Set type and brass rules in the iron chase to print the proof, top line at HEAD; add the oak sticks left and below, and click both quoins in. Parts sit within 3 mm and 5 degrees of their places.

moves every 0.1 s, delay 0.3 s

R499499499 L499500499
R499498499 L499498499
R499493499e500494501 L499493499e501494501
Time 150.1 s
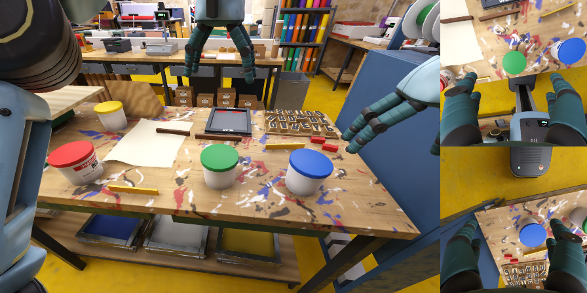C538 R572545305500600500405500530111t519434631i519566631m481566631r481434631e599506235 L500526345500600500595500470112t519566631i519434631m481434631r481566631e455503292 E517538

R499486499e500486501 L499486498e501487501
R499478499e500479501 L499478498e501479501
R499471499e499475502 L499471498e504477502
R499466499e498472502 L499467499e507476502
R500468499e498472502 L499469499e505475502
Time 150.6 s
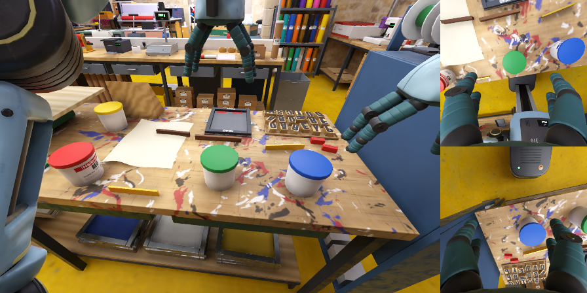C538 R572544305500600500405500530111t519434631i519566631m481566631r481434631e599505235 L500526345500600500595500470112t519566631i519434631m481434631r481566631e455502292 E517538

R500471499e499473501 L499472499e503475501
R500473499e500474501 L499473499e502475501
R499474499e500474501 L499473499e502475501
R499474499e500474501 L499473499e501475501
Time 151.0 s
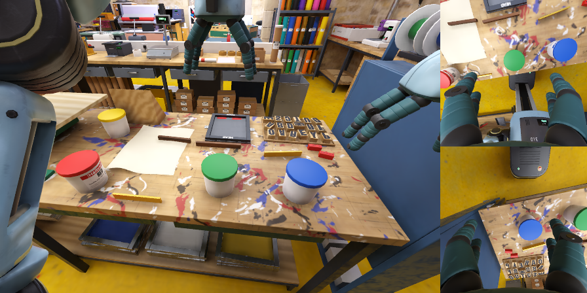C538 R572543305500600500405500530111t519434631i519566631m481566631r481434631e598504235 L500524345500600500595500470112t519566631i519434631m481434631r481566631e456503293 E517538

R499474499e500474501 L499474498e501474501
R499473499e499474501 L499474498e501475501
R499474499e500474501 L499475499e501475501
R499473499e499474501 L499473499e502475502
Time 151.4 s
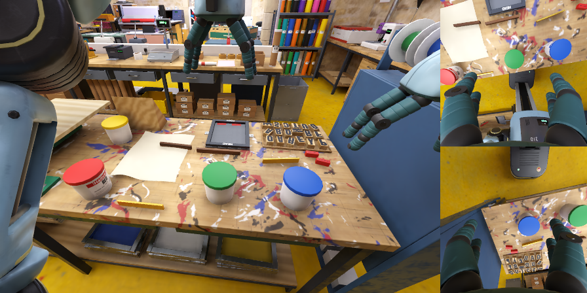C538 R572543305500600500405500530111t519434631i519566631m481566631r481434631e598504235 L500524345500600500595500470112t519566631i519434631m481434631r481566631e457503293 E517538

R499473499e500474501 L499474499e501475501
R499475499e500474501 L499475499e500474501
R499480499e502476501 L499481498e496474500
R499488499e502484501 L499487498e496482501
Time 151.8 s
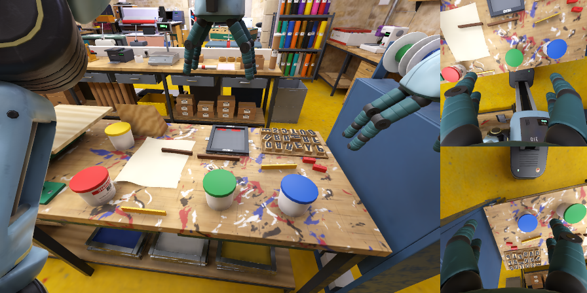C538 R572543305500600500405500530111t519434631i519566631m481566631r481434631e598504235 L500524345500600500595500470112t519566631i519434631m481434631r481566631e457503293 E517538

Le498491501
L499498499
hold
hold
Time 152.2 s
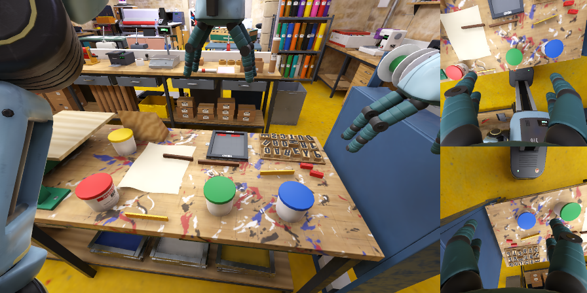C538 R572545305500600500405500530111t519434631i519566631m481566631r481434631e599506235 L500526345500600500595500470112t519566631i519434631m481434631r481566631e455503292 E517538

hold
R499498498
B501500502
B502499508
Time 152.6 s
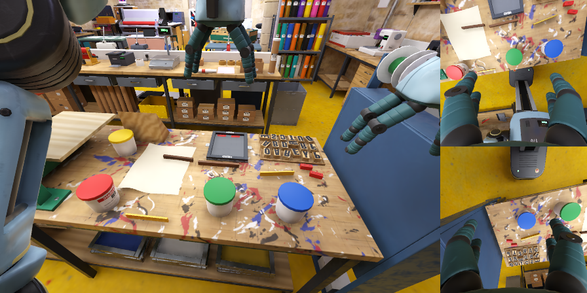C538 R572545305500600500405500530111t519434631i519566631m481566631r481434631e599506235 L500526345500600500595500470112t519566631i519434631m481434631r481566631e455503292 E517538

B504498516
B506497525
B508497533
B509497541
B511496548
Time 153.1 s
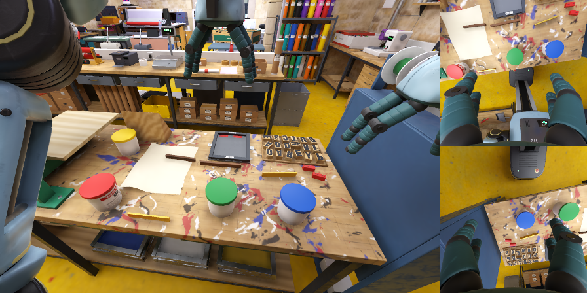C538 R572545305500600500405500530111t519434631i519566631m481566631r481434631e599506237 L500526346500600500595500470112t519566631i519434631m481434631r481566631e455504293 E517538

B513495554
B514494560
B515494566
B517494571
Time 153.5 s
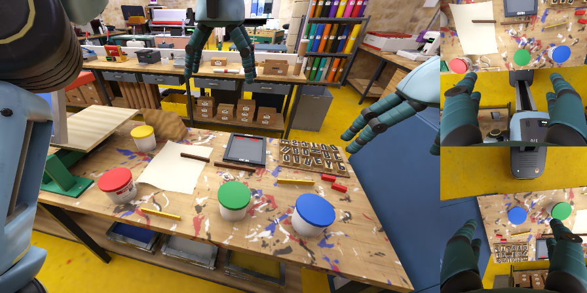C538 R572545305500600500405500530111t519434631i519566631m481566631r481434631e599506238 L500526346500600500595500470112t519566631i519434631m481434631r481566631e454503292 E517538

B518493575
B519493578
B520493581
B520493583
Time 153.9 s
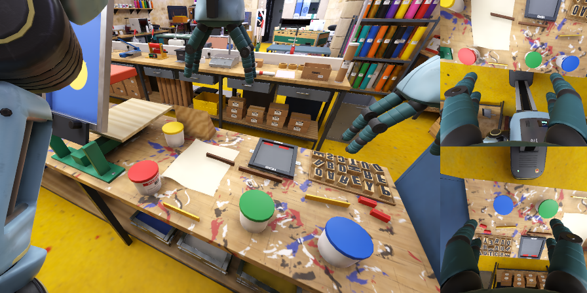C538 R572545305500600500405500530111t519434631i519566631m481566631r481434631e599506239 L500526346500600500595500470112t519566631i519434631m481434631r481566631e453503292 E517538

B520493584
B520493584
B520493583
B519493582
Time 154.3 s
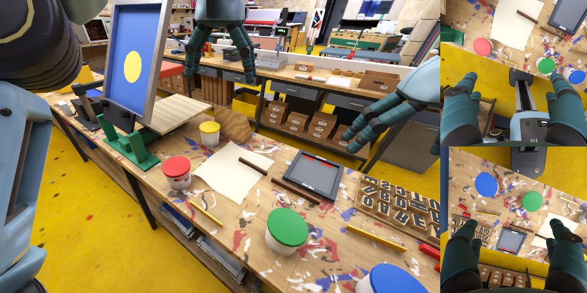C538 R572545305500600500405500530111t519434631i519566631m481566631r481434631e599506239 L500526345500600500595500470112t519566631i519434631m481434631r481566631e453503292 E517538

B519493579
B518493576
B518494572
B516494568
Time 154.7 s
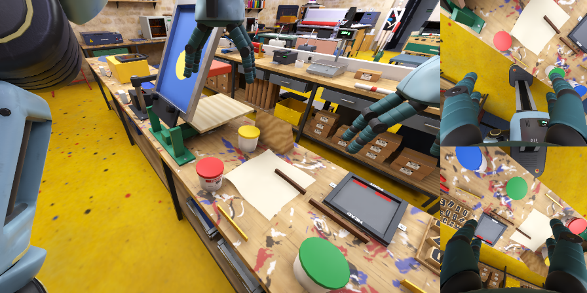C538 R572545305500600500405500530111t519434631i519566631m481566631r481434631e599506238 L500526345500600500595500470112t519566631i519434631m481434631r481566631e453503292 E517538

B515494562
B513495557
B512496550
B510496543
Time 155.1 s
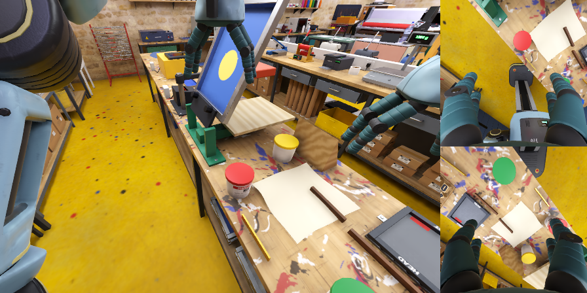C538 R572545305500600500405500530111t519434631i519566631m481566631r481434631e599506237 L500526345500600500595500470112t519566631i519434631m481434631r481566631e454503292 E517538

B508496535
B506497527
B505498519
B503499511
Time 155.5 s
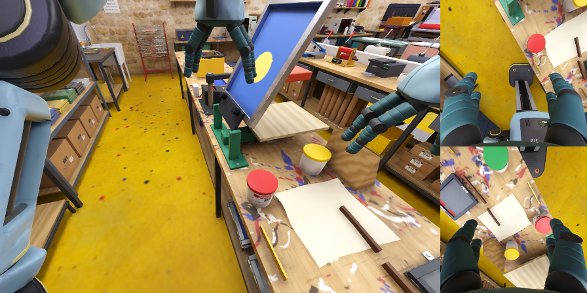C538 R572545305500600500405500530111t519434631i519566631m481566631r481434631e599506236 L500526345500600500595500470112t519566631i519434631m481434631r481566631e454503292 E517538

hold
hold
hold
E496500
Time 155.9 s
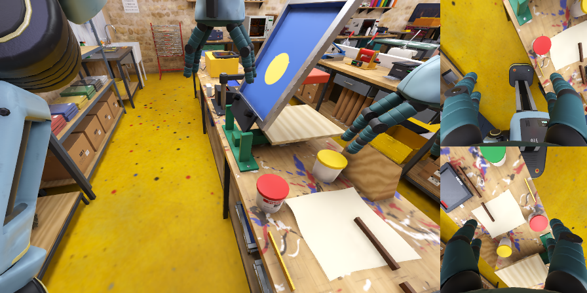C538 R572545305500600500405500530111t519434631i519566631m481566631r481434631e599506235 L500526345500600500595500470112t519566631i519434631m481434631r481566631e455503292 E517538

E482499
E457498
E427496
E398495
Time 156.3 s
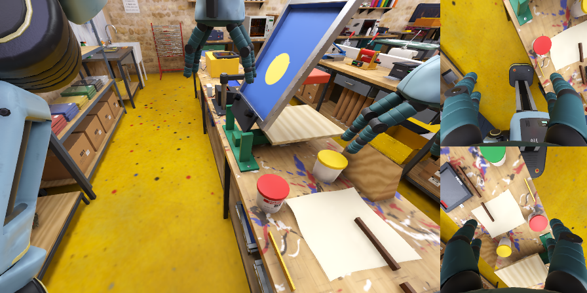C538 R571545305500600500404500529111t519434631i519566631m481566631r481434631e599506236 L499526345500600500596500471112t519566631i519434631m481434631r481566631e455503292 E517538

E372494
E352493
E338492
E332492
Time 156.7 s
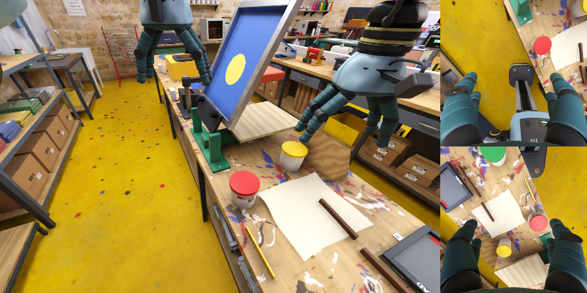C538 R550545321500600500400500505111t519434631i519566631m481566631r481434631e594506260 L470526341500600500600500495112t519566631i519434631m481434631r481566631e440504279 E503537

E334492
E343493
E359493
E382494
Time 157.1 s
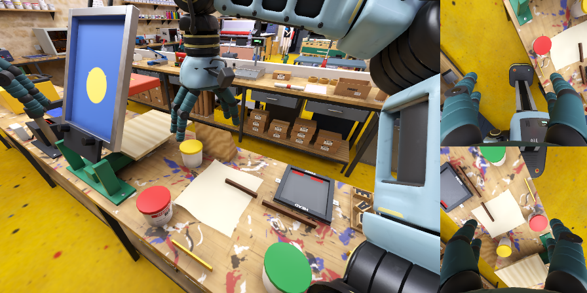C535 R474546330500600500424500435111t519434631i519566631m481566631r481434631e547507315 L401527290500600500576500565112t519566631i519434631m481434631r481566631e422504224 E460535

E410496
E442497
hold
hold
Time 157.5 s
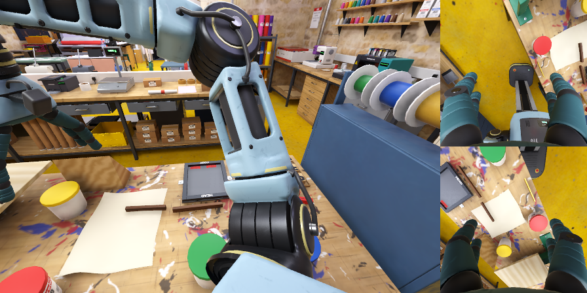C534 R425546301500600500468500405111t519434631i519566631m481566631r481434631e496507327 L383528230500600500532500595112t519566631i519434631m481434631r481566631e435505184 E429534

hold
hold
hold
hold
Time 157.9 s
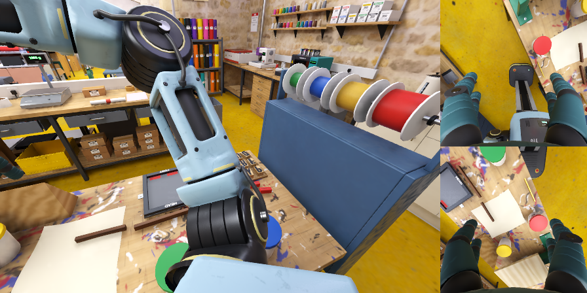C533 R412547285500600500488500401111t519434631i519566631m481566631r481434631e476508324 L385528207500600500512500599112t519566631i519434631m481434631r481566631e446505172 E417533

R501500500500499500500t500501500i500499500m500499500r500501500
R500501505500496499500t500512500i500488500m500488500r500512500
R498502511500491499500
R495505522500483498500t500511500i500489500m500489500r500511500
R493508532500475497500t500511499i500490499m500490499r500510499
R490510542501468495500t500511500i500489500m500489500r500510500
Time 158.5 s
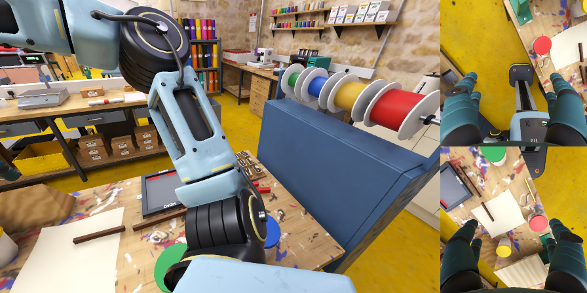C533 R412547285501600500489500401109t519438632i519563632m481563632r481437632e476508324 L385528206500600500512500599112t519566631i519434631m481434631r481566631e446505172 E417533

R489511547502464495500t500511500i500489500m500489500r500511500
R488511548503462495500t500512500i500489500m500489500r500511500
R488511548503462495500t500505500i500489500m500489500r500511500
R489511548504461495500t500505500i500496500m500496500r500504500
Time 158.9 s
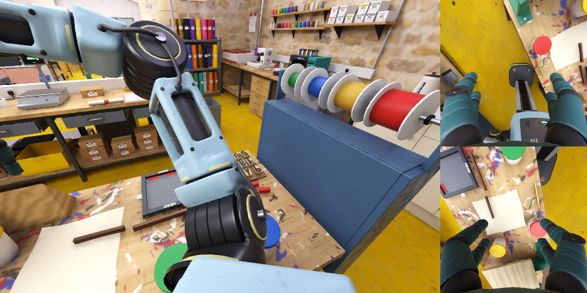C533 R409550297505600500520499402075t519455631i519547631m481547631r481453631e473514329 L385528206500600500512500599112t519566631i519434631m481434631r481566631e446505172 E417533

R489511549504461496500t500503500i500495500m500495500r500505500
R489511549505461496500t500506499i500492499m500492499r500508499e495509504
R489512549506461497500t500519496i500472493m500472493r500528493
R489512549506461498500t500499500i500499500m500499500r500501500
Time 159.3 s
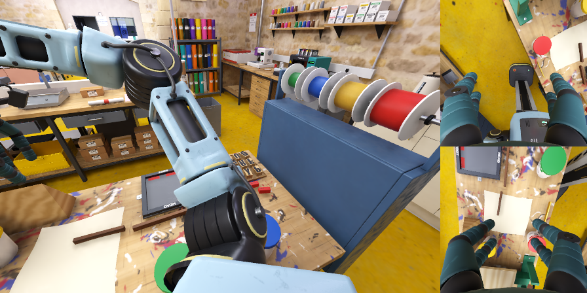C533 R404554314510599506561499421057t519463631i519537631m481537631r481462631e470519332 L385528206500600500512500599112t519566631i519434631m481434631r481566631e446505172 E417533

R489511548506461498500t500495501i500507501m500507501
R489511549507461499500i500513502m500513502r500487502
R490511549507461499500
R490511549507461500500
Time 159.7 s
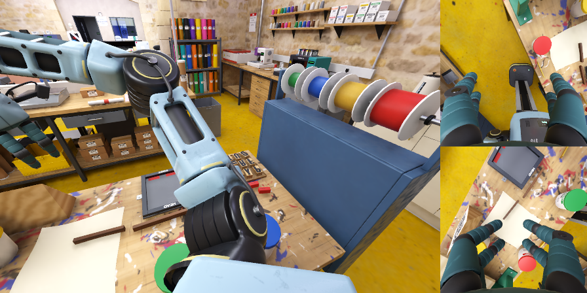C533 R401557329509599514587499451030t519475629i519521629m481521629r481478629e470521334 L385528206500600500512500599112t519566631i519434631m481434631r481566631e446505172 E417533

R490511549507461501500t500499500
R490511549507461502500
R490511549507461502500
R490510549506461503500
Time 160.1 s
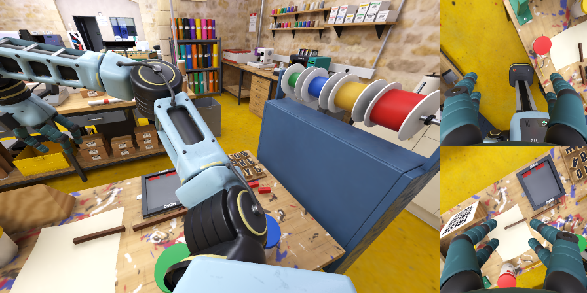C533 R396562348500597524600499501051t519466631i519534631m481534631r481466631e471527338 L385528206500600500512500599112t519566631i519434631m481434631r481566631e446505172 E417533

R490510549506461504500
R491510547506463504500
R491509543505466504500
R493507534504474504500
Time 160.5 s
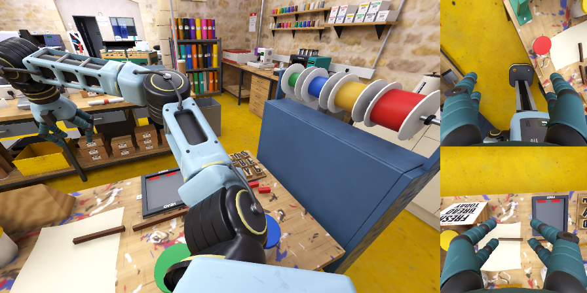C533 R392566365486595527589500545052t519466631i519534631m481534631r481466631e474532343 L385528206500600500512500599112t519566631i519434631m481434631r481566631e446505171 E417533

R495504524503481503500
R498501512502489503500
hold
R501499500
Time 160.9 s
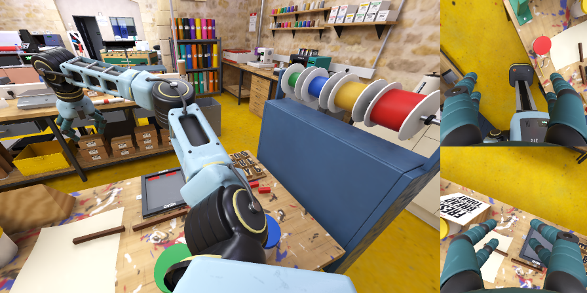C533 R389570379473593524567500575052t519466631i519534631m481534631r481466631e475536345 L385528206500600500512500599112t519566631i519434631m481434631r481566631e446505171 E417533

hold
hold
hold
hold
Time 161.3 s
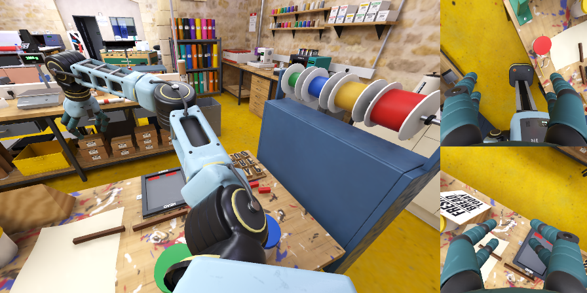C533 R388570382470593523561500579052t519466631i519534631m481534631r481466631e476536345 L385528206500600500512500599112t519566631i519434631m481434631r481566631e446505171 E417533

hold
R502498496
hold
hold
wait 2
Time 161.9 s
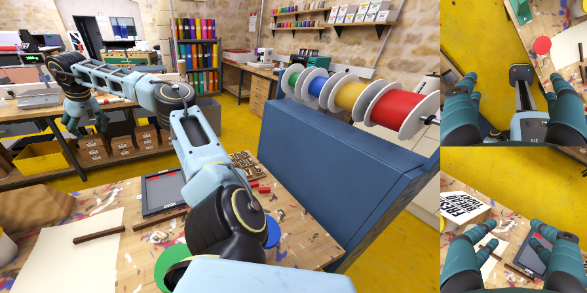C533 R388570382470593523561501579052t519466631i519534631m481534631r481466631e476536346 L385528206500600500512500599112t519566631i519434631m481434631r481566631e446505171 E417533

R512503502500504500500
R525507506500510500500
R546514513500518500500
R562520518500524500500
R572524521500528499500
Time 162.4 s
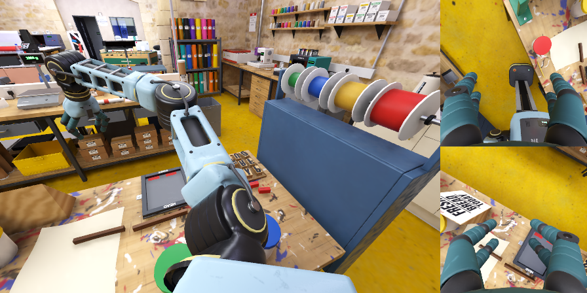C533 R389570382470593523562501578052t519466631i519534631m481534631r481466631e477537346 L385528206500600500512500599112t519566631i519434631m481434631r481566631e446505171 E417533

R576526522500530499500
R577526522500531499500
R578526522500532499500
R579527522500532499500
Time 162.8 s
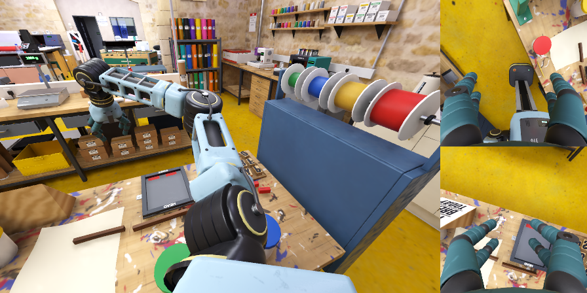C533 R410577389478593531582501557052t519466631i519534631m481534631r481466631e496548354 L385528206500600500512500599112t519566631i519434631m481434631r481566631e445505171 E417533

R580527522500532499500
R580527522500532499500
R580527522500532498500
R580527522500532498500e538521486
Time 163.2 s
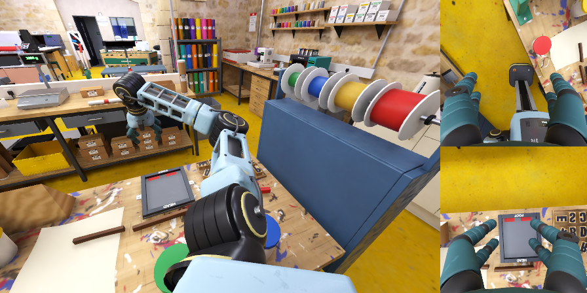C533 R436587397490593536597501524052t519466631i519534631m481534631r481466631e512565354 L385528206500600500512500599112t519566631i519434631m481434631r481566631e445505171 E417533

R580527521500531498500e541508485
R580526521500531499500e541499485
R580525521500532499500e539494484
R580525521501532499500e532496485
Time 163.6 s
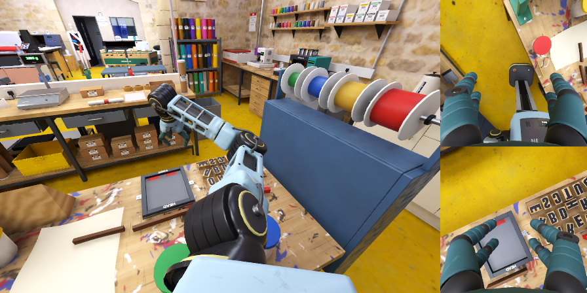C533 R463596404504593537599501488052t519466631i519534631m481534631r481466631e525574350 L385528206500600500512500599112t519566631i519434631m481434631r481566631e445505171 E417533

R580525521501532499500
R580525520501531499500
R579526520500531499500e514504490
R579526519500531499500e509505493
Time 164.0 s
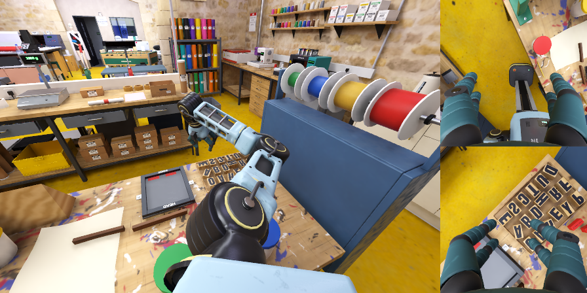C533 R489605412517593533588500453052t519466631i519534631m481534631r481466631e537573344 L385528206500600500512500599112t519566631i519434631m481434631r481566631e445505172 E417533

R578526519500531499500e503504497
R577526518501531499500e499502500
R574526517501530499500e493500505
R560524513501524499500
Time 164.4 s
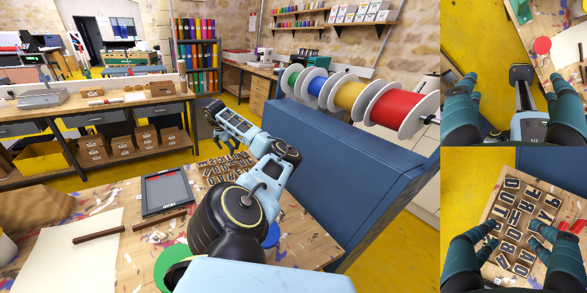C533 R516614419528593524565500424052t519466631i519534631m481534631r481466631e541574341 L385528206500600500512500599112t519566631i519434631m481434631r481566631e445506172 E417533

R543520509501517499500
R523512505501509499500
hold
hold
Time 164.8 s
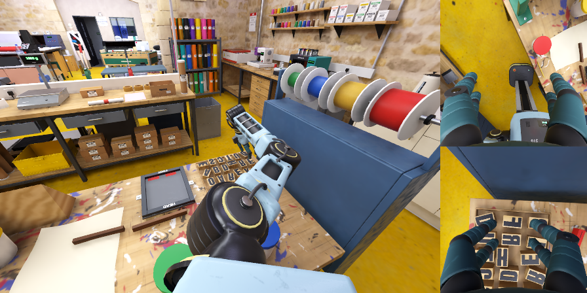C533 R539623424535593513538499407052t519466631i519534631m481534631r481466631e538574343 L385528206500600500512500599112t519566631i519434631m481434631r481566631e445506171 E417533

hold
hold
hold
hold
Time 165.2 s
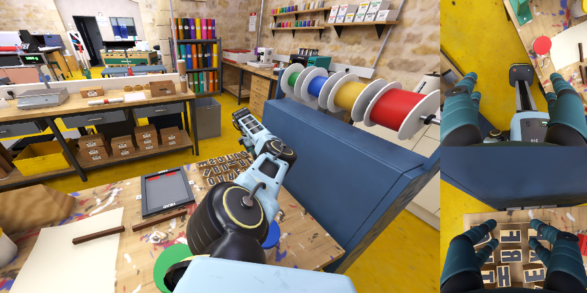C533 R543626425536592512532500405052t519466631i519534631m481534631r481466631e538574343 L385528206500600500512500599112t519566631i519434631m481434631r481566631e445506172 E417533

hold
R500500500
hold
hold
R501499499
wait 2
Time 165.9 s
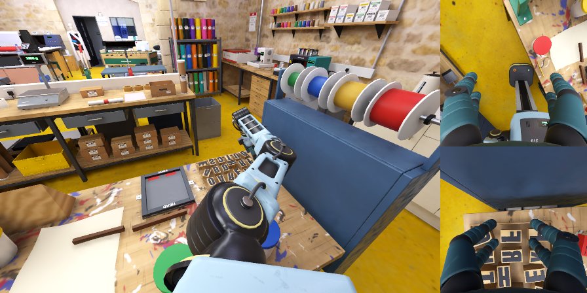C533 R543626426536592512533500405052t519466631i519534631m481534631r481466631e537574344 L385528206500600500512500599112t519566631i519434631m481434631r481566631e445506172 E417533

R501506501500500501500
R501513504
R501518504
R501518502
R501518500
R501517498
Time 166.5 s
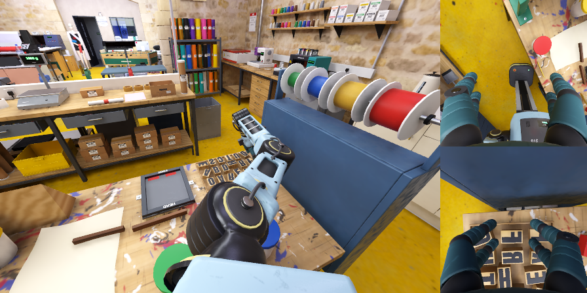C533 R543629427535593512533500405052t519466631i519534631m481534631r481466631e535574345 L385528206500600500512500599112t519566631i519434631m481434631r481566631e445506172 E417533

R501515498
R501511498t500501500m500499500r500501500
R501506499t500511498i500483497m500483497r500517497
Rt500527492i500461486m500461486r500539486
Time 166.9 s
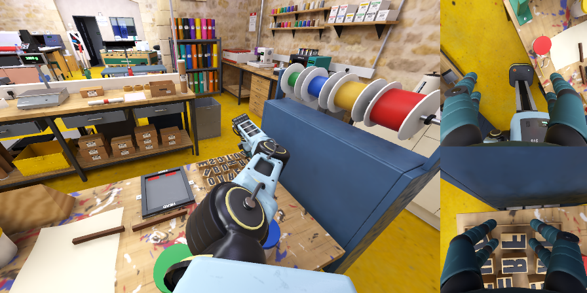C533 R543635427536593512533500405052t519466631i519534631m481534631r481466631e534576345 L385528206500600500512500599112t519566631i519434631m481434631r481566631e445506171 E417533

Rt500538483i500447468m500447468r500553468
Rt500492503i500512503m500501501r500499501
Rt500479507
R501497499
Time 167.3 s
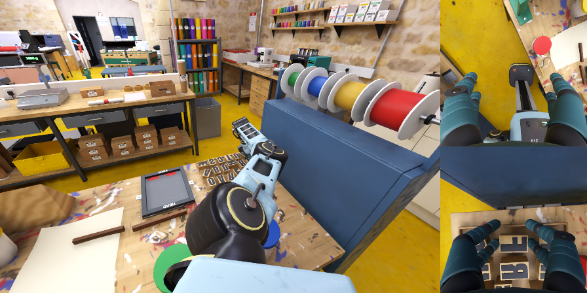C533 R543638427536593512532500405010t519484627i519510625m481530631r481470631e534576345 L385528206500600500512500599112t519566631i519434631m481434631r481566631e445506171 E417533

R501488499e501500499
R499477497
R487467491r500502500
R473465482m500498500
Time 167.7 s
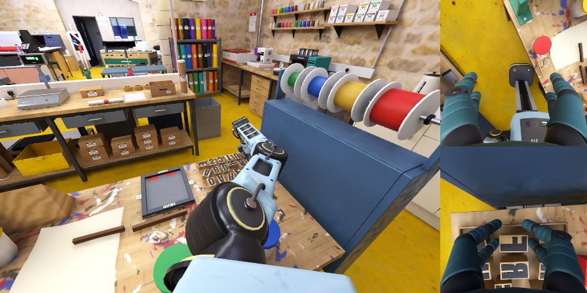C533 R543637427535593512533500405040t519471631i519527631m481532632r481468632e534576345 L385528206500600500512500599112t519566631i519434631m481434631r481566631e445506172 E417533

R455474473500499500500m500498499e513503491
R441486465r500502499e508508492
R433495461m500497499e504503496
R429499459499499501500r500503499e500496501
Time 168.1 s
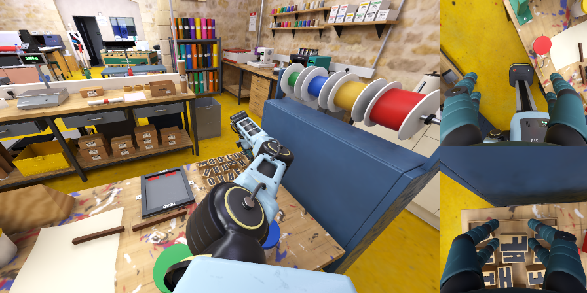C533 R537627424535593512533500405044t519470631i519531631m481532632r481468632e538575342 L385528206500600500512500599112t519566631i519434631m481434631r481566631e445506171 E417533

R429500458499499501500e495488507
R429500457e489482512
R429500457499499501500m500497500r500503500e483476516
R428500456
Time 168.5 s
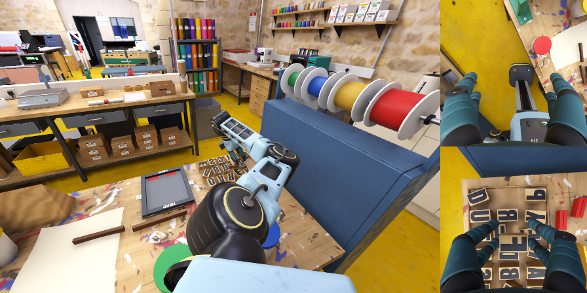C533 R518625413536592514534501406045t519470631i519531631m481532631r481468631e540576341 L385528206500600500512500599112t519566631i519434631m481434631r481566631e445506172 E417533

R428501456498499501500
R428500457m500496500r500504500
R429500458
R429500458499499501500
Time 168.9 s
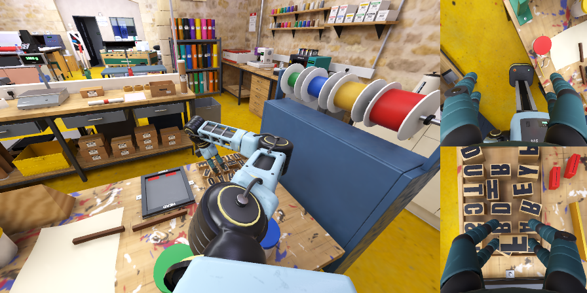C533 R493625400535592514535501406045t519470631i519531631m481532631r481468631e536570346 L385528206500600500512500599112t519566631i519434631m481434631r481566631e445505171 E417533

R429500457m500496499
R429499457499499501500r500504499
R429499457499499501500
R432500459m500496499r500505499
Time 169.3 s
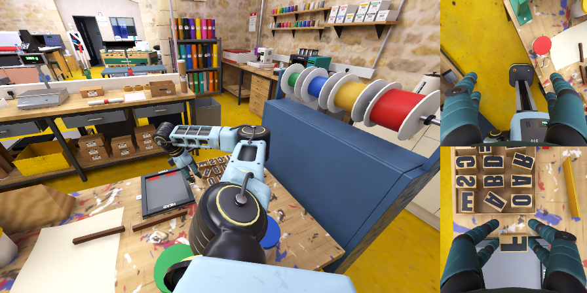C533 R466625384535593514536500407045t519470631i519531631m481532631r481468631e517564353 L385528206500600500512500599112t519566631i519434631m481434631r481566631e445505171 E417533

R447506467
R464511477
R482511488m500495500
R493506494
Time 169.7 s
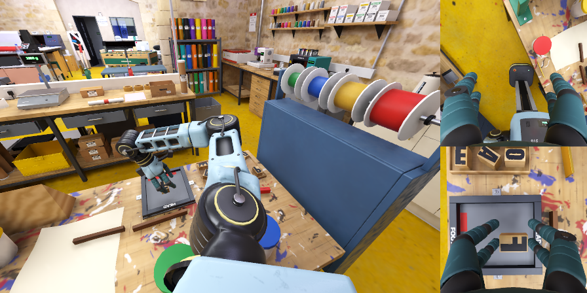C533 R445625372535593514537500407045t519470631i519531631m481532631r481469631e501559355 L385528206500600500512500599112t519566631i519434631m481434631r481566631e445505171 E417533

R498501498500499501500
hold
Rr500505499
hold
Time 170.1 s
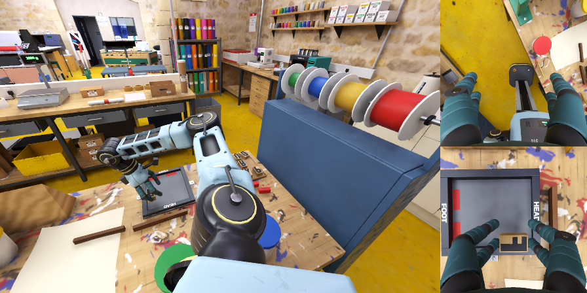C533 R436629366535593514537500407045t519470631i519531631m481531631r481469631e491558354 L385528206500600500512500599112t519566631i519434631m481434631r481566631e446505171 E417533

Rm500494499
R502499499r500505499
hold
R502498498
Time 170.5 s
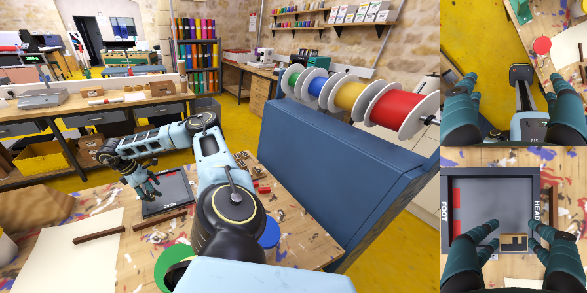C533 R436629366534593514538500407045t519470631i519531631m481532631r481469631e491558354 L385528206500600500512500599112t519566631i519434631m481434631r481566631e446505171 E417533

Rr500506499
hold
R501499499
hold
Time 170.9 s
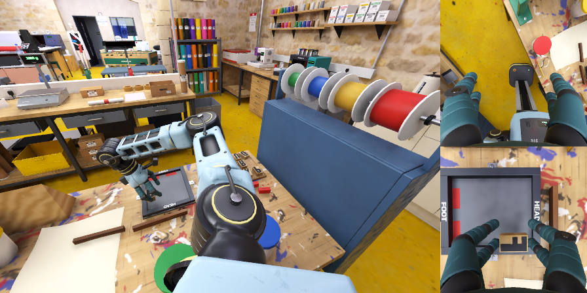C533 R436629366534593514538500407045t519470631i519531631m481531631r481469631e491558354 L385528206500600500512500599112t519566631i519434631m481434631r481566631e446505171 E417533

hold
R500501498500501500500
R500504498m500494498
R500509498500501501500r500506500
R500514498
R501518498m500494499r500507500e493499499 Le499502502
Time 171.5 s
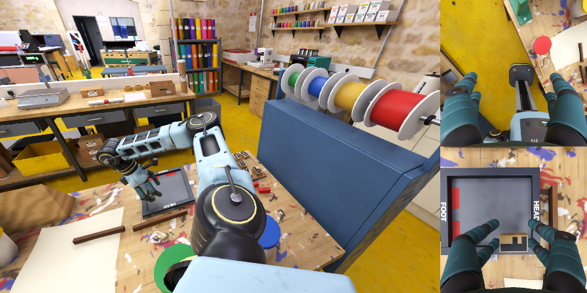C533 R436629366534593514538500407045t519470631i519531631m481531631r481469631e491558354 L385528206500600500512500599112t519566631i519434631m481434631r481566631e446505171 E417533

R501518498m500494499r500507499
R499512498
R497506498t500495500i500505500m500499500r500502499
Rr500501499
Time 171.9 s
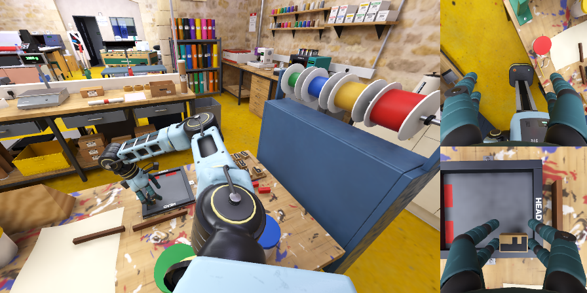C533 R436635366534593513537500407045t519470631i519531631m481531630r481469632e489558354 L385528206500600500512500599112t519566631i519434631m481434631r481566631e446505171 E417533

R499500498500500500500m500500501r500500499
Rm500501500
Rr500500499
Rm500501500r500499500
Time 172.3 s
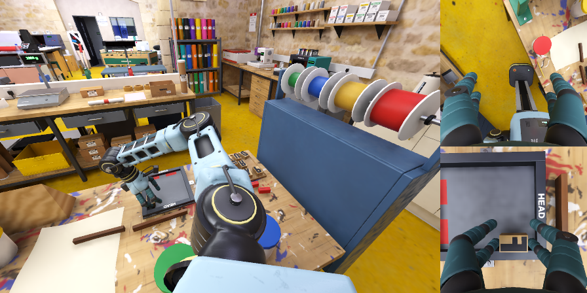C533 R435637366534593513537500407053t519465631i519535631m481532631r481468631e488558354 L385528206500600500512500599112t519566631i519434631m481434631r481566631e446505171 E417533

Rm500502500
Rm500502500r500498501
Rm500502500r500498500
Rr500498500
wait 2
R501489499
R503478500t500498500i500502500m500502500r500498500
R513468504500502500500
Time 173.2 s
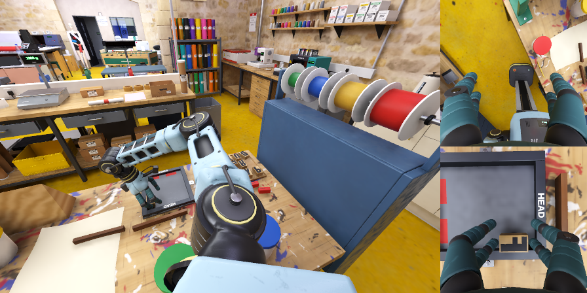C533 R435637365534593513537500407054t519465631i519535631m481535631r481465631e488558353 L385528206500600500512500599112t519566631i519434631m481434631r481566631e446505171 E417533

R527467509500503500500m500502500
R546475516500505500500
R561487521500506499500
R570495525500508499500
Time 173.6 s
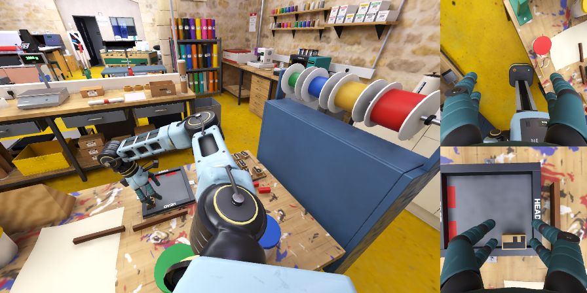C533 R438628367534593513535500406057t519463631i519537631m481536631r481463631e494557355 L385528206500600500512500599112t519566631i519434631m481434631r481566631e446505172 E417533

R572499526500508499500t500501500i500499500m500499500r500501500
R573500525500508499500t500510499i500485498m500485498r500515498
R573500525501508499500t500501500i500498500m500498500r500502500
R573499526501508499500t500515497i500478495m500479495r500521495e550502482
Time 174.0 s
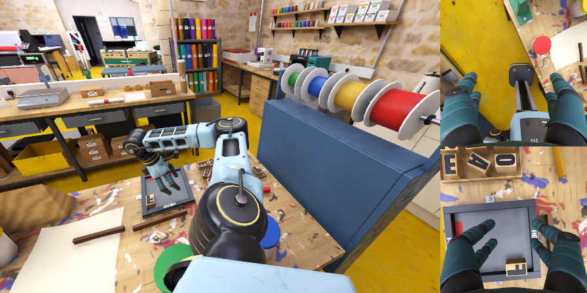C533 R456625374534593510529500404057t519463631i519537631m481537631r481463631e509561355 L385528206500600500512500599112t519566631i519434631m481434631r481566631e445505171 E417533

R574499526501508498500t500497501i500505501m500505501r500495501e545494481
R574499526501508498500t500496501e541489480
R573499526501508499500
R572499526501508499500i500506500
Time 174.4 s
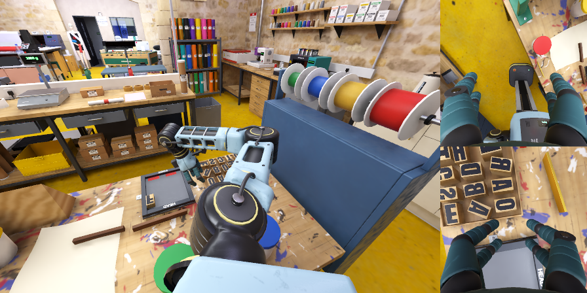C533 R483625384535593506519500402033t519473630i519523630m481523629r481477629e533565348 L385528206500600500512500599112t519566631i519434631m481434631r481566631e445505172 E417533

R568499525500507499500e525498482
R555502519500506499500e517499487
R538505513e510500492
R521506506501502499500
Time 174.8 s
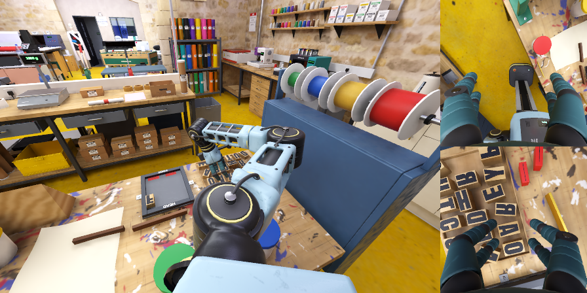C533 R507625393536593503510500400052t519466631i519534631m481534631r481466631e544562341 L385528206500600500512500599112t519566631i519434631m481434631r481566631e445506172 E417533

hold
hold
R501499499
hold
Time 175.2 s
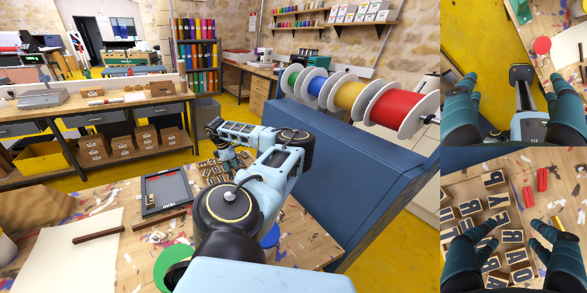C533 R517627396537593502506500400052t519466631i519535631m481534631r481466631e547562339 L385528206500600500512500599112t519566631i519434631m481434631r481566631e445506172 E417533

hold
R501510500
R500520501
R500525501
R500522500
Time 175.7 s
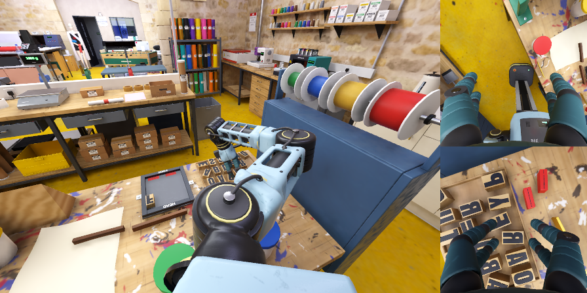C533 R517628397537593502506500400052t519466631i519535631m481534631r481466631e547562339 L385528206500600500512500599112t519566631i519434631m481434631r481566631e445506172 E417533

R501517499500500501500e497506502
R501511498t500503500i500496500m500497500r500503500e499506500
R501506498t500511498i500483497m500483497r500517497
Rt500503500i500497500m500497500r500503500
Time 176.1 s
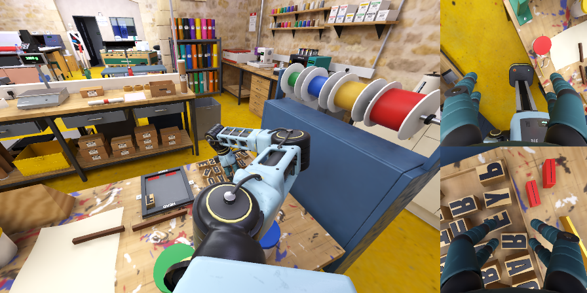C533 R517636397538593502506500400052t519466631i519535631m481534631r481466631e545563340 L385528206500600500512500599112t519566631i519434631m481434631r481566631e445506172 E417533

Rt500513497i500481496m500479495r500520495
Rt500497501i500505501m500499500r500501500
Rt500495501i500506501m500501500
R501498499t500493501m500501500
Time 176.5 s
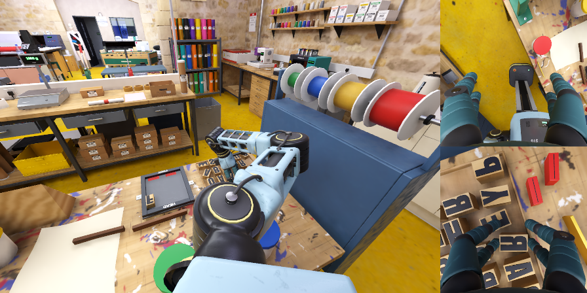C533 R517638397537593502506500400038t519472631i519526630m481531631r481468631e545565340 L385528206500600500512500599112t519566631i519434631m481434631r481566631e445505172 E417533

R501489499t500495501
R499478499t500497500m500499500
R488467494500498500500t500499500m500498500
R472465488500496500500r500502500e496494504
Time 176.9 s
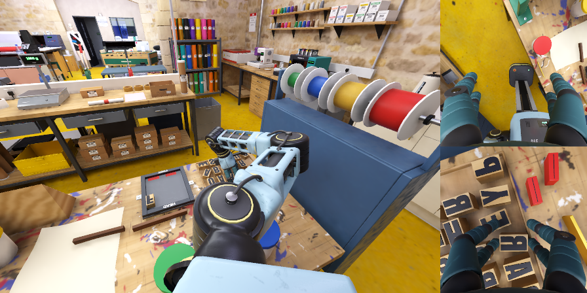C533 R517637397537593502506500400043t519470631i519529631m481532631r481468631e545565340 L385528206500600500512500599112t519566631i519434631m481434631r481566631e445505172 E417533

R453474480500494500500t500501500m500497500e487499510
R437486475500492500500r500503500e476503517
R428495472500491500500
R425499471500491500500
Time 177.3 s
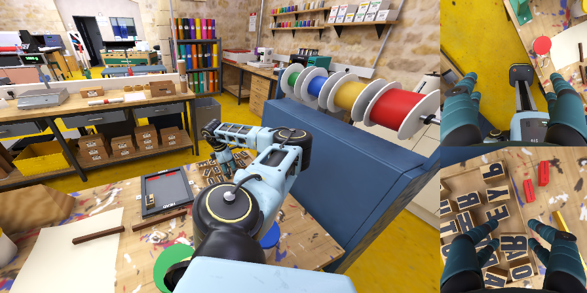C533 R511627395537593503509500400046t519468631i519530631m481532631r481468631e545562340 L385527206500600500512500599112t519566631i519434631m481434631r481566631e445505172 E417533

R425499470500491500500m500497499
R425499469499491500500
R425499469499491501500m500496499r500503499
R425499469499490501500r500504499
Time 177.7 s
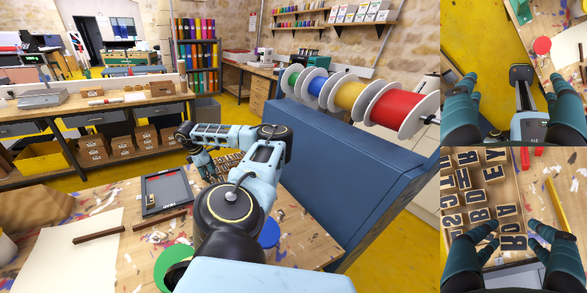C533 R487625386537593507519500402045t519469631i519530631m481532631r481468631e536563346 L385528206500600500512500599112t519566631i519434631m481434631r481566631e445506172 E417533

R426499469500490501500
R430500471500491501500
R445506476500493501500
R463511484m500496500
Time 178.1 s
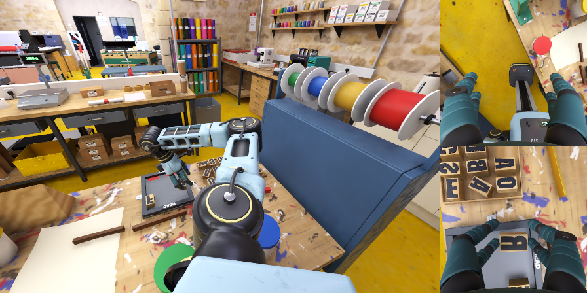C533 R458625375536593512531500405045t519469631i519530631m481532631r481468631e513560354 L385528206500600500512500599112t519566631i519434631m481434631r481566631e445505171 E417533

R482510491
R493505496500499501500r500504500
Rm500495500
R501500499
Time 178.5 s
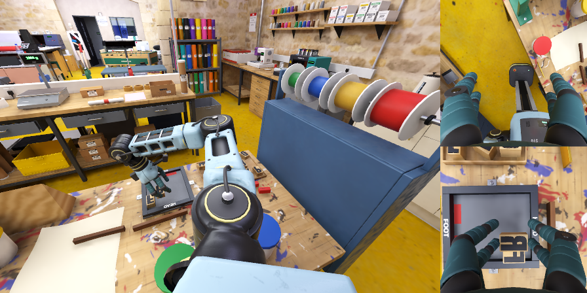C533 R443628369535593514537500407045t519469631i519530631m481532631r481469631e499560355 L385528206500600500512500599112t519566631i519434631m481434631r481566631e446505172 E417533

Rm500495499r500505499
hold
hold
R501507499
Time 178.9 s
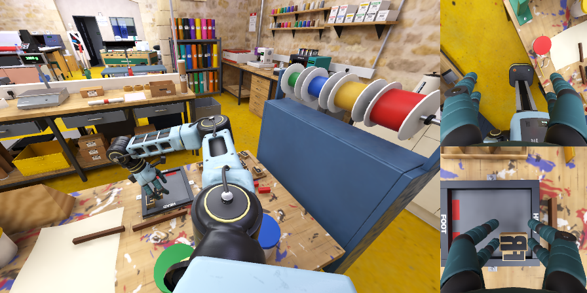C533 R442629368535593514538500407045t519469631i519530631m481531631r481468631e498560355 L385528206500600500512500599112t519566631i519434631m481434631r481566631e445505171 E417533

R500515499500500501500
R500521499r500505499
R500520498m500495499r500506499
R499513498
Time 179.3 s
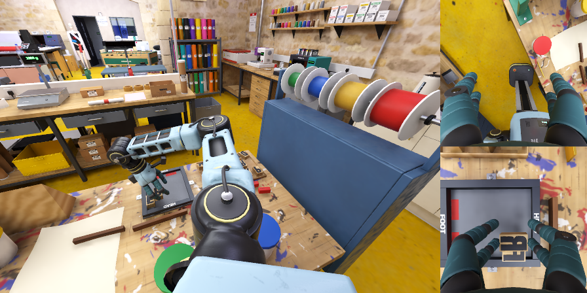C533 R442631369535593514538500407045t519469631i519530631m481531631r481469631e498560355 L385528206500600500512500599112t519566631i519434631m481434631r481566631e445505171 E417533

R497506497t500495500i500505500m500500499r500501500
Rr500499500
Rm500501500
Rt500499500m500501500r500499500
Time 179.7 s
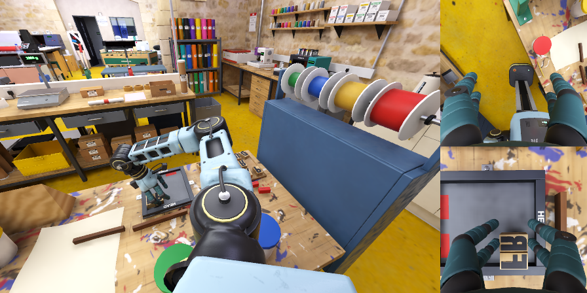C533 R442637368534593514538500407046t519468631i519531631m481532631r481469631e496561355 L385528206500600500512500599112t519566631i519434631m481434631r481566631e446505171 E417533

Rr500498500
Rm500502500r500498500
Rr500497500
Rm500502500
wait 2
R501489499
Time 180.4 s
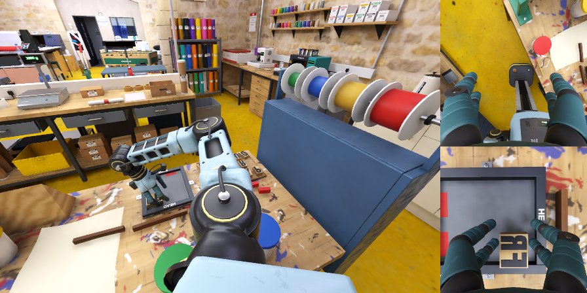C533 R441637368534593514538500407054t519465631i519535631m481535631r481465631e495561355 L385528206500600500512500599112t519566631i519434631m481434631r481566631e446505171 E417533

R503478500t500498500i500502500m500502500r500498500
R515469505
R530468512
R549477521500499500500
R563487527e557505495 Le499501503
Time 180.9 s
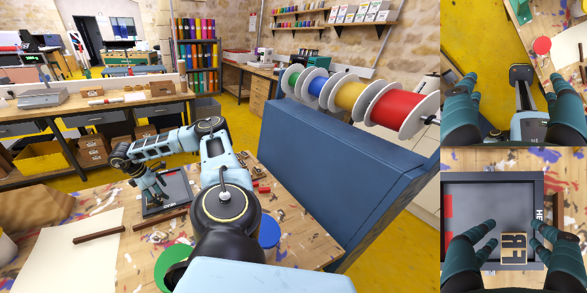C533 R442631369534593514538500407056t519463631i519536631m481536631r481464631e498561355 L385528206500600500512500599112t519566631i519434631m481434631r481566631e446505171 E417533

R570496530500498499500
R572499529i500499500m500499500r500501500
R573500530t500510499i500485498m500485498r500515498
R573499530500499499500t500503500i500498500m500498500r500502500e551505479
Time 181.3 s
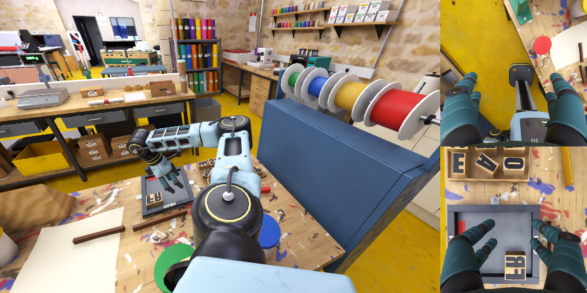C533 R461625377533593514539500408057t519463631i519537631m481537631r481463631e517561354 L385528206500600500512500599112t519566631i519434631m481434631r481566631e445505172 E417533

R573499530t500514498i500479496m500479496r500521496
R573499531501498499500t500497500i500505501m500505501r500495501
R573499531e536498477
R573499531t500493501e531498478
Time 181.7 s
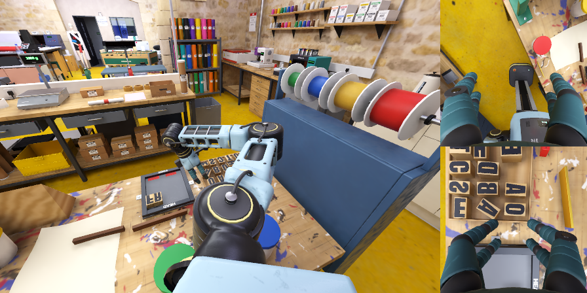C533 R485626388533593514540499409042t519470631i519528630m481528630r481472630e535563347 L385528206500600500512500599112t519566631i519434631m481434631r481566631e445505172 E417533

R572499531500499499500e525500480
R568500529r500498500e519499484
R555503523501499499500
R539506516501499499500
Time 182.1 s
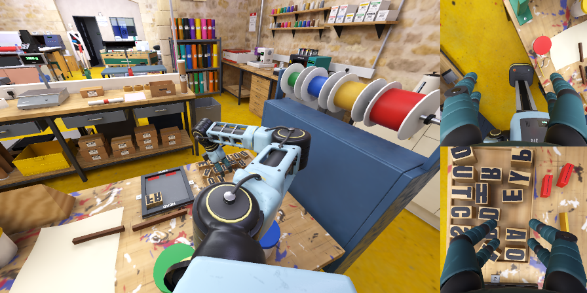C533 R509625399533593515542499409051t519466631i519533631m481533631r481466631e547562339 L385528206500600500512500599112t519566631i519434631m481434631r481566631e445505172 E417533

R521505508
R509502503
hold
hold
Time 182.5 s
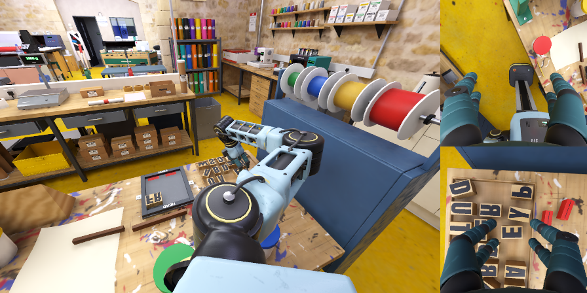C533 R525627405534593515543499410052t519466631i519534631m481534631r481466631e550562336 L385528206500600500512500599112t519566631i519434631m481434631r481566631e445505172 E417533

hold
R501510501501500500500
R500520502
R500525502
R500522501e495509504
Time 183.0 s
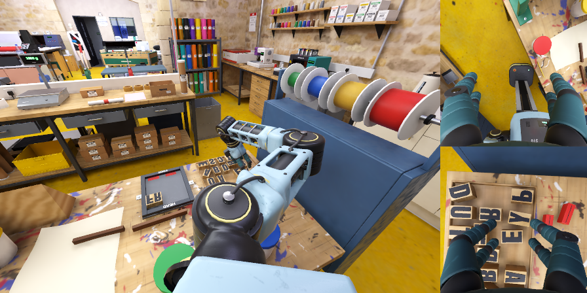C533 R525628406534593515543499410052t519466631i519534631m481534631r481466631e550562336 L385528206500600500512500599112t519566631i519434631m481434631r481566631e445505172 E417533

R500517500
R501511499i500499500m500499500r500501500
R501506499t500511498i500483497m500483497r500517497
Rt500504500i500497500m500497500r500503500
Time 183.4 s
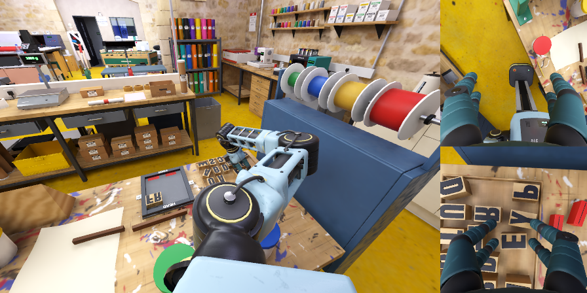C533 R525636407534593516543500410052t519466631i519534631m481534631r481466631e549564337 L385528206500600500512500599112t519566631i519434631m481434631r481566631e445505172 E417533

Rt500516496i500475493m500476493r500524493
Rt500497501i500504501m500500501r500501500
Ri500507501
R501498499
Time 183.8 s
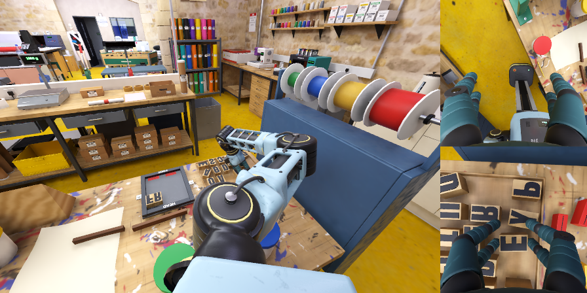C533 R525637407534593516543500410039t519472630i519527630m481531631r481469631e548565338 L385528206500600500512500599112t519566631i519434631m481434631r481566631e445505172 E417533

R501488498i500509502m500498500
R499476497i500507501
R486467492i500503500m500497499
R470465484i500500499e499495501
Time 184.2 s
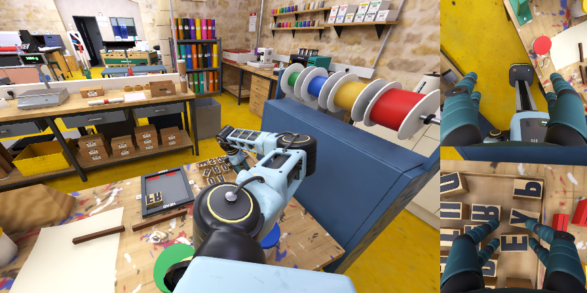C533 R525637407534593516543500410044t519469631i519529631m481533632r481468631e549564337 L385528206500600500512500599112t519566631i519434631m481434631r481566631e445505172 E417533

R450475476i500499500m500497499
R436486469500501500500m500497499
R427496466500502500500r500502500e475502520
R424499464e467502524
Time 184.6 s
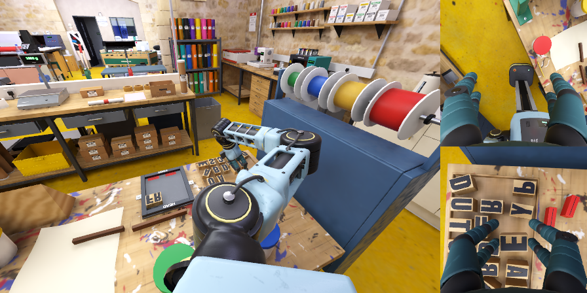C533 R516627403534593516543500410046t519469631i519532631m481532631r481468631e548562337 L385528206500600500512500599112t519566631i519434631m481434631r481566631e445505172 E417533

R423499463500502501500m500497500r500503500e461504525
R424499463499502501500e454500526
R424499462499502501500r500504499e448499525
R424499463e442497523
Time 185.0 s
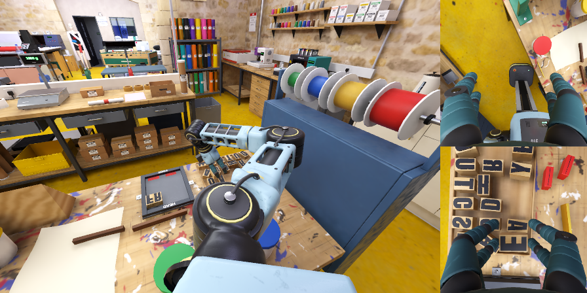C533 R495625393534593516541501409046t519469631i519531631m481531631r481468631e542562343 L385528206500600500512500599112t519566631i519434631m481434631r481566631e445505172 E417533

R424499463500502500500
R428500465m500496500
R443506471r500504500
R461511479500501501500
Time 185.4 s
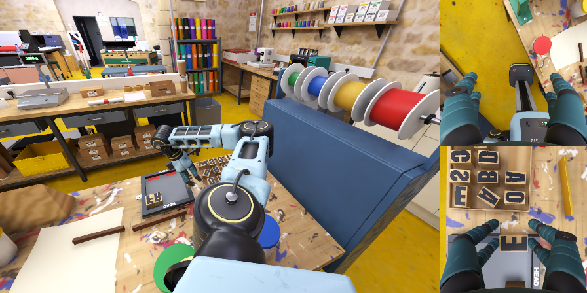C533 R466625379535593515539500408046t519469631i519531631m481532631r481468631e520562353 L385528206500600500512500599112t519566631i519434631m481434631r481566631e445505172 E417533

R480510488m500496499
hold
Rm500495499
Rr500505499
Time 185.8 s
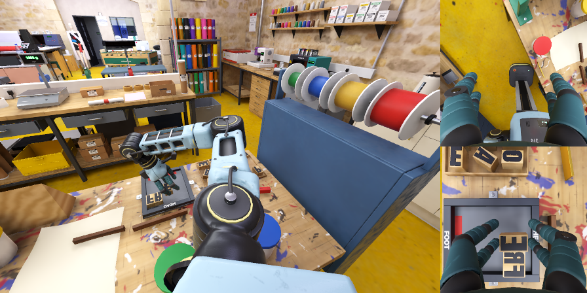C533 R450628372535592515538500408046t519469631i519531631m481532631r481468631e506560355 L385528206500600500512500599112t519566631i519434631m481434631r481566631e446505172 E417533

hold
hold
R501508499499500501500
R501516499r500505499
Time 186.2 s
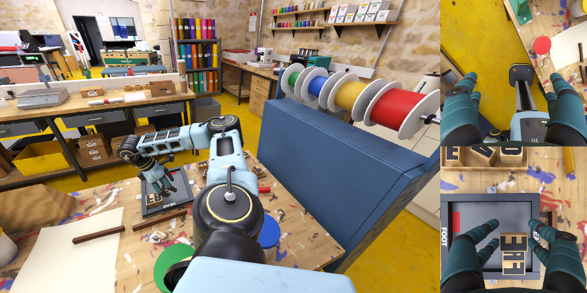C533 R449628371535593515538500407046t519469631i519531631m481531631r481469631e505560355 L385527206500600500512500599112t519566631i519434631m481434631r481566631e445505172 E417533

R501521499
R500519499
R498513498
R497507498t500495500i500504500m500500499r500501499
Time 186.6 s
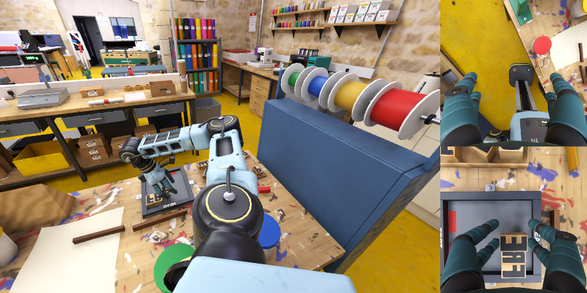C533 R449633371534593514538500407046t519469631i519531631m481531631r481469631e504561355 L385527206500600500512500599112t519566631i519434631m481434631r481566631e446505172 E417533

Rm500501499r500500499
R499500498i500504500r500499500
Rm500501500r500499500
Rm500501500r500498500
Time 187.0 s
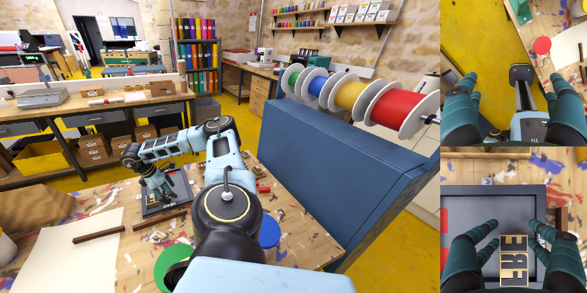C533 R448637371534593514538500407051t519466631i519533631m481532631r481468631e502561355 L385528206500600500512500599112t519566631i519434631m481434631r481566631e446505172 E417533

Rm500502501r500498500
Rm500502501r500498501
hold
Rm500501500r500499500
Rr500499500
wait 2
R501487499
R503475501t500498500i500502500m500502500r500498500
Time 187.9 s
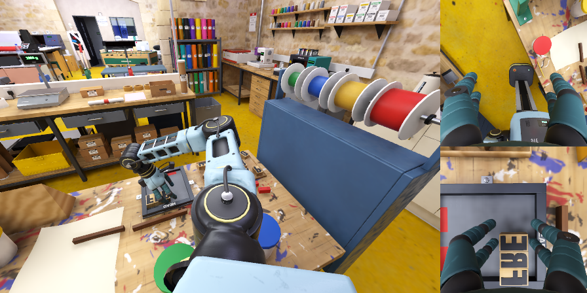C533 R448637371534593514538500407054t519464631i519535631m481535631r481465631e502561355 L385528206500600500512500599112t519566631i519434631m481434631r481566631e446505172 E417533

R513467513
R525468528t500499500
R539478545500501500500
R548489556i500499500m500499500r500501500
R553496562500502499500t500510499i500485498m500485498r500515498e525504496
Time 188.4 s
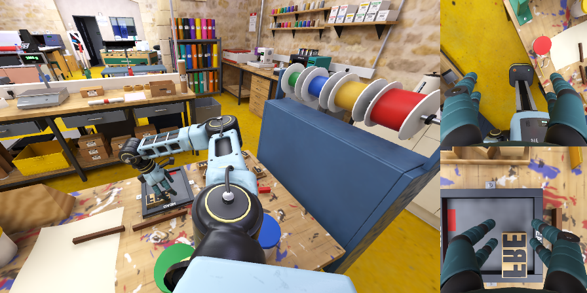C533 R449630372534593514538500407057t519463631i519536631m481536631r481464631e505560355 L385528206500600500512500599112t519566631i519434631m481434631r481566631e446505172 E417533

R554499564t500503500i500498500m500498500r500502500e519504496 Le498501500
R554499564501502499500t500515497i500479495m500478495r500522495e512504497
R555499564t500497500i500505500m500505500r500495500
R555500563i500506501
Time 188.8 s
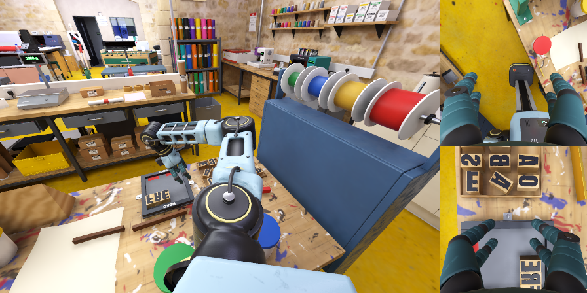C533 R465625392534593512536499407047t519468631i519531631m481531631r481469631e516561354 L385527206500600500512500599112t519566631i519434631m481434631r481566631e445505172 E417533

R553500560501501499500i500511502m500511502
R543503549r500494501
R530505535502501499500
R516505520m500501500
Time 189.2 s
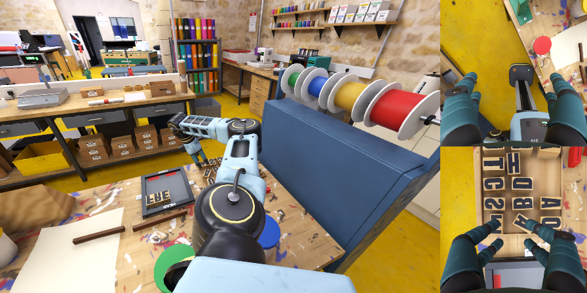C533 R483626414534593511535498406047t519467631i519531631m481531630r481469630e517562354 L385528206500600500512500599112t519566631i519434631m481434631r481566631e445505171 E417533

hold
R503500502
hold
hold
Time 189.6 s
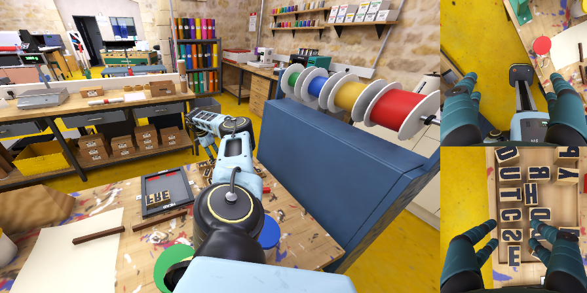C533 R493627425535593511533498406052t519466631i519534631m481534631r481465631e512561354 L385528206500600500512500599112t519566631i519434631m481434631r481566631e445505171 E417533

hold
R500509498
R500518497501500500500
R500523497
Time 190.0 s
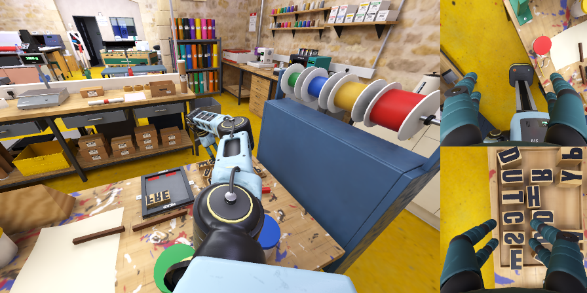C533 R493628426535593512534499406052t519466631i519534631m481534631r481465631e512561354 L385528206500600500512500599112t519566631i519434631m481434631r481566631e445505171 E417533

R501521497
R501516498
R501511498t500503500i500497500m500497500r500504500
R501506499t500511498i500483497m500483497r500517497
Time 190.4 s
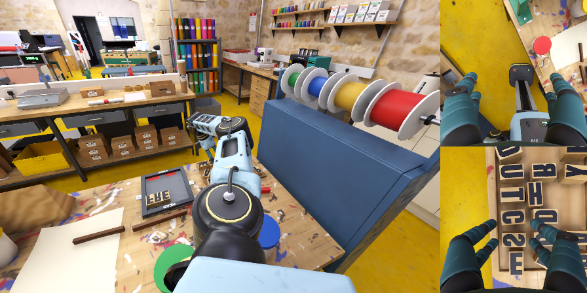C533 R493633426536593513534500406052t519466631i519534631m481534631r481465631e511562355 L385528206500600500512500599112t519566631i519434631m481434631r481566631e445505171 E417533

Rt500526493i500461486m500462486r500539486
Rt500536484i500449469m500447469r500552469
Rt500491502i500512502m500501500r500499500
Rt500479507i500529510m500501501
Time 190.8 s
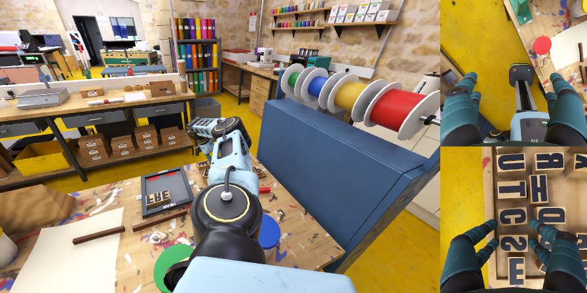C533 R493638426536593513534500406036t519473630i519525630m481531631r481469631e508562355 L385528206500600500512500599112t519566631i519434631m481434631r481566631e445505171 E417533

R500497498
R500488498m500500501r500500501
R499479497t500495501m500499500
R494469488t500499500r500502500
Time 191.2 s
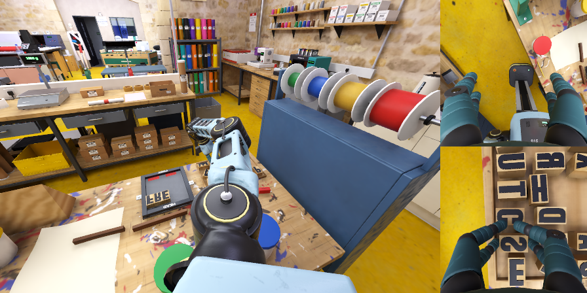C533 R493638426535593513534500406029t519475630i519521629m481532631r481468631e508562355 L385528206500600500512500599112t519566631i519434631m481434631r481566631e445505171 E417533

R485465475m500498500r500502500e524502496
R473472459500499500500i500501500
R464483446m500498499r500502500
R458493438500498500500m500497499r500503500
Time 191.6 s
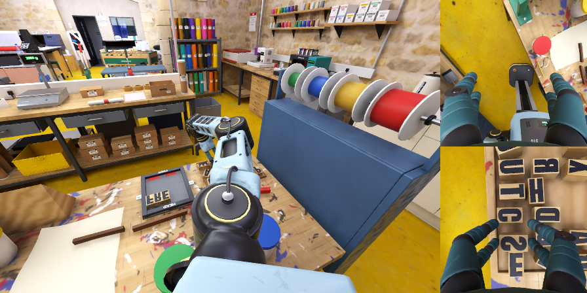C533 R492632425535593513534500406044t519469631i519530631m481532632r481468632e512561354 L385528206500600500512500599112t519566631i519434631m481434631r481566631e445505171 E417533

R455497435
R455499433499499500500r500503499
R455499433499499500500
R455499434499499500500r500503499
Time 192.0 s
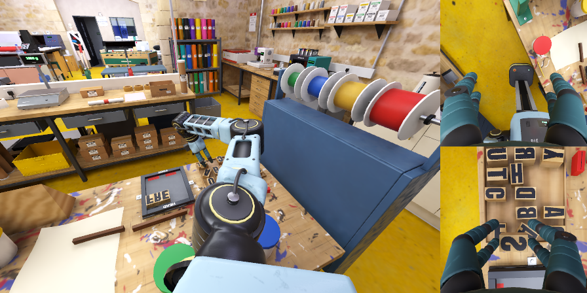C533 R481625410535593514535501406045t519469631i519530631m481532631r481468632e520562353 L385528206500600500512500599112t519566631i519434631m481434631r481566631e445505171 E417533

R458500437499499500500
R467506450498499500500m500497499r500504499
R478511466
R489511482m500496500
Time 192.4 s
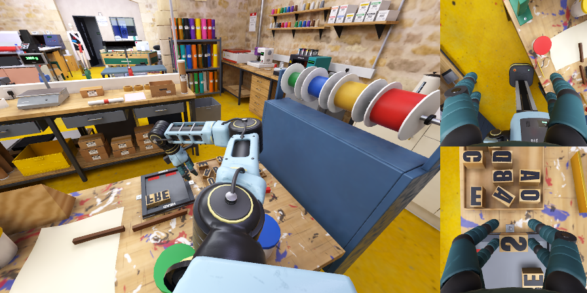C533 R466625388535593515537501407045t519469631i519530631m481532631r481468631e518561353 L385528206500600500512500599112t519566631i519434631m481434631r481566631e445505171 E417533

Rm500496500
R500502496
Rm500495500r500504500
R501499498
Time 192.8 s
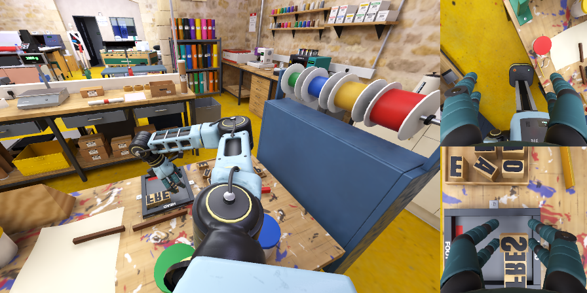C533 R456628374535593514538500407045t519469631i519530631m481532631r481469631e511561355 L385528206500600500512500599112t519566631i519434631m481434631r481566631e446505172 E417533

hold
R501503499m500495499
R501512500500500501500
R501519500
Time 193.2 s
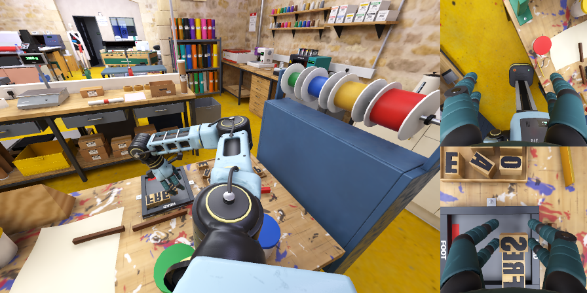C533 R456629374535593514538500407045t519469631i519530631m481531631r481468631e511561355 L385528206500600500512500599112t519566631i519434631m481434631r481566631e445505171 E417533

R501521499
R500517498m500495499r500505500
R498510497
Rt500495500i500505500m500501499r500500499
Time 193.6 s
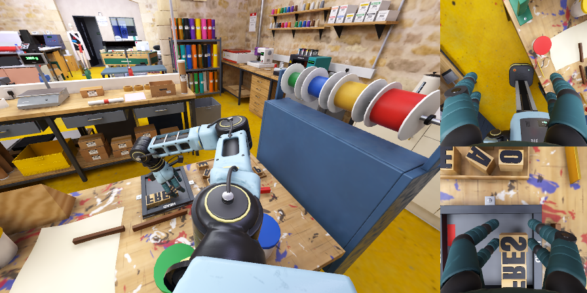C533 R456634374534593514538500407045t519469631i519530631m481531631r481468631e510561355 L385528206500600500512500599112t519566631i519434631m481434631r481566631e445505171 E417533

R498500498m500502499r500499499
hold
Rm500502500r500499500
Rm500502501r500498500
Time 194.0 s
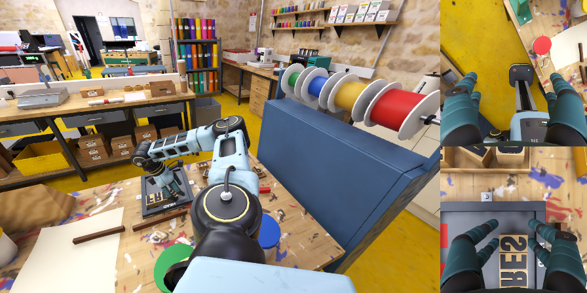C533 R455637374534593514538500407051t519466631i519533631m481532631r481467631e509561355 L385528206500600500512500599112t519566631i519434631m481434631r481566631e445505171 E417533

Rm500502501
Rr500498500
Rm500501500
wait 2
R501488499
R503476501500498501500t500498500i500502500m500502500r500498500
R512468513500490501500e520501497
R523469529501481500500e530504494
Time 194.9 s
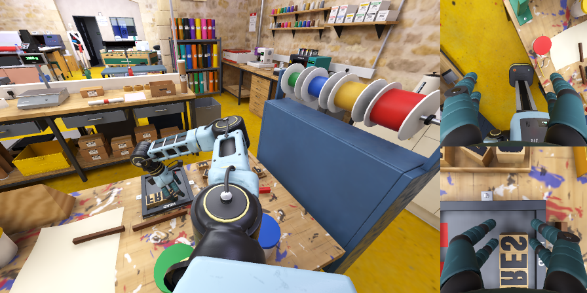C533 R455637374534593514538500407054t519464631i519535631m481535631r481465631e509561355 L385528206500600500512500599112t519566631i519434631m481434631r481566631e445505171 E417533

R535478546501470500500e539506492
R543489557501462499500e544506488
R550496561501457499500
R554499561501455499500i500499500m500499500r500501500
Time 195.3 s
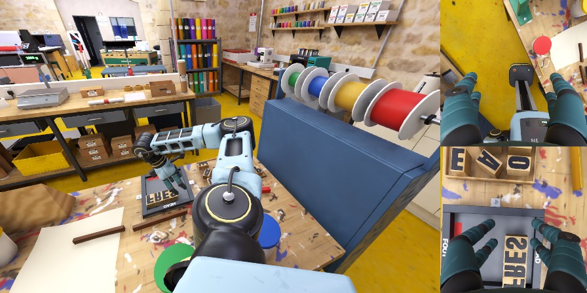C533 R459627380531593518550501413057t519463631i519537631m481537631r481464631e518561354 L385528206500600500512500599112t519566631i519434631m481434631r481566631e445505172 E417533

R558499557502454499500t500510499i500485498m500485498r500515498
R561499553502454499500t500503500i500498500m500498500r500502500e545503475
R565498547502454500500t500515497i500478495m500478495r500522495e543505472
R568499541502454500500t500497501i500505501m500505501r500495501e539505471
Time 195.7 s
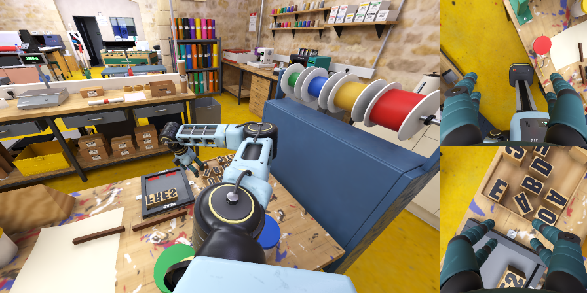C533 R475626400519594530585500447057t519463631i519536631m481536631r481464631e534563347 L385528206500600500512500599112t519566631i519434631m481434631r481566631e445505171 E417533

R571499536502455500500t500496501e532505474
R569500532502457500500e522508480
R556502525502466500500t500497500
R539505517502475500500m500502500
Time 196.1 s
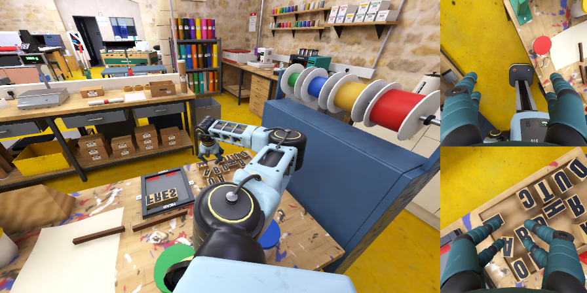C533 R496626417500593536600501499039t519471631i519526630m481526630r481475630e547564339 L385528206500600500512500599112t519566631i519434631m481434631r481566631e445506171 E417533

R522506508502486500500
hold
hold
hold
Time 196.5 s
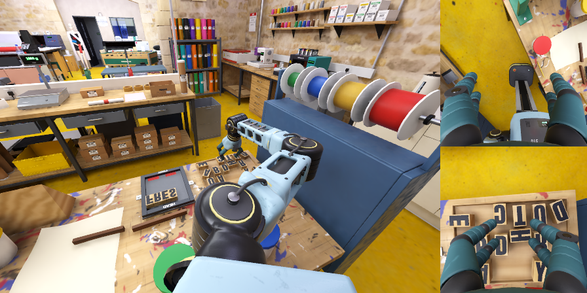C533 R513627425486593534593501536052t519466631i519534631m481534631r481466631e550567335 L385528206500600500512500599112t519566631i519434631m481434631r481566631e444506171 E417533

R501499499500500500500
hold
hold
hold
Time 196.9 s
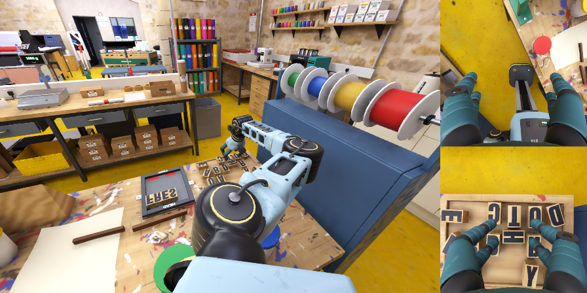C533 R514628426485593535592501539052t519465631i519534631m481534631r481466631e550567335 L385528206500600500512500599112t519566631i519434631m481434631r481566631e445506171 E417533

R497494500500507500500
R492491501500515500500
R483491502500530500500e489490512
R475495502500542499500e481491517
R472498500500552499500e474492521
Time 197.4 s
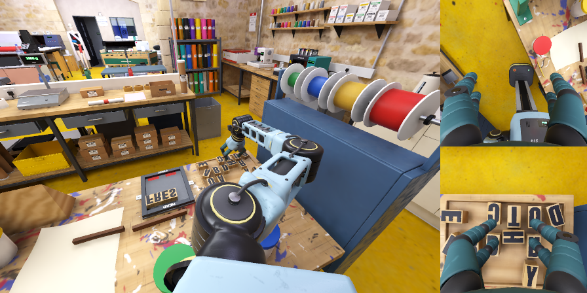C533 R514627426486593535593501536052t519465631i519534631m481534631r481466631e550566336 L385528206500600500512500599112t519566631i519434631m481434631r481566631e445506171 E417533

R473499495500556499500e469493523
R478499486501557500500e471493521
R483498477501557500500e474495517
R487498469501557500500e478498513
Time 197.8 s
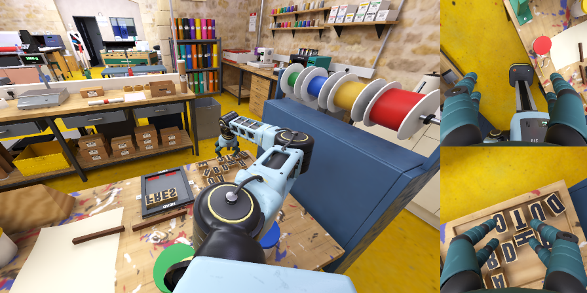C533 R506626426505593537599500488052t519465631i519534631m481534631r481466631e542563343 L385528206500600500512500599112t519566631i519434631m481434631r481566631e445506172 E417533

R490499465500555500500e481501510
R493502468500545500500e485502508
R496505476499533500500e488502506
R498505485499519500500
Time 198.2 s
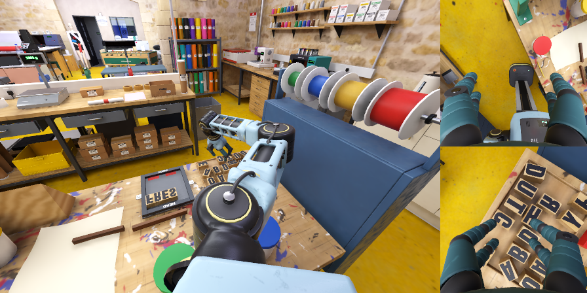C533 R501625419527593526570500429052t519465631i519534631m481534631r481466631e535561347 L385527206500600500512500599112t519566631i519434631m481434631r481566631e445505172 E417533

hold
hold
R501500498
hold
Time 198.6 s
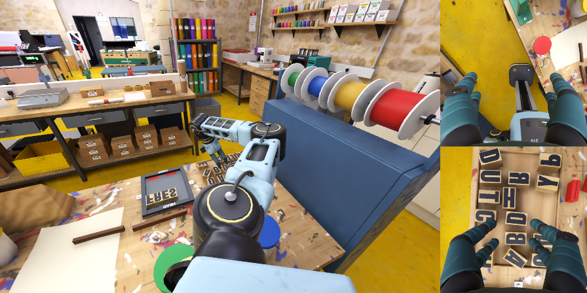C533 R499627411535593515540500408052t519465631i519534631m481534631r481466631e532562348 L385528206500600500512500599112t519566631i519434631m481434631r481566631e445505171 E417533

hold
hold
R501510499
R501520498
R501525498
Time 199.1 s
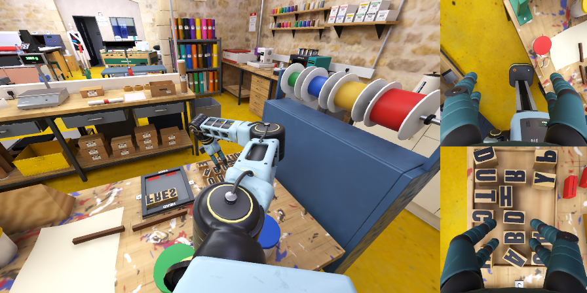C533 R499627411535593514539499408052t519465631i519534631m481534631r481466631e532562348 L385528206500600500512500599112t519566631i519434631m481434631r481566631e445505171 E417533

R501522498
R501517499
R501511499t500504500i500497500m500497500r500503500
R501506499t500511498i500483497m500483497r500517497
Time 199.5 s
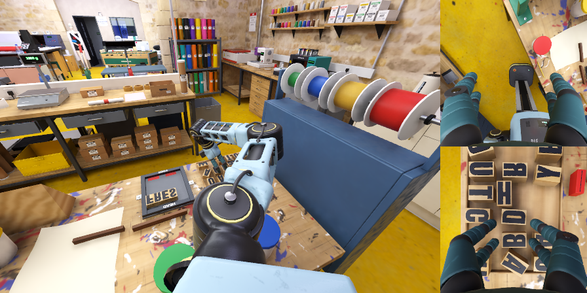C533 R499635410535593514539499408052t519465631i519534631m481534631r481466631e531563349 L385528206500600500512500599112t519566631i519434631m481434631r481566631e445505171 E417533

Rt500526492i500461485m500461485r500539485
Rt500536484i500449469m500448469r500552469
Rt500491502i500512502m500501500r500499500
Rt500479507
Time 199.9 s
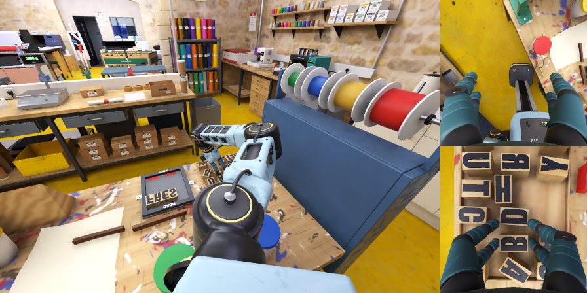C533 R499638411535593514539499408024t519478629i519519629m481530631r481470631e530563349 L385528206500600500512500599112t519566631i519434631m481434631r481566631e445505171 E417533

hold
Rr500500501
Rt500497500i500506501
Rt500498500m500498500
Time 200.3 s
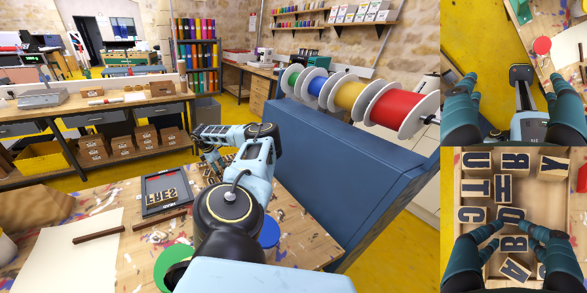C533 R499638411535593514539499408036t519472631i519525630m481532631r481468631e530563349 L385528206500600500512500599112t519566631i519434631m481434631r481566631e445506172 E417533

R501498499r500502500
R501488499
R499477498t500501500e504501498
R489467495m500498500r500503499e502500499
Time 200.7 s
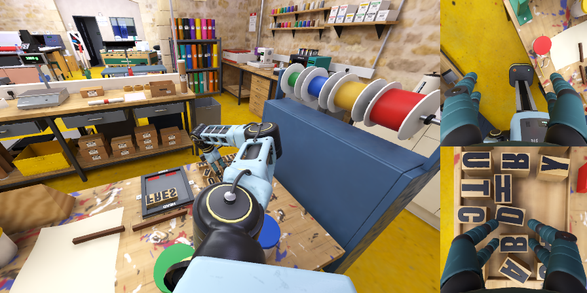C533 R499638411535593514539499408045t519469631i519530631m481532631r481468632e530563349 L385528206500600500512500599112t519566631i519434631m481434631r481566631e445505172 E417533

R474465491m500497500e494499502
R454474486e478498509
R438486482500501500500
R429495479
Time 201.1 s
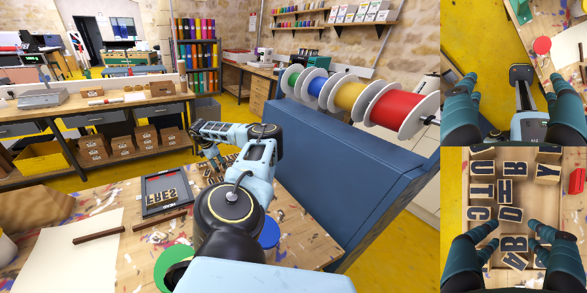C533 R496629410534593514539500408044t519469631i519530631m481532631r481468631e531563349 L385528206500600500512500599112t519566631i519434631m481434631r481566631e445505171 E417533

R426498477r500503499
R425499477m500496500
R426498477r500504500
R426498477
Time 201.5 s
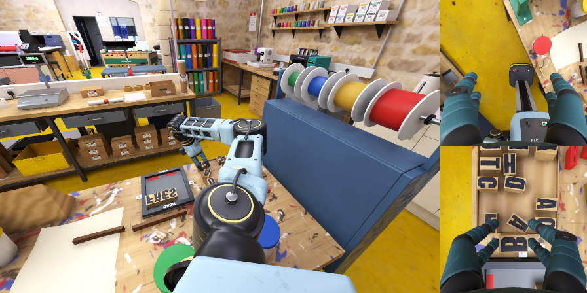C533 R473625403535593514538500407044t519469631i519530631m481532631r481468631e517561353 L385528206500600500512500599112t519566631i519434631m481434631r481566631e445505171 E417533

R426499477
R426499477
R430500478e431499484
R446505482m500496499e443501483
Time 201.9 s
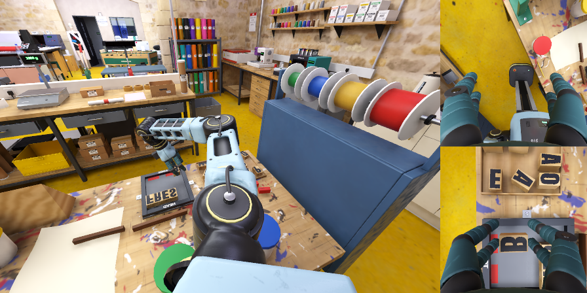C533 R448625396535593514538499407044t519469631i519530631m481532632r481468631e496560355 L385528206500600500512500599112t519566631i519434631m481434631r481566631e445505171 E417533

R464510488r500505499
R483509494
R494505497m500495499
hold
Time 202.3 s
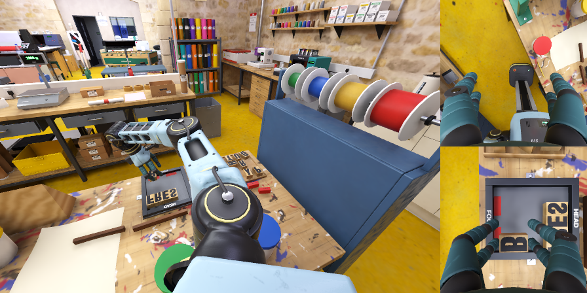C533 R429627390535593513538499407044t519469631i519530631m481531631r481468631e479560351 L385528206500600500512500599112t519566631i519434631m481434631r481566631e446505171 E417533

hold
hold
hold
R501507499500501501500
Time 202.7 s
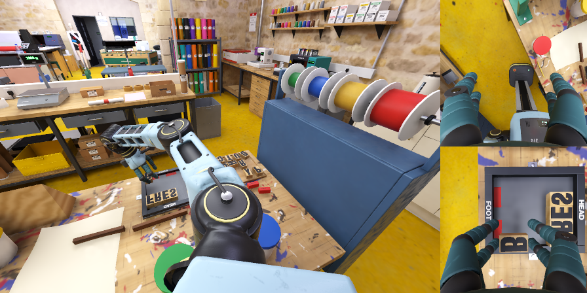C533 R426629390535593514538499407044t519469631i519530631m481531631r481469631e474561349 L385528206500600500512500599112t519566631i519434631m481434631r481566631e446505171 E417533

R502515500r500505499
R502520500
R501519499501501500500
R499513498m500494499
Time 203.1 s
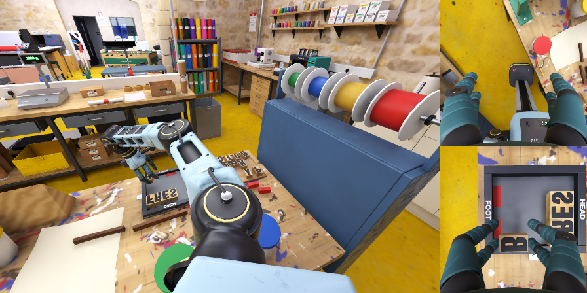C533 R426631390534593513537500407044t519469631i519530631m481531631r481469631e474562349 L385528206500600500512500599112t519566631i519434631m481434631r481566631e446505171 E417533

R497507497t500495500i500505500m500499499r500501500
Rm500500499r500499500
Rm500501500
R501499498m500501500r500499500
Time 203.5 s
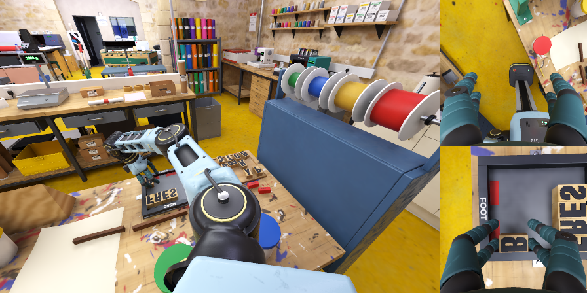C533 R425636390535593514536500407045t519469631i519530631m481531631r481469631e472564347 L385528206500600500512500599112t519566631i519434631m481434631r481566631e446505171 E417533

Rm500501500r500499500
Rm500502500r500498500
Rm500502500r500498500
Rm500502500r500498500
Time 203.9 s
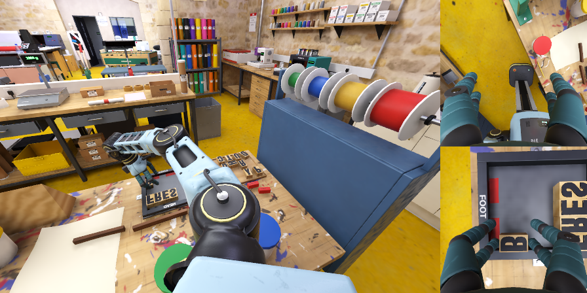C533 R425637390535593514536500407054t519465631i519535631m481533631r481467631e471564347 L385528206500600500512500599112t519566631i519434631m481434631r481566631e446505171 E417533

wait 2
R501487499r500499500
R504475499t500498500i500502500m500502500r500498500
R518467504
R536468510r500498500
R556477516
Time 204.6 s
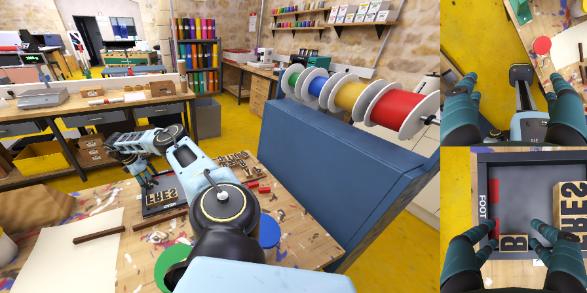C533 R425635390534593514536500407054t519465631i519535631m481535631r481465631e472563348 L385528206500600500512500599112t519566631i519434631m481434631r481566631e446505171 E417533

R570488520
R578496522
R579498523
R579499523499500499500
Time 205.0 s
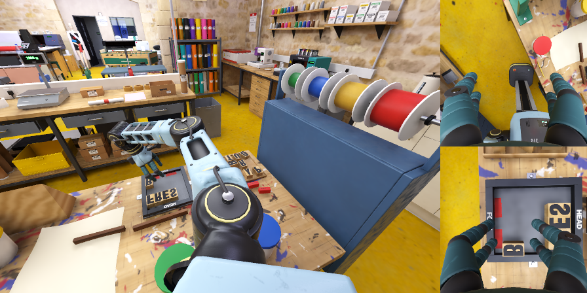C533 R434626393534593514537501407057t519463631i519536631m481536631r481463631e484560353 L385528206500600500512500599112t519566631i519434631m481434631r481566631e446505171 E417533

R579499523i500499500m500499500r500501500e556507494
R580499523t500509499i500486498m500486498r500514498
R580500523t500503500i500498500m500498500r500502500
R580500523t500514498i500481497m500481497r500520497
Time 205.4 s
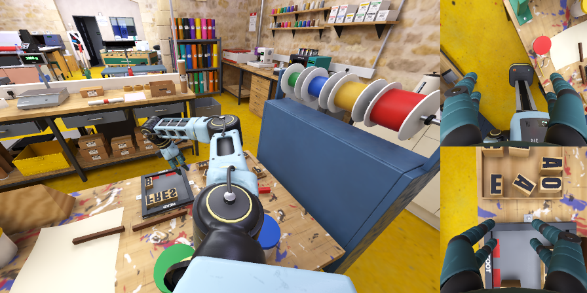C533 R460625401534593514537500407057t519463631i519536631m481536631r481463631e507560355 L385528206500600500512500599112t519566631i519434631m481434631r481566631e445505171 E417533

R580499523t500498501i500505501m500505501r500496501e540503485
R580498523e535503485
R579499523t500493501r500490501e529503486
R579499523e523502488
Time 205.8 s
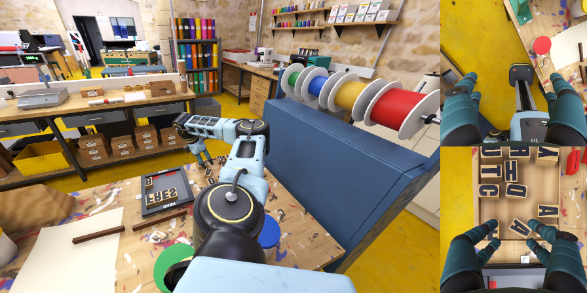C533 R490625410534593513537499407036t519472630i519525630m481525630r481475630e528562350 L385527206500600500512500599112t519566631i519434631m481434631r481566631e445506172 E417533

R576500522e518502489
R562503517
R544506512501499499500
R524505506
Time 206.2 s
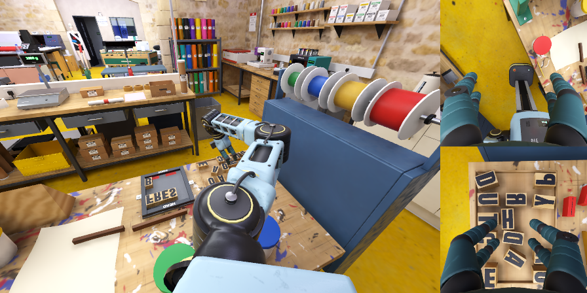C533 R514625418534593513537499407051t519466631i519534631m481534631r481467631e536563346 L385528206500600500512500599112t519566631i519434631m481434631r481566631e445506172 E417533

hold
hold
hold
hold
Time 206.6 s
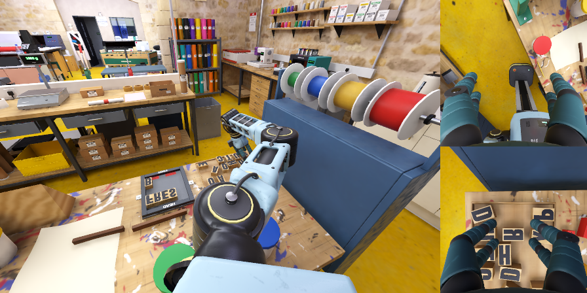C533 R531627423535593513537499407052t519466631i519534631m481534631r481466631e539563344 L385528206500600500512500599112t519566631i519434631m481434631r481566631e445506171 E417533

R501510499500501500500
R501520499
R500525499
R500522499
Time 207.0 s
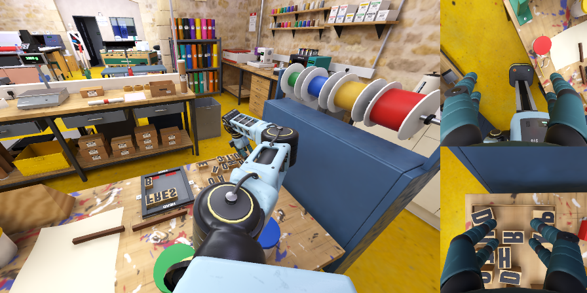C533 R532628423535593513537500407052t519466631i519534631m481534631r481466631e539563345 L385528206500600500512500599112t519566631i519434631m481434631r481566631e445506172 E417533

R500516499
R501511499i500499500m500499500r500501500
R501506499t500511498i500483497m500483497r500517497
Rt500504500i500497500m500497500r500503500
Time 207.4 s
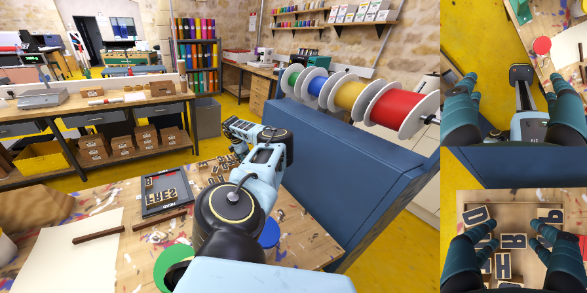C533 R532636423535593513536499407052t519466631i519534631m481534631r481466631e537565345 L385528206500600500512500599112t519566631i519434631m481434631r481566631e445506171 E417533

Rt500516496i500477493m500476493r500524493
Rt500497500i500505501m500499500r500500501
Rt500495501
R500498499t500492502m500500501
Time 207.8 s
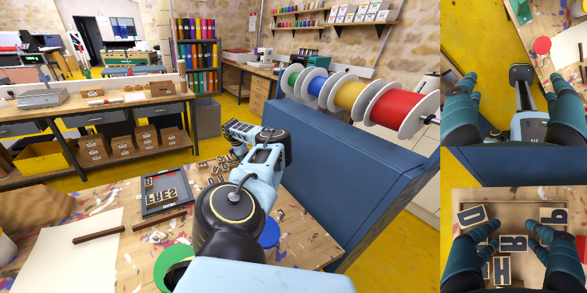C533 R532638423535593513536499407034t519474630i519524630m481531631r481469631e536566346 L385528206500600500512500599112t519566631i519434631m481434631r481566631e445506172 E417533

R501489499r500501500e502501499
R499477498r500502499
R489467494m500498500
R475464490
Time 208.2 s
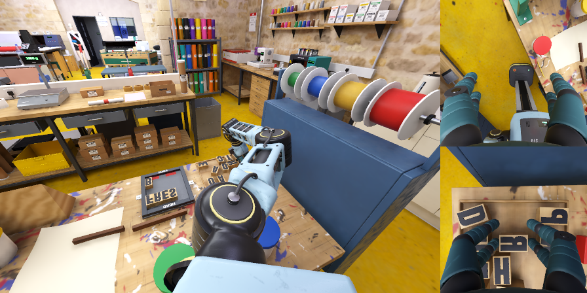C533 R532637423535593513537499407044t519470631i519530631m481532631r481468632e537566346 L385528206500600500512500599112t519566631i519434631m481434631r481566631e445506172 E417533

R455473485r500502499
R439485480m500497499r500503500e487498508
R428495477500500500500e481502510
R425499476
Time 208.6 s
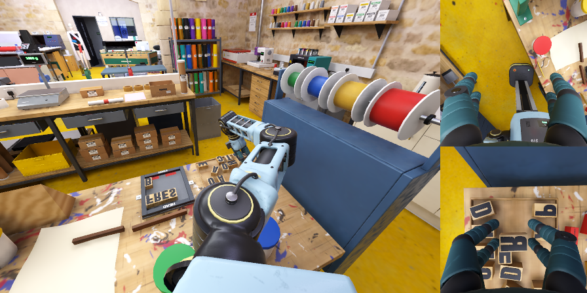C533 R524626421535593513537500407045t519469631i519530631m481532632r481468631e538563345 L385528206500600500512500599112t519566631i519434631m481434631r481566631e445506172 E417533

R424499476
R425499475m500497500
R425499475r500504499
R425499475
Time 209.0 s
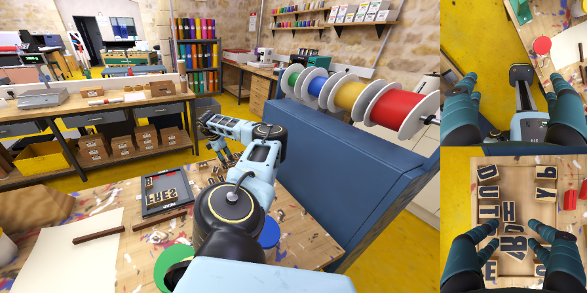C533 R500625413535593514537500407045t519469631i519531631m481532631r481468631e531563349 L385528206500600500512500599112t519566631i519434631m481434631r481566631e445505171 E417533

R425499475m500496499
R425499475500499501500
R425499476
R426499476r500504500
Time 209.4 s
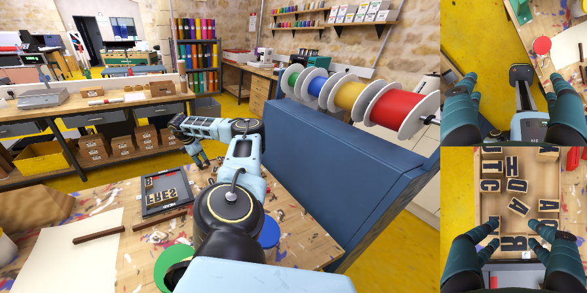C533 R474625405536592514537500407045t519469631i519531631m481532631r481469631e516561354 L385528206500600500512500599112t519566631i519434631m481434631r481566631e445505171 E417533

R427499476m500495500
R430500476e434497490 Le499502502
R446505481
R464510487
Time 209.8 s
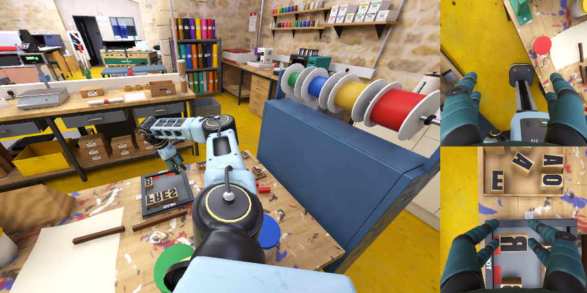C533 R451625399535593514537500407045t519469631i519531631m481532631r481468631e501560355 L385528206500600500512500599112t519566631i519434631m481434631r481566631e445505171 E417533

R483509493r500505499
hold
Rm500495499
R501499499r500505499
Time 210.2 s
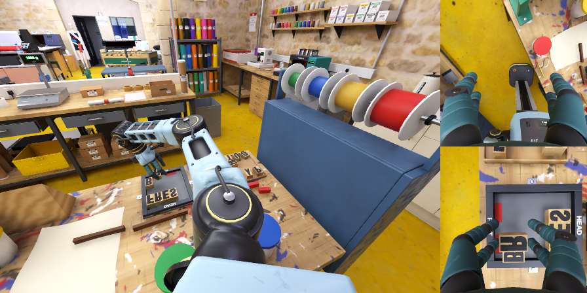C533 R434628393535593514537500407045t519469631i519531631m481531631r481468631e483559352 L385528206500600500512500599112t519566631i519434631m481434631r481566631e446505171 E417533

hold
Rr500506500
R501503499
R502512499500501500500
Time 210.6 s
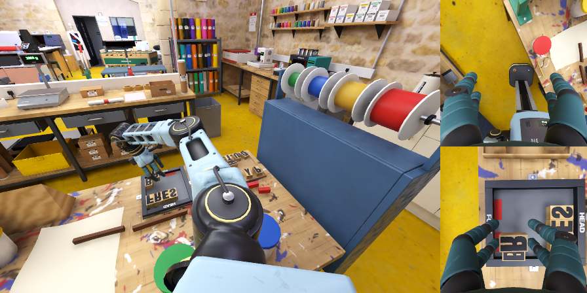C533 R432629393535593514537500407045t519469631i519531631m481531631r481468631e480560351 L385528206500600500512500599112t519566631i519434631m481434631r481566631e446505171 E417533

R502518499r500506499
R501520499
R499516498
R497510497
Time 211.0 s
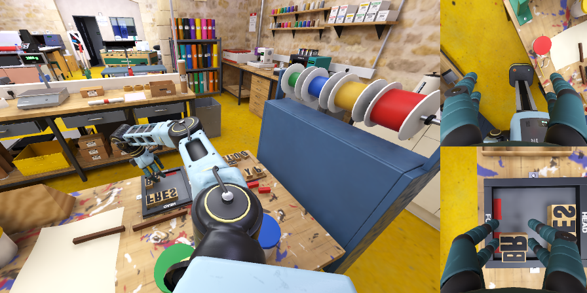C533 R433632393535593514537500407045t519469631i519531631m481531631r481469632e480561351 L385528206500600500512500599112t519566631i519434631m481434631r481566631e446505171 E417533

R497504497500500501500t500495500i500505500m500500499r500501499
Rr500500499
Rm500501499r500499499
Rm500501499r500499499
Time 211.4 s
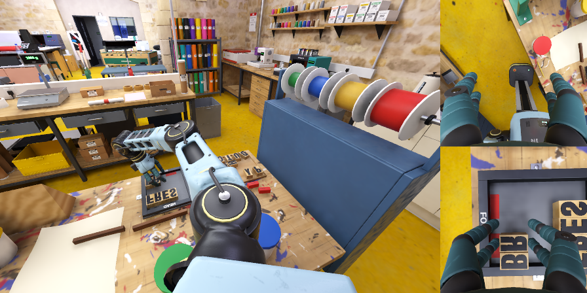C533 R432637392535593513536500407046t519468631i519531631m481532631r481469631e478563350 L385528206500600500512500599112t519566631i519434631m481434631r481566631e446505171 E417533

Rm500501500r500499500
Rm500502500r500498500
Rm500502501r500497501
hold
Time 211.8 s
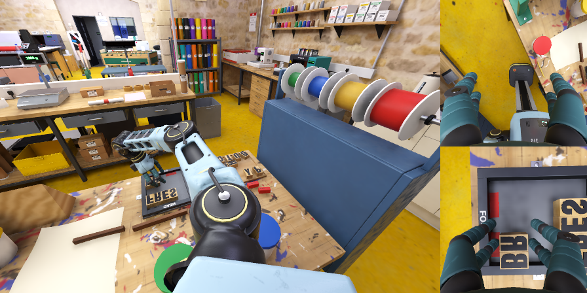C533 R431637392534593513536500407054t519465631i519535631m481533630r481467630e477563350 L385528206500600500512500599112t519566631i519434631m481434631r481566631e446505171 E417533

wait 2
R501488499
R503477500500498500500t500498500i500502500m500502500r500498500
R513468506500490500500
R526467515500479500500
R540476525500465500500
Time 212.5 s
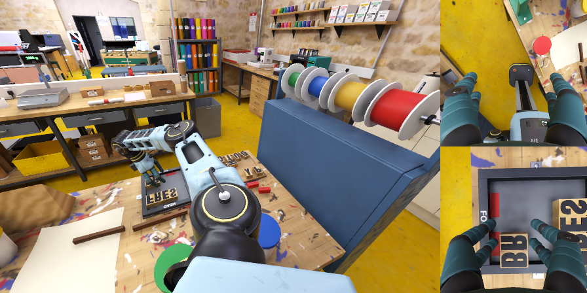C533 R431634392534593513537500407055t519464631i519535631m481535631r481464631e479562350 L385528206500600500512500599112t519566631i519434631m481434631r481566631e446505171 E417533

R551487532500455500500t500501500i500499500m500499500r500501500
R556495535500449500500t500510499i500485498m500485498r500515498
R558498536501448500500t500503500i500498500m500498500r500503500
R557499535501447500500t500514498i500480496m500479496r500521496e570510491
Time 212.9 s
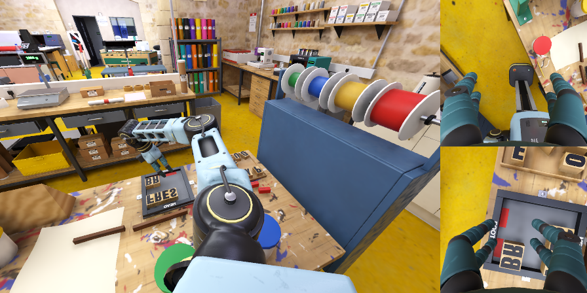C533 R440626399529593522561500421057t519463631i519537631m481537631r481463631e490559354 L385528206500600500512500599112t519566631i519434631m481434631r481566631e446505171 E417533

R557499534501447499500t500497501i500505501m500505501r500495501e566511485
R556499533501447499500e559511481
R554500531501450500500r500489501e547509482
R544503525501460500500t500497500e532507486
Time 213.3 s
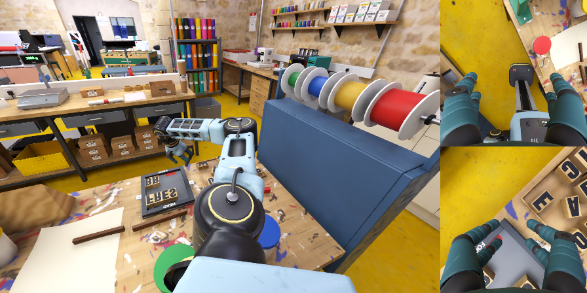C533 R461625413508593535598500478034t519473630i519524630m481524630r481476630e521562353 L385528206500600500512500599112t519566631i519434631m481434631r481566631e445505171 E417533

R531505517501471500500
R517505509501484500500
hold
hold
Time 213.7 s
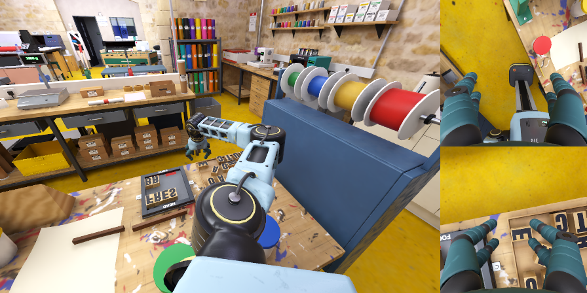C533 R475626422489593535596500528051t519466631i519534631m481534631r481466631e533564347 L385527206500600500512500599112t519566631i519434631m481434631r481566631e444506172 E417533

hold
hold
R501510498500499500500
R501520497
R500525497
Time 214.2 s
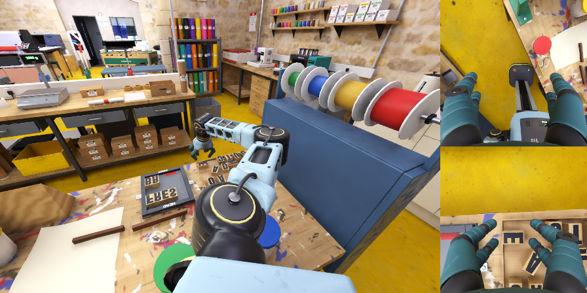C533 R477627423487593535594500534052t519466631i519534631m481534631r481465631e535565347 L385527206500600500512500599112t519566631i519434631m481434631r481566631e445506172 E417533

R500522498
R501516499
R502511499t500503500i500497500m500497500r500504500
R501506498t500511498i500483497m500483497r500517497
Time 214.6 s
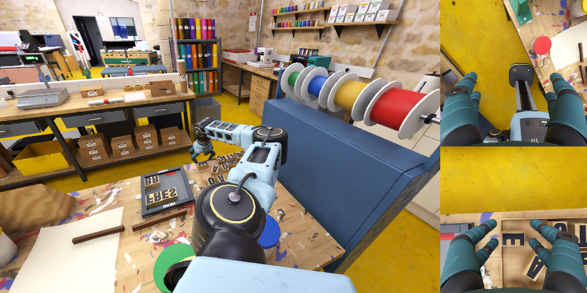C533 R477633423487593535594500534052t519466631i519534631m481534631r481465631e533565347 L385527206500600500512500599112t519566631i519434631m481434631r481566631e445506172 E417533

Rt500503500i500497500m500497500r500503500
Rt500514496i500479494m500477493r500522494
Rt500497501i500506501m500499500r500500501
hold
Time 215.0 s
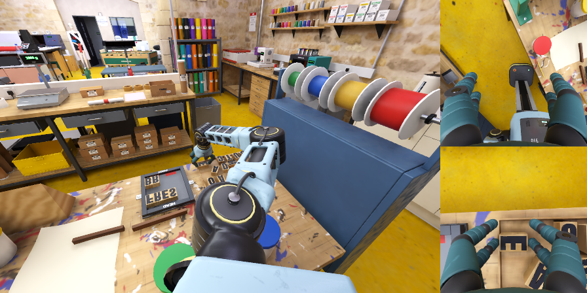C533 R477637423487593535594500534038t519472630i519526630m481531631r481469631e533565348 L385527206500600500512500599112t519566631i519434631m481434631r481566631e445506172 E417533

R501497499
R501488499m500499500r500501500e502501499
R499476498500498500500r500502499e504500498
R490467493500489500500t500499500e505500497
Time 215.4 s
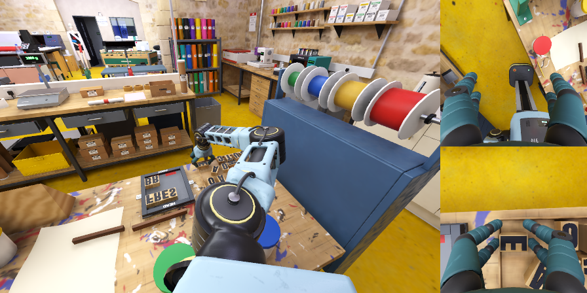C533 R477637423487593535594500535036t519473631i519525630m481532631r481468631e533565348 L385527206500600500512500599112t519566631i519434631m481434631r481566631e445506172 E417533

R478464486500478500500m500498500r500503499e503499498
R464474477500464500500e498499501
R453486470500453500500e493501503
R448495466500447500500m500497499r500503500e485503507
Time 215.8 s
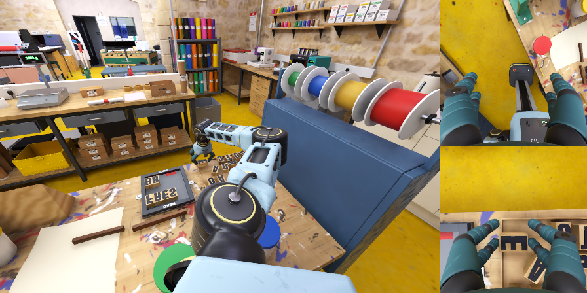C533 R476631422486593534593500538044t519470631i519531631m481532631r481468631e534565347 L385527206500600500512500599112t519566631i519434631m481434631r481566631e445506172 E417533

R446498464500444500500
R447499463500444501500
R447499462499444501500
R449499462499444501500m500497500
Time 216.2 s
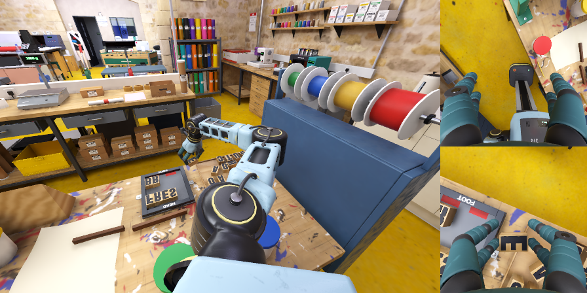C533 R462625414472593524564500577045t519469631i519531631m481532631r481468631e533566348 L385528206500600500512500599112t519566631i519434631m481434631r481566631e445506172 E417533

R452499464499447501500m500496500r500504500
R462505472500458501500
R475510480500471501500
R488509489500484501500r500504499
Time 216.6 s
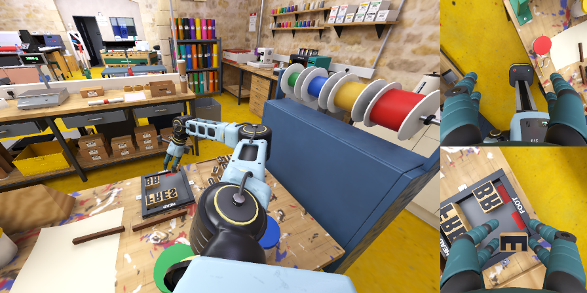C533 R441626399464593498495500600045t519469631i519531631m481532631r481468631e519564353 L385528206500600500512500599112t519566631i519434631m481434631r481566631e445505171 E417533

hold
R500501498
Rm500495499r500504499
hold
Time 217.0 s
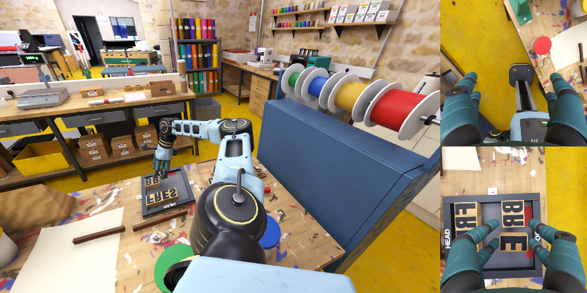C533 R433628393465593486464500593045t519469631i519531631m481532631r481468631e512562354 L385528206500600500512500599112t519566631i519434631m481434631r481566631e446505171 E417533

hold
R500508499
R500516499501501499500r500505500
R500521499
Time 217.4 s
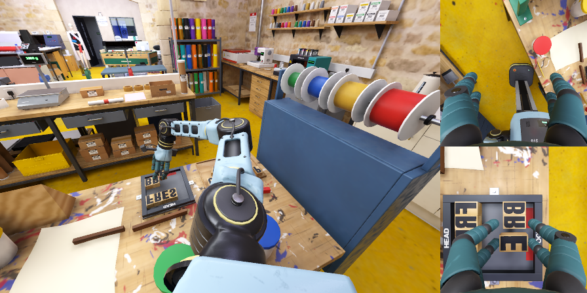C533 R432629393465593485462500592045t519469631i519531631m481531631r481468631e511562355 L385528206500600500512500599112t519566631i519434631m481434631r481566631e445505171 E417533

R500520499
R498513498r500506499
R497507497t500495500i500505500m500500499r500501499
R497501497m500501500r500500499
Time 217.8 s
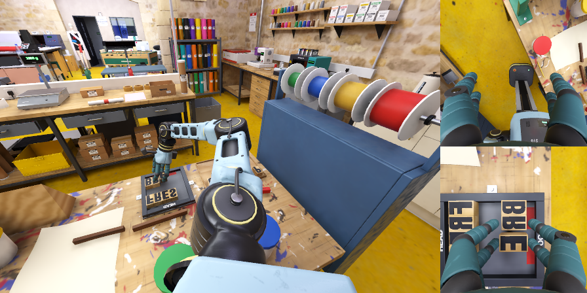C533 R432633393466593486462500593045t519469631i519531631m481531631r481468631e510562355 L385528206500600500512500599112t519566631i519434631m481434631r481566631e445505171 E417533

Rm500501500r500499499
Rm500501500r500499500
Rm500502500r500499500
Rm500502500r500498500
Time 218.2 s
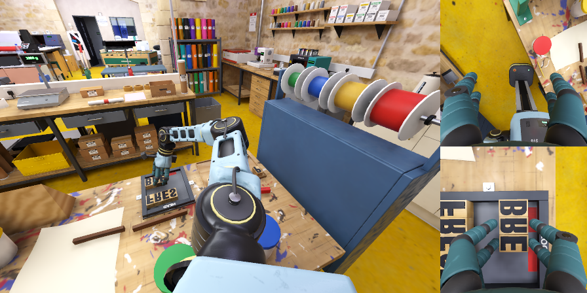C533 R431637392466593486463500593053t519465631i519534631m481532631r481468631e507562355 L385528206500600500512500599112t519566631i519434631m481434631r481566631e445505171 E417533

Rm500502500r500498500
Rr500498500
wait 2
R501488499
R503477499500502500500t500498500i500502500m500502501r500498501
R509469499500511500500e522507496
R518468501500523500500m500502500r500498500e535510494
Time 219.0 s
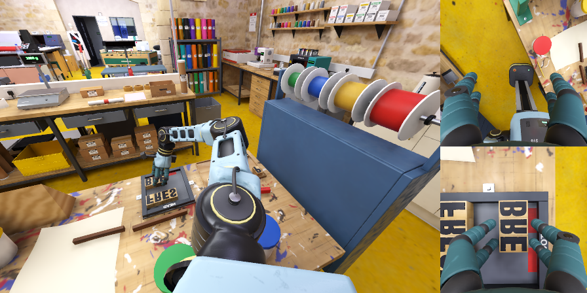C533 R431637392466593486463500593055t519464631i519535631m481535631r481465631e508562355 L385528206500600500512500599112t519566631i519434631m481434631r481566631e445505171 E417533

R527477502500537500500e544513490
R535487504500546500500e546511487
R539495504500551500500e544508485
R541498505500553501500e540504484
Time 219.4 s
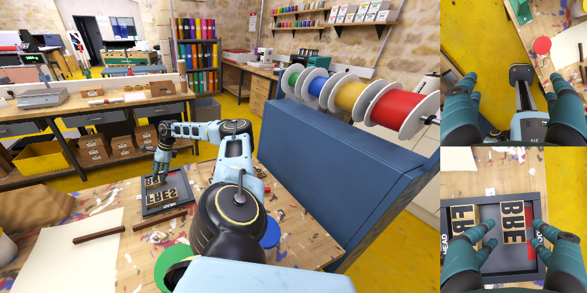C533 R434627393464593492478500598058t519463631i519537631m481537631r481463631e519564353 L385528206500600500512500599112t519566631i519434631m481434631r481566631e445505171 E417533

R542499504500554501500e535502484
R542498504500554501500e529501485
R543499503500554500500e523501487
R544499502500554500500i500499500m500499500r500501500e520499488
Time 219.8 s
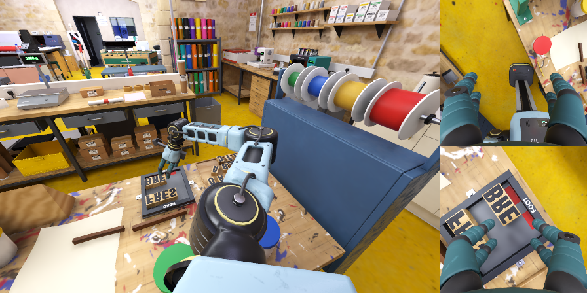C533 R445625395465593511529500596058t519463631i519537631m481537631r481463631e530566349 L385528206500600500512500599112t519566631i519434631m481434631r481566631e445505172 E417533

R545499502500554500500t500511499i500483498m500483498r500517498e515502490
R545499501500554500500t500503500i500497500m500497500r500503500e511502492
R545499500500555500500t500517496i500476494m500476494r500524494e508502494
R545500499500555500500t500497500i500506501m500506501r500494501e505501496
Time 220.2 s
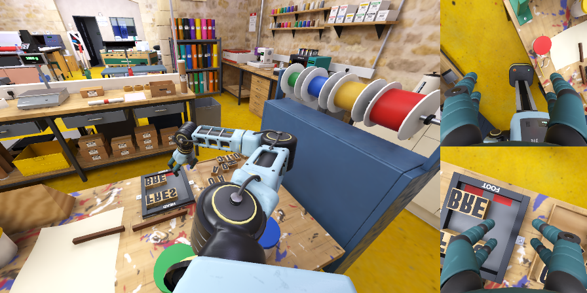C533 R462625397480593531585500553057t519463631i519536631m481537631r481463631e541567343 L385528206500600500512500599112t519566631i519434631m481434631r481566631e445506172 E417533

R545500499500555499500e503501498
R545499498500554499500i500513502e501502499
R545499497500554499500e501502499
R545499496500554499500m500502500e500504499
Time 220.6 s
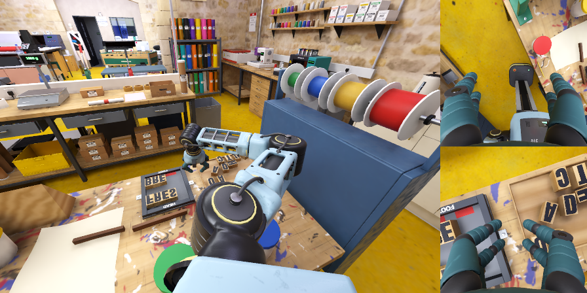C533 R478626398502593537600501492037t519472630i519525630m481525630r481475630e544568341 L385528206500600500512500599112t519566631i519434631m481434631r481566631e445506172 E417533

R543500495500554499500r500499500e499504500
R541500494499551499500e499505500
R533503495499541500500e499505500
R523506496499530500500e499499501
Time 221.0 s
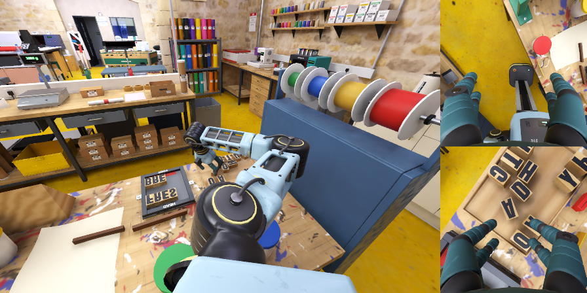C533 R494625397524593529575501434052t519466631i519534631m481534631r481466631e545569340 L385528206500600500512500599112t519566631i519434631m481434631r481566631e445505171 E417533

R513506497500517500500
hold
hold
hold
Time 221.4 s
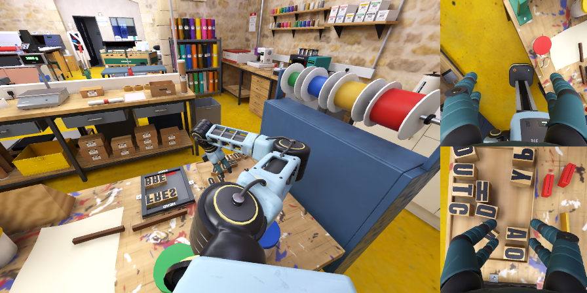C533 R504627395534593514538500407052t519466631i519534631m481534631r481466631e545569340 L385528206500600500512500599112t519566631i519434631m481434631r481566631e445506172 E417533

hold
R501510497499500500500
R502520496
R502525496
R501522497500500500500
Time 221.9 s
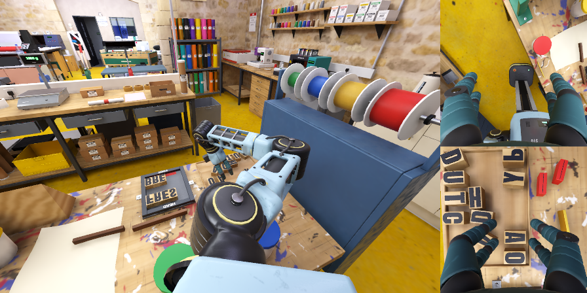C533 R505627395535593513534500406052t519466631i519534631m481534631r481466631e545569340 L385528206500600500512500599112t519566631i519434631m481434631r481566631e445506172 E417533

R501517498e497506501
R501511499i500499500m500499500r500501500e497506501
R501506499t500511498i500483496m500483496r500517496e498504501
Rt500503500i500496500m500497500r500504500
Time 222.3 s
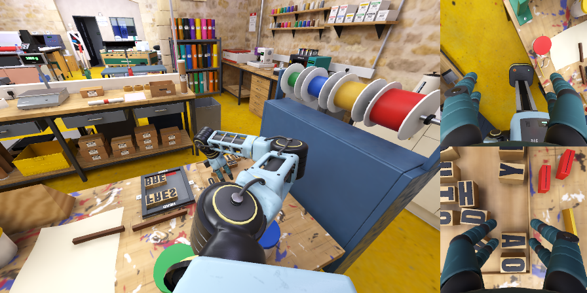C533 R505635394535593512534499406052t519466631i519534631m481534631r481466631e544569340 L385528206500600500512500599112t519566631i519434631m481434631r481566631e445506172 E417533

Rt500516496i500477493m500476493r500524493
Rt500497501i500505501m500500501r500500501
hold
R501498499
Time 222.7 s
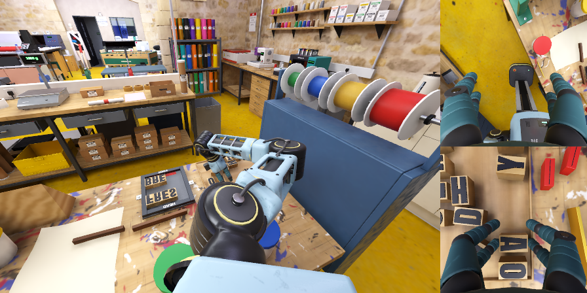C533 R505638394535593512534499406037t519472630i519526630m481531631r481469631e544570340 L385528206500600500512500599112t519566631i519434631m481434631r481566631e445506172 E417533

R501490499m500499500r500502500
R499479499
R490468500m500498499
R477464500e486495511
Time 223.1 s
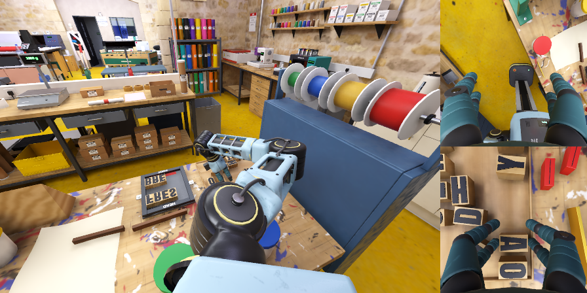C533 R505637394535593512534499406043t519470631i519529631m481532632r481468632e544570340 L385528206500600500512500599112t519566631i519434631m481434631r481566631e445506172 E417533

R457473502r500503499e470496521
R440485503500499500500m500497499e455495528
R429495504500498500500e445490530
R425498504m500497500e437488528
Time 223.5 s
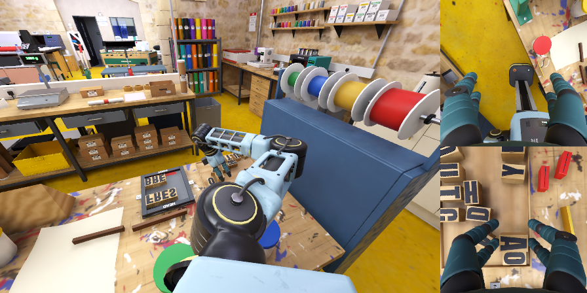C533 R502629394535593512534500406045t519469631i519530631m481532631r481468632e543569341 L385528206500600500512500599112t519566631i519434631m481434631r481566631e445506172 E417533

R425499504500498500500m500497500
R426498503r500503499
R427498503501498501500
R431499503501498501500m500496500r500504500
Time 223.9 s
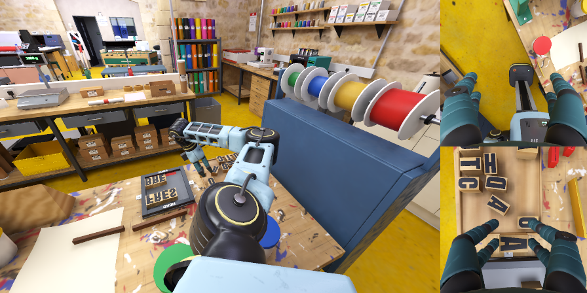C533 R477626396536593512535499407045t519469631i519530631m481532631r481468631e521565352 L385528206500600500512500599112t519566631i519434631m481434631r481566631e445505171 E417533

R446505502
R465511501
R484511500
hold
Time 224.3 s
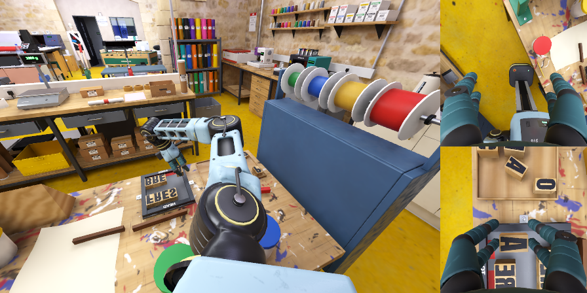C533 R452626398536592513537499407045t519469631i519530631m481532631r481468631e497559355 L385528206500600500512500599112t519566631i519434631m481434631r481566631e445505171 E417533

R500501499m500495499
hold
Rr500505499
hold
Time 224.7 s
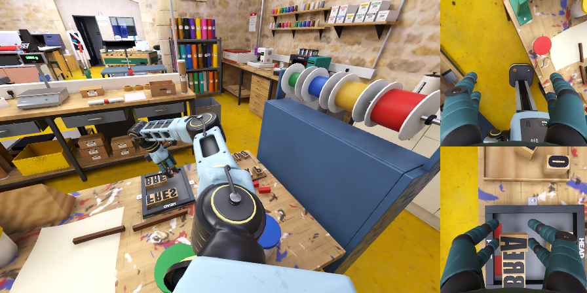C533 R446629398535593513538499407045t519469631i519530631m481532631r481468631e492558354 L385528206500600500512500599112t519566631i519434631m481434631r481566631e446505171 E417533

hold
hold
R503500499500500501500
R504502499
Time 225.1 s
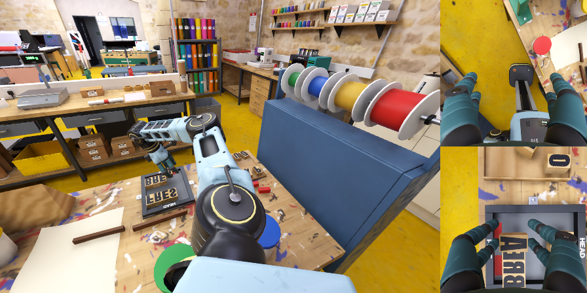C533 R446629398535593514538499407045t519469631i519530631m481531631r481469631e491558354 L385528206500600500512500599112t519566631i519434631m481434631r481566631e445505171 E417533

R504507500
R503513499m500495499r500505499
R502517499
R500518499
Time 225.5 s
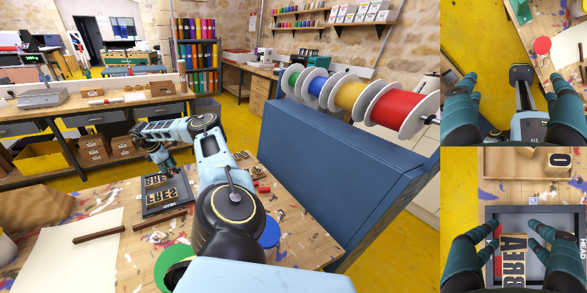C533 R446630398534593513538499407045t519469631i519530631m481531631r481469631e492559354 L385528206500600500512500599112t519566631i519434631m481434631r481566631e445505171 E417533

R499513498m500494499r500506499
R498507497t500495500i500505500m500499500r500501500
R498501497m500501500r500500499
Rr500499500
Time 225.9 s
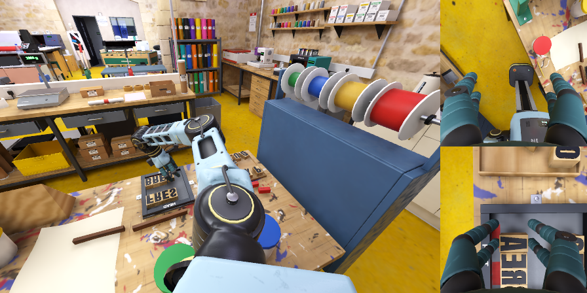C533 R446636398535593513538499407045t519469631i519530631m481531631r481469631e491560354 L385528206500600500512500599112t519566631i519434631m481434631r481566631e445505171 E417533

Rm500501500r500499500
Rm500501500r500499500
Rm500502500r500498500
Rm500502500r500498500
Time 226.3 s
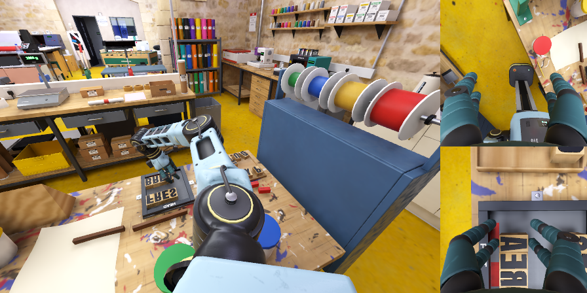C533 R445637398534593513538499407054t519465631i519535631m481533631r481468631e489560354 L385528206500600500512500599112t519566631i519434631m481434631r481566631e446505171 E417533

Rm500502500r500498500
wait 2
R501488499
R504477500t500498500i500502500m500502500r500498500
R517468503
R534468507m500502500r500498500
R554477512500501500500
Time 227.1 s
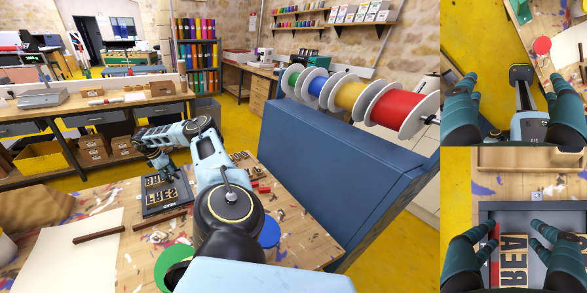C533 R445635398534593514538500407054t519464631i519535631m481535631r481465631e491559354 L385528206500600500512500599112t519566631i519434631m481434631r481566631e446505171 E417533

R568488515500502500500i500499500m500499500r500501500
R577496517t500509499i500486498m500486498r500514498e561516493
R579498518500502500500t500503500i500498500m500498500r500502500e557518490
R579499518500502499500t500514498i500480496m500480496r500520496e552517486
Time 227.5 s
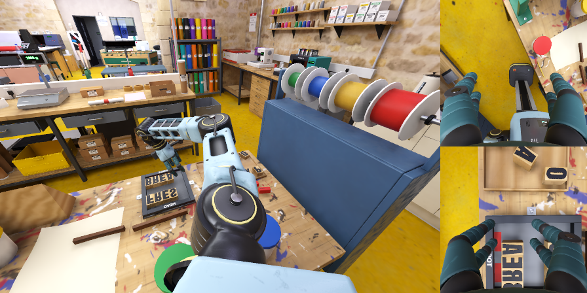C533 R457626401534593513537500407057t519463631i519537631m481537631r481463631e507560355 L385528206500600500512500599112t519566631i519434631m481434631r481566631e446505171 E417533

R579500518501503499500t500498501i500505501m500505501r500495501e545515485
R578500518
R575500517501502499500t500493501
R561503513
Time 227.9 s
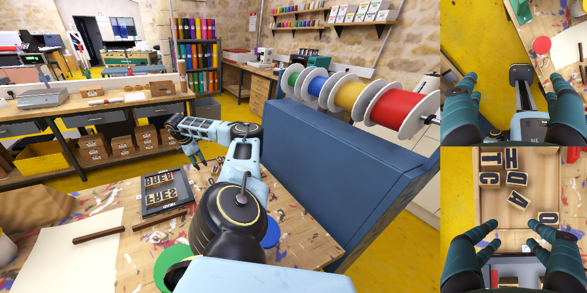C533 R483625408534593513535500406036t519472630i519525629m481525630r481475629e525566351 L385528206500600500512500599112t519566631i519434631m481434631r481566631e445505171 E417533

R544505509500501499500
R524505504
hold
hold
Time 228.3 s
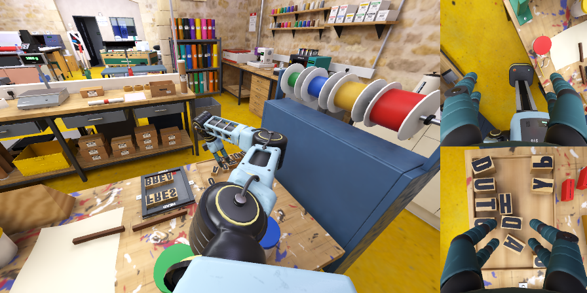C533 R505626413534593512533500406051t519466631i519534631m481534631r481466631e534568347 L385528206500600500512500599112t519566631i519434631m481434631r481566631e445505171 E417533

R501499499
hold
hold
R499499502501505500500e492502505
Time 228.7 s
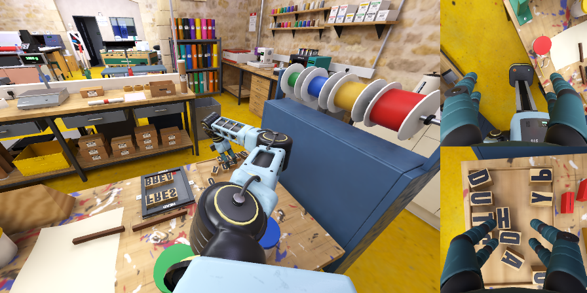C533 R511627414535593512533500406052t519465631i519534631m481534631r481466631e536568346 L385528206500600500512500599112t519566631i519434631m481434631r481566631e445506171 E417533

R497498505501510500500
hold
R499498502500505500500
hold
R501499499
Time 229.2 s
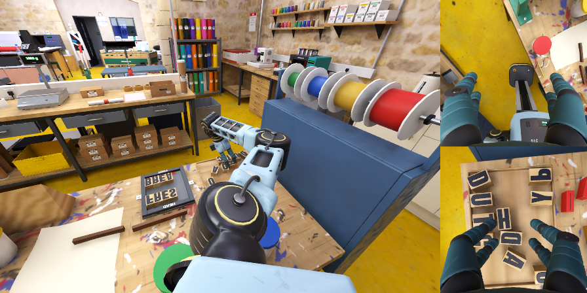C533 R510627415536593511528500404052t519465631i519534631m481534631r481466631e534568347 L385528206500600500512500599112t519566631i519434631m481434631r481566631e445506172 E417533

hold
hold
hold
hold
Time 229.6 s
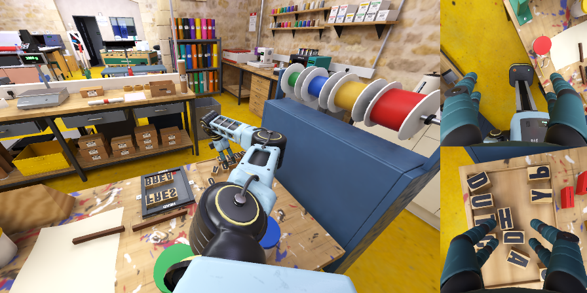C533 R510627416536593509524500403052t519465631i519534631m481534631r481466631e533568347 L385528206500600500512500599112t519566631i519434631m481434631r481566631e445505171 E417533

R501500499
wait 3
R501510498500501500500
R501520497500502499500
R501525497
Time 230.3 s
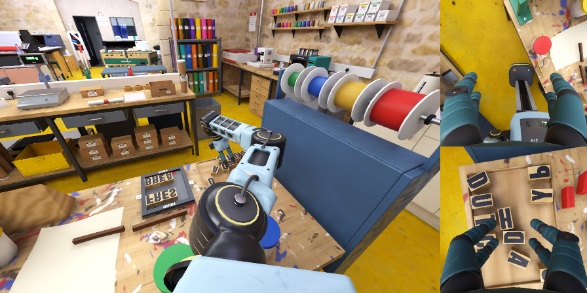C533 R510627416536593509524500403052t519465631i519534631m481534631r481466631e533568348 L385528206500600500512500599112t519566631i519434631m481434631r481566631e445506171 E417533

R500522498500501500500e494506502
R501516499
R501511499t500501500i500499500m500499500r500501500
R501506499t500511498i500483497m500483497r500517497
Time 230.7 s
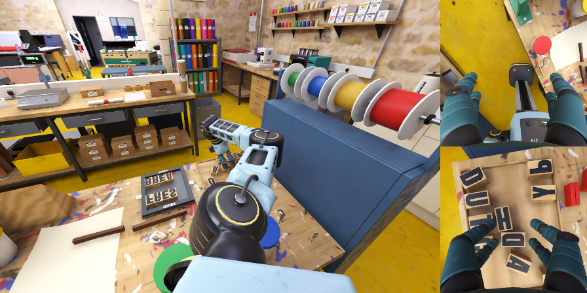C533 R510633416537592508522500403052t519465631i519534631m481534631r481466631e532568348 L385528206500600500512500599112t519566631i519434631m481434631r481566631e445506172 E417533

Rt500527492i500461486m500461486r500539486
Rt500539482i500447468m500446467r500554467
Rt500492502i500512503m500501500r500499500
hold
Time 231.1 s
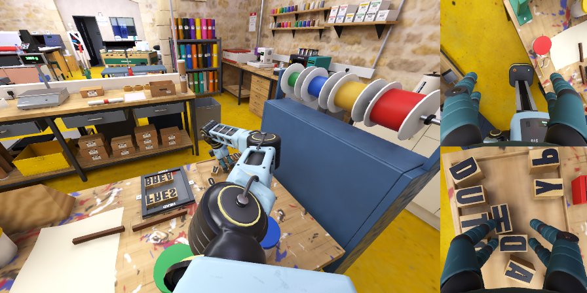C533 R510638416537593508522500403038t519472630i519526630m481531631r481469631e531570348 L385528206500600500512500599112t519566631i519434631m481434631r481566631e445505171 E417533

R501497499
R501489499
R499479498
R491468496500499500500r500501501
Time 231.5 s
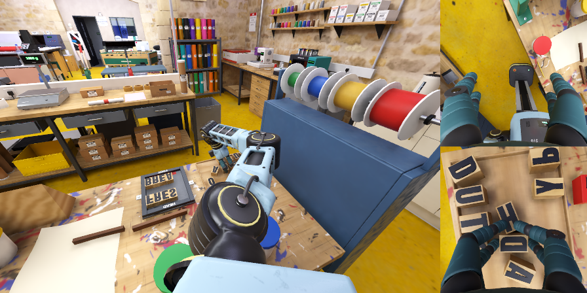C533 R510638416537593508522500403031t519474630i519521630m481532631r481468631e531570348 L385528206500600500512500599112t519566631i519434631m481434631r481566631e445506171 E417533

R479464493500498500500m500498500r500502501
R460472488500497500500e486496507
R443485484500496500500e476497510
R432494482500495500500
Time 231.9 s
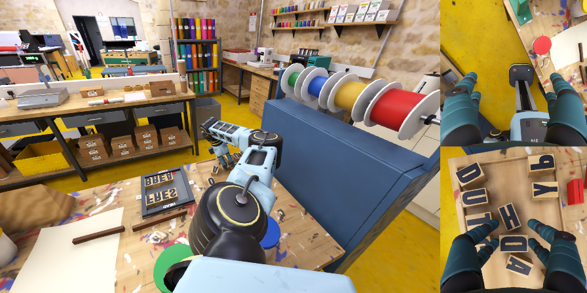C533 R508631415536593508523500403044t519470631i519530631m481532631r481468631e531568348 L385528206500600500512500599112t519566631i519434631m481434631r481566631e445505171 E417533

R429498481500494500500m500497500r500503499
R428499480500494500500
R429499479500494500500
R430498480500494501500r500503499
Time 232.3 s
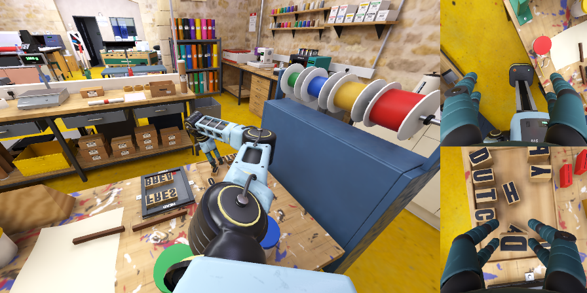C533 R489626410536593510528500404045t519470631i519531631m481532631r481468632e522566352 L385528206500600500512500599112t519566631i519434631m481434631r481566631e445505171 E417533

R434499481499494501500
R450506485m500496500
R467511490500497501500
R485510495
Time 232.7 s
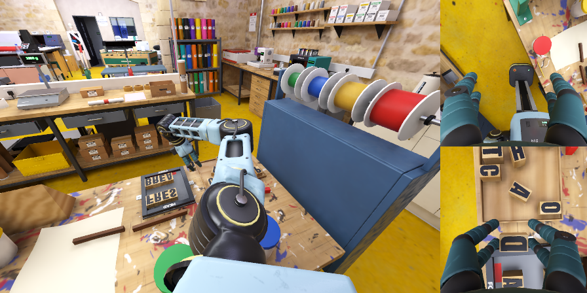C533 R465626404536592513534500406045t519470631i519531631m481532631r481468631e506560355 L385528206500600500512500599112t519566631i519434631m481434631r481566631e445505171 E417533

R495505497m500496499r500504499
hold
Rm500496499
Rr500504500
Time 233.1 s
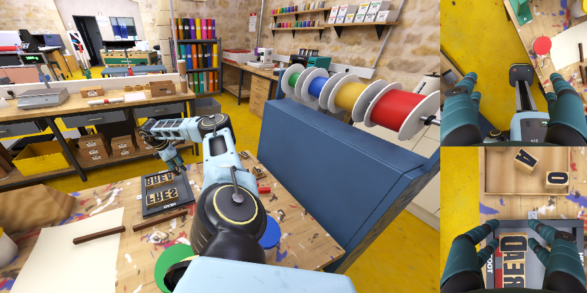C533 R454629401536592514538500407045t519470631i519531631m481532632r481468631e499559355 L385528206500600500512500599112t519566631i519434631m481434631r481566631e446505171 E417533

hold
Rm500495499
Rr500505500
R502498499
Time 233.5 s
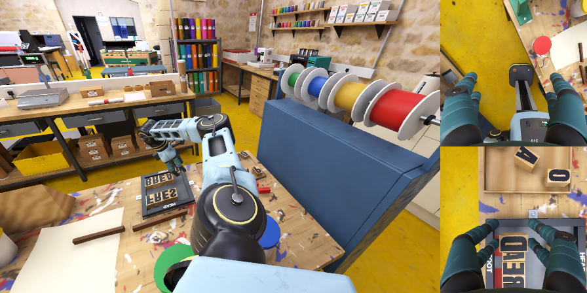C533 R453629401535593514538500407045t519470631i519531631m481531631r481468631e498559355 L385528206500600500512500599112t519566631i519434631m481434631r481566631e445505171 E417533

hold
hold
hold
R501507499r500506499
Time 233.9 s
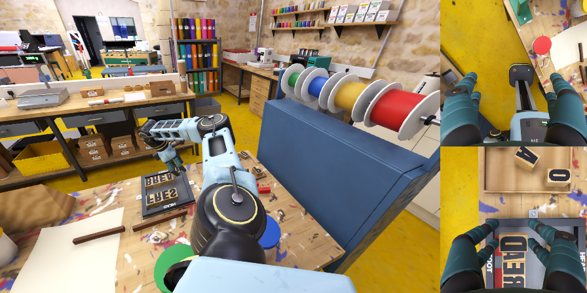C533 R453629401535593514538500407045t519470631i519531631m481531631r481468631e498559355 L385528206500600500512500599112t519566631i519434631m481434631r481566631e445505171 E417533

R501515499499500500500
R501520499
R500519499
R499513498
R497507497t500495500i500505500m500500499r500501499
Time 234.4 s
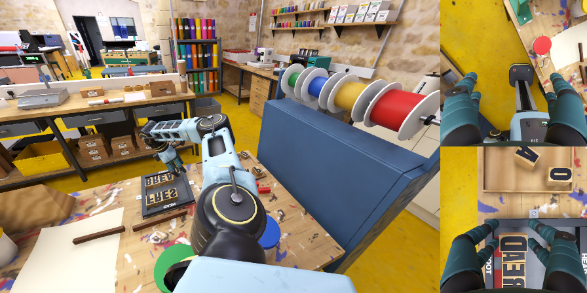C533 R453632401535593514538499407045t519470631i519531631m481531631r481469631e497560355 L385528206500600500512500599112t519566631i519434631m481434631r481566631e445505171 E417533

Rm500501500r500500499
Rm500501500
Rm500501500r500499499
Rm500501500r500499500
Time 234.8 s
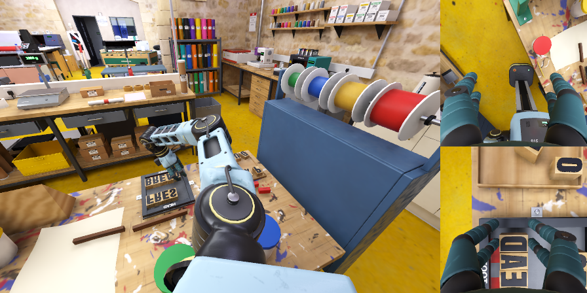C533 R452637401535593513538499407049t519467631i519533631m481532631r481468631e495560355 L385528206500600500512500599112t519566631i519434631m481434631r481566631e446505171 E417533

Rm500502500r500498500
Rr500497501
Rm500502500
hold
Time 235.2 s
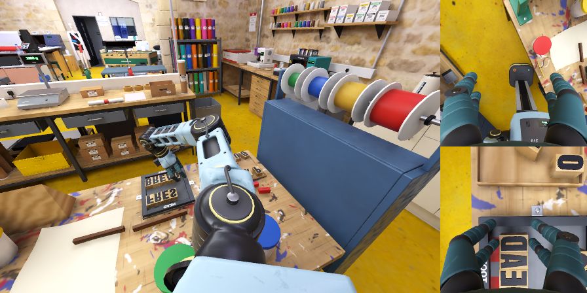C533 R452637401535593513538499407054t519465631i519535631m481533631r481467630e495560355 L385528206500600500512500599112t519566631i519434631m481434631r481566631e445505171 E417533

hold
R501487498
R501476498
R501468498
R501468499
R501477499
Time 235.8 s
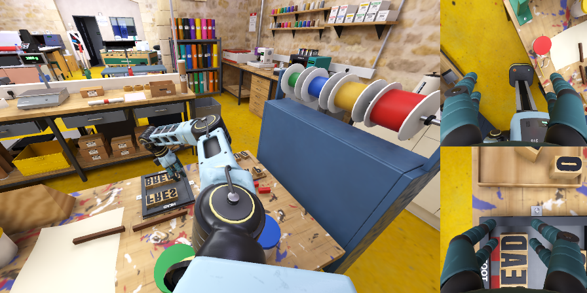C533 R452634401535593513538499407054t519465631i519535631m481535631r481465631e496560355 L385528206500600500512500599112t519566631i519434631m481434631r481566631e446505171 E417533

R501487499
hold
hold
hold
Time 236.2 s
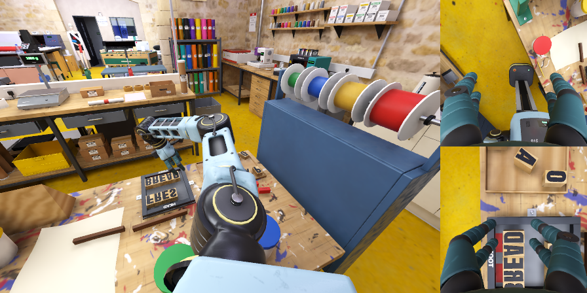C533 R452626401535593513538499407054t519465631i519535631m481535631r481465631e498559355 L385528206500600500512500599112t519566631i519434631m481434631r481566631e445505171 E417533

hold
B497501495
B487503481
B476506464
B468508453
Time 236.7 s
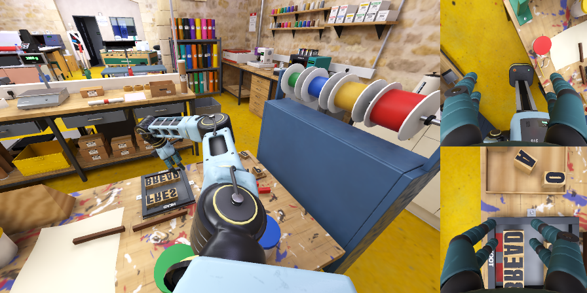C533 R452625401535593513538499407054t519465631i519535631m481535631r481465631e499559355 L385528206500600500512500599112t519566631i519434631m481434631r481566631e446505171 E417533

B469507454
B476505466
B489502484
hold
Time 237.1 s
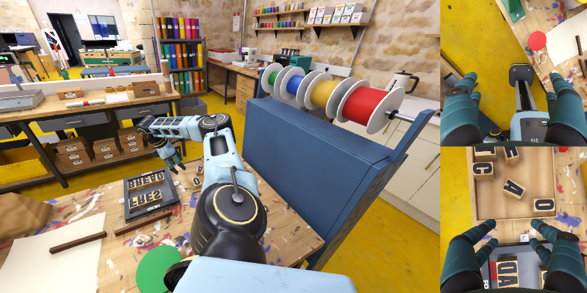C533 R453625401535593513538499407054t519465631i519535631m481535631r481465631e503559355 L386528206500600500512500599112t519566631i519434631m481434631r481566631e447505171 E417533

hold
hold
hold
hold
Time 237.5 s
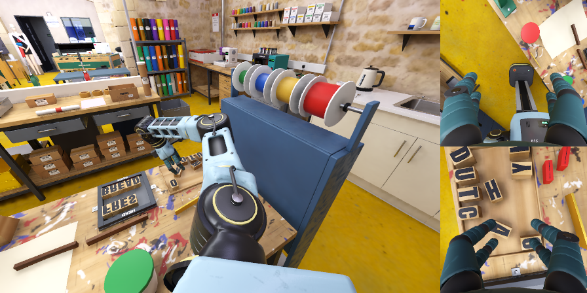C533 R451625401534593513538499407054t519465631i519535631m481535631r481465631e496559355 L384528206500600500512500599112t519566631i519434631m481434631r481566631e443506172 E417533

hold
hold
hold
hold
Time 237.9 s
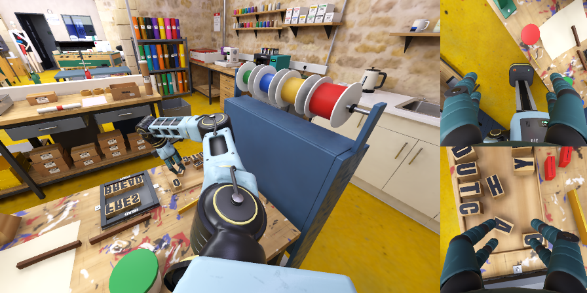C533 R452625401535593513538499407054t519465631i519535631m481535631r481465631e498559355 L385528206500600500512500599112t519566631i519434631m481434631r481566631e445505171 E417533

hold
hold
hold
E508502
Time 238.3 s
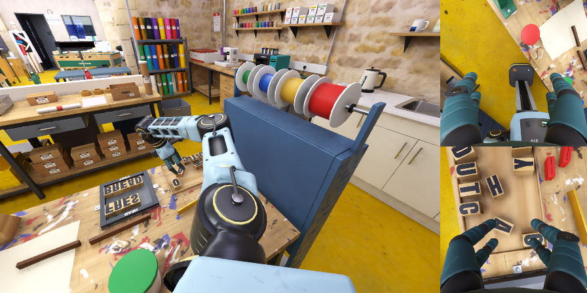C533 R452625401535593513538499407054t519465631i519535631m481535631r481465631e499559355 L385528206500600500512500599112t519566631i519434631m481434631r481566631e446505171 E417533

E531505
E564511
E597516
E621520
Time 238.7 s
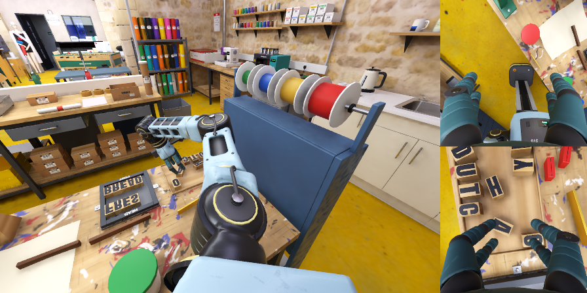C534 R455625401535593513536499407054t519465631i519535631m481535631r481465631e500559355 L385528208500600500514500599112t519566631i519434631m481434631r481566631e444505172 E418534

E630521
E622520
E597516
E562510
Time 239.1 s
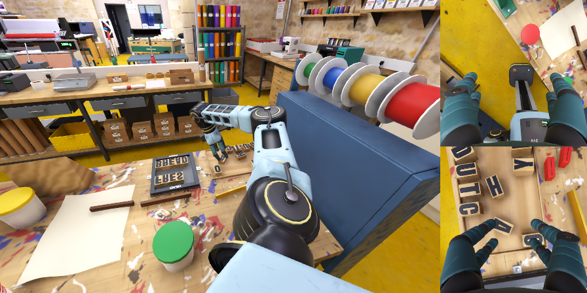C537 R514624407537593501504499400054t519465631i519535631m481535631r481465631e542558348 L385527247500600500545500589112t519566631i519434631m481434631r481566631e429504194 E437537

hold
hold
hold
hold
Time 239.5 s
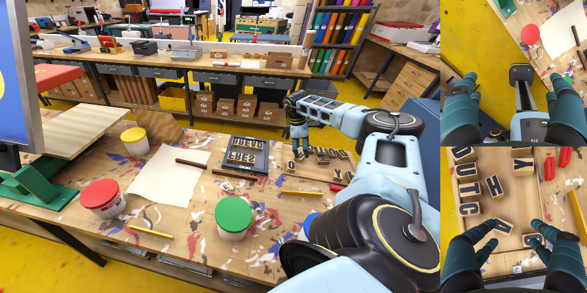C541 R594622382534593484458499409054t519465631i519535631m481535631r481465631e592556317 L406525298500600500581500559112t519566631i519434631m481434631r481566631e421502230 E464541

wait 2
R504499499500493500500t500498500i500502500m500502500r500498500
R511499500500485500500
R520499501500472500500
R527499501501461500500
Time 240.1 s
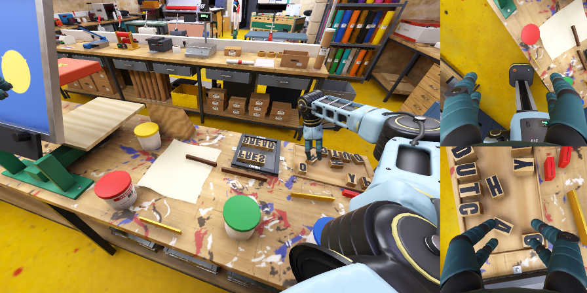C541 R598622379533593483456499410054t519465631i519535631m481535631r481465631e594556314 L407525301500600500582500557112t519566631i519434631m481434631r481566631e421502232 E465541

R532499502501453500500
R534498502501450499500t500501500i500499500m500499500r500501500
R534498503500449499500t500510499i500484498m500484498r500516498
R533498503501448499500t500503500i500498500m500498500r500503500e519510466
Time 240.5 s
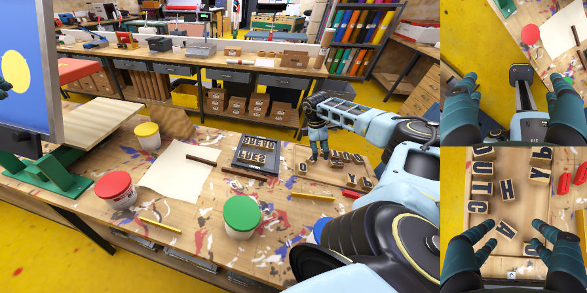C541 R605622380537593495489499401057t519463631i519537631m481537631r481463631e600558307 L407525301500600500582500557112t519566631i519434631m481434631r481566631e421502232 E465541

R532499502501448500500t500514497i500479495m500479495r500521495e516512469
R531500502501448500500t500497501i500505501m500505501r500495501e513511471
R531500501501449500500i500507501r500493501e509510477
R529500500501451499500t500492501
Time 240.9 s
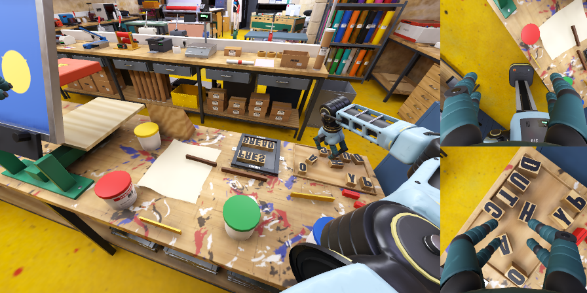C541 R616622383533593517547499412045t519469631i519530631m481530630r481471631e607561296 L407525301500600500582500557112t519566631i519434631m481434631r481566631e421502232 E465541

R523502500501461499500t500497500
R516505500501472499500i500502500
R509504500501484500500
hold
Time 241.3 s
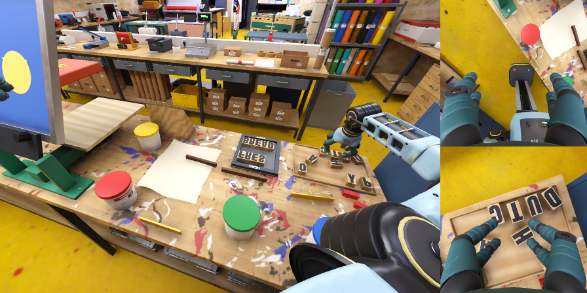C541 R626623384517593533588500453051t519466631i519533631m481533631r481467631e610564289 L407526301500600500582500557112t519566631i519434631m481434631r481566631e421502232 E465541

hold
hold
R499499498
hold
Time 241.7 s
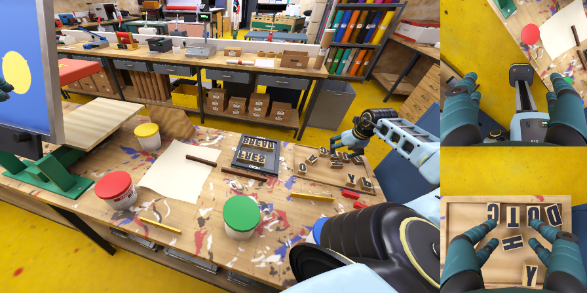C541 R629625384511593536596500471052t519466631i519534631m481534631r481466631e610564289 L407526301500600500582500557112t519566631i519434631m481434631r481566631e421502232 E465541

R498498497500497500500
R496496494499490500500
R494497492499485499500
R493501490499484499500
R494503492500487500500
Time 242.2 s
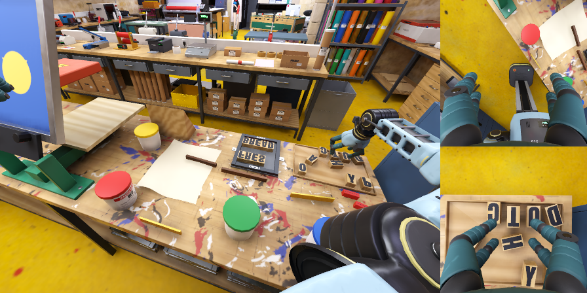C541 R628624384509593536597500475052t519466631i519534631m481534631r481466631e610565288 L407526301500600500582500557112t519566631i519434631m481434631r481566631e421502232 E465541

hold
hold
R499499498500499500500
R500499498
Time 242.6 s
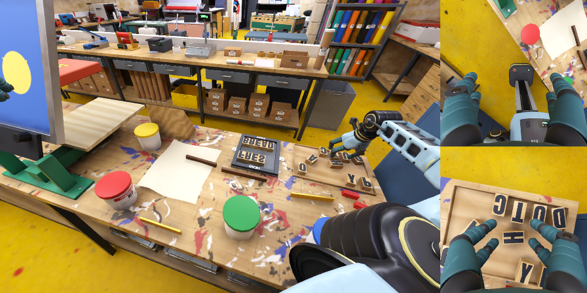C541 R626625382504593537600500490052t519466631i519534631m481534631r481466631e611565286 L407526301500600500582500557112t519566631i519434631m481434631r481566631e421502232 E465541

hold
R500501499
R500509499e499504503
R500519499500499501500e498506504
R500523499
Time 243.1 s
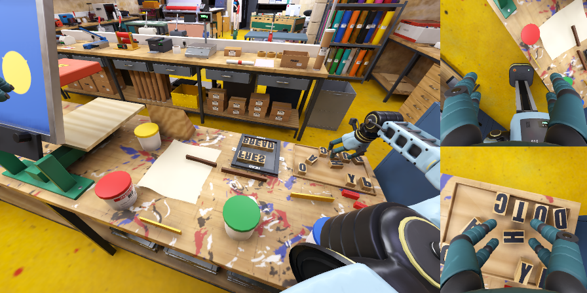C541 R626625381504593537600500491052t519466631i519534631m481534631r481466631e611565286 L407526301500600500582500557112t519566631i519434631m481434631r481566631e421502232 E465541

R500522499
R500516499
R500511498i500499500m500499500r500501500
Rt500511498i500482496m500483496r500518496
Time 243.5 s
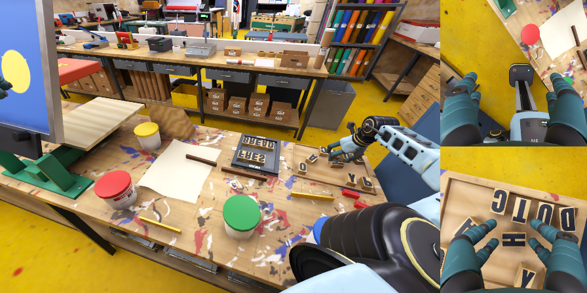C541 R627632382503593536600500492052t519466631i519534631m481534631r481466631e610566287 L407525301500600500582500557112t519566631i519434631m481434631r481566631e421502233 E465541

R500502498t500504500i500497500m500497500r500503500
Rt500516496i500477493m500476493r500524493
Rt500497501i500506501m500500501r500501500
Ri500507501
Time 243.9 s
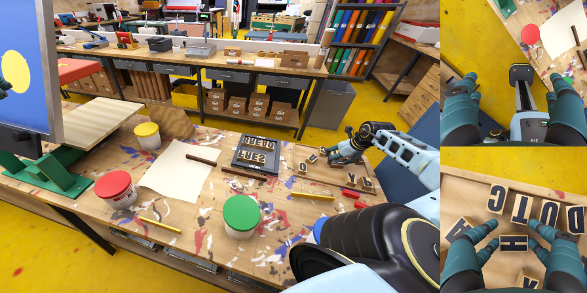C541 R627635382503593537600500492037t519472630i519525630m481531631r481469631e610566288 L407525301500600500582500557112t519566631i519434631m481434631r481566631e421502233 E465541

R500498499
R500489499m500499500r500501500
R498478499
R488467499500495500500m500498499
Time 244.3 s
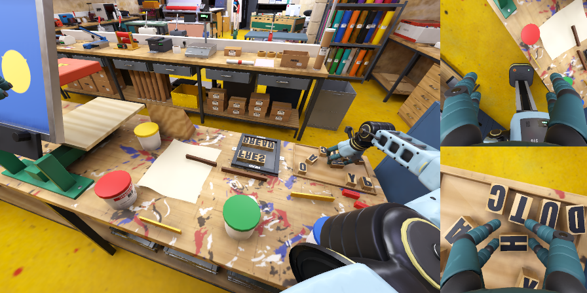C541 R627635382503593537600500492042t519470631i519528631m481532632r481468631e610566288 L407525301500600500582500557112t519566631i519434631m481434631r481566631e421502233 E465541

R475463499500488500500m500497499r500502500
R455471500500477500500e501500496
R437484501500468500500e499503501
R425494502501462500500m500497500e498501506
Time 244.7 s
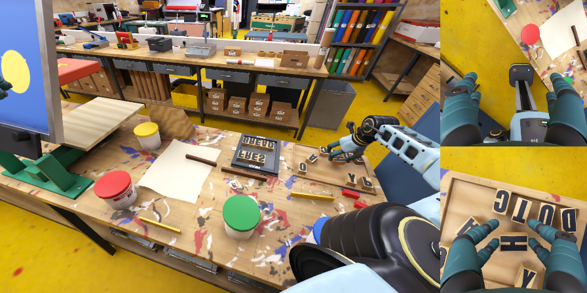C541 R625628382501593537600500495045t519469631i519530631m481532631r481468631e610565287 L407525301500600500582500557112t519566631i519434631m481434631r481566631e421502233 E465541

R421498502500459500500r500503500e496499512
R420499501500459501500e494497518
R420499500500459501500e492496523
R420499499500459501500r500504500e489493529
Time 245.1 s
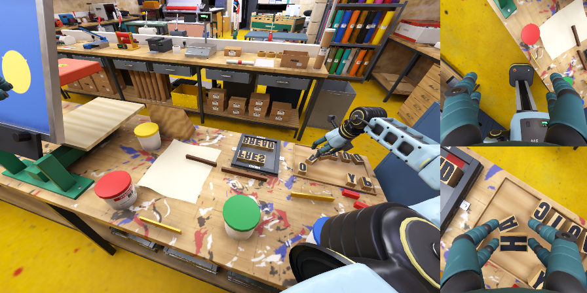C541 R600622383487593534593499537045t519469631i519530631m481532631r481468631e610565287 L407525301500600500582500557112t519566631i519434631m481434631r481566631e421502233 E465541

R420499499500459501500e486490533
R422499499500459501500m500496499
R427500498500461501500r500504499
R443505498500470501500
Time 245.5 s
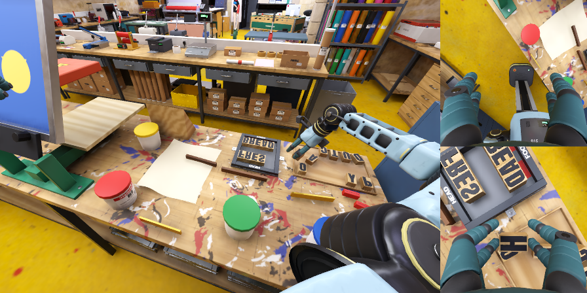C541 R573622383473593524566500575045t519469631i519530631m481532631r481468632e607563295 L407525301500600500582500557112t519566631i519434631m481434631r481566631e421502233 E465541

R463511498500480501500
R481510498
hold
Rr500505499
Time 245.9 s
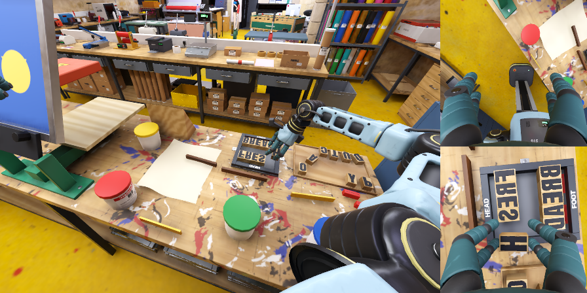C541 R553624382465593512534500594045t519469631i519530631m481531631r481468631e602559306 L407525301500600500582500557112t519566631i519434631m481434631r481566631e422502232 E465541

Rm500495499
hold
hold
R499508498500499500500m500495500
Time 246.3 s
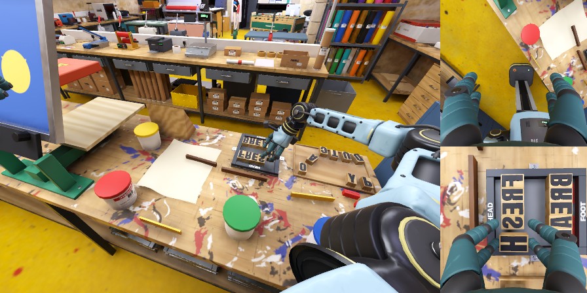C541 R551626382464593511530500595045t519469631i519530631m481532631r481469631e600558307 L408525301500600500582500557112t519566631i519434631m481434631r481566631e421502232 E465541

R499516497500498500500
R499521497
R499520498
R497513499m500494499
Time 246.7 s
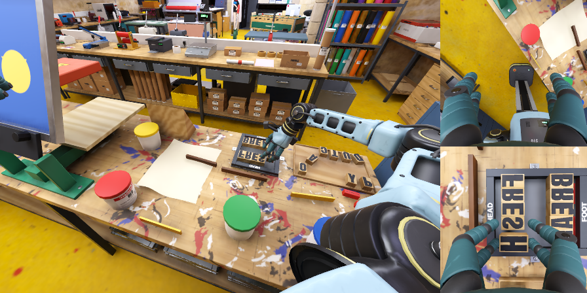C541 R551628382464593510529501596045t519469631i519530631m481532631r481469631e600558308 L407525301500600500582500557112t519566631i519434631m481434631r481566631e421502232 E465541

R496507500t500495500i500505501m500499500r500500499
Rm500500499r500499500
R498500499i500504500m500501499r500499500
Rr500499500
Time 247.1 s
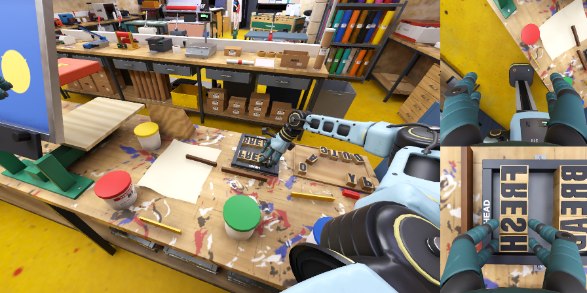C541 R550634382464593510529501596047t519468631i519531631m481532631r481468631e599558309 L407525301500600500582500557112t519566631i519434631m481434631r481566631e421502232 E465541

Rm500502500r500499500
Rm500502500r500498500
Rm500503500r500498500
hold
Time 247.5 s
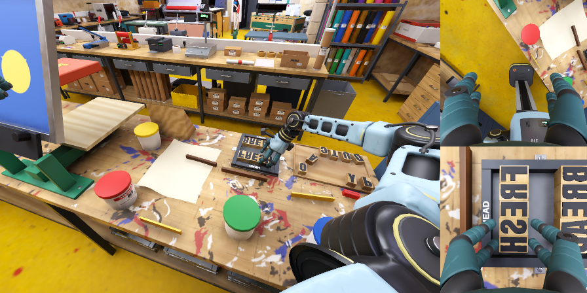C541 R549634382464593510529500596054t519464631i519535631m481534631r481466631e598558310 L407525301500600500582500557112t519566631i519434631m481434631r481566631e421502232 E465541

hold
R500491499
R501484498
R505474493500499499500
R510470485499499497500t500506500i500494500m500494500r500506500
R520475473498498494500t500512500i500488500m500488500r500512500
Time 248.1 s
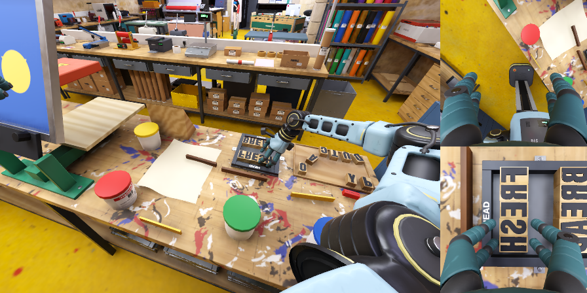C541 R549632382464593510529500596054t519464631i519535631m481535631r481465631e599558309 L407525301500600500582500557112t519566631i519434631m481434631r481566631e421502232 E465541

R529486461497497491500t500512500i500488500r500512500
R535494454497496489500t500512500i500488500m500489500r500512500
R537498451497496488500t500506500i500495500m500496500r500505500 L500500498
R538499451497496488500t500505500i500495500m500496500r500505500e516509461
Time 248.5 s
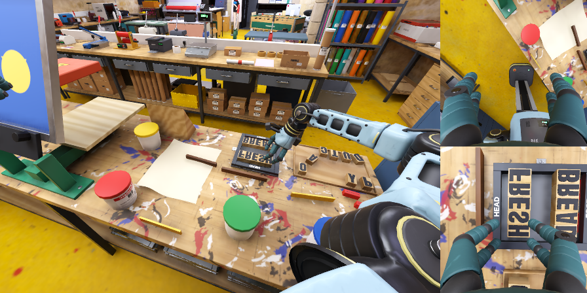C541 R555624375469595508527500596036t519474631i519526631m481527631r481474631e604560301 L407525301500600500582500557112t519566631i519434631m481434631r481566631e421502232 E465541

R538499451496496488500t500502500i500497500m500496500e514510459
R538500450496496488500
R537500450496496488500t500506498i500491497m500492498r500509497
R536500452497496488500t500500499i500499500m500499500r500501500
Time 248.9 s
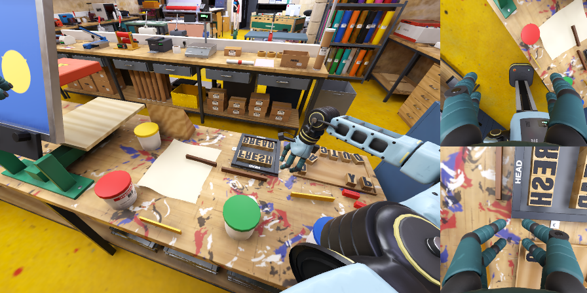C541 R567624361480598505523499597022t519481631i519520631m481522631r481480631e609562291 L407525301500600500582500557112t519566631i519434631m481434631r481566631e421502233 E465541

R532501456497496489500t500499500e505499462
R524506468498497491500m500502501
R515511480r500498501
R507510490
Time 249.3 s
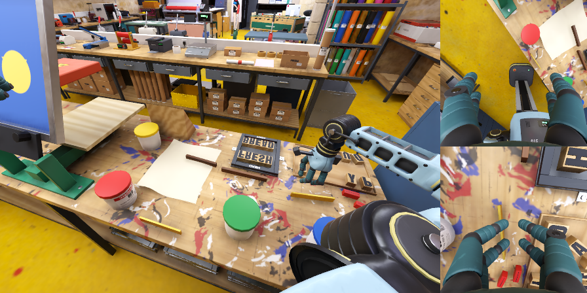C541 R581624343495600501518500598016t519483630i519516631m481517630r481484630e614564272 L407525301500600500582500557112t519566631i519434631m481434631r481566631e421502233 E465541

hold
hold
hold
hold
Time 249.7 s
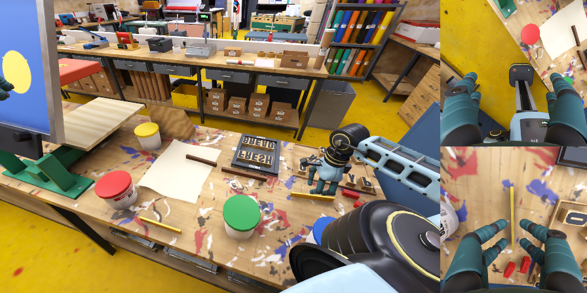C541 R585627339499600500516500599019t519482631i519517631m481518631r481482631e614564268 L407525301500600500582500557112t519566631i519434631m481434631r481566631e421503233 E465541

hold
R500511498
R500522497500500499500
R500527497e499502506
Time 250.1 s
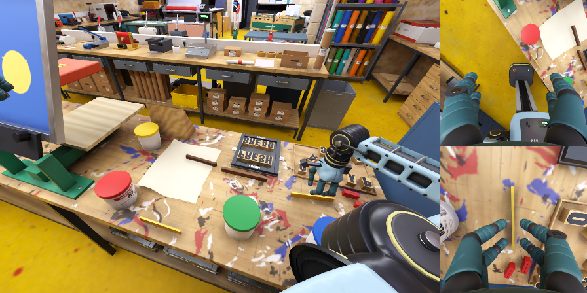C541 R585627338500600500516500599019t519482631i519517631m481518631r481482631e614564268 L407525301500600500582500557112t519566631i519434631m481434631r481566631e421502233 E465541

R500523498e499503506
R500517499500500500500e499504505
R500511499t500505500i500495500m500496500r500505500
R499506498
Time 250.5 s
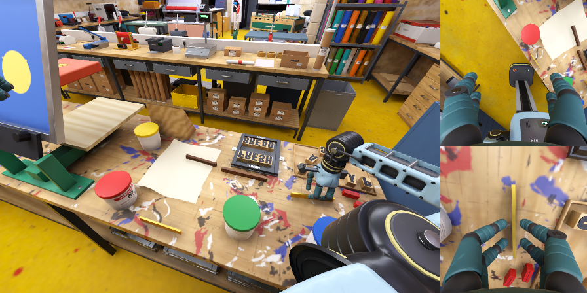C541 R585635338501600499516500599019t519482631i519517631m481518631r481482631e614564269 L407525301500600500582500557112t519566631i519434631m481434631r481566631e421502233 E465541

Rt500505500i500495500m500496500r500505500
Rt500505500i500495500m500496500r500505500
Rt500505500i500495500m500496500r500505500
R500499499t500505500i500495500m500496500r500505500
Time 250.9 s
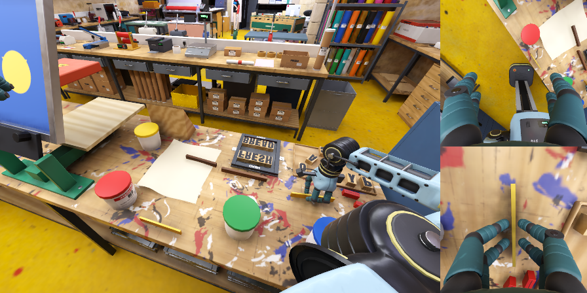C541 R585638338500600499516501599010t519487631i519513631m481515631r481486631e614564270 L407525301500600500582500557112t519566631i519434631m481434631r481566631e421502233 E465541

Rt500505500i500499500m500496500r500505500
Rt500499500m500496501r500501500
Rt500508497i500487495m500490496r500512495
Rt500522487i500465477m500468479r500533478
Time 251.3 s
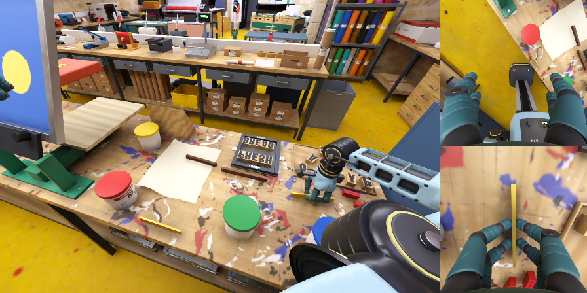C541 R585638338500600499516501599003t519491631i519510632m481511631r481491631e614564270 L407525301500600500582500557112t519566631i519434631m481434631r481566631e421502233 E465541

Rt500534474i500453455m500456457r500546455
Rt500536469i500452447m500454450r500547447
Ri500452448r500547448
Rt500535471
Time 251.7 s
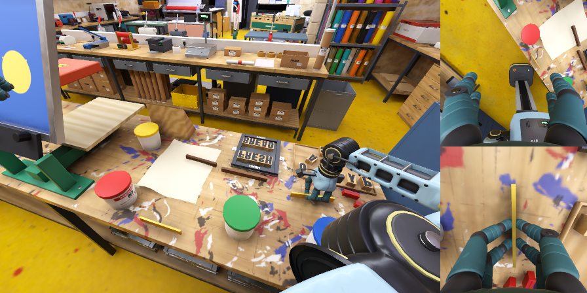C541 R585638338500600499516501599000t519493630i519508631m481508630r481493631e614564270 L407525301500600500582500557112t519566631i519434631m481434631r481566631e421502233 E465541

R500497498
R500488498
R499477500
R495465506
R489459515500501500500e499498516
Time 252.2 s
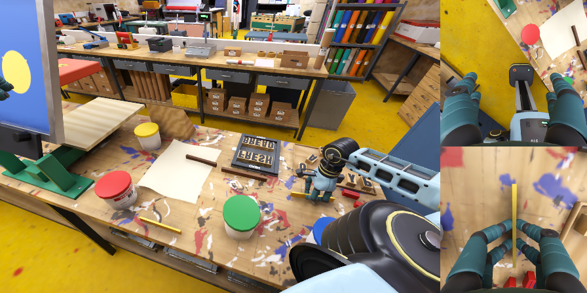C541 R585638338500600499516501599000t519494630i519508631m481508630r481494631e614564269 L407525301500600500582500557112t519566631i519434631m481434631r481566631e421502233 E465541

R477468532500502500500e496500537
R466481547500503500500e490498558
R459493558500504500500
R457497562500505500500
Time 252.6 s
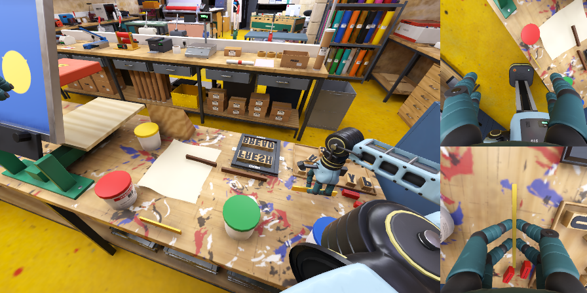C541 R582627341500600500517500599000t519494630i519508631m481508630r481494631e613563274 L407525301500600500582500557112t519566631i519434631m481434631r481566631e421503233 E465541

R456498562501505500500t499534472
R456498562501504500500
R455499561502504500500
R455499562502504500500
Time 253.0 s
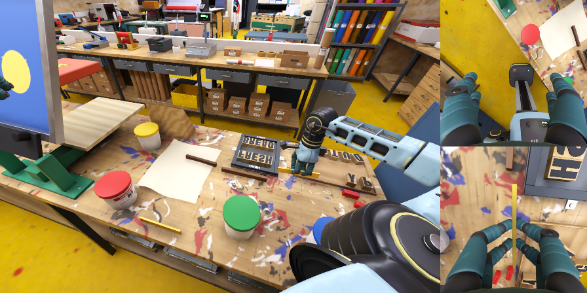C541 R571624358500600498521502598000t519494630i519508631m481508630r481494631e609561292 L407525301500600500582500557112t519566631i519434631m481434631r481566631e421502233 E465541

R456499561502504500500e438488554
R459500558501504500500
R468505545502503500500
R479511529502502500500
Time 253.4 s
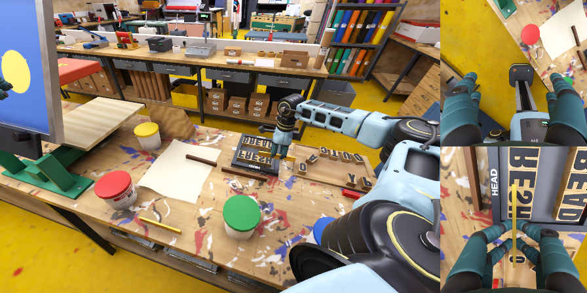C541 R555624382500600498526502596000t518494630i519508631m481508630r481494631e589555319 L407525301500600500582500557112t519566631i519434631m481434631r481566631e421502232 E465541

R490510513
hold
hold
hold
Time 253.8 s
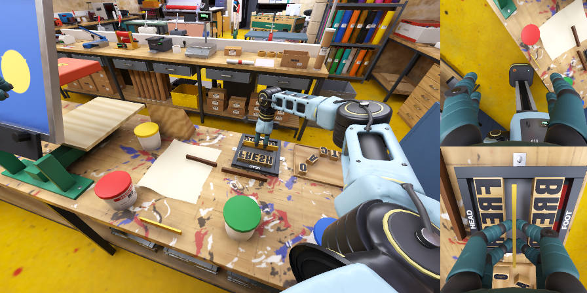C541 R544627397500600498530502595000t518494630i519508631m481508630r481494631e574555328 L408525301500600500582500557112t519566631i519434631m481434631r481566631e422502231 E465541

hold
hold
R501508498501500500500
R502517497
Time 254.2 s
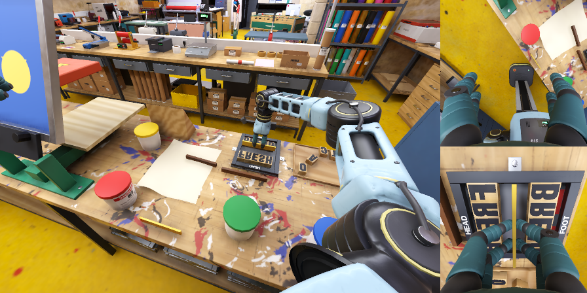C541 R544628398500600499530501595000t518494630i519508631m481508630r481494631e573555329 L408525301500600500582500557112t519566631i519434631m481434631r481566631e421502232 E465541

R502521497
R501518498t501534473i500452447m500454450
R498512499
R496507499t500527481i500458463m500460465r500540464
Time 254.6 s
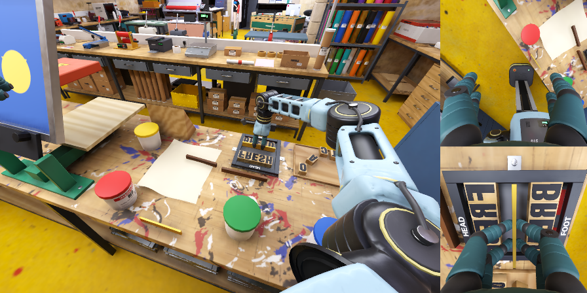C541 R544632397500600500530500595000t518494630i519508631m481508630r481494631e573557329 L408525301500600500582500557112t519566631i519434631m481434631r481566631e421502232 E465541

Rt499510495i500483491m500484491r500517491
R499500498t499499500i500501500m500501500r500499500
Rt500497500i500503500m500503500r500497500
R500500499t500496500i500505500m500504500r500495500
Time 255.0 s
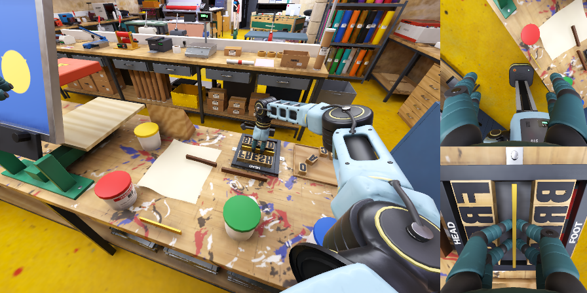C541 R544636398500600500530500595000t519493630i519508631m481508630r481493631e571558329 L408525301500600500582500557112t519566631i519434631m481434631r481566631e421502232 E465541

hold
Rt500498500
Rm500501500r500498500
hold
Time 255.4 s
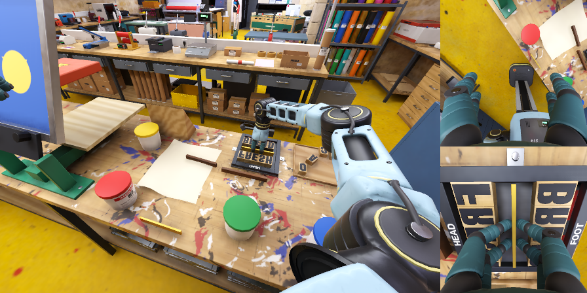C541 R544637398500600500530500595005t519490630i519512631m481512631r481490631e571559330 L408525301500600500582500557112t519566631i519434631m481434631r481566631e421502232 E465541

hold
Ri500501500
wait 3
R500487498
R498475496
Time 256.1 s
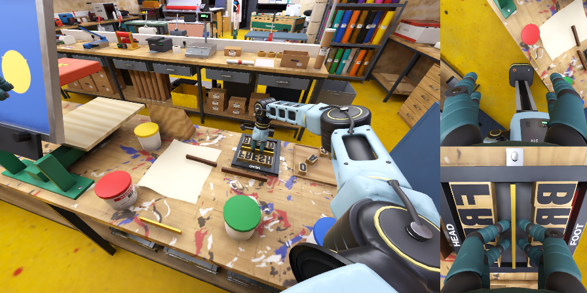C541 R544637398500600500530500595010t519488630i519515631m481513631r481487631e571559329 L408525301500600500582500557112t519566631i519434631m481434631r481566631e421502232 E465541

R488465488t500499500r500499500
R475465476t500495500i500503500m500504500r500496500
R460474462t500495501r500496500
R449486451t500496501m500504500r500496500
R441495444e500492499
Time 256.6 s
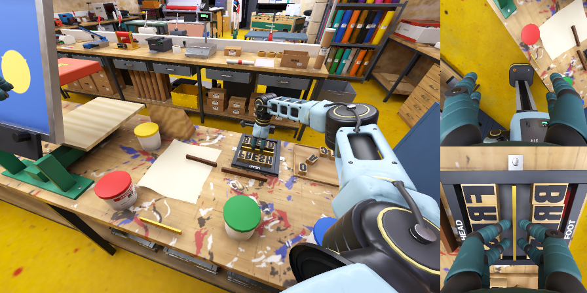C541 R543631397500600500530500595011t519488630i519515631m481513631r481487631e574556328 L408525301500600500582500557112t519566631i519434631m481434631r481566631e421502232 E465541

R439499442t500499500
R438499442
R439499441
R438499441
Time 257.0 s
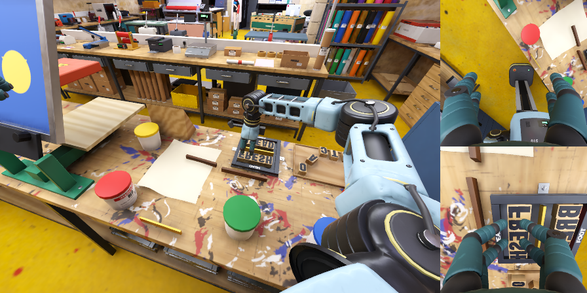C541 R527624383500600501530499595018t519483631i519517631m481517631r481482631e578553327 L408525301500600500582500557112t519566631i519434631m481434631r481566631e421502232 E465541

R438500440
R438500441e460495513
R438500441e455494512
R438500441499501501500e450494510
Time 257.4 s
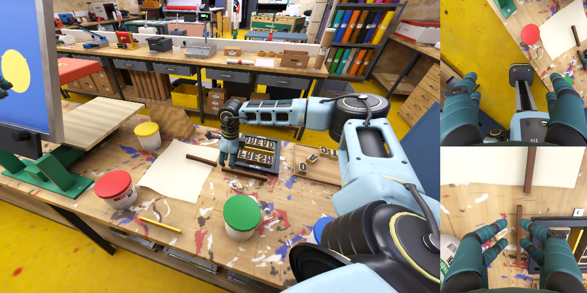C541 R504623361501600501530499595019t519482631i519518631m481518631r481482631e570551330 L408525301500600500582500557112t519566631i519434631m481434631r481566631e422502232 E465541

R438500440 Le500501502
R439500440
R439500441
R439501441
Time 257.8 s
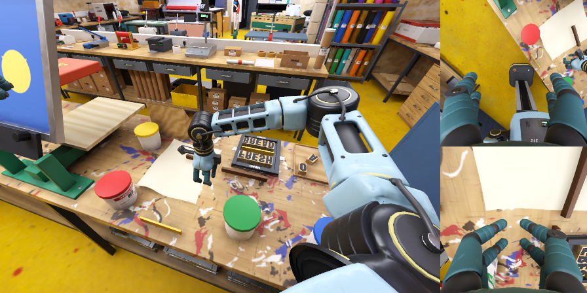C541 R483623342501600501530499595019t519482631i519518631m481518631r481482631e554548334 L408525301500600500582500557112t519566631i519434631m481434631r481566631e422502233 E465541

R441501443
R454507454
R469512468
R484511483
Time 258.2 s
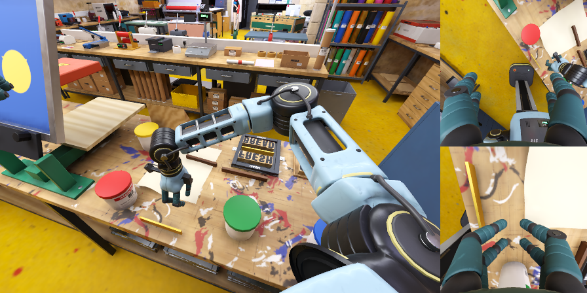C541 R465624326501600501531499595019t519482631i519518631m481518631r481482631e538548334 L408525301500600500582500557112t519566631i519434631m481434631r481566631e422502232 E465541

hold
hold
hold
hold
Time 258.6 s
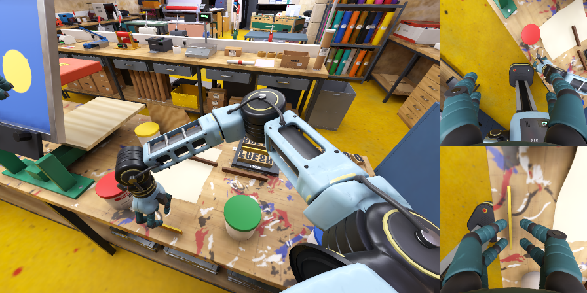C541 R452627313501600500531500595019t519482631i519518631m481518631r481482631e524551331 L408525301500600500582500557112t519566631i519434631m481434631r481566631e422502232 E465541

hold
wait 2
R502500499
hold
hold
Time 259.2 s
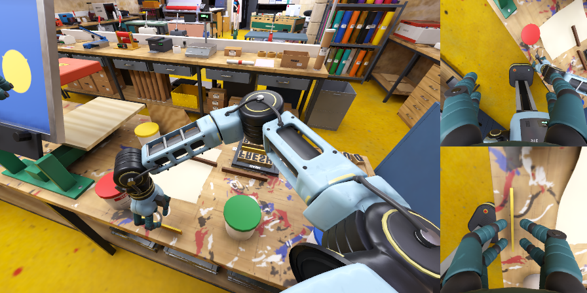C541 R452627313500600500531500595019t519482631i519518631m481518631r481482631e523551330 L408525301500600500582500557112t519566631i519434631m481434631r481566631e422502232 E465541

R501500500
hold
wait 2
R501511497
R502521495
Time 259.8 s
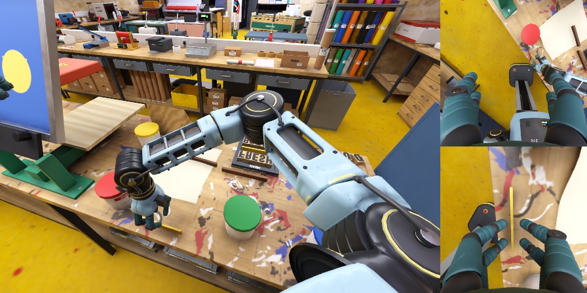C541 R452627313500600500531500595019t519482631i519518631m481518631r481482631e524551331 L408525301500600500582500557112t519566631i519434631m481434631r481566631e422502232 E465541

R502526496
R502523498
R501517499
R501511499t500505500i500495500m500496500r500505500
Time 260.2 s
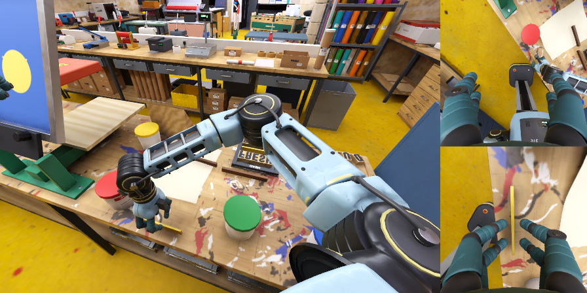C541 R452633312500600500531500595019t519482631i519518631m481518631r481482631e523554330 L408525301500600500582500557112t519566631i519434631m481434631r481566631e422502232 E465541

R501506499
R501503499t500505500i500495500m500496500r500505500
Rt500505500i500495500m500496500r500505500
Rt500505500i500495500m500496500r500505500
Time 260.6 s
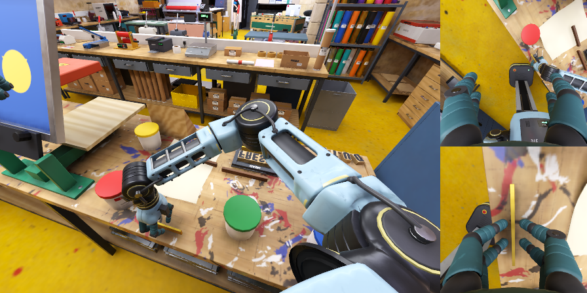C541 R453638312500600500531500595012t519486631i519515631m481515631r481485631e522556330 L408525301500600500582500557112t519566631i519434631m481434631r481566631e422502232 E465541

Rt500505500i500495500m500496500r500505500
Rt500499500i500495500m500496500r500505500
Ri500499500m500496501r500505500
Rt500509496i500487494m500490496r500512495
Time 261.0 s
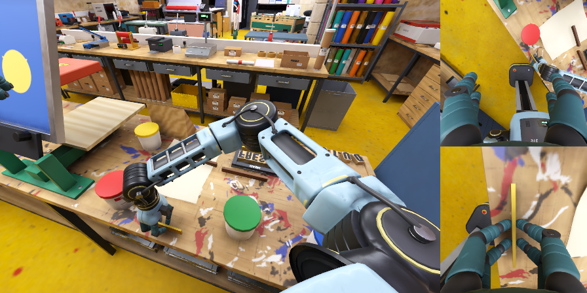C541 R453638312500600500531500595003t519491631i519510632m481511631r481490631e522556330 L408525301500600500582500557112t519566631i519434631m481434631r481566631e422502232 E465541

Rt500525486i500466476m500469479r500533477
Rt500535474i500454454m500456456r500546454
Rt500536470i500452447m500454449r500547447
Rt500535472m500454451r500546449
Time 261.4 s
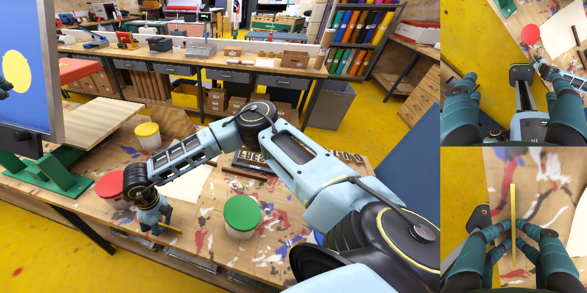C541 R453638312500600500531500595000t519492630i519508631m481509631r481492631e522556330 L408525301500600500582500557112t519566631i519434631m481434631r481566631e422502232 E465541

Rm500455451
R501497499
R501487499
R501474499
R500459499
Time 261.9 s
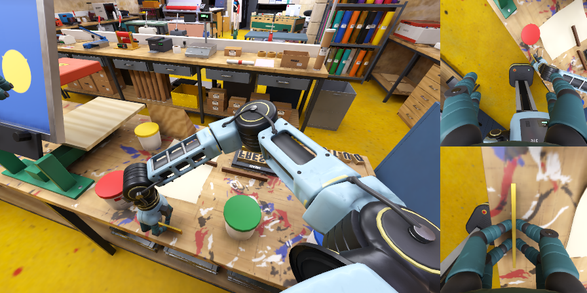C541 R453638312500600500531500595000t519493630i519508631m481508630r481493631e522556330 L408525301500600500582500557112t519566631i519434631m481434631r481566631e422502232 E465541

R500448499
R501442499
R501440499
R501440499e504472497
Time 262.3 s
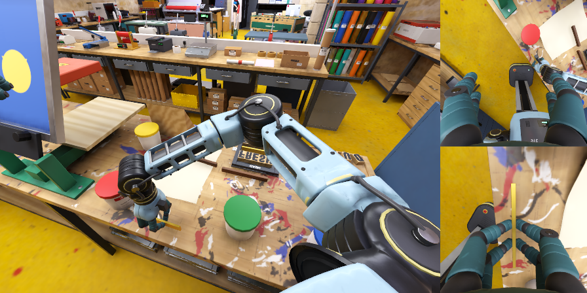C541 R453627312500600500531500595000t519493630i519508631m481508630r481493631e524551331 L408525301500600500582500557112t519566631i519434631m481434631r481566631e422502232 E465541

R500441499
R500448499
R500457499
R501473499
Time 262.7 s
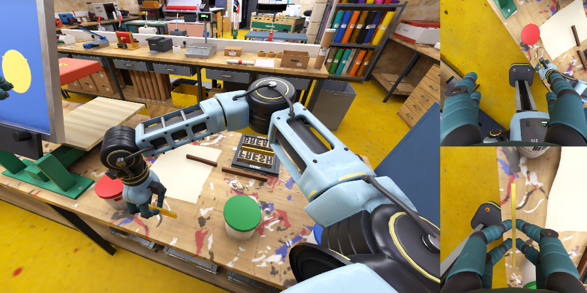C541 R453607312500600500531500595000t519493630i519508631m481508630r481493631e527542330 L408525301500600500582500557112t519566631i519434631m481434631r481566631e422502232 E465541

R501486499
hold
hold
hold
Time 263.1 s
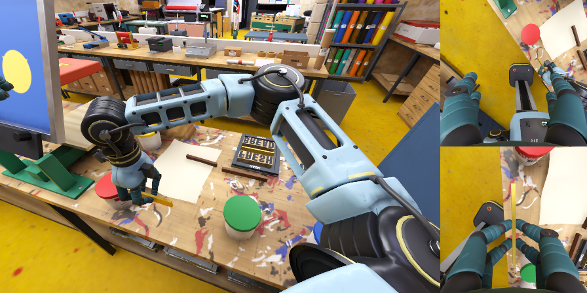C541 R453596312500600500531500595000t519493630i519508631m481508630r481493631e527537329 L408525301500600500582500557112t519566631i519434631m481434631r481566631e422502232 E465541

B501500501
B508498511
B519496528
B528495543
B530495546
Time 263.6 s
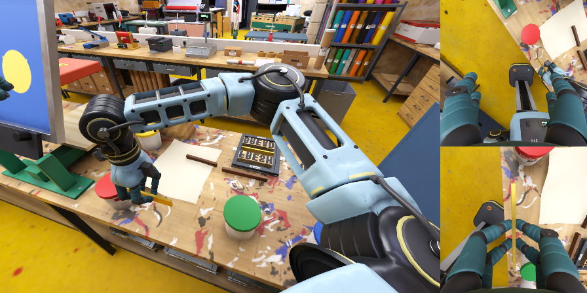C541 R453596312500600500531500595000t519493630i519508631m481508630r481493631e527537329 L408525301500600500582500557112t519566631i519434631m481434631r481566631e422502232 E465541

B524496537
B513497519
hold
hold
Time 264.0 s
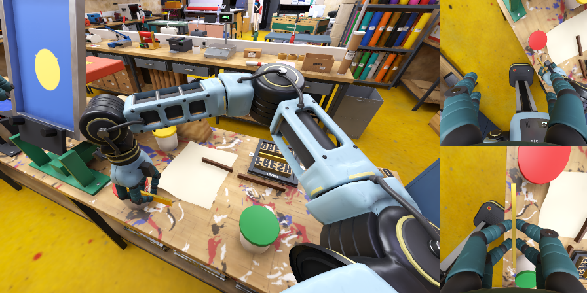C541 R452596312500600499531500595000t519493630i519508631m481508630r481493631e526537329 L407526301500600499582500557112t519566631i519434631m481434631r481566631e422502232 E465541

hold
hold
hold
hold
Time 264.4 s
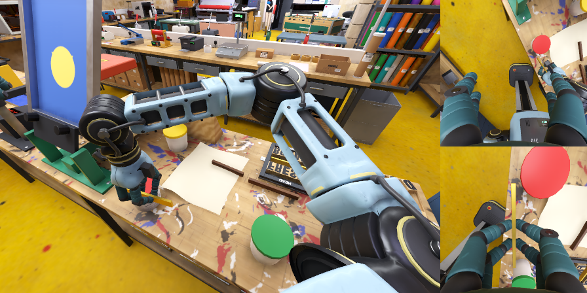C541 R453595311500600500531500595000t519493630i519508631m481508630r481493631e528537329 L408525300500600500582500557112t519566631i519434631m481434631r481566631e422501231 E465541

hold
hold
hold
hold
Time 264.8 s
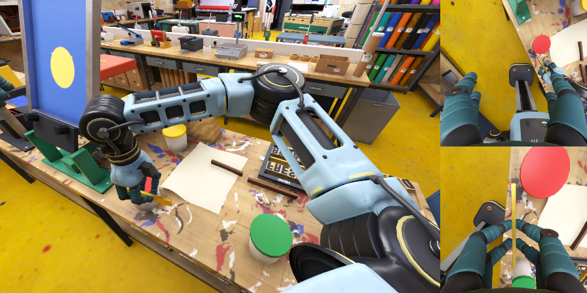C541 R453596312500600500531500595000t519493630i519508631m481508630r481493631e528537329 L408526301500600499582500557112t519566631i519434631m481434631r481566631e423502231 E465541

hold
hold
R501501499 L501501498
R501506498e499508500 L502507497e500509502
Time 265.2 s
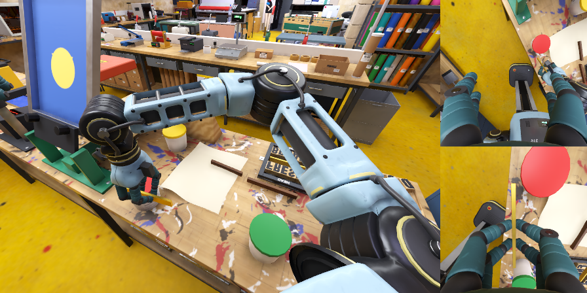C541 R453596312500600500531500595000t519493630i519508631m481508630r481493631e527537330 L408525301500600500582500557112t519566631i519434631m481434631r481566631e422502232 E465541

R501515498e499517500 L502516497e500519503
R501524499e499526500 L501525498e500527503
R500529500e499529500 L500530500e499529502
R501528500e499528500 L500529500e499528501
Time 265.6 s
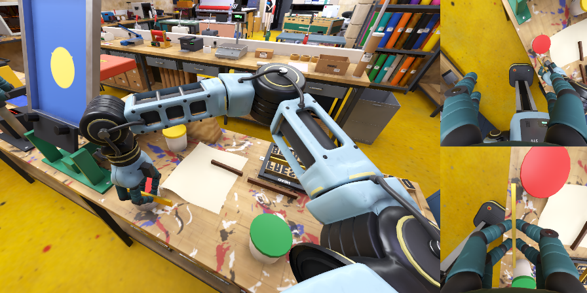C541 R453596312500600500531500595000t519493630i519508631m481508630r481493631e527538329 L408526301500600500582500557112t519566631i519434631m481434631r481566631e422503232 E465541

R501523499e500525500 L501523498e501527503
R501513498e500518500 L502514497e502520504
Re500510500
R501500499
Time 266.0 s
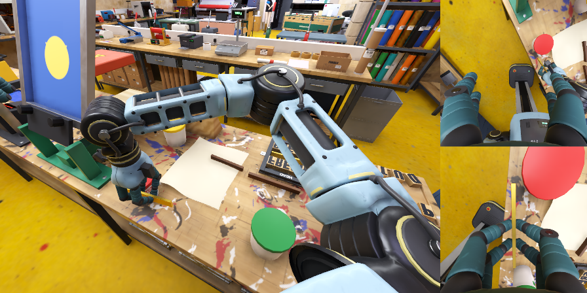C541 R453597312500600500531500595000t519493630i519508631m481508630r481493631e527539329 L408526301500600500582500557112t519566631i519434631m481434631r481566631e422503231 E465541

L501500499
hold
hold
hold
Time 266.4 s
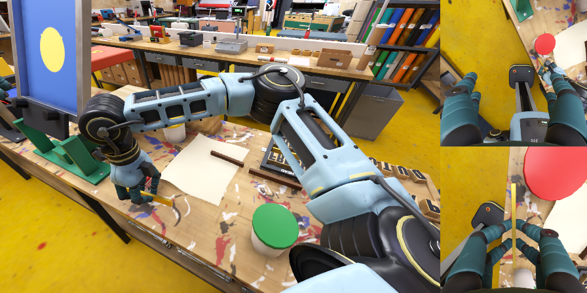C541 R453595312500600500531500595000t519493630i519508631m481508630r481493631e527537329 L408525300500600500582500557112t519566631i519434631m481434631r481566631e422502232 E465541

E494499
Ri500453447m500455450r500546450 E474495
E442488
E408480
E383474
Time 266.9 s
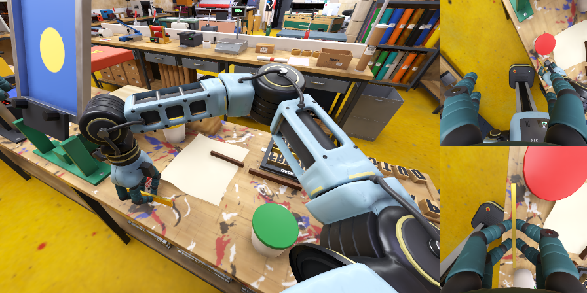C541 R452596311500600500529500596000t519493630i519508631m481508630r481493631e526538330 L407525299500600500582500558112t519566631i519434631m481434631r481566631e422502231 E465541

E372472
E379474
E402479
E438487
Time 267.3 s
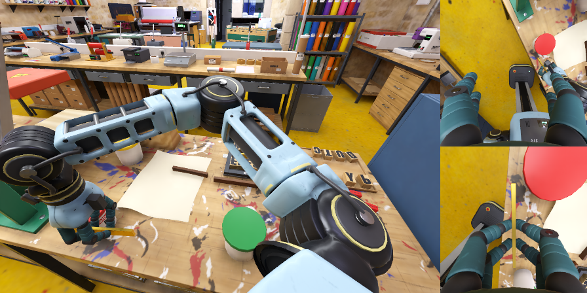C536 R424597287500600500492500600000t519493630i519508631m481508630r481493631e487539331 L387527259500600500554500584112t519566631i519434631m481434631r481566631e427504201 E443536

hold
hold
hold
hold
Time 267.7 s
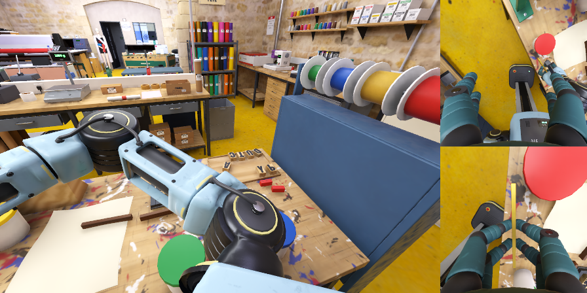C531 R408599252500600500453500589000t519493630i519508631m481508630r481493631e448541317 L384529212500600500517500599112t519566631i519434631m481434631r481566631e443506174 E420532

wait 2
R502490505500503500500
R504482514500509500500
R507482536500522500500
R511488558500535500500
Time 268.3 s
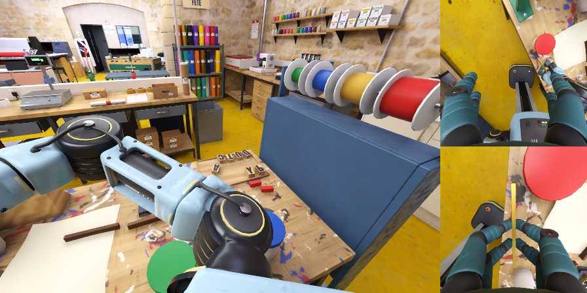C531 R407599250500600500451500587000t519493630i519508631m481508630r481493631e445541316 L385529209500600500515500599112t519566631i519434631m481434631r481566631e445506173 E418531

R514495574500545500500e540500552
R515498581500549500500e547503553
R516499582500550500500e551506549
R516500581500550500500e553510543
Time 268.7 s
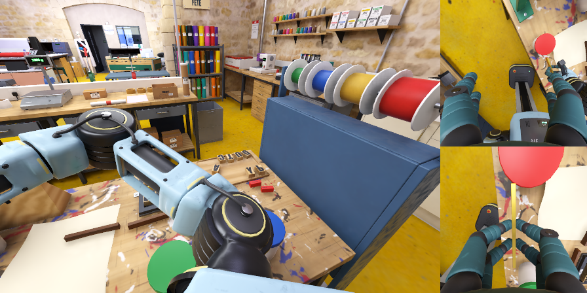C531 R409595263500600500477500597000t519493630i519508631m481508630r481493631e455540329 L385529209500600500515500599112t519566631i519434631m481434631r481566631e445506173 E418531

R516500581501551499500t500534474i500453446e553513537
R516499581501551499500e551514530
R515499582501551499500
R516499582501551499500
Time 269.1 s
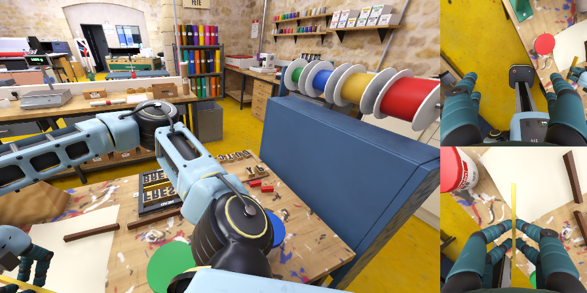C531 R413594287499600499528501596000t519493630i519508631m481508630r481493631e468542342 L385529209500600500515500599112t519566631i519434631m481434631r481566631e445506172 E418531

R516499582501551500500
R516500581501551500500
R516500581501550500500
R516499582501550499500
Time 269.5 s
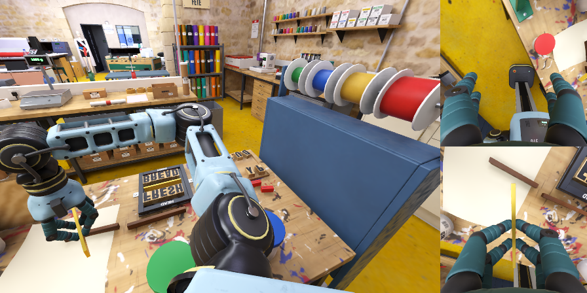C531 R418594318500600499582501558000t519493630i519507631m481508630r481493631e489549352 L385529209500600500515500599112t519566631i519434631m481434631r481566631e444506173 E418531

R516499582501551499500
R516499582501551499500
R516499582501551499500
R516499581501551500500
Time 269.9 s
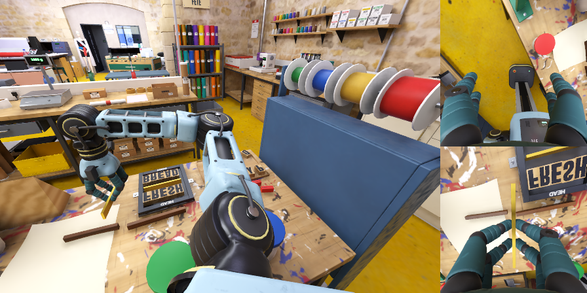C531 R423594346499600499600501502000t519493630i519507631m481508630r481493631e499554355 L385529209500600500515500599112t519566631i519434631m481434631r481566631e444506172 E418531

R516500581501551500500
R516503580502550500500e485492498
R514513573502546499500
R512525563502539499500
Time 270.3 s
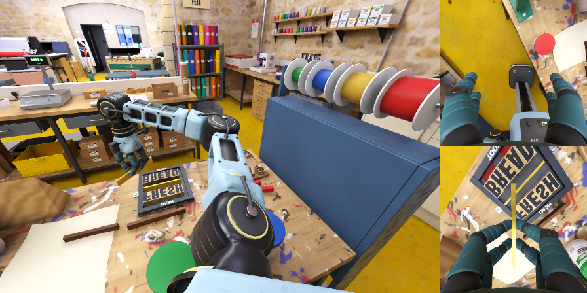C531 R427594371500600498588500452000t519493630i519507631m481508630r481493631e501555355 L385529209500600500515500599112t519566631i519434631m481434631r481566631e444506172 E418531

R509540545502528500500
R506549527502517500500
R504548512
R503540504
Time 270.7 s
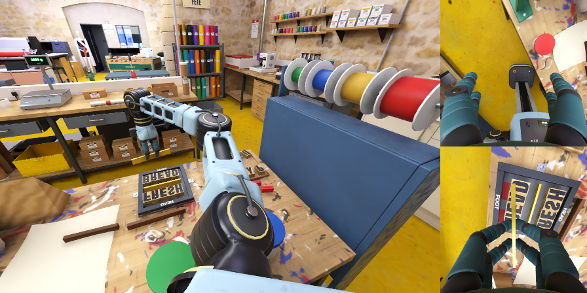C531 R432599396500600498550498413000t519493630i519507631m481508630r481493631e495553354 L385529209500600500515500599112t519566631i519434631m481434631r481566631e444506172 E418531

R502525500
hold
hold
R501499499
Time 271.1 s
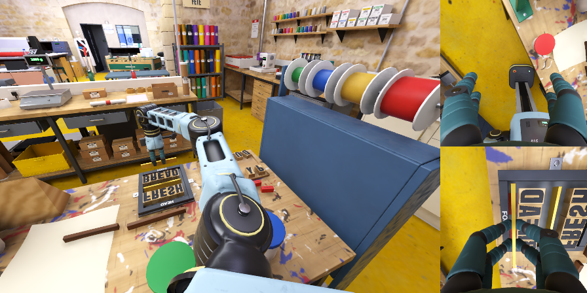C531 R433617403500600499537499407000t519493630i519507631m481508630r481493631e492557353 L385529209500600500515500599112t519566631i519434631m481434631r481566631e444506172 E418531

hold
hold
R501500498500501500500
R501502497
R502505497500501501500
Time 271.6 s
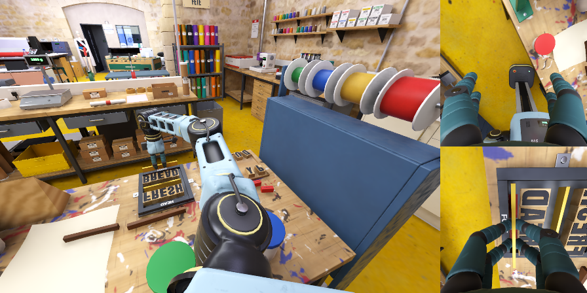C531 R433619403500600500537500407000t519493630i519507631m481508630r481493631e492557353 L385529209500600500515500599112t519566631i519434631m481434631r481566631e444506172 E418531

R502507497
R502508498
R501506497
R503503491
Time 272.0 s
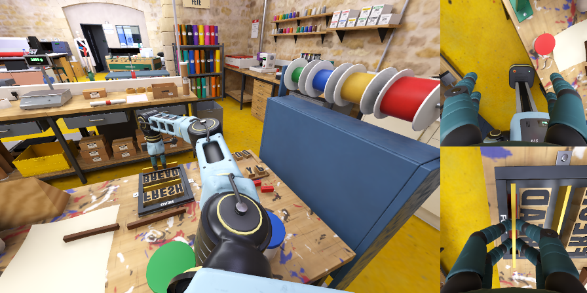C531 R433621403500600500536500407000t519493630i519507631m481508630r481493631e492558354 L385529209500600500515500599112t519566631i519434631m481434631r481566631e444506172 E418531

R506500484
R509499477
R512499473
R512499471
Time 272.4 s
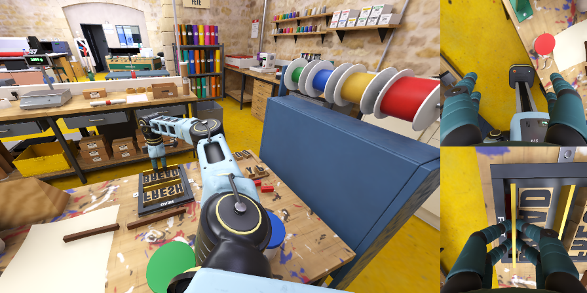C531 R434623401499600500536500407000t519493630i519507631m481508630r481493631e495558354 L385529209500600500515500599112t519566631i519434631m481434631r481566631e444506172 E418531

R512499471
R511499473
R510499476
R507499483
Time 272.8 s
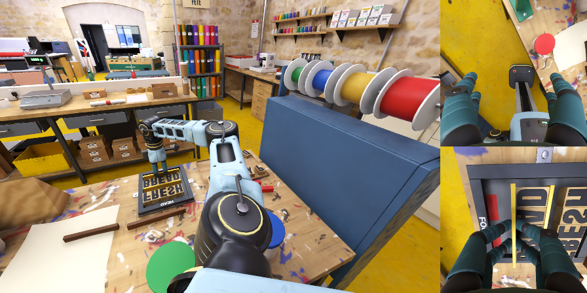C531 R437623393499600500536500407000t519493630i519507631m481508630r481493631e503559355 L385529209500600500515500599112t519566631i519434631m481434631r481566631e444506172 E418531

R504499492
R500499502
R497499509
R495499514
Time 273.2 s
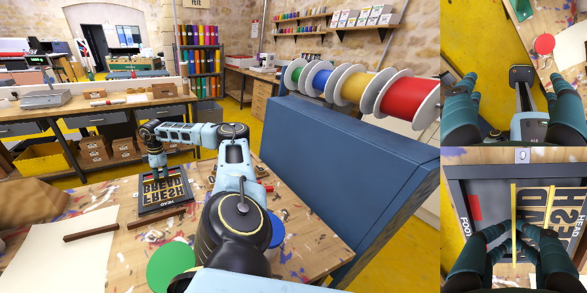C531 R440623386499600500536500407000t519493630i519507631m481508630r481493631e510561355 L385529209500600500515500599112t519566631i519434631m481434631r481566631e444506172 E418531

R494501515
R496505511
R499509504
R499509500
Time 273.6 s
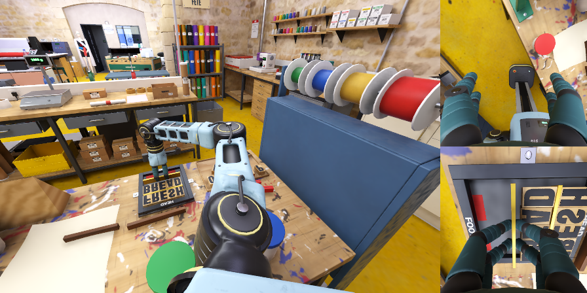C531 R438623390499600499536500407000t519493630i519507631m481508630r481493631e508560355 L385529209500600500515500599112t519566631i519434631m481434631r481566631e444506172 E418531

R498507498t500527482i500458463m500460465r500540466
Rt500510495i500483491m500484491r500516491
Rt500499500i500501500m500501500r500499500
Rt500497500i500503500m500503500r500497500
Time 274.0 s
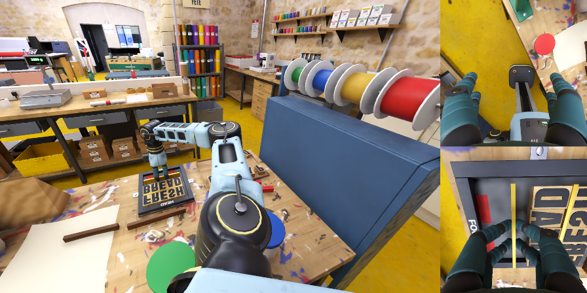C531 R437626392499600499536500407000t519493630i519508631m481508630r481493631e504560355 L385529209500600500515500599112t519566631i519434631m481434631r481566631e444506172 E418531

Rt500496500i500504500m500504500r500496500
hold
hold
Rt500501500
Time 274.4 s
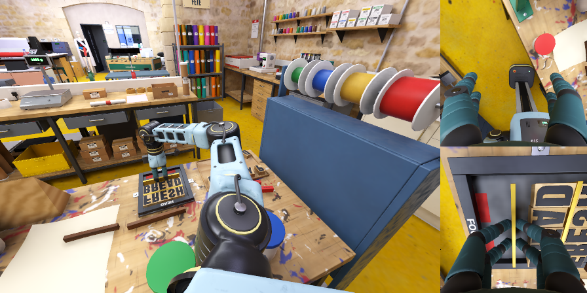C531 R437627392499600500536500407005t519489630i519511631m481511631r481489631e504560355 L385529209500600500515500599112t519566631i519434631m481434631r481566631e444506172 E418531

Rt500501500
Rt500499500i500502500r500498500
Rt500498501m500501500
Rt500498501r500498500
Ri500502500
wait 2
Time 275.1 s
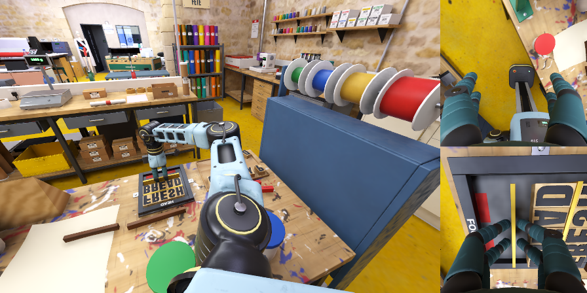C531 R437627392499600500536500407010t519487630i519513631m481513631r481486631e504560355 L385529209500600500515500599112t519566631i519434631m481434631r481566631e444506172 E418531

R501499498i500502501
hold
R501497498i500503501
R501488499
R503476499501499499500t500494500i500509501m500506501r500495500
R514467500502490497500t500489500i500511500m500511500r500490500
R528465501503479494500m500510500
R543474502505465492500i500504500
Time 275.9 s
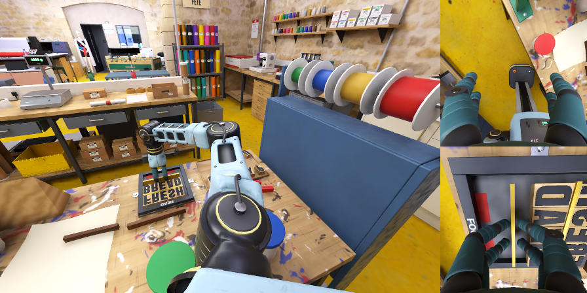C531 R437625391499600500536500407013t519486631i519515631m481514631r481485631e504560355 L385529209500600500515500599112t519566631i519434631m481434631r481566631e444506172 E418531

R555485503508456490500m500503500r500497500e541514494
R562493502511450489500e553520489
R564497501512448490500e558525483
R564498499513447491500
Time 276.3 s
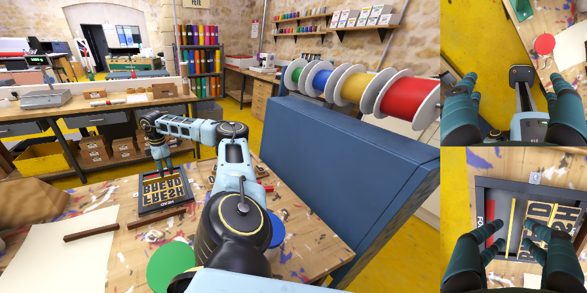C531 R447615392505600505559501420033t519476631i519525631m481524631r481476631e515561354 L385529209500600500515500599112t519566631i519434631m481434631r481566631e444506172 E418531

R565498497514447493500
R565497496515448496500e573519452
R563497496515450498500e569517443
R551501496512460500500
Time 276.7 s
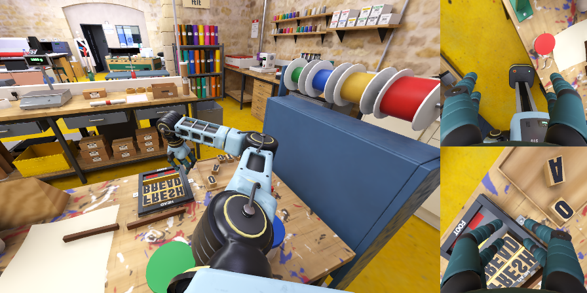C531 R468614393507597523595501469033t519475631i519525632m481524631r481475631e536569346 L385529209500600500515500599112t519566631i519434631m481434631r481566631e444506172 E418531

R536505497509471500500
R520505497505484500500
hold
R503501499
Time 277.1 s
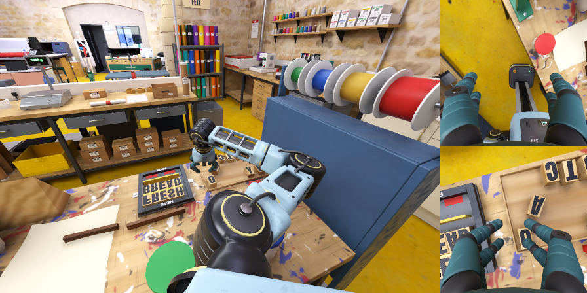C531 R485613393492592538598501519033t519475631i519525632m481524631r481475631e553574332 L384529209500600500515500599112t519566631i519434631m481434631r481566631e443506173 E418531

hold
hold
hold
hold
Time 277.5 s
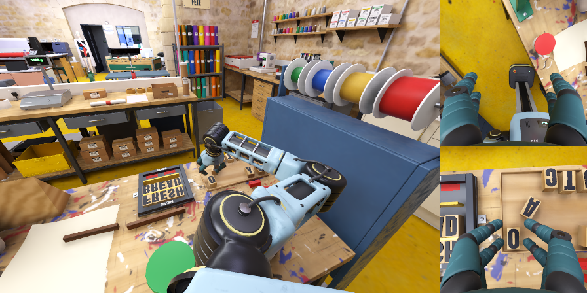C531 R490614393487590540595500532033t519475631i519525632m481524631r481475631e559574325 L384529209500600500515500599112t519566631i519434631m481434631r481566631e444506173 E418531

hold
R500499498
hold
R501499498
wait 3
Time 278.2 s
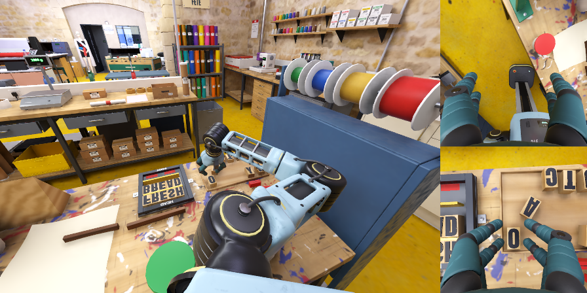C531 R490614393487591540595500532033t519475631i519525632m481524631r481475631e559574326 L384529209500600500515500599112t519566631i519434631m481434631r481566631e444506173 E418531

R501510499499499500500
R501520500e499506499
R501525500e500506498
R500523500e502498499
R500517499e502491501
R501512498t500505500i500495500m500496500r500505500e502490501
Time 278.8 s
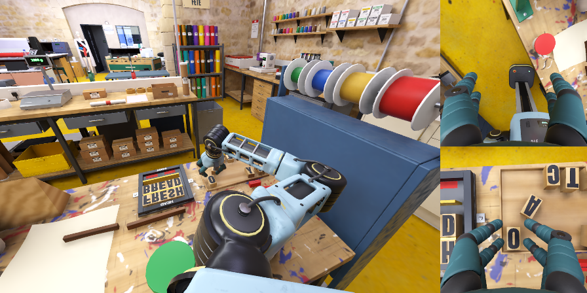C531 R490617393487591540594500533033t519475631i519525632m481524631r481475631e559575325 L384529209500600500515500599112t519566631i519434631m481434631r481566631e444506173 E418531

R501506498t500510497i500483495m500485496r500516495
Rt500504500i500496499m500496500r500504500
Rt500512496i500481492m500480493r500520492
Rt500497502i500505502m500499501r500501501
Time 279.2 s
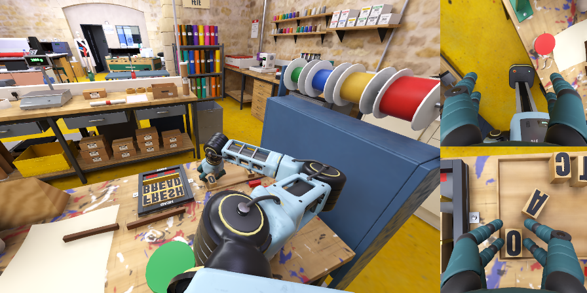C531 R490625393487591539594500533028t519478631i519522631m481523631r481478631e559573325 L384529209500600500515500599112t519566631i519434631m481434631r481566631e444506173 E418531

Rr500501500
R501498499m500499500
R501489499
R499478500m500497500
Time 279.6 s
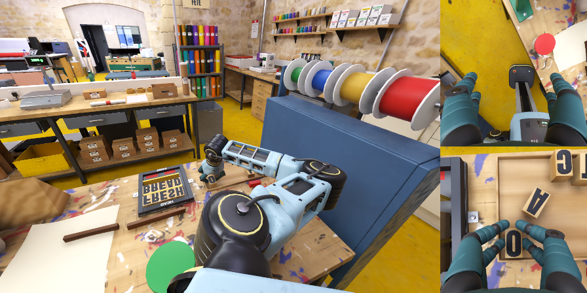C531 R490625393486591539594500533011t519484630i519512629m481522631r481479631e559573326 L384529209500600500515500599112t519566631i519434631m481434631r481566631e444506173 E418531

R488467501500499500500r500503500
R473464502i500501500m500496500e484495522
R452473504m500496499e470493536
R436485507500499501500r500504499e459493543
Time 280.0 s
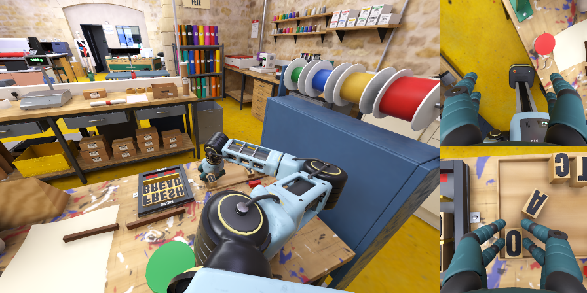C531 R490621393486591539594500533023t519480631i519519631m481522632r481478631e559571326 L384529209500600500515500599112t519566631i519434631m481434631r481566631e443506173 E418531

R426495508m500495498e449489546
R423498508501498500500e442489543
R422498507r500505498e438487538
R423498507e434485532
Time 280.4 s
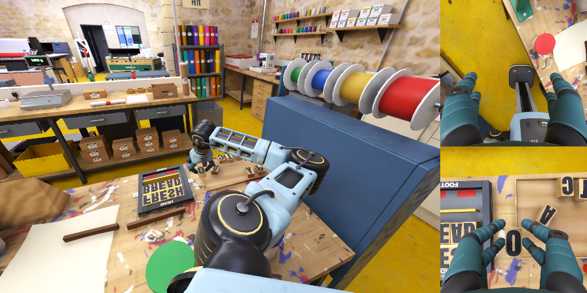C531 R473613395486591539594500534024t519480632i519520631m481521632r481478632e546568340 L384529209500600500515500599112t519566631i519434631m481434631r481566631e443506173 E418531

R423498507501499501500m500495498e431483526
R427500507501498501500r500506498
R443505505
R463511502
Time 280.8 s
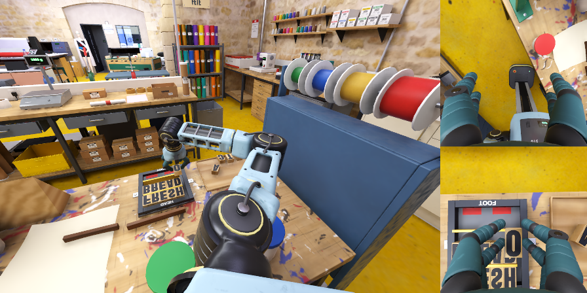C531 R447613398486591539594499535024t519480632i519520631m481521631r481479631e524563352 L384529209500600500515500599112t519566631i519434631m481434631r481566631e444506172 E418531

R482509501
R494505500m500494499
R500501500500500501500r500506499
Rr500507499
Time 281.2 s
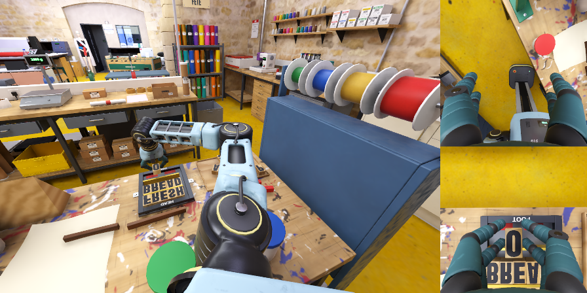C531 R428615400485591539593499537024t519480632i519520631m481521631r481479631e509560355 L385529209500600500515500599112t519566631i519434631m481434631r481566631e445506172 E418531

R501499499m500493498
Rr500507498
hold
R501503499m500492498
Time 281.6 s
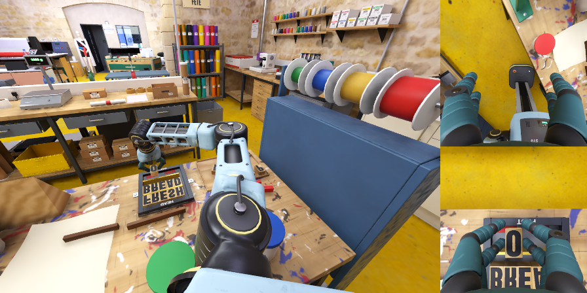C531 R427616400485591539593500537024t519480632i519520631m481521631r481479631e508560355 L385529209500600500515500599112t519566631i519434631m481434631r481566631e444506172 E418531

R500512498r500507498
R500518498
R500520498
R501516498m500491498r500508498
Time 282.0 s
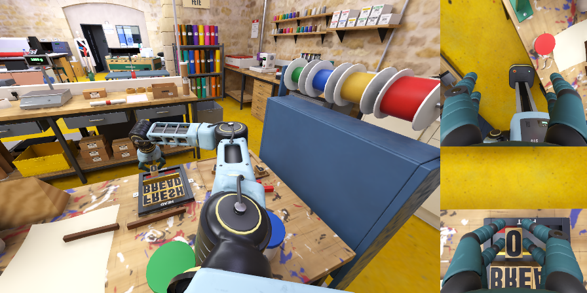C531 R427617400484591539593500537024t519480632i519520631m481521631r481479631e508560355 L385529209500600500515500599112t519566631i519434631m481434631r481566631e444506172 E418531

R501509499
R502504495
R504501489m500491497r500508497
R507500483
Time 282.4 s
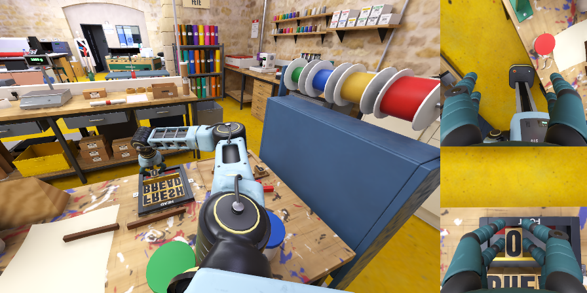C531 R427623400485591539593500537024t519480632i519520631m481521631r481479631e508561355 L385529209500600500515500599112t519566631i519434631m481434631r481566631e444506172 E418531

R508499481r500509497
R507499484m500491497
R505499489
Rt500494500i500506500m500498498r500502498
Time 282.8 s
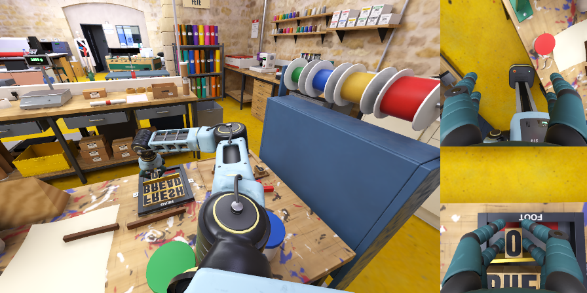C531 R428624396484591539593500537024t519480632i519520631m481521631r481479631e510561355 L385529209500600500515500599112t519566631i519434631m481434631r481566631e444506172 E418531

Rm500499498r500501498
Rm500500498r500501498
Rm500500499r500500499
Rm500501500
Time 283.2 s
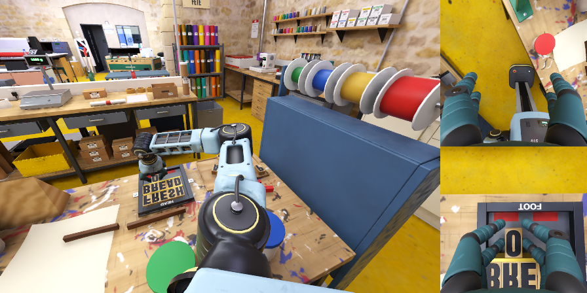C531 R429624393484591539593500537026t519478632i519521631m481521631r481479631e512561354 L385529209500600500515500599112t519566631i519434631m481434631r481566631e444506172 E418531

R501498499m500501500r500499500
Rm500502500r500498500
Rm500503501r500497501
Rr500497501
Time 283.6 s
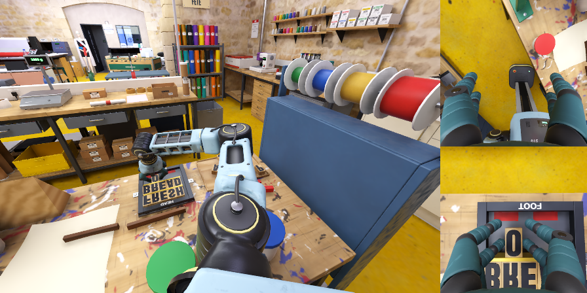C531 R429624393484591539593500537036t519474632i519526631m481523630r481477630e512561354 L385529209500600500515500599112t519566631i519434631m481434631r481566631e444506172 E418531

Rm500502501
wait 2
R501488499
R503477500500501500500t500495499i500506499m500506500r500494500
R515469506500508500500t500492499i500508499m500509500r500491500
R530468514500516500500t500493500i500507500
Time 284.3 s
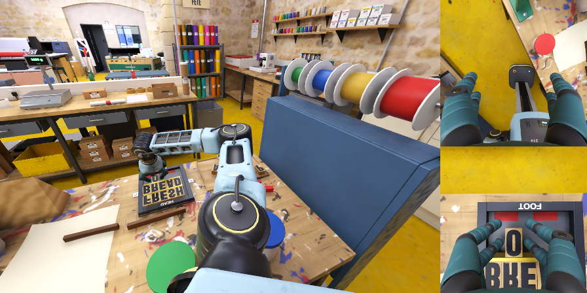C531 R429624393485591539593500537036t519474632i519526631m481526631r481474631e512561354 L385529209500600500515500599112t519566631i519434631m481434631r481566631e444506172 E418531

R550477524500526499500e521505495
R563487530499533499500m500502500e525508494
R571496534499537499500
R574500535499539500500i500501500
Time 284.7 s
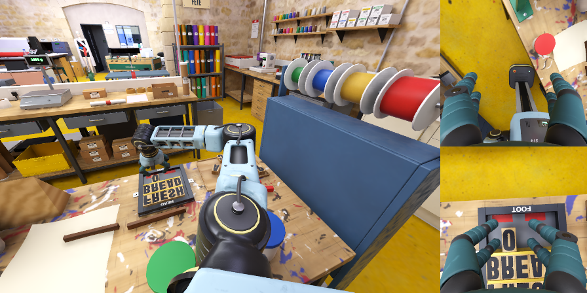C531 R434616395487591540596500530049t519467631i519532631m481533631r481468631e515561354 L385529209500600500515500599112t519566631i519434631m481434631r481566631e444506173 E418531

R575500535499539500500
R576500534499540500500
R576499534499540500500e511503496
R576500534499540499500e506503497
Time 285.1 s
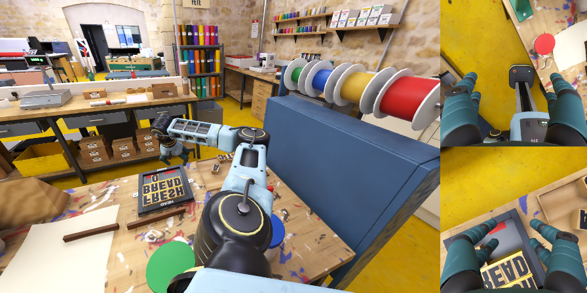C531 R459613408506592540599501484052t519466631i519534631m481534631r481466631e525564351 L384529209500600500515500599112t519566631i519434631m481434631r481566631e444506172 E418531

R575499533500539499500e500503500
R574500533500539499500
R573500532500539500500
R570500530500537500500
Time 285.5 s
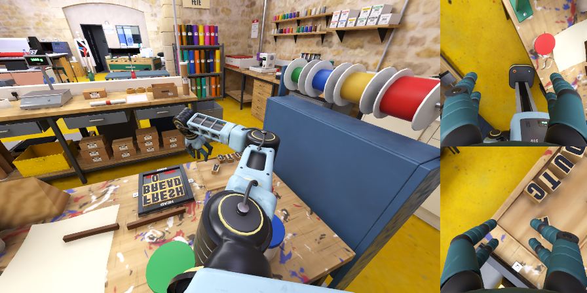C531 R484613420522593531581500442052t519466631i519534631m481534631r481466631e528565350 L384529209500600500515500599112t519566631i519434631m481434631r481566631e444506172 E418531

R556503523500530500500
R540505516501521499500
R522505508502512499500
hold
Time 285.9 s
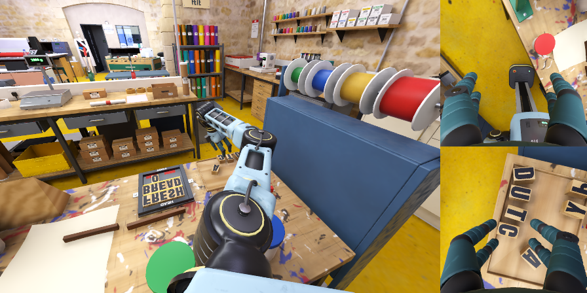C531 R508613431532593517548499412052t519466631i519534631m481534631r481466631e523563352 L384529209500600500515500599112t519566631i519434631m481434631r481566631e444506172 E418531

hold
hold
hold
hold
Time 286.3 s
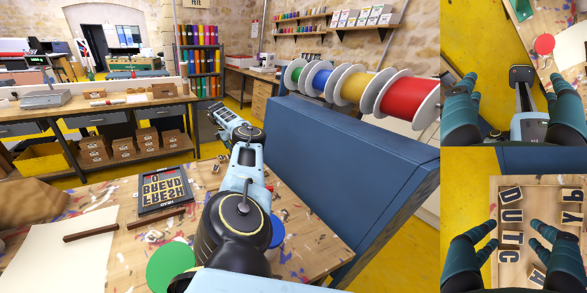C531 R516615434535593513535500406052t519466631i519534631m481534631r481466631e520562353 L384529209500600500515500599112t519566631i519434631m481434631r481566631e444506172 E418531

R500509498499504500500
R499519498499507501500
R500523499500507500500
R500521499
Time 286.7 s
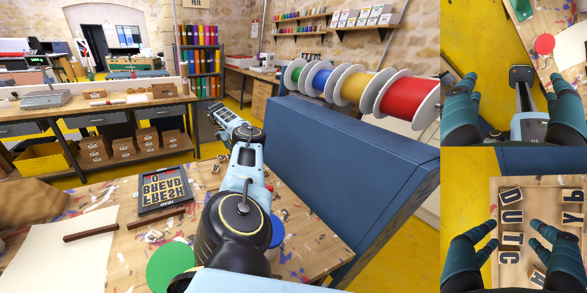C531 R516616434535593513534500406052t519466631i519534631m481534631r481466631e519562353 L384529209500600500515500599112t519566631i519434631m481434631r481566631e444506172 E418531

R501515499
R502510498i500499500m500499500r500500501
R501505498500500501500t500511498i500483497m500483497r500517497
Rt500503500i500497500m500497500r500504500
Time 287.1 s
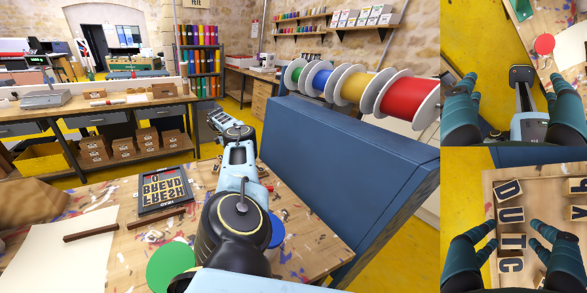C531 R516624434537592510528499404052t519466631i519534631m481534631r481466631e514562354 L384529209500600500515500599112t519566631i519434631m481434631r481566631e444506172 E418531

Rt500516496i500476493m500476493r500524493
Rt500497501i500505501m500500501r500501501
R501499498
R501497498
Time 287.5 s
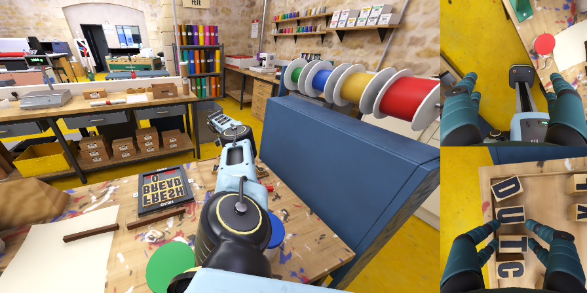C531 R516625434536593510528500404038t519472631i519526630m481531631r481469631e513563354 L384529209500600500515500599112t519566631i519434631m481434631r481566631e444506172 E418531

R501489498m500499500
R499479497
R490468493m500498499r500502499
R478464487500499500500
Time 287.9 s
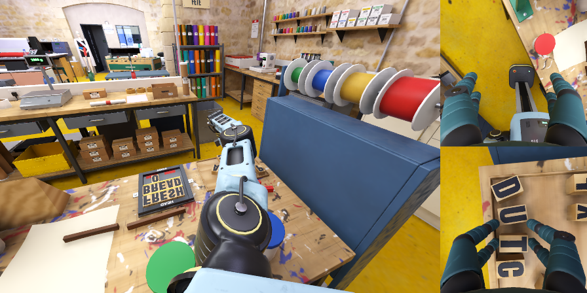C531 R516625434536593510528499404044t519469631i519530631m481532632r481468632e514563354 L384529209500600500515500599112t519566631i519434631m481434631r481566631e444506172 E418531

R460472479m500497499e507502498
R446484473500499500500
R435493469500498500500m500497500r500503500
R432498467
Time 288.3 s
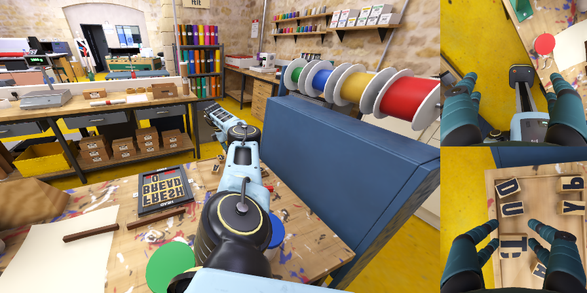C531 R511615431535593510529500404045t519469631i519530631m481532631r481468631e517562354 L384529209500600500515500599112t519566631i519434631m481434631r481566631e444506172 E418531

R431499466500498500500m500497500
R431499466
R430499466499498501500
R430499466499498501500m500496500r500504499
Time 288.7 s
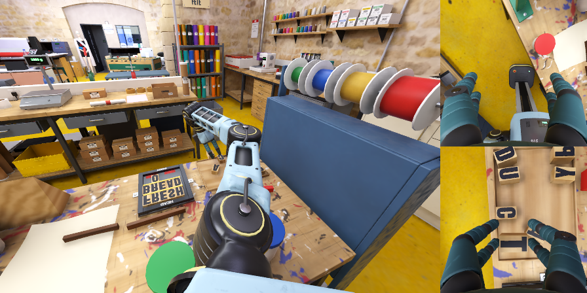C531 R489613422536593512531500405045t519469631i519530631m481532631r481468631e517562354 L384529209500600500515500599112t519566631i519434631m481434631r481566631e444506172 E418531

R430499466499498501500
R430499466
R430499466500498501500e447491494
R431499466e445490490
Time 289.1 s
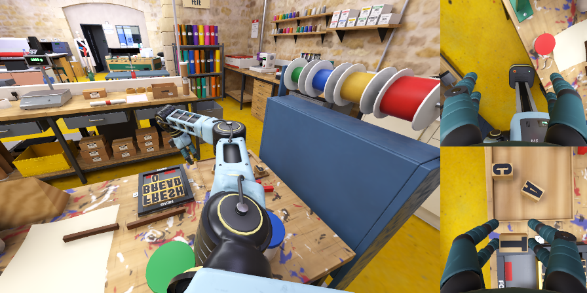C531 R463613410536593513533500406045t519469631i519530631m481532631r481469631e503559355 L384529209500600500515500599112t519566631i519434631m481434631r481566631e444506172 E418531

R432498467500498501500m500495499
R437499469500498500500
R451506475r500504500
R468511483
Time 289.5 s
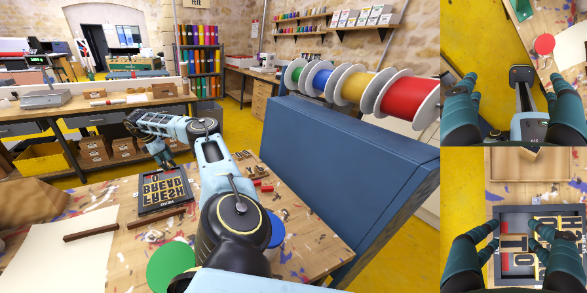C531 R439613399535593513535500406045t519469631i519530631m481532631r481469631e486556352 L385529209500600500515500599112t519566631i519434631m481434631r481566631e444506172 E418531

R485510491500499501500
Rr500505499
hold
Rr500506499
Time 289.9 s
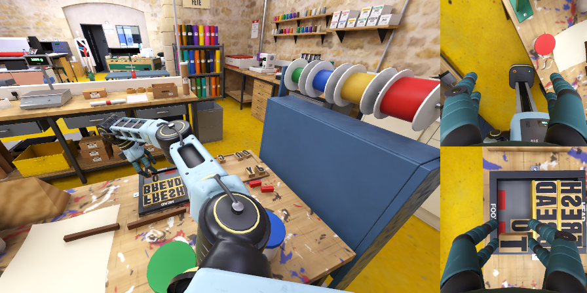C531 R425616393536592514536500407045t519469631i519530631m481531631r481468631e473557347 L385529209500600500515500599112t519566631i519434631m481434631r481566631e445506172 E418531

hold
Rm500495499
R501499499
Rr500506499
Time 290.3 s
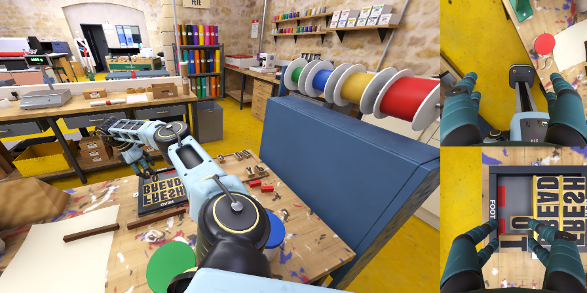C531 R425616392535593514537500407045t519469631i519530631m481531631r481469631e472557347 L385529209500600500515500599112t519566631i519434631m481434631r481566631e444506172 E418531

hold
R503501498500501500500
R504503498499501501500
R503509499r500506499
R502514499
R501517499m500494499
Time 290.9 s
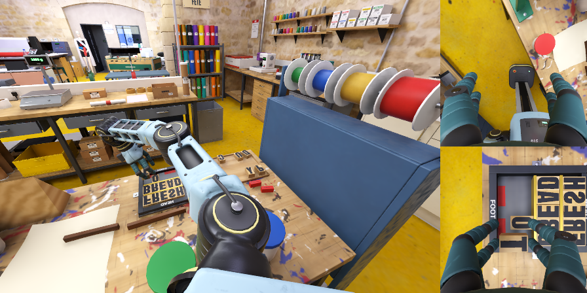C531 R425616392535593514537500407045t519469631i519530631m481531631r481469631e472557347 L385529209500600500515500599112t519566631i519434631m481434631r481566631e444506172 E418531

R501517498
R500512498r500507499
R499506497t500496500i500505500m500499499r500502500
Rr500501500
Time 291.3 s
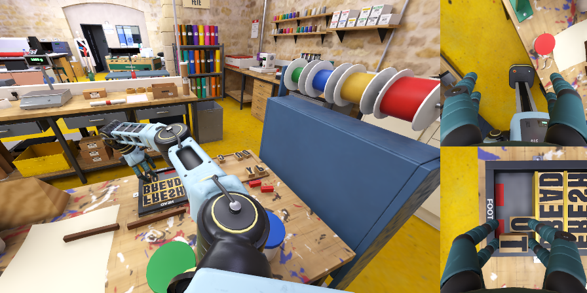C531 R425622392534593512536499407045t519469631i519530631m481531631r481469631e472560347 L385529209500600500515500599112t519566631i519434631m481434631r481566631e444506172 E418531

R500500498m500500499
Ri500504500r500500499
Rm500501500
Rr500499500
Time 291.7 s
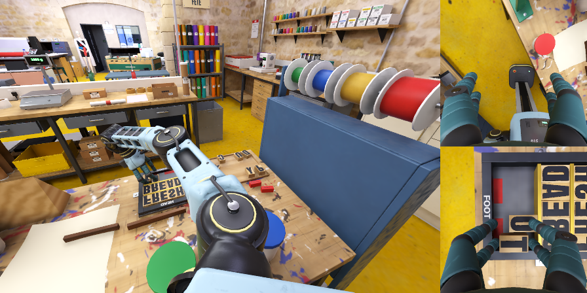C531 R425624392534593512536499407051t519466631i519533631m481532631r481468631e471560346 L385529209500600500515500599112t519566631i519434631m481434631r481566631e444506172 E418531

Ri500503500
Ri500503501m500502501r500499501
Rr500498500
Ri500503501m500503501
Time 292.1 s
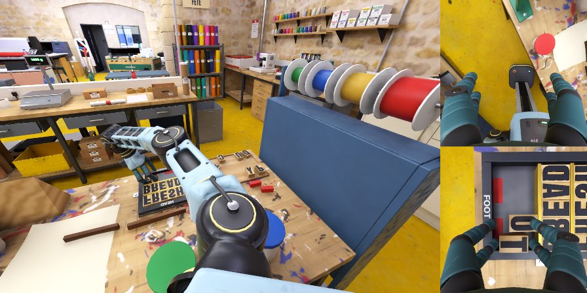C531 R425624392534593512536499407052t519465631i519534631m481533630r481467631e471560346 L385529209500600500515500599112t519566631i519434631m481434631r481566631e444506172 E418531

Rr500498500
Ri500502500r500498500
Rm500504500r500497500
R501500498501500500500
Ri500501500m500505500
hold
Ri500500499m500506501r500497501
R501499499i500499500m500507501
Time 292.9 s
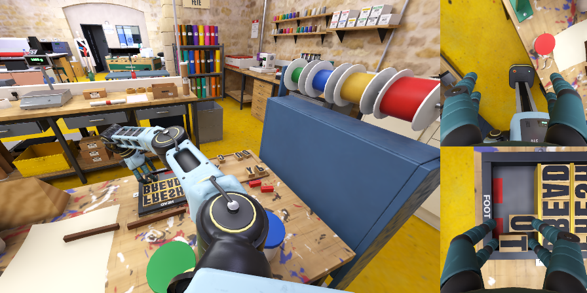C531 R425624392534593512536499407055t519465631i519537631m481533631r481466631e471560346 L385529209500600500515500599112t519566631i519434631m481434631r481566631e444506172 E418531

R501491499r500496501
R501480499m500507500r500496500
R501471498i500499500m500507500r500496500
R502467498m500504500r500500499
R502475498m500498500r500502500
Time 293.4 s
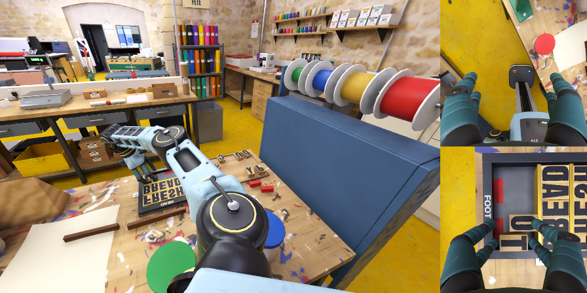C531 R425622392534593513536499407054t519465631i519536631m481536632r481464632e472559346 L385529209500600500515500599112t519566631i519434631m481434631r481566631e445506172 E418531

Rm500496500
R501494499
hold
hold
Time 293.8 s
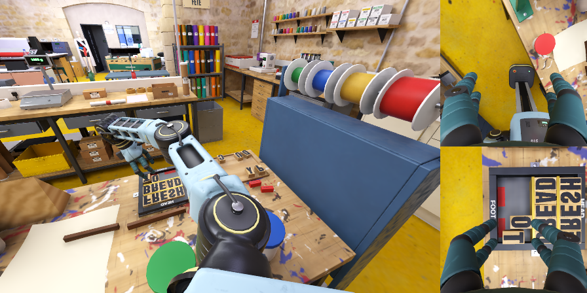C531 R425613392534593513536500407054t519465631i519535631m481538631r481464631e472556347 L385529209500600500515500599112t519566631i519434631m481434631r481566631e444506172 E418531

hold
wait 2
R502499498
hold
hold
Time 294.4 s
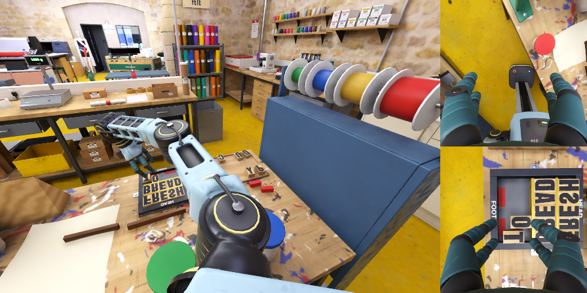C531 R425613392534593513536500407054t519465631i519535631m481536631r481465631e472556347 L385529209500600500515500599112t519566631i519434631m481434631r481566631e444506172 E418531

hold
R501499498 B497499500
B488493500
B475486500
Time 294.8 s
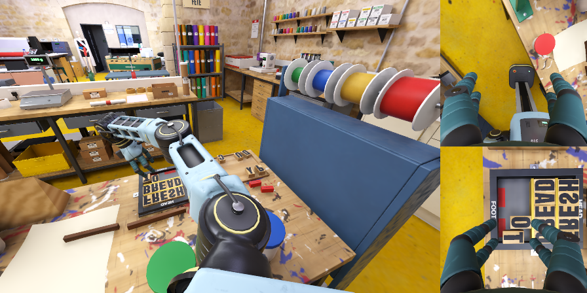C531 R425613392534593513536500407054t519465631i519535631m481536631r481465631e473556347 L385529209500600500515500599112t519566631i519434631m481434631r481566631e444506172 E418531

B465480500
B463479500
B471483500
B485492500
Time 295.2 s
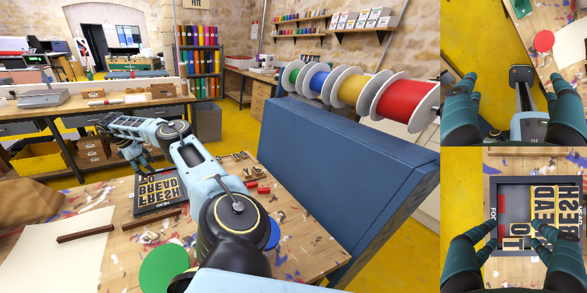C531 R426613392535593513536500407054t519465631i519535631m481536631r481465631e476556348 L386529209501600500515500599112t519566631i519434631m481434631r481566631e447505172 E418531

hold
hold
hold
hold
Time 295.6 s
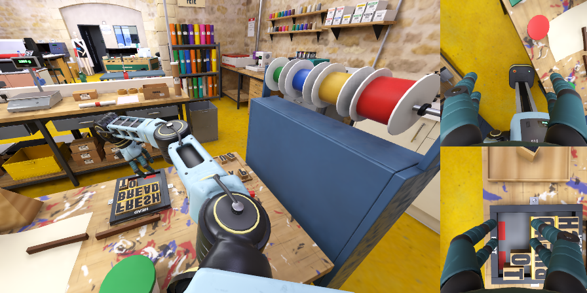C531 R423613391534593513536500407054t519465631i519535631m481536631r481465631e470556346 L384529208500600500515500599112t519566631i519434631m481434631r481566631e442506171 E418531

hold
hold
hold
hold
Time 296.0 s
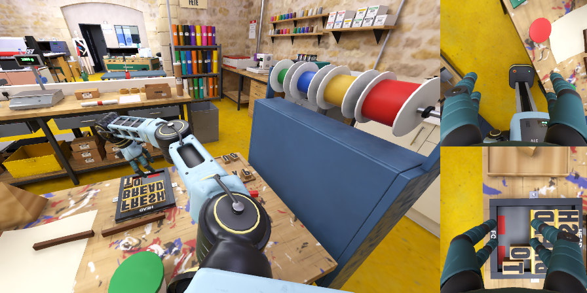C531 R425613392535593513536500407054t519465631i519535631m481536631r481465631e473556347 L385529209500600500515500599112t519566631i519434631m481434631r481566631e445506173 E418531

hold
hold
hold
R513499502500499500500t500497500i500502500m500501500r500498500
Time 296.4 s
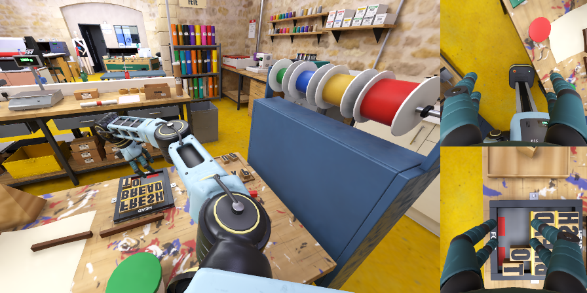C531 R425613392535593513536500407054t519465631i519535631m481536631r481465631e473556347 L385529209500600500515500599112t519566631i519434631m481434631r481566631e445506172 E418531

R525499505500498500500
R546499510500496500500
R562498515500495500500
R574498518500494500500
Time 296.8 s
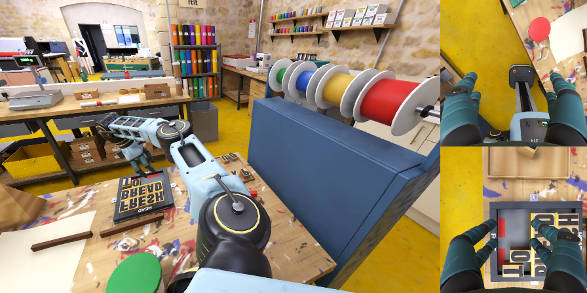C531 R427613393534593513537500407056t519464631i519536631m481536631r481464631e474556347 L385529209500600500515500599112t519566631i519434631m481434631r481566631e445506172 E418531

R578499520500494500500
R578499522500494500500
R577499524500494499500i500499500m500499500r500501500
R576499528500494499500t500511498i500484498m500484497r500516497
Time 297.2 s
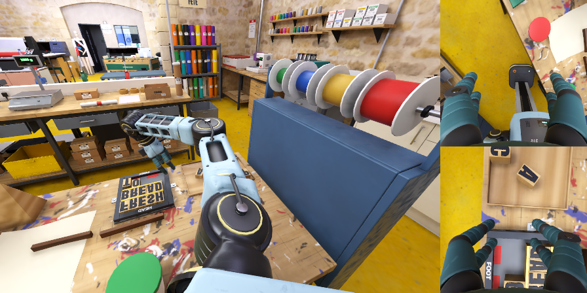C531 R450613399533593516543500410058t519463631i519537631m481536631r481463631e500558355 L385529209500600500515500599112t519566631i519434631m481434631r481566631e444506172 E418531

R575499531500494499500t500503500i500497500m500498500r500502500e546514490
R573499536500493499500t500516497i500477495m500477495r500523495
R571500539501493500500t500497501i500505501m500506501r500495501
R569500542501493499500i500507501r500493501
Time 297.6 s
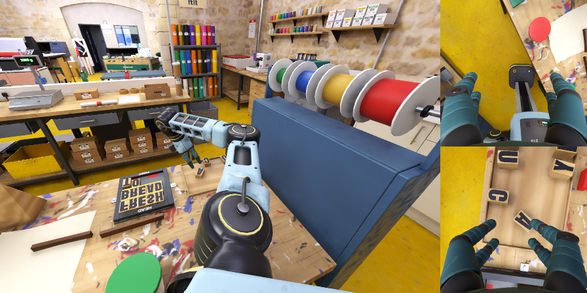C531 R476613409532593518550500413044t519469631i519529630m481529630r481471630e520563353 L384529209500600500515500599112t519566631i519434631m481434631r481566631e444506172 E418531

R567499545501494499500t500492501
R566499546501494499500
R563500544501494499500
R551502535502495499500
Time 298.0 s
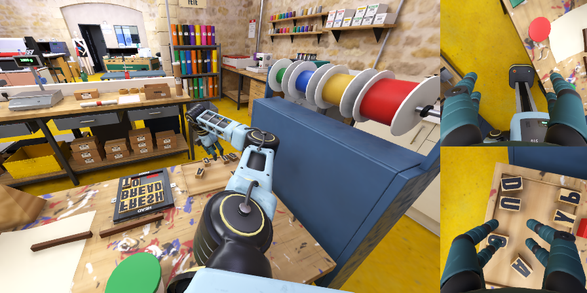C531 R499613423530593520557500418049t519467631i519532631m481532631r481468631e528564350 L384529209500600500515500599112t519566631i519434631m481434631r481566631e444506172 E418531

R536505525502496499500
R520504514 L501500498
hold
hold
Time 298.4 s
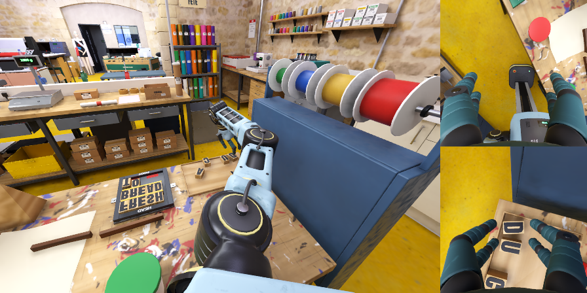C531 R516614435529593522561499421052t519466631i519534631m481534631r481466631e527563351 L384529209500600500515500599112t519566631i519434631m481434631r481566631e444506172 E418531

hold
hold
hold
hold
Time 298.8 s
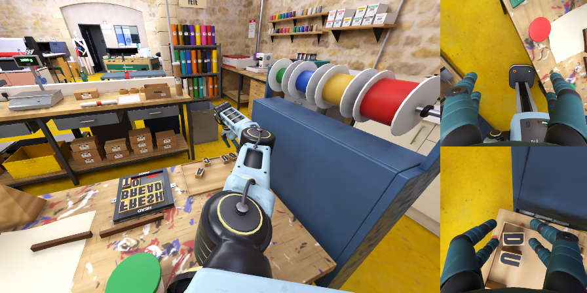C531 R520615438530593523562500422052t519466631i519534631m481534631r481466631e525563351 L384529209500600500515500599112t519566631i519434631m481434631r481566631e444506172 E418531

R499499499
hold
R499499499
hold
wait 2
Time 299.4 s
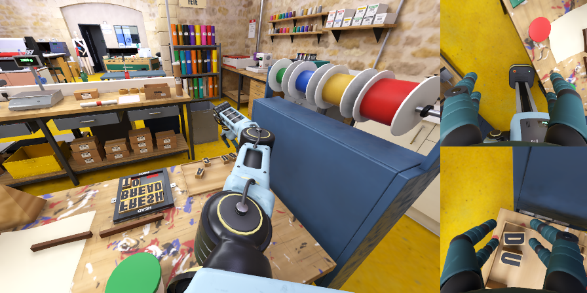C531 R519615438530593523562500422052t519466631i519534631m481534631r481466631e525563352 L384529209500600500515500599112t519566631i519434631m481434631r481566631e444506172 E418531

R501510497500500501500e500505500
R500520496e501507499
R500525496e499508501
R500522497
R501516498
R501511498i500499500m500499500r500501500
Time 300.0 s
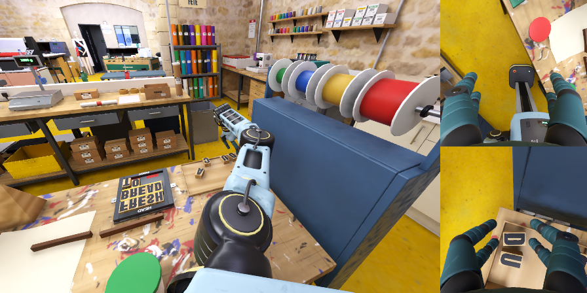C531 R519619438529593523562500422052t519466631i519534631m481534631r481466631e525565351 L384529209500600500515500599112t519566631i519434631m481434631r481566631e444506172 E418531

Rt500511498i500483497m500483497r500517497
Rt500503500i500497500m500497500r500503500
Rt500516496i500477493m500476493r500524493
Rt500497501i500505501m500499500r500501500
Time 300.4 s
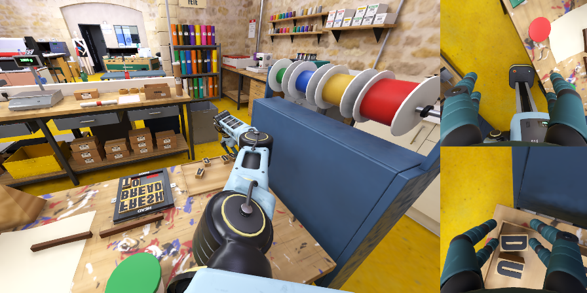C531 R519625438529593523562500422052t519466631i519534631m481534631r481466631e525566351 L384529209500600500515500599112t519566631i519434631m481434631r481566631e444506172 E418531

hold
R500497499r500499500
R501488499r500501500
R499477498500498500500
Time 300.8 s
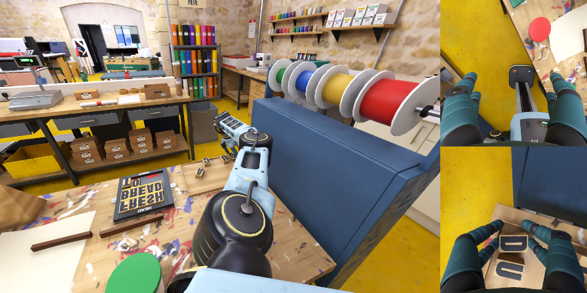C531 R519625437529593523562500422030t519475630i519522629m481531631r481469631e525566351 L384529209500600500515500599112t519566631i519434631m481434631r481566631e444506172 E418531

R489468493499490500500
R474465488500479500500r500502500
R457473481500465500500m500498500e524503490
R444484476501455500500m500497500r500503500e523507490
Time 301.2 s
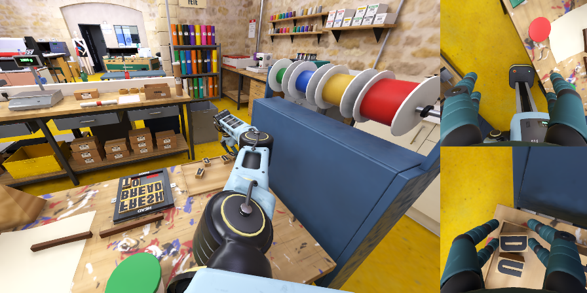C531 R519621437528593524563500422044t519469631i519530631m481532631r481468631e526565351 L384529209500600500515500599112t519566631i519434631m481434631r481566631e444506172 E418531

R435494472500448500500e518508491
R431498470500446500500m500497499e512507493
R430499469500445501500r500503499
R429499468500445501500
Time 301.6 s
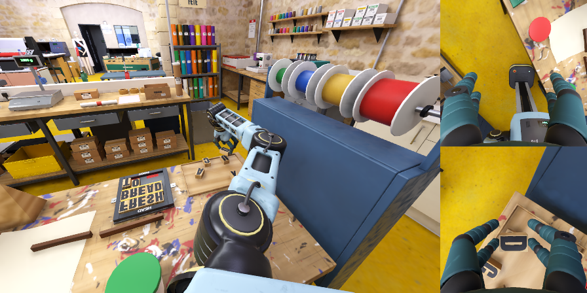C531 R503613432517593533589500454045t519469631i519530631m481532631r481468631e534566348 L384529209500600500515500599112t519566631i519434631m481434631r481566631e444506172 E418531

R430499466499444501500r500504499
R430499465499444501500m500497500e490500505
R430499465499444501500m500496500e483500508
R430499465500445501500e478498510
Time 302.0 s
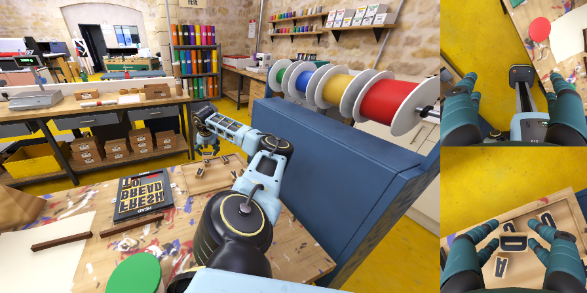C531 R479613422494593537599500516045t519469631i519530631m481532631r481468631e536567347 L384529209500600500515500599112t519566631i519434631m481434631r481566631e444506172 E418531

R430499464500445501500e471496512
R432499462500444501500r500504500
R432498462500444502500
R434498462500444501500
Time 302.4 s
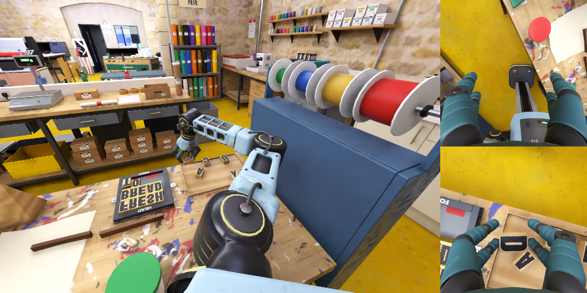C531 R458613412475593528575500567045t519469631i519530631m481532631r481468631e531566349 L384529209500600500515500599112t519566631i519434631m481434631r481566631e444506172 E418531

R435498463500445501500m500495499r500505499
R439499464500448501500
R452505471500459501500
R468510480500472501500
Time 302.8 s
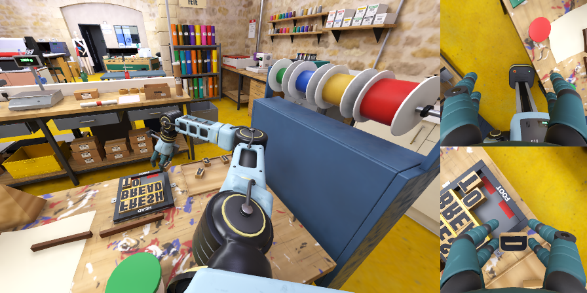C531 R432613398463593504511500599045t519469631i519530631m481532631r481468631e514561354 L384529209500600500515500599112t519566631i519434631m481434631r481566631e444506172 E418531

R485510489500486501500
R495505495500494501500
hold
hold
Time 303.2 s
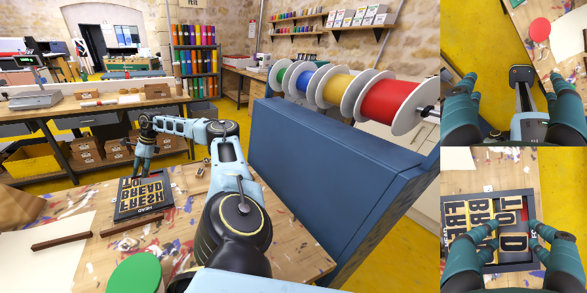C531 R416615389465593487466500594045t519469631i519530631m481531631r481469631e500558355 L385529209500600500515500599112t519566631i519434631m481434631r481566631e445506172 E418531

Rr500505500
hold
R501500499m500494500r500506500
R501503501m500494499r500506499
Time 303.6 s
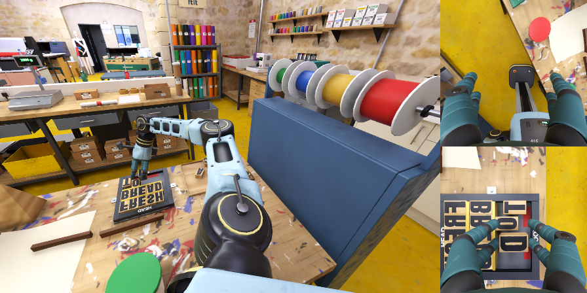C531 R415616388465592486463500593045t519469631i519530631m481531631r481469631e499558355 L385529209500600500515500599112t519566631i519434631m481434631r481566631e444506172 E418531

R502507501500500499500
R501512500m500494499
R501516499
R501518499
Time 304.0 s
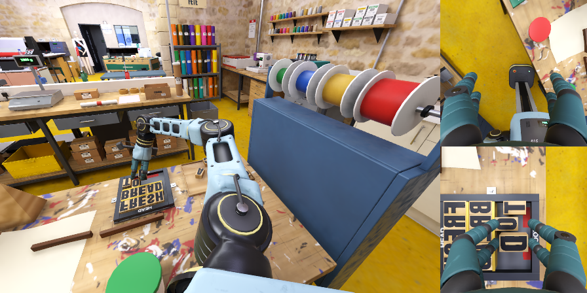C531 R415617388465592486463500593045t519469631i519530631m481531631r481469631e499558355 L385529209500600500515500599112t519566631i519434631m481434631r481566631e444506172 E418531

R500515499r500506499
R498509498
R496504497
R494501496
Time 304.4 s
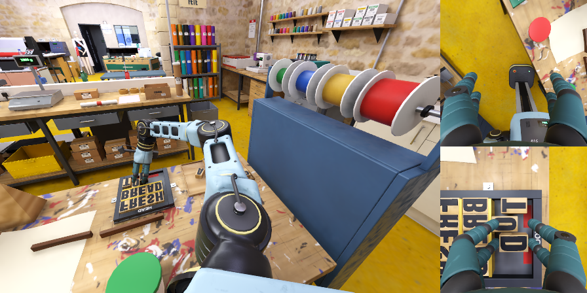C531 R415623389466593486463501593045t519469631i519530631m481531631r481469631e498559354 L385529209500600500515500599112t519566631i519434631m481434631r481566631e444506172 E418531

R495501496t500495500i500505500m500499499r500502499
Rt500494500r500501499
R499500498t500493500m500500499r500500499
hold
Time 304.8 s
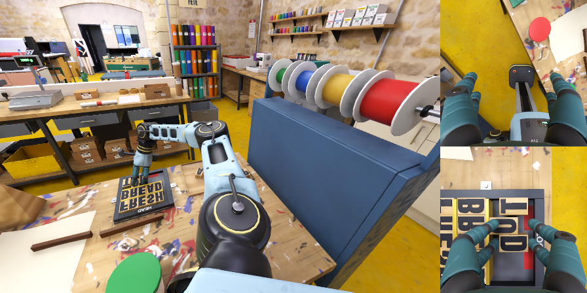C531 R413624388465593486463501593044t519469631i519530631m481531631r481469631e495559354 L385529209500600500515500599112t519566631i519434631m481434631r481566631e444506172 E418531

Rm500501500r500499500
Rt500497500
Rm500501501r500499500
Rm500502501r500498500
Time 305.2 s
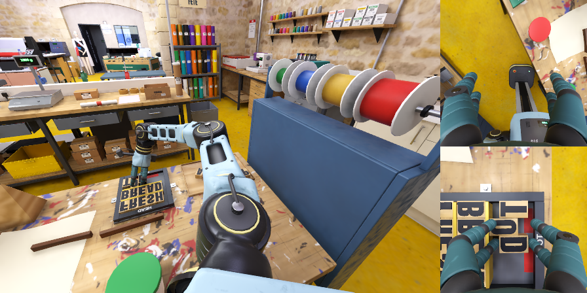C531 R413624388465593485463501593054t519465631i519535631m481532630r481468631e495559354 L385529209500600500515500599112t519566631i519434631m481434631r481566631e444506172 E418531

Rt500500501
Rr500497500
Rt500501501m500503500r500496501
hold
Rt500502500m500503500r500495501
hold
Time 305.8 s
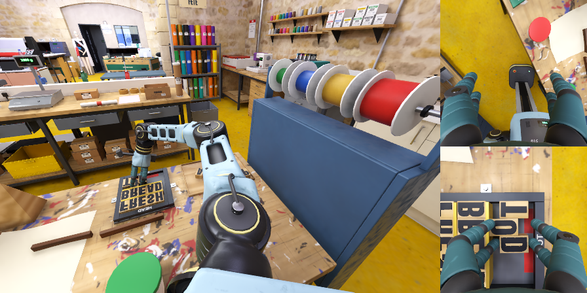C531 R413624388465593486463501593056t519463632i519535631m481534631r481468631e495559354 L385529209500600500515500599112t519566631i519434631m481434631r481566631e444506172 E418531

R501499499m500503500r500494501
R501490499t500502500m500504500r500494500
R503479499501501500500t500499500i500502500m500506500r500491500
R516470501500506501500m500506500r500491500
R532467504500511501500i500502500m500502500r500495500
R552476508500517500500m500499500r500501500
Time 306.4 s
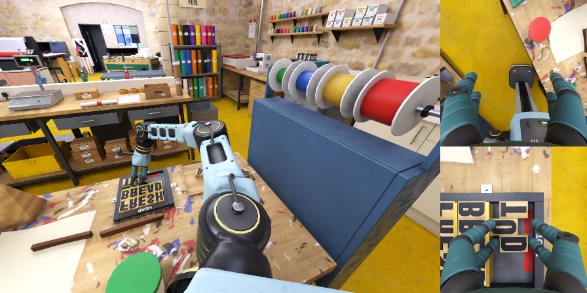C531 R413623388466593486463501593054t519465631i519535631m481535631r481465631e496559354 L385529209500600500515500599112t519566631i519434631m481434631r481566631e444506172 E418531

R566487511500521500500t500502500i500498500m500496500r500504500e563517493
R575496514500524500500m500496500r500505500e567522488
R577499513500525500500r500505500e563524483
R577500513500526500500t500508498i500487498m500487498r500512498e560521477
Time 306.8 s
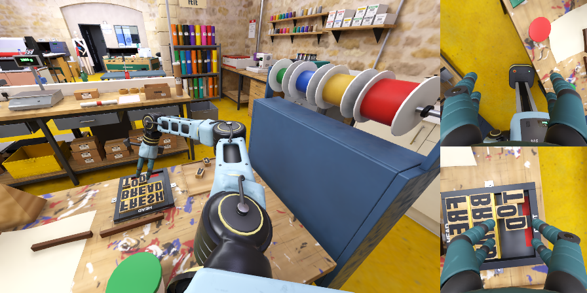C531 R427613391463593493480500598056t519464631i519536631m481538631r481461631e513561354 L385529209500600500515500599112t519566631i519434631m481434631r481566631e444506172 E418531

R574500512500525499500t500501500i500499500m500499500r500502500e551517476
R560503510500520499500t500499500i500502500
R542507507500514499500
R523506504
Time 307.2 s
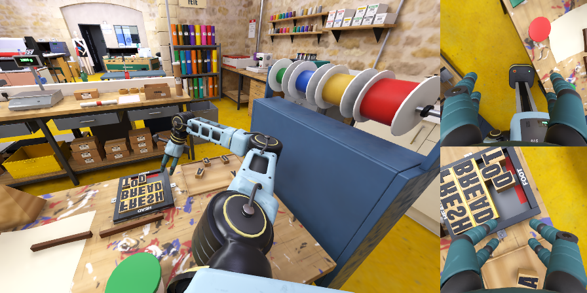C531 R453613396462592504509499600043t519469631i519529630m481530630r481469630e534569347 L384529209500600500515500599112t519566631i519434631m481434631r481566631e444506172 E418531

hold
hold
R502500499
hold
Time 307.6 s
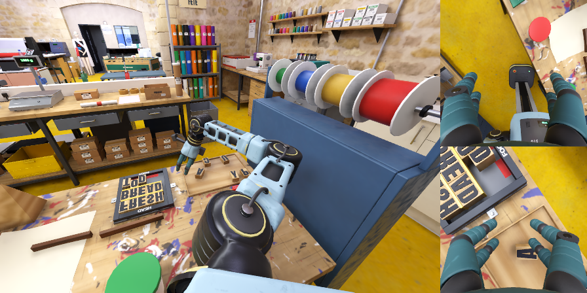C531 R463615398463593509521499598051t519466631i519534631m481534631r481466631e541571343 L384529209500600500515500599112t519566631i519434631m481434631r481566631e443506172 E418531

hold
hold
R510494503
R519491507
R526494511499500500500
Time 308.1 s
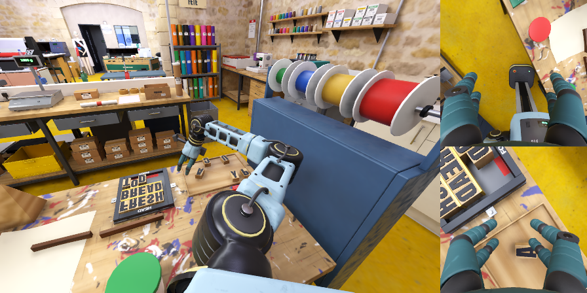C531 R464615398464593509521499598052t519466631i519534631m481534631r481466631e541571343 L384529209500600500515500599112t519566631i519434631m481434631r481566631e444506172 E418531

R528501511e505504496
R520504508
R511503504
hold
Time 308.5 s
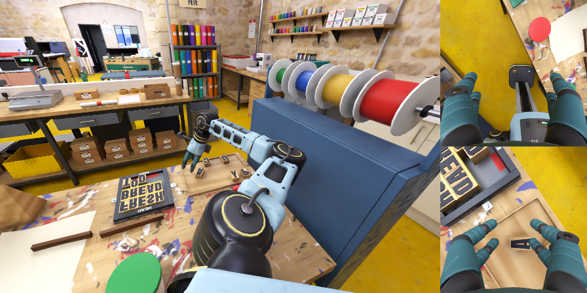C531 R471614402464593508521500598052t519466631i519534631m481534631r481466631e543571342 L384529209500600500515500599112t519566631i519434631m481434631r481566631e444506172 E418531

hold
hold
hold
hold
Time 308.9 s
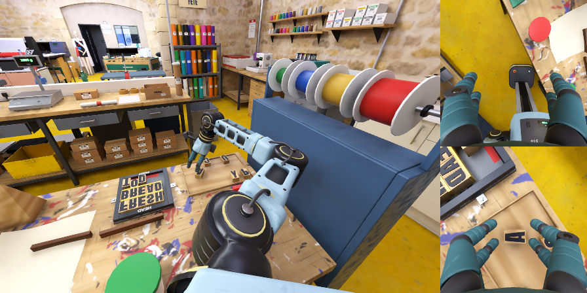C531 R473615403464593508521500598052t519466631i519534631m481534631r481466631e544571341 L384529209500600500515500599112t519566631i519434631m481434631r481566631e444506173 E418531

hold
R501498499
hold
hold
R501499499
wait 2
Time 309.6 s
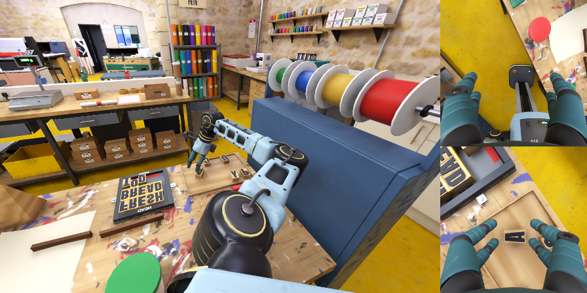C531 R473615403464593508521500598052t519466631i519534631m481534631r481466631e544571341 L384529209500600500515500599112t519566631i519434631m481434631r481566631e444506172 E418531

R500510500
R500521501
R500526501
R501523501
R501517499
R501511499i500499500m500499500r500501500
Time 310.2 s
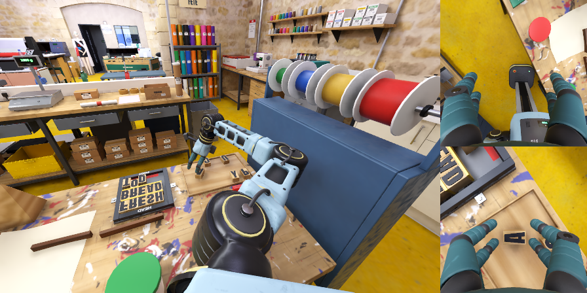C531 R473619403464593507521501598052t519466631i519534631m481534631r481466631e543572341 L384529209500600500515500599112t519566631i519434631m481434631r481566631e444506173 E418531

R501506499t500511498i500483497m500483497r500517497
Rt500503500i500497500m500497500r500503500
Rt500516497i500477494m500476494r500524494
Rt500497501i500505501m500500501r500501500
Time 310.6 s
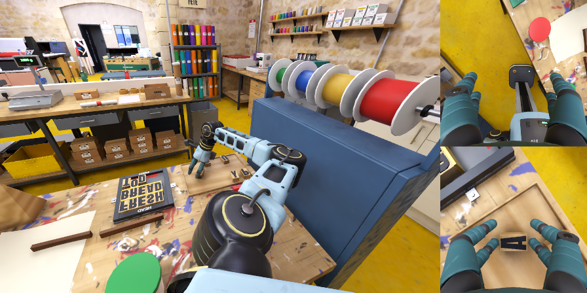C531 R473625403464593507521500598052t519466631i519534631m481534631r481466631e543572341 L384529209500600500515500599112t519566631i519434631m481434631r481566631e444506172 E418531

hold
R501498499e499503500
R501488499m500499500r500501500e499503500
R498476498501499500500m500498499
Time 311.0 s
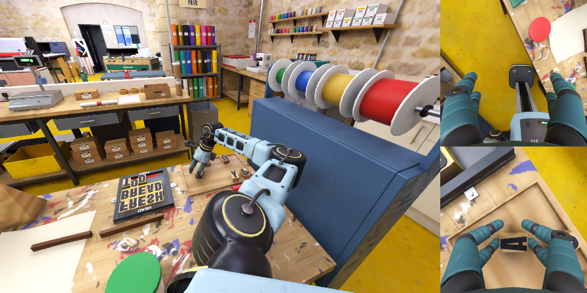C531 R473625404464593508521500598031t519475630i519522629m481531631r481469631e543572341 L384529209500600500515500599112t519566631i519434631m481434631r481566631e444506173 E418531

R486466495501495500500
R469465491500490500500m500497499r500502500
R448474487500483500500
R433486484500478500500e457486525
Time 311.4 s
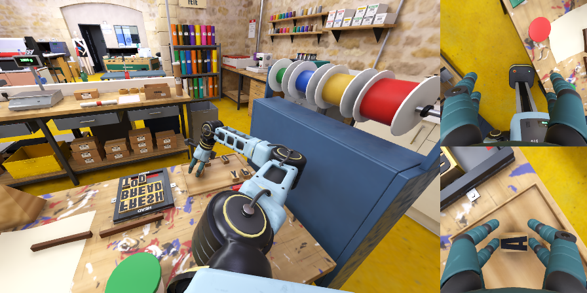C531 R473621403464593508521500598044t519469631i519530631m481532631r481468631e543572341 L384529209500600500515500599112t519566631i519434631m481434631r481566631e444506172 E418531

R424495482500475500500m500497500e448486525
R421498481500475501500r500503500
R422498481500475501500
R426499481500476501500
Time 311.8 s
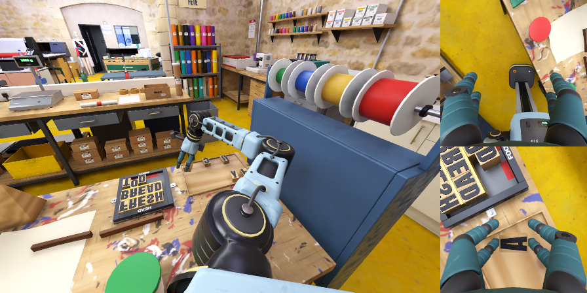C531 R455613399463593500501500600045t519469631i519530631m481532631r481468631e530567349 L384529209500600500515500599112t519566631i519434631m481434631r481566631e444506173 E418531

R442505485500480501500m500497499r500504499
R461511489501487501500m500496499
R480510494501493501500
hold
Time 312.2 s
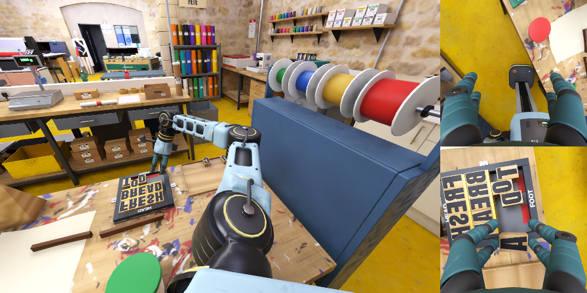C531 R432613394464593490475501597045t519469631i519530631m481532631r481468631e514562354 L384529209500600500515500599112t519566631i519434631m481434631r481566631e444506172 E418531

hold
Rm500496500r500504499
hold
Rr500505499
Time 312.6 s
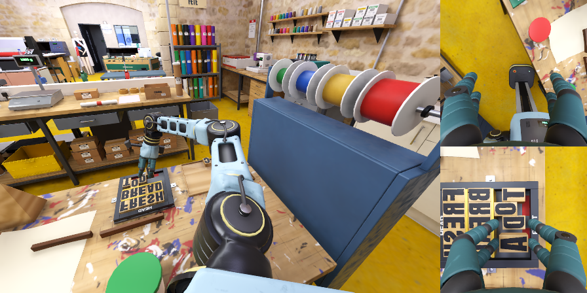C531 R421616391465593486463500593045t519469631i519530631m481531631r481468631e504559355 L385529209500600500515500599112t519566631i519434631m481434631r481566631e445506172 E418531

R501504499
R502512499
R501519499500499500500m500495499
R501520499r500505500
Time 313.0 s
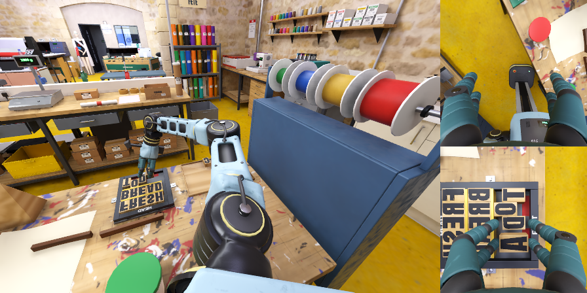C531 R421616391465593486463500593045t519469631i519530631m481532631r481469631e504559355 L385529209500600500515500599112t519566631i519434631m481434631r481566631e444506172 E418531

R499517498
R497510497500500500500m500495499
R496504497t500495500i500505500m500499500r500500501
Rm500501500r500499500
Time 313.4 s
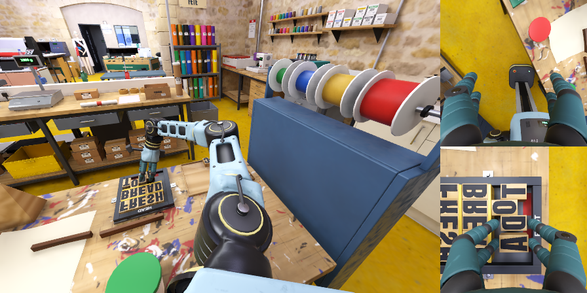C531 R421622391465593486463500593045t519469631i519530631m481532631r481469631e502559355 L385529209500600500515500599112t519566631i519434631m481434631r481566631e444506172 E418531

Ri500504500
Rt500499500m500502500r500499499
Rr500498499
Rm500503500
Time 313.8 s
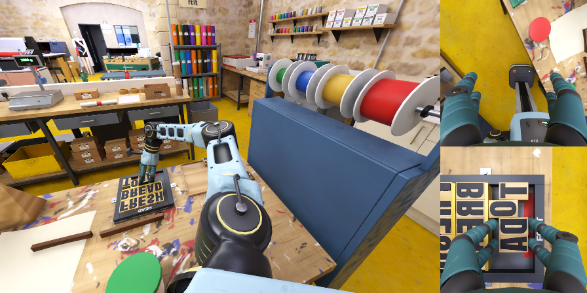C531 R420625391466593486463500593052t519465631i519534631m481531631r481468631e501560355 L385529209500600500515500599112t519566631i519434631m481434631r481566631e444506172 E418531

Rm500504500r500497500
Rm500505500
Rr500496500
Rm500506500r500496501
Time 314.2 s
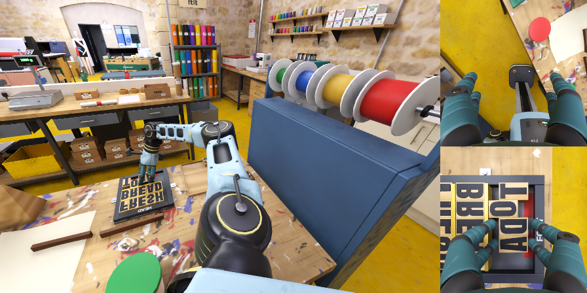C531 R420625391466593486463500593054t519465631i519535631m481531631r481468630e501560355 L385529209500600500515500599112t519566631i519434631m481434631r481566631e444506172 E418531

Rm500507500r500495501
Rm500508500
Rr500494500
Rm500508500
Rm500509500r500493500
Rm500509501
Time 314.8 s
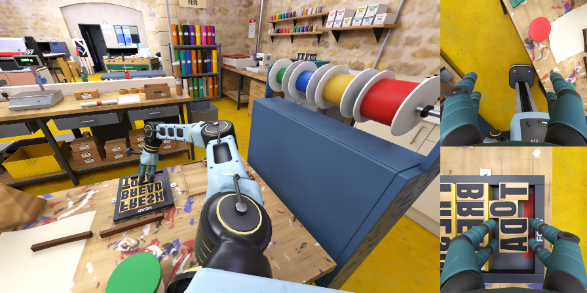C531 R420625391466593486463500593054t519465631i519535631m481533630r481468631e501560355 L385529209500600500515500599112t519566631i519434631m481434631r481566631e444506172 E418531

Rm500510501r500492501
Rr500491501
Rm500511501
Rr500490500
Rm500512501
Rt500498500i500502500m500514500r500488500
Rm500515500r500487500
Rt500499500m500516500r500486499
Rm500517500r500485499
hold
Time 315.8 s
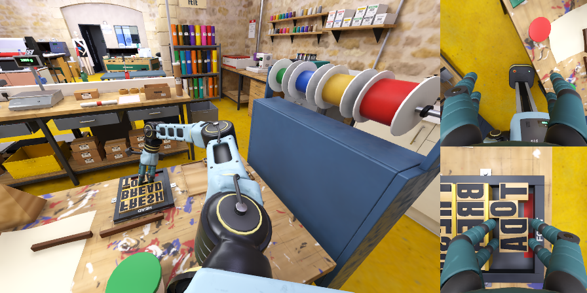C531 R420624391466593486463500593056t519464631i519536631m481533631r481467631e501560355 L385529209500600500515500599112t519566631i519434631m481434631r481566631e444506172 E418531

Rm500518499r500484499
Rm500519499r500483499
Rm500520499
Rm500521499r500482499
hold
R501498499m500522499r500481499
R501489499m500523499r500480499
R503478499500502500500t500501500i500499500m500510501r500491501
R512470501500512500500t500506500i500491500m500493500r500507500
R525467502500525500500t500517497i500474495m500464494r500529494
R539476504500539500500t500530490i500456482m500446480r500550480
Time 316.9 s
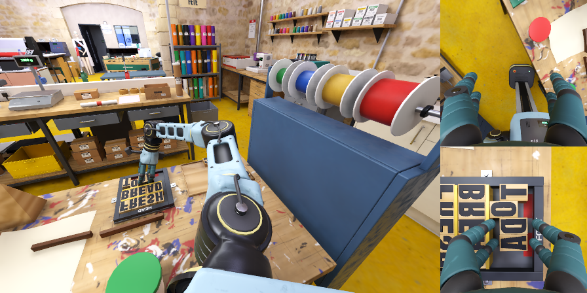C531 R420622391466593486463500593056t519464631i519536631m481545631r481462631e502559355 L385529209500600500515500599112t519566631i519434631m481434631r481566631e444506172 E418531

R549487507500548500500t500495500i500507500m500504500r500495500e557520490
R554495508500553500500t500485503i500521504
R555499508500555501500m500527507
R556499508500556500500
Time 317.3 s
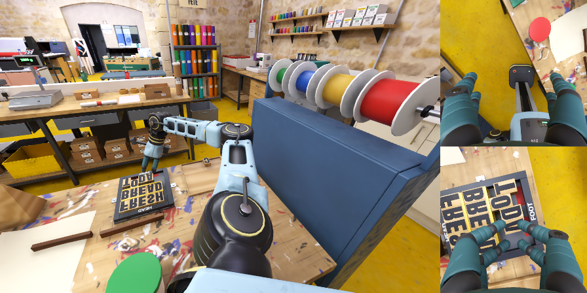C531 R429614392463593497493500600005t519485626i519507624m481507624r481493623e512561355 L385529209500600500515500599112t519566631i519434631m481434631r481566631e444506172 E418531

R557499508500556500500r500495501e536512483
R559499507500556500500
R559499506500556500500
R560500505500556500500e522504486
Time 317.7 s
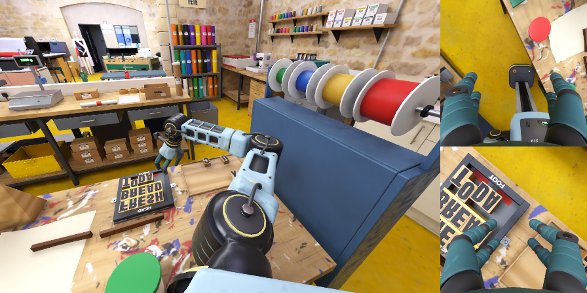C531 R450613397470593523561500579051t519466631i519534631m481533631r481466631e534568348 L384529209500600500515500599112t519566631i519434631m481434631r481566631e444506172 E418531

R560499505500556499500e518503488
R560500504499556499500e514503490
R561500503499556499500e510504492
R561500502499555499500e508504493
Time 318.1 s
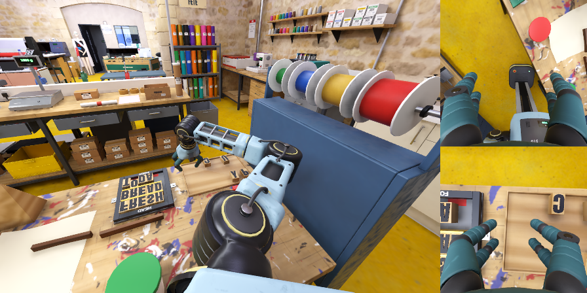C531 R470613399490593536597501525052t519466631i519534631m481534631r481466631e542571342 L384529209500600500515500599112t519566631i519434631m481434631r481566631e444506172 E418531

R561500501500555499500e507502494
R560500500500556499500e507493496
R559500499499556499500e507480498
R558499499499555499500e507468499
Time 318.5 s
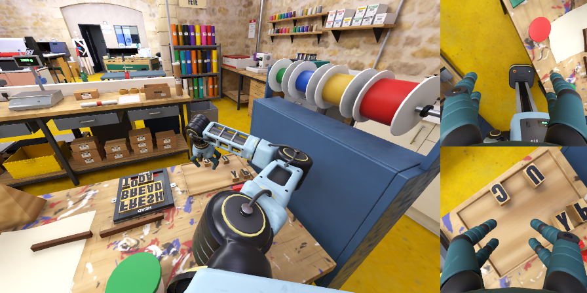C531 R491613401513593534592501461052t519466631i519534631m481534631r481466631e547572339 L384529209500600500515500599112t519566631i519434631m481434631r481566631e444506173 E418531

R555499499499553499500e505466500
R544502498500543499500e503473500
R532505498500531499500e501481501
R518505498500517499500e498488501
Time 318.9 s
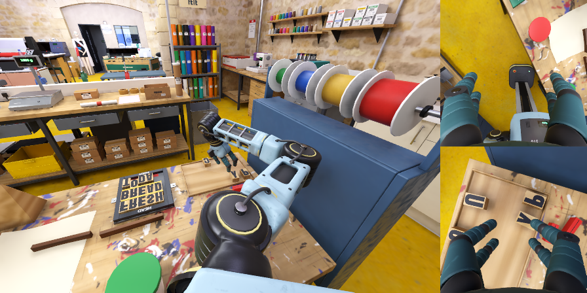C531 R511614400532593518550500413052t519466631i519534631m481534631r481466631e550564337 L384530209500600500515500599112t519566631i519434631m481434631r481566631e444506172 E418531

hold
hold
hold
hold
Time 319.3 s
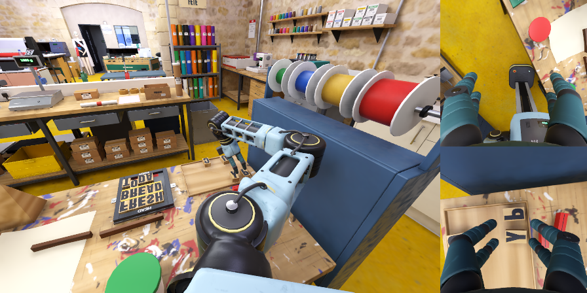C531 R520615400536593508524499403052t519466631i519534631m481534631r481466631e550559337 L384529209500600500515500599112t519566631i519434631m481434631r481566631e444506172 E418531

R501504497
R501509495
R501513495
R500515496501501501500
R500517498
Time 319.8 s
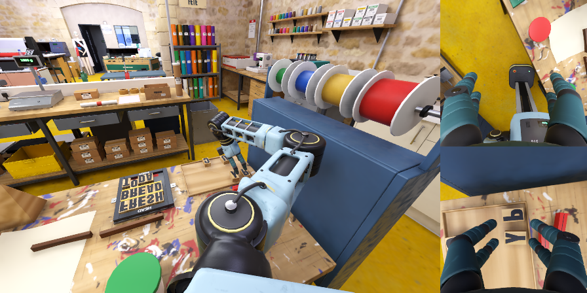C531 R520616399537593508524499403052t519466631i519534631m481534631r481466631e550559337 L384529209500600500515500599112t519566631i519434631m481434631r481566631e444506172 E418531

R500518499
R501516499500500500500
R501512499m500499500
Rt500511498i500483497m500483497r500517497
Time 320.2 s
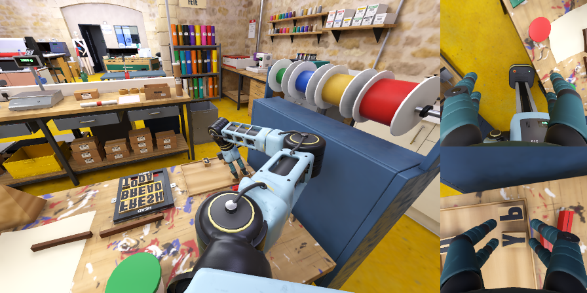C531 R520621399536593509523500403052t519466631i519534631m481534631r481466631e550559337 L384529209500600500515500599112t519566631i519434631m481434631r481566631e444506172 E418531

Rt500503500i500496500m500497500r500504500
Rt500516496i500476494m500476493r500525493
Rt500497501i500505501m500500501r500501500
Rm500500501
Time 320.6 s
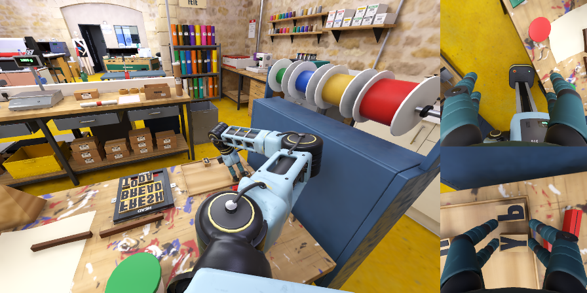C531 R520625399536593509523500403038t519472630i519526630m481531631r481469631e550560338 L384529209500600500515500599112t519566631i519434631m481434631r481566631e444506172 E418531

R501497499m500500501
R501488499m500499499e501501499
R499476499500498500500m500498499e503499498
R490467499500488500500e500496499
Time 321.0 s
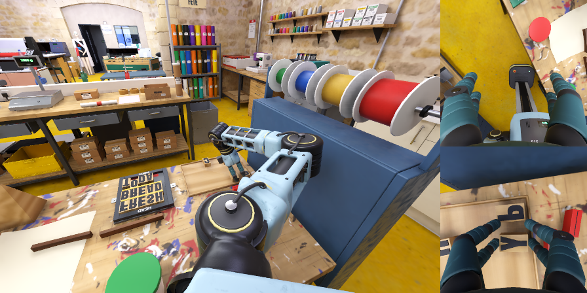C531 R520625399536593509523500403040t519471631i519527630m481532632r481468631e550560338 L384529209500600500515500599112t519566631i519434631m481434631r481566631e444506172 E418531

R479465500500477500500m500497499e500495500
R465475501500463500500r500502500e497494502
R455487502500453500500e497497503
R449496502500447500500m500497500e494498505
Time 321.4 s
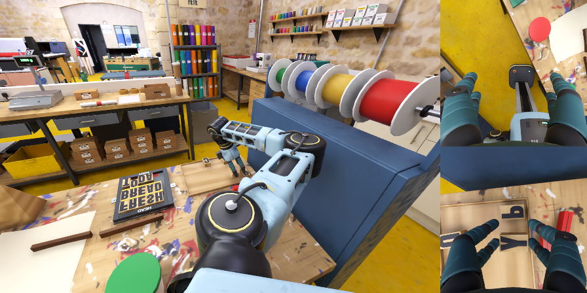C531 R516616399535593513534500406045t519469631i519531631m481532631r481468631e550559337 L384529209500600500515500599112t519566631i519434631m481434631r481566631e443506172 E418531

R447498501500444500500r500503500e494499505
R446499500501444500500e496501504
R446499499501444501500m500497500
R445499498500444501500r500504500
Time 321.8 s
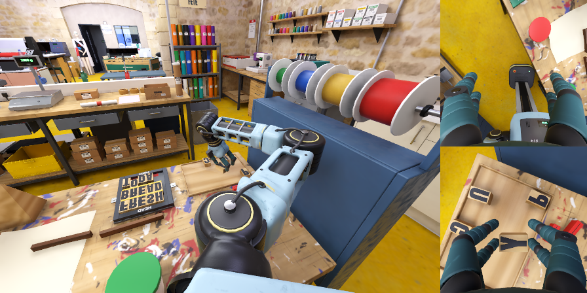C531 R500613400523593529580499440045t519469631i519531631m481532631r481468631e549558338 L384529209500600500515500599112t519566631i519434631m481434631r481566631e444506173 E418531

R445499498500444501500e490502508
R444499497500444501500e487504510
R444500496500444501500m500496500r500504499e484506511
R445499495500443501500e481505514
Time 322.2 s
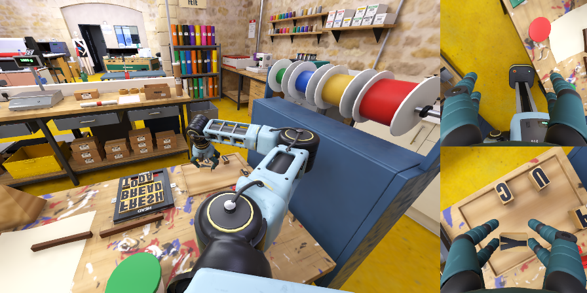C531 R480613401500593537600499502045t519469631i519531631m481532631r481468632e546558341 L384529209500600500515500599112t519566631i519434631m481434631r481566631e444506172 E418531

R446499495500443501500e477505515
R447499494500444501500r500504499e472505516
R447499493500444501500m500495499e465504518
R448499493500444501500e460503518
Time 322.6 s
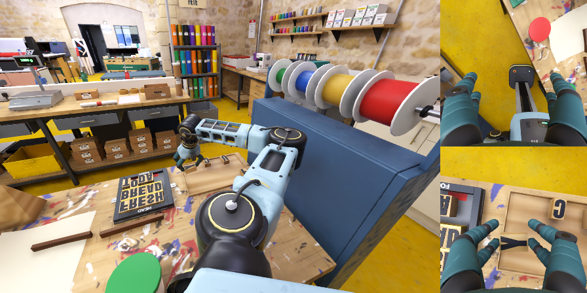C531 R461613399477593528577500564045t519469631i519531631m481532632r481469631e540559345 L384529209500600500515500599112t519566631i519434631m481434631r481566631e444506172 E418531

R449499492500444501500
R450499492500444501500
R453499492500447502500m500495499r500505499
R463504493501458502500
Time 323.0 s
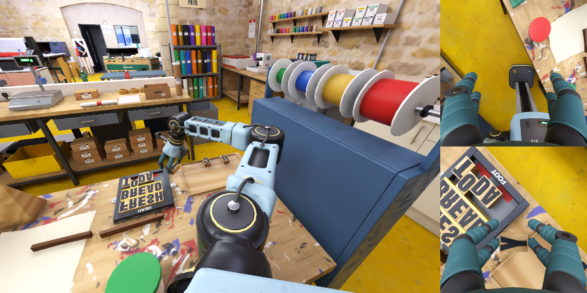C531 R443613397465593507521501598045t519469631i519531631m481531631r481468631e527560351 L384529209500600500515500599112t519566631i519434631m481434631r481566631e444506172 E418531

R475510494501471501500
R488509496501484501500
R496505498
hold
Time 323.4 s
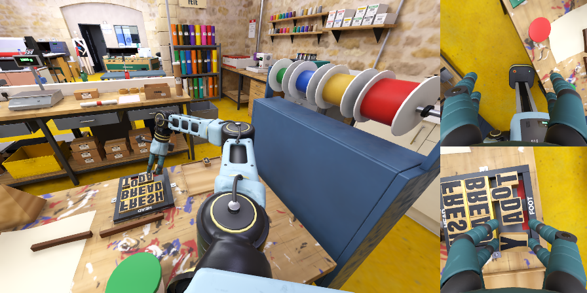C531 R429615394464593488469501595045t519469631i519531631m481531631r481469631e510560355 L384529209500600500515500599112t519566631i519434631m481434631r481566631e444506172 E418531

Rr500506499
hold
hold
R502501499m500494499r500506500
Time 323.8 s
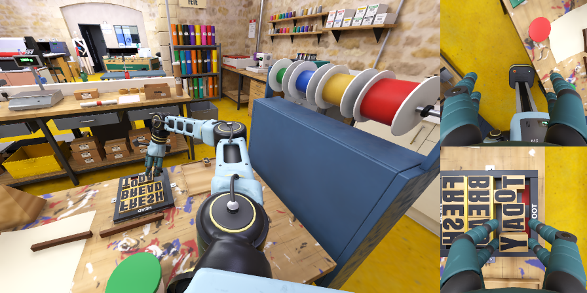C531 R427616394465593486463500593045t519469631i519531631m481531631r481469631e508560355 L385529209500600500515500599112t519566631i519434631m481434631r481566631e444506172 E418531

R503503499500500499500
R503509499
R502514499
R502518499r500506499
R501518498
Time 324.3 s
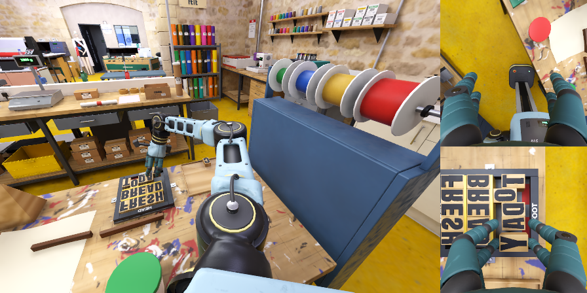C531 R428618394465593486463501593045t519469631i519531631m481531631r481469631e508560355 L385529209500600500515500599112t519566631i519434631m481434631r481566631e444506172 E418531

R499512498
R497506497t500496500i500504500m500498499r500502499
Rm500499499r500501499
Rm500500499r500500499
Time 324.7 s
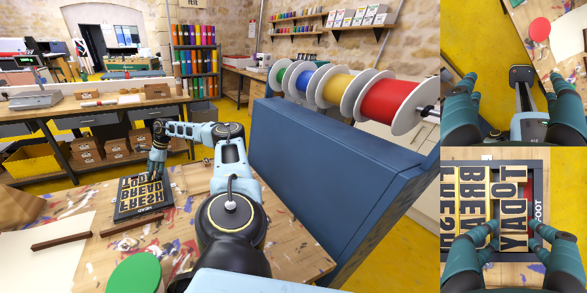C531 R428624394466593486463501593045t519469631i519531631m481531631r481469631e507561355 L385529209500600500515500599112t519566631i519434631m481434631r481566631e444506172 E418531

hold
Rm500501500r500500499
Rr500499500
hold
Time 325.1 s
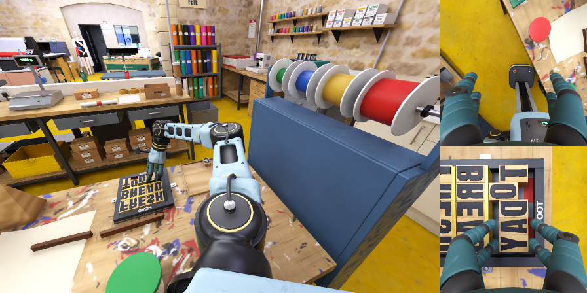C531 R427624393466593486463501593052t519465631i519534631m481532630r481468631e506561355 L385529209500600500515500599112t519566631i519434631m481434631r481566631e444506172 E418531

Rm500501500r500498500
Rm500502501r500498501
Rr500497501
Rm500503501
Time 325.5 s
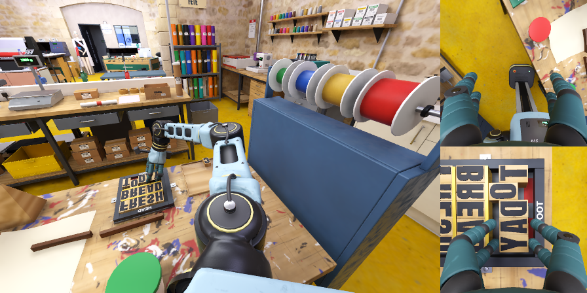C531 R427624393466593486463501593053t519465631i519534631m481533630r481468630e506561355 L385529209500600500515500599112t519566631i519434631m481434631r481566631e444506172 E418531

Rr500496500
Rm500504500
Rr500495500
hold
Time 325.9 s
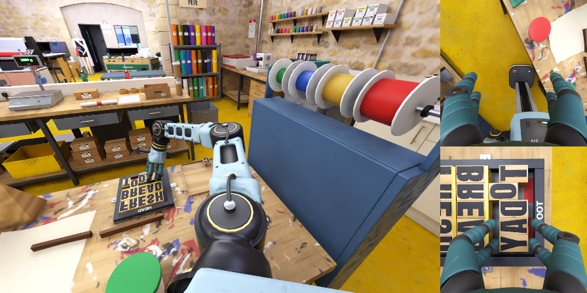C531 R427624393466593486463501593053t519465631i519534631m481533631r481468631e506561355 L385529209500600500515500599112t519566631i519434631m481434631r481566631e444506172 E418531

Rm500505500r500494500
hold
Rm500506500r500493500
Rr500493501
Rm500507501r500492501
hold
Rt500498500i500502500m500510501r500490500
Rr500489500
Rm500511500r500488500
Rm500512500
Rr500487500
Rm500513500r500486499
Rm500514500r500485499
Rm500515500
Rr500484499
Rm500516499
Rm500517499r500483499
R501494498r500482499
R501483498m500518499
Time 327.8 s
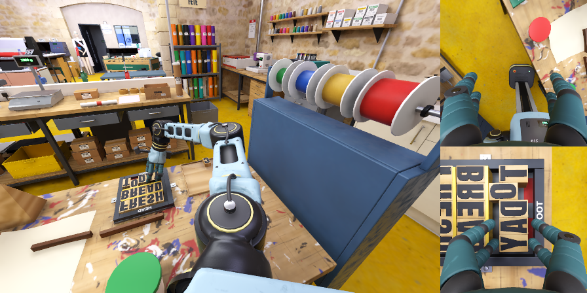C531 R427624394466593486463501593056t519464631i519536631m481533631r481467631e506561355 L385529209500600500515500599112t519566631i519434631m481434631r481566631e444506172 E418531

R498475493501508500500t500512500i500488500m500492501r500508501
R492473482501522498500m500489500r500511501
R487477471501536496500t500512500i500488500m500488500r500512500
R483485464501546495500i500495500m500488500r500513500
R480493461500551495500t500505500i500495500m500488500r500506500
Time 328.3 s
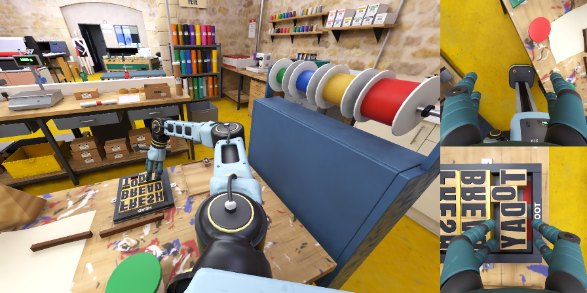C531 R427619392466593488468500595045t519469631i519531631m481539631r481464631e509560354 L385529209500600500515500599112t519566631i519434631m481434631r481566631e444506172 E418531

R479498460499554495500i500496500m500489500r500506500
R478499460497554495500i500496500m500494500r500504500
R479499460496554495500t500504499i500494499m500495498r500508498
R479498460496554496500t500501500i500499500m500499500r500501500e459496499 Le499501500
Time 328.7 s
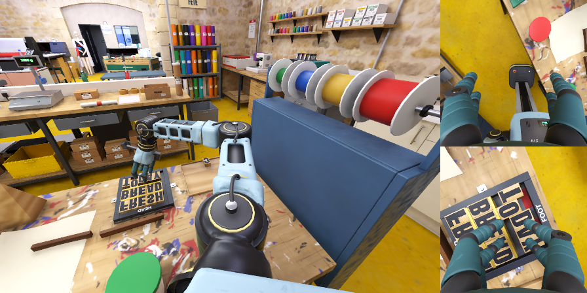C531 R421615383469595504512500599029t519478631i519523631m481526631r481477631e511560355 L384529209500600500515500599112t519566631i519434631m481434631r481566631e444506173 E418531

R479498461496555496500
R479498462495555497500
R479499462494555498500r500499500
R479499462494554499500
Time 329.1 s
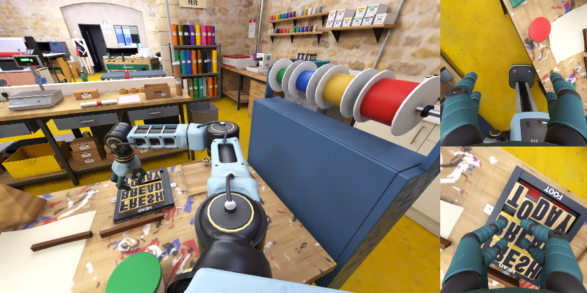C531 R414615370482597516568500573020t519482631i519518631m481519630r481482631e501560355 L385529209500600500515500599112t519566631i519434631m481434631r481566631e444506172 E418531

R479499462494554500500
R480499462493554501500
R480499462493554502500
R481499462494554503500
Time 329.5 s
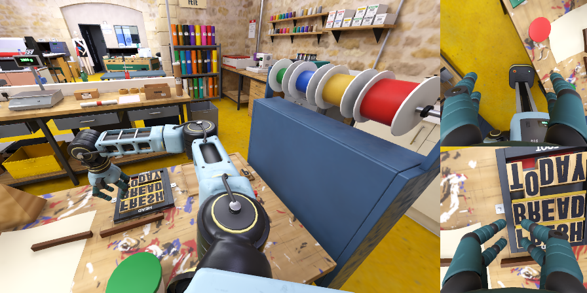C531 R406615356498599516600500509022t519481631i519519631m481520631r481481631e483558351 L385529209500600500515500599112t519566631i519434631m481434631r481566631e444506172 E418531

R481499462494554503500e473499486
R481499463495554504500
R481499463496553505500
R485502468497546505500
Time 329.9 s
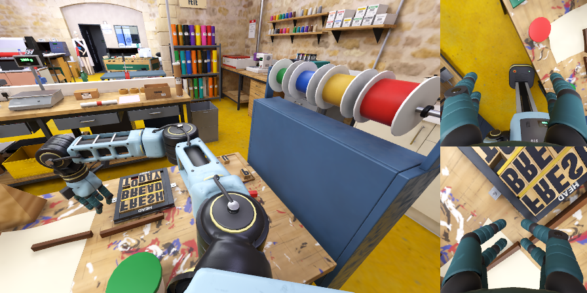C531 R399615343504600508585501448022t519481631i519519631m481520631r481481631e473559347 L385529209500600500515500599112t519566631i519434631m481434631r481566631e444506172 E418531

R489509475497534504500
R494511485498521503500
R498508493
hold
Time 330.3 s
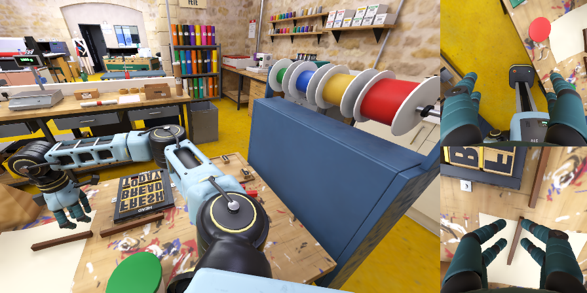C531 R393615331502600502542501409022t519481631i519519631m481520631r481481631e468559344 L385529209500600500515500599112t519566631i519434631m481434631r481566631e444506172 E418531

hold
hold
R502509498
R502519498
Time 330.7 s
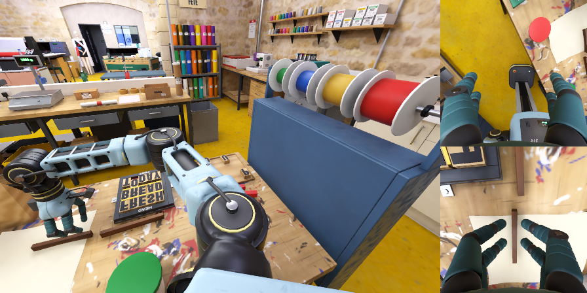C531 R392618329500600500530500405022t519481631i519519631m481520631r481481631e467560344 L385529209500600500515500599112t519566631i519434631m481434631r481566631e444506172 E418531

R502524498
R501522499
R501516499
R501511499t500505500i500496500m500495500r500505500
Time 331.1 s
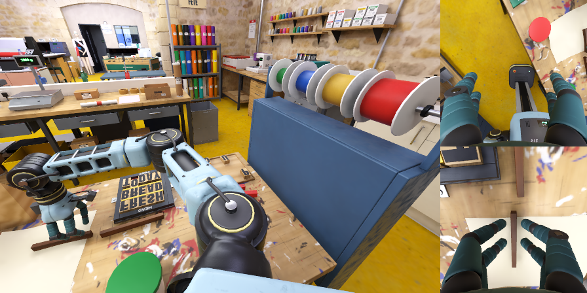C531 R392623329500600500530500405022t519481631i519519631m481520631r481481631e467561344 L385529209500600500515500599112t519566631i519434631m481434631r481566631e444506172 E418531

hold
Rt500505500i500496500m500495500r500505500
Rt500505500i500496500m500495500r500505500
Rt500504500i500496500m500495500r500505500
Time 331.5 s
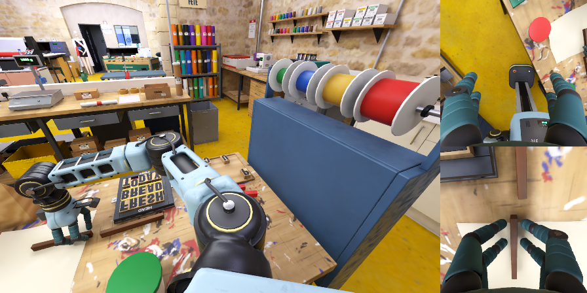C531 R392628329500600500530500405016t519484631i519517631m481517631r481484631e467563344 L385529209500600500515500599112t519566631i519434631m481434631r481566631e444506172 E418531

Rt500503500i500496500m500496500
Rt500507497i500490496m500489495r500510496
Rt500521488i500470482m500469481r500530481
Rt500531479i500458467m500457465r500543465
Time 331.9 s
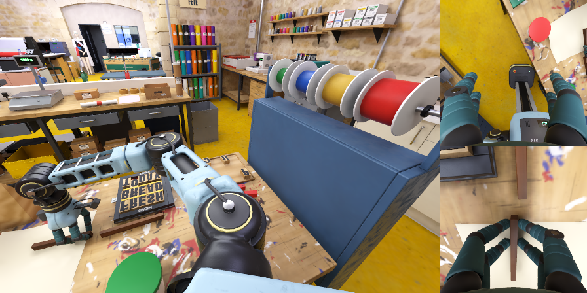C531 R392628329500600500530500405009t519488632i519514631m481513632r481488631e467563344 L385529209500600500515500599112t519566631i519434631m481434631r481566631e444506172 E418531

Rt500527482i500461470m500460469r500540469
R501498499t500528481i500459467m500458465r500541466
R501490499t500529480i500457464m500457463r500542464
R501479499t500530479i500456463m500456461r500543462
R501468499i500456462m500456460
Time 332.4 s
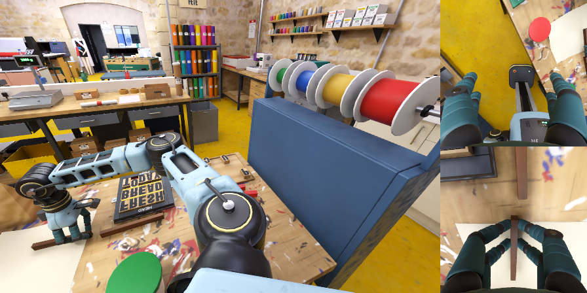C531 R392628329500600500530500405005t519491630i519512630m481511631r481490630e467563344 L385529209500600500515500599112t519566631i519434631m481434631r481566631e444506172 E418531

R501462499
R501462499
R501467499
R501478499
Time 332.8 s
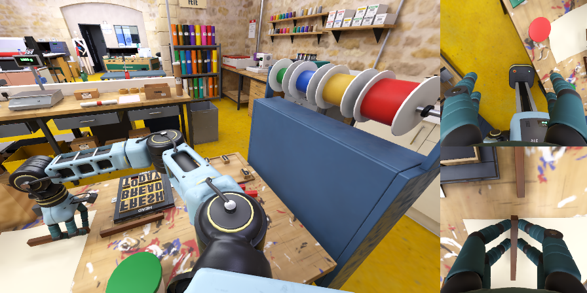C531 R392619328500600500530500405004t519491630i519512630m481511630r481490630e468560344 L385529209500600500515500599112t519566631i519434631m481434631r481566631e444506172 E418531

hold
R501496499
hold
hold
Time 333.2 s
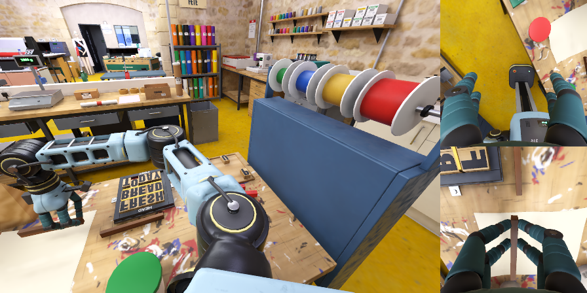C531 R392611329500600500530500405004t519491630i519512630m481511630r481490630e468558344 L385529209500600500515500599112t519566631i519434631m481434631r481566631e444506172 E418531

R506500510
R512500523
R521501544500499500500
R528502559500498500500e530499515
R533503570500498500500e532498515
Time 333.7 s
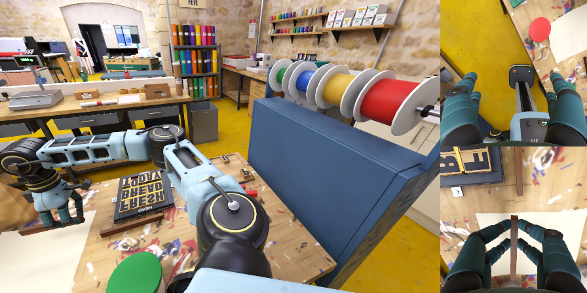C531 R394611332500600500530500405004t519491630i519512630m481511630r481490630e470558345 L385529209500600500515500599112t519566631i519434631m481434631r481566631e445506173 E418531

R535503574500498500500
R535503575500498500500
R535503575500498500500
R535503575501498500500
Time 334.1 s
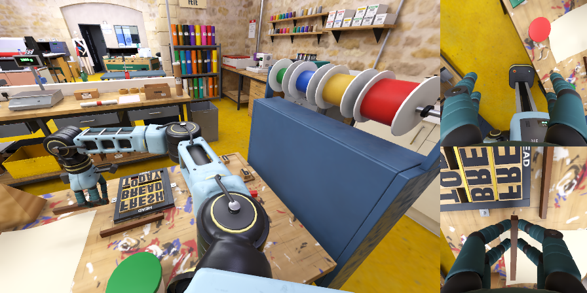C531 R403612354500600499532499405004t519491630i519512630m481511630r481490630e480558350 L385529209500600500515500599112t519566631i519434631m481434631r481566631e444506172 E418531

R535503575501498500500
R535503575501498500500
R533504571501498500500
R526508555
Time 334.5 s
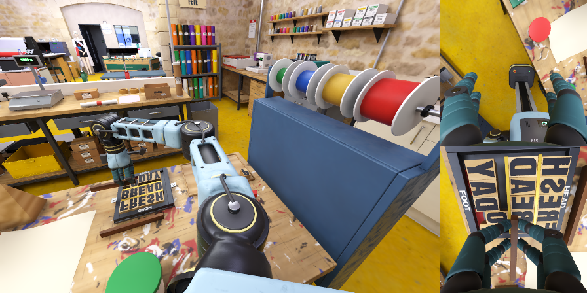C531 R413613376500600499534499406004t519491630i519512630m481511630r481490630e486558352 L385529209500600500515500599112t519566631i519434631m481434631r481566631e444506172 E418531

R518513536
R510511518
hold
hold
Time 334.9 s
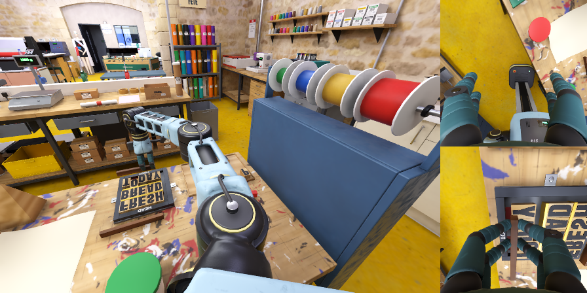C531 R423616399500600498536498407004t519491630i519512630m481511630r481490630e484559352 L385529209500600500515500599112t519566631i519434631m481434631r481566631e444506172 E418531

hold
hold
hold
Rt500529480i500456461r500543461
R500499498
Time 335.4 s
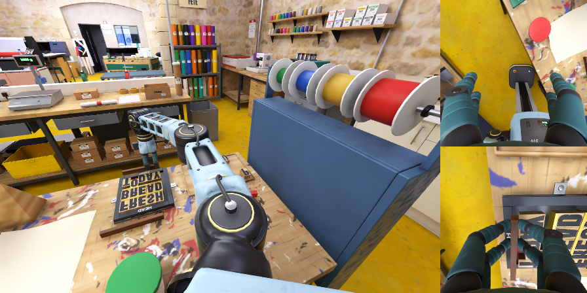C531 R425618402500600499536500407004t519491630i519512630m481511630r481490630e482560351 L385529209500600500515500599112t519566631i519434631m481434631r481566631e444506172 E418531

hold
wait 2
R502501498500498500500
R502504498500496500500
R502507498
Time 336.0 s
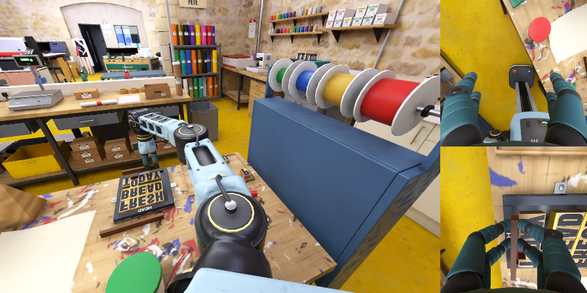C531 R425618402500600499536500407004t519491630i519512630m481511630r481490630e482560351 L385529209500600500515500599112t519566631i519434631m481434631r481566631e444506172 E418531

R502508498
R501508498
R502506498
R503504494
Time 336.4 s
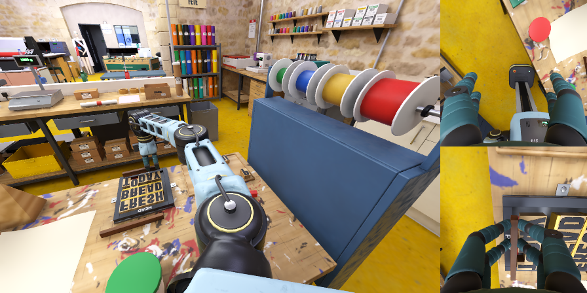C531 R425620402500600499539499408004t519491630i519512630m481511630r481490630e482561351 L385529209500600500515500599112t519566631i519434631m481434631r481566631e444506172 E418531

R506501488
R507499484
R508499483i500456460m500455459r500544460
R505499487
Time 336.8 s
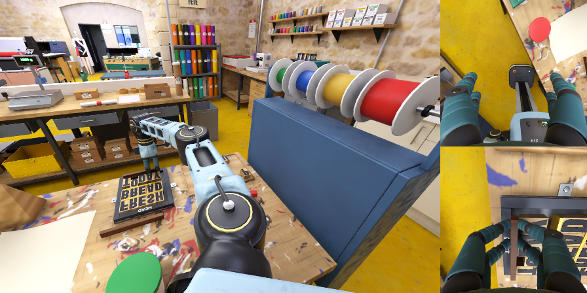C531 R425622401500600499539499408004t519491630i519512630m481511630r481490630e483562351 L385529209500600500515500599112t519566631i519434631m481434631r481566631e444506172 E418531

R503499492500500500500
R501499497
R500499499500500499500
R500498499501500496500
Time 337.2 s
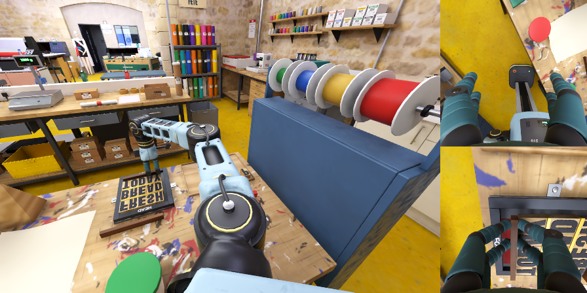C531 R427622397500600500539500408004t519491630i519512630m481510630r481490630e490561353 L385529209500600500515500599112t519566631i519434631m481434631r481566631e444506172 E418531

R499497498503500493500
R499497498504500490500
R499497498505500489500
R498498498
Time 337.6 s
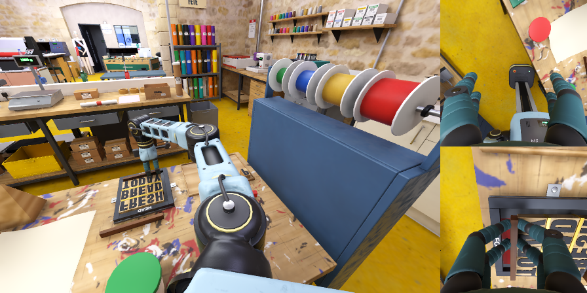C531 R427622397502600500539500408004t519491630i519512630m481511630r481490630e489561353 L385529209500600500515500599112t519566631i519434631m481434631r481566631e444506172 E418531

R497499497502500496500t500524486i500463472m500462471r500537472
Rt500509496i500485493m500485493r500515493
Rt500499500i500501500m500501500r500499500
Rt500497500i500503500m500503500r500497500
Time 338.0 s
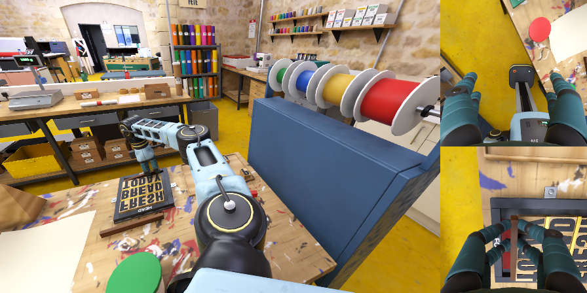C531 R426622397513599505539499408004t519491630i519512630m481511630r481490630e483561351 L385529209500600500515500599112t519566631i519434631m481434631r481566631e444506172 E418531

R500500498t500497500i500504500m500504500r500497500
hold
Ri500501500
Ri500499500m500503501
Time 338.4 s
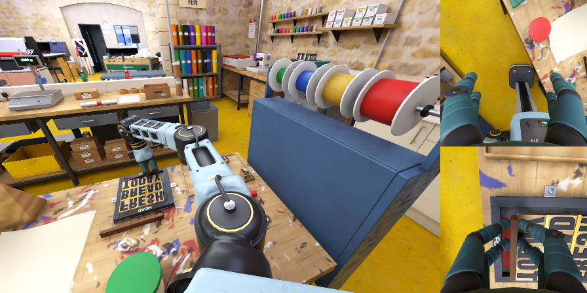C531 R426622397513599505539499408010t519488630i519514630m481513630r481486631e482561351 L385529209500600500515500599112t519566631i519434631m481434631r481566631e444506172 E418531

Rm500503501
R501499499m500504501
hold
Rm500504501
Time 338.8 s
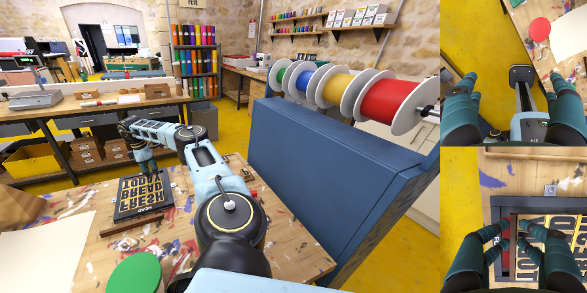C531 R426622397513599505539499408013t519486630i519515630m481514630r481485631e482561351 L385529209500600500515500599112t519566631i519434631m481434631r481566631e444506172 E418531

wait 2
R501489498
R503479494t500497500i500502500m500505501r500497500
R509476476500500501500t500495500i500503500r500496500
R517481455499501503500t500495501i500504501m500502500
R524489438498501505500r500497500
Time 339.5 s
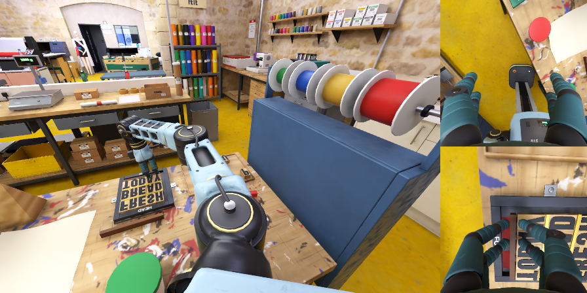C531 R426620396513599505539499408012t519486630i519515630m481517631r481485631e483560351 L385529209500600500515500599112t519566631i519434631m481434631r481566631e444506172 E418531

R528494429497501505500
R529498425497501505500
R528499424496501505500
R527499425496501505500
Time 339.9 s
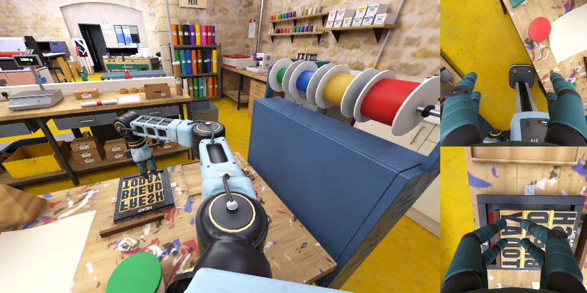C531 R431615382509599505538501408021t519481631i519519631m481520631r481481631e501559355 L385529209500600500515500599112t519566631i519434631m481434631r481566631e444506172 E418531

R526501429496501505500
R521506444e525503496 Le499500501
R515511463497500502500
R508510480
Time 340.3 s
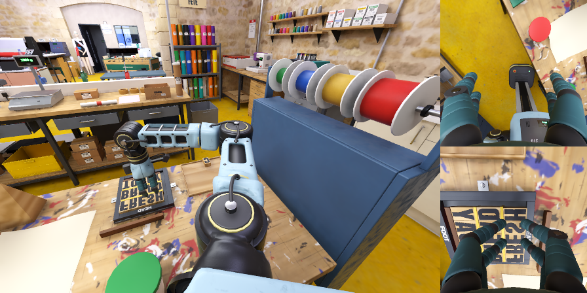C531 R440614357503600503537501407021t519481631i519519631m481520631r481480631e516559354 L385529209500600500515500599112t519566631i519434631m481434631r481566631e444506172 E418531

hold
R501502496
hold
hold
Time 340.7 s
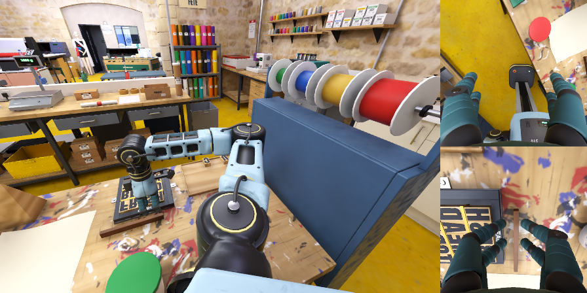C531 R444617345500600501537500407022t519481631i519519631m481520631r481480631e520560353 L384529209500600500515500599112t519566631i519434631m481434631r481566631e444506173 E418531

hold
R501510499500500501500
R502521499
R502526499
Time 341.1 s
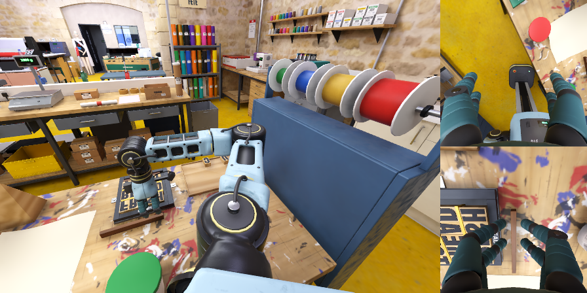C531 R444618345501600500537500407022t519481631i519519631m481520631r481480631e520560353 L384529209500600500515500599112t519566631i519434631m481434631r481566631e444506172 E418531

R501523499
R501517499
R501511499t500505500i500495500m500495500r500504500
R501506499
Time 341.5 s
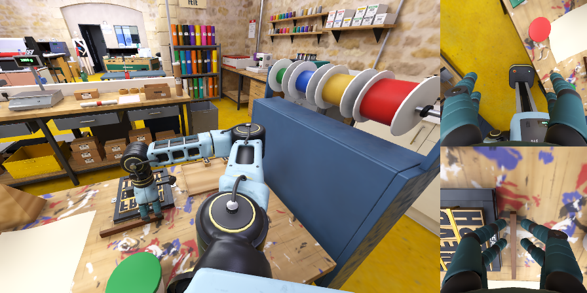C531 R444624345500600500537500407022t519481631i519519631m481520631r481480631e520560353 L384529209500600500515500599112t519566631i519434631m481434631r481566631e444506172 E418531

R501502499t500505500i500495500r500504500
Rt500505500i500495500m500495500r500504500
Rt500504500i500495500m500496500r500504500
Rt500501500i500499500m500495500r500504500
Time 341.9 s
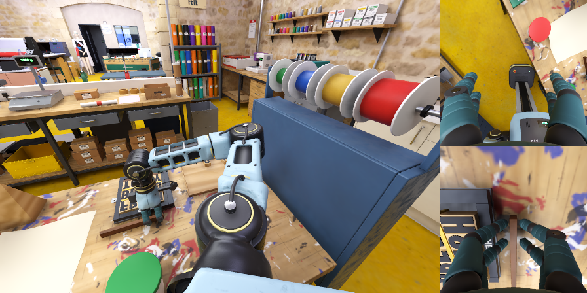C531 R444629345500600500537500407014t519485631i519515631m481516631r481483631e519560353 L384529209500600500515500599112t519566631i519434631m481434631r481566631e444506172 E418531

Rt500501499i500498499m500499500r500502500
Rt500516492i500477488m500479489r500520490
Rt500528483i500460472m500462473r500537474
Rt500533477i500454460m500456461r500544462
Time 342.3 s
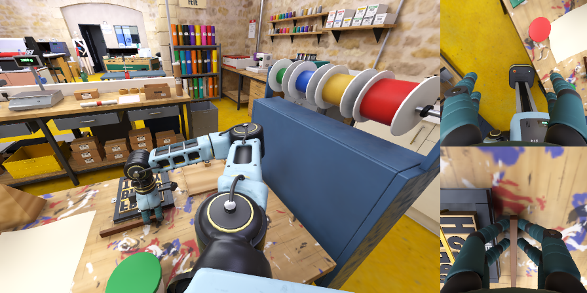C531 R444629345500600500537500407010t519487632i519513632m481513631r481487631e520560353 L384529209500600500515500599112t519566631i519434631m481434631r481566631e444506172 E418531

Rt500533476i500453456m500455458r500544460
Rt500534474i500452452m500454454r500545456
R501497499t500535474i500452451m500454453r500546455
R501485499i500452450m500453452
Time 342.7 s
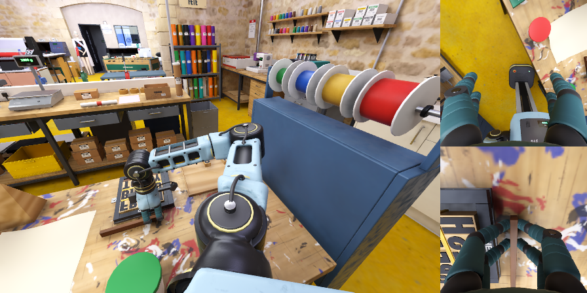C531 R444629345500600500537500407004t519490629i519511631m481510630r481489630e520560353 L384529209500600500515500599112t519566631i519434631m481434631r481566631e444506172 E418531

R501472499
R501463499
R501462499
R501472499
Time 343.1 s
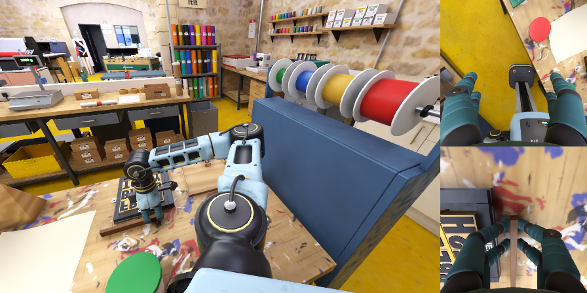C531 R444627345500600500537500407004t519491629i519511631m481510630r481490630e520560353 L384529209500600500515500599112t519566631i519434631m481434631r481566631e444506172 E418531

hold
hold
R500498499
hold
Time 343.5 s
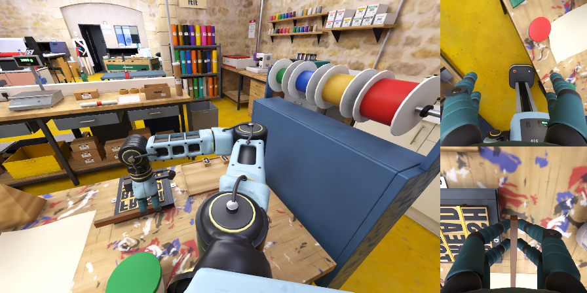C531 R444615345500600500537500407004t519490629i519511631m481510630r481490630e521560353 L384529209500600500515500599112t519566631i519434631m481434631r481566631e444506172 E418531

hold
R501497499 L501497498e500498502
R501490499e500493500 L501491498e500491502
R501481499e500485500 L501481499e499483502
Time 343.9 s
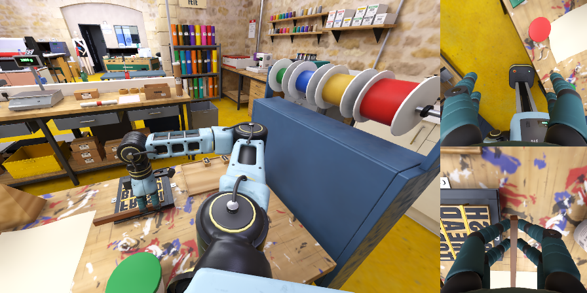C531 R444614345500600500537500407004t519490629i519511631m481510630r481490630e521560353 L384529209500600500515500599112t519566631i519434631m481434631r481566631e444506172 E418531

R501473499e500477500 L502474499e499477502
R501471499e499474500 L502471498e498475503
R501473498e499474500 L502474498e499475502
R501481498e499479500 L501481498e499479500
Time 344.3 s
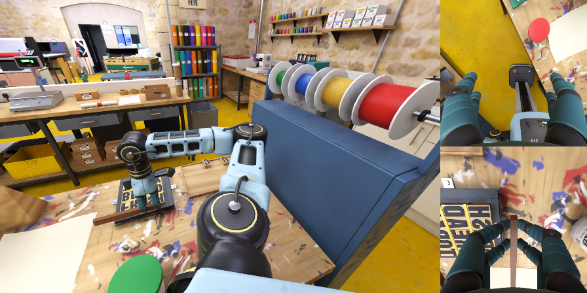C531 R444614345500600500537500407004t519490629i519511631m481510630r481490630e521560353 L384529209500600500515500599112t519566631i519434631m481434631r481566631e444506173 E418531

hold
R501496499
hold
hold
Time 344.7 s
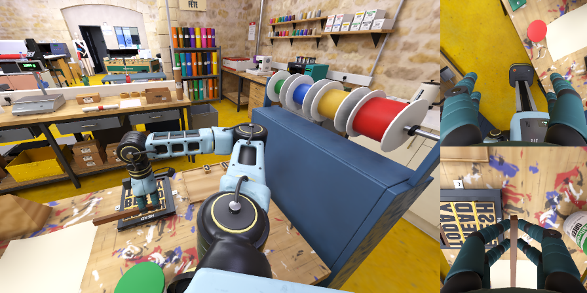C531 R444614345500600500537500407004t519490629i519511631m481510630r481490630e521561353 L384529209500600500515500599112t519566631i519434631m481434631r481566631e444507173 E418531

B502502499
B511508494
Rt499534475i500452449m500453451r500546454 B523516487
B535524480
B543529476
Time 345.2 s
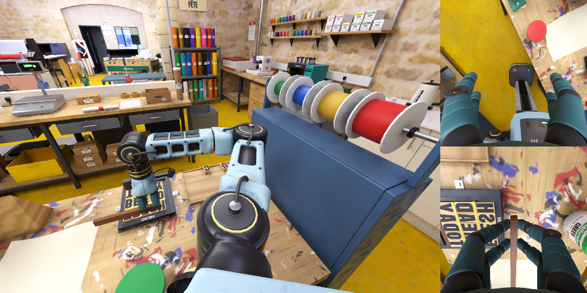C531 R444615344500600500537500407004t519490629i519511631m481510630r481490630e519560352 L384529209500600500515500599112t519566631i519434631m481434631r481566631e442506172 E418531

B548532473
B548533473
B543530475
B535524480
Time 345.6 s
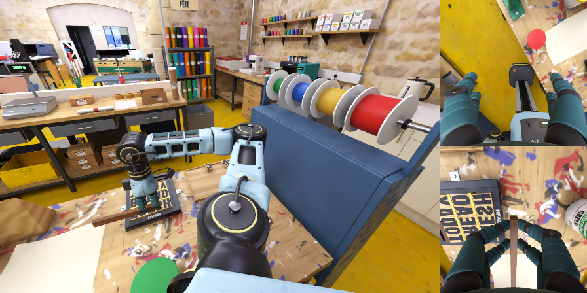C531 R444614344500600500537500407004t518490629i519511630m481510630r481490630e518560352 L384529208500600500515500599112t519566631i519434631m481434631r481566631e440506172 E418531

B525517486
B513509493
hold
hold
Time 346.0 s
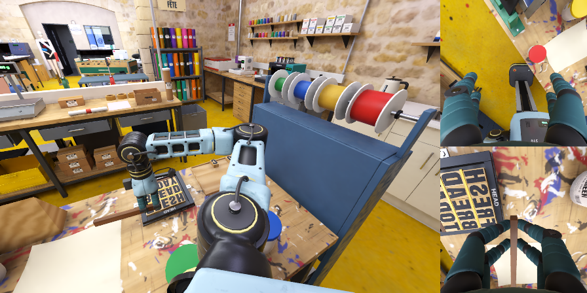C531 R445614345500600500537500407004t518490629i519511630m481510630r481490630e522560353 L385530209501600500515500599112t519566631i519434631m481434631r481566631e445506173 E418531

hold
hold
hold
hold
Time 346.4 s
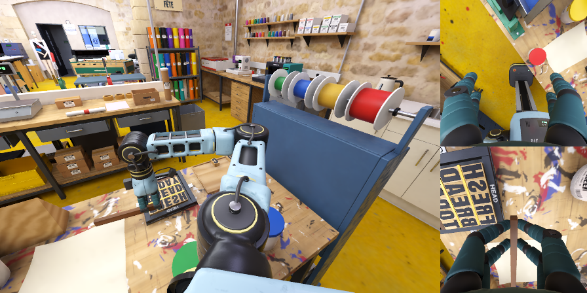C531 R445614345500600500537500407004t518490629i519511630m481510630r481490630e522560353 L385529209500600500515500599112t519566631i519434631m481434631r481566631e445506172 E418531

hold
hold
hold
hold
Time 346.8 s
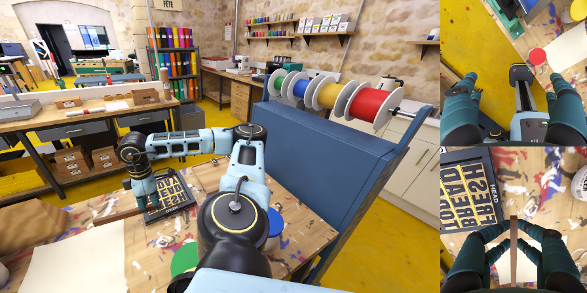C531 R444615345500600500537500407004t518490629i519511630m481510630r481490630e521560353 L384529209500600500515500599112t519566631i519434631m481434631r481566631e444506173 E418531

hold
R504501505500507500500
R510504512500516500500
R517508524500530500500t500534476m500453450
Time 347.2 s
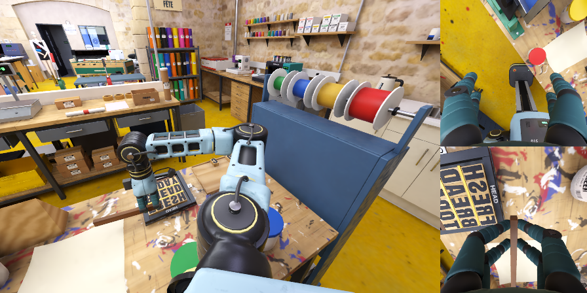C531 R444614345500600500537500407004t518490629i519511630m481510630r481490630e521560353 L384529209500600500515500599112t519566631i519434631m481434631r481566631e444506172 E418531

R523511533500540500500
R527513540500548500500
R529514542501551500500e521502491
R529514543501553500500e519503492
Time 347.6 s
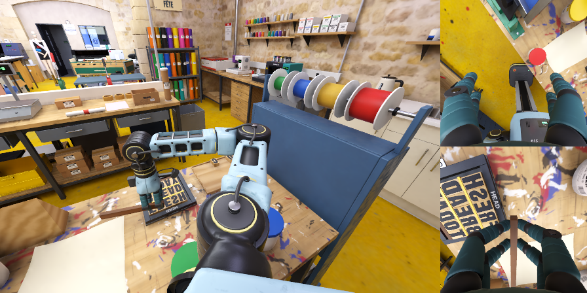C531 R448616350500600500516500401004t519490629i519511630m481510630r481490630e526560352 L385529209500600500515500599112t519566631i519434631m481434631r481566631e444506173 E418531

R529515543501553500500e516503493
R529515543501552500500e513502494
R527515541501549500500
R522517531501538500500
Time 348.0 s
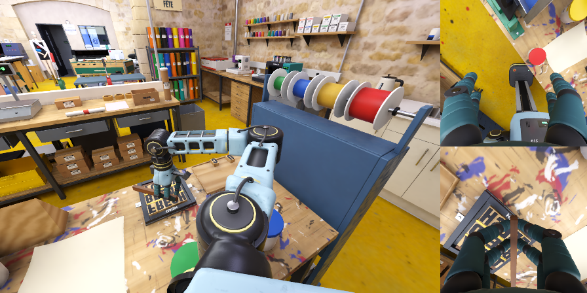C531 R457622365500600500457500410004t519490629i519511630m481510630r481490630e533561349 L384529209500600500515500599112t519566631i519434631m481434631r481566631e444506172 E418531

R514519520501525500500
R508514509501513500500
hold
hold
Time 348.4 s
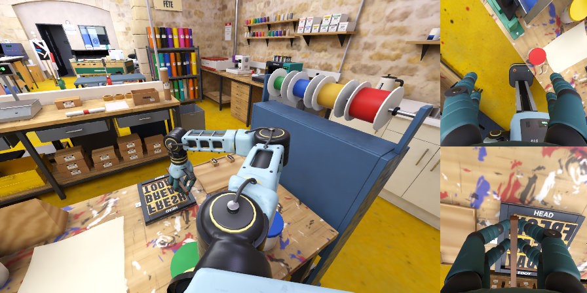C531 R464627377500600500419500441004t519490629i519511630m481510630r481490630e535561348 L384529209500600500515500599112t519566631i519434631m481434631r481566631e444506172 E418531

hold
R502502499500499500500
R502505499500498501500
R502508498
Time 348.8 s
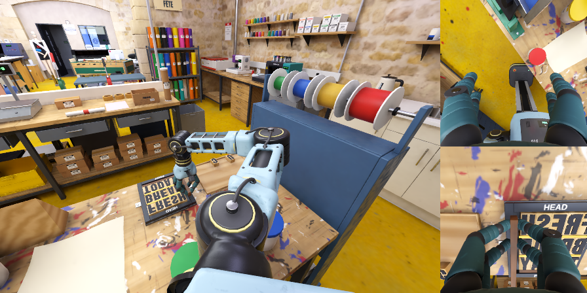C531 R466630379500600500413500451004t519490629i519511630m481510630r481490630e535561348 L384529209500600500515500599112t519566631i519434631m481434631r481566631e444506172 E418531

R502509498
R501508499
R500507499t500533477
R497504497
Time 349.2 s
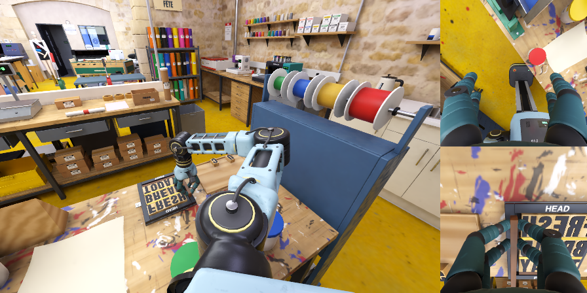C531 R467632379500600500413500450004t519490629i519511630m481510630r481490630e535561348 L384529209500600500515500599112t519566631i519434631m481434631r481566631e444506172 E418531

R494501495
R494499495
R496499496499500500500
R498499498496500498500
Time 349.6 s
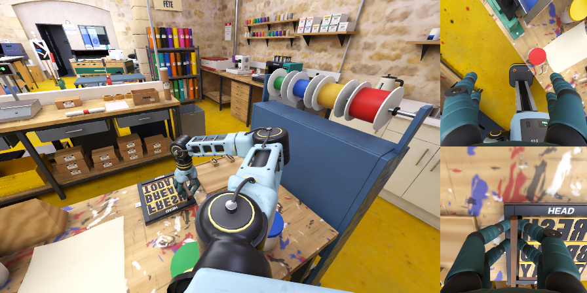C531 R466635379499600500414500450004t519490629i519511630m481510630r481490630e534561348 L384529209500600500515500599112t519566631i519434631m481434631r481566631e444506172 E418531

R500498500493500496500
R499498501
R499499502
R498499503
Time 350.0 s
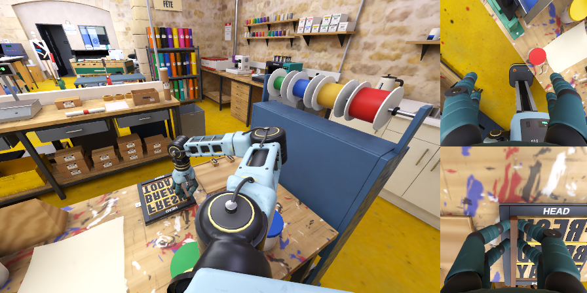C531 R465635378501600498413500450004t519490629i519511630m481510630r481489630e532561349 L384529209500600500515500599112t519566631i519434631m481434631r481566631e444506173 E418531

R499500503t500526484i500458465m500460465r500539468
R499500502t500510496i500483492m500483492r500516492
R500500501500500500500t500499500i500501500m500501500r500499500
Rt500497500i500503500m500503500r500497500
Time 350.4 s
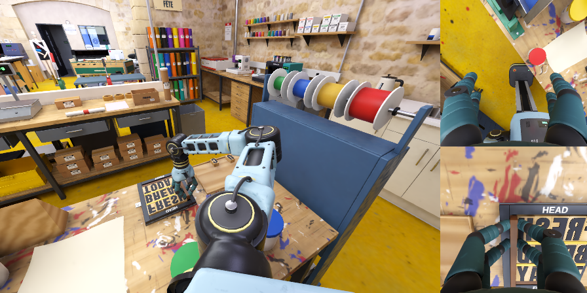C531 R464635379503600494413500450004t519490629i519511630m481510630r481489630e529561350 L384529209500600500515500599112t519566631i519434631m481434631r481566631e444506173 E418531

Rt500497500i500503500m500504500r500497500
hold
hold
hold
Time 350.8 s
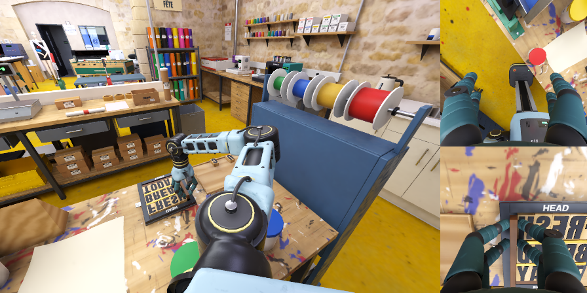C531 R464635380503600494413499450009t519487630i519513631m481512630r481486630e529561351 L384529209500600500515500599112t519566631i519434631m481434631r481566631e444506173 E418531

Rt500501500m500503501r500501500
hold
hold
Rm500503501
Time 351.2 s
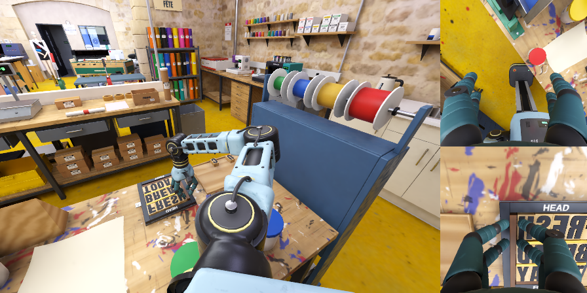C531 R464635380503600494413500450012t519486630i519514631m481513630r481485630e529561350 L384529209500600500515500599112t519566631i519434631m481434631r481566631e444506173 E418531

hold
Rm500504501
hold
hold
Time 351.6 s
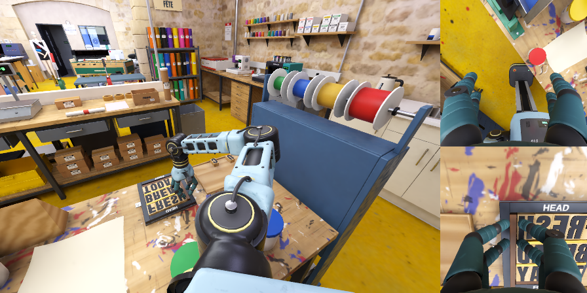C531 R464635380503600494413499450012t519486630i519515631m481513630r481486630e529561350 L384529209500600500515500599112t519566631i519434631m481434631r481566631e444506173 E418531

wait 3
Rt500498500i500502500m500505502r500498500
hold
hold
Rm500505501
hold
hold
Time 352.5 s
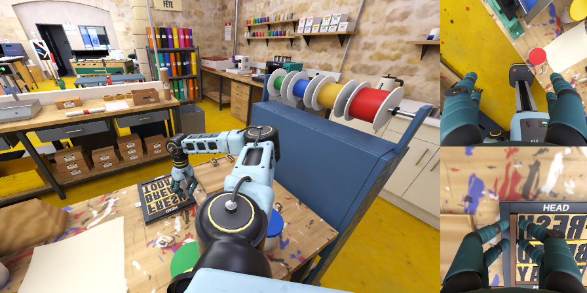C531 R464635380503600494413499450015t519485630i519516631m481516630r481484630e529561350 L384529209500600500515500599112t519566631i519434631m481434631r481566631e444506173 E418531

R501487499
R506477501499500499500t500495500i500506500m500510501r500495500e506503497
R527474506497501498500t500481501i500518500m500520500r500482501
R550480512495502497500t500481501i500519500m500517500r500481501
R569488517493503496500m500511500
R578494519491504495500t500494500e528499484
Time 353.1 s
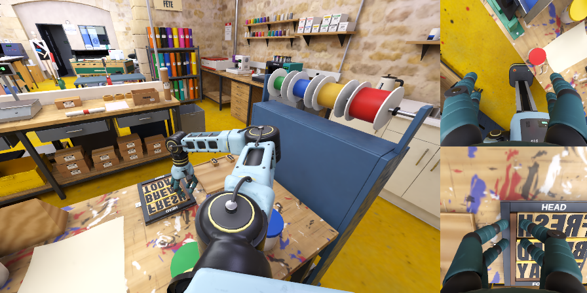C531 R464632380503600493413500450017t519484630i519517631m481520631r481483630e530561350 L384529209500600500515500599112t519566631i519434631m481434631r481566631e444506172 E418531

R581497520491504494500e523500486
R581498520491504494500r500498500e518500488
R581498520491503494500e512498492
R582498520491503495500e507497495
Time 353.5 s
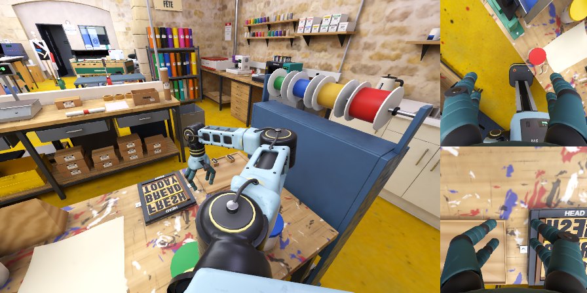C531 R487626386507599484412499453054t519465631i519535631m481536631r481465631e541561344 L384529209500600500515500599112t519566631i519434631m481434631r481566631e444506173 E418531

R582498520491503495500e500497500
R578500519492504495500e493499506
R562505515494503495500e489501508
R542511510496502496500e488505508
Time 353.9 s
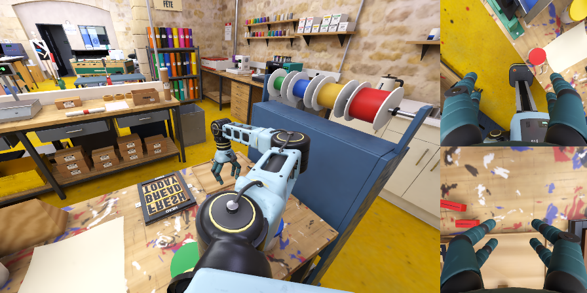C531 R511626392511596475410499456056t519464631i519536631m481536631r481464631e545561342 L384529209500600500515500599112t519566631i519434631m481434631r481566631e444506172 E418531

R522510505
hold
hold
hold
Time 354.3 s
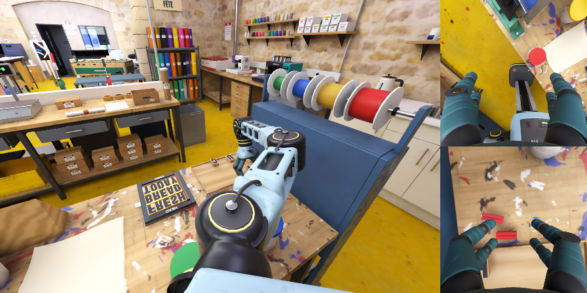C531 R533628398514593466408499460056t519464631i519536631m481536631r481464631e542561343 L384529209500600500515500599112t519566631i519434631m481434631r481566631e443506172 E418531

hold
hold
hold
hold
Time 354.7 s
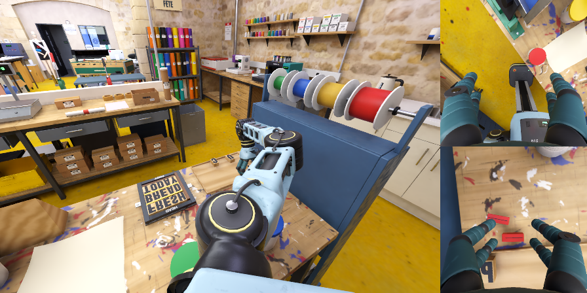C531 R536629398515593465408500460056t519464631i519536631m481536631r481464631e542561344 L384529209500600500515500599112t519566631i519434631m481434631r481566631e443506173 E418531

R501500500
hold
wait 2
R501510499
R502519499
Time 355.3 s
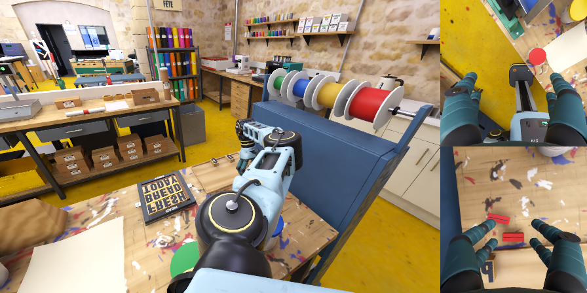C531 R536629399515593465408500460056t519464631i519536631m481536631r481464631e541561344 L384529209500600500515500599112t519566631i519434631m481434631r481566631e443506173 E418531

R502524499500499501500
R501522499
R500516499
R500511498501500500500t500505500i500495500m500495500r500505500
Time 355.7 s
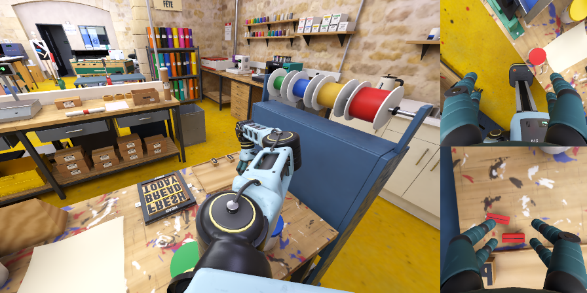C531 R536632399515593465408500460056t519464631i519536631m481536631r481464631e540562345 L384529209500600500515500599112t519566631i519434631m481434631r481566631e443506173 E418531

hold
R501502498i500495500m500495500r500505500
Rt500511498i500484497m500483497r500517497
Rt500524493i500466488m500465488r500535488
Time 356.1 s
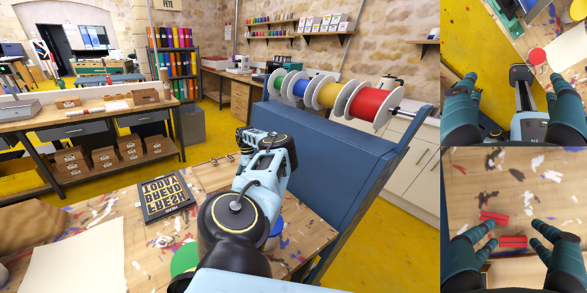C531 R536639399515593466409500459052t519466631i519534631m481534631r481466631e539565345 L384529209500600500515500599112t519566631i519434631m481434631r481566631e443506172 E418531

Rt500500501i500502501m500499500r500501500
R501498499t500491502i500512503
R501488499
R499476499500499500500t500494501
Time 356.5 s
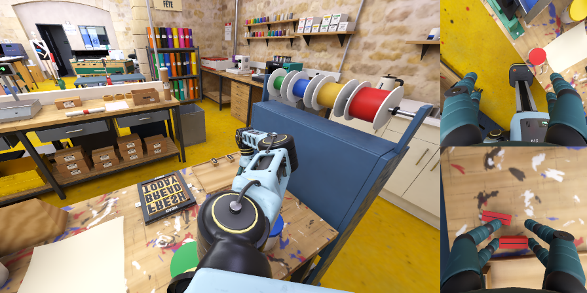C531 R536639399515593466409500459013t519483628i519513626m481530631r481470631e539565345 L384529209500600500515500599112t519566631i519434631m481434631r481566631e443506173 E418531

R491464499500491500500
R479460499500481500500e504486498
R462469499500467500500m500498499r500503499e497489502
R448483500500455500500e490493506
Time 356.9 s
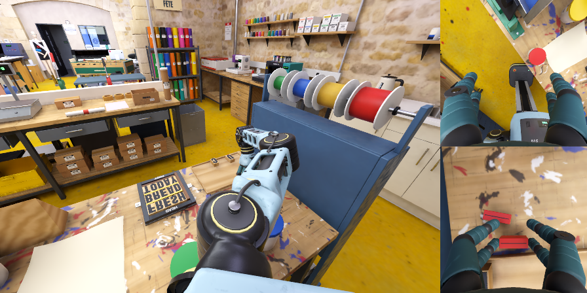C531 R536635399515593466409500459044t519470631i519530631m481532631r481468631e541562344 L384529209500600500515500599112t519566631i519434631m481434631r481566631e443506172 E418531

R438494501500447500500e483496511
R434498502500445500500m500497500e479497512
R433499502500444500500r500503500e477499512
R433499502500444500500m500496500
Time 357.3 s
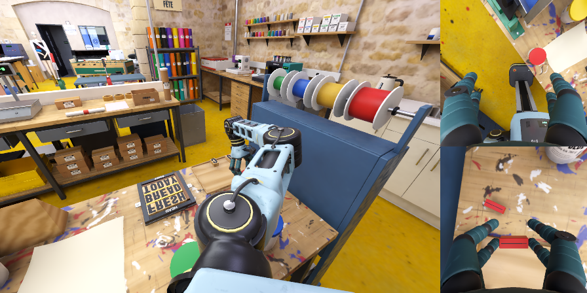C531 R522626400527593475432500426045t519469632i519530631m481532631r481468631e539559346 L384529209500600500515500599112t519566631i519434631m481434631r481566631e443506173 E418531

R432499502500444500500
R430499503500445500500r500504500
R429499503500445501500m500496499
R429499502500444501500
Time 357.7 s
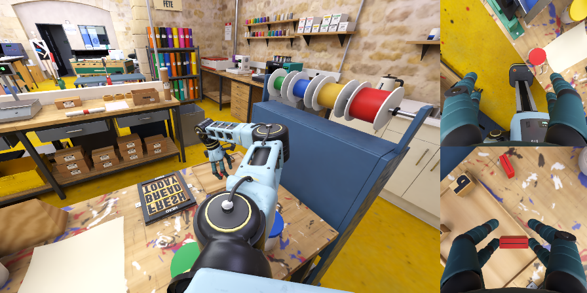C531 R500626401538593497492500400045t519469632i519530631m481532631r481468631e531558349 L384529209500600500515500599112t519566631i519434631m481434631r481566631e444506172 E418531

R428499501500444501500
R427499501500444501500m500496499
R427499501501444501500m500495499r500505499
R427499500501444501500
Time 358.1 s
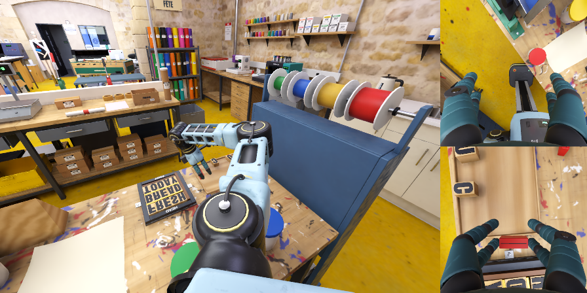C531 R478626403533593518548499412045t519469632i519530631m481531631r481468631e523558352 L384529209500600500515500599112t519566631i519434631m481434631r481566631e444506172 E418531

R426499499501444501500m500495500
R426498498500444501500
R427498498500445501500r500505499
R430499498501447501500
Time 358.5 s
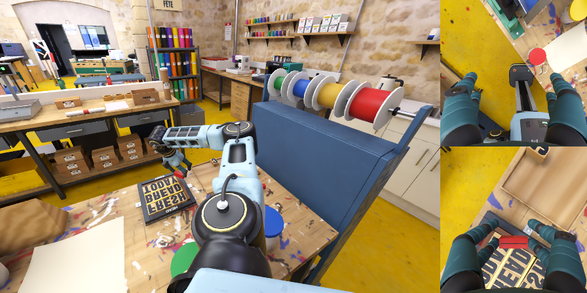C531 R453626404515593534592499461045t519469632i519530631m481531631r481468631e513560354 L384529209500600500515500599112t519566631i519434631m481434631r481566631e444506172 E418531

R445506498501459501500r500506499e469504499
R464512498501472502500e477503498
R483510499501485502500m500494499
hold
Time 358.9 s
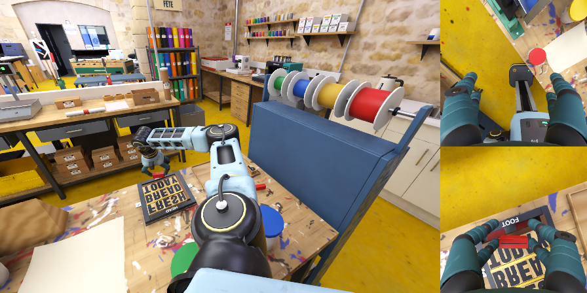C531 R424626403489593535595499532045t519469632i519530631m481531631r481469631e499562355 L384529209500600500515500599112t519566631i519434631m481434631r481566631e444506172 E418531

hold
R501499499
R501499499500501500500
Rm500493499r500506499
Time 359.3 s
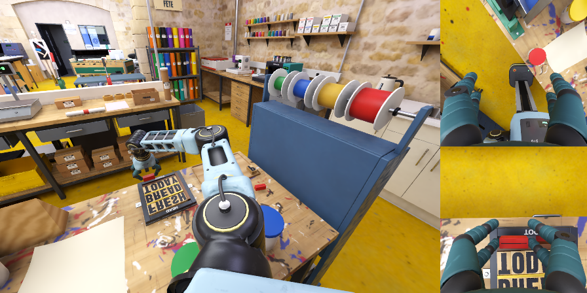C531 R417630403481593533587500549045t519469632i519530631m481531631r481469631e496563354 L385529209500600500515500599112t519566631i519434631m481434631r481566631e444506172 E418531

hold
R501499498r500507499
R501500497499500500500
R501503497
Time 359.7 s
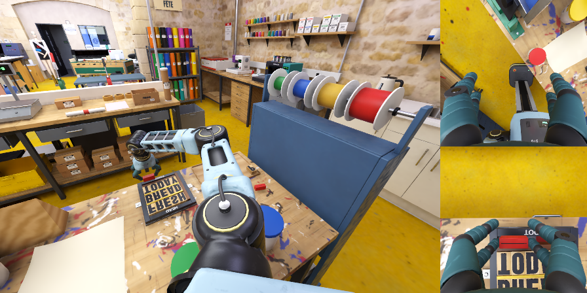C531 R417630403482593533587500549045t519469632i519530631m481531631r481469631e496563354 L385529209500600500515500599112t519566631i519434631m481434631r481566631e444506172 E418531

R501507497499500499500
R501508498
R501508498
R502506497m500492498
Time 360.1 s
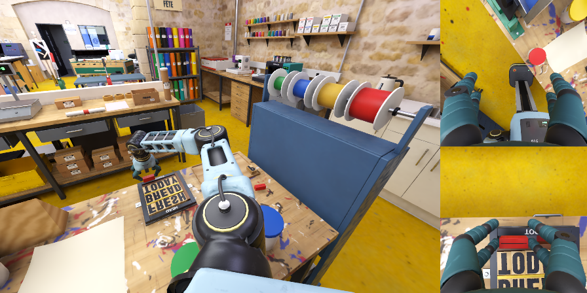C531 R417631402482593532587500549045t519469632i519530631m481531631r481469631e496563354 L385529209500600500515500599112t519566631i519434631m481434631r481566631e444506172 E418531

R503503495
R504500494
R503499495r500508499
R502502497499500501500
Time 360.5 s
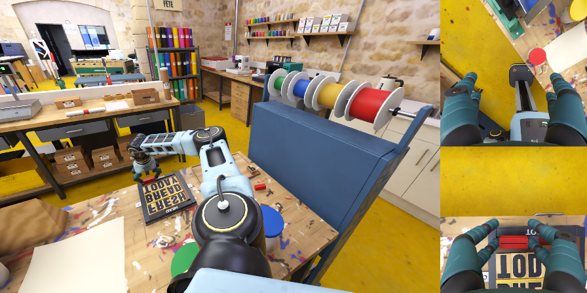C531 R417634402483593532587500549045t519469632i519530631m481531631r481469631e495564354 L385529209500600500515500599112t519566631i519434631m481434631r481566631e444506172 E418531

R502506499498500503500
R502508500497500505500
R503507500498500505500m500492499
Rt500496500i500505500m500498500r500503500
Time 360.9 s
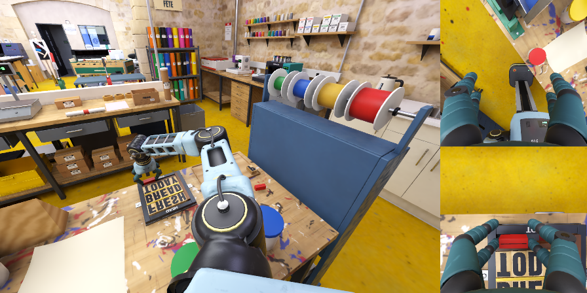C531 R418634401482593531587500549045t519469632i519530631m481531631r481469631e496563354 L385529209500600500515500599112t519566631i519434631m481434631r481566631e444506172 E418531

Rm500499500r500502500
R501500498m500501500r500501500
Rr500501499
Rm500501500r500500499
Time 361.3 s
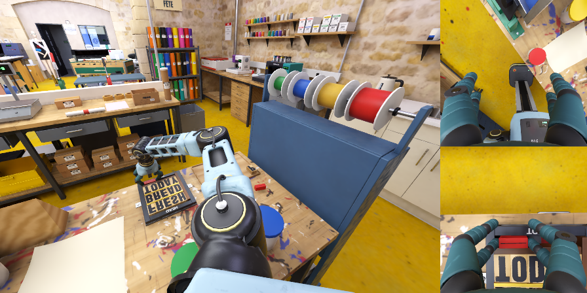C531 R418637401478593529587506549051t519466632i519533631m481531631r481468631e498564354 L385529209500600500515500599112t519566631i519434631m481434631r481566631e444506172 E418531

Rm500502500
Rr500499500
Rm500503500r500498500
hold
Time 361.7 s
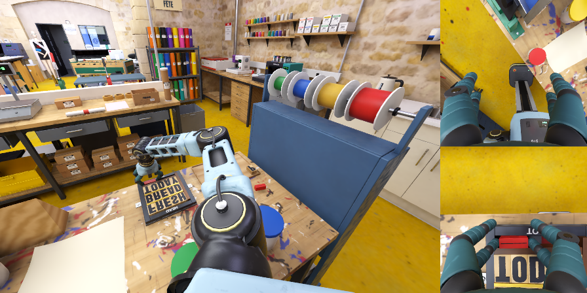C531 R418637401478593529587506549053t519465632i519535631m481532631r481468631e498564354 L385529209500600500515500599112t519566631i519434631m481434631r481566631e444506172 E418531

Rm500503501r500497501
Rm500503501r500496501
Rm500504501
Rm500504500r500495500
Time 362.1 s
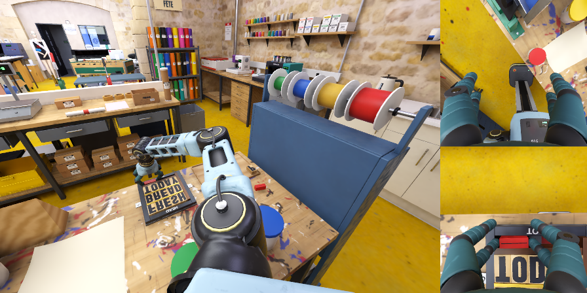C531 R418637401478593529587506549053t519465632i519535631m481533631r481468631e498564354 L385529209500600500515500599112t519566631i519434631m481434631r481566631e444506172 E418531

hold
Rr500494500
Rm500503500
R501498498m500503500r500493501
R500492498
R499485498499501500500r500492501
R491484495495500498500r500493500
R484487492491499495500m500500499r500501500
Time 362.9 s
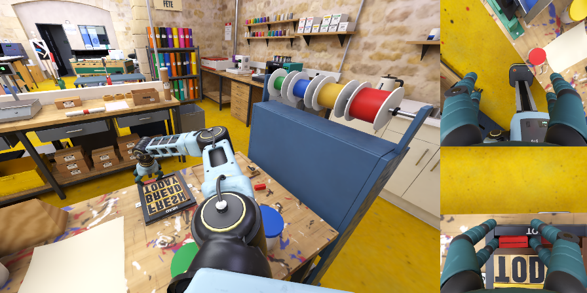C531 R418637401478593529587506549053t519465632i519535631m481535631r481467631e498564354 L385529209500600500515500599112t519566631i519434631m481434631r481566631e444506172 E418531

R479495490489499493500m500498500
R479500490489499493500r500504500
R485505492
R493509495
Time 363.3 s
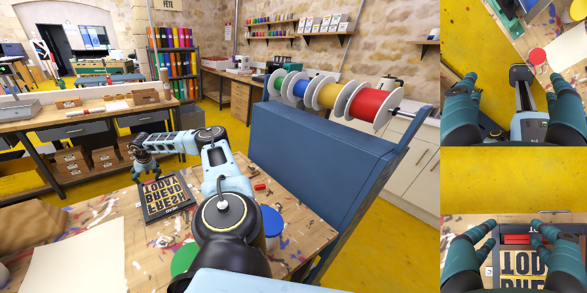C531 R414632400481595523587506549053t519465632i519535631m481537631r481461632e491564353 L384529209500600500515500599112t519566631i519434631m481434631r481566631e444506172 E418531

R500511497
R502513498
R501517498
R500520499499500501500
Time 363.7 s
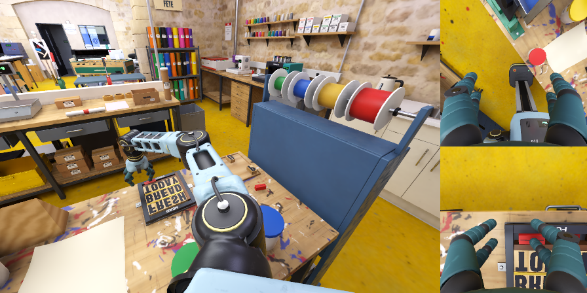C531 R410634398486598515587505549053t519465632i519535631m481536631r481464632e484565351 L385529209500600500515500599112t519566631i519434631m481434631r481566631e445506172 E418531

R500520499
Rm500501503
Rm500501504
R501516499m500501505
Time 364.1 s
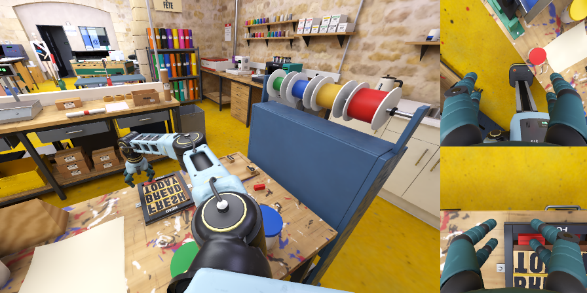C531 R409635399487598516587504550053t519465632i519535631m481535629r481464632e480567352 L384529209500600500515500599112t519566631i519434631m481434631r481566631e443506174 E418531

R502507499
R502496499m500501506
R501485500
R501478500
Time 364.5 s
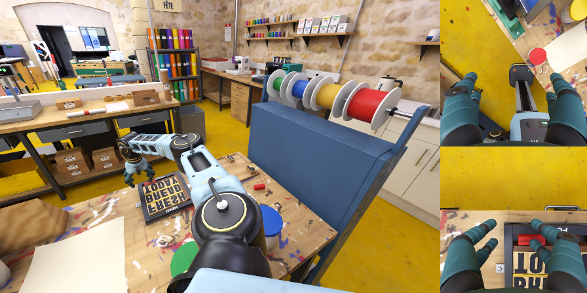C531 R409635399488598516586502551053t519465632i519535631m481535629r481464632e479567351 L384530209500600500515500599112t519566631i519434631m481434631r481566631e443506174 E418531

R502479500m500500501
R502486498m500499498
hold
Rm500500498
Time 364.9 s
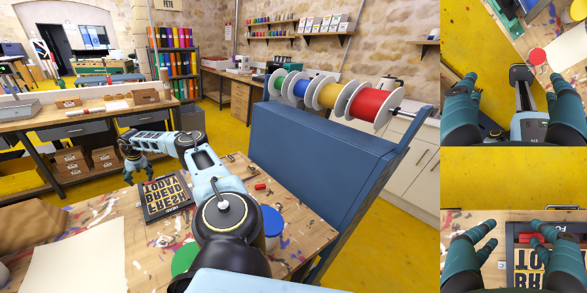C531 R410632398487598515587504550053t519465632i519535631m481536634r481464632e483565351 L385529209500600500515500599112t519566631i519434631m481434631r481566631e444506172 E418531

hold
hold
R510494499501506500500t500496499i500504500m500504499r500497499
R522489499501513500500
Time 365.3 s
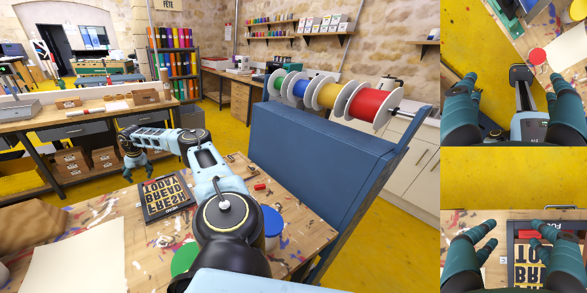C531 R410629398485598515587506549053t519465632i519535631m481535632r481464632e484564352 L385529209500600500515500599112t519566631i519434631m481434631r481566631e444506172 E418531

R543490500502528500500t500496500r500497500
R562494500502540500500i500502500
R575498500502550500500
R581499499502554499500
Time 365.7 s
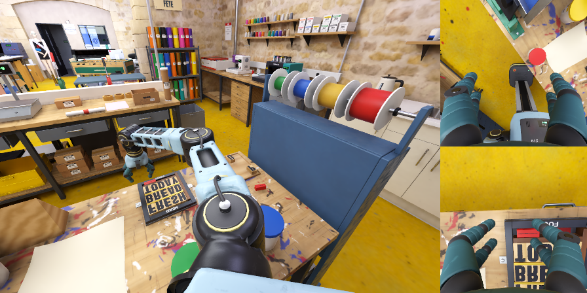C531 R414627398487598517591505541060t519462631i519538631m481538631r481462631e492563353 L385529209500600500515500599112t519566631i519434631m481434631r481566631e445506172 E418531

R582499498502555498500
R582498497502555497500e548495495
R582499496502556497500e544498492 Le498504504
R581499495501556497500i500499500m500499500e542499491
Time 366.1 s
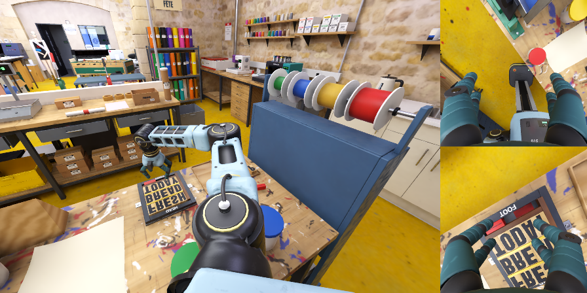C531 R435626398496597524600505494062t519460631i519539631m481539631r481461631e507561355 L385529209500600500515500599112t519566631i519434631m481434631r481566631e444506172 E418531

R581499494501556496500t500511499i500482498m500482498r500517498
R580499494500556496500t500503500i500498500m500497500r500503500
R579500494500556496500t500518496i500475494m500474494r500526494
R577499494499556496500t500497500i500506500m500506500r500495500e530498486
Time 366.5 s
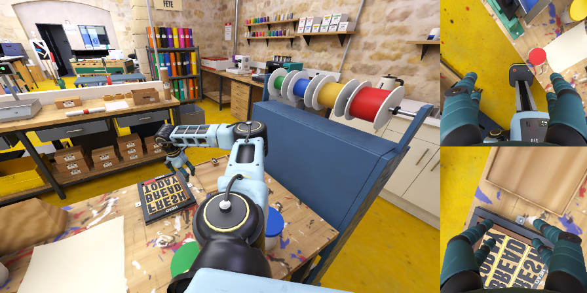C531 R466625397516596522570504429061t519461631i519538631m481539631r481461631e527558351 L384529209500600500515500599112t519566631i519434631m481434631r481566631e444506173 E418531

R576499494499556496500m500508501e527500486
R576499493498556496500e526500485
R575499494498556497500i500507501e525500484
R574499494498556497500e522501485
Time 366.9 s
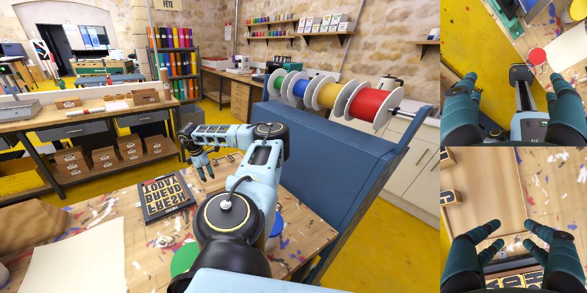C531 R493626395529595506512503401040t519470630i519526630m481526629r481474630e538557346 L384529209500600500515500599112t519566631i519434631m481434631r481566631e444506172 E418531

R573499495497556497500e519504486
R572499495497555498500
R570499496497554498500
R566500497497551499500
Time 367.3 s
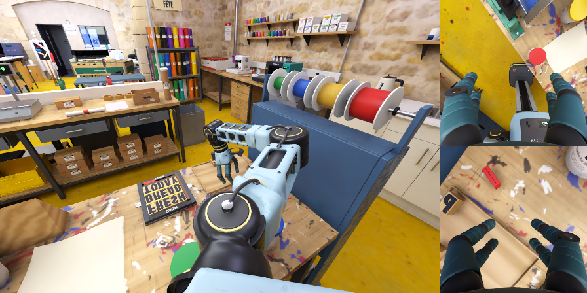C531 R518626393529594484448501414056t519464631i519536631m481536631r481464631e546558340 L384529209500600500515500599112t519566631i519434631m481434631r481566631e444506173 E418531

R552506498498540499500
R535512498499527499500
R518511498500514499500
hold
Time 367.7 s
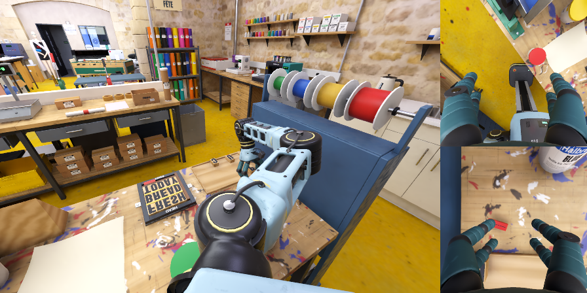C531 R540626392514593466408499461056t519464631i519536631m481536631r481464631e550559337 L384529209500600500515500599112t519566631i519434631m481434631r481566631e443506173 E418531

hold
hold
hold
R500510498500499500500e499509500
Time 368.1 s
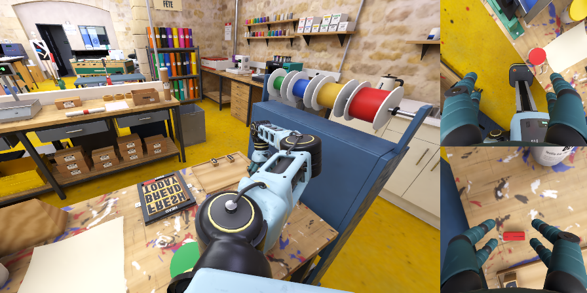C531 R547629392508593463402500479056t519464631i519536631m481536631r481464631e550561337 L384529209500600500515500599112t519566631i519434631m481434631r481566631e443506172 E418531

R499520498
R499525498
R500522498
R501516498
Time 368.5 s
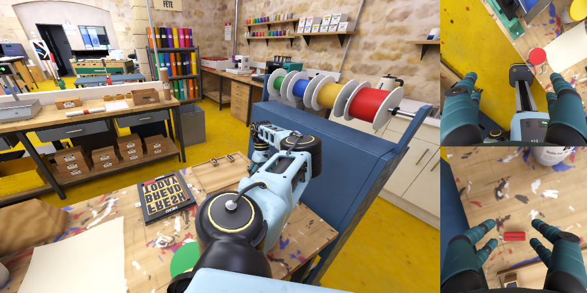C531 R547630392508593463402500478056t519464631i519536631m481536631r481464631e550561337 L384529209500600500515500599112t519566631i519434631m481434631r481566631e443506173 E418531

R500511498t500505500i500495500m500495500r500505500
R500506499
Rt500505500i500495500m500495500
Rt500510498i500484497m500484497r500516497
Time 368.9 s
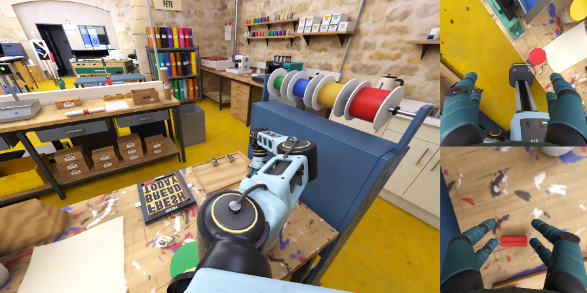C531 R547638391509593463402500478056t519464631i519536631m481536631r481464631e549565338 L384529209500600500515500599112t519566631i519434631m481434631r481566631e443506173 E418531

Rt500523493i500466488m500465488r500535488
Rt500499500i500501500m500499500r500501500
R501497499
R501488498
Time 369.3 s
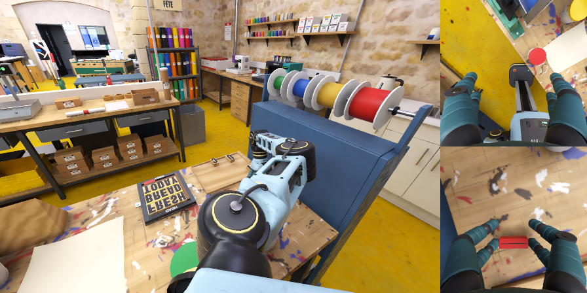C531 R546639391509593463403500478042t519471631i519529631m481531631r481469631e548565338 L384529209500600500515500599112t519566631i519434631m481434631r481566631e443506173 E418531

R500477499500498500500r500501500
R493465500500492500500
R484459501500483500500
R469469504500469500500r500502500e496486504
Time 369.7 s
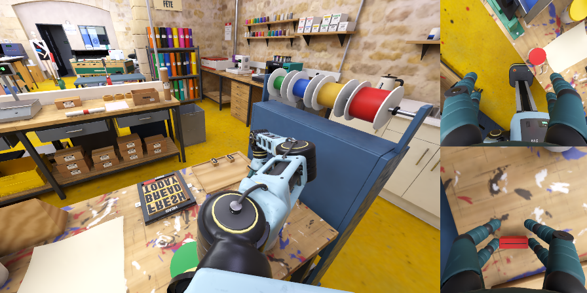C531 R546637391509593463403500478041t519470630i519528631m481532631r481468631e549564338 L384529209500600500515500599112t519566631i519434631m481434631r481566631e443506173 E418531

R456483507500457500500m500497499r500503500e489491509
R447494509500449500500i500501500e484494513
R444498510500447500500e481495515
R443499511500446500500m500497500r500504500e480498515
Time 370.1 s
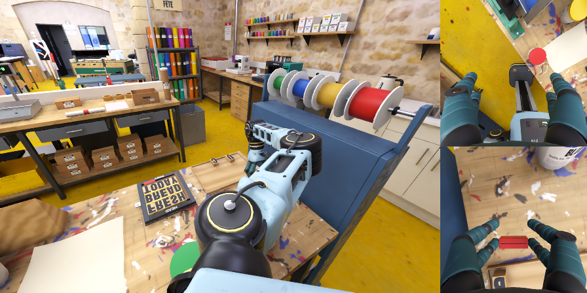C531 R540626393517593467411500455043t519470631i519530631m481532631r481468631e548558339 L384529209500600500515500599112t519566631i519434631m481434631r481566631e443506173 E418531

R442499511500446501500
R442499511500446501500
R441499511500446500500m500496500
R440499511500446500500e477502513
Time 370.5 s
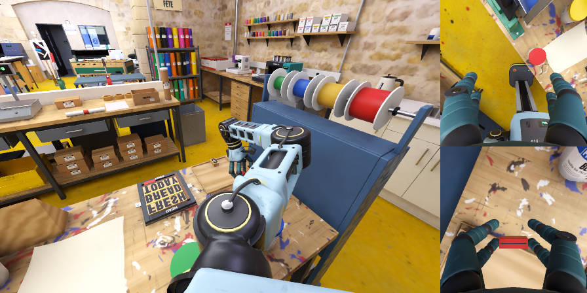C531 R524625396532593480447501415044t519470631i519530631m481532631r481468631e544557342 L384529209500600500515500599112t519566631i519434631m481434631r481566631e444506172 E418531

R439499511500446500500r500504500
R439499512500446501500r500505499
R438499511500446501500
R438499510500446501500m500495499
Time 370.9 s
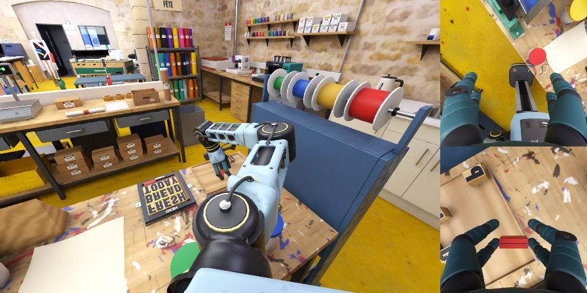C531 R503626401538592503509500400044t519470631i519530631m481532631r481468632e536557347 L384529209500600500515500599112t519566631i519434631m481434631r481566631e444506172 E418531

R437498510500446500500
R436498509501446500500
R435499509501446501500
R435499508501446501500m500495499r500505499
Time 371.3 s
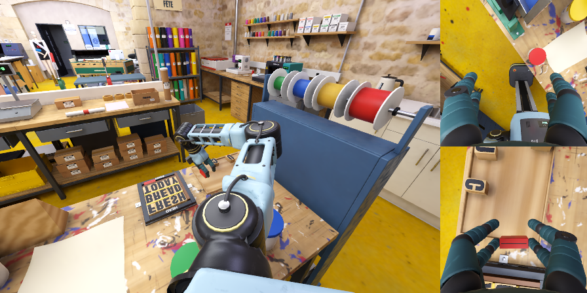C531 R479626406526593526573499431044t519470631i519530631m481532631r481469631e526557351 L384529209500600500515500599112t519566631i519434631m481434631r481566631e444506172 E418531

R436499508500446501500m500494499
R437499506500447501500
R440499506500449501500
R453505504501460502500r500506499
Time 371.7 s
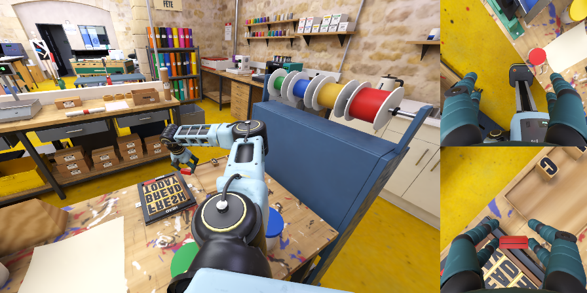C531 R456626410505593537599499488044t519470631i519530631m481531631r481469631e518559353 L384529209500600500515500599112t519566631i519434631m481434631r481566631e444506172 E418531

R469511502501474502500
R485511501501487501500
hold
hold
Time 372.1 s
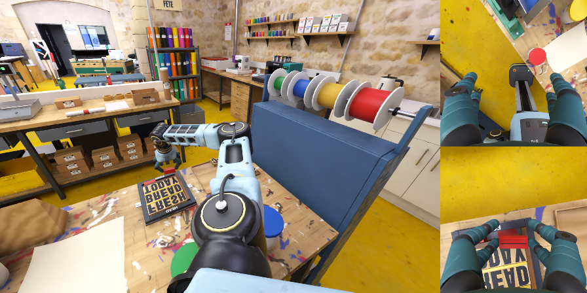C531 R436627412485593534590499543044t519470631i519530631m481531631r481469631e509561355 L384529209500600500515500599112t519566631i519434631m481434631r481566631e444506172 E418531

R502499499500500501500m500493500
Rr500507499
Rm500493499
hold
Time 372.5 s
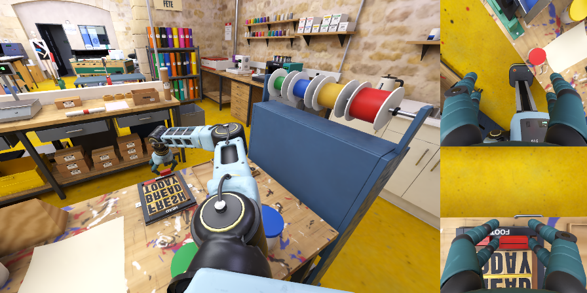C531 R433629412482593533587499549044t519470631i519530631m481531631r481469631e508561355 L385529209500600500515500599112t519566631i519434631m481434631r481566631e444506172 E418531

hold
R502501498499500500500
R503504498
R503507498
R502508498
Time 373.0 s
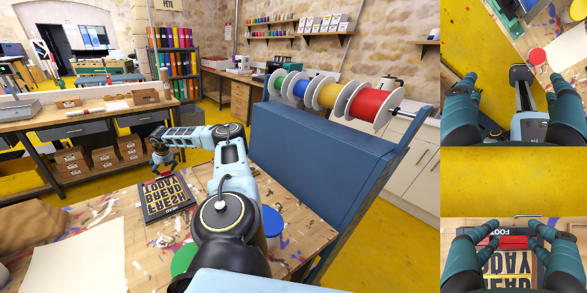C531 R434629412482593533587500549044t519470631i519530631m481531631r481469631e508561355 L384529209500600500515500599112t519566631i519434631m481434631r481566631e444506172 E418531

R501508499r500508498
R501506497
R503503495
R503500494
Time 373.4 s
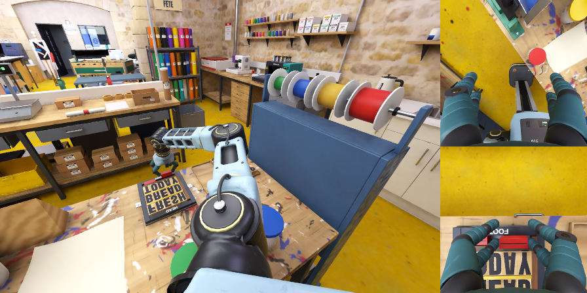C531 R434632412482593532587500549044t519470631i519530631m481531631r481469631e508561355 L384529209500600500515500599112t519566631i519434631m481434631r481566631e444506172 E418531

R503499496m500492498
R501501497502500497500r500508499
R499504498505500491500
R497505497507500487500
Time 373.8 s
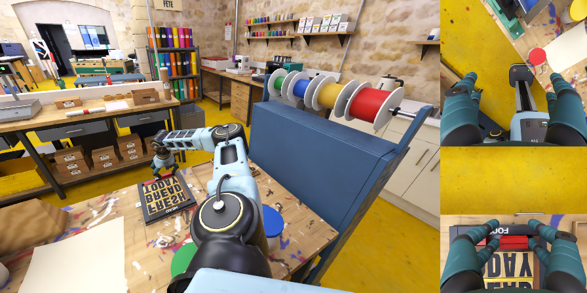C531 R435634411482593532587500549044t519470631i519530631m481531631r481469631e508561355 L384529209500600500515500599112t519566631i519434631m481434631r481566631e444506172 E418531

R497505497507500488500
R498503497505500492500t500495500i500505500m500497499r500502500
Rm500498499r500501500
R501499499501500498500m500499499r500501500
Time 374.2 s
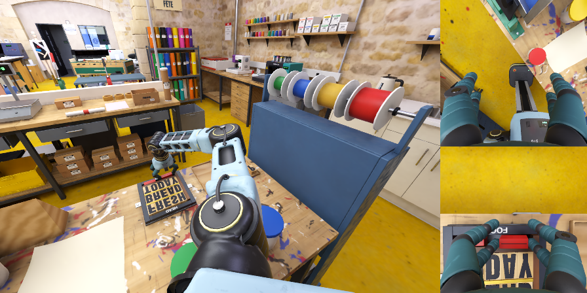C531 R434635411489593536587492549044t519470631i519530631m481531631r481469631e505562355 L384529209500600500515500599112t519566631i519434631m481434631r481566631e444506172 E418531

Rm500499500r500500499
R501499499m500500501r500499500
Rm500501500
Rm500501500r500499500
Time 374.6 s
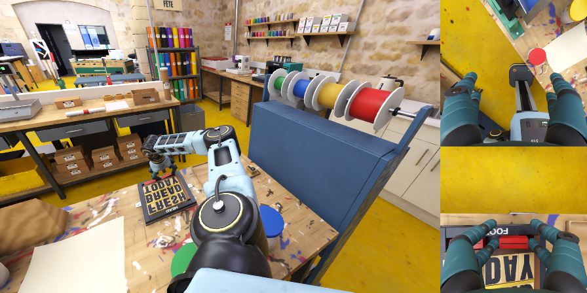C531 R434636410496592540586483549053t519465631i519535631m481532630r481468631e502563355 L385529209500600500515500599112t519566631i519434631m481434631r481566631e444506172 E418531

Rm500502500r500499500
Rm500502500r500498500
hold
Rm500502500r500497500
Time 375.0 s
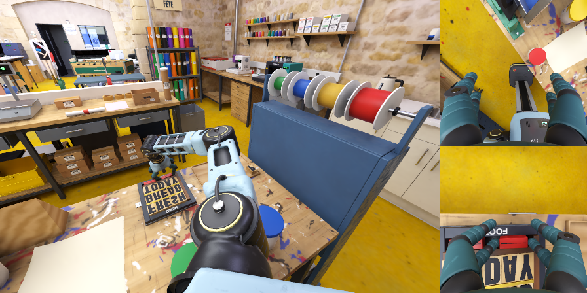C531 R434636410496592540586483549054t519465631i519535631m481533631r481467631e502563355 L385529209500600500515500599112t519566631i519434631m481434631r481566631e444506172 E418531

hold
Rm500503500
Rr500497501
Rm500503501
Rm500503501r500497501
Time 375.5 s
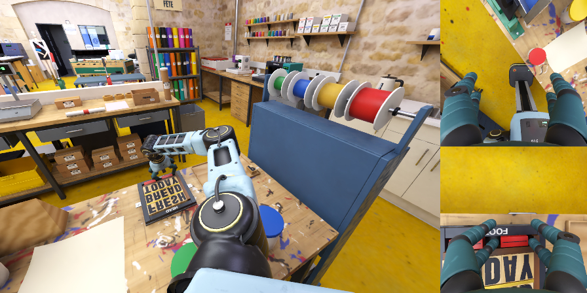C531 R434636410496592540586483549054t519465631i519535631m481534631r481466631e502563355 L385529209500600500515500599112t519566631i519434631m481434631r481566631e444506172 E418531

R501498498r500498500
R501491499m500504501
R503485500499500500500m500504500
R511484505494501500500
R519490511489502501500m500499499r500501499
R523498514485503502500r500502500
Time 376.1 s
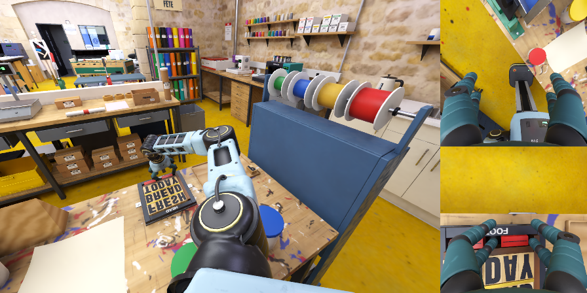C531 R434635410496592540586483549054t519465631i519535631m481536632r481463631e503563355 L385529209500600500515500599112t519566631i519434631m481434631r481566631e444506172 E418531

R522503514485503502500
R515507509489502502500m500499500r500501500
R508509504
R504511500
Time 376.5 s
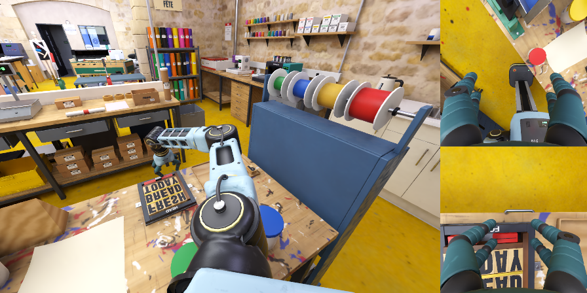C531 R439632413496595530587489548054t519465631i519535631m481537631r481464631e503562355 L385529209500600500515500599112t519566631i519434631m481434631r481566631e444506172 E418531

R502513499
R502517499
R502519500
R502519500r500499502
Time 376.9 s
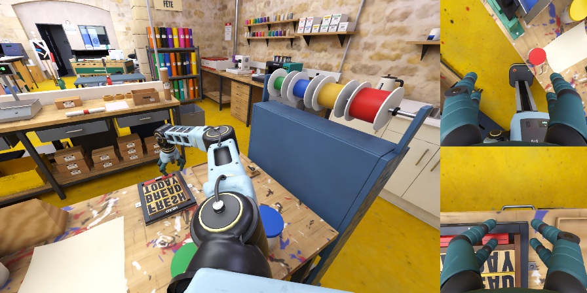C531 R442634416494598520588496548054t519465631i519535631m481536631r481464630e501563355 L384529209500600500515500599112t519566631i519434631m481434631r481566631e444506172 E418531

Rr500498503
Rr500497504
R503515501r500496505
R503506501
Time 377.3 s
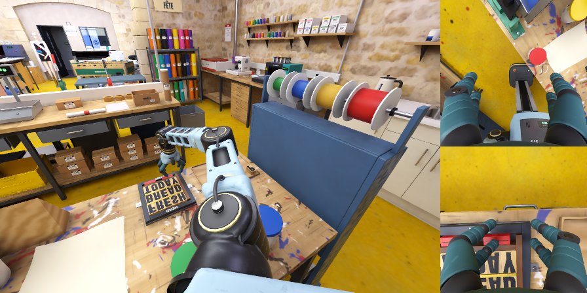C531 R441636417491598519588499547054t519465631i519535631m481536631r481467628e500564356 L384530209500600500515500599112t519566631i519434631m481434631r481566631e443506174 E418531

R503495501r500495506
R502485500r500495505
R502478500r500495504
R501479498r500498501
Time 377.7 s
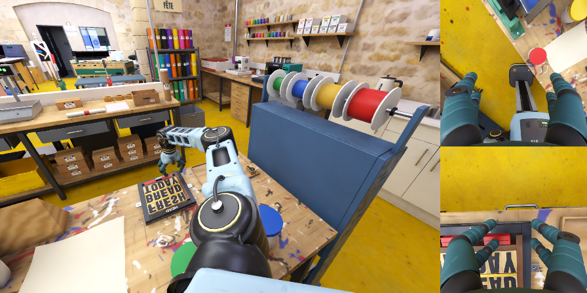C531 R441635417491598518589500546054t519465631i519535631m481536631r481467629e500564356 L384530209500600500515500599112t519566631i519434631m481434631r481566631e443506174 E418531

R502485497r500502498
Rr500503497
hold
R500500500
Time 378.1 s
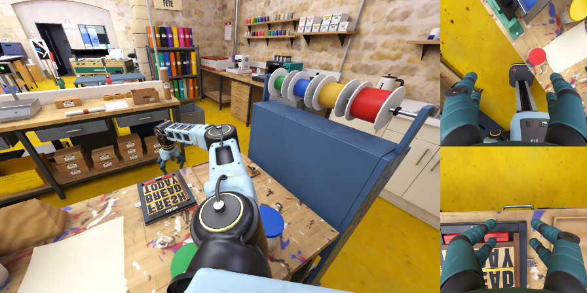C531 R442629415494598520588495548054t519465631i519535631m481536631r481462634e503562354 L385529209500600500515500599112t519566631i519434631m481434631r481566631e444506172 E418531

hold
hold
R508491500
R516482503500500501500t500494500i500506500m500506500r500494500
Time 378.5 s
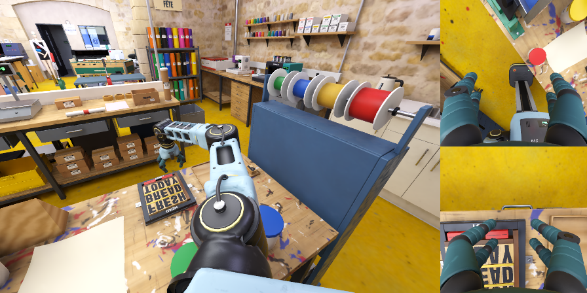C531 R442629416495598520588495548054t519465631i519535631m481536631r481464631e503562355 L384529209500600500515500599112t519566631i519434631m481434631r481566631e444506172 E418531

R527471507499499502500t500482500i500518500m500518500r500482500
R536463511t500471500i500529500m500529500r500471500
R541458512499499502500t500478501i500525500m500525500r500475500
R541457512499500502500t500486500
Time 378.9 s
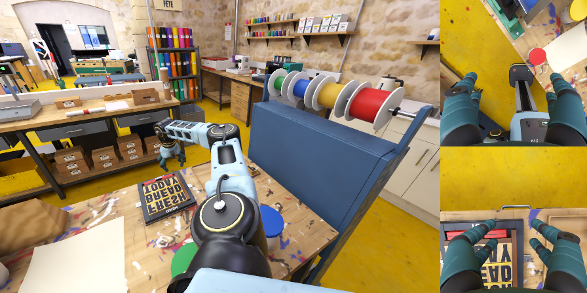C531 R445625417494598520588495548060t519462631i519538631m481538631r481462631e507561355 L385529209500600500515500599112t519566631i519434631m481434631r481566631e444506172 E418531

R535462510499500502500r500494499
R528471508499500502500
R517482504499500501500
hold
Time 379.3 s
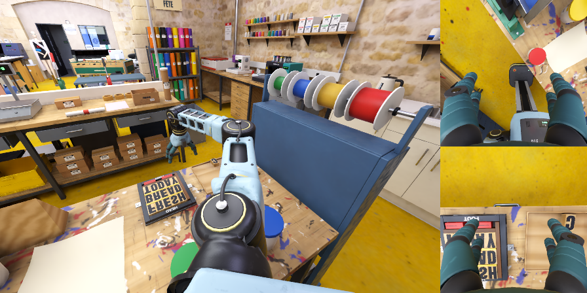C531 R458612421491598519587498549111t519435631i519565631m481565631r481435632e516557354 L384529209500600500515500599112t519566631i519434631m481434631r481566631e444506172 E418531

hold
hold
hold
hold
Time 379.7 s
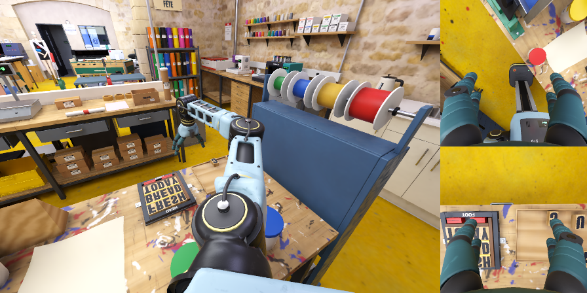C531 R463606423490598518587500549111t519434631i519566631m481566631r481434631e518557353 L384529209500600500515500599112t519566631i519434631m481434631r481566631e444506172 E418531

hold
R502499499
hold
hold
R501498498
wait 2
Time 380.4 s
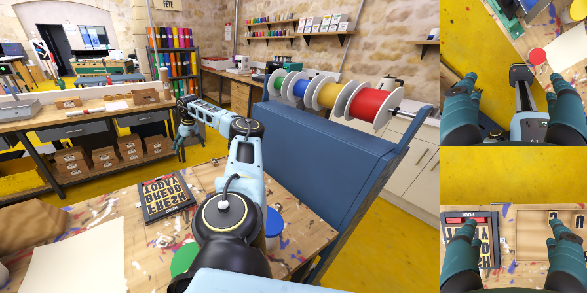C531 R464606423490598518587500549111t519434631i519566631m481566631r481434631e518557353 L384529209500600500515500599112t519566631i519434631m481434631r481566631e444506172 E418531

hold
hold
hold
hold
hold
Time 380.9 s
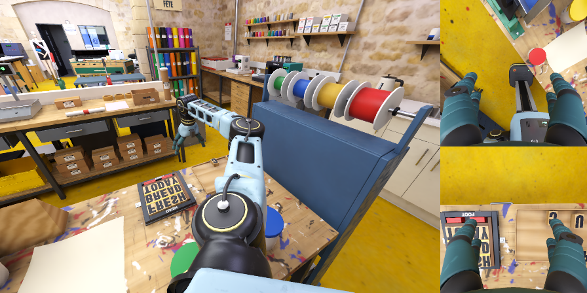C531 R464606423490598518587500549111t519434631i519566631m481566631r481434631e518557353 L384529209500600500515500599112t519566631i519434631m481434631r481566631e444506172 E418531

hold
hold
hold
hold
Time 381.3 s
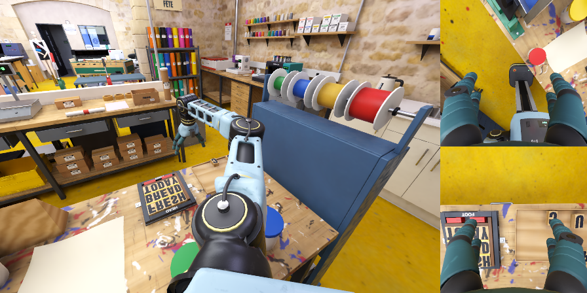C531 R464606423490598518587500549111t519434631i519566631m481566631r481434631e518557353 L384529209500600500515500599112t519566631i519434631m481434631r481566631e444506172 E418531

done
